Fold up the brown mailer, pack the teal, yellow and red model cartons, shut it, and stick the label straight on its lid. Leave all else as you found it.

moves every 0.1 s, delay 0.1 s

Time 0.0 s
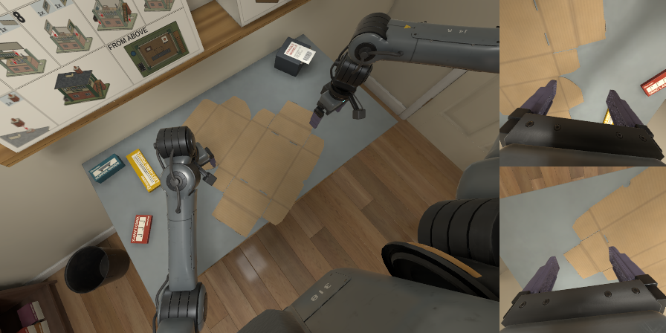C571 R558666355500600500419500441094e616568320 L455668307500600500419500441094e458643221 E464571

hold
R500498500 L500498500
R500493500e500493500 L500493500e500493500
R500487500e500486500 L500487500e500486500
R500482501e500481500 L500482501e500481500
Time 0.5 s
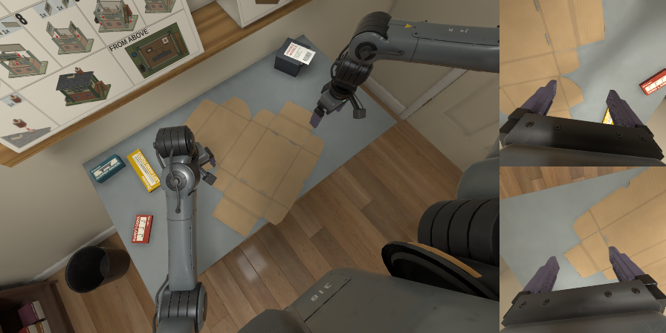C571 R558665355500600500419500441094e616568320 L455668307500600500419500441094e458643222 E464571

R500477500e501480500 L500478500e500480501
R500475500e501480499 L500475500e500479501
R500477500e501479500 L500476500e500479501
R500480500e500479500 L500479500e500480500
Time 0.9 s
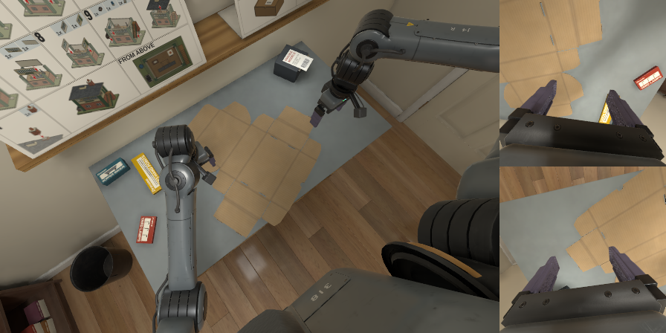C571 R558664355500600500419500441094e616568320 L455666307500600500419500441094e458643222 E464571

R500480500e500480500 L500480500e500480500
R500480500e500480500 L500480500e500480500
R500480500e500480500 L500480500e500480500
R500481500e500480500 L500481500e500480500
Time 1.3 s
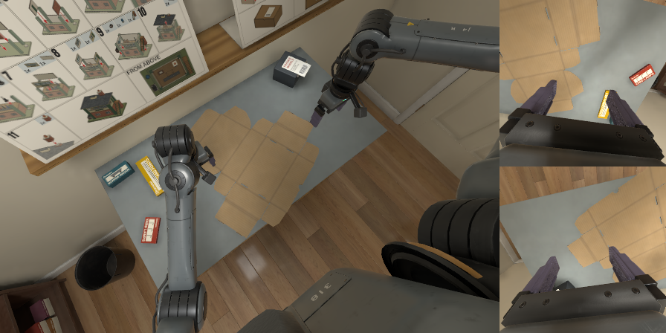C571 R558664355500600500419500441094e616569320 L455666307500600500419500441094e458644222 E464571

R500481500e500480500 L500482500e500480500
R500481500e500480500 L500481500e500480500
R500480500e500480500 L500480500e500480500
R500480500e500480500 L500480500e500480500
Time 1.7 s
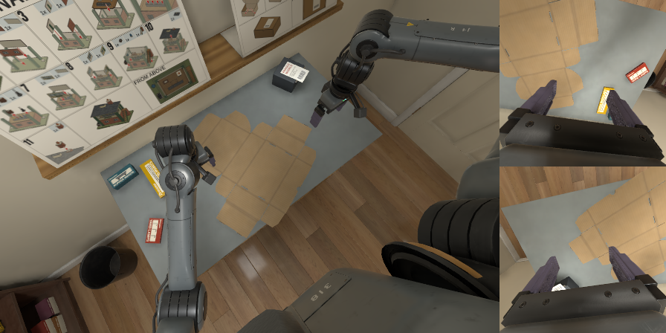C571 R558664355500600500419500441094e616569320 L455666307500600500419500441094e458644222 E464571

R500482500e500480500 L500481500e500480499
R500486499e499480501 L500486500e500481498
R500492500e499487501 L500493500e500488498
hold
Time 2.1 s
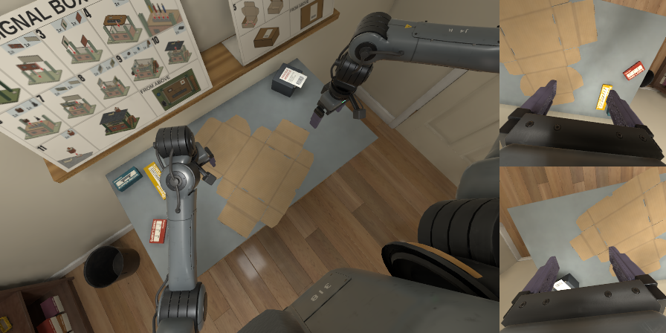C571 R558665354500600500419500441094e616568320 L455667307500600500419500441094e458643222 E464571

hold
hold
hold
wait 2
Le494499500
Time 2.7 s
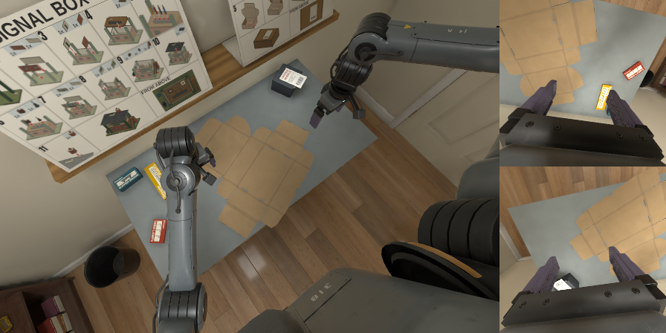C571 R558666355500600500419500441094e616568320 L455668307500600500419500441094e458643221 E464571

Le489498501
Le489498501
Le490498502
hold
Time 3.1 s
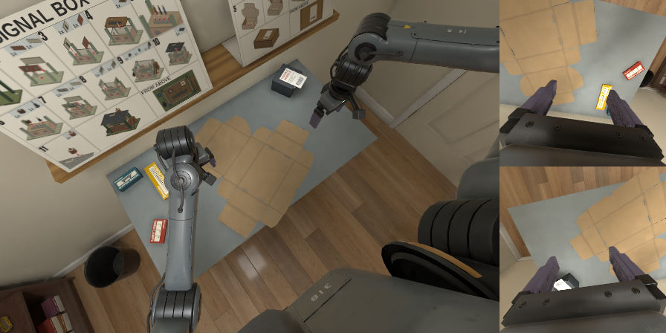C571 R558666355500600500419500441094e616568320 L455668307500600500419500441094e455642222 E464571

hold
L500499500
B504496496
B512489487
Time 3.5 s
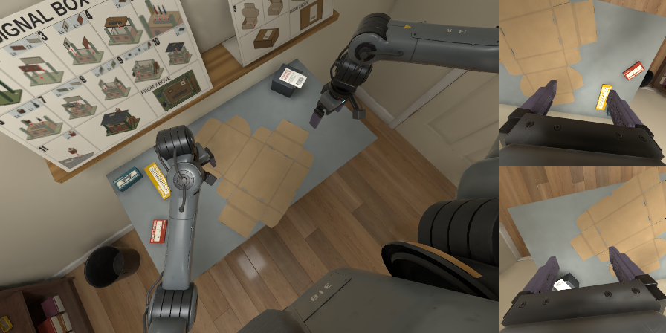C571 R558666355500600500419500441094e616568320 L455668307500600500419500441094e453642222 E464571

B521480476
B530472466
B536465459
R500499501 B541460454
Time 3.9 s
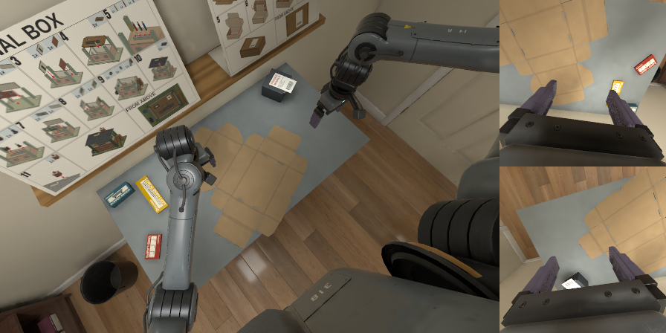C571 R558666354500600500419500441094e618568321 L455668307500600500419500441094e454642226 E464571

B543458451
B543458451
B541459453
B537463457
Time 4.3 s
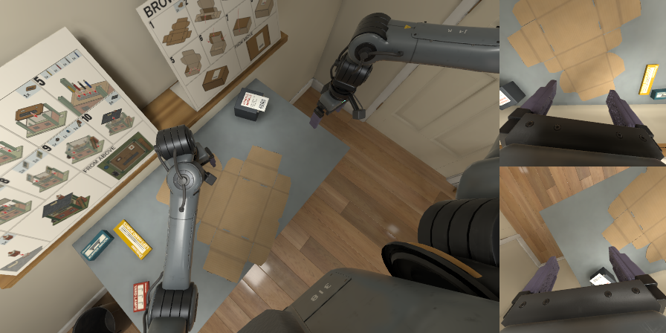C571 R558666355500600500419500441094e616568320 L455668307500600500419500441094e453642222 E464571

B531470464
B523478473
B515486483
hold
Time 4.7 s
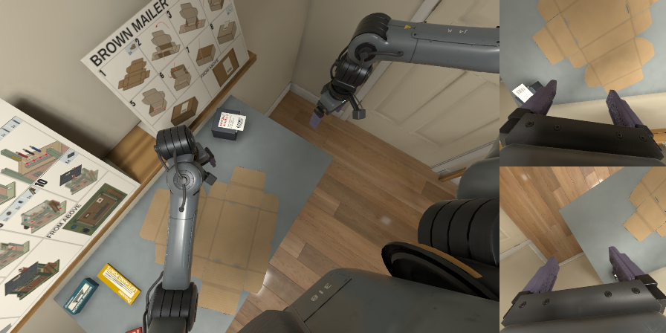C571 R558665355500600500419500441094e616568320 L455668307500600500419500441094e453642222 E464571

hold
hold
hold
hold
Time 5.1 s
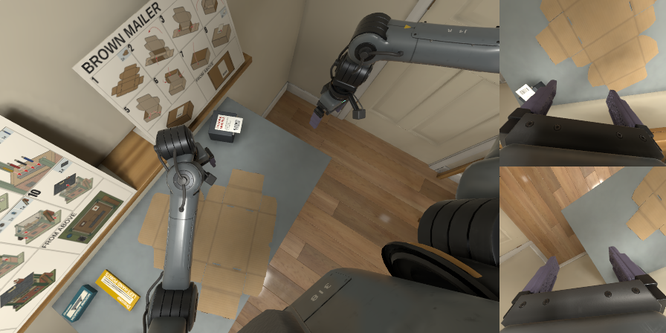C571 R558666354500600500419500441094e616568320 L455668307500600500419500441094e453642222 E464571

hold
E502500
E518499
E547497
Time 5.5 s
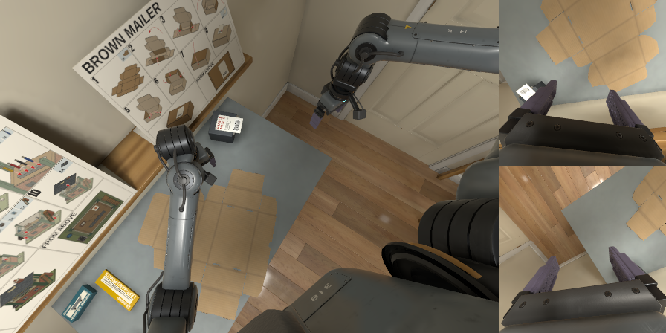C571 R559666354500600500419500442094e616568319 L455668307500600500419500442094e453642222 E464571

E581496
E609494
E622494
E618494
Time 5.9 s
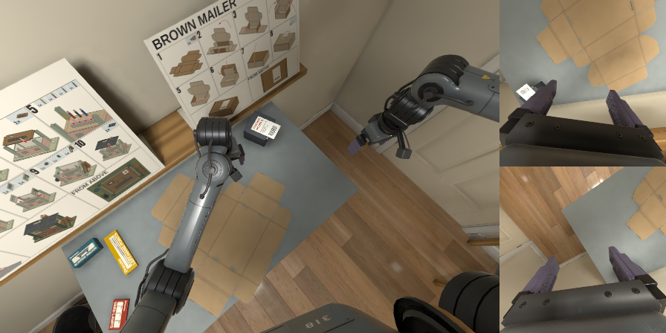C570 R588666331500600500405500467094e633568281 L475668315500600500405500467094e449642235 E481570

E596495
E562497
hold
hold
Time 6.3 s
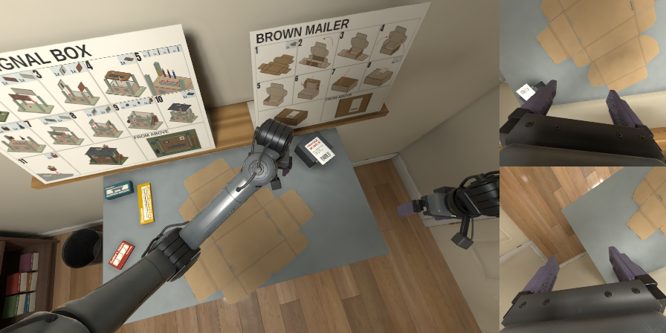C569 R618666279500600500401500513094e636568214 L511668316500600500401500513094e451642256 E507569

hold
hold
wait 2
R481510504500497500460 L485513489500496500460
R463520507500493500460 L469525478500491500460
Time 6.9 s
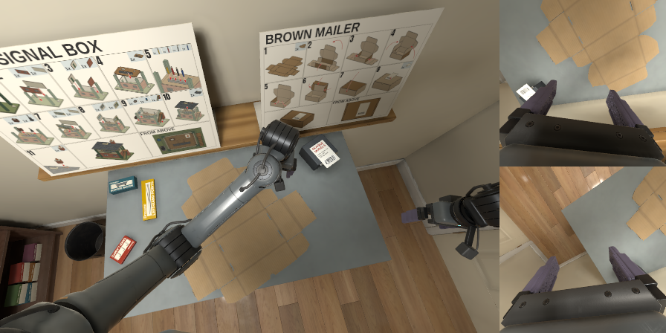C569 R619666276500600500401500516094e635568211 L512668315500600500401500516094e451642257 E509569

R454525507500492500460 L461530472500489500460
R456523508500492500500 L464529473500490500460
R457522509500492500460e490504537 L465530474500490500460
R457522508500492501460 L464530475500489500460
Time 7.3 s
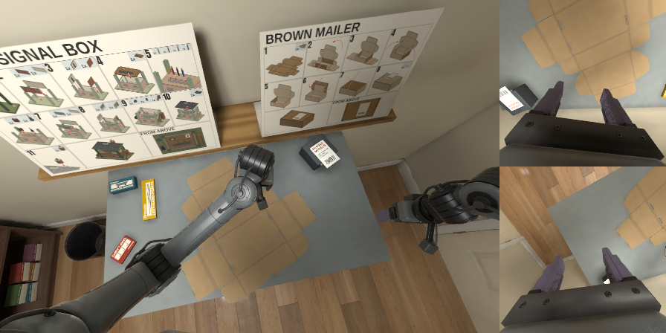C569 R601676279501600500400501505064e633570224 L497680305500600500400500501063e436650245 E509569

R457522508500492501460 L465529474499489500460
R457523508500492500465 L465529474499490500466
R457522509501493500500 L465529474500490500500
R457522509501493500500e477513536 L464528474500490501500
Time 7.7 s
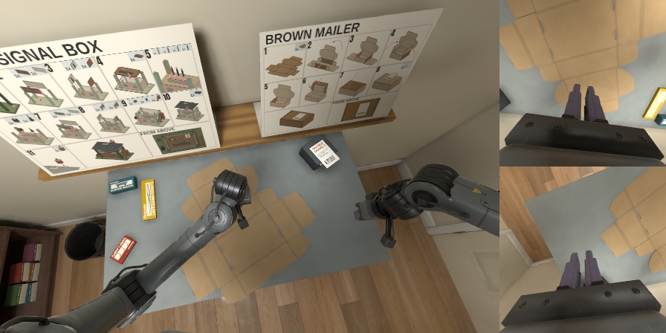C569 R582686283500600499400500492006e626575241 L481694293500600500401500485005e422653229 E509569

R458522508500492500500 L465529474500490501500
R457522509500492500500 L465529475500490500500
R457523508500492500500 L465529474500490500500
R457522508500492500500e466518529 L465529474500489500500
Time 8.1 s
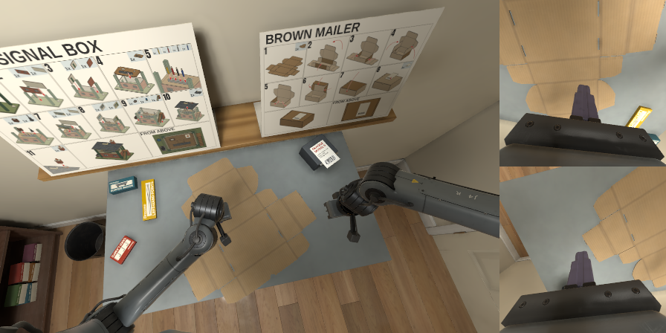C569 R563696287500600500402500480000e614582257 L465706282500600500405500469000e413651211 E509569

R457522509500492500500e465517526 L465530475500489500500
R458522509500492500500e463518523 L467531476501489500500
R458523508500492500500e461519520 L469534478501492501500
R457523508501492500500e459520517 L471538480500495501500
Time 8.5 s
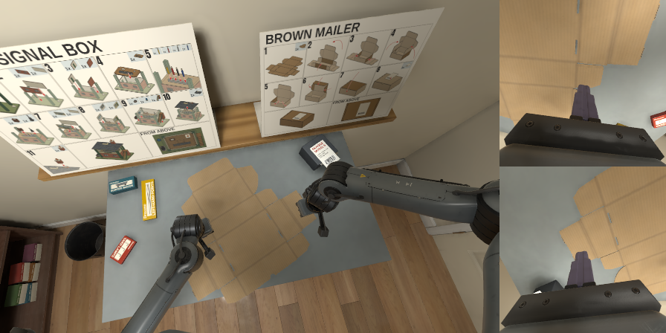C569 R543706291500600499405500468000e597591269 L450720271501600500411501453000e421646189 E509569

R457522508501492501500e458519514 L473541481500496500500
R458522508500491501500 L477539482500496500500e525494492
R459524508500492500500 L487523489e506498497
R458527508500494500500 L495506498e500500499
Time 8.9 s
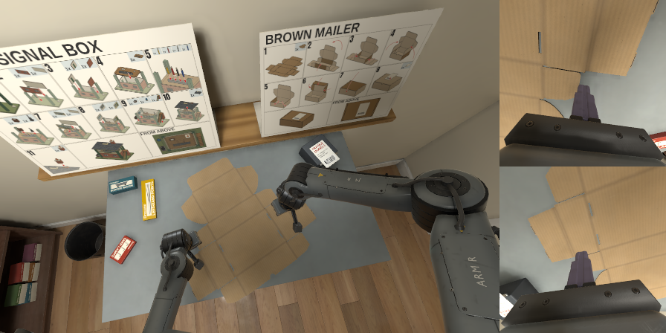C569 R526715294500600500409500458000e578600276 L439736262500600499415500448000e437643181 E509569

R462529508501496500500 L501500501e500500499
R465531507501497500500
R465533506500496500500 L500500500
R466532507500496500500e450528481 L500501500
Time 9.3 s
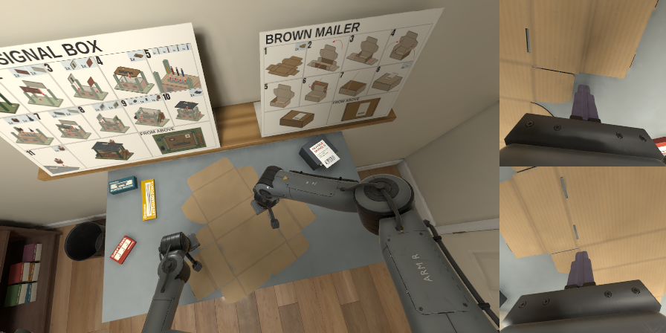C569 R507730298500600500414500450000e557610276 L436739261500600500415500447000e437643181 E509569

R480523504 L500505500
R496515501 L501509500
R503511502501500500500 L502511501
R501509500 L501510500
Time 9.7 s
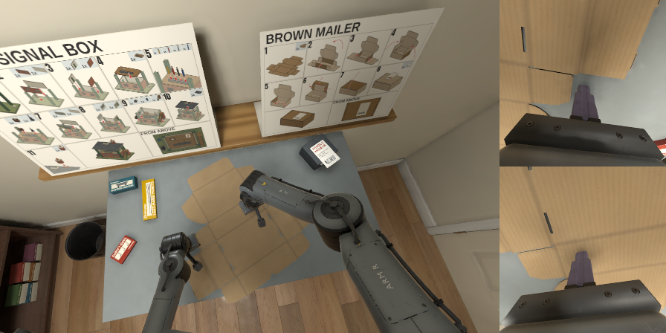C569 R497741300500600499416500446000e541619269 L436741261500600500415500447000e438643182 E509569

R499506500
L500507499
hold
hold
R499507499 L503504503
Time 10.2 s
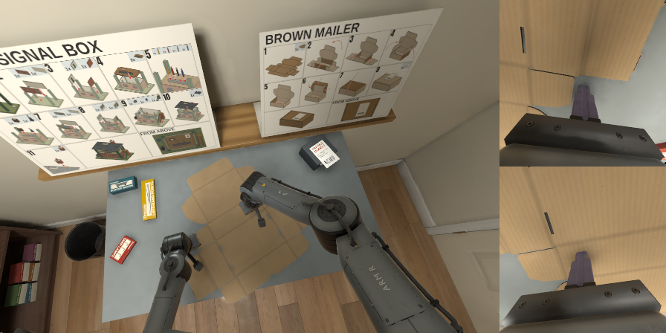C569 R498742300500600500416500446000e540620269 L437743261500600500415500447000e438643182 E509569

L506501506
L508500508
L507499507
L504495504
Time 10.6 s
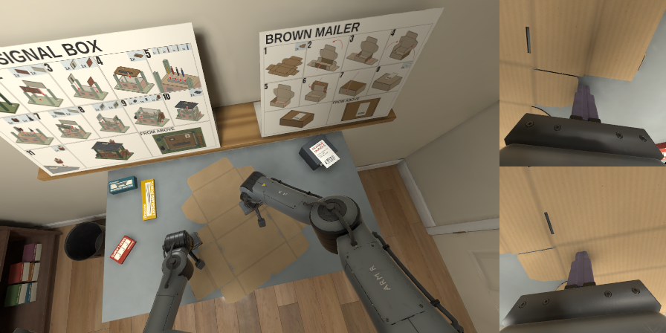C569 R498742300500600500416500446000e540620269 L438742262499600500415499447000e437644184 E509569

L505490504501500499500
L506485505
L508481506
L511478509
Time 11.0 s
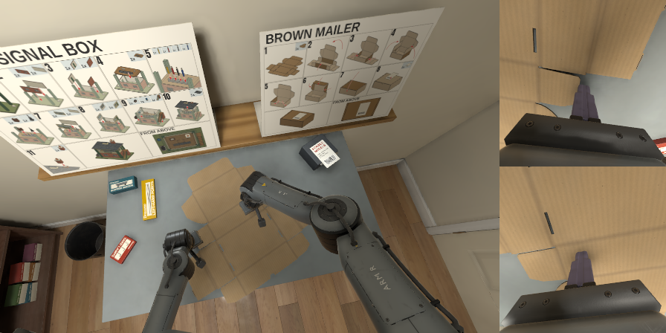C569 R498742300501600500416500446000e540620269 L439740263499600499416499446000e435644183 E509569

L515476511
R499507499 L521477514
L526481517
L530488520
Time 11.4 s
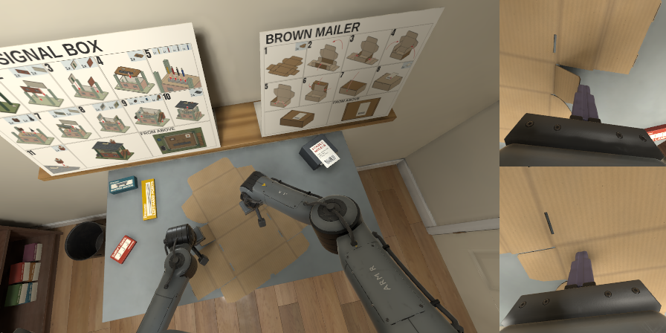C569 R498742300501600500415501447000e540620269 L443729266499600499416499446000e428645184 E509569

L529496519
L526504516
L524512514
L520518512
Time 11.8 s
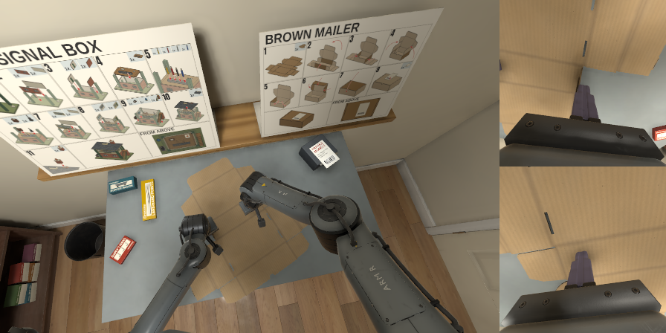C569 R498742300500600500416500446000e540620269 L456727274500600500416500447000e425649195 E509569

L515522510
L511521507
L508518505
L504514503
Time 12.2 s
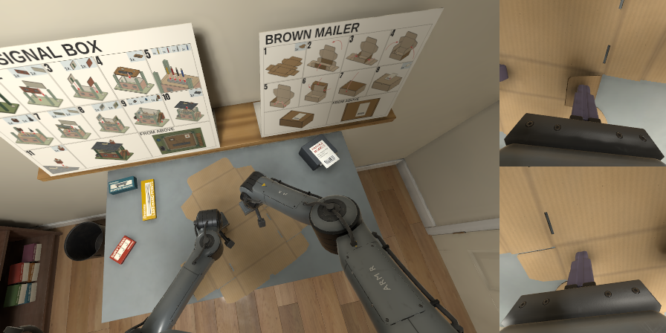C569 R498742300500600500416500446000e540620269 L464735279500600500416500446000e434651201 E509569

L501509501
L500504500
hold
hold
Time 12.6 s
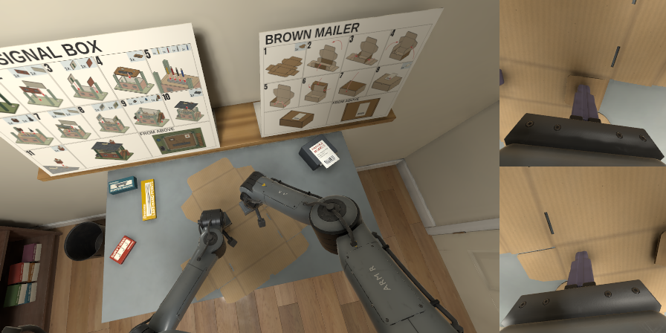C569 R498742300500600500416500446000e540620269 L465740280500600500416500447000e437651203 E509569

hold
hold
L497501499
hold
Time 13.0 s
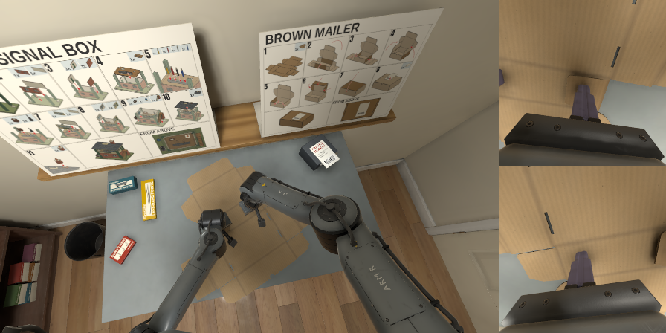C569 R498742300500600500416500446000e540620269 L465740280500600500415500447000e437651203 E509569

hold
hold
L499488499
R499506499 L498474499
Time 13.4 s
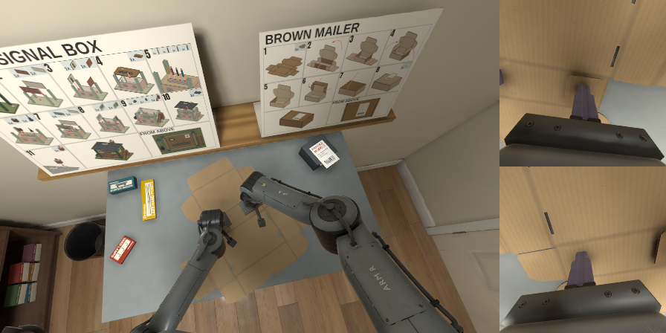C569 R498742300500600500416500446000e540620269 L465739280500600500416500447000e437651203 E509569

R499503499 L498462499
R502498501 L498461499
R516489510 L500489500
R533482521 L503522501
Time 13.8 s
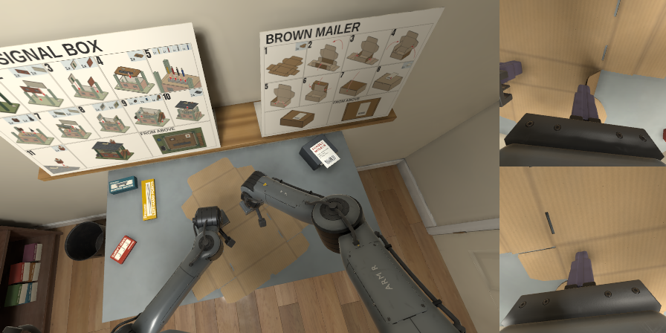C569 R498741301500600500416500446000e541620269 L464724279500600501415500447000e427651203 E509569

R546486529 L506536501
R547496530 L502536501
R543506529 L499525500
R540513526 L501514500
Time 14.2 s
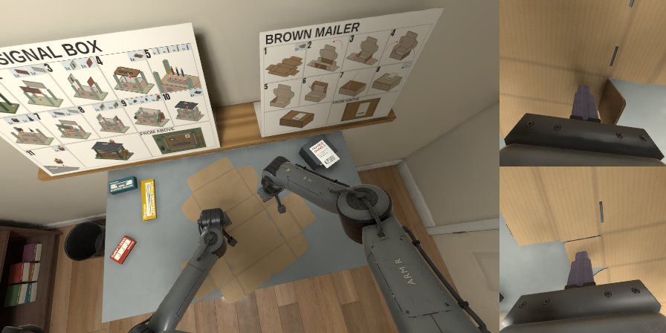C569 R518737313500600500416500446000e553615273 L465739280500600500415500447000e436651203 E509569

R524515515 L500510500
R506513504 L499508500
R496508498 L499507500
R494503496
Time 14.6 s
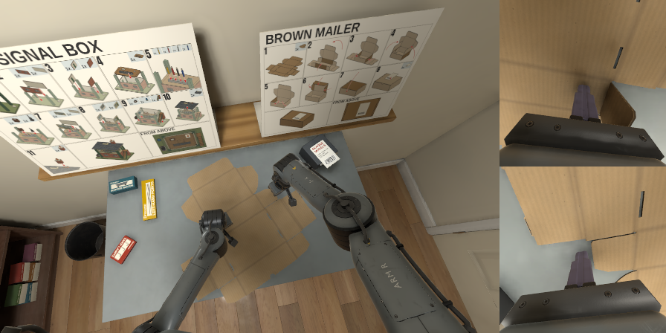C569 R526742318499600500416499446000e547619270 L466742280500600500415500447000e439651204 E509569

R493500496
R493500496
R496496498
R496491498
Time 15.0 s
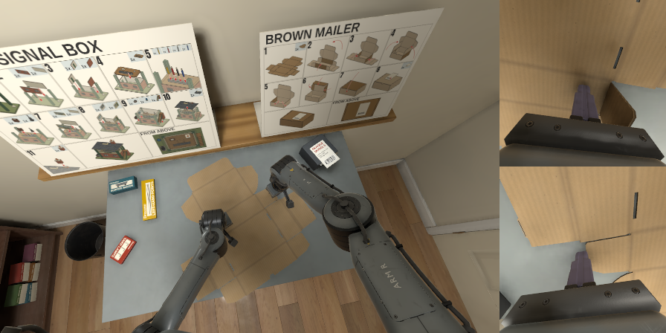C569 R524742317501600500415501447000e547619270 L466742280500600500415500447000e439651204 E509569

R495486497
R493482496
R489479494
R485477491
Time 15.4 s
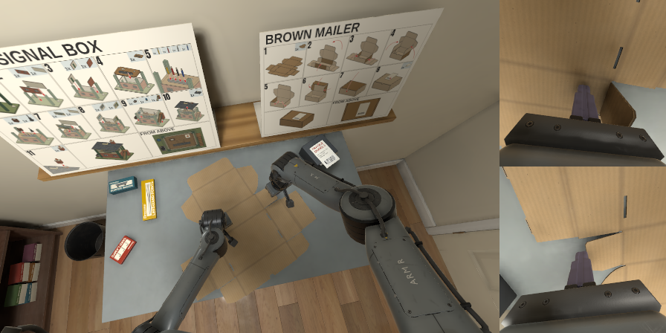C569 R523735316501600501415501447000e554615273 L465742280500600500415500447000e439651204 E509569

R480478487e511486508
R475482484
R471489482
R468497480
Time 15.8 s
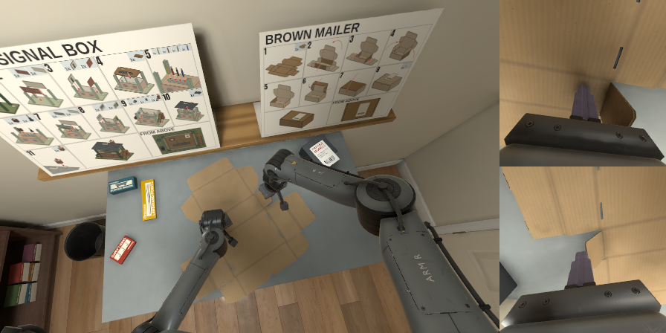C569 R516726312501600501415501447000e560609276 L465742280500600500415500447000e438651204 E509569

R468508480
R475514483
R481518487
R484522489
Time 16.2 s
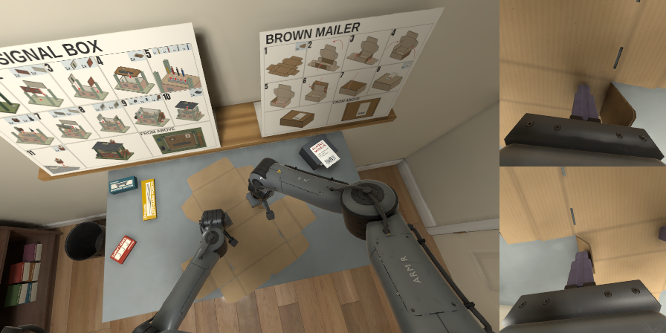C569 R503729304500600500416500446000e554612275 L466742280500600500415500447000e439651204 E509569

R488521493
R492518495
R496513497
R498509498
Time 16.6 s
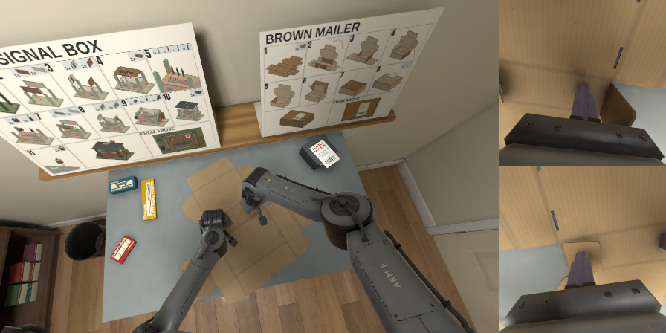C569 R498738301500600500416500446000e545618271 L466742280500600500415500447000e439651204 E509569

R499505500
R500502500
hold
hold
R500487500e508491508
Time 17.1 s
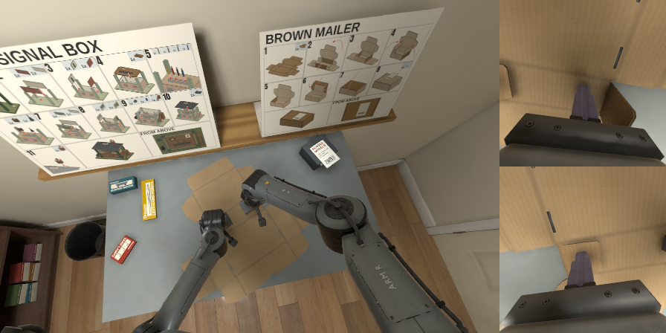C569 R498740300500600500416500446000e543620269 L466742280500600500415500447000e439651204 E509569

R500473500e517483514 L499506500
R501462502e523478516 L499503500
R505459498 L500499497
R522470487 L507491487
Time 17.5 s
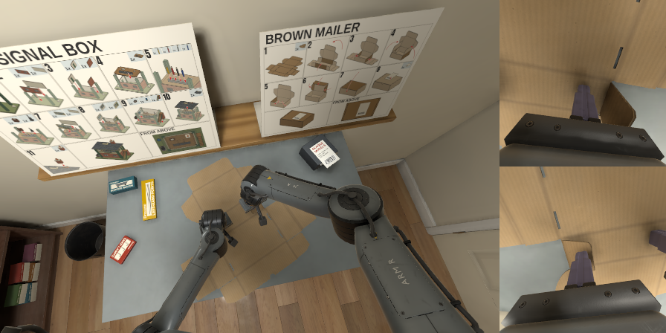C569 R498729300500600500416500446000e550613274 L466741280500600500415500447000e438651204 E509569

R540486474 L516485474
R550497473e552492494 L522490465
R552501483e547492491 L524497463
R552505502e539492491 L523503463
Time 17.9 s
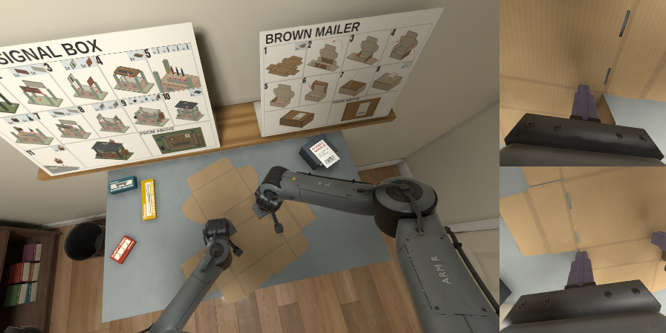C569 R513721292500600500416500446000e571608275 L471737270500600500415500447000e435649197 E509569

R553511515e529493492 L522508465
R551513521 L513510479
R551512523 L505510493
R551512524 L501509500
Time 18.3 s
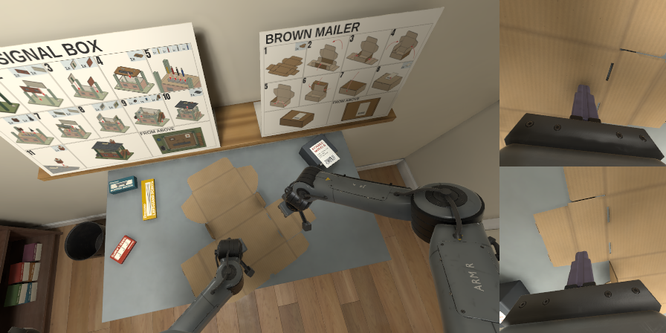C569 R533724295500600500416500446000e585605271 L480739256500600500415500447000e436647191 E509569

R550515522 L500509500
R539528516e495511496
R527538512e481522498 L499507500e499501502
R512531506
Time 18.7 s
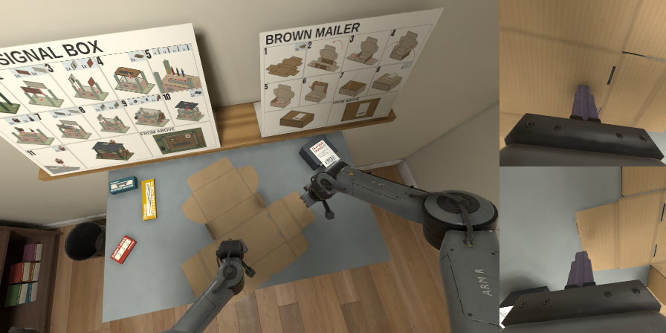C569 R557733305500600500416500447000e588607268 L480742256500600500416500446000e438647191 E509569

R503518501
R497508498
R494502496
R493500495
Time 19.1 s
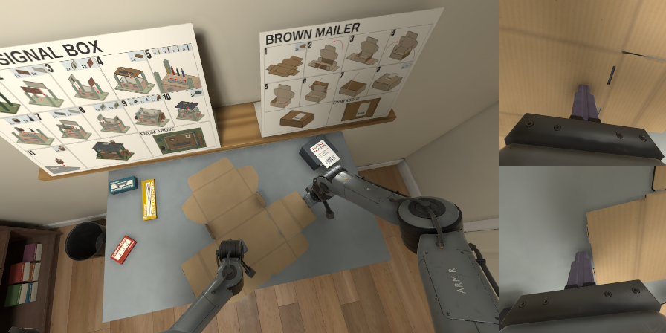C569 R560743307500600500416500446000e582613267 L480742256500600500416500446000e437647192 E509569

R495500496
R497495497
R497490498
R496485497
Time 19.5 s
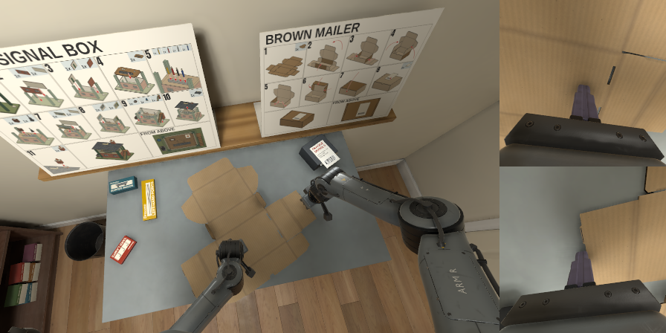C569 R558742305500600500416501446000e583613267 L480742256500600500416500446000e437647192 E509569

R494482496
R490478493
R485476490e511484504
R480478487
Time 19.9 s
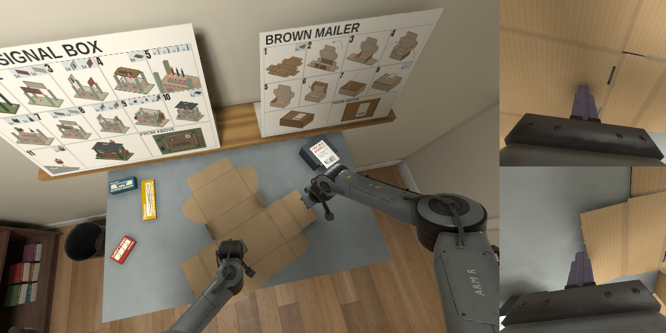C569 R557734305501600501415501447000e589608267 L480742256500600500416500446000e437647192 E509569

R476482484
R474487483
R473493483
R475500484
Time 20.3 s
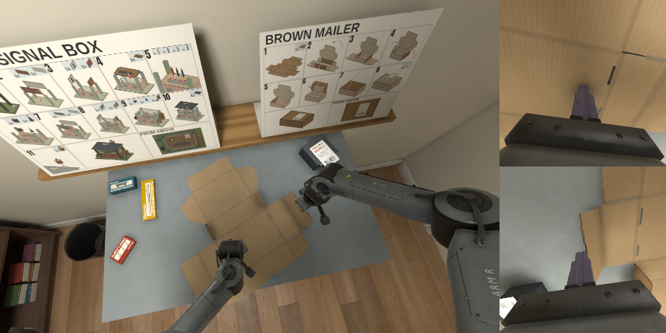C569 R548724299501600501415501447000e591603268 L480742256500600500416500446000e437647192 E509569

R481505488
R502505500
R522503513
R531498520e508491500
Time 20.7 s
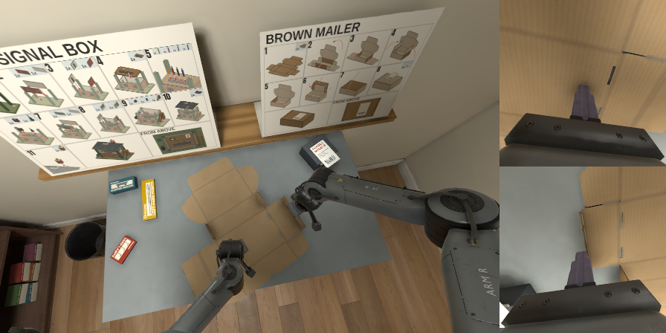C569 R541725295500600500416500446000e590604268 L480742256500600500416500446000e437647192 E509569

R529494519e508489501
R518495512
R507499503
R501500500
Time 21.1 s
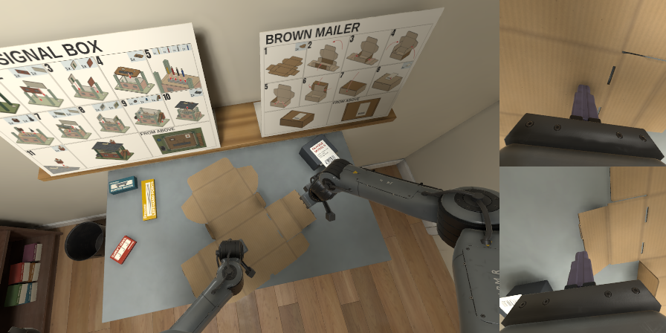C569 R554724303500600500416500446000e593601268 L480742256500600500416500446000e437647192 E509569

hold
R497500498 L499506500
R483503489 L499503500
R468507479 L497498499
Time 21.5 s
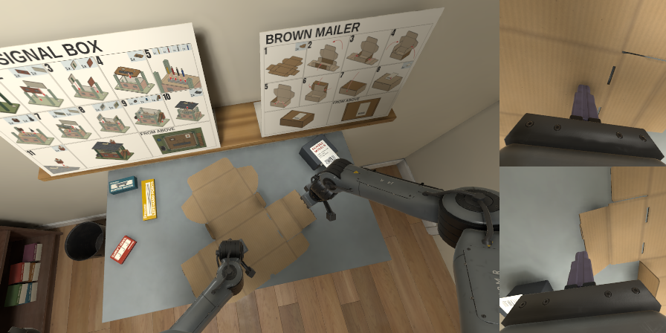C569 R554724303500600500416500446000e593601268 L480742256500600500416500446000e437647192 E509569

R461508475 L483489491
R460507474e481512504 L469481481
R459508474e479512504 L459487473
R460509474e478515502 L456496471
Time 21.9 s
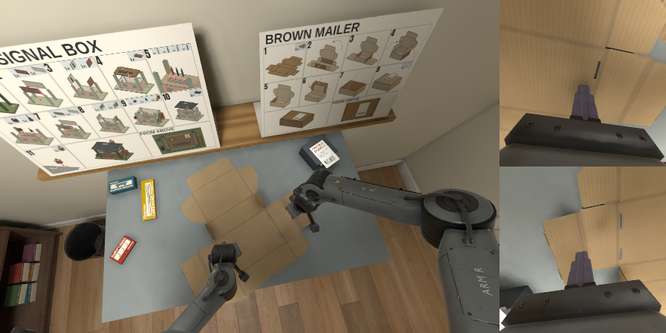C569 R538727293500600500416500446000e587606269 L473737252500600500415500447000e430645186 E509569

R463511475e477517500 L455500470
R464515476e474519498 L454500471
R466523478e471522496 L453500471
R472528482 L454501471
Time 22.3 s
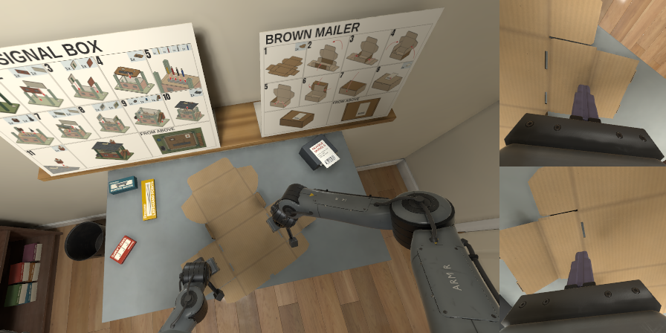C569 R521732282500600500416500446000e576614269 L453736239500600500415500447000e424634169 E509569

R484522490 L458507472
R495513497 L464513476
R501509501 L479515486
R501508500 L494513496
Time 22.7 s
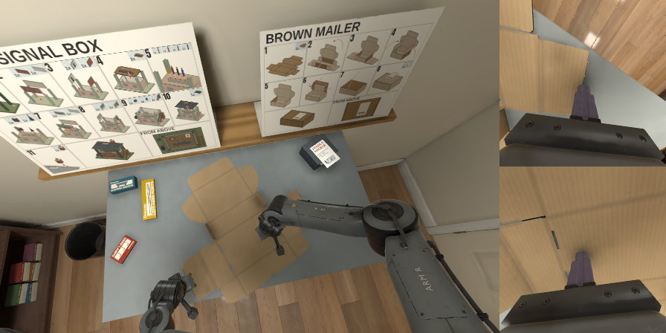C569 R513741276500600500416500446000e568621267 L434739227500600500415500447000e425625158 E509569

R500507500 L503508502
L505502504
L507500505
L506499504
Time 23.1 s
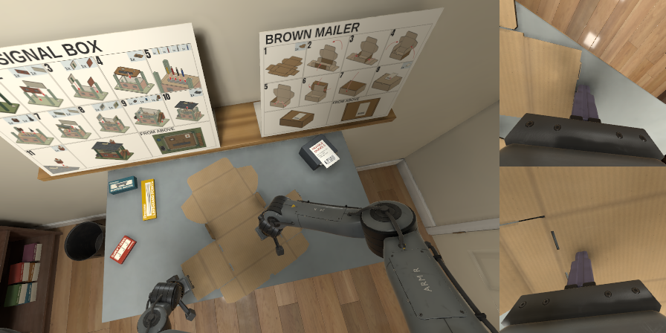C569 R513742277500600500416500446000e567621266 L434742226500600500415500447000e425626160 E509569

L504495503
L504490503
L506484504
L508480505
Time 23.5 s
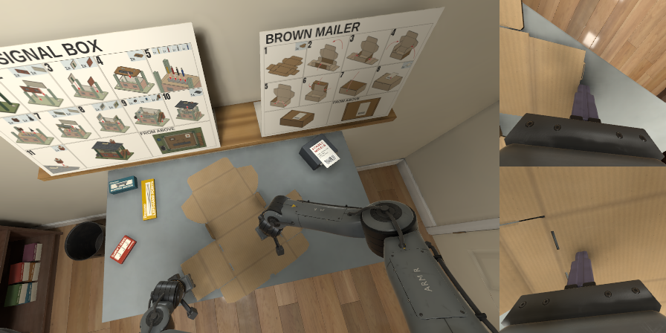C569 R513742277500600500416500447000e567621266 L434740227499600499416499446000e425626159 E509569

L512478508
L516476510
L520477514
L524481516
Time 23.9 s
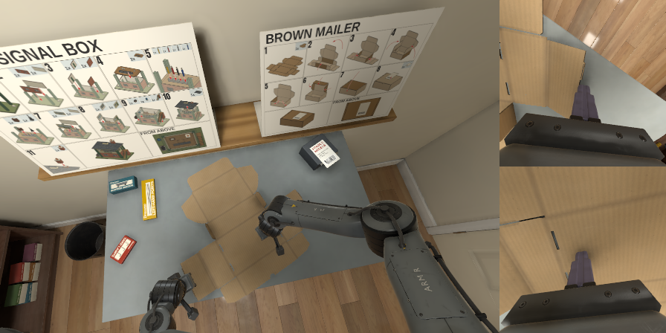C569 R513742277500600500416500446000e567621266 L437732228499600499416499446000e423623157 E509569

L527487518
L527493518
L522499515
L515502510
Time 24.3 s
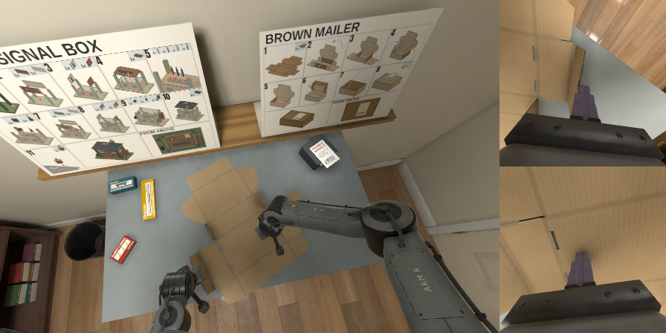C569 R513742276500600500416500446000e567621266 L448724235500600500415500447000e418629163 E509569

L497503498
L479502487
L469498480
L470495481e506474476
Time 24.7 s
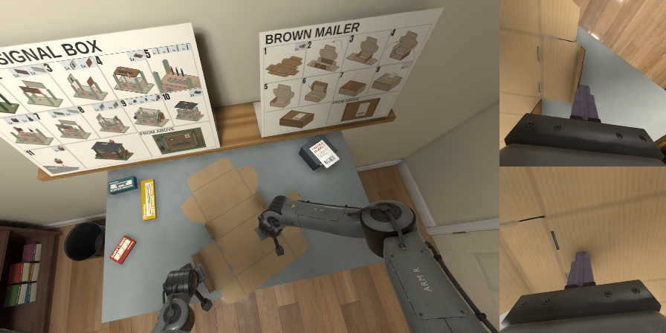C569 R512742276500600500416500446000e567621266 L448725236500600500415500447000e419628162 E509569

L481495488e502484486
Le501494496
hold
hold
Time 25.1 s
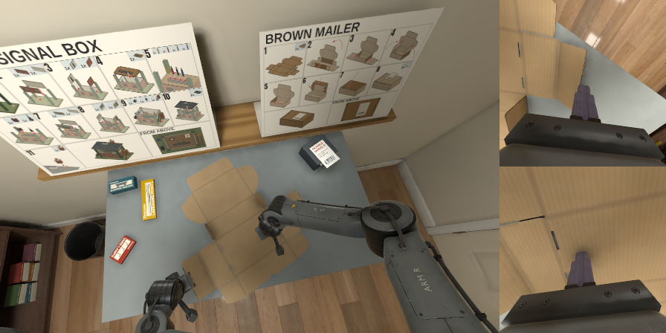C569 R513742276500600500416500446000e567621266 L439723230500600500415500447000e421621155 E509569

R500503500 L516502488
R502499498 L532503477
R508491487 L538504473
R516485475 L538505475
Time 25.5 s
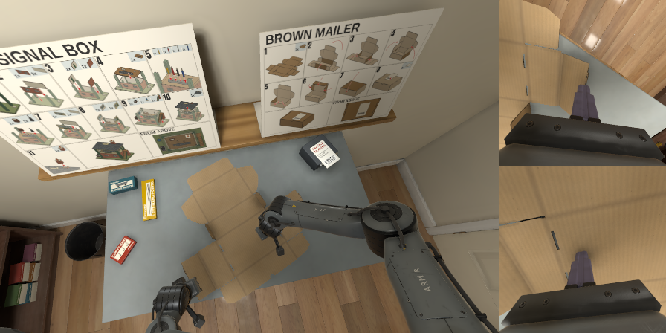C569 R513742276500600500416500446000e568621266 L444724226500600500415500447000e419620155 E509569

R523489468e529493495 L537511477
R524497464e527496492 L533519482
R523504463e524501488 L525530491
R521508465e523507482 L517537498
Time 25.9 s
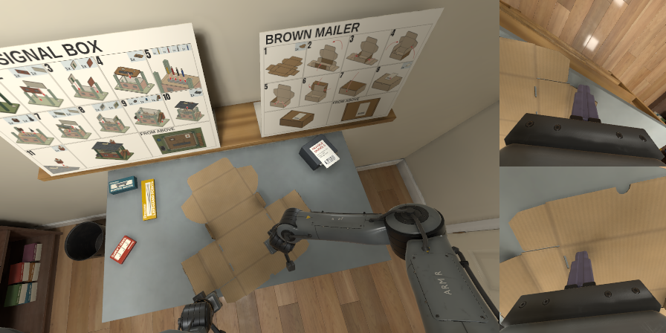C569 R521737263500600500416500446000e580619264 L462729215500600500415500447000e424622156 E509569

R513510479e515509483 L508529501
R504510493e505509489 L503517501
R499510500 L503508503
R500509501 L505502504
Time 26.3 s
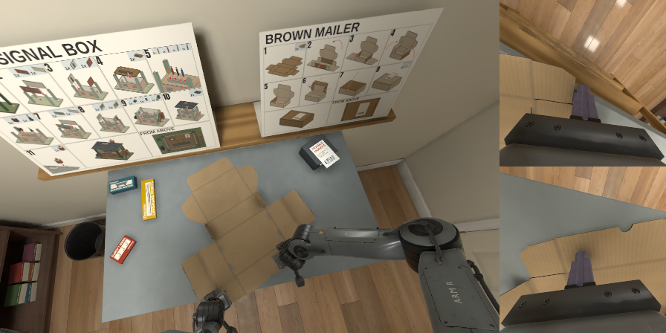C569 R528740253500600500416500446000e586622257 L466741214500600500415500447000e429628161 E509569

R501501501500500500510 L500500500
R500501499500500500505
hold
hold
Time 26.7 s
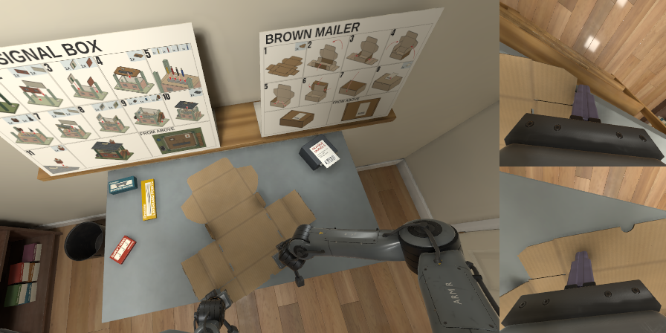C569 R527741253500600500416500447000e586622257 L467742214500600500415500447000e429628161 E509569

hold
R500503500 L502500501
R500505500 L503500502
L505500503
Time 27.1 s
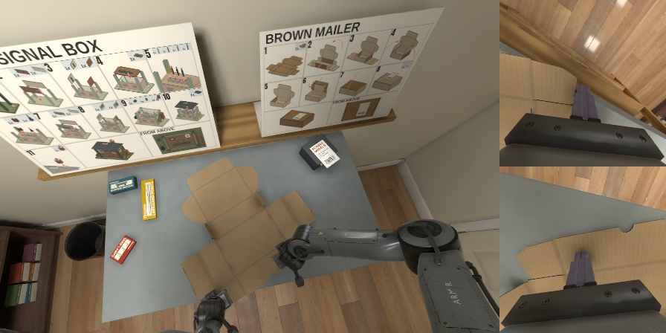C569 R527742253500600500416500446000e586622257 L467742215500600500415500447000e430628161 E509569

L505499503
L504495503
L505490503
L506485504
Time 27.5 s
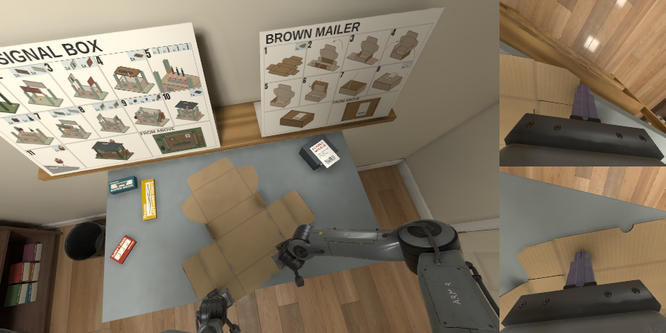C569 R527742253500600500416500446000e586623257 L468741215499600500415499447000e430629162 E509569

L507482505
L511478507
L515477510
L520478514
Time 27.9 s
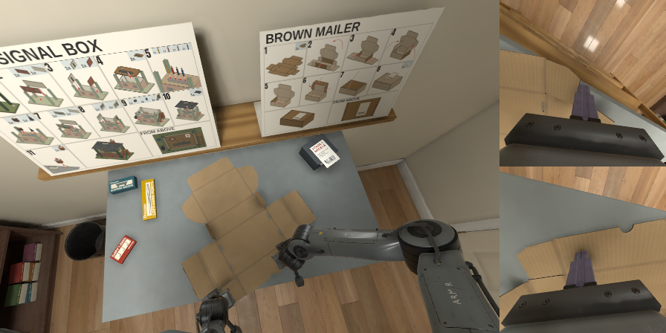C569 R527742253500600500416500446000e586622257 L469735216499600499415499447000e430627161 E509569

L525481517
L530488520e510519521
L531496520e508523527
L526504517e507522528
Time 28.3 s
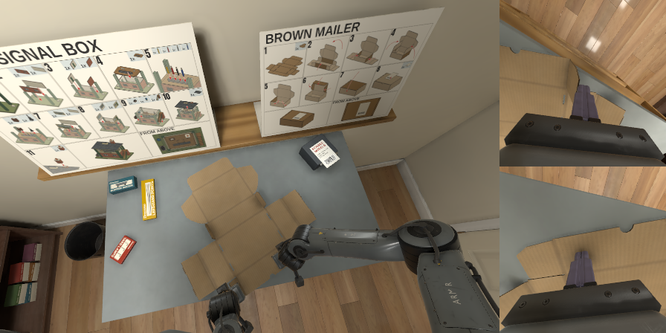C569 R527741253500600500416500446000e586623257 L480725223500600500415500447000e434632165 E509569

L524512515e508518526
L519519513e505515524
L516522510e505511519
L511521507e507506513
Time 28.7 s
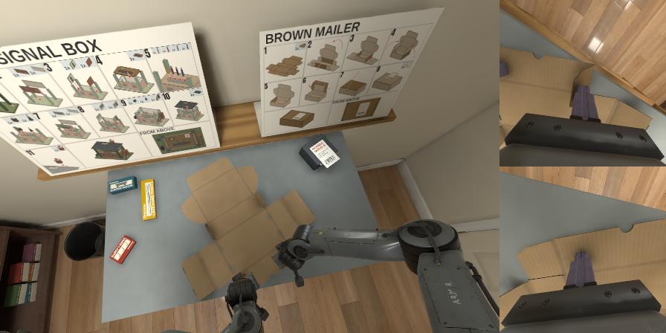C569 R527741253500600500416500446000e586623257 L489729229500600500415500447000e437640177 E509569

L508518505e505505510
L505514503e500504508
L502509501e498503506
L500504500e498502503
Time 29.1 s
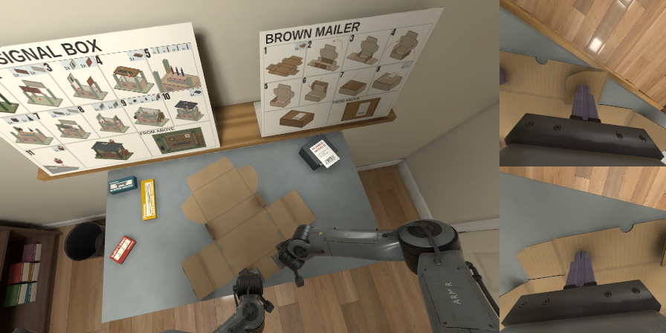C569 R527741253500600500416500446000e586623257 L494738232500600500416500446000e439643182 E509569

hold
hold
hold
hold
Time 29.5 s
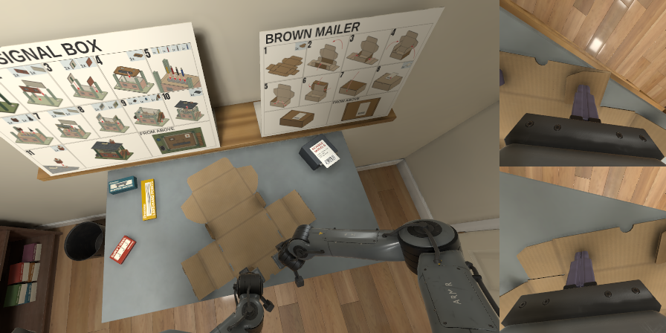C569 R527741253500600500416500446000e586623257 L495739232500600500415500447000e439643183 E509569

L500488500
L500474500
R500502500 L499462500500500501500
R503498502 L498461500
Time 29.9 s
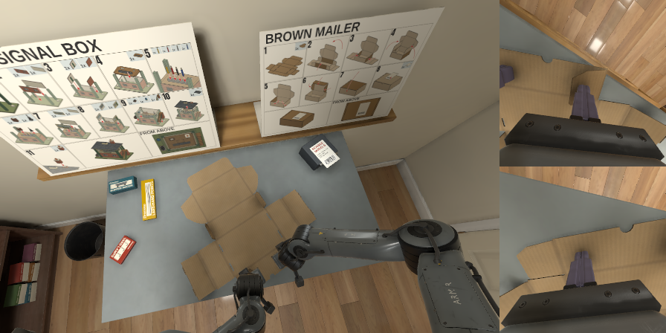C569 R527741253500600500416500446000e586623257 L495734232500600500415500447000e437643183 E509569

R517489511 L501490500
R532481521 L503522501
R543486527e528474501 L504536502
R546497530e524477499 L502536501
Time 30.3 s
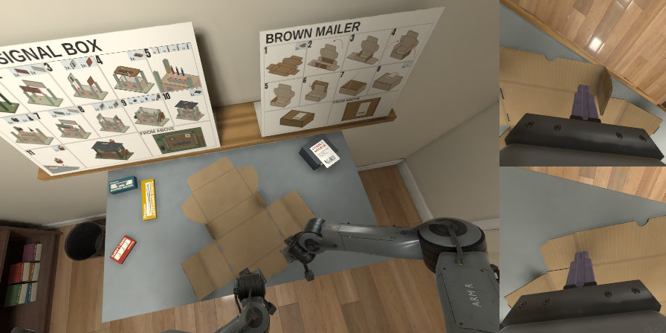C569 R537736259500600500416500447000e593617257 L495731233499600500415499447000e437644185 E509569

R545506530e517486497 L500525499500500499500
R540512525e510493497 L500513499
R523514515 L500508500
R507513505 L500507501
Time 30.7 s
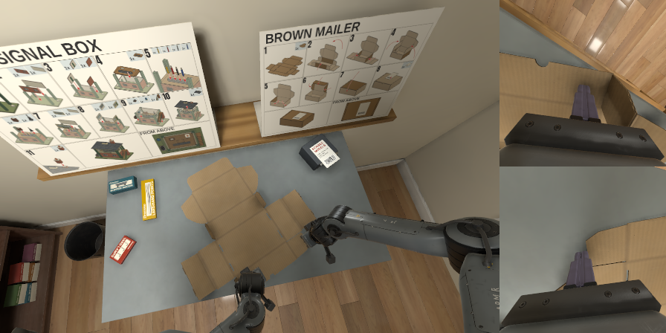C569 R554738270500600500416500446000e601610256 L495740232500600500415500447000e440644184 E509569

R496508498 L499505500
R494503496
R493500496
R494499496
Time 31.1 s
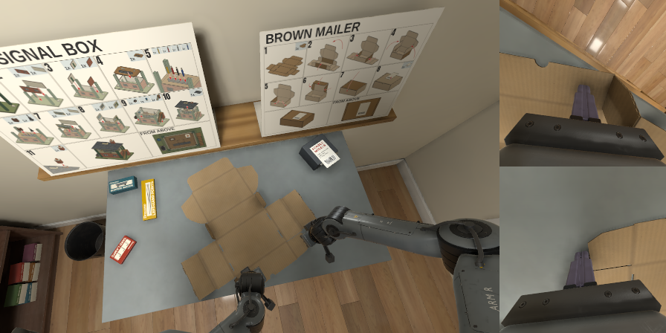C569 R555742270500600500416500446000e599613256 L496741233500600500415500447000e440644184 E509569

R496495497
R496491497
R495486496
R493483495
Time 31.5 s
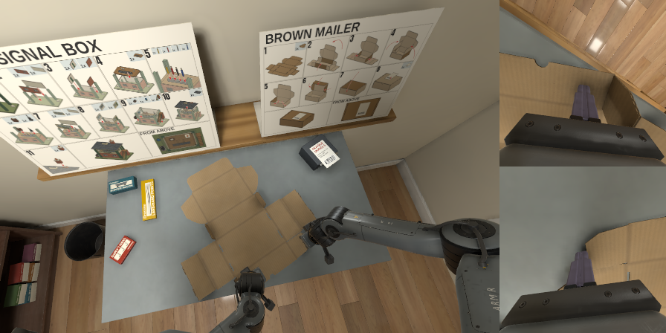C569 R554740270501600501415501447000e600612256 L496741232500600500415500447000e440644184 E509569

R490480493
R486478490e504490504
R480478487
R475481484
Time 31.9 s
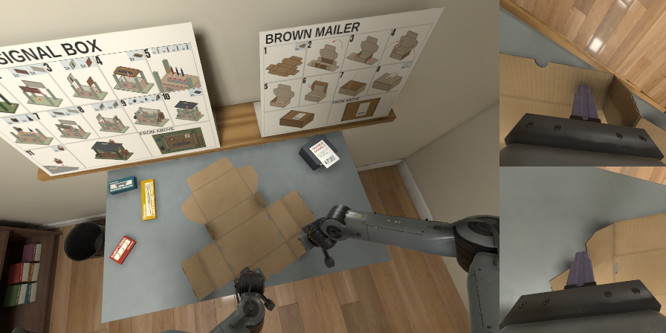C569 R550730267501600501415501447000e603607256 L496741232500600500415500447000e440644184 E509569

R471489481
R469497480
R470507480
R475513484
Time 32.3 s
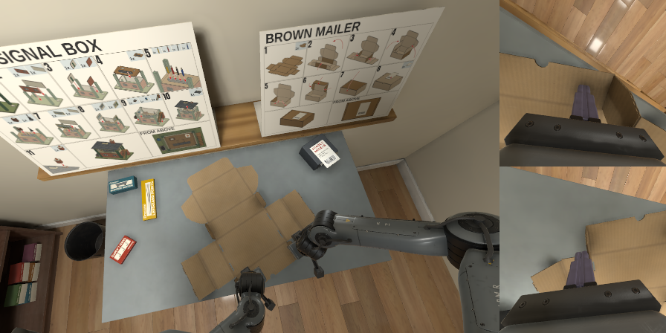C569 R538725260500600500415500447000e600609258 L496741233500600500416500447000e440644184 E509569

R480519487e480516502
R485521490
R489521493
R492519494
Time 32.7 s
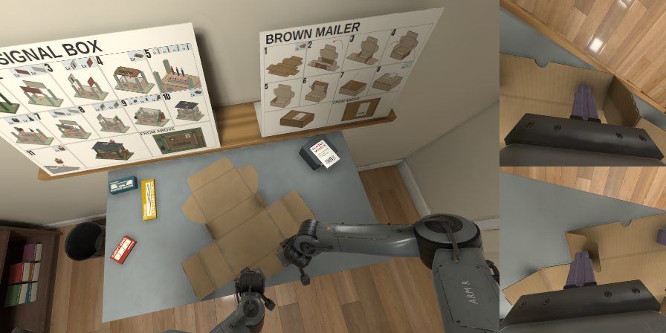C569 R530734255500600500416500447000e591617259 L496742233500600500416500447000e440644184 E509569

R495514496
R498509498
R499504499
hold
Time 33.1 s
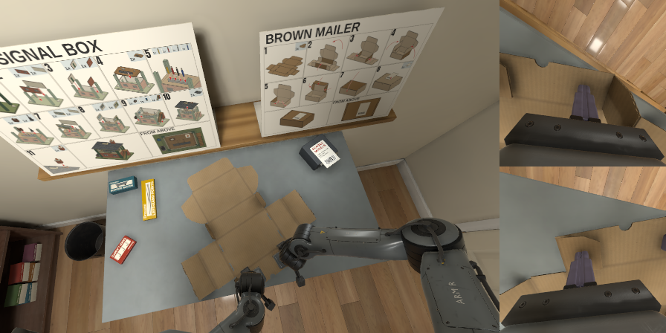C569 R528740253500600500415500447000e587621257 L496742233500600500416500446000e440644184 E509569

hold
R499487499
R499473499e508488506
R501463501e512482508
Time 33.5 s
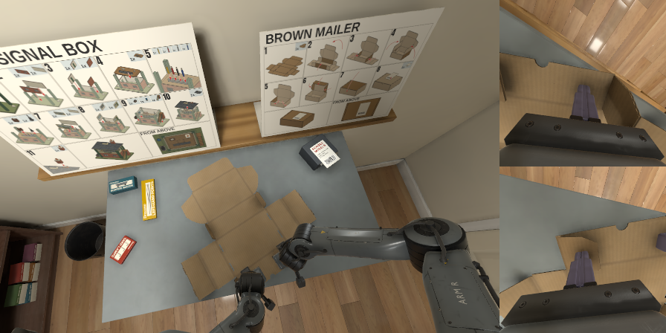C569 R527735253500600500416500447000e588621258 L496741233500600500416500446000e440644184 E509569

R501460502500498500540e512480508 L499501500
R490476507500485504540 L497486499
R476496511499472507540 L495467498e485502499
R470505512499467508540 L495456498
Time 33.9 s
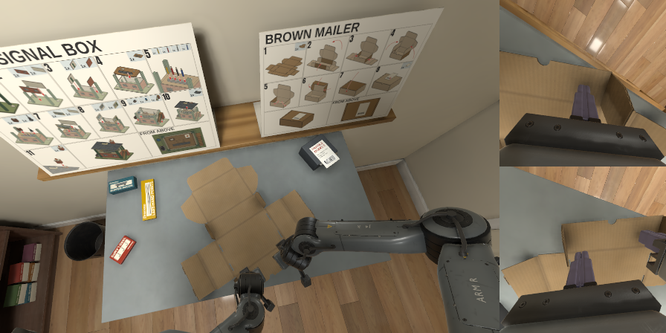C569 R526723254497600500421498438000e592613261 L495739232500600500415500447000e439644184 E509569

R470506514500466509540e481494515 L496456498500502501540
R473506513500466509540e479493515 L499471497500514500540
R473505513499467509540 L498488496500528500540
R472506510499467509536e481503507 L495496496499533501540
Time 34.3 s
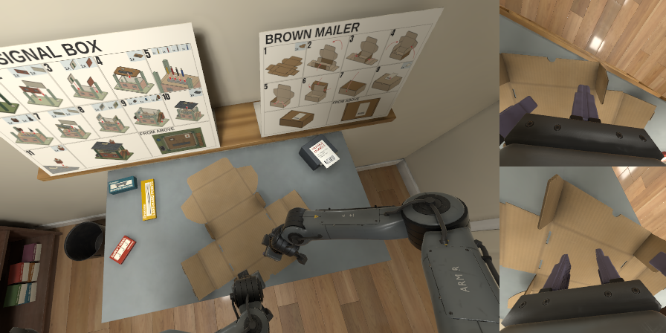C569 R513726260485599495463490407048e583611268 L494722231501600501411501455000e432646187 E509569

R472507507500466510500e480506504 L496497497499534501540
R466513500502467512500e476510502 L497497497500534500540
R459519493503469515500e476520494 L496497497500533500540
R458522487503470516500e477528487 L496498496500533500539e477507535
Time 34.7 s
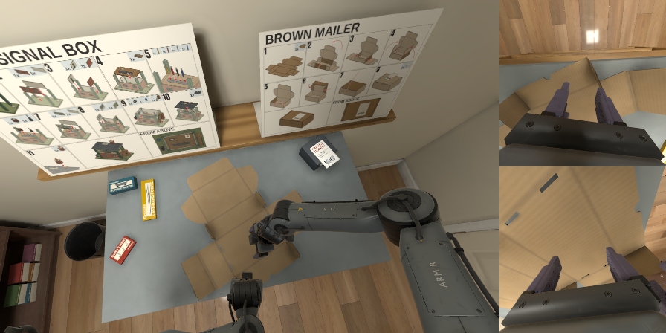C569 R497731263473595484522490403084e573613271 L492720230500600501401500512057e425649197 E509569

R462521488504472515500e474523489 L496498496500533500500e471505540
R476517493503483510500 L491499496500533500500e469500530
R491512496501494504500 L490500493499533500500e472496513
R499511498 L491502492499533500500
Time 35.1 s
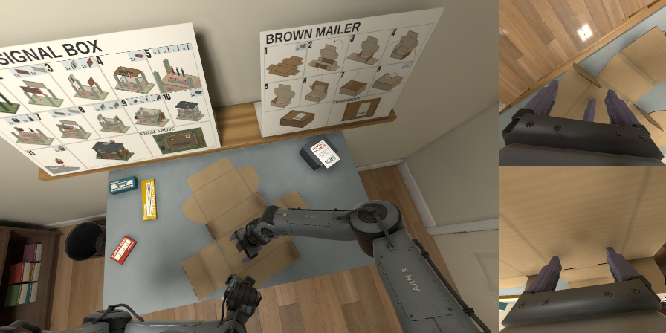C569 R483739258463590477554500416084e562622266 L489719228500600501420499560088e413651212 E509569

R499510499e496509493 L491504493499531500500
R500509499 L493513495500519500500
L497522498500506499500
R500509499 L499525499
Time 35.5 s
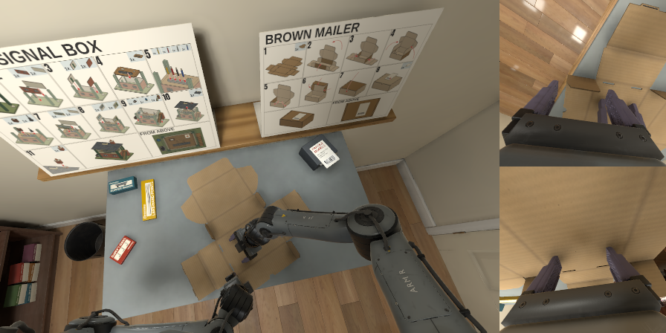C569 R483740258463590476554500416085e561624265 L486723226499600501446499584088e406649210 E509569

L498523499
L499514500
hold
L499500500
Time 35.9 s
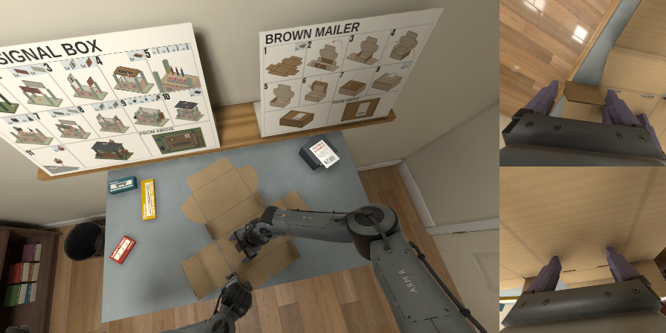C569 R483740258463590476554500416085e561624265 L486732225500600500447500585088e409647198 E509569

hold
L498499500
L497499503
L496500507
L495498506
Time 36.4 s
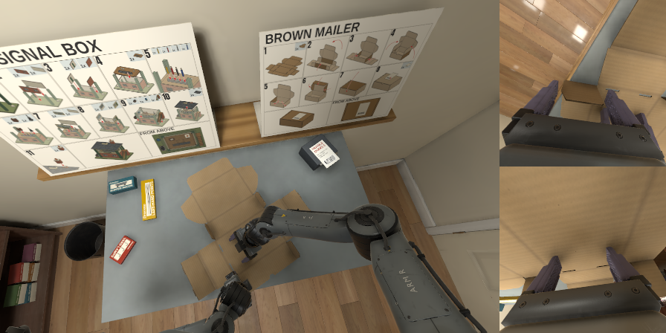C569 R483740258463590476554500416085e561624265 L485732226500600500447500585088e409647198 E509569

L496496504
L496494504
L496493506
L494492508
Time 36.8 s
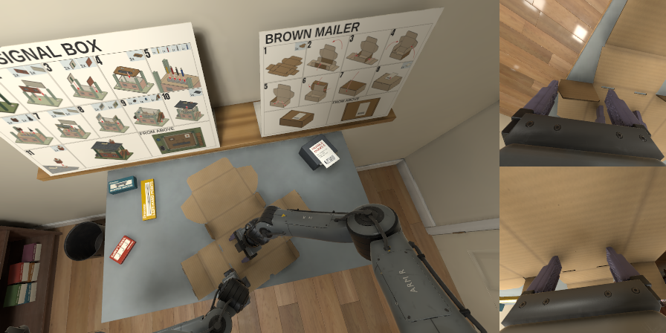C569 R483740258463590476554500416085e561624265 L484730228501600500447500585089e407647198 E509569

L492491510
L490490513
L489490515
L488492518
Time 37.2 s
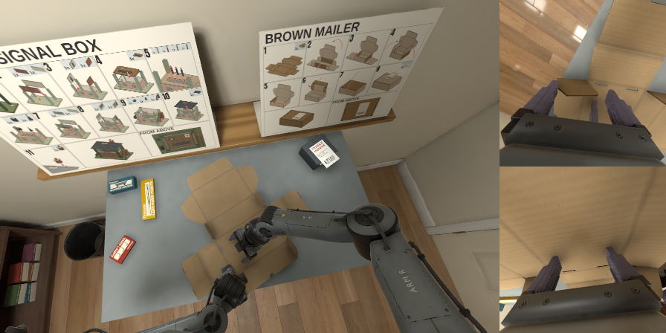C569 R483740258463590476554500416085e561624265 L482725232501600499447501585090e404647200 E509569

L487494519
L486497520
L486500520
L485503520
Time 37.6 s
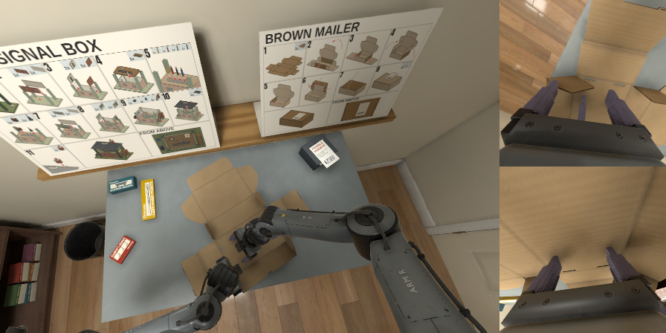C569 R483740258463590476554500416085e561624265 L478721238502600498447502585090e402646200 E509569

L486506519
L486509518
L487512518
L488515515
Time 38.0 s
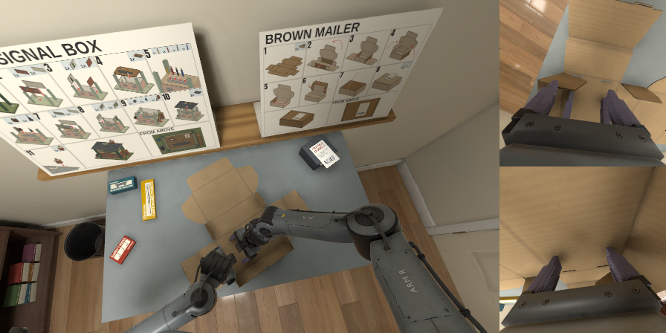C569 R483740258463590476554500416085e561624265 L474721245502600498447503585089e404645195 E509569

L489516512
L493514505
hold
hold
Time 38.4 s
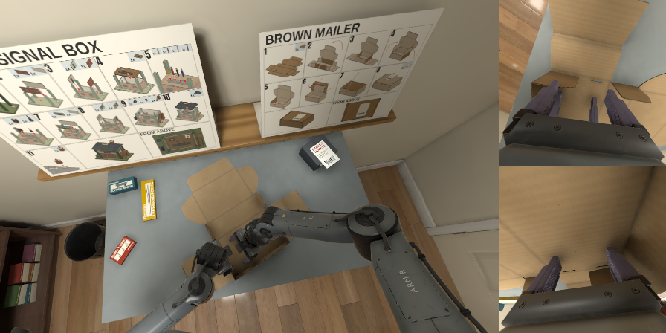C569 R483740258463590476554500416085e561624265 L470723252502600499447502584087e408645192 E509569

L499509495
R501506500501501499500
R508490505503501495500
R516470510505500491500
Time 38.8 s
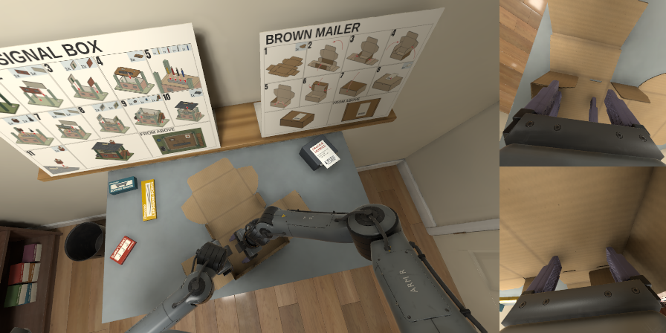C569 R484740258464590477554500416084e562624265 L470723252502600499446502584087e408645192 E509569

R520456510506500488500
R521454507506500487500
R519460499505499488500e503472517
R518468491505500489500
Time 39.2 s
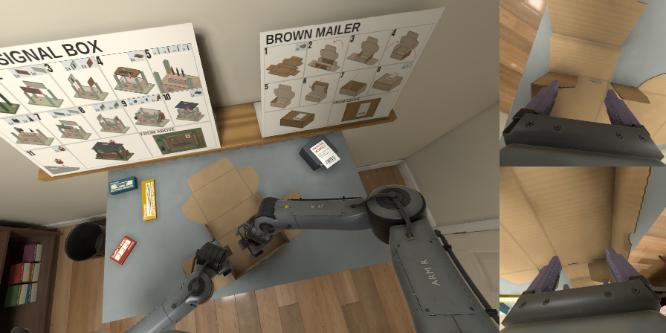C569 R492721263480597486554498416084e567613272 L469723252502600499446502584087e408645192 E509569

R519481480503500493500
R519494473
R514510476
R506523483
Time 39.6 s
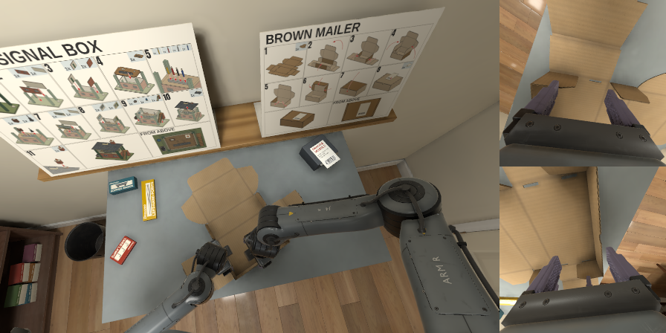C569 R499714256488599489554497416084e570608274 L469723252502600499446501584087e408645192 E509569

R500533490
R495539495e484520491
R492540501e478519491
R489536506
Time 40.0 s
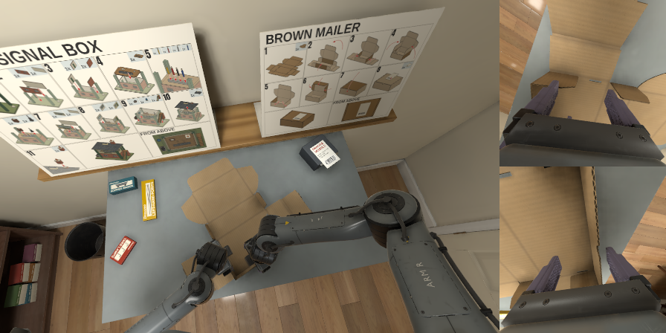C569 R499728251489599489554497416084e567616270 L469723252502600499446501584087e408645192 E509569

R492526505
R496517503e494512492
R499513501e499512491
R499511501e499510491 L500504498
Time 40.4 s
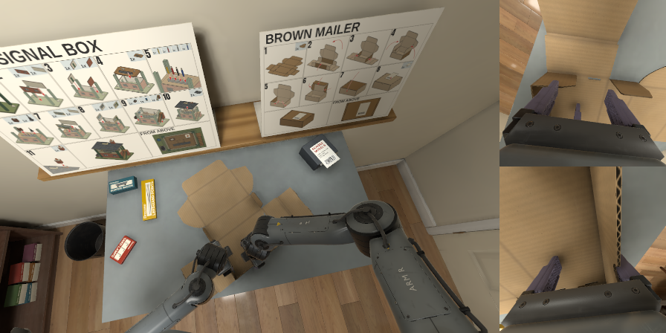C569 R495740253489599488554496416085e560623267 L469724251501600499447501584088e408645192 E509569

Re498507494 L500494499
R500509500 L498485501
L491484511
L485490522
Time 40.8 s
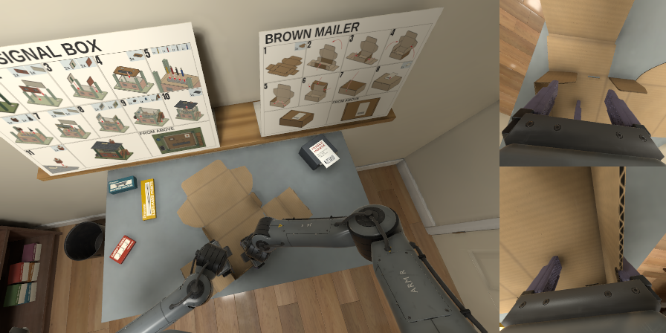C569 R495741253488599490554499416085e562625265 L469721251501600500447500585088e404645195 E509569

L478495535
L471499545
L471504542
L477510532
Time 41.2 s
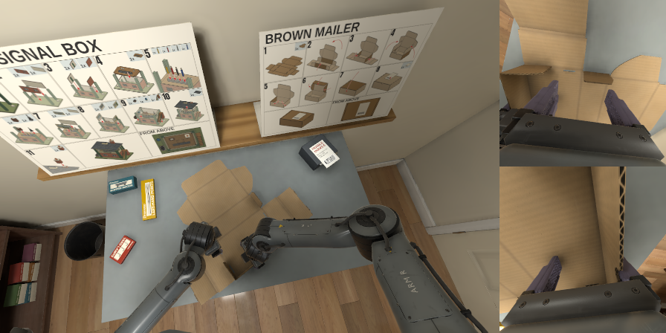C569 R495741253487599491554499416085e562625265 L459718268501600500447500585088e411646193 E509569

L487520518
L495528506
L499527499e514502502
L501520497e510501501
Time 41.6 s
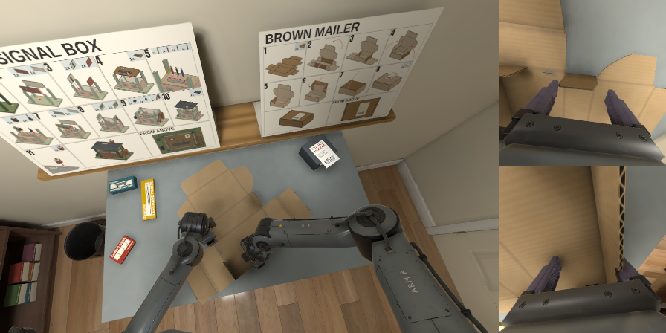C569 R495741253487599491554499416085e562625265 L454728275501600500447501585088e422648194 E509569

L501510498e504500500
hold
hold
hold
hold
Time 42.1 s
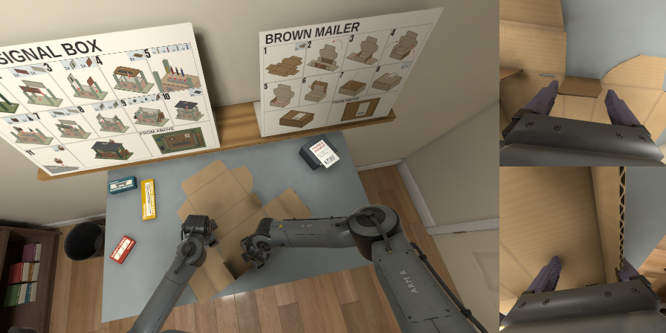C569 R495741253487599491554499416085e562625265 L455732274500600500447500585088e425649194 E509569

hold
L499500501
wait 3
L498500490500496500500
L498499482500493500500
L499498484500495500500
L501496493
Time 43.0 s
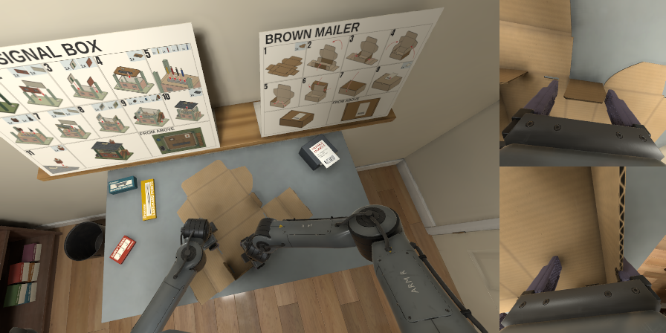C569 R495741253487599491554499416085e562625265 L455732271500600500443500582088e424647191 E509569

L504495494
L505494493
L505492491
L507491489
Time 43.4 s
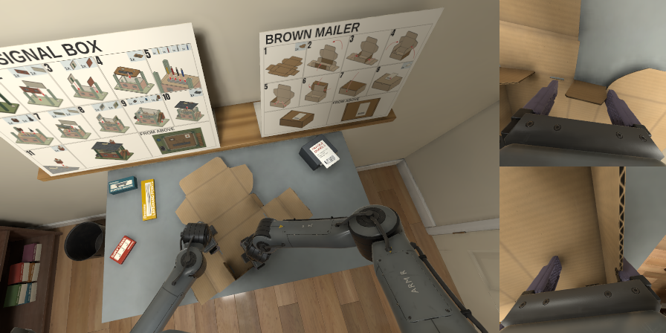C569 R495741253487599491554500416085e562625265 L455729268500600501440499580090e421647190 E509569

L510490486
L512489483
L513491481
L513494480
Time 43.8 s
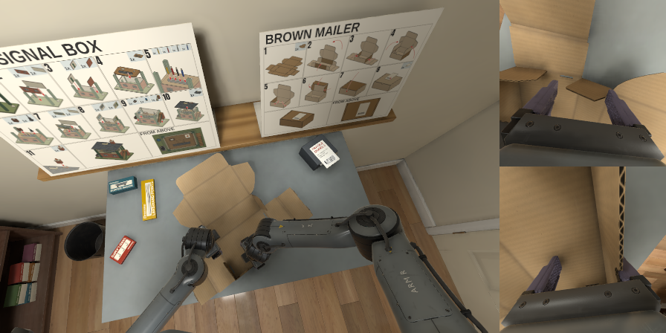C569 R495741253487599491554499416085e562625265 L459724264500600502440498580090e415646190 E509569

L514497479
L515500479
L515503479
L514506479
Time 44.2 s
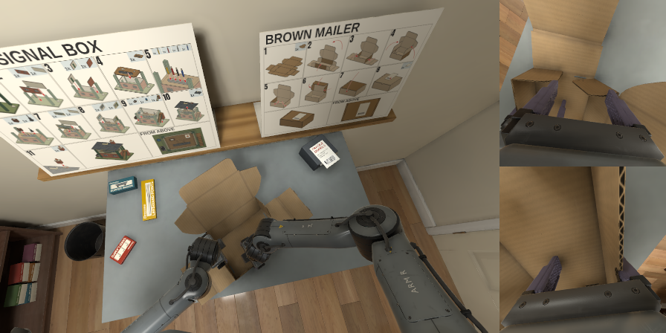C569 R495741253487599491554499416085e562625265 L464722256499600503440498580089e407645192 E509569

L514510480
L513512482497501499483
L507512489
L502510497
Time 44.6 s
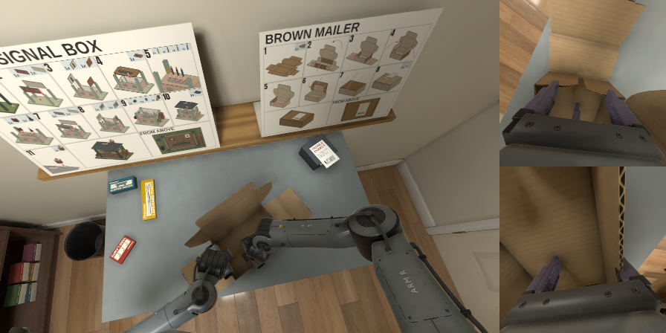C569 R495741253487599491554500416085e562625265 L470723248499600502441498580088e405645195 E509569

hold
hold
hold
R500507500
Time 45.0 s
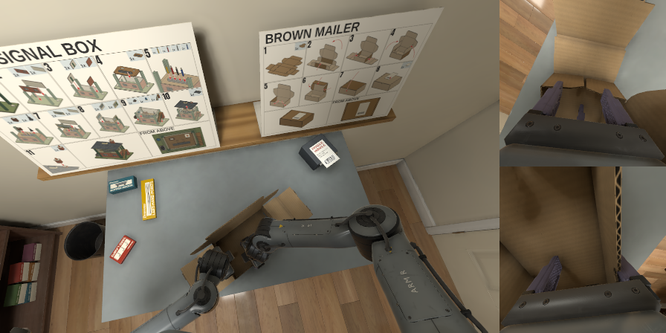C569 R495741254487599491554500416084e562625265 L471724247501600500441500581073e407645193 E509569

hold
hold
L497507502501499501500
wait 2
R501494499497496498500
R502481498497493498500
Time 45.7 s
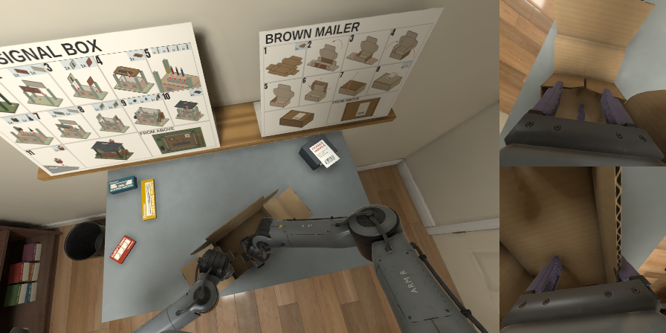C569 R495741254487599492554500416084e562625265 L471724247501600500441501581073e408645192 E509569

R501470500498495499500
R504468502
R504467503e511481511
R506467505499500500460e513480511
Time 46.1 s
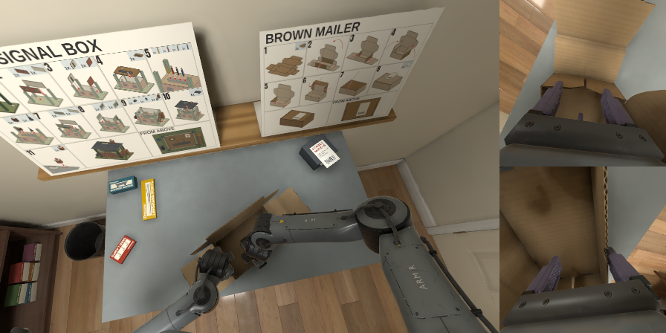C569 R496732253489599489560497420084e565619269 L471724247501600500441501581073e408645192 E509569

R516470515500501502460e526478508
R527475526501504504460e539476503
R530485531499516505500
R529494531497529505500
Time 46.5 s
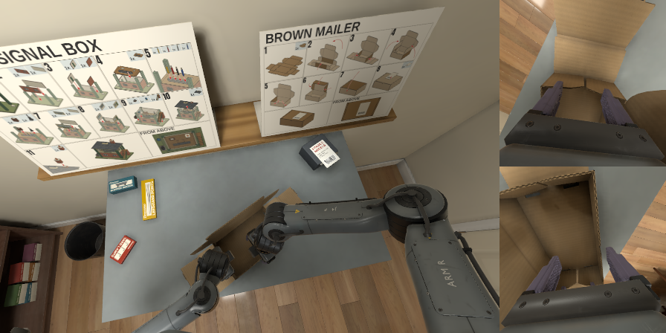C569 R503716260486599490557500418084e577609272 L471724247501600500441501581073e408645192 E509569

R532498533496534505460
R535499538496534505460
R535500540495534506472
R534500538494534506500e528495480
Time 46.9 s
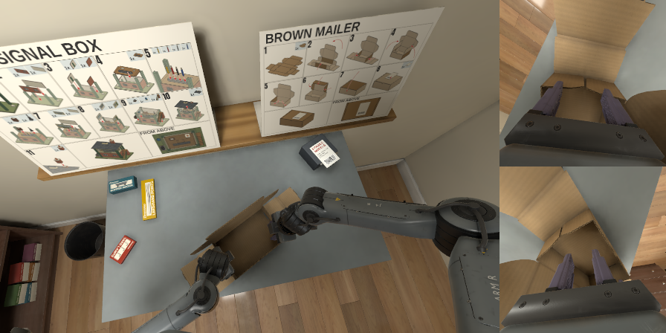C569 R518714275475597494513497401029e596606263 L471724247501600500441501581073e408645192 E509569

R532501536489532508500e518496486
R528502535485529511500
R527504533482527513500
R526504532482527513500
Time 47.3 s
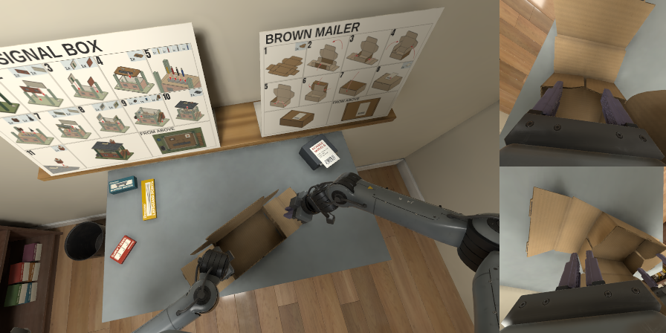C569 R531715290462593495470483406015e604605256 L471724247501600500441501581073e408645192 E509569

R524503532482528513500
R522504530482527513500
R520512527486521510500
R519520523491514506500
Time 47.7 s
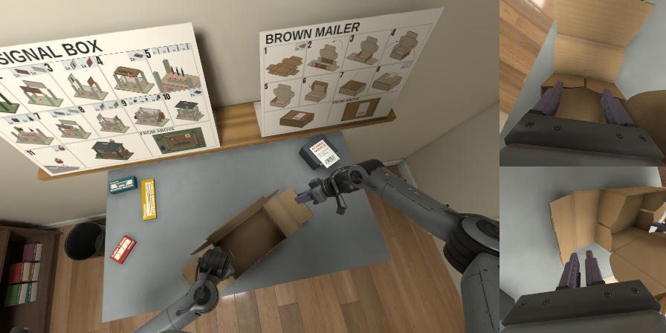C569 R543717305439579491440447440015e600611256 L471724247501600500441501581073e408645192 E509569

R512528514496507503500e461516515
R507533507499503501500e458519511
R505533504e452525505
R503520503 Le505501498
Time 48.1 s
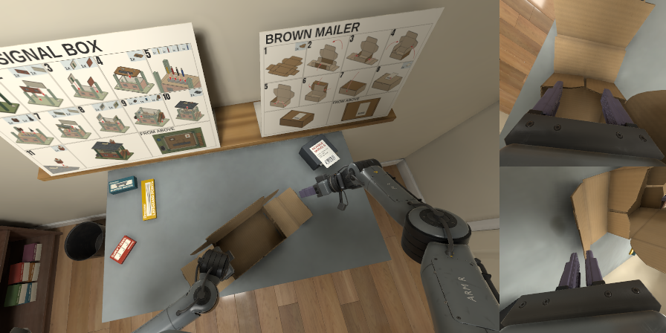C569 R549728312433573493437438454015e583618263 L471724247501600500441501581073e408645192 E509569

hold
R502502502501500499500
hold
hold
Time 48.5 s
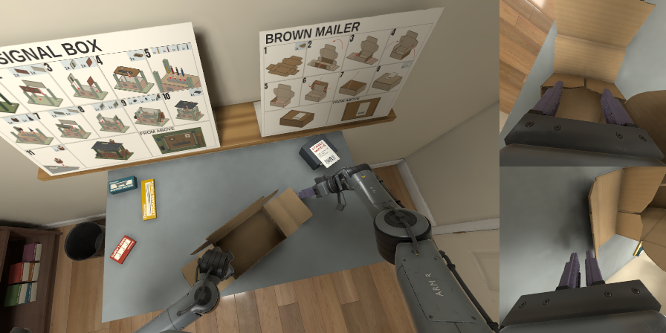C569 R550733313433574493437438454015e574623263 L471724247501600500441501581072e408645192 E509569

R495500496
R489500492
R483499488
R478500484
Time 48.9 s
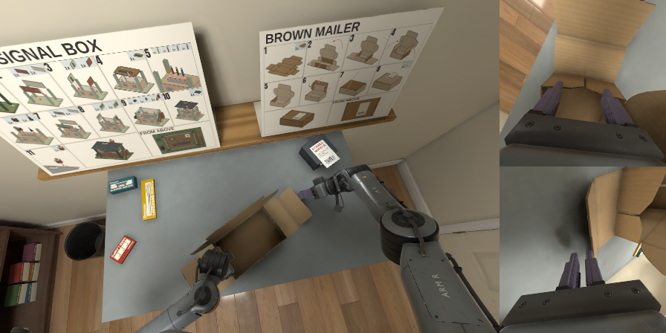C569 R547733311433574494436438453015e578622262 L471724247501600500441501581072e408645192 E509569

R476507483
R476513483500499500517
R477506484
R488489491500500500529
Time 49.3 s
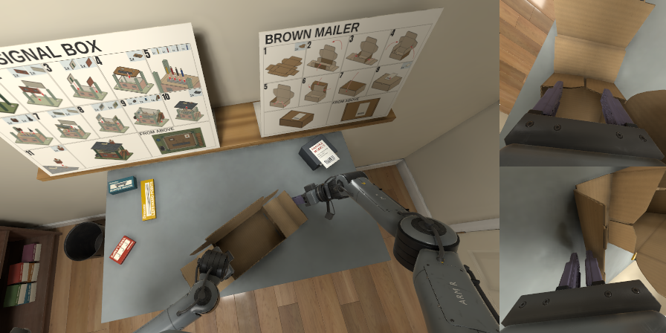C569 R538736304433574493436439453015e583623258 L471724247501600499441501581072e408645192 E509569

R491482493
R488483491499500501519
R484485488e517492494
R482486486500500500505
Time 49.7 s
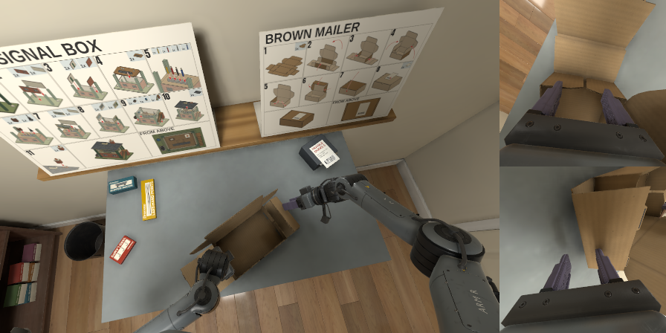C569 R534730301434575494436439453047e592620255 L471724247501600500441501581074e408645192 E509569

R480489485
R479492484500500501503
R479495484
R480497485
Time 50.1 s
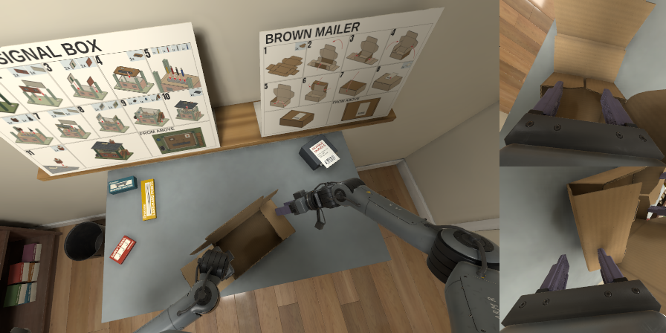C569 R525723294433574494436439453055e598619251 L471724248501600500441501580072e408645192 E509569

R482499486
R484501488500500499500
R484501488502500496500
R485500488505499493500
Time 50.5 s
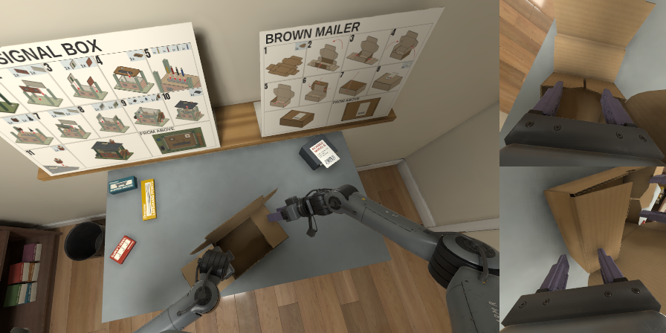C569 R518722289433574494437438453055e599620249 L471724248501600500441501580072e408645192 E509569

R489502492509499488500
R494504496512500484500
R498506499513501483500
R500508500513500482500
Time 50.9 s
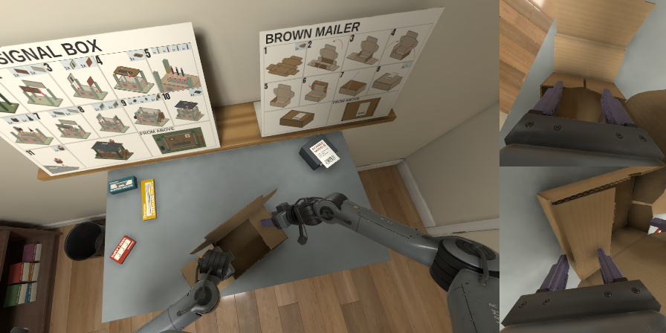C569 R512723285447585503428457446055e600621247 L471724248501600500441500580072e408645192 E509569

R502512502512500483500e489504506
R503515503512500485500
R505519504510500486500
R506521504509500488475
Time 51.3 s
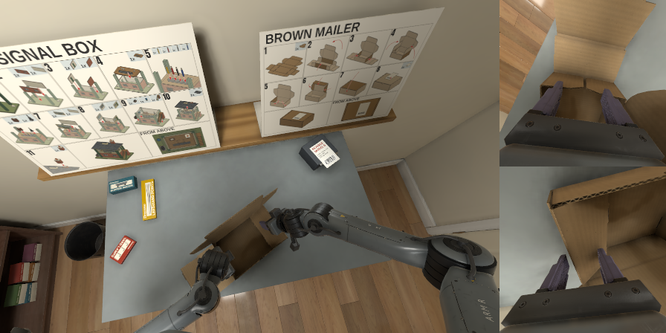C569 R513727286469593520420486441055e596623249 L471724248501600500441501580073e408645192 E509569

R506521506513500494500
R507519507515500499500
R506515505510500500500
R505513504
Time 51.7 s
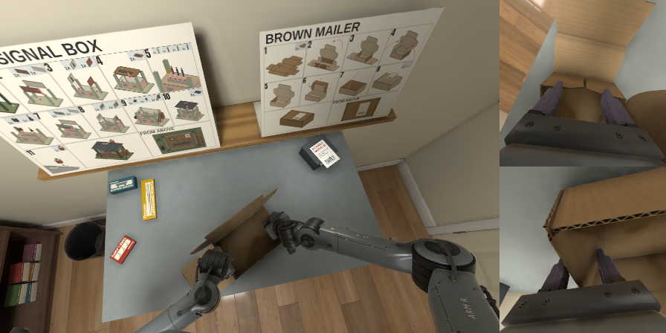C569 R515736287478591536420504440045e592627247 L471724248501600500441501580073e409645192 E509569

R505512505
R505513504e493503502
R504514504
R504515504
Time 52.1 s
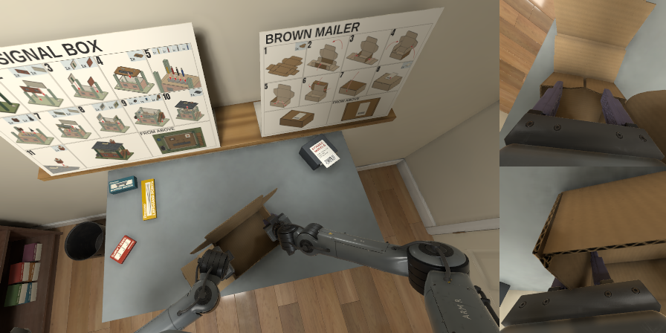C569 R515738287479590538420507441030e591628247 L471724248501600500441501580073e409645192 E509569

hold
hold
R503511505
hold
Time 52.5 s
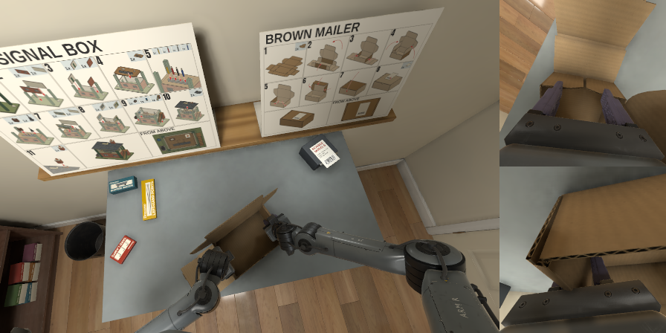C569 R515739287481591538420508441030e590629247 L471724248501600500440501580073e409645192 E509569

R503509505502499503496 L497505501
R503503505 L497496501
R503496505 L497485500501499501496
R502496504 L498480495504490498500
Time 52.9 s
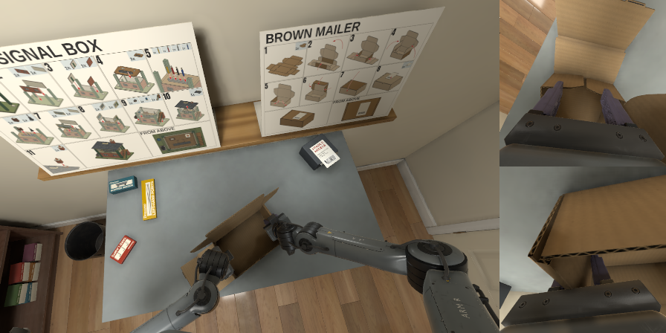C569 R516738288480590538419507441028e591628247 L470722248500600500440500580072e407645193 E509569

R501498502502500501496 L497483489506480495496
L496489486508472492500
R499500500501499500496 L495494490510467491496
L491497490511465491500
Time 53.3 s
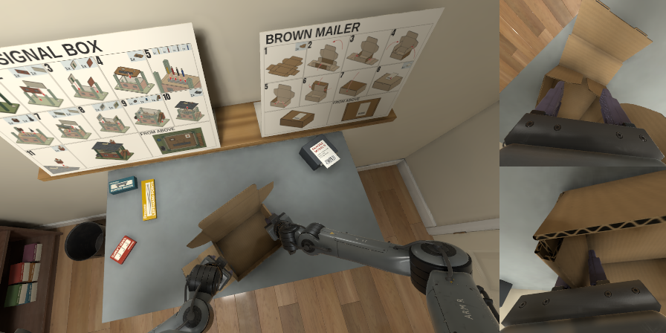C569 R516738288479590539420507441020e592628247 L469715243508599512417500555064e403641185 E509569

R500500501500500500496 L486499491511465490496
L481500490510466486500e487463464
R500501500501500500496 L481500490508470483496e477465476
L488500494505482488500
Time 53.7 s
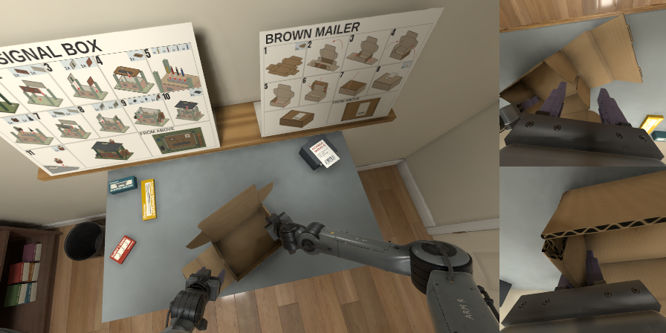C569 R516737288478589539420507441016e592627247 L462714239514594532401512507056e403625164 E509569

L497501498502494496496
hold
R501500501501500499496 L500501500500501500496
hold
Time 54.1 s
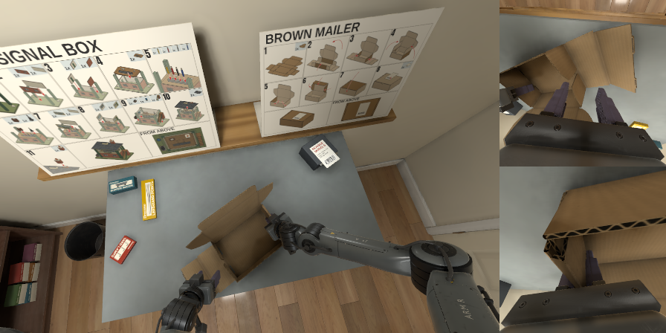C569 R516738288478589539420506440015e592627247 L460714238517592536402519497048e400620161 E509569

L500500500500500500496
hold
L501501500500500500496
R500502501
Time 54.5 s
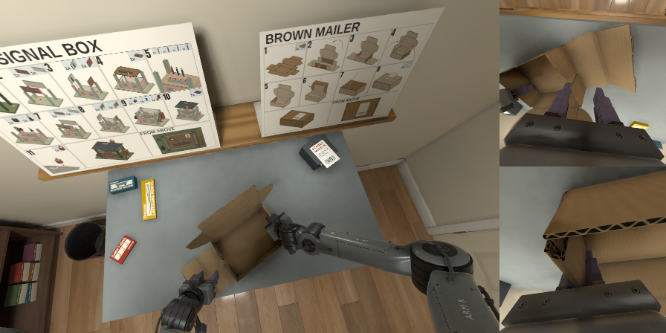C569 R516738288478589539420506440015e592627247 L460714238517592536402519497040e399620161 E509569

L500500500500500500496
R501501501
L500500500500500500496
hold
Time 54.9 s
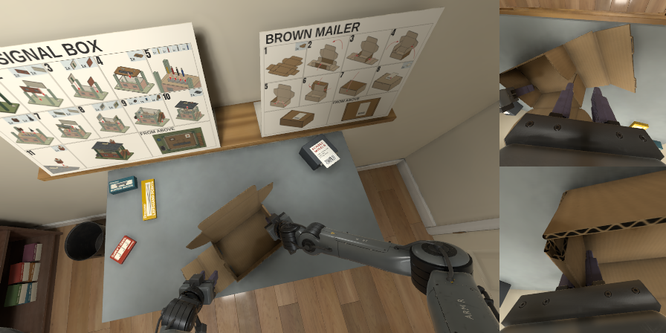C569 R516738288478589539420506440015e592627247 L460714238517592536402519497032e399620161 E509569

L500501500500500500496
hold
L500500501500500500496
R501502501 L496500499501497498500
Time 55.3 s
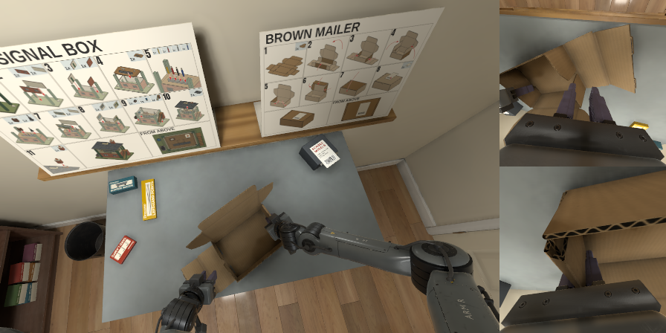C569 R516738288478589539420506440015e592627247 L460715238517592536402519497028e399620161 E509569

R501504501 L480502492504486489496
R500507501 L464504485506475481500e454471504
R500510500 L458504483507471478496e443474518
R500512500 L459505485508472478500e453481523
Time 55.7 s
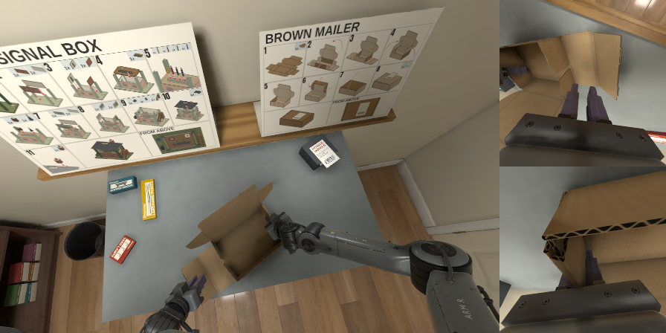C569 R516738289478589539420506440015e592628247 L452716235522587544409535478020e389612161 E509569

R500515500 L464510485506477481500e472491519
R500517500501500499500 L470520487504483487500e489504513
R500518500 L480536491502491493500e506519508
R500519501 L489543494501497498500e516526505
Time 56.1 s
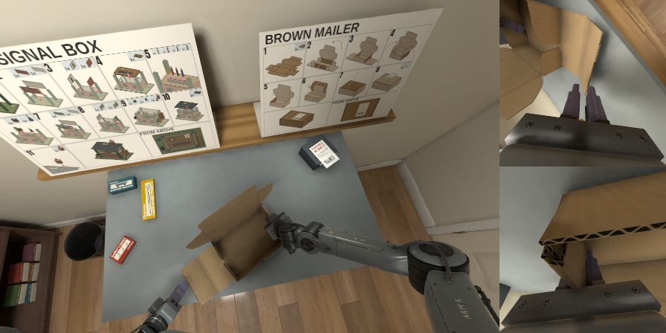C569 R516739288478590538420505441015e591628247 L435723228526575561436561454016e376609169 E509569

R500519501 L495527497
L497508499
hold
hold
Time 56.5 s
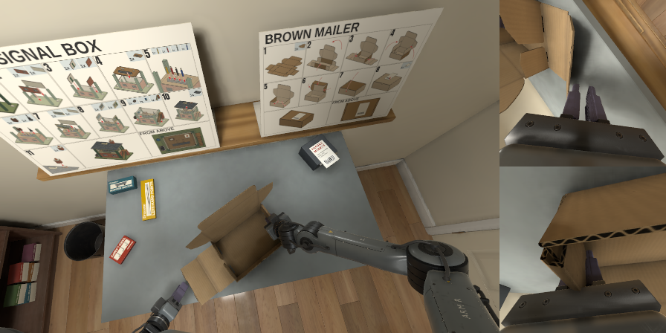C569 R516739288479590537420505441015e591628247 L434733227526574562437562453016e380616171 E509569

hold
hold
L498498499
hold
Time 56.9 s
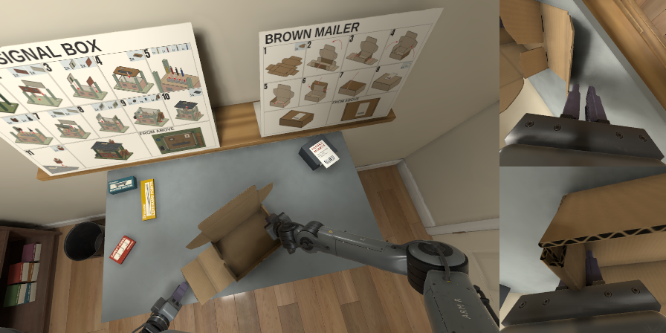C569 R516739288479590537420506441015e591628247 L434733227526574562437562453016e380616171 E509569

hold
hold
hold
hold
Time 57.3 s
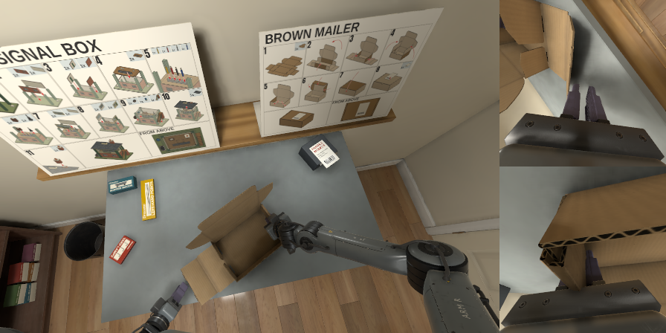C569 R516739288479591537420506441015e591628247 L434733227526574562437562453016e380615170 E509569

hold
hold
hold
hold
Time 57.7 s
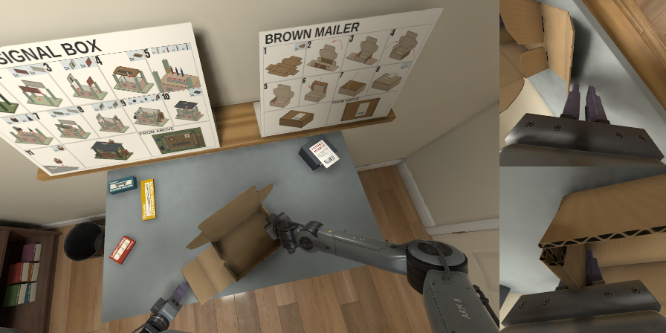C569 R516739288479591537420506441015e591628247 L434733227526574562437562453016e380615170 E509569

hold
hold
hold
R500513501504499501515 L505499502
R500509501 L513499506500499500500
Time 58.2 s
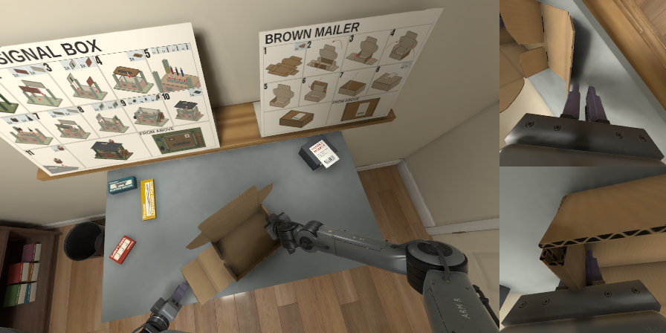C569 R516739288479591536420506441015e590628247 L434733227526574562437562453016e380615170 E509569

R500510501 L520499511
R500511501 L524500515
R500512500 L524508519
R499513500 L522513517500500500517
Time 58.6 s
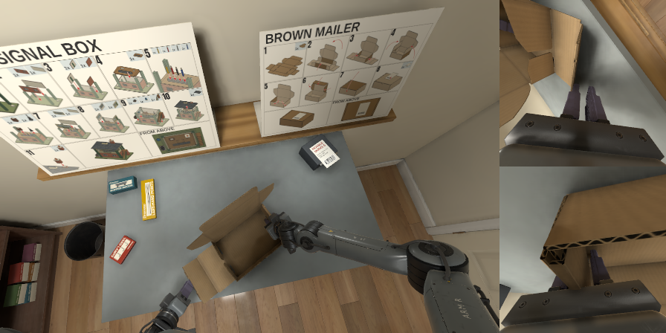C569 R517739288480591537420506440030e591628247 L440732230526574562437562453016e384619170 E509569

R500511500 L517502513
R499509499 L509488508500500500529
R499509499 L507483506
L510483508500500500525
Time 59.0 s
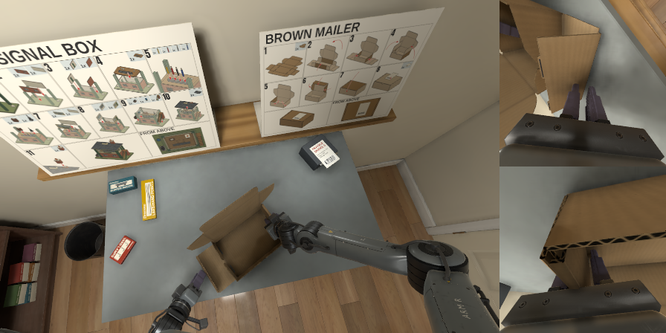C569 R517739288480591537420507440030e591628247 L449733237526574562437562453024e388623171 E509569

L514484512
L517485514500500500504
L519488515
L520491516500500500503
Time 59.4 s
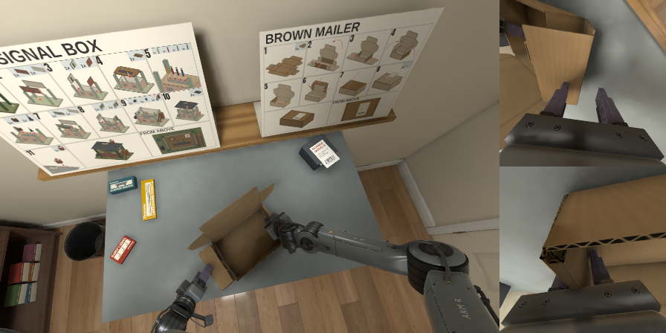C569 R517739288480590538420507440030e591628247 L455725241526574562437561453052e389623170 E509569

L519494515
L517496514e511511505
L516498513e511512506
Re496502500 L515500512
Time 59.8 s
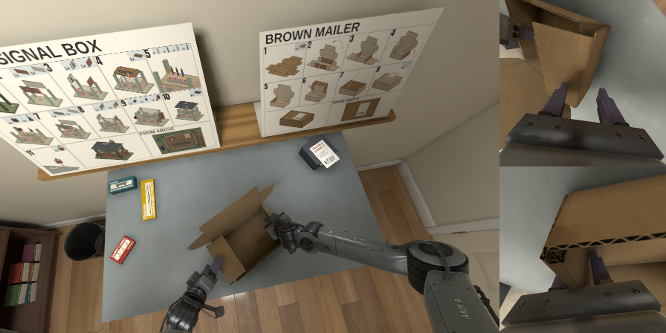C569 R517739289480590538420507440030e591628247 L464722248526574562437562453055e394627171 E509569

L515500511497500503500
L514499511495500507500
L510501508492500512500
L504504504488500517500
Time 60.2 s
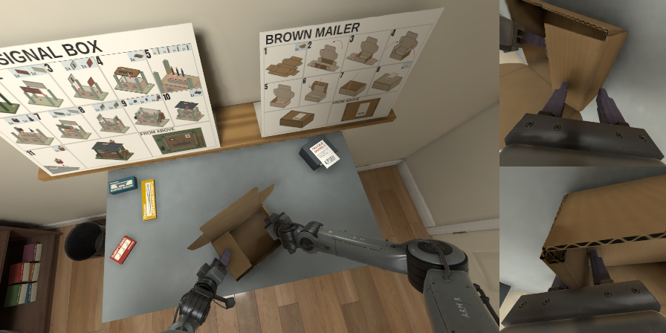C569 R517739288480590538420507440030e591628247 L471722253522577559434557451055e401632173 E509569

L500507501486499518500
L499509499486499518500
L497512496487500517500
L495515495488500516500
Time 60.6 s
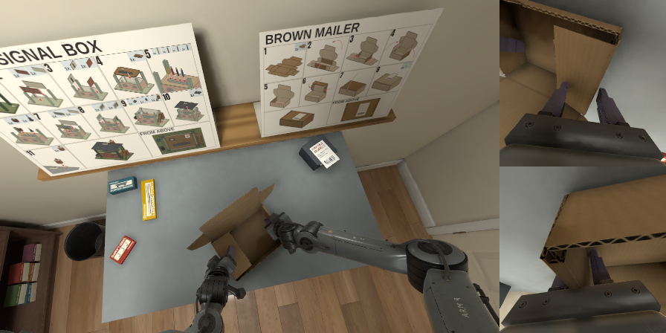C569 R517739288480590538420507440030e591628247 L472724254503589546424532443055e418639175 E509569

L494518494489500514500
R500509499 L494521495491500512475
R500505499 L491521494497500514500
R500501499 L490518494503500515500
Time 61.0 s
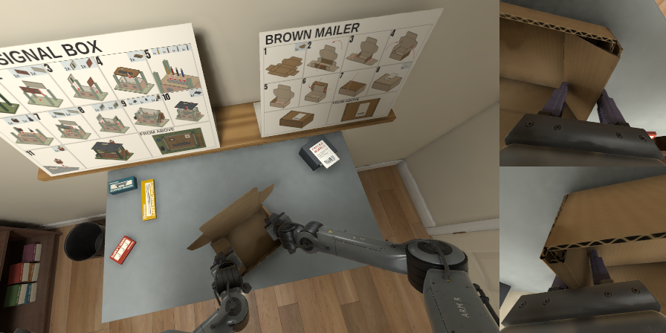C569 R517739288480590538420507440030e591628247 L470730253483594531420505440056e432644182 E509569

R500500499 L494515496503500509500e510505511
L496514497
L495513497
L495512497
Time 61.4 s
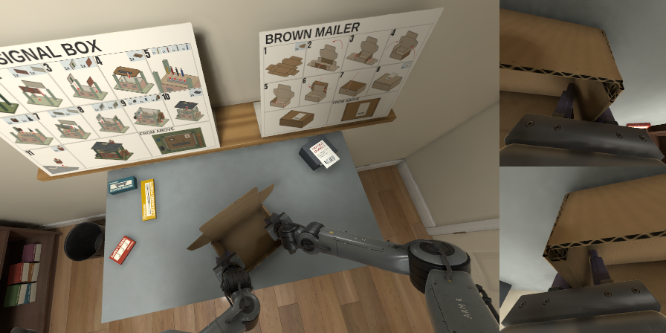C569 R517738289479590539420507440030e591628247 L469737252469589533420494440031e438645186 E509569

L495512497500500502500
L495512498
hold
hold
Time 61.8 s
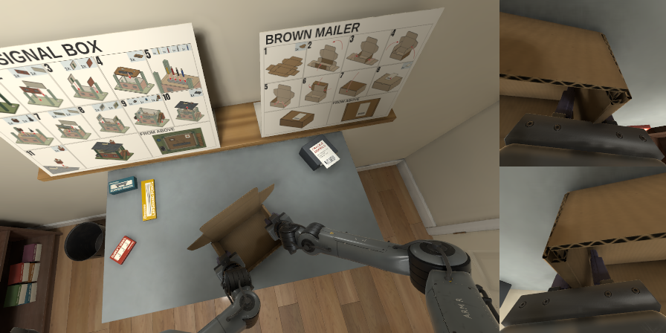C569 R517739289479590539420507440030e592628247 L469739252470590530420493440030e438645187 E509569

R500497498 L494501499502500502496
R500490498 L494495499
R499475499 L496495500
R499461501e518482503 L499497501
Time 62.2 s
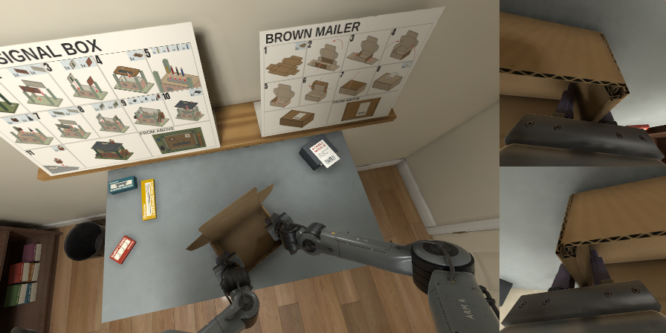C569 R517736288479590539420507440030e593627247 L468738251469590530420493440030e438645186 E509569

R500456501e519480504
R500458501e516483502
R500475500 L499500500500500500496
L500500500
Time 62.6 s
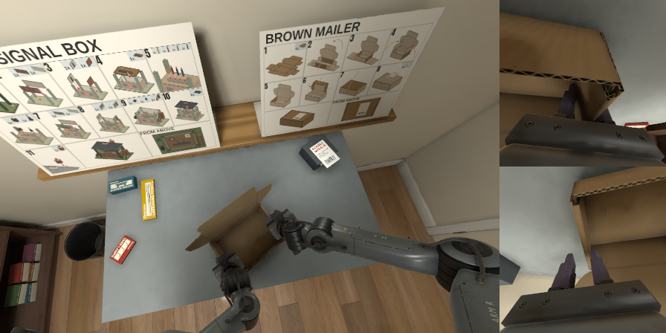C569 R517718288478589540420507440030e601619248 L467737251468589532420493440027e438645186 E509569

L500501500500500501496
R499501500
L501500500500500500496
hold
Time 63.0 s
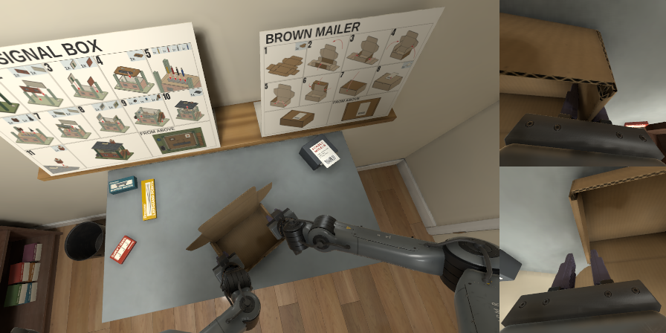C569 R517716288478589539420507440030e602618248 L467737251468589532420493440020e438645186 E509569

L499500500500500500496
hold
R500500500 L499501499500500500496
L500504499
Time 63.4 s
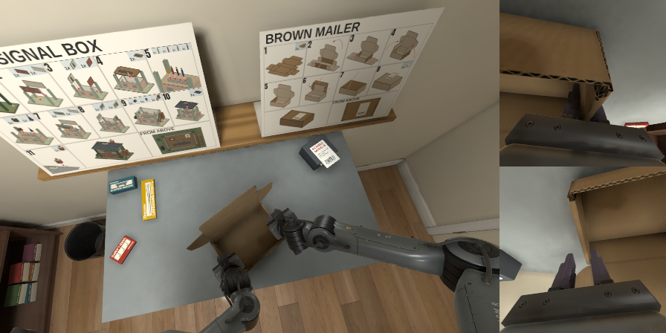C569 R517716288478589539420507440030e602618248 L467737252468589532420494440015e438645186 E509569

L500506499
L500508500
L499511500
L499512500
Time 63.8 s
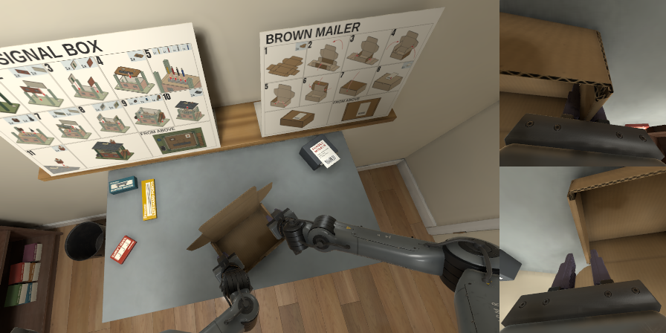C569 R517716288478589539420507440030e602618248 L468738251469589533420495440015e437645186 E509569

L499514500499501503500
L499515500
L499516500
hold
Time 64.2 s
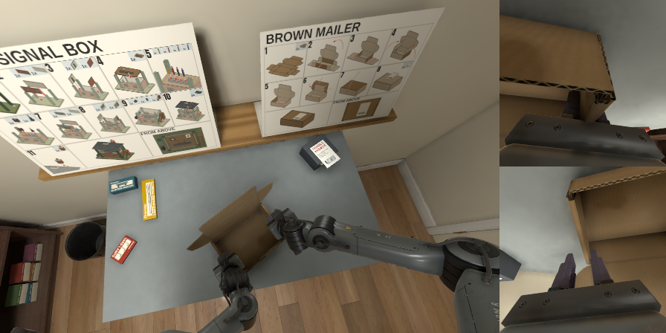C569 R516716288478589539420507440030e602618248 L468739251471590531421496439016e437645186 E509569

hold
L497510501502501505515
L497507502
L497507502502501506500
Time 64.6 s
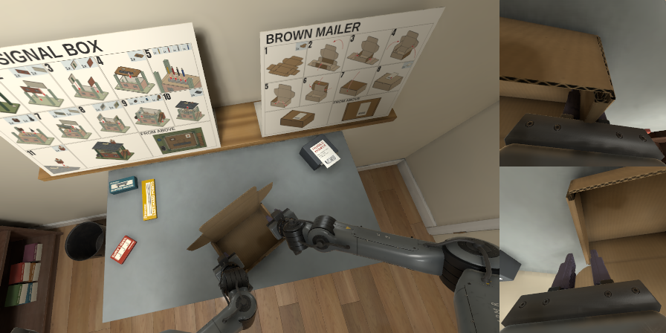C569 R516716288478589539420507440030e602619248 L468739251472591530420496440015e437645185 E509569

L497508502
L498510502
L498511502
hold
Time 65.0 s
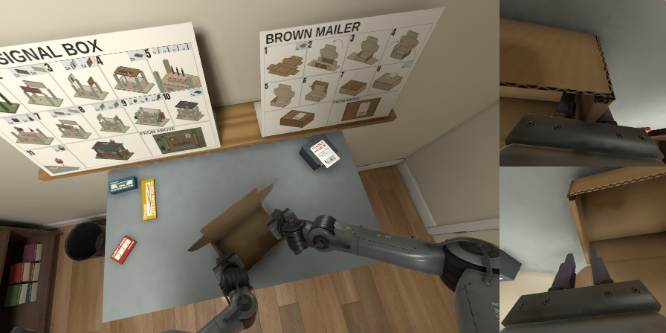C569 R516716288478589539420507440030e602618248 L468739251471591530420494440030e437645186 E509569

hold
hold
Le499506515
Le488511525
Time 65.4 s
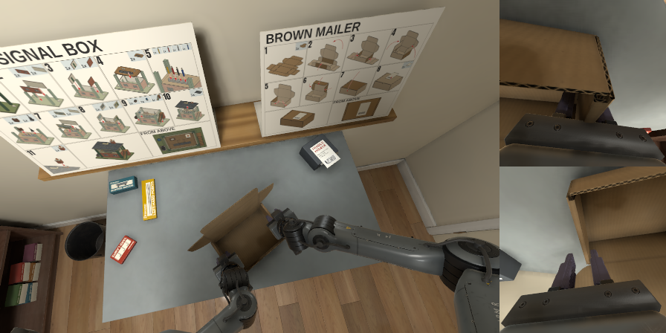C569 R516716288478589539420507440030e602618248 L468739251472591530420494440030e437645186 E509569

L498510502e484513531
Le486513534
Le488511536
Le491509537
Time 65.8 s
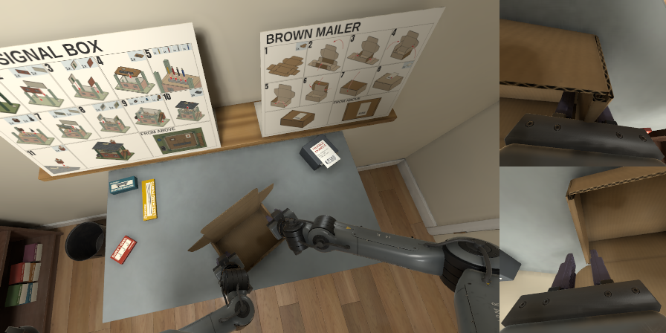C569 R516716288478589539420507440030e602618248 L468739251472591530420495441030e427649196 E509569

Le495507536
Le497505535
Le499504535
Le501503535
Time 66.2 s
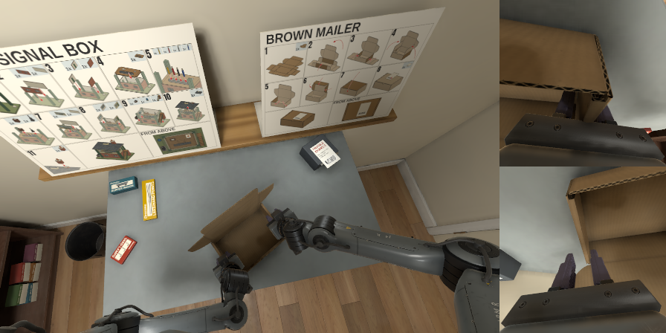C569 R516716288478589540420507440030e602618248 L468740251472591529420495441030e419652211 E509569

Le503502534
Le504501531
Le505500529
Le505499527
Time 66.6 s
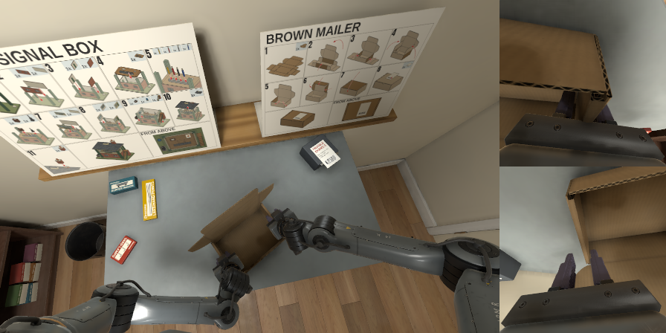C569 R516716288478589539420507440030e602618248 L468739251472591530420495441030e415652225 E509569

L499511502e505498524
Le504498521
Le505498519
Le505498517
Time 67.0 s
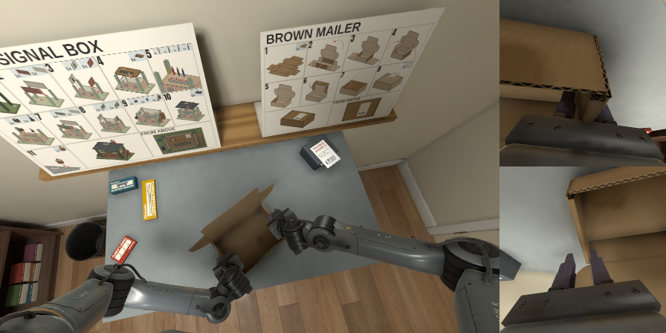C569 R516716288478589540420507440030e602618248 L468739251472591530420495441030e411650235 E509569

Le506498515
Le507498514
Le507499512
Le508500511
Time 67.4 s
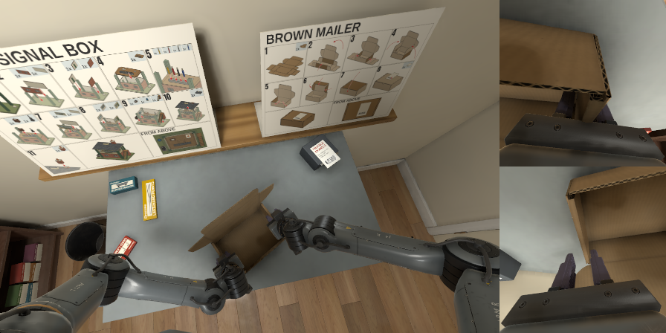C569 R516716288478589539420507440030e602618248 L468740251472591530420495441030e407648241 E509569

R505499500 L499508503
R516496506 L497497504503498505500
R526493510 L497484505503497505500
R529491513 L498468505e496491519
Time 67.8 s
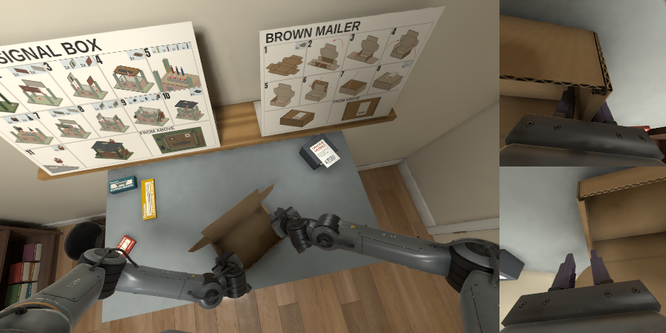C569 R521715290478589539420507440030e604617247 L467737251470591530421494440030e405647245 E509569

R528491512 L500458502
R528492513 L499455501
R526493511 L496458495500499501540
R515496507e507491499 L479472480500499501540
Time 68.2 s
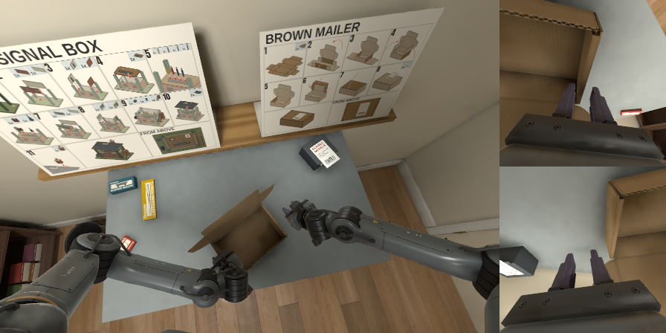C569 R534711295478589539420507440030e611611244 L467719252468589531421493439030e402643253 E509569

R504500501 L462486466500500500540
L451494463500500500540
L448499469500500500533
L446503481
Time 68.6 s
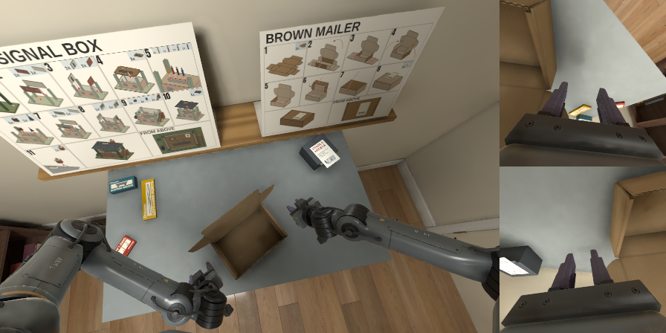C569 R536710296478589539420507440030e613608243 L452713240468589531421493438056e394635260 E509569

L444505496498502500500
L450507519495504498500
L458509535494505496500
L463509540495505496500
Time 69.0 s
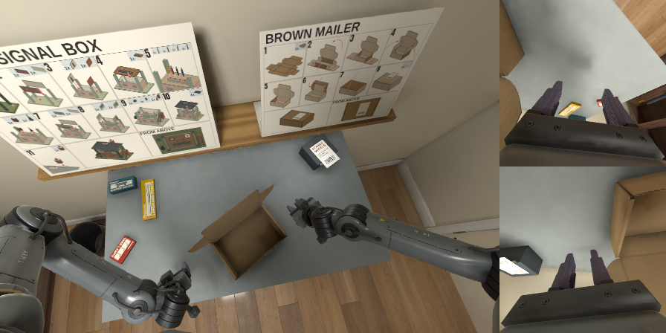C569 R536710296478589539420507440030e613608243 L427716242471591529419493442074e379622265 E509569

L465509539495505497500e454467459
L462510541495506497500e467469470
L460509545495506496500
L459509544495506496500
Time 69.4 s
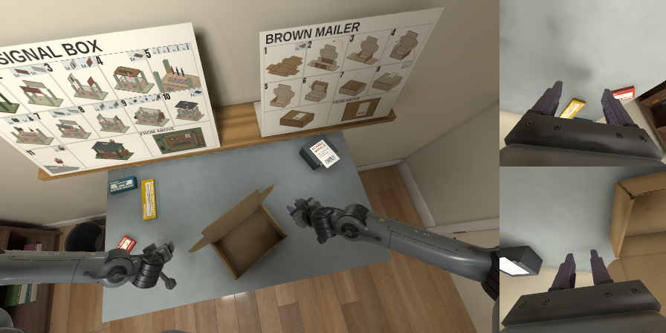C569 R536711296478589539420507440030e613608243 L410720260478595524414493450074e359606250 E509569

L460509545494506497500
L464513545493507496500
L468517546492508494500
L476523547491510493500
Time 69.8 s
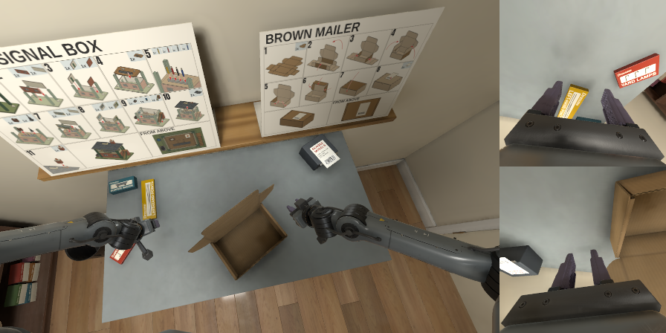C569 R536710296478589539420507440030e613608243 L393725280486598516408494460074e355598250 E509569

L485528548490511493500
L491524551490510494500e527521532
L491514554492508495500e530518535
L493505538495505497500
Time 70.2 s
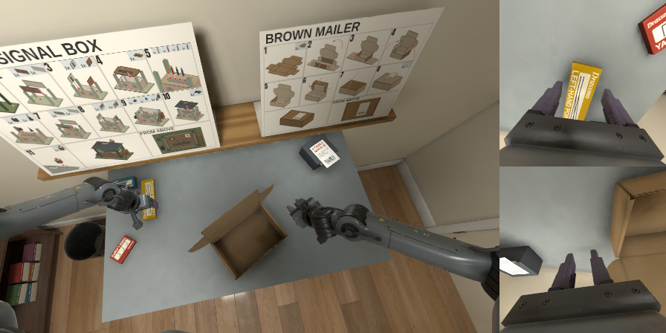C569 R536710296478589539420507440030e613608243 L387736302498600503403499476074e363605261 E509569

R500499506 L502497509502500499500 B500500500
L502498505
R500499503
hold
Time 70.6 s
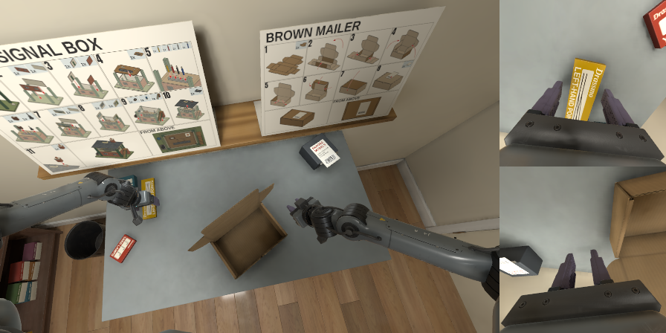C569 R536710296478589539420507440030e613608244 L388736302499600502403500477074e365606263 E509569

hold
L498501508507501502500
L497503512513501503500
L497506505513501503500
L498506504513501503500
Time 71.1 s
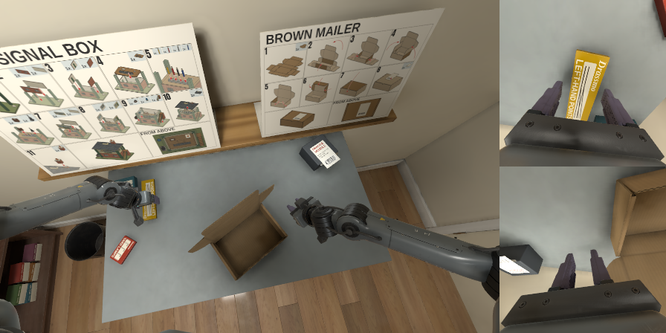C569 R536710297478589540420507440030e613608243 L387736305497599512403500478074e364606261 E509569

L499507504508501502500
L499508501503500501500
L500505500
L500502499
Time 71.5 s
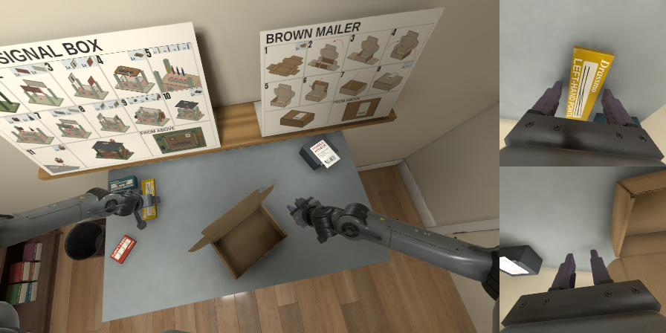C569 R536710297478589539420507440030e613608243 L386740307494597524402500479074e363608258 E509569

hold
L500500499500500500474
hold
L500500500
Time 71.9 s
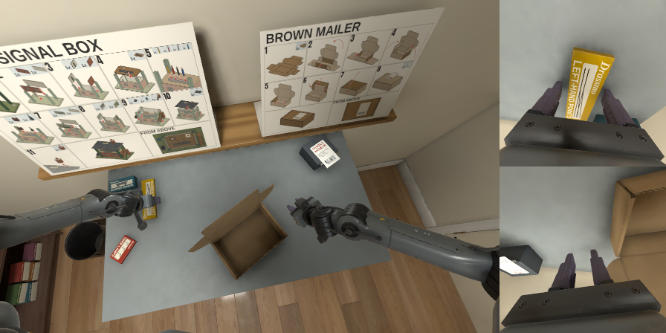C569 R536710297478589539420507440030e613608243 L386740307494597524402500479074e364608258 E509569

hold
hold
hold
hold
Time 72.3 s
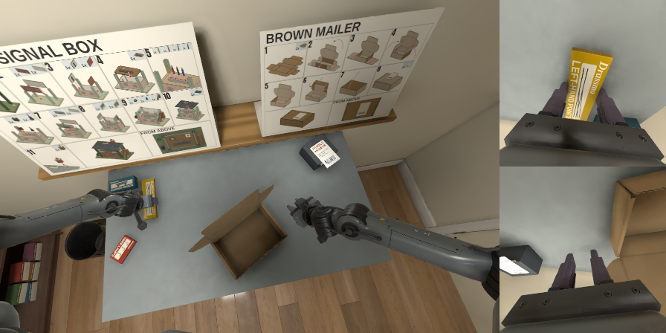C569 R536710297478589539420507440030e613608243 L386740307494597524402500479054e364608258 E509569

hold
L500499500
L500496500
L500493500
L500491500
L499493501
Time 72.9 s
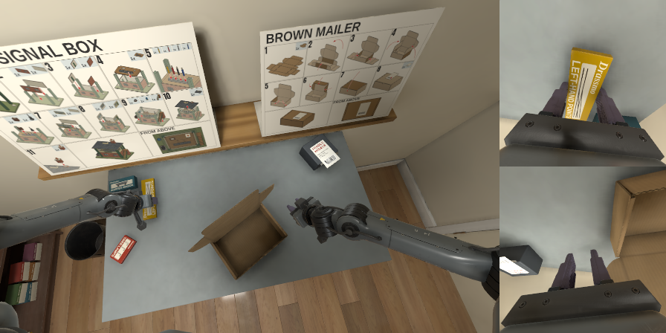C569 R536710297478589539420507440030e613608243 L386739307494597524402500479054e363607258 E509569

L500497501
hold
hold
hold
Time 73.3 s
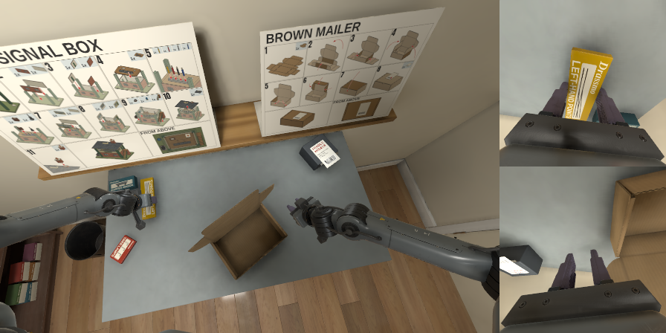C569 R536710297478589539420507440030e613608243 L386737307494597524402500479054e362606258 E509569

hold
hold
L501501500
hold
L501500501
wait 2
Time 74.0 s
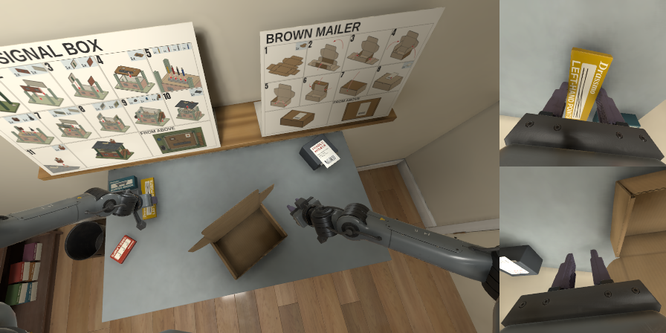C569 R536710297478589539420507440030e613608243 L387737307494597524402500479054e362606258 E509569

hold
hold
Le499505491
Le498509485
Le498509486
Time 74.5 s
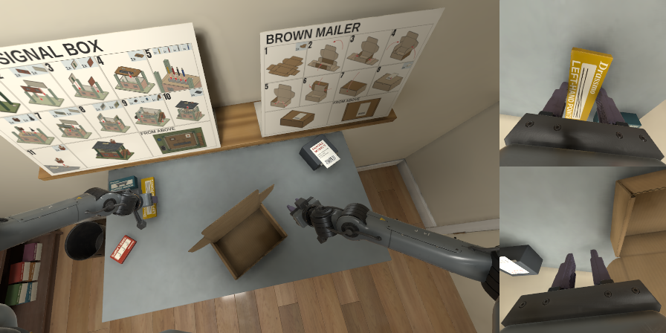C569 R536710297478589539420507440030e613608243 L387737307494597524402500478054e362607256 E509569

L500500500e499509487
Le500509486
Le500509486
Le501510486
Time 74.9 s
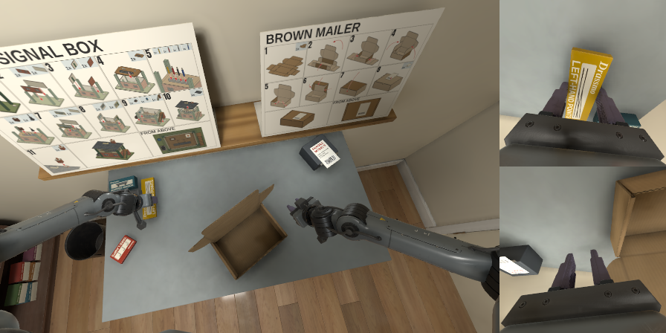C569 R536710297478589539420507440030e613608243 L387737307494597524402500479054e361611250 E509569

Le501510485
Le502511485
Le503511484
Le504512484
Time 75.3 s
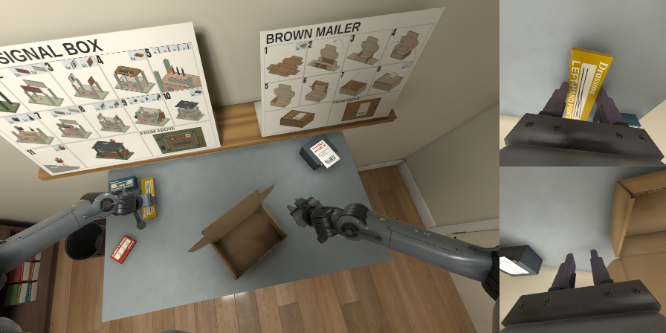C569 R536710297478589539420507440030e613608243 L387737307495597524402500479054e362616244 E509569

Le505512484
Le507513483
Le507512485
hold
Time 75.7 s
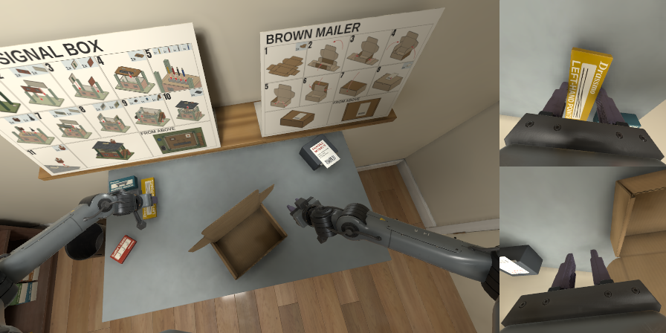C569 R536710297478589539420507440030e613608243 L387737307495597524402500479054e364621236 E509569

hold
hold
hold
L505496478500501500500
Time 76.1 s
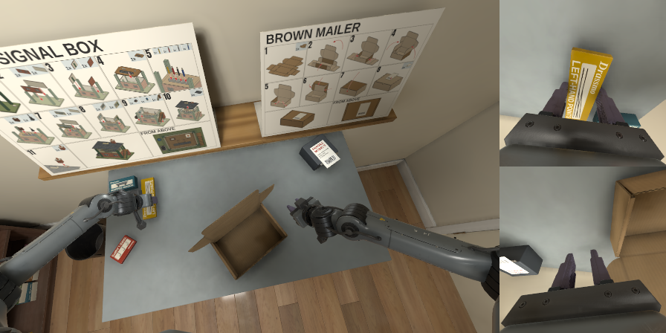C569 R536710297478589539420507440030e613608243 L387737307494597524402500479054e365623234 E509569

L509491456500502500500
L509485448499505499500
L511478453500508499500
L514477457500509500500
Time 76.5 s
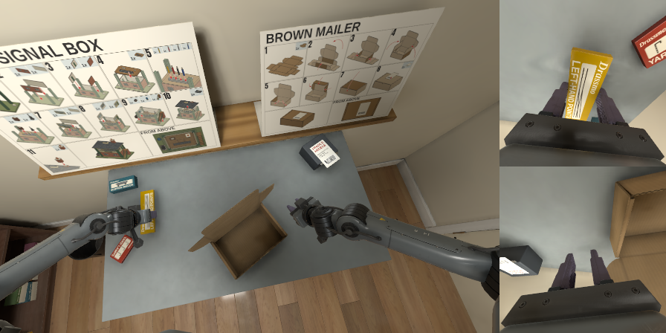C569 R536710297478589539420507440030e613608243 L390732289496597524401500484054e358615227 E509569

L519482456500510500500
L525488457500512500500
L529493458500514500500
L531494459500514500500
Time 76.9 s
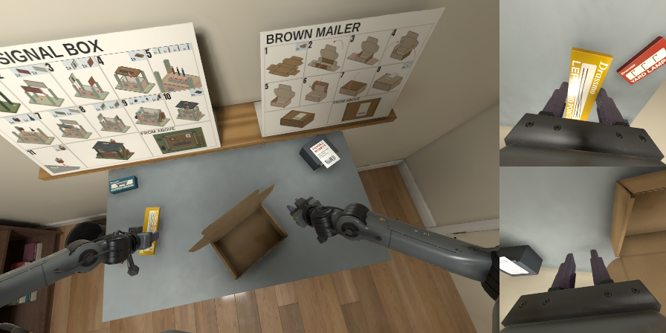C569 R536710297478589539420507440030e613608243 L400724270500597524400500502054e352603223 E509569

L531494458500513500500
L531494457500512500500
L531494457500512500500
L531494457500512500500
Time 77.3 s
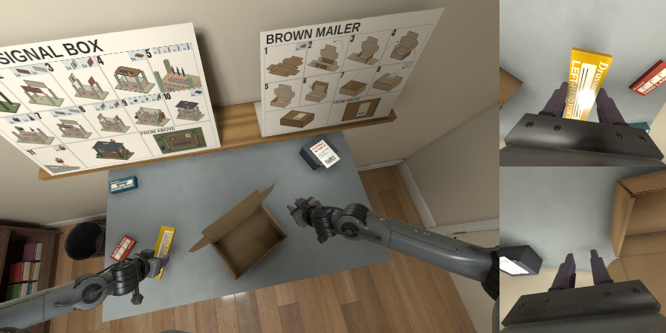C569 R536710297478589539420507440030e613608243 L413722250505597524402500522054e351603217 E509569

L531494457500513499500
L531495457500513500500
L531494458500512500500
L532494457500512500500
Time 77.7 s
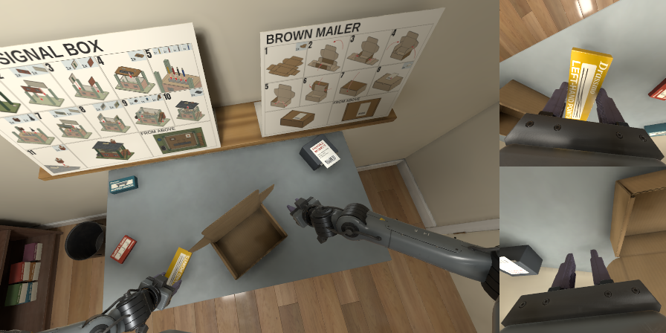C569 R536710297478589539420507440030e613608243 L426719233509597522408500538054e355607208 E509569

L532494460500513500500
L536495474500515500500
L540496493501516500500
L539498516500514500500
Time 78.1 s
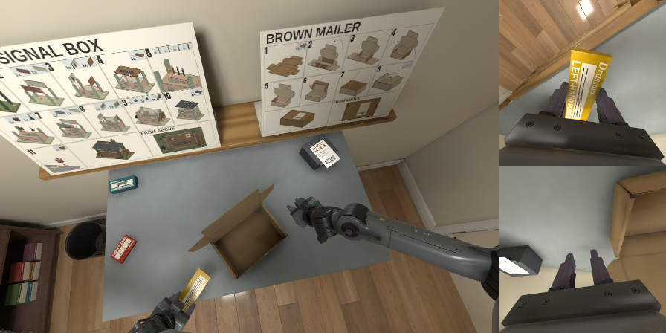C569 R536710297478589539420507440030e613608243 L440717217514597520417500556054e362614197 E509569

L536499533500513500500
L534499541500513500500
L535500540500512500500
L535500540500509499500e521526517
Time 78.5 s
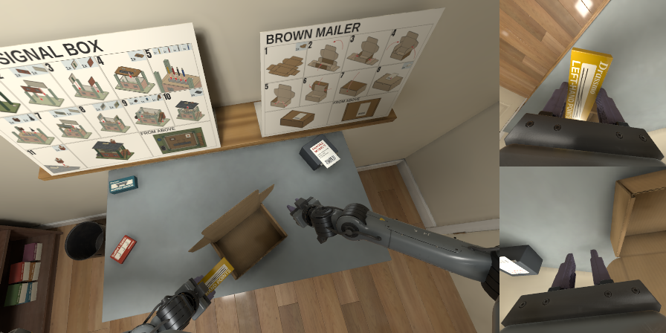C569 R536710297478589539420507440030e613608243 L459716231517597516433500574054e370625200 E509569

L535499539500506499500e526526513
L535499539500503500500
L537500538
L537500538
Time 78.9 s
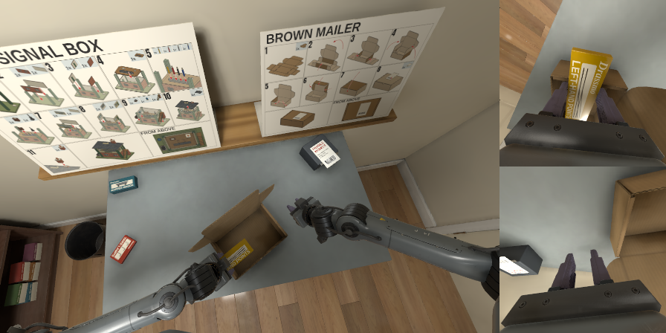C569 R536710297478589539420507440030e613608243 L475716248519597515439500579054e382637205 E509569

L535502537
L529514531
L522528523
L512541512
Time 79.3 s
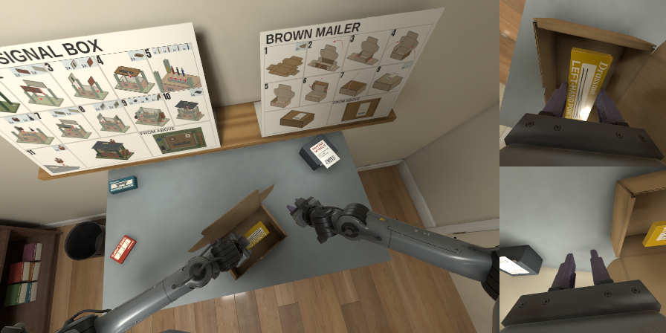C569 R536710297478589539420507440030e613608243 L488719262519597515439500579054e401648209 E509569

L504546503
L499536499
L498520499
L499510500
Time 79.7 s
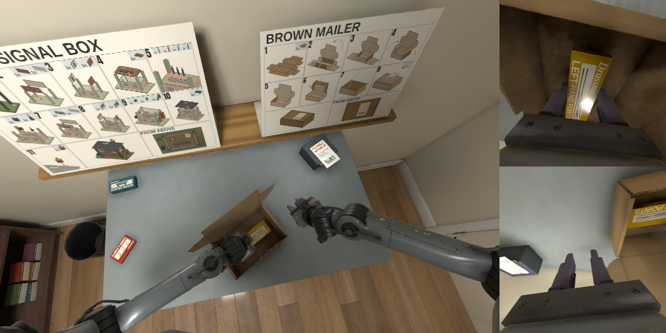C569 R536710297478589539420507440030e613608243 L492738265519597515439500579054e409650213 E509569

L500505500500500500515
L500502500
hold
hold
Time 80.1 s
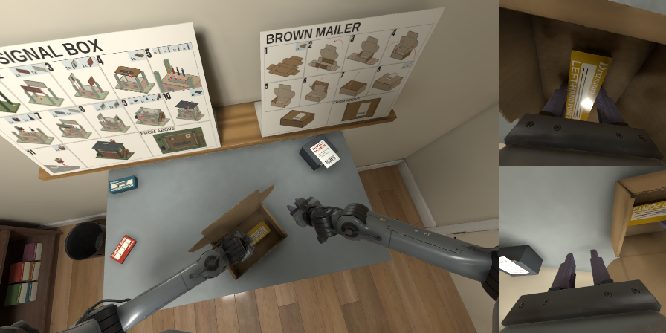C569 R536710297478589539420507440030e613608243 L492739265519597515439500579054e410651213 E509569

hold
hold
L500499500
L500494500
L499487500
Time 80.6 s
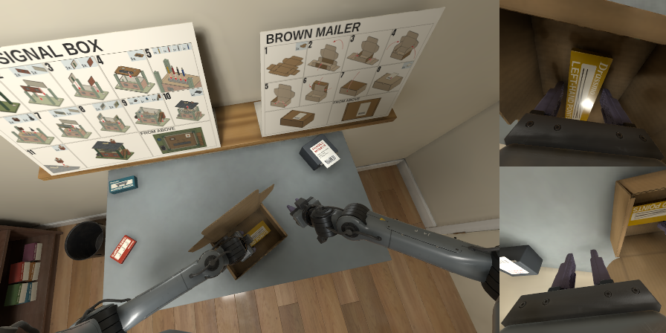C569 R536710297478589539420507440030e613608243 L492740265519597515439500579069e410651213 E509569

L499475500
L500463500
L500459500
L497461497500500500506
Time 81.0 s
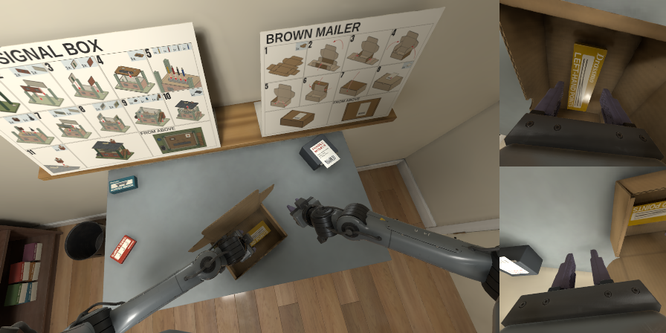C569 R536710297478589539420507440030e613608243 L491728265519597515439500579069e407650211 E509569

L480472483500499500500
L460485468499498500500
L450491461499498500500
L451493461500497500500
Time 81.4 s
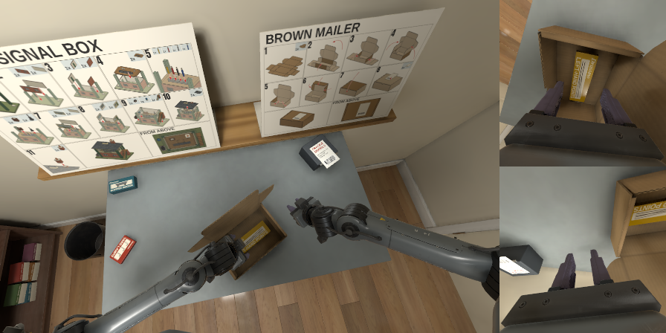C569 R536710297478589539420507440030e613608243 L482716258519597515437500578075e395644205 E509569

L451495462500496501500
L450498461500494501500
L451500461500494500500
L451500462499494500500
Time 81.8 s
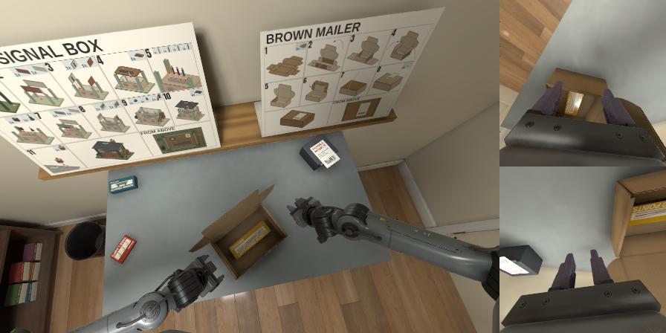C569 R536710297478589539420507440030e613608243 L460713241517597516432500574075e372628200 E509569

L448501467499494501500e466457505
L445503476500494501500
L442506493500494501500
L441509508500493500500
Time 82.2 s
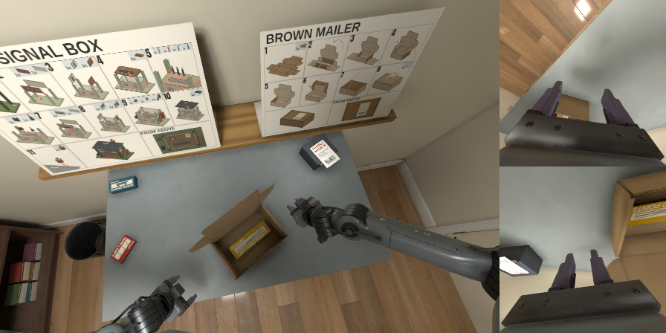C569 R536710297478589539420507440030e613608243 L437714227516597517426500567075e357609202 E509569

L441510516500493500500
L445509517499494501500
L466505511
hold
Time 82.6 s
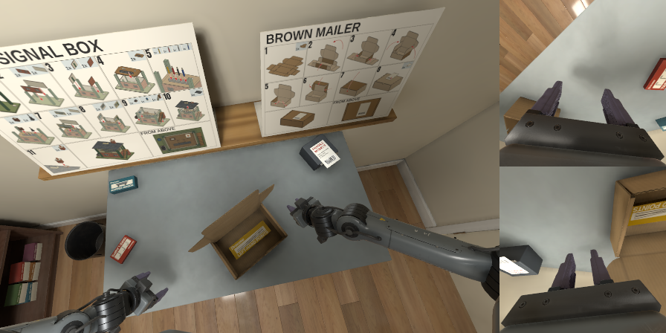C569 R536710297478589539420507440030e613608243 L411718232513598518419500559075e348593216 E509569

hold
hold
L474504508500497500500
L448509516500495500500
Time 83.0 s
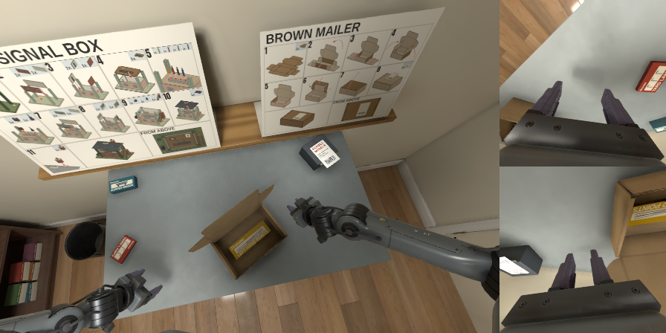C569 R536710297478589539420507440030e613608243 L408718233513598517419500559075e347592217 E509569

L438510520500494500500
L442510520499494500500
L447514524499495501500
L453519531500495501500
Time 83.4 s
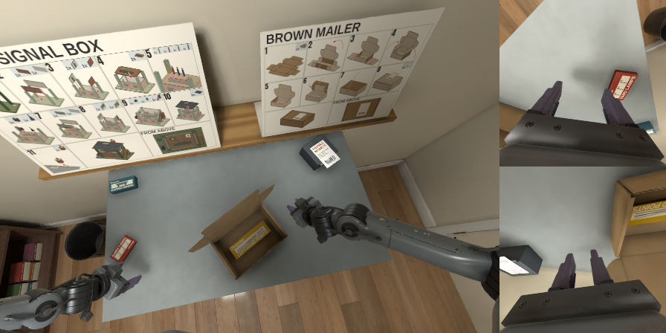C569 R536710297478589539420507440030e613608243 L384722241512598518414501551075e346584226 E509569

L468527538500496500500
L483531542
L494520528
L499506509
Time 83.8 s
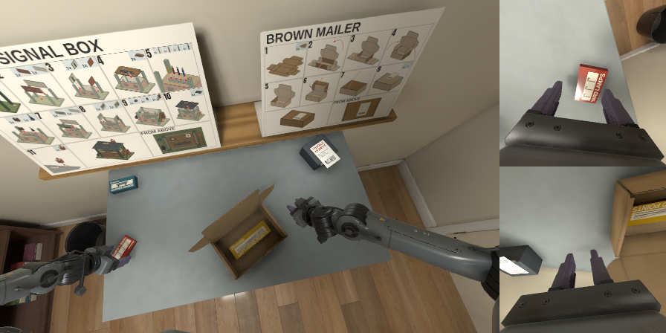C569 R536710297478589539420507440030e613608243 L369732255510598519412500547075e348594223 E509569

hold
hold
R500500500
hold
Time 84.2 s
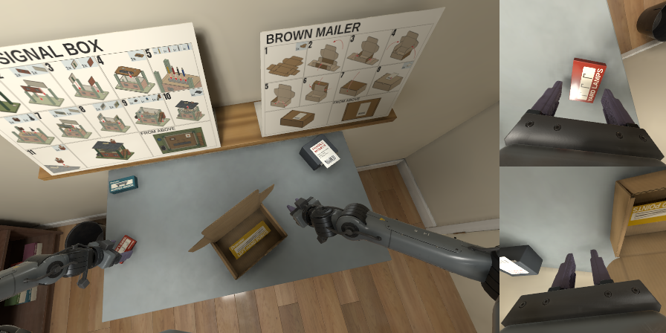C569 R536710297478589539420507440030e613608243 L369735260510598518412500547075e349596223 E509569

L499503500
L498509501
L499512501
L500511500
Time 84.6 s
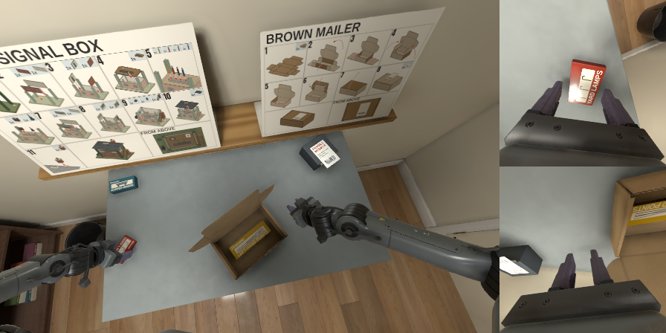C569 R536710297478589539420507440030e613608243 L368738260510598518412500547075e349598222 E509569

L500508500
hold
hold
L500500500500500500475
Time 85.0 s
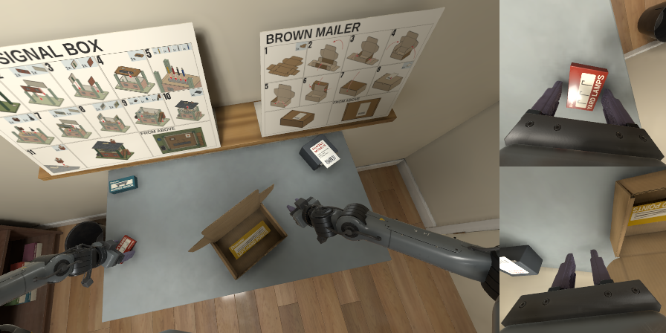C569 R536710297478589539420507440030e613608243 L368741260510598518412500547075e351602221 E509569

L500500500
hold
hold
hold
hold
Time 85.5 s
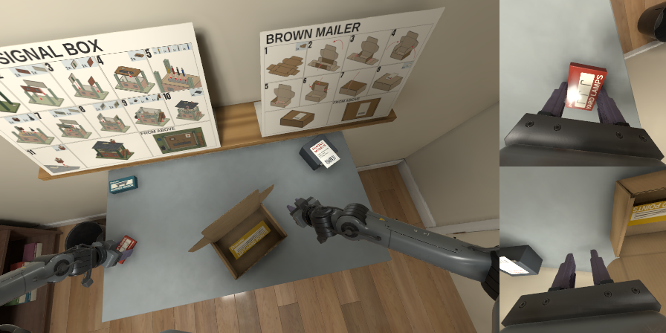C569 R536710297478589539420507440030e613608243 L368741260510598518412500547056e351602221 E509569

L500499500
L500497500500500500494
L500494500
L499492500
L500491500
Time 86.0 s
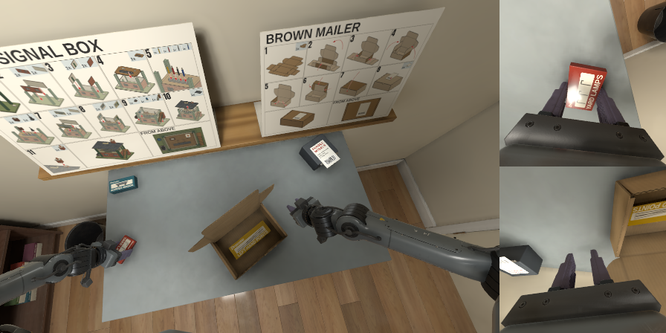C569 R536710297478589539420507440030e613608243 L368739260510598518412500547055e350600221 E509569

L500494500
hold
hold
L502477499
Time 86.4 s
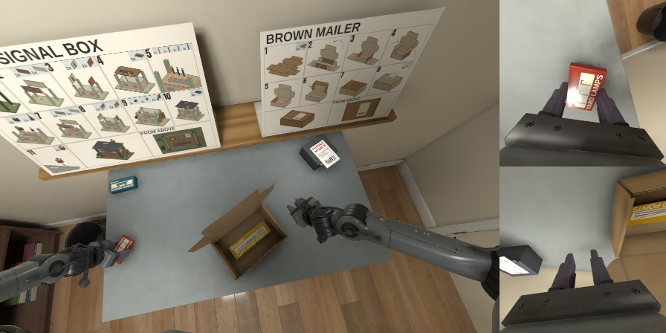C569 R536710297478589539420507440030e613608243 L368737260510598518412500547055e349598222 E509569

L508457497
L524465491500503500500
L543482484500506500500
L552492479500506500500
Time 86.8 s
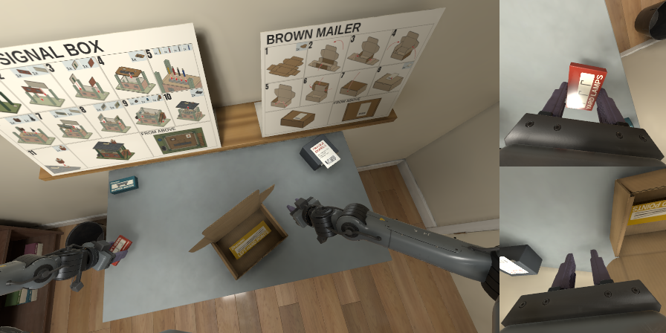C569 R536710297478589540420507440030e613608243 L373724258510598518413500549055e346585229 E509569

L551494481500506500500
L550495480500506499500
L550495480500506499500
L551495481500506500500
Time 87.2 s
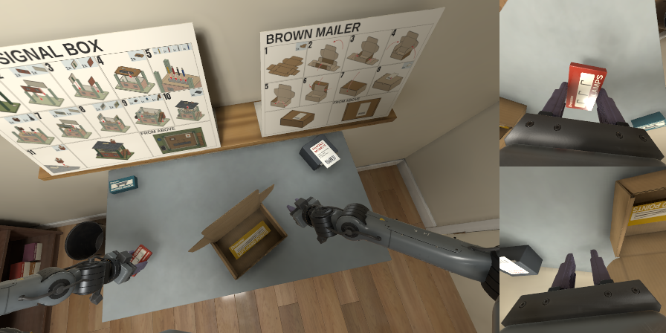C569 R536710297478589539420507440030e613608243 L396721249512598517418500557055e347589225 E509569

L551495481500505500500
L551495480500505500500
L550495480500506500500
L550495481500506500500
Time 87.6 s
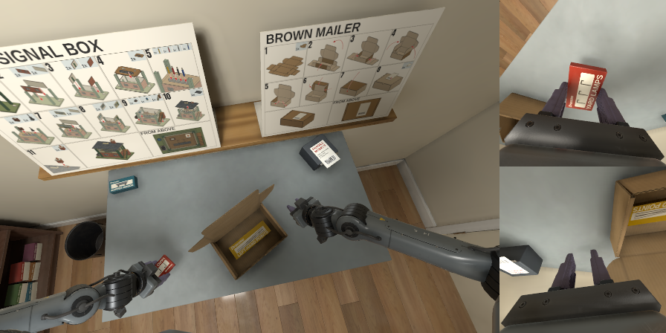C569 R536710297478589539420507440030e613608243 L418719240513598516423500563055e350600215 E509569

L551495483500506499500
L551496494500506499500
L551498508500506500500
L549499519500506500500
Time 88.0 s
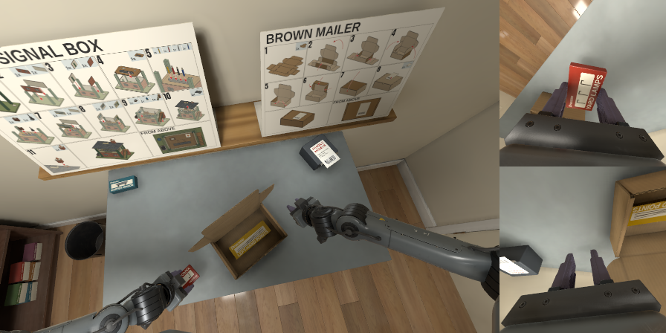C569 R536710297478589539420507440030e613608243 L438717233515598515428501570055e360614204 E509569

L547499525500505500500
L545500529500505500500
L546500529500505500500
L545500531500504500500
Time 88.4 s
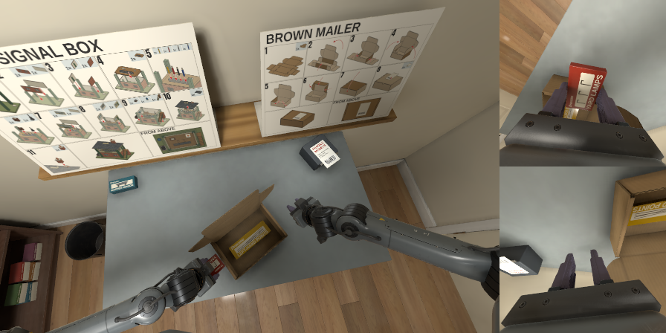C569 R536710297478589539420507440030e613608243 L462716244516598513435500576055e375632204 E509569

L543500532
L542499533
L542501533
L539508531
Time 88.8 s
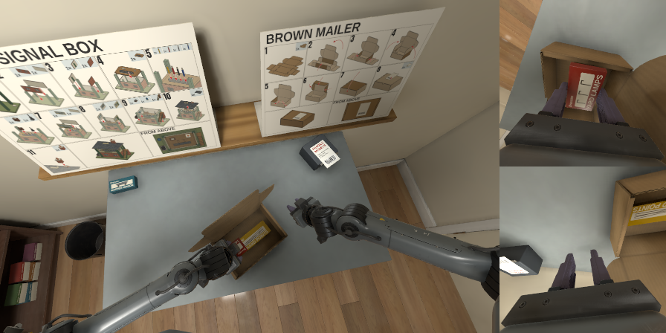C569 R536710297478589539420507440030e613608243 L482716258516598513438500579055e395645208 E509569

L534517527500501500500
L521533517
L507544506
L499536500
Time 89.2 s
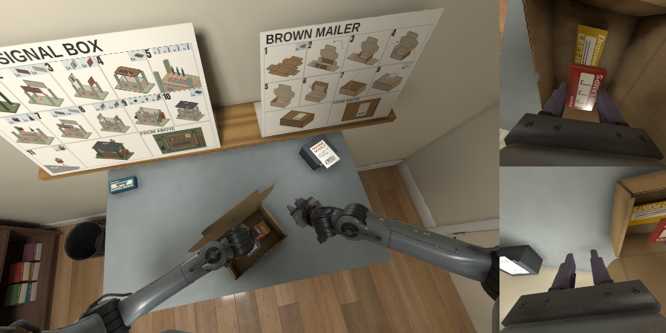C569 R536710297478589539420507440030e613608243 L496722269516598512439500579055e412651217 E509569

L498520499
L499510499
L499506499500500500516
L499503500
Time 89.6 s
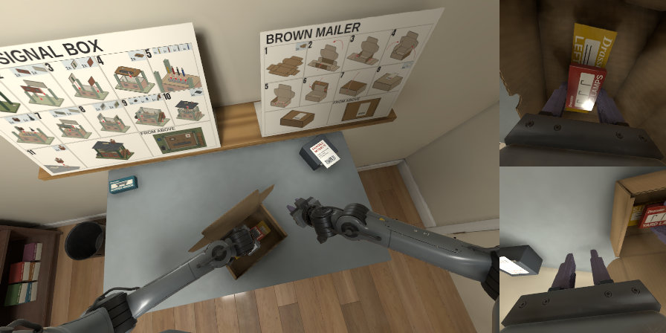C569 R536710297478589539420507440030e613608243 L497736269516598513439500579055e414652219 E509569

hold
hold
hold
hold
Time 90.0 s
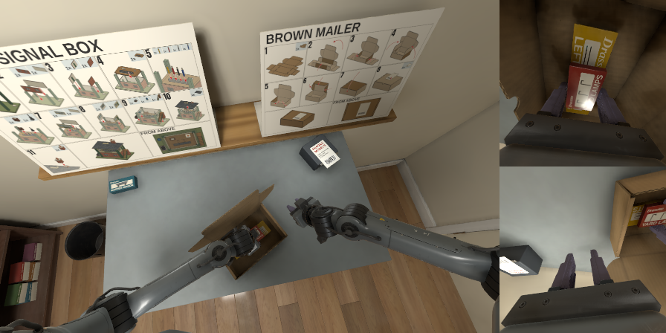C569 R536710297478589539420507440030e613608243 L497737269517598513439500579064e414652219 E509569

hold
hold
L500494500
L500486500
L500477500
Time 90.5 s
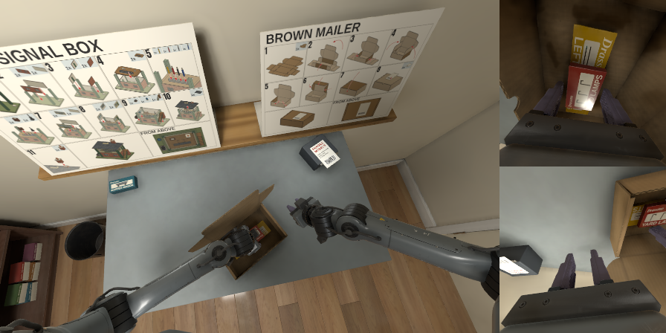C569 R536710297478589539420507440030e613608243 L497736269516598513439500579071e414652219 E509569

L500469500
L501466500
L498468497
L481480484
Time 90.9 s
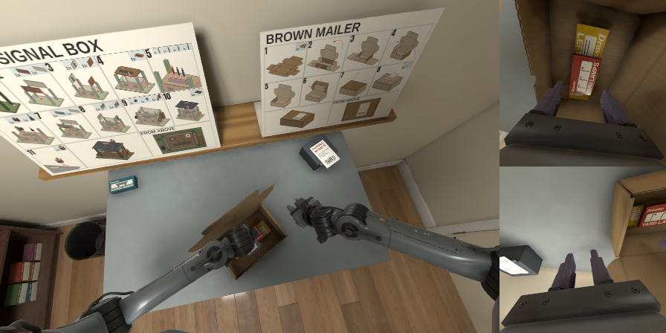C569 R536710297478589539420507440030e613608243 L497723269517598513439500579071e412651217 E509569

L464492470
L456497462
L457497462500499500500
L458497463500496499500
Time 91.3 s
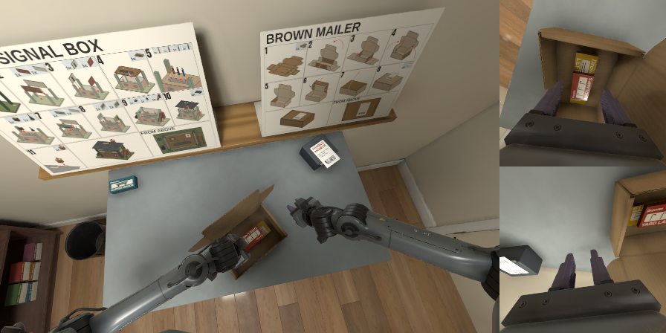C569 R536710297478589539420507440030e613608243 L483717258516598513439500579071e396646209 E509569

L457497463501494499500
L457497463501492499500
L458498466501489499500e462467503
L459499475502485499500
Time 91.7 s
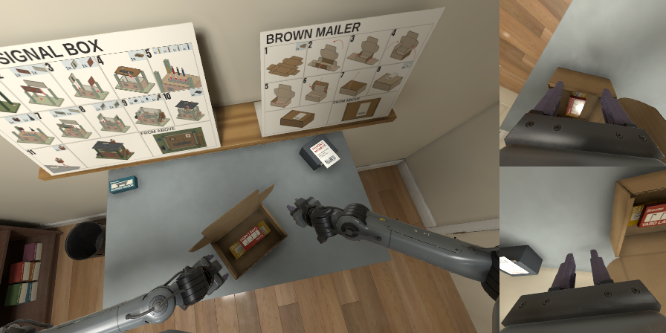C569 R536710297478589539420507440030e613608243 L464715242517597515432500574071e374631208 E509569

L460500488503480499500
L464502502504473499500
L466503513505469498500
L468503516505468498500
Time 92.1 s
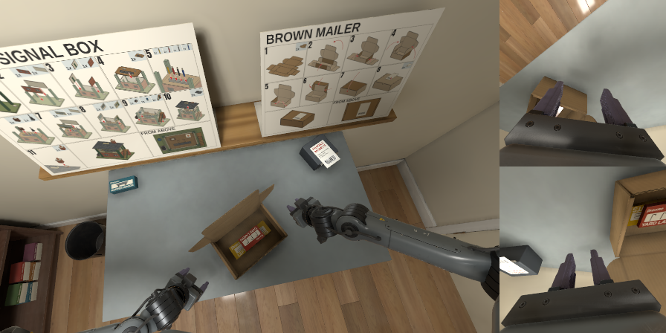C569 R536711297478589539420507440030e613608243 L447715236513596524413499549071e364621205 E509569

L467503518505468499500
L463504521505469500500
L458505525505471500500e494494502
L461504525505470501500e499500501
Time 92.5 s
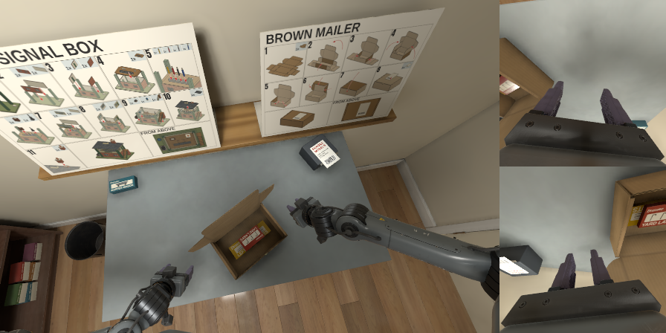C569 R536711297478589539420507440030e613608243 L431717244500594534400500501071e363617202 E509569

L468503525505468502500
L470505526504468502500
L466505529504468502500
L466504529504468504500
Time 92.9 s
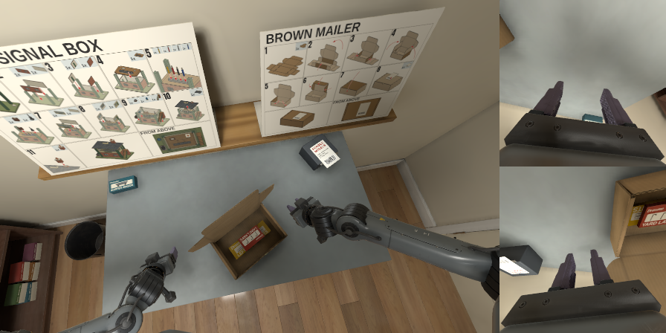C569 R536710297478589539420507440030e613608243 L415719255481591537411500455071e364619201 E509569

L469504526503468505500
L470504526503467504500
L468504527503467505500
L466504528502468505500
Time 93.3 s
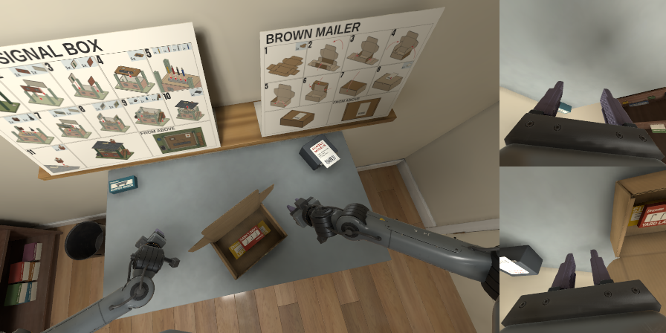C569 R536710297478589539420507440030e613608243 L401720268459588526445499417071e373629200 E509569

L466504530502469504500
L462505532501470504500
L460505535500471504500
L459504536500472503500
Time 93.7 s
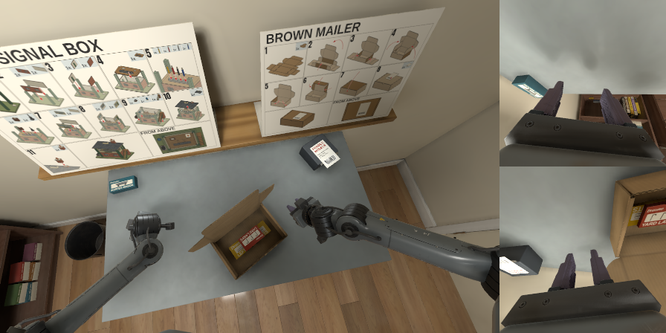C569 R536710297478589539420507440030e613608243 L385723281446584505491500400071e385640209 E509569

L462504533500474502500
L477503519500484501500
hold
hold
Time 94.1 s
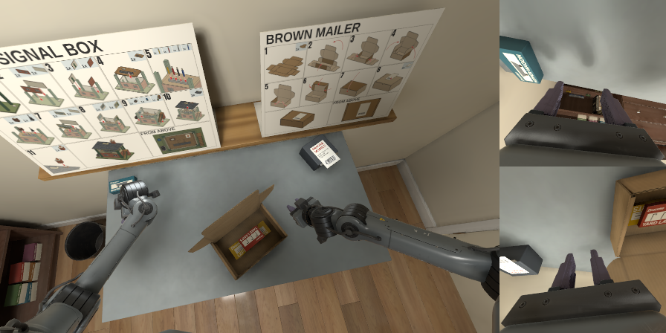C569 R536710297478589540420507440030e613608243 L370724294445582484527500404071e395646225 E509569

L500500500500501501500
hold
hold
L496503514500500500509
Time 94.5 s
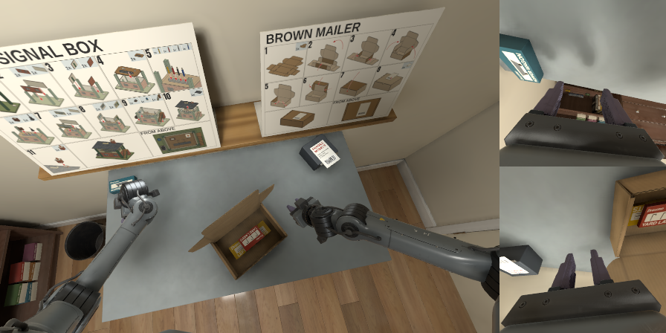C569 R536710297478589539420507440030e613608243 L370725294445582484527500404071e394646226 E509569

L492506529
L491506537
L490506535500501500500
L490505534e510496532
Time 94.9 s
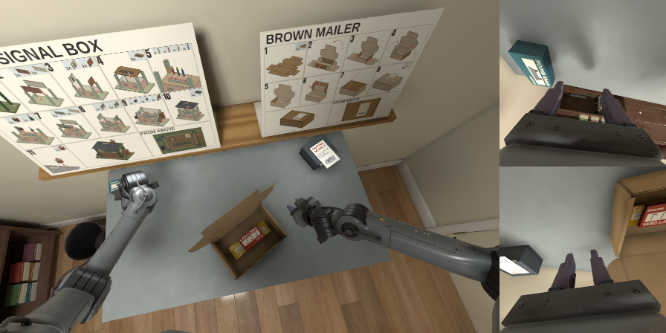C569 R536710297478589539420507440030e613608243 L367727305445582484527500404074e400647235 E509569

L490503535
L489502535
L491503534
L494504525
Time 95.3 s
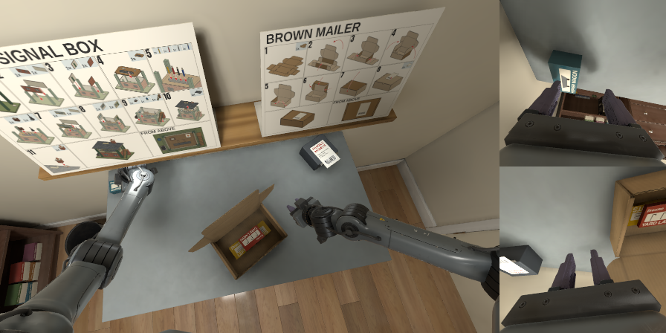C569 R536710297478589539420507440030e613608243 L362729318444582484526499404080e405644252 E509569

L496507516
L498513507
L499516502
L500514500
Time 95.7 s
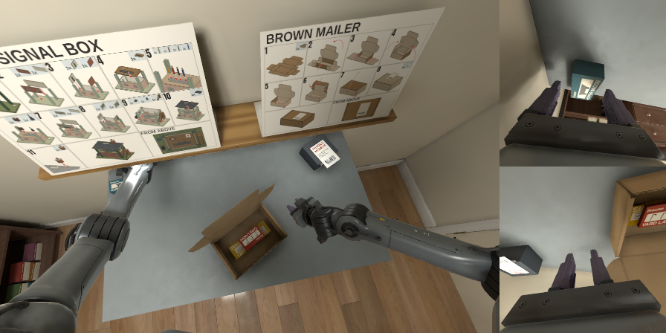C569 R536710297478589539420507440030e613608243 L360732328445582484526499404080e409638266 E509569

L500510500
L501505500
L501502500
hold
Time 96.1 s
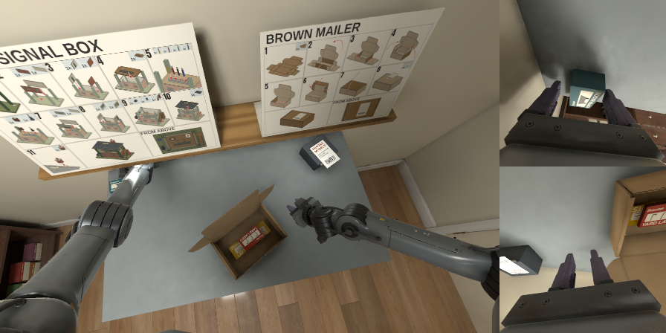C569 R536710297478589539420507440030e613608243 L360737328444582485526500403080e412635271 E509569

L499500501500500500466
hold
hold
hold
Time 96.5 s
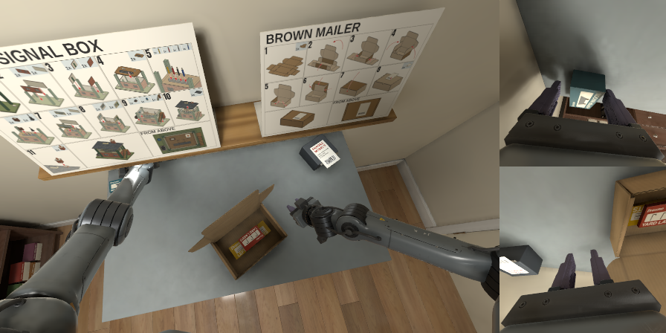C569 R536710297478589539420507440030e613608243 L360737328445582485526500404080e412634272 E509569

hold
hold
hold
hold
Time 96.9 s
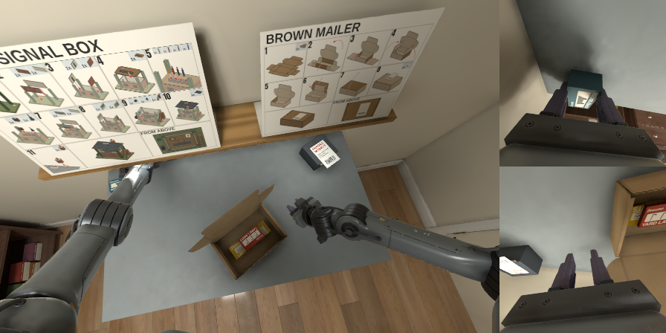C569 R536710297478589539420507440030e613608243 L360737328445582485526500404051e412634272 E509569

L500499500
L500497500500500500494
L500494500
L500492499
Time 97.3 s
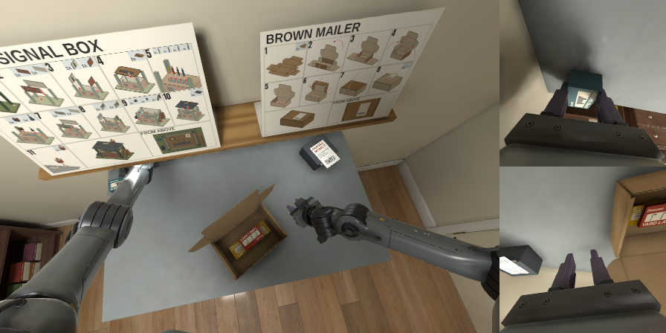C569 R536710297478589539420507440030e613608243 L360736328445582485526500403051e411635271 E509569

L500491500
L500493500
L500497500
hold
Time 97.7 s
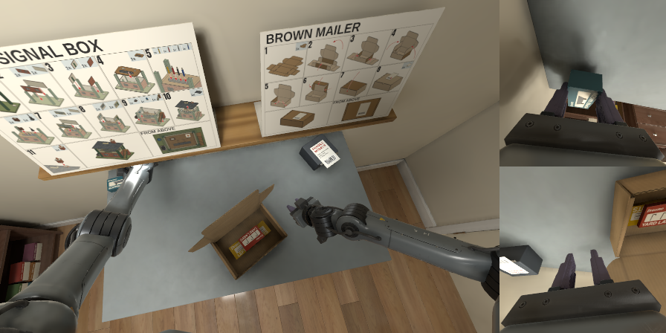C569 R536710297478589539420507440030e613608243 L360733328445582485526500403051e410638267 E509569

hold
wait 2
L503497480
L506494459501500500500
L507494448500506500500
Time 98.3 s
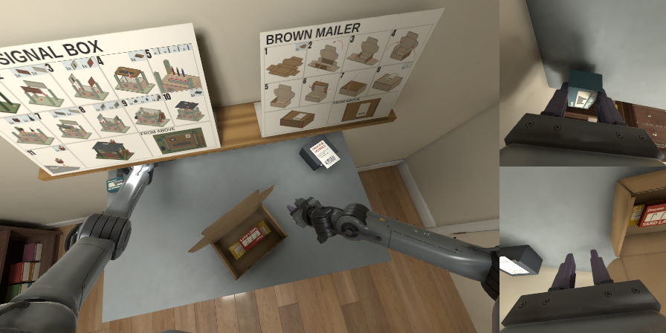C568 R536710297478589540420507440030e613608243 L361732326445582485526500404051e409641261 E509569

L508490454500513500500
L510486460500518500500
L514484463500520501500
L521483464500523501500
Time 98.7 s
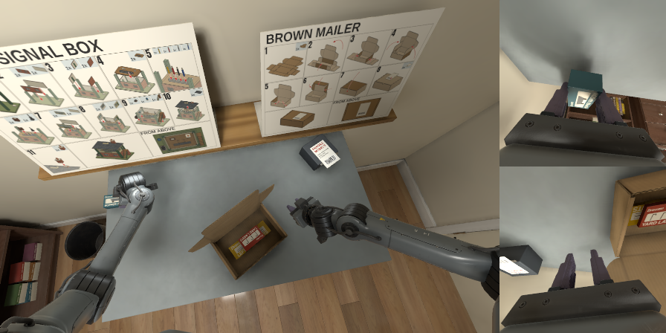C569 R536710297478589539420507440030e613608243 L365728305443582495509501400051e400648229 E509569

L529485463499527500500
L533489460499529500500
L535492459500529500500
L536494460500529500500e474469459
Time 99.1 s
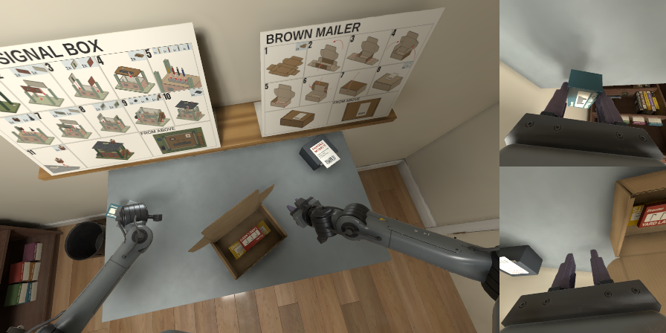C569 R536710297478589539420507440030e613608243 L376721288445582517470500405051e389641203 E509569

L536495460500529500500e473467469
L536495460500529500500e475468475
L537496459500529500500e478470481
L538496459500529500500
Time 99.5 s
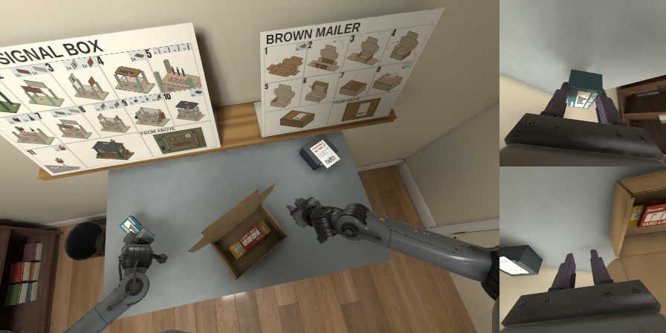C569 R536710297478589539420507440030e613608243 L392719270458582539431500427051e378627188 E509569

L537495459500529500500
L537495458500529500500
L537495457500529500500
L538495457500529499500
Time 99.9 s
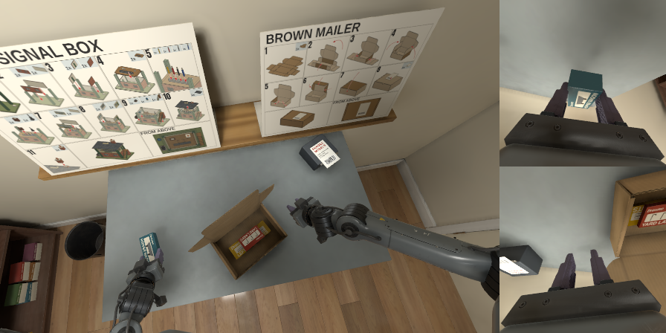C569 R536710297478589539420507440030e613608243 L409716251480582554406500465051e370616182 E509569

L538495458500528499500e489487502
L537495459500529500500e487494514
L535496461500529500500e487497519
L537497477500527500500
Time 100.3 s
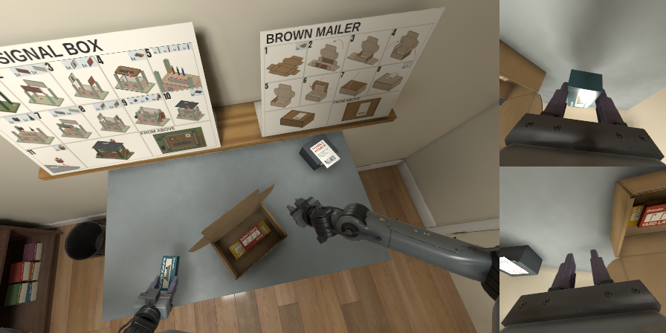C569 R536710297478589539420507440030e613608243 L424714234502582557400500504051e365610184 E509569

L544498500500525500500
L548499519500524499500
L547500529499524499500
L546500533500524500500
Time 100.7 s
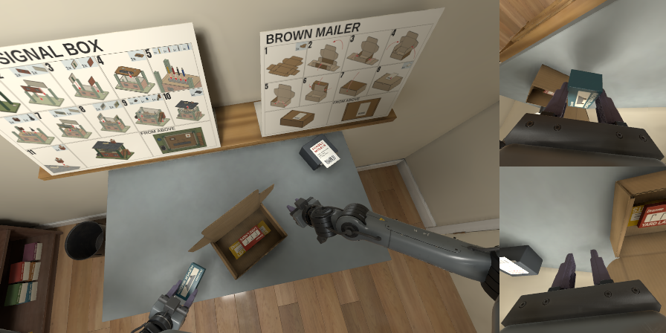C569 R536711297478589539420507440030e613608243 L442713228525582552410500543051e364614190 E509569

L546500534500524500500e506522526
L546499534499520500500
L544499535499513500500
L545499536500507499500
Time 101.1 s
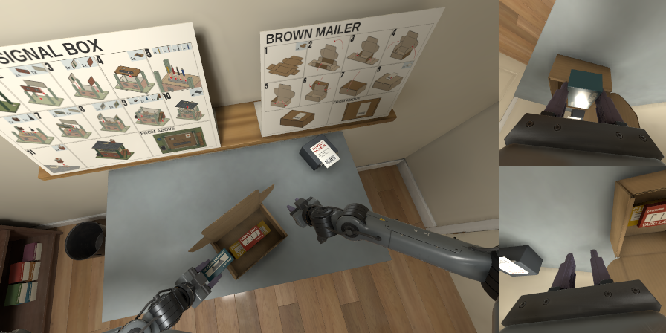C569 R536710297478589539420507440030e613608243 L466713244542582538434500575051e368624201 E509569

L544499536
L543501535
L543504534
L533517527
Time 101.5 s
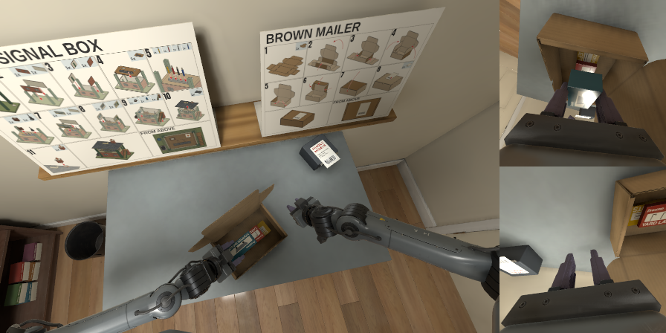C569 R536710297478589539420507440030e613608243 L485713259545582535439500579051e382638208 E509569

L518536515
L506539505
L501526500
L499513500
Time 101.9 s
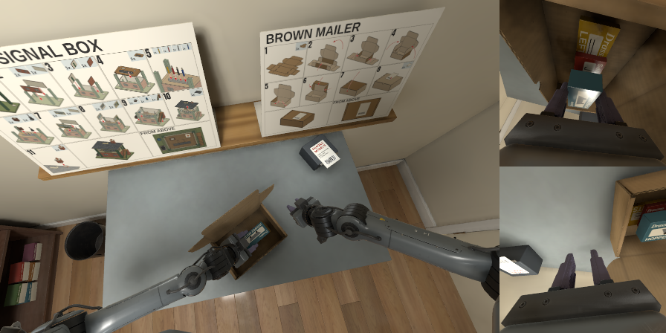C569 R536710297478589539420507440030e613608243 L496726267545582535438500579051e395646212 E509569

L499507500500500501515
L500504500500500500500
hold
hold
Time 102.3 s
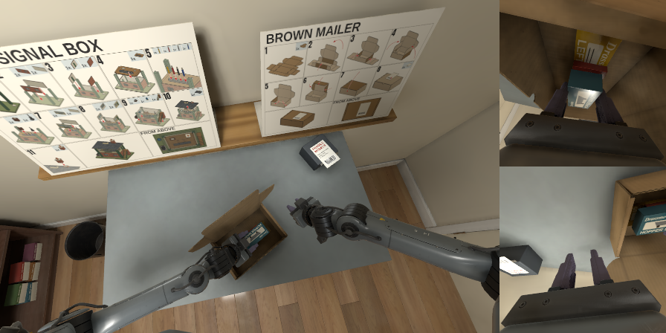C569 R536710297478589539420507440030e613608243 L496730267545582535438500579051e397646212 E509569

hold
hold
hold
L500496500
L500490500
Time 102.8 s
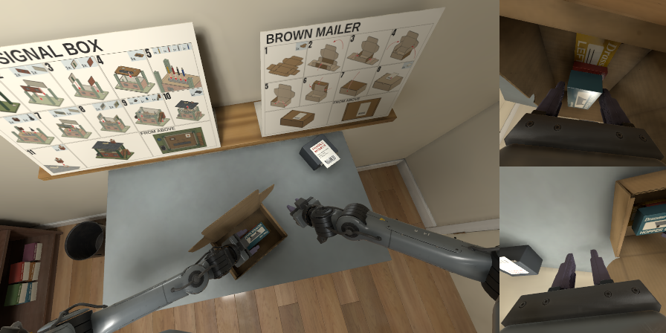C569 R536710297478589539420507440030e613608243 L495730267545582535438500579066e397646212 E509569

L499479500
L500465500
L500469500
L500486500
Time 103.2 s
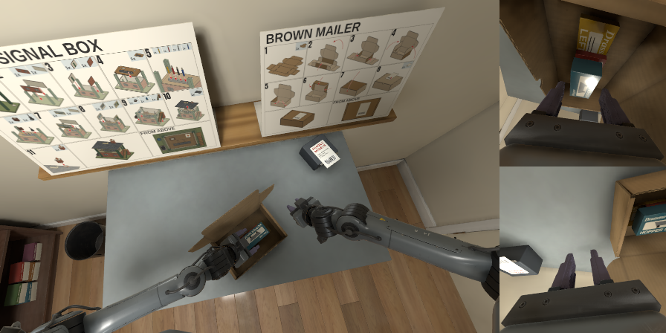C569 R536710297478589539420507440030e613608243 L495720267545582535438500579066e393645211 E509569

hold
hold
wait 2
R499500500 L499500501 B500499501
R499500500500501500500 B500497502
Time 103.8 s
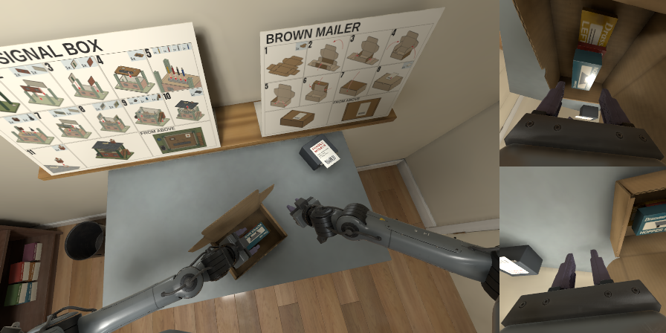C569 R536710297478589539420507440030e613608243 L495717267545582535438500579066e392644211 E509569

R499500501 L498500501500501500500 B499496503
R498500501 L498500501 B499496503
R497500500 L496500502 B499495504
R497500501500501500500 L496500503500501500500 B499494505
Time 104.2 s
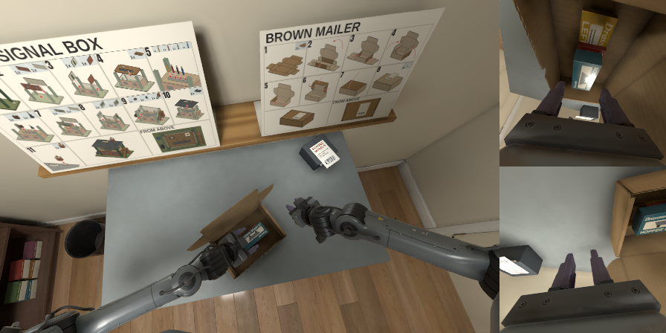C569 R535710297479589540420507441030e613609244 L494717268546582535439500579066e391644212 E509569

R497500501 L497500502 B499493505
R496500501500501500500 L495500503500501500500 B498492506
R497500501500502500500 L494500503 B498491507
R496500500500502500500 L494500503500502500500 B498491507
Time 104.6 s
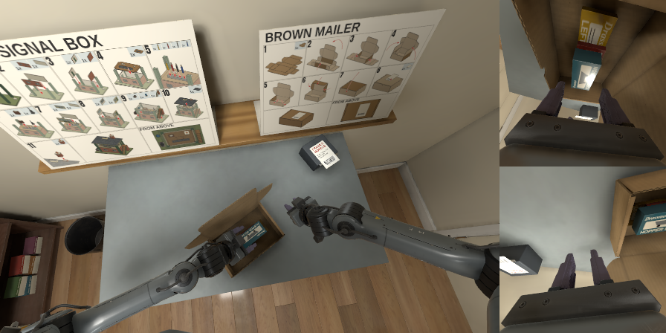C569 R534710298479589540419507442030e611609244 L492717269546582534440500580066e389643213 E509569

R495500501 L494500504500502500500 B498490507
R495500502500502500500 L494500505500502500500 B498489508
R496500502 L494500504500502500500 B498488509
R494500502500502500500 L493500504 B497488510
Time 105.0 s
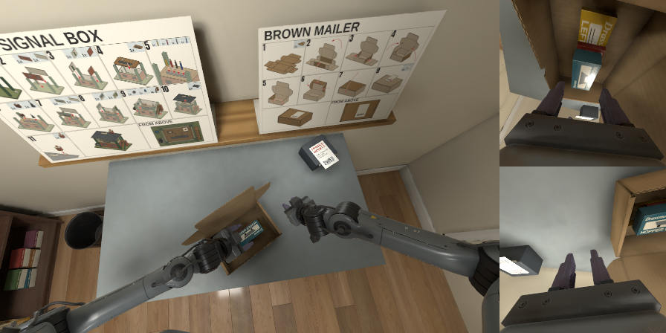C569 R532710298481589541417507445030e610611245 L490717271547582533443500582066e387642215 E509569

R494500501500502500500 L493500504500502500500 B497487510
R494500501500502500500 L492500505 B497487510
R495500503500502500500 L492500506500502500500 B497486510
R493500503500502500500 L491500505500503500500 B497486511
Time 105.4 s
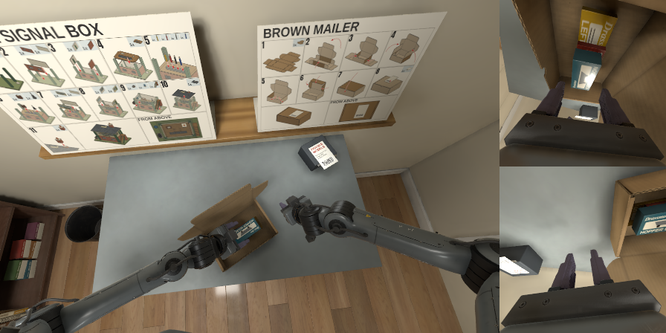C569 R529710299482589541415507447030e608612246 L486717273548582532445500583066e384641216 E509569

R494500502500502500500 L492500506500503500500 B497485511
R494499503500503500500 L491500507500502500500 B497485512
R494500503 L492500506500502500500 B497484512
R492500502500502500500 L491500506500502500500 B497484512
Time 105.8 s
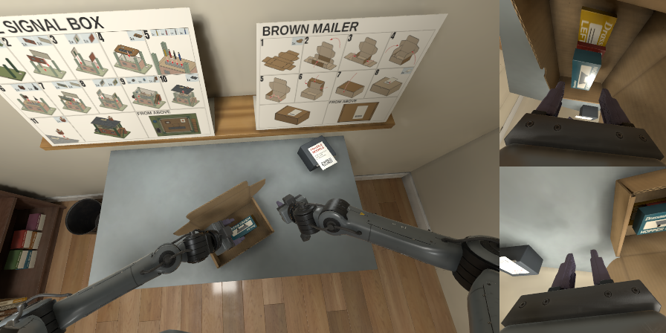C569 R526710300483589542413507450030e605614248 L482717275549582530448500586066e381639219 E509569

R493500502500503500500 L491500507500502500500 B497484512
R493500503500503500500 L491500507500503500500 B497484512
R493500503500502500500e493501506 L491500506500503500500 B496484512
R494500503500502500500 L491501507500502500500 B496484513
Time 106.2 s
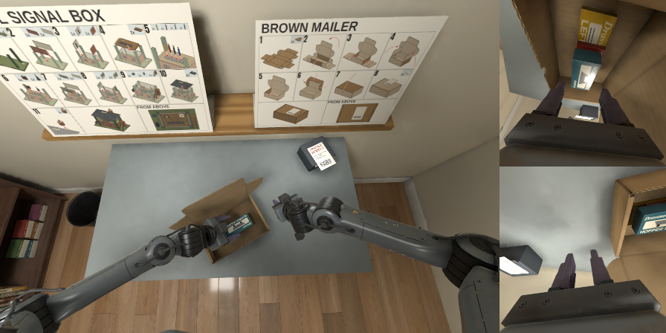C569 R523710301485589542412507454030e602616249 L478717278550582528452500588066e379637222 E509569

R493500503500503500500 L491501507500502500500 B497483513
R493500503500503500500 L491500507500503500500 B497483512
R493499504500502500500 L492499507500503500500 B497484512
R493500503500502500500 L491500507500502500500 B497484512
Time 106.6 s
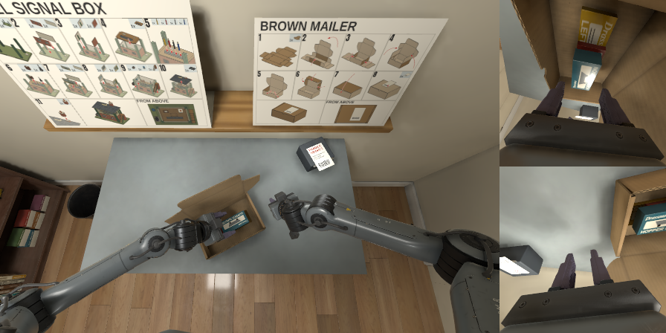C569 R520710303486589543410507457030e599617251 L474717282551582526455500589066e376635224 E509569

R493500503500503500500 L491500508500502500500 B497484512
R495500503 L493500507500503500500 B496484512
R493500504500502500500 L492500507 B496485512
R494500503500503500500 L492500506499502500500 B497485512
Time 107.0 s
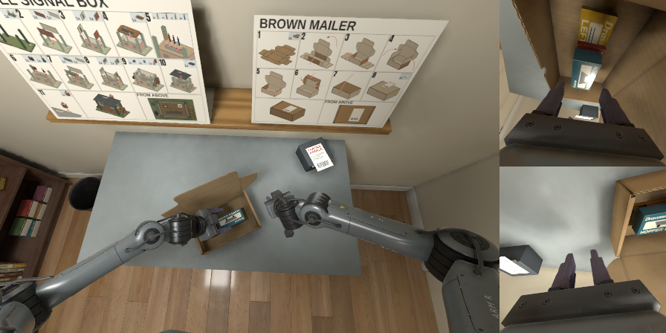C569 R517710304488589543409507460030e596619252 L471717285552582524458500591066e374634227 E509569

R494500503 L493500507500503500500 B497486511
R495500504500502500500 L494500508 B497486511
R494500503500502500500 L492500506500502500500 B497486510
R494500502500502500500 L493500506499502500500 B498487510
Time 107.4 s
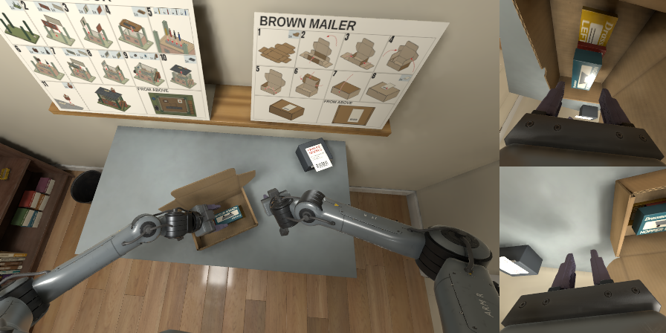C569 R514710306489589544407507464030e593620253 L467717288553582522461500592066e373633230 E509569

R495500503500502500500 L494500507500502500500 B498488509
R495500504500502500500 L494500506500502500500 B498488509
R496500502 L495500504500502500500 B497489509
R496500502500501500500 L496500505 B497490508
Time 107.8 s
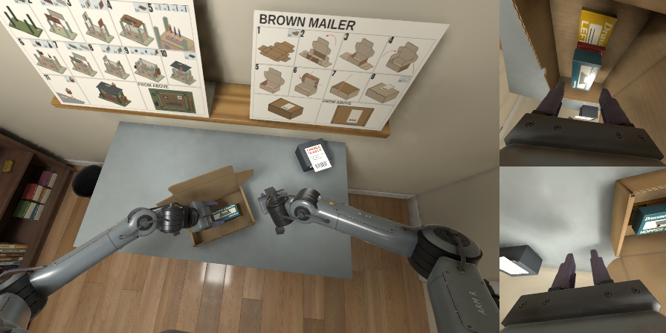C569 R512710307491589544406507466030e591622254 L465717291554582520464500593066e372631232 E509569

R496500502500502500500 L495500505500501500500 B498490507
R497500502 L495500505500501500500 B499491507
R498500502500501500500 L496500504500501500500 B499492506
R497500502500501500500 L496500503500502500500 B498493505
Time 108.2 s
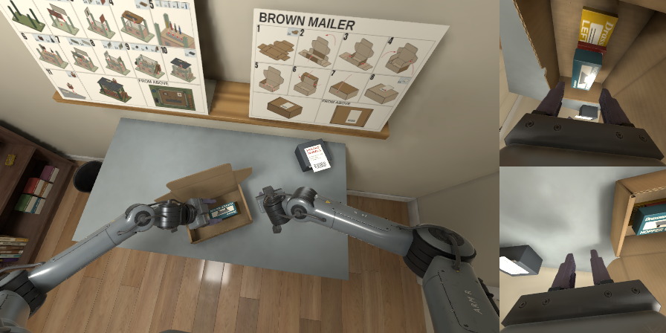C569 R511710308492589544405507468030e589623254 L463717292554582520466500594066e372631233 E509569

R497500501 L497500503 B498494505
R497500501500501500500 L498500503 B499494504
R498500502 L498500503 B499495503
R499499502 L499500502500501500500 B499496503
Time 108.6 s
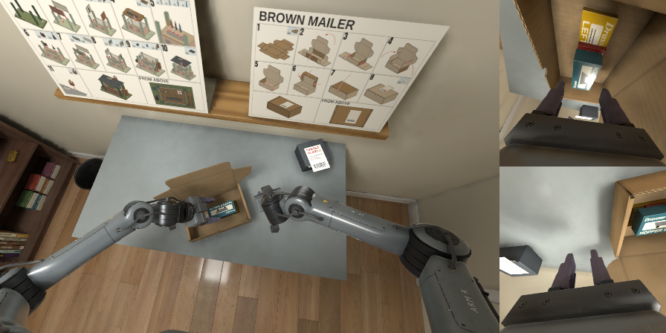C569 R509710309492589544405507470030e588624255 L461717294554582519467500594066e372630234 E509569

L498500501
B500499502
hold
hold
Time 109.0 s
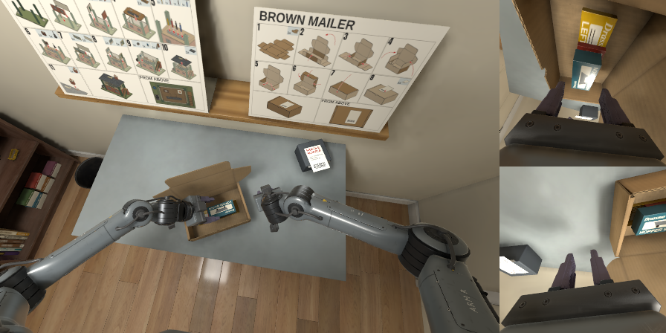C569 R509710309492589544405507470030e587624255 L461717294554582518468500595066e372630235 E509569

R503489504499485500500 L482488494499500502466
R505478509498470499500 L464476488499500505500
R502472512498466499500 L457472487499500505500
R498472510497466499500e510470517 L458473486498500505500
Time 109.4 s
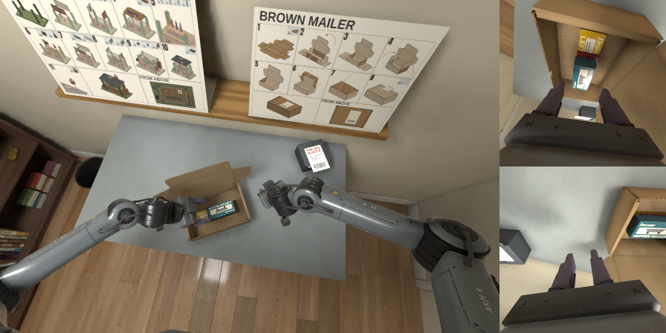C569 R510704311481590539418507444030e592618257 L451710291551584518468499595066e365623233 E509569

R493475508497465499500e502471520 L458473487497500505500
R489479507498465499500e495476520 L459472491498501505500
R485480505497466499500e488478521 L459471495498501506500
R484479506497466499500e481478523 L459470501498500505500
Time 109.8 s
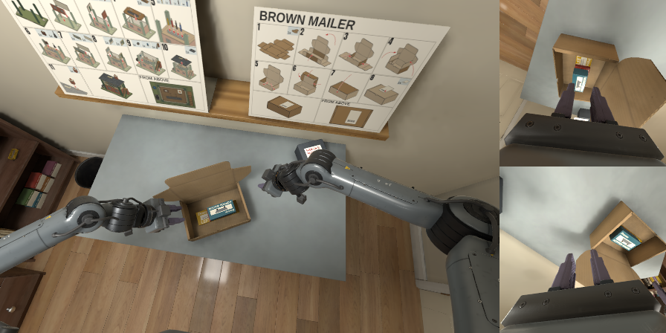C569 R507693315466592521458505409030e593606265 L432697286544589515469500595032e352602233 E509569

R484481509498466499500e474478525 L460471509498500505500
R484487512497467499500 L463476515498500505500
R483495522497470499500e452478527 L473489526499500503500
R481502531498473499500e435476528 L482501535499500502500
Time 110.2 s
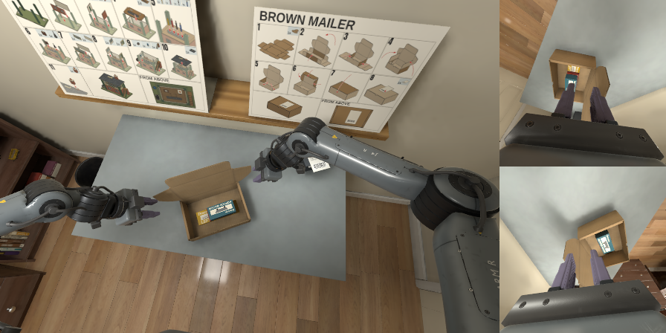C569 R501687318462593501503502400030e582597276 L417687290537592513468500595032e346579239 E509569

R486503527499480499500e442481519 L491505529
R494500514 L497502513
R500500503500499500500
L501501499
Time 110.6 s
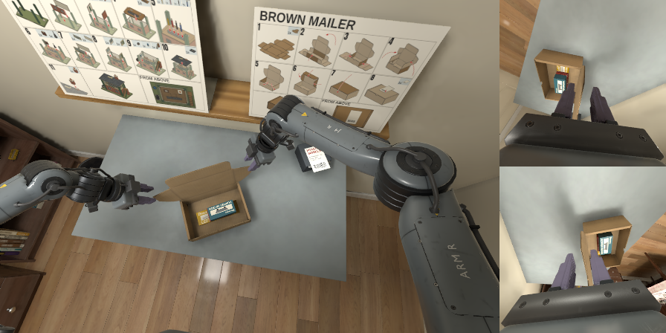C569 R495687329465593488532500405030e561589284 L412687301536593512468500595032e348588239 E509569

hold
hold
hold
R500500499
hold
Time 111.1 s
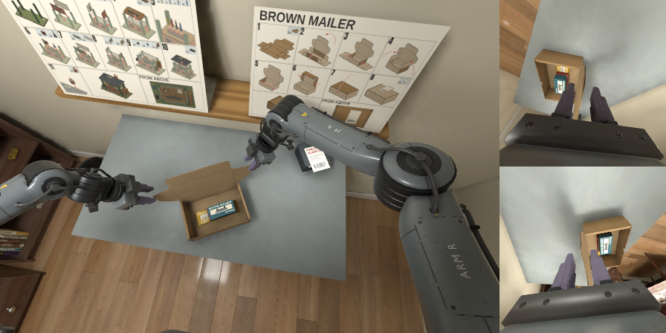C569 R495687329464593488532500405030e561589284 L412687301536593512468500595032e348588239 E509569

hold
hold
R496510498 L503510500
R492519497500499500478 L507519501500499500476
R491521496 L508521501
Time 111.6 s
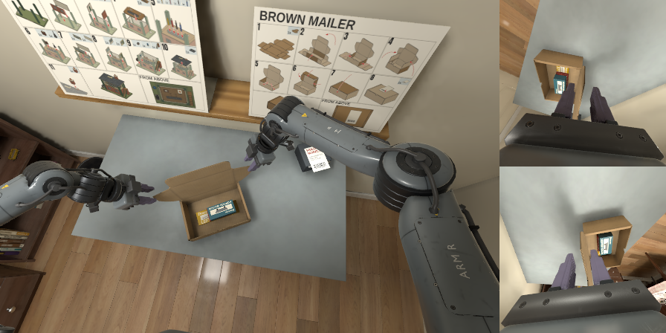C569 R494689328464593488531500405030e560590283 L412689301535593512468500595032e349591239 E509569

R492518498 L507518503
R495513499 L505513502
R497508498500501500500 L503509501
R499506498500504500500 L501504500500496500500
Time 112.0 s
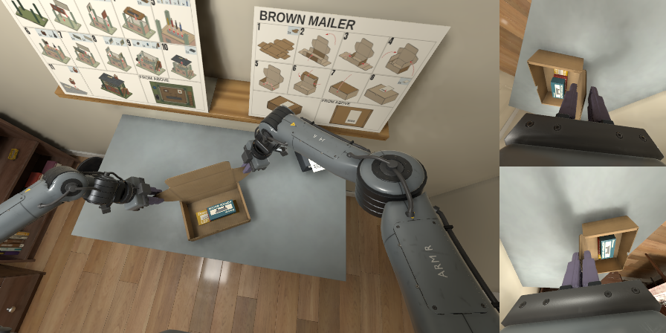C569 R491696327464593488532500405007e554595283 L415697302535593512467500595016e352600239 E509569

R500506496500509500500 L501502498500491500500
R501506491499516500500 L502502494500485500500
R501506488499522500500 L504502491500479500500
R501506485499528500500 L506502489500473500500
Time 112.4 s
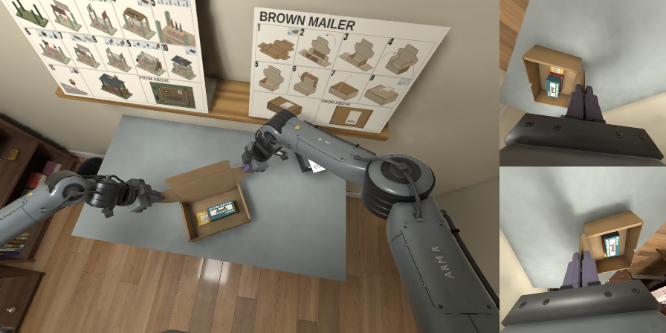C569 R491696328464593492522501403007e560597281 L415697302534593516459500591007e351600237 E509569

R500506483499531500500e530516486 L508502489500469500500
R498506483499532501500e523517486 L510502489500467499500
R495506483499534501500e516519486 L511502491500466499500
R493505484500534501500 L512502493500465500500
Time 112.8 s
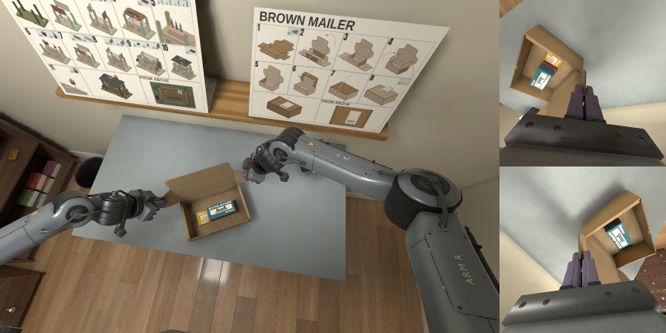C569 R491697322465593511473501404007e573603276 L419698297523593530421500562008e351599232 E509569

R492505485500534501500 L512501495500465500500
R491504487500534501500 L513501496500465500500
R489504488500534501500 L513500498500465500500
R488503490500534501500e480518494 L513500499500466500500
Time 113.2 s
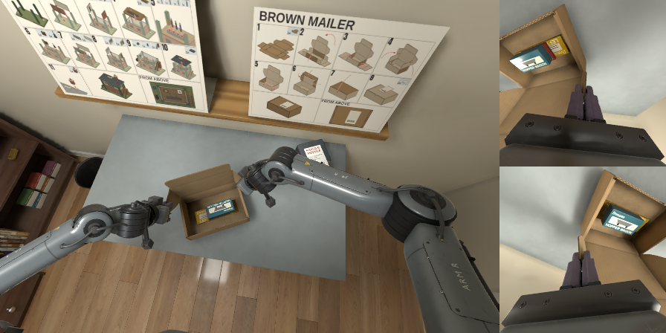C569 R489697316474593527429501430008e574611271 L424698295505593537401500514007e357613226 E509569

R488503492500532500500 L512499501500468500500
R488503495500531500500 L511499502500469500500
R489503496500530500500 L511500503500470500500
R490503497500526500500 L510500504500474500500
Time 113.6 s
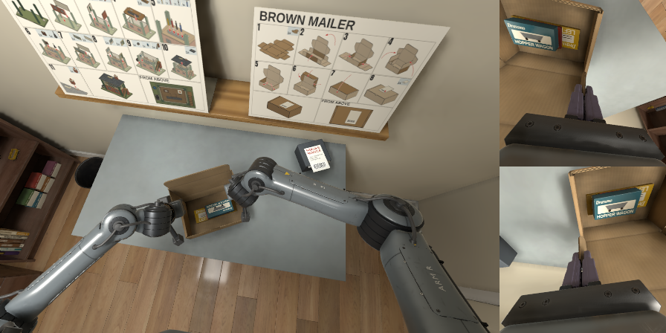C569 R483697312490593536404500472008e564619269 L429698295487593535406500465007e375634218 E509569

R492502499500521500518 L508499504500480500519
R495502501 L504499503
R499501501501499500500 L501499501500501500500
R505495499501489500500e517492506 L498493496500512500500
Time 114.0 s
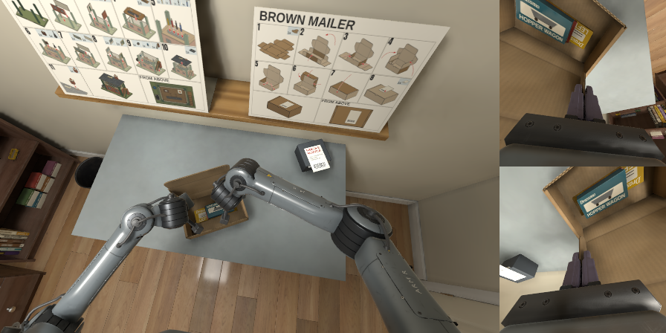C569 R480697311500593537400500501007e553625266 L433698296477593530420500439007e389643215 E509569

R510487497500480500540e529487508 L496485491500520500533
R515478496500472500539e540482508 L491477488500528500500
R520473497500469500500e545478507 L487474486500532500500
R517481500501476501500 L487483490502524500500e489488477
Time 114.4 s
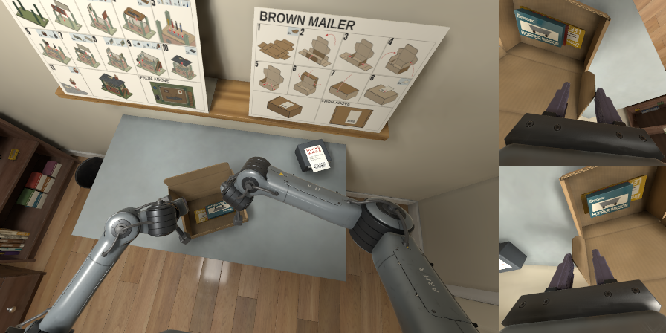C569 R484692310490593536404500472044e565620268 L431692293487593535406500465054e388641206 E509569

R509492503502486502500 L491494496503513500500e446466503
R501497504503491503500 L491497500504509500500e440457512
R504498504503492503500 L495499500504508499500e454460507
R506499503503492503500 L496499500504508499500e468467501
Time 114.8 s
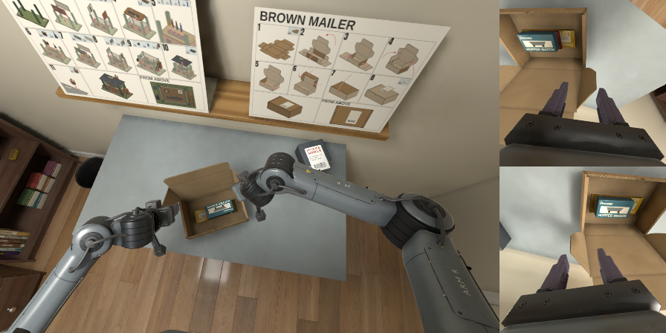C569 R488686311478591535415500448054e577614268 L426686290497591541400501491054e373630203 E509569

R504498503503492503500 L495498500504508499500e479474495
R504498503503492503500 L495498500505508500500e485478493
R505499503503492504500 L494498500505508500500
R510499508506485507500 L487499501509515498500
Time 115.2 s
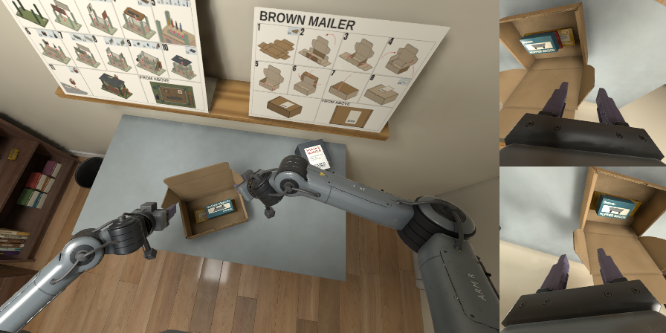C569 R491686312470588536422499437054e584613266 L424686290503588547400502504054e363618201 E509569

R515498513510475510500 L479498502514525498500
R517503517511470514500 L476502504517530496500
R515509521509469516500 L477509508518531493500e492475491
R511514521508469517500 L479514510517530491500e500497496
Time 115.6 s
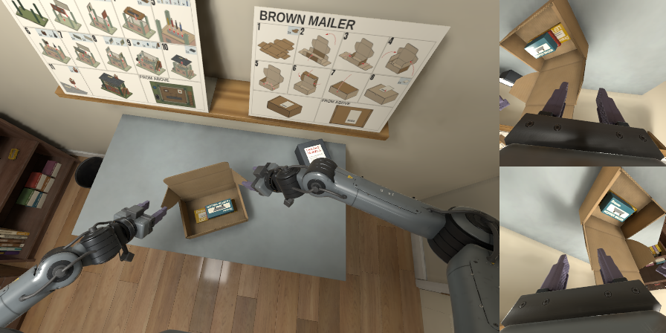C569 R495685316450580533443498418054e597610260 L418685291520580556405502532054e354599198 E509569

R509516519507470518500 L483516510516529489500e499507513
R504520513504475517500 L489519509513525489500e498513526
R496523507502482514500e460508519 L498523507510519490500
R492526501501485512500e451511517 L505525505508515491500
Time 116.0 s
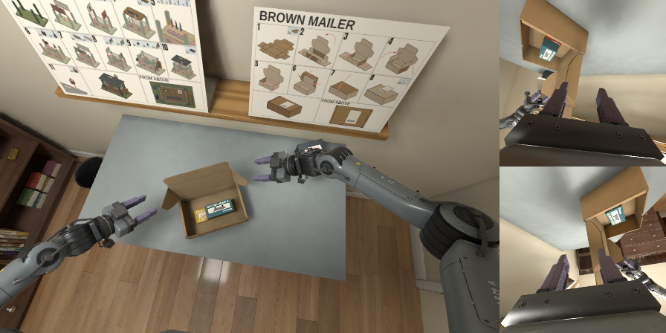C569 R500694325419558508490499401054e590611264 L409693295560558555432501574054e353601203 E509569

R494520500500489509500 L506520503505511494500
R497508501500496504500 L502508502502505497500
R500502500 L501502500
hold
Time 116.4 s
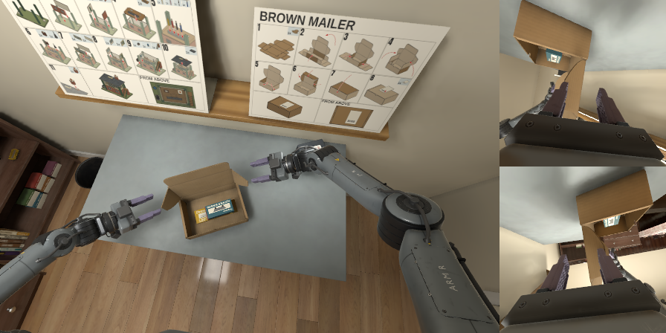C569 R497701326412546495506500400054e574615269 L410701297574547549445500584054e355609211 E509569

hold
L499500504500501500500
R498500499 L502500508500503500500
R486500496500497500500 L512500510500506500500
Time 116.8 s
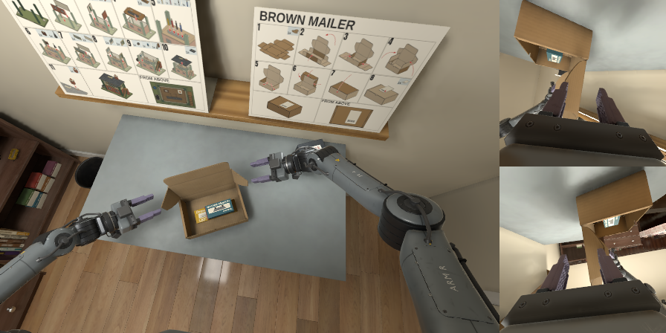C569 R497702326412547495506500400054e574615269 L411702298574547548446500584054e355610212 E509569

R473500492500494500500 L522500510500508500500
R467499490500492500500 L527499509500510501500
R470500489500491500492 L530499508500511501492
R471500488500490500500 L531500507500510500500
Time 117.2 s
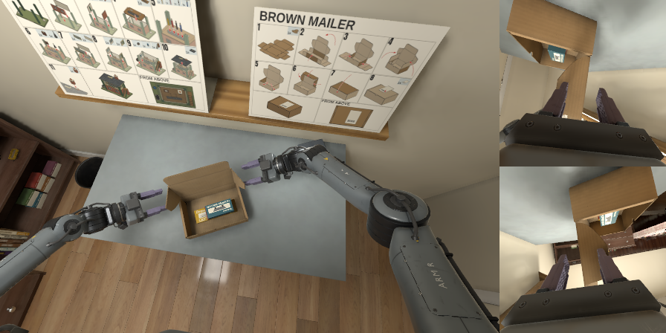C569 R489701323412547490512500401054e566615271 L417702301579547541454500589054e357613220 E509569

R471501488500491499478 L529500506500509500478
R473501491500493499500 L526500508500507500500
R476500496500495500463 L523500510500505500461
R480500499 L518500510
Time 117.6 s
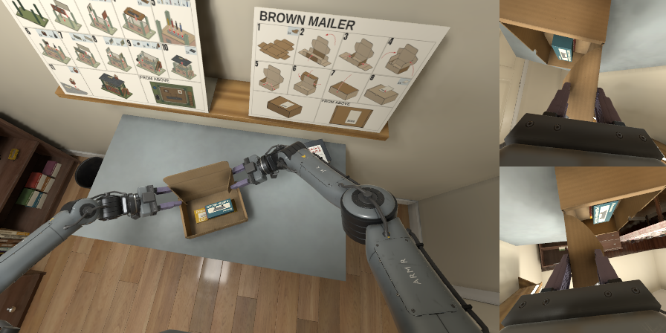C569 R477702318415547477526500403045e553615273 L430702304584547529468499595046e360617229 E509569

R476500496500497501482 L518499509499502499490
R475499493 L517500507500501499492
R475499491 L517500506
hold
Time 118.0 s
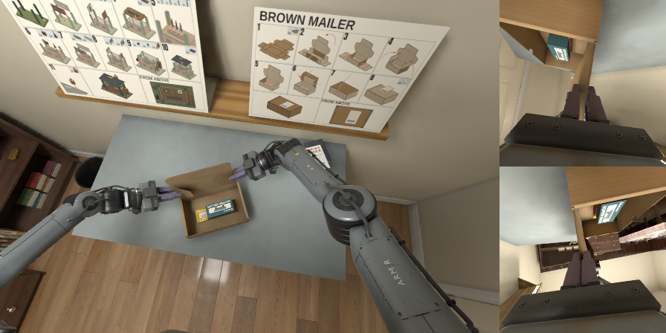C569 R476702322416548476528500404006e545615273 L431702308584548527470500595016e361618232 E509569

hold
L518500503500502499500
L519500502500502499497
L519500502500501499500
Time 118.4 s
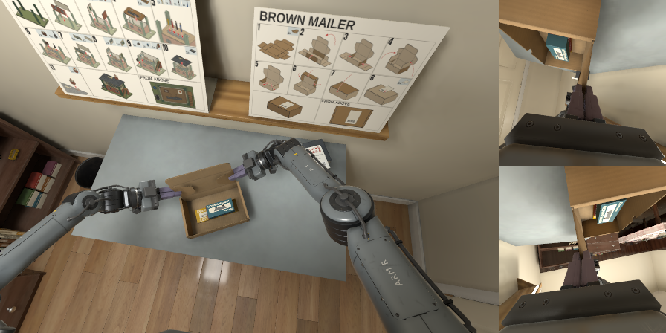C569 R476702322416548475528500404006e544615273 L431702309584548526470500596007e361618232 E509569

hold
R476500489499499502500 L519500503500500499507
hold
hold
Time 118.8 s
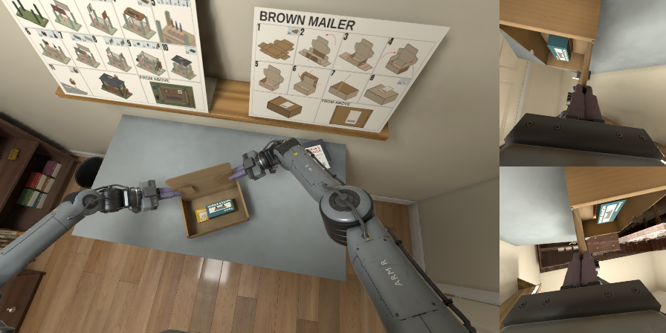C569 R476702322416548476528500404006e544615272 L431702308584548525472499596006e361618233 E509569

R476499489500499502511 L518500503500499499512
hold
hold
L519500502500501499497
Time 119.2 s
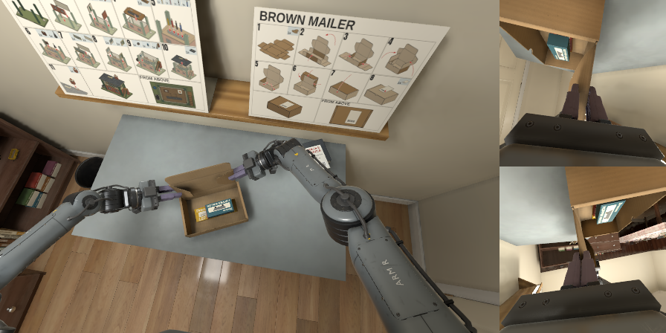C569 R476702322416548476527500404005e545615273 L431702309584548526470500595018e361618232 E509569

hold
L519500502500502499509
R477499488499497501500
hold
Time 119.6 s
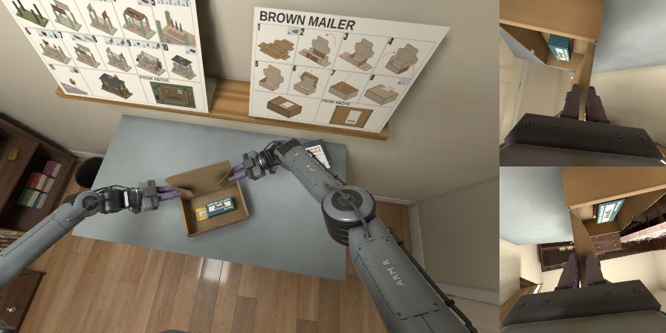C569 R476702322415548477526501404018e545615273 L431702309584548527470500595016e361618232 E509569

R476499488
R473499487 L522500503
R471499485500497501491 L524500504500501499491
R470499485500497502491 L525500503500502499491
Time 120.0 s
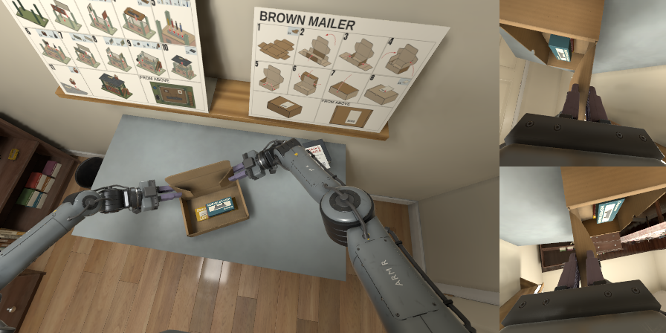C569 R476702323415548477526500403018e544616272 L431702309584548527470500595018e361618232 E509569

R470499484499496502491 L525500503500502499491
hold
hold
R470499483500496502495 L525500503
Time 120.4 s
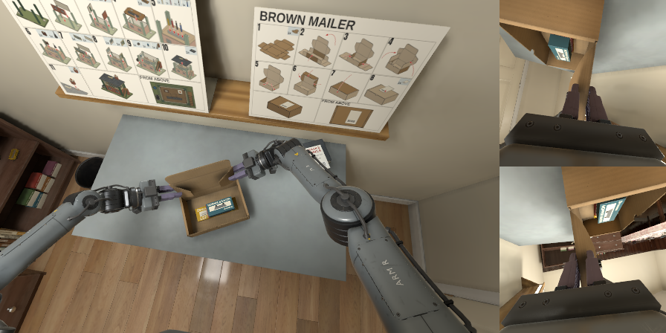C569 R476702323415548478525500403017e545616272 L431702309584548527469500595018e361618232 E509569

hold
R470499484499496501500 L525500502500502499497
hold
hold
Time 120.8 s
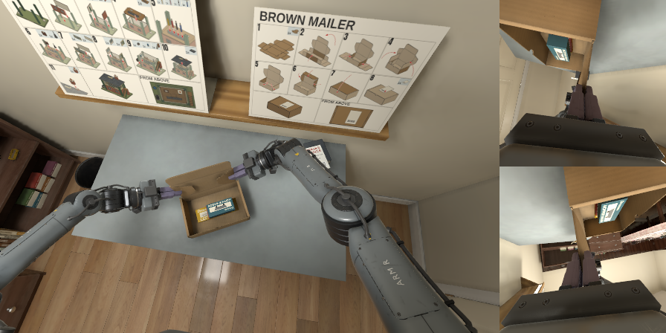C569 R476702323415548478526500403009e545615272 L431702309584548527470500595006e361618232 E509569

hold
hold
L524500504500501499507
hold
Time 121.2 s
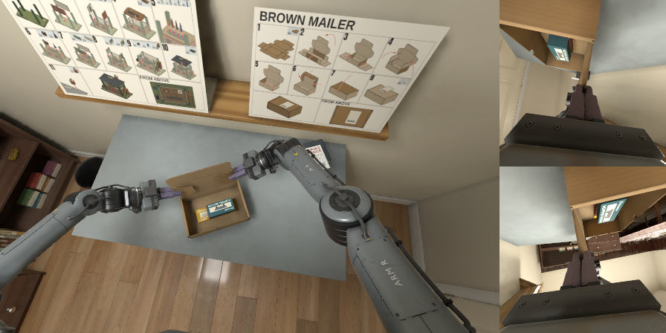C569 R476702323416548476527500404006e544615272 L431702309584548526471500596006e361618233 E509569

hold
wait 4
R475500487 L519500502
R480500489 L516500501
R481500490 L515500501500500499500
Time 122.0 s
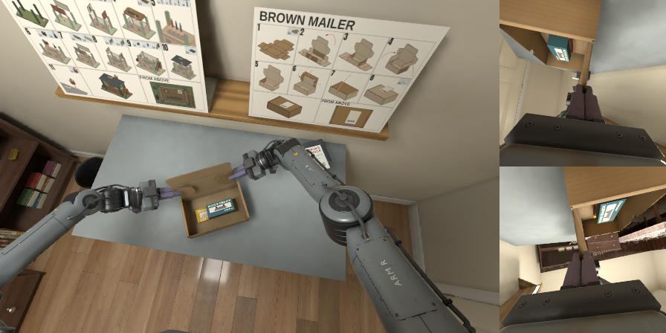C569 R476702322416548475528500404006e544615272 L431702309584548525471500596006e361618233 E509569

hold
hold
R490500495500499501506 L508500500
R499501496501499502500 L503500498501500499500
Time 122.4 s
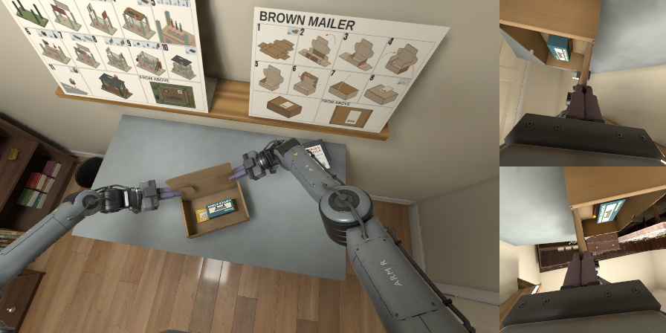C569 R476701322416548475528500404006e544615272 L431702308584547526471500596006e361618232 E509569

R502503494507500503500 L503501494507500502500
R503504490513501504500 L504503490513500504500
R504504488516501505500 L505503488515499505500
R504505488517501505500 L505504487516499505500
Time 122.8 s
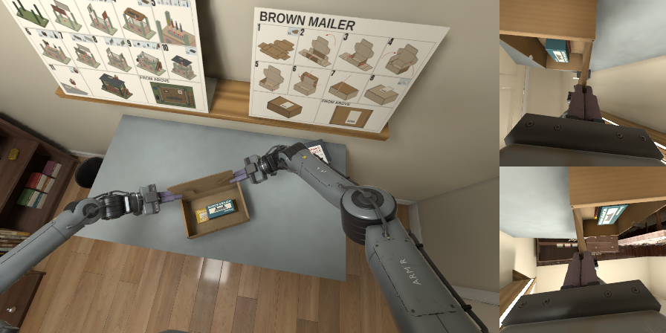C569 R477702319414547479529511405006e554615273 L432702306583547530472488595006e360617229 E509569

R504506488517501505500 L505506487516499505500
R504507489516501505500 L505507488516499505500
R504508489516501505500 L505508488516500505500
R504509490517501504500 L505509489516500505500
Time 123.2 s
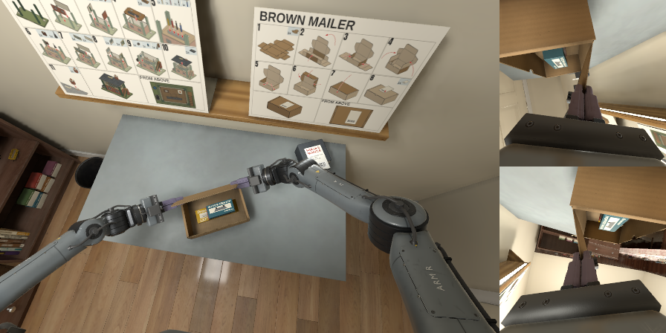C569 R479704313410542491527540412005e569618268 L433703300579543543474460588006e359617220 E509569

R504510490516501504500 L505510489516499505500
R503511491516501504500 L504511490516499506500
R503512491516501504500 L504512490515499506500
R503512492516501505500 L504513491515499505500
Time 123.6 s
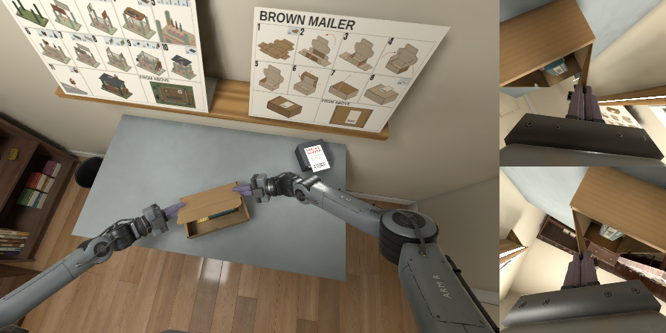C569 R480707309407536502523563426005e576623262 L435707296576536554478437574006e362619214 E509569

R503513492516501505500 L504513492515499505500
R502512493514501504518 L503513493513499505500
R501509496508501502500 L502509496507499503500
hold
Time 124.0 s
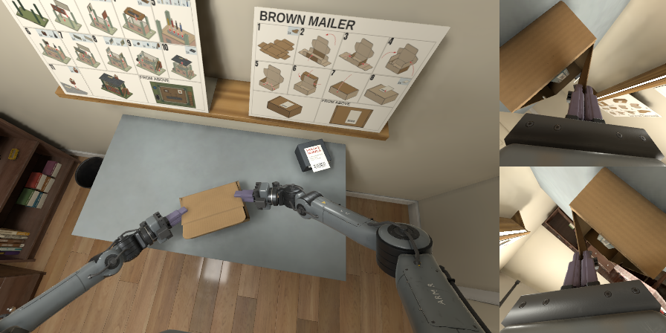C569 R481711306404528510517580443006e576629256 L436711292574528561482420558006e366624210 E509569

L501503500499500501500
hold
hold
R503499500
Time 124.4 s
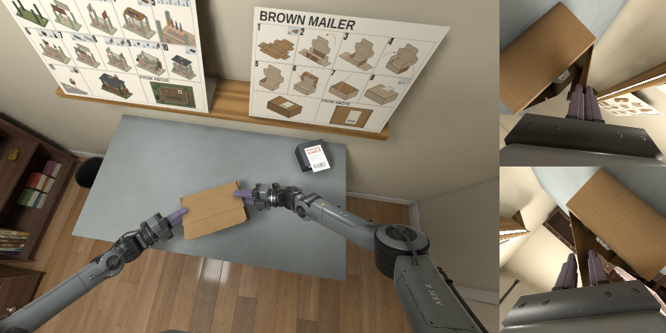C569 R481712306404528510517580443024e576630255 L436711292574528561483419557006e367625210 E509569

R512496500
R525493499500500500536
R540489497
R547486493500501499500
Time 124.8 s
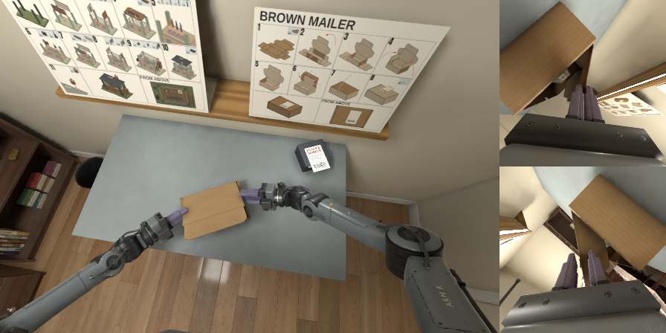C569 R488709305405528510517580443024e581628255 L436711292574528561483419557006e367625210 E509569

R542481485500504496500
R531476476500508493500e553470482
R518473467501512490500
R507471461502514488500
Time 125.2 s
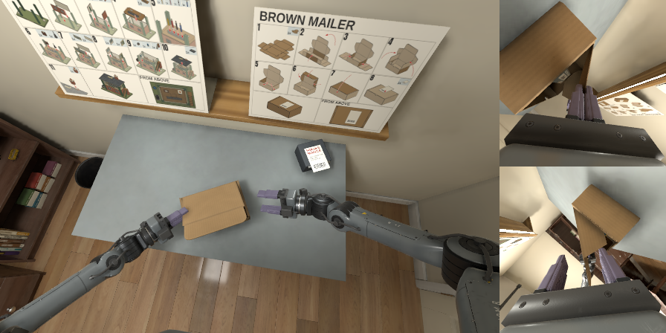C569 R505700297409536520519579441060e602617248 L436711292574528561484419557006e367625210 E509569

R501470459502515487500
R498470461502515487500
R485474468502516486500
R470479479502517485500e486521501
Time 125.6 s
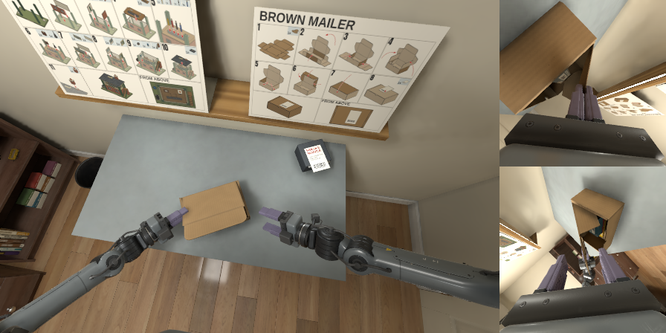C569 R505687280425553541521577439060e618609235 L436711292574528561484419557006e367625210 E509569

R459483488502517486500e465537514
R455487494502516487500e449547518
R461491497501513489500
R471494498501510492500e449537506
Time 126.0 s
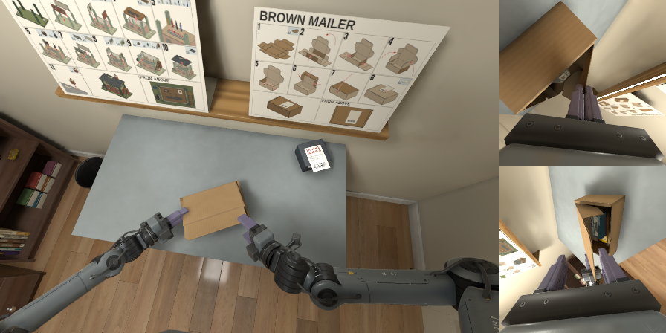C569 R488680275450565557521574436060e605623238 L436711292574528561483419557006e367625210 E509569

R476495499502509493500e446532507
R476496499501508493500e437524517
R477498500501506494500e441515519
R479499503501505496500e450508515
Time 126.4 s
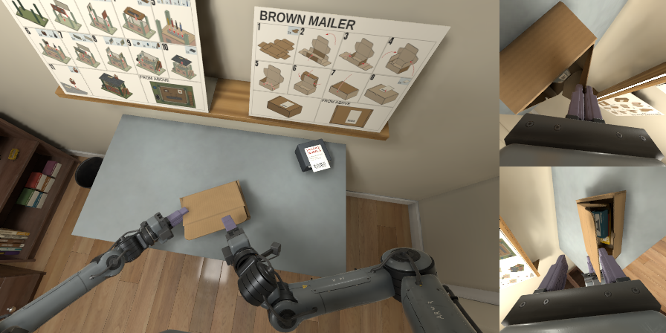C569 R477678274464569563521572434060e582636243 L436711292574528561483419557006e367625210 E509569

R480500505501504497500e456504512
R479500505501503497500e459500513
R477499503500503498500e456479537
R473501506500504497500e452467546
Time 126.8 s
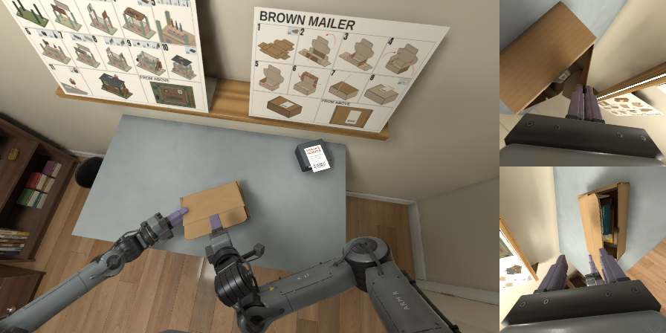C569 R468678275471570565521571433060e562638249 L436711292574528561484419557006e367625210 E509569

R463504514501505495500e455482521
R465504511501505496500e467499499
R483501505500502498500e485502496
L499503499499499500500
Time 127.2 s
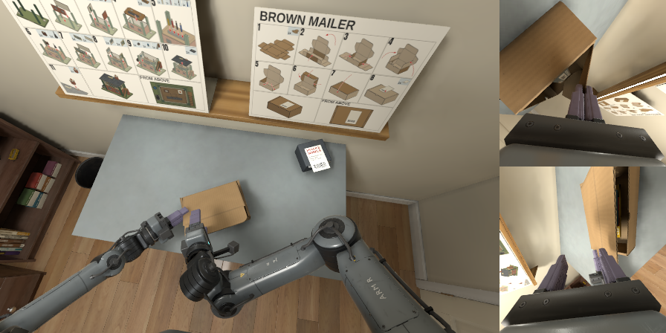C569 R455679279479570568520571433060e543630260 L437711292574528561483419557006e367625210 E509569

hold
hold
R501515499500499500500
R503531497
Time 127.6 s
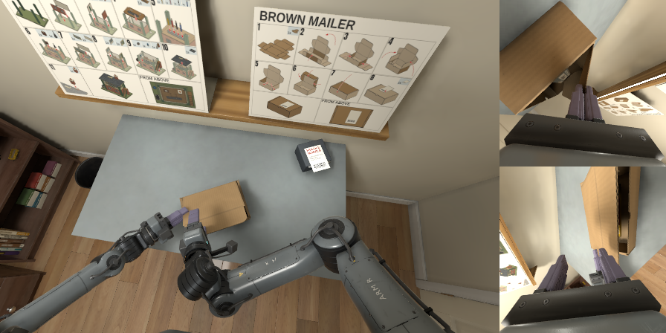C569 R454679279479570568521571433060e543630259 L437711292574528561483419557006e367625210 E509569

R505537491500499500500
R504536490
R502536496
R500535505
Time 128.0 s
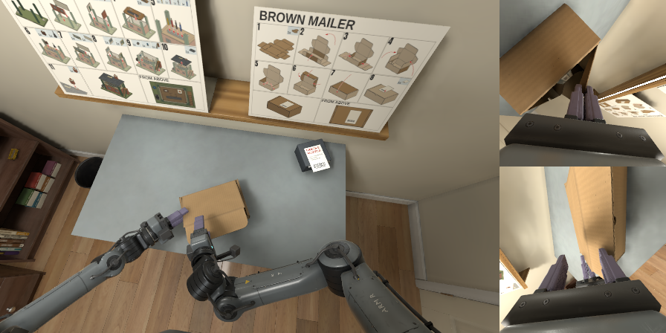C569 R455695276478571567522571433059e548640247 L436712292573529561484419557008e367625210 E509569

R497529512
R496523516
R495516519
R495511519
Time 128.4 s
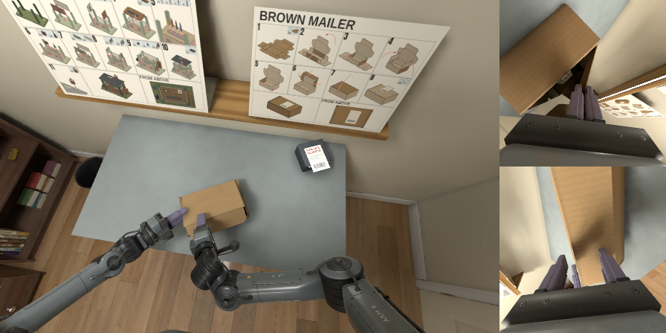C569 R454705280478571567522571433059e548645239 L436712292573529562484419557007e367625209 E509569

R497506513
hold
hold
hold
R500501507500498500500 L500503496
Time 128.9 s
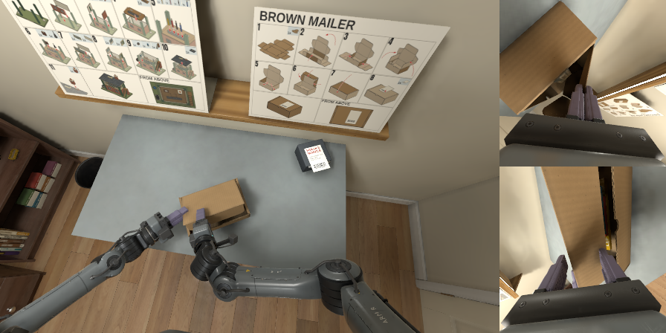C569 R452708285478571567522570433060e547645238 L436711293573528562483419556006e367625209 E509569

R499503511500497500500 L500504496500501500500
R500504508501498500500 L501505495503501501500
R499505503 L502506494504501502500
R499505501 L502507493505501502500
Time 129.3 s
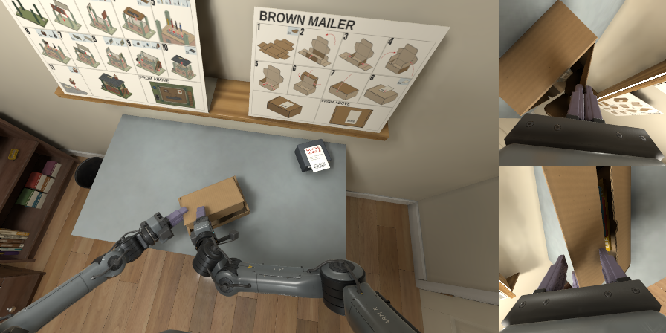C569 R453710287476572566525570433061e548646237 L436712293573526563484417553006e368626209 E509569

R500504500 L502507493505501502500
R500503499 L502508493505501502500
R500502499 L502508493505501502500
R501502498 L501508494504501503500
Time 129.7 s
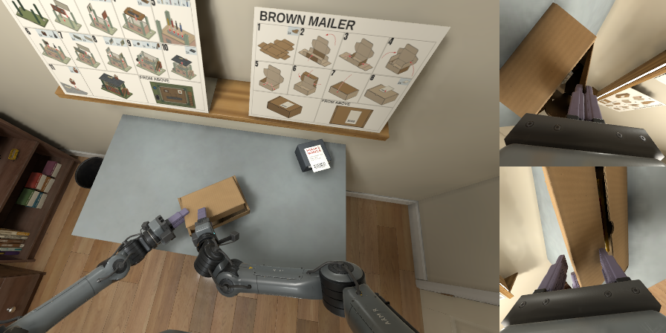C569 R453712286476571566525570433060e548646236 L437713292572522566486412545006e371629208 E509569

R501502496 L501508494504501503500
R503500491
R505499487 L500504496
R505502488
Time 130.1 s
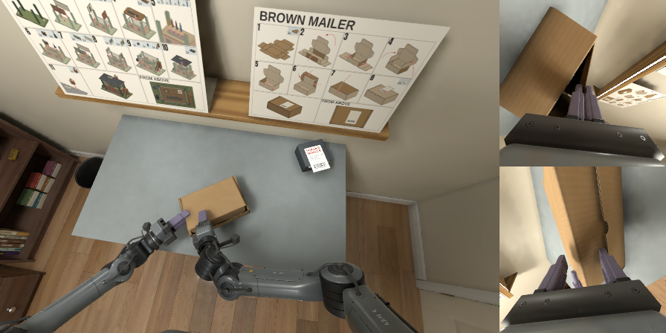C569 R454713284476571566524570433060e549646236 L437715291572519567489408538006e373631208 E509569

R503505491
R502504495
hold
hold
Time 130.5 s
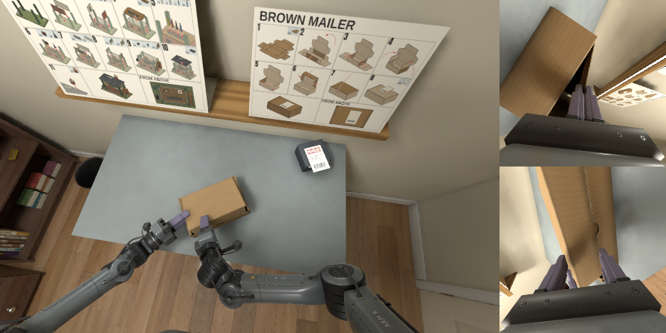C569 R455714280476571567524571434060e549647235 L437715291572519567489408538006e373631208 E509569

hold
L500504497499500500519
hold
hold
hold
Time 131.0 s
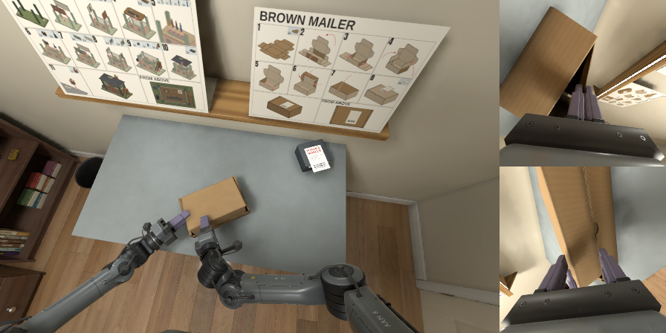C569 R455714280476571567524571434060e549647235 L437715291572519567489408538006e373631208 E509569

hold
L499500500
L494498497
R500500500 L486496489
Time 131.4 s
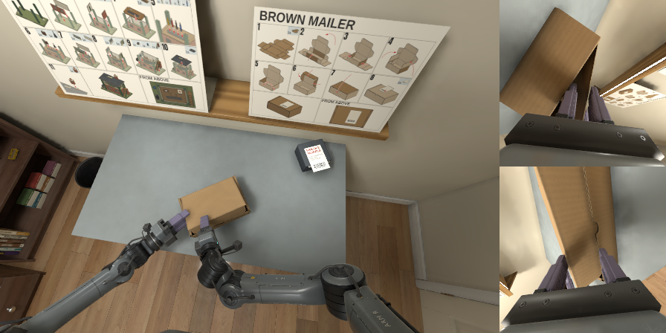C569 R455714280476571567524571434060e549647235 L437716290572520567489409539025e373631208 E509569

L478494480
L473493474
L471492472
L470492473
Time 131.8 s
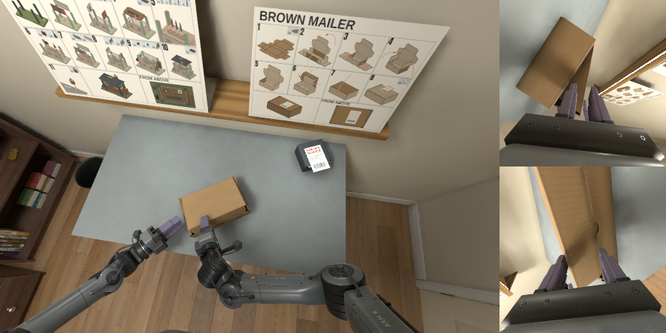C569 R455714280476571567524571434060e549647235 L430714284572520567489409539025e368625204 E509569

R501504500500498500500 L478493480495498499476
R504509500500495500500 L492494493487494496500
R505515500500495500500 L502495503481491494500
R504518499500497500500 L504495505479491494500
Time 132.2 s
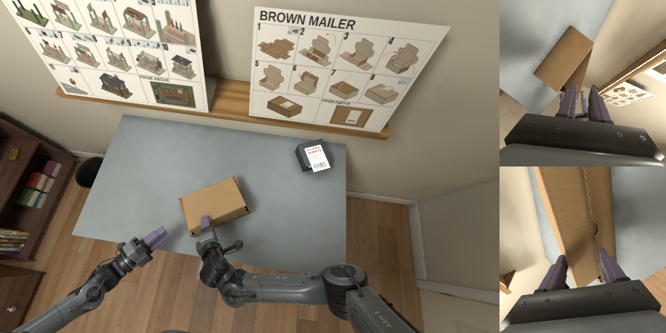C569 R455715280474570566526571434060e551647235 L419710274570524567487411545025e364617198 E509569

R502519498 L503494504479491494500
R501519498 L503495503479491494500
R501516498 L503495503480491495500
R500512499 L504495503480491495500
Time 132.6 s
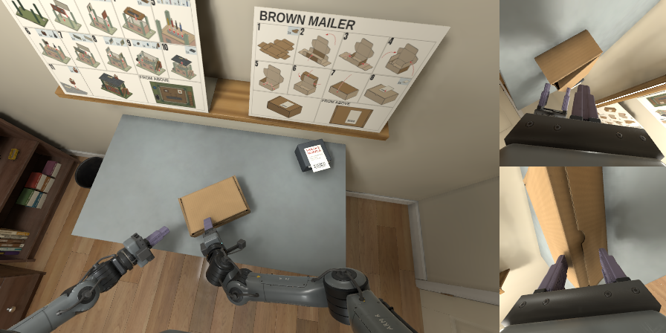C569 R457724279472570565528571436060e551648232 L421708276563541566470435569000e360610196 E509569

R500509500 L504495503479491494500
R500506500 L504494502479490494500
L503494503479491494500
L504495502479491494500
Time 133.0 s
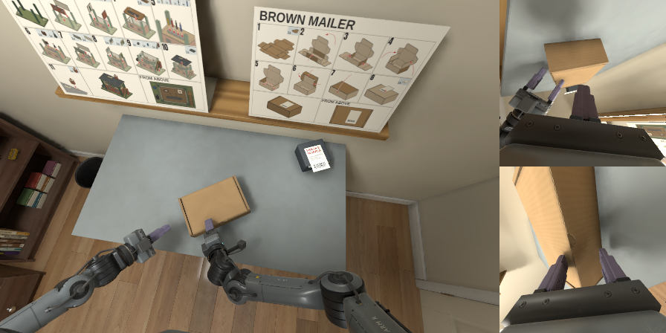C569 R457728279472570565528571436060e549648231 L422705277558556559454463580000e356605197 E509569

L504494503480491495500
L504494501479491494500
L503495501484493495500
L501498501493497498500
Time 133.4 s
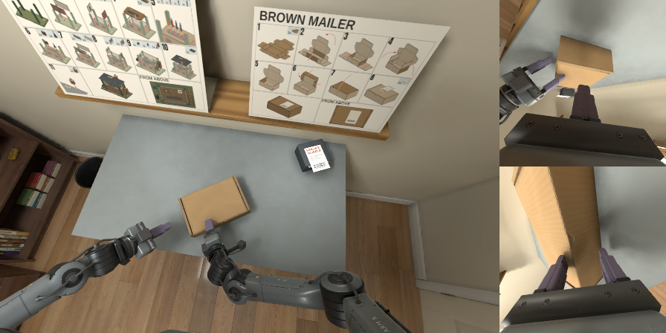C569 R457728279472570565528571436060e549648231 L424703278556569547440494580000e353601202 E509569

L501500500
hold
L500500500500500500500
R501486499500500500480
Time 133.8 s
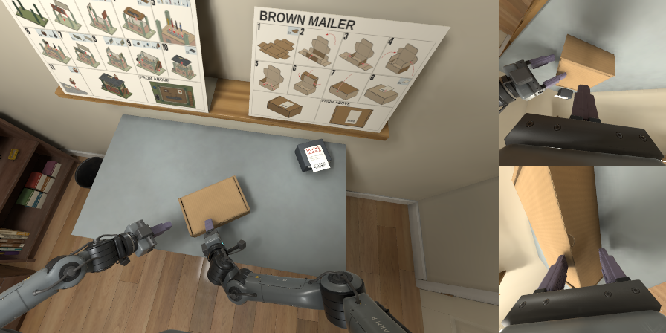C569 R457728279472570565528571436060e549648231 L425702278556571544438500578000e353601204 E509569

R503461497
R513451504e527491519
R528459515502501501500
R540472526504502501500
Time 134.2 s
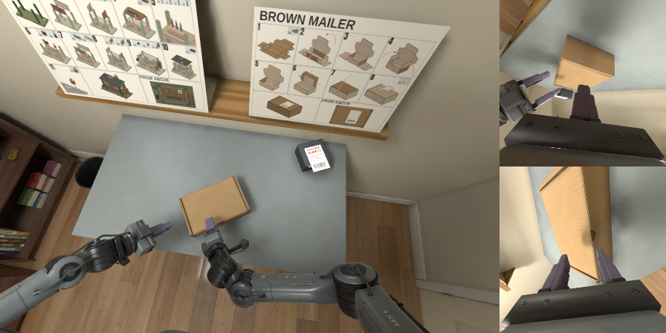C569 R459714279472571565528571435052e556646235 L424702278555571544438500578000e353601204 E509569

R547485531505502502500
R550492534505502502500
R553496532504501501500
R555499527505501502500e543483499
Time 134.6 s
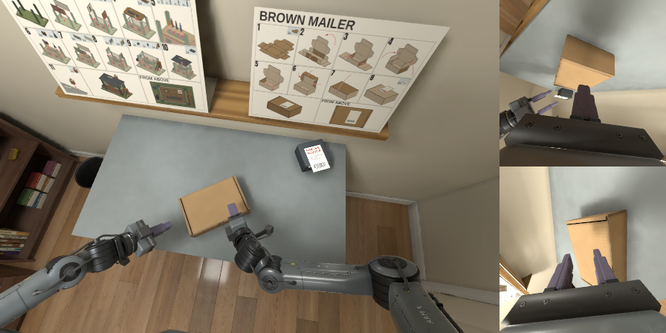C569 R482706293472565571524576440040e575641239 L424702278556571544438500578000e353601204 E509569

R557504522506502502500e538483496
R557508517506502502500e534485491
R558509515506502502500e531485489
R559509515506502502500e529485489
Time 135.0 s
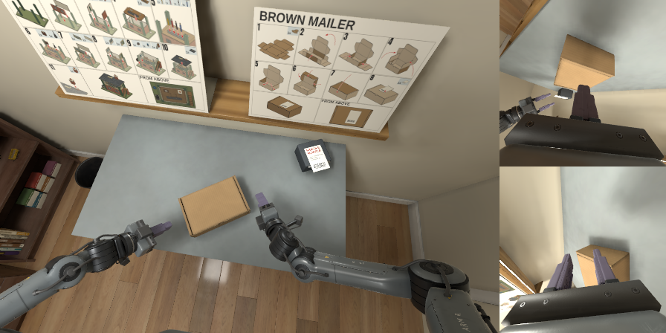C569 R508708303472558577521582446040e593633237 L424702278556571544438500578000e353601204 E509569

R559509515506502502500e525486490
R558509514505502502500e521488490
R558509514505503502500e518489490
R559509515505503502500e514491491
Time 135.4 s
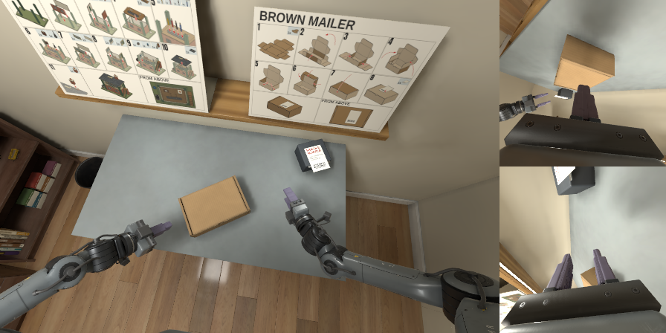C569 R534712309473550582516586452040e604627232 L424702278556571544438500578000e353601204 E509569

R558509515505502502500e511493492
R558509515506502502500e507496493
R558509514506502502500e503500495
R551512519505502501500e494505500
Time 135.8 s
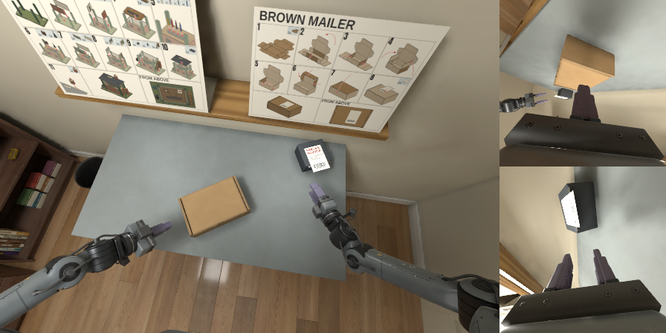C569 R560716316475542587512591460040e609624229 L424702278555571544438500578000e352601204 E509569

R537517530504501501500
R519515528502501501500
R506507513
R502502501
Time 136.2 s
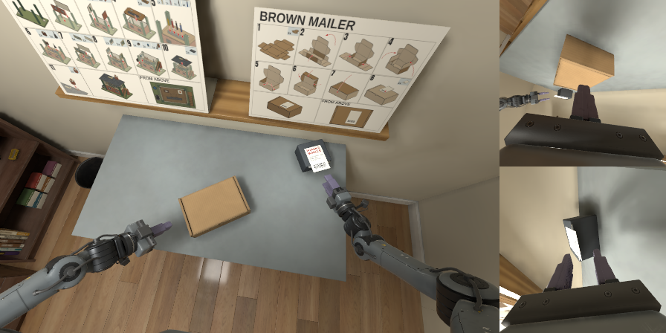C569 R574722326475537589510593464040e603629231 L424702278555571544438500578000e353601204 E509569

hold
hold
hold
hold
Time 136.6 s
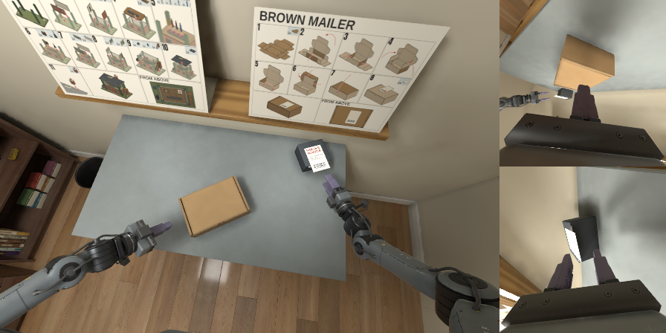C569 R575722326475538589510593464040e602629231 L424702278555571544438500578000e353601204 E509569

R500500501
hold
R499500501
hold
hold
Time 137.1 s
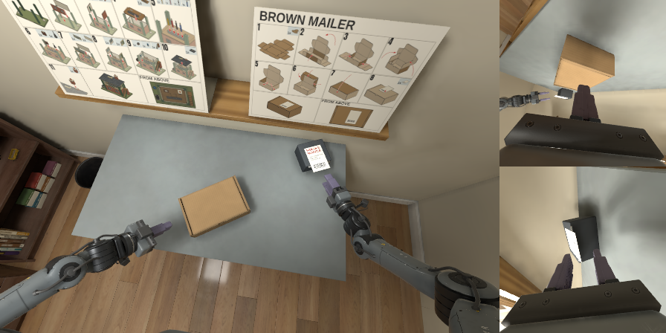C569 R574722326476538589510593464040e602629231 L424702278555571544438500578000e353601204 E509569

R495501513
R491501525
R489499531
R492500528500500500500
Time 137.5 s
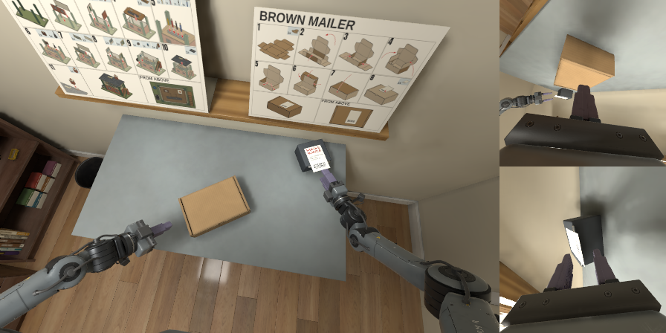C569 R572722334475538589510593464040e599630234 L424702278555571544438500578000e353601204 E509569

R494500520
R496500510
R499500504
hold
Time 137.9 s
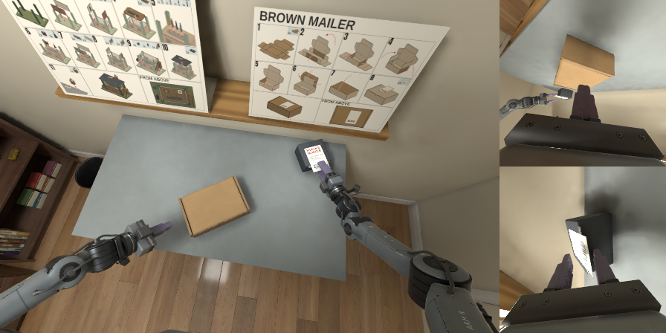C569 R569722341475537589510593464040e593632239 L424702278555571544438500578000e353601204 E509569

hold
R500500500500500500460
hold
hold
hold
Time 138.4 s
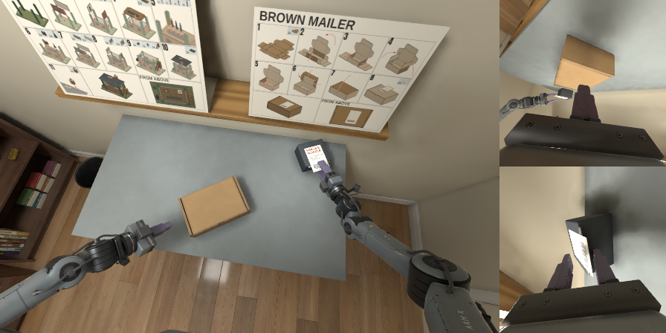C569 R570722341475538589510593464033e592632239 L424702278556571544438500578000e353601204 E509569

hold
hold
R500501499
R500498499
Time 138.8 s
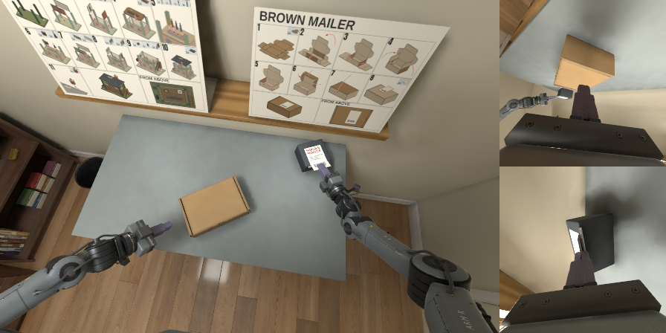C569 R570722341475537589510593464000e592632239 L424702278556571544438500578000e353601204 E509569

R500494498
R501488497
R502482495
R503475492
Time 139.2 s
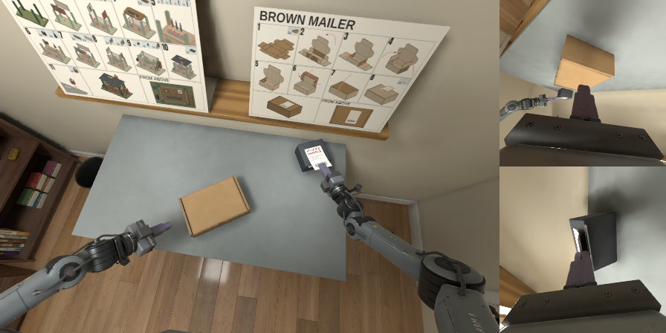C569 R570718340476538589510593464000e596630239 L424702278556571544438500578000e353601204 E509569

R503472490e529477494
R502482493e517485498
hold
hold
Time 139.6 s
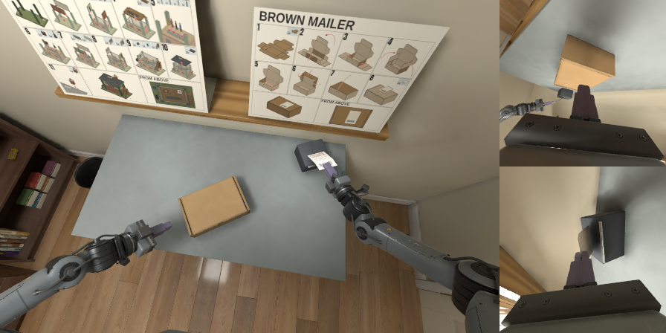C569 R571709337476538589510593464000e607621236 L425703278556571544438500578000e352601204 E509569

hold
hold
hold
R505486482
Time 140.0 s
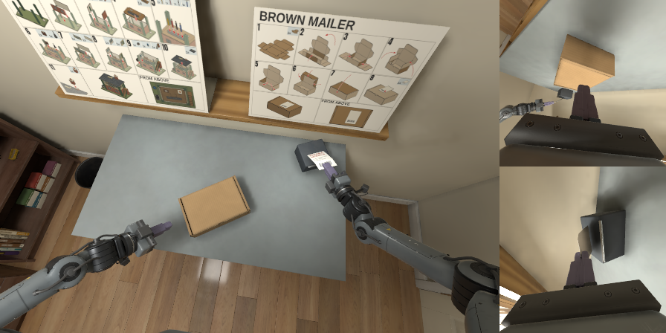C569 R571709337475538589510593464000e607622236 L424703278556571544438500578000e353601204 E509569

R508474465
R504480458
R488490462
R467497474501498501500
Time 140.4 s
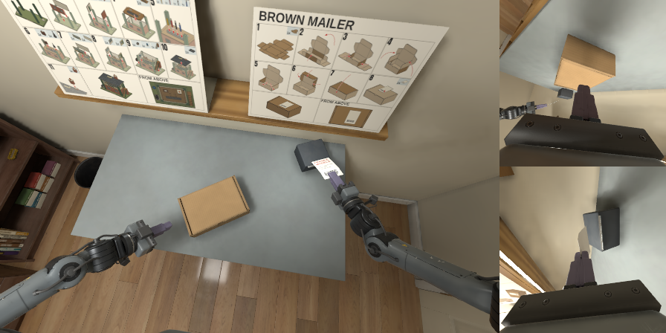C569 R572702325476538589510593464000e617615228 L425703278556571544438500578000e352601204 E509569

R454500487501497500500e491510506
R447501493500498500500e485514512
R447501493500498500500
R447501492500498500500
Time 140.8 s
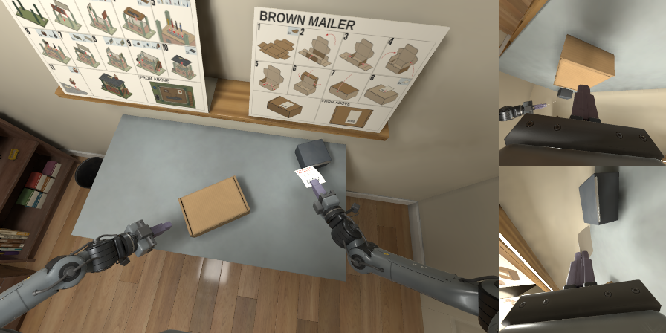C569 R551701317473537589511593464000e614618229 L424702278555571544438500578000e353601204 E509569

R447501493500498500500
R447500494500498500500e476518511
R447501493500498500500e474518511
R447501494500498500500e472518509
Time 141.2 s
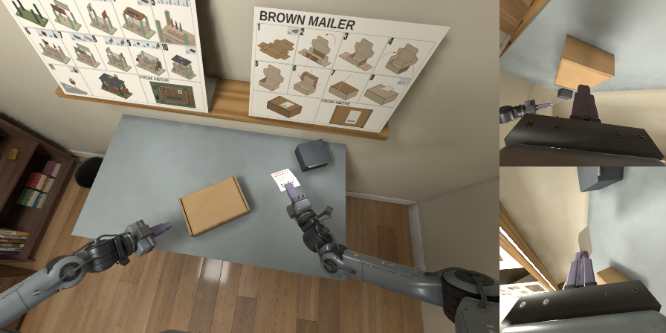C569 R527701314470537588512593465000e604627233 L424702278555571544438500578000e353601204 E509569

R447501493500498500500e470518508
R448501493500498500500e468518507
R448501492500498500500e466517506
R448501491500498500500e465516505
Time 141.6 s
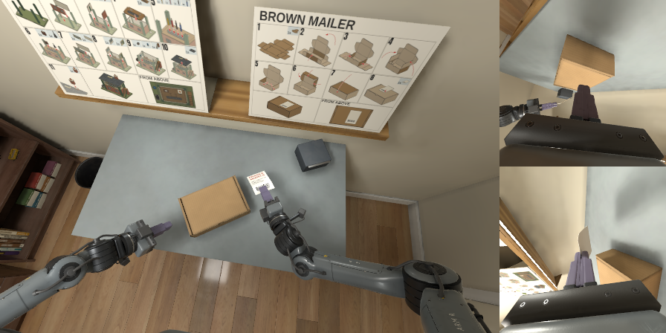C569 R507702311468537587513593465000e591635236 L424702278555571544438500578000e353601204 E509569

R448501489500498500500e463515502
R449502486500498500500e462514499
R451503482e461513496
R451502479500498500500
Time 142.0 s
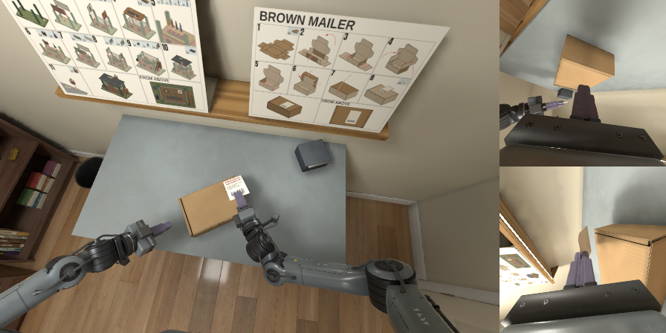C569 R481703305465537586515593466000e574642238 L424702278555571544438500578000e353601204 E509569

R455502480
R473502488
hold
hold
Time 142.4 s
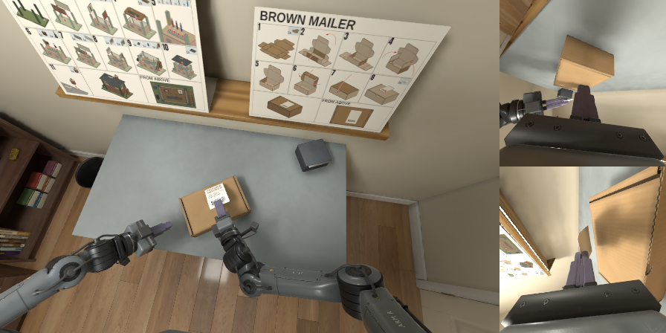C569 R465703298463537585515593466000e559646235 L424702278555571544438500578000e353601204 E509569

hold
R499506498 L513504510
R500514496 L527509521
R504518493 L532510525
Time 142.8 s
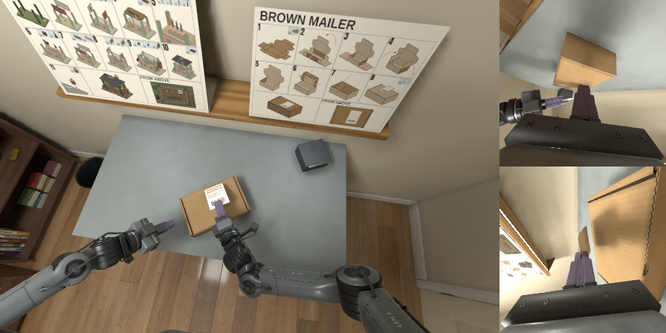C569 R465705298463537585515593466000e558647234 L427703280555571544438500578000e354604204 E509569

R504519491 L531509524
R503519492498500499500 L530509524
R503518494496500498500 L531509524
R502515496495500498500 L531509524
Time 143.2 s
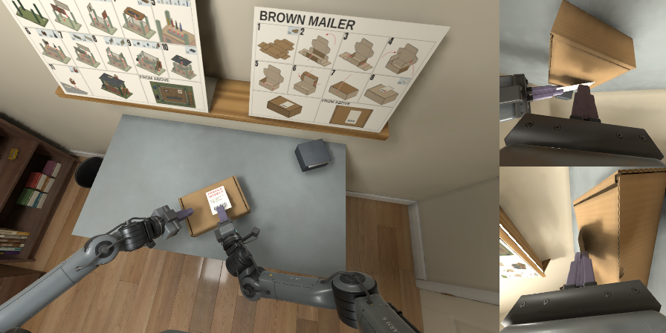C569 R467714295464539585516592464000e556648230 L443708292556571544438500578000e362619209 E509569

R501512497494500498500e501499503 L531510523
R500509499495500498500 L533512521
R500506501497500499500 L535515519
L529515514
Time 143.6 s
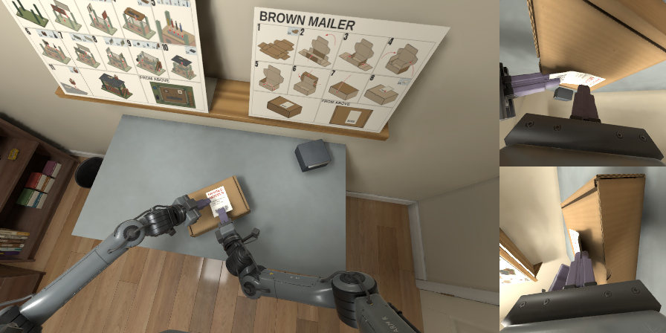C569 R467719294465546581518589458000e556648230 L457713302556570544438500578000e374633216 E509569

L520514509
R500500500 L509513504
L502511501
L499507500
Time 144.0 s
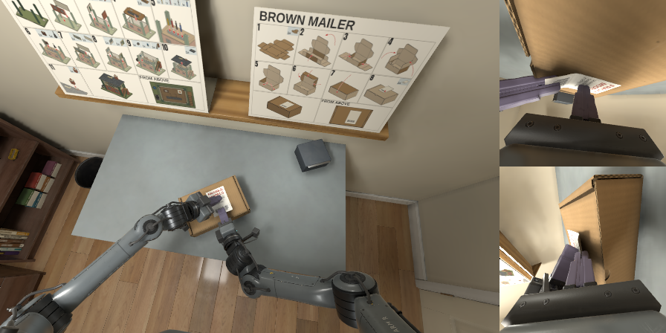C569 R467719294465547581519588457000e556648231 L465719306556570544438500578000e383640220 E509569

R500499500500500500512 L499507498
hold
R500497500
R500497499
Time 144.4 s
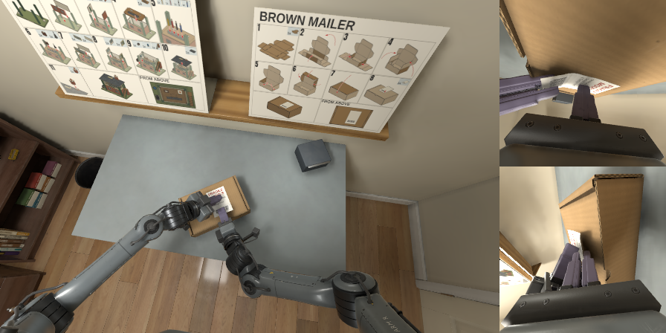C569 R467719294465547581519588457012e556648231 L465720307556570545438500578000e384640220 E509569

R500498498
hold
R501498498
R503496494
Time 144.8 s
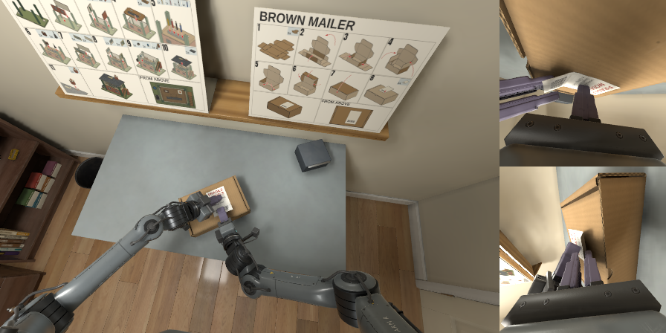C569 R467718294465547581519588457012e556648231 L465720306556570545438500578000e384640220 E509569

R505495490
R505494488
R506493488500500500528 L499504497
R512490488 L498498498
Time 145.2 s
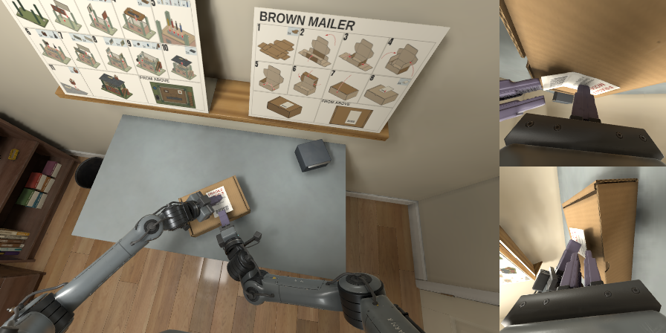C569 R468716290465547581519588457012e559648230 L465720306556570545438500578000e384640220 E509569

R519487488499500499500 L497493501
R524486496496500498500e530492506 L494492515
R527487506495500498500e533488511 L489496525
R529488511495500498500 L491504520
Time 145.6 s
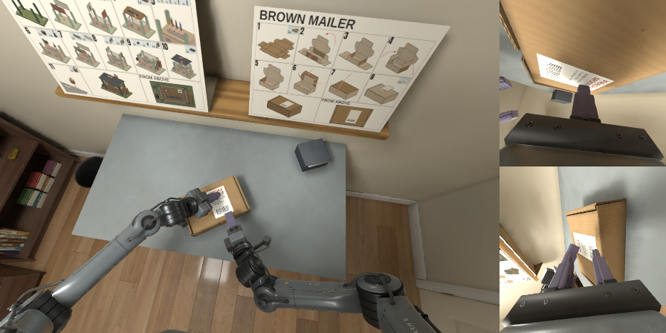C569 R478710286466551579520586453040e570646230 L463718310555571544438500578000e383639222 E509569

R529489509494500498500 L496511507
R529489507494500497500 L500510500
R529489509495500497500 L500504499
R529489509495500498500 L501497496
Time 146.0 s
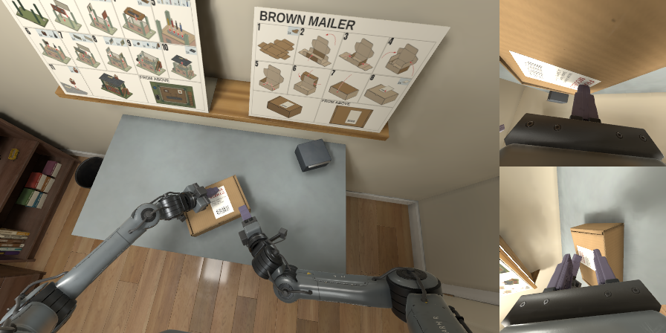C569 R491705290468559574524581446040e584640233 L461720314556570544438500578000e384640226 E509569

R528490508494500498500 L503489491
R516493505 L509486479
L515491467
R499500498 L517500460
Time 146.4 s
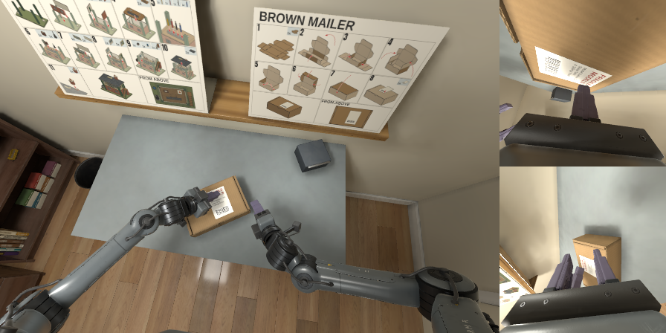C569 R500701293470564570526577441040e595633233 L464715307555571544438500578000e382639222 E509569

L516506464
L510512478
L504514492
R500500501 L501510499
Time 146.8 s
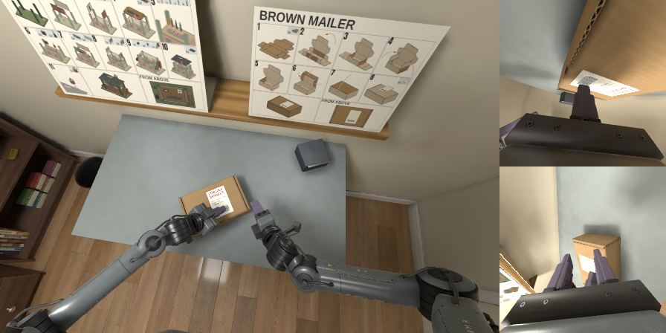C569 R500701293470564570526577441040e596633233 L470719294555571544438500578000e383639213 E509569

L500505501
hold
hold
L487487495499500501540
L474471490
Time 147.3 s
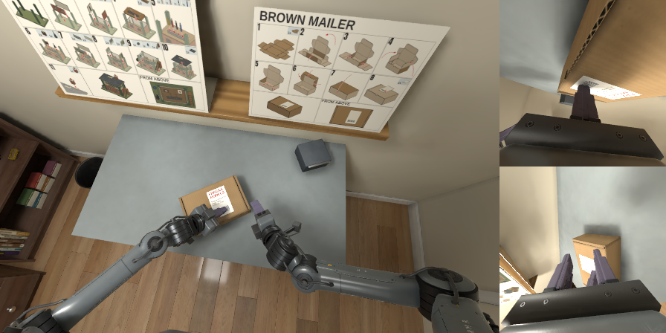C569 R500701293470564570526577441040e596633233 L470720295556570544438500578000e384640213 E509569

L462471487500500500500
L456481485
L454485484
L453485484
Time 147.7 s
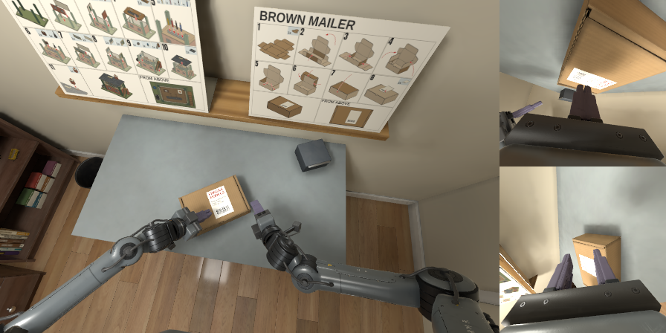C569 R500701293470564570526577441040e596633233 L454710289555571544438500578009e369627208 E509569

L453485483
L456486485
L474492491
hold
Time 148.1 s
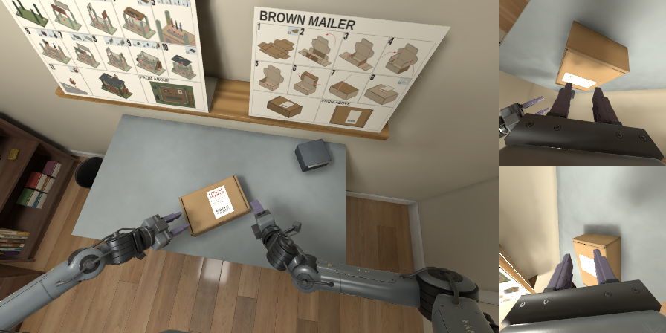C569 R500701293469564570525577441040e596633233 L434703282555571544438500578040e355608206 E509569

hold
hold
L499500500
hold
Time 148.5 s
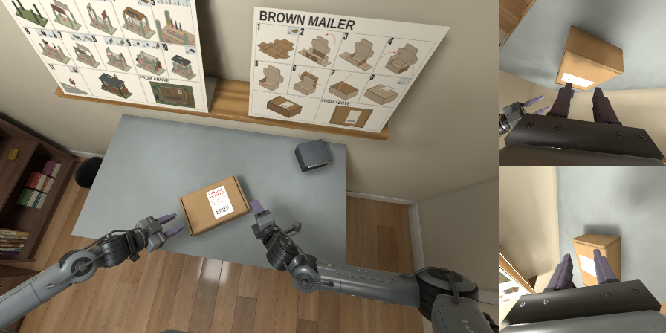C569 R500701293470564570526577441040e596633233 L432702281555571544438500578040e354606206 E509569

hold
hold
hold
hold
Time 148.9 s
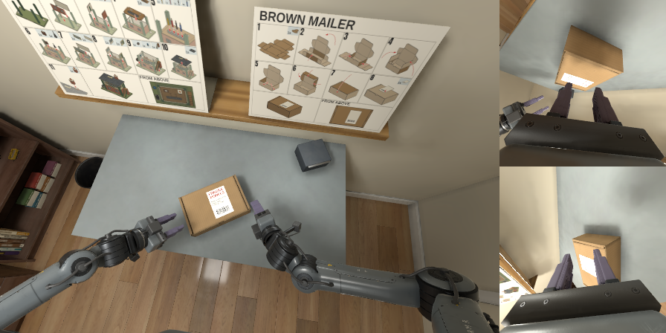C569 R500701293470564570526577441040e596633233 L432702281555571544438500578040e354606206 E509569

hold
hold
hold
hold
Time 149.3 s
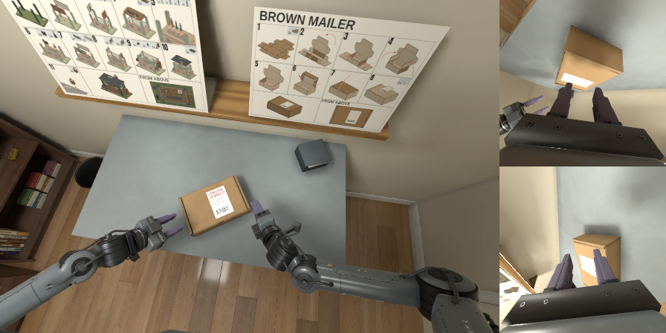C569 R500701293470564570526577441040e596633233 L432702281555571544438500578040e354606206 E509569

done
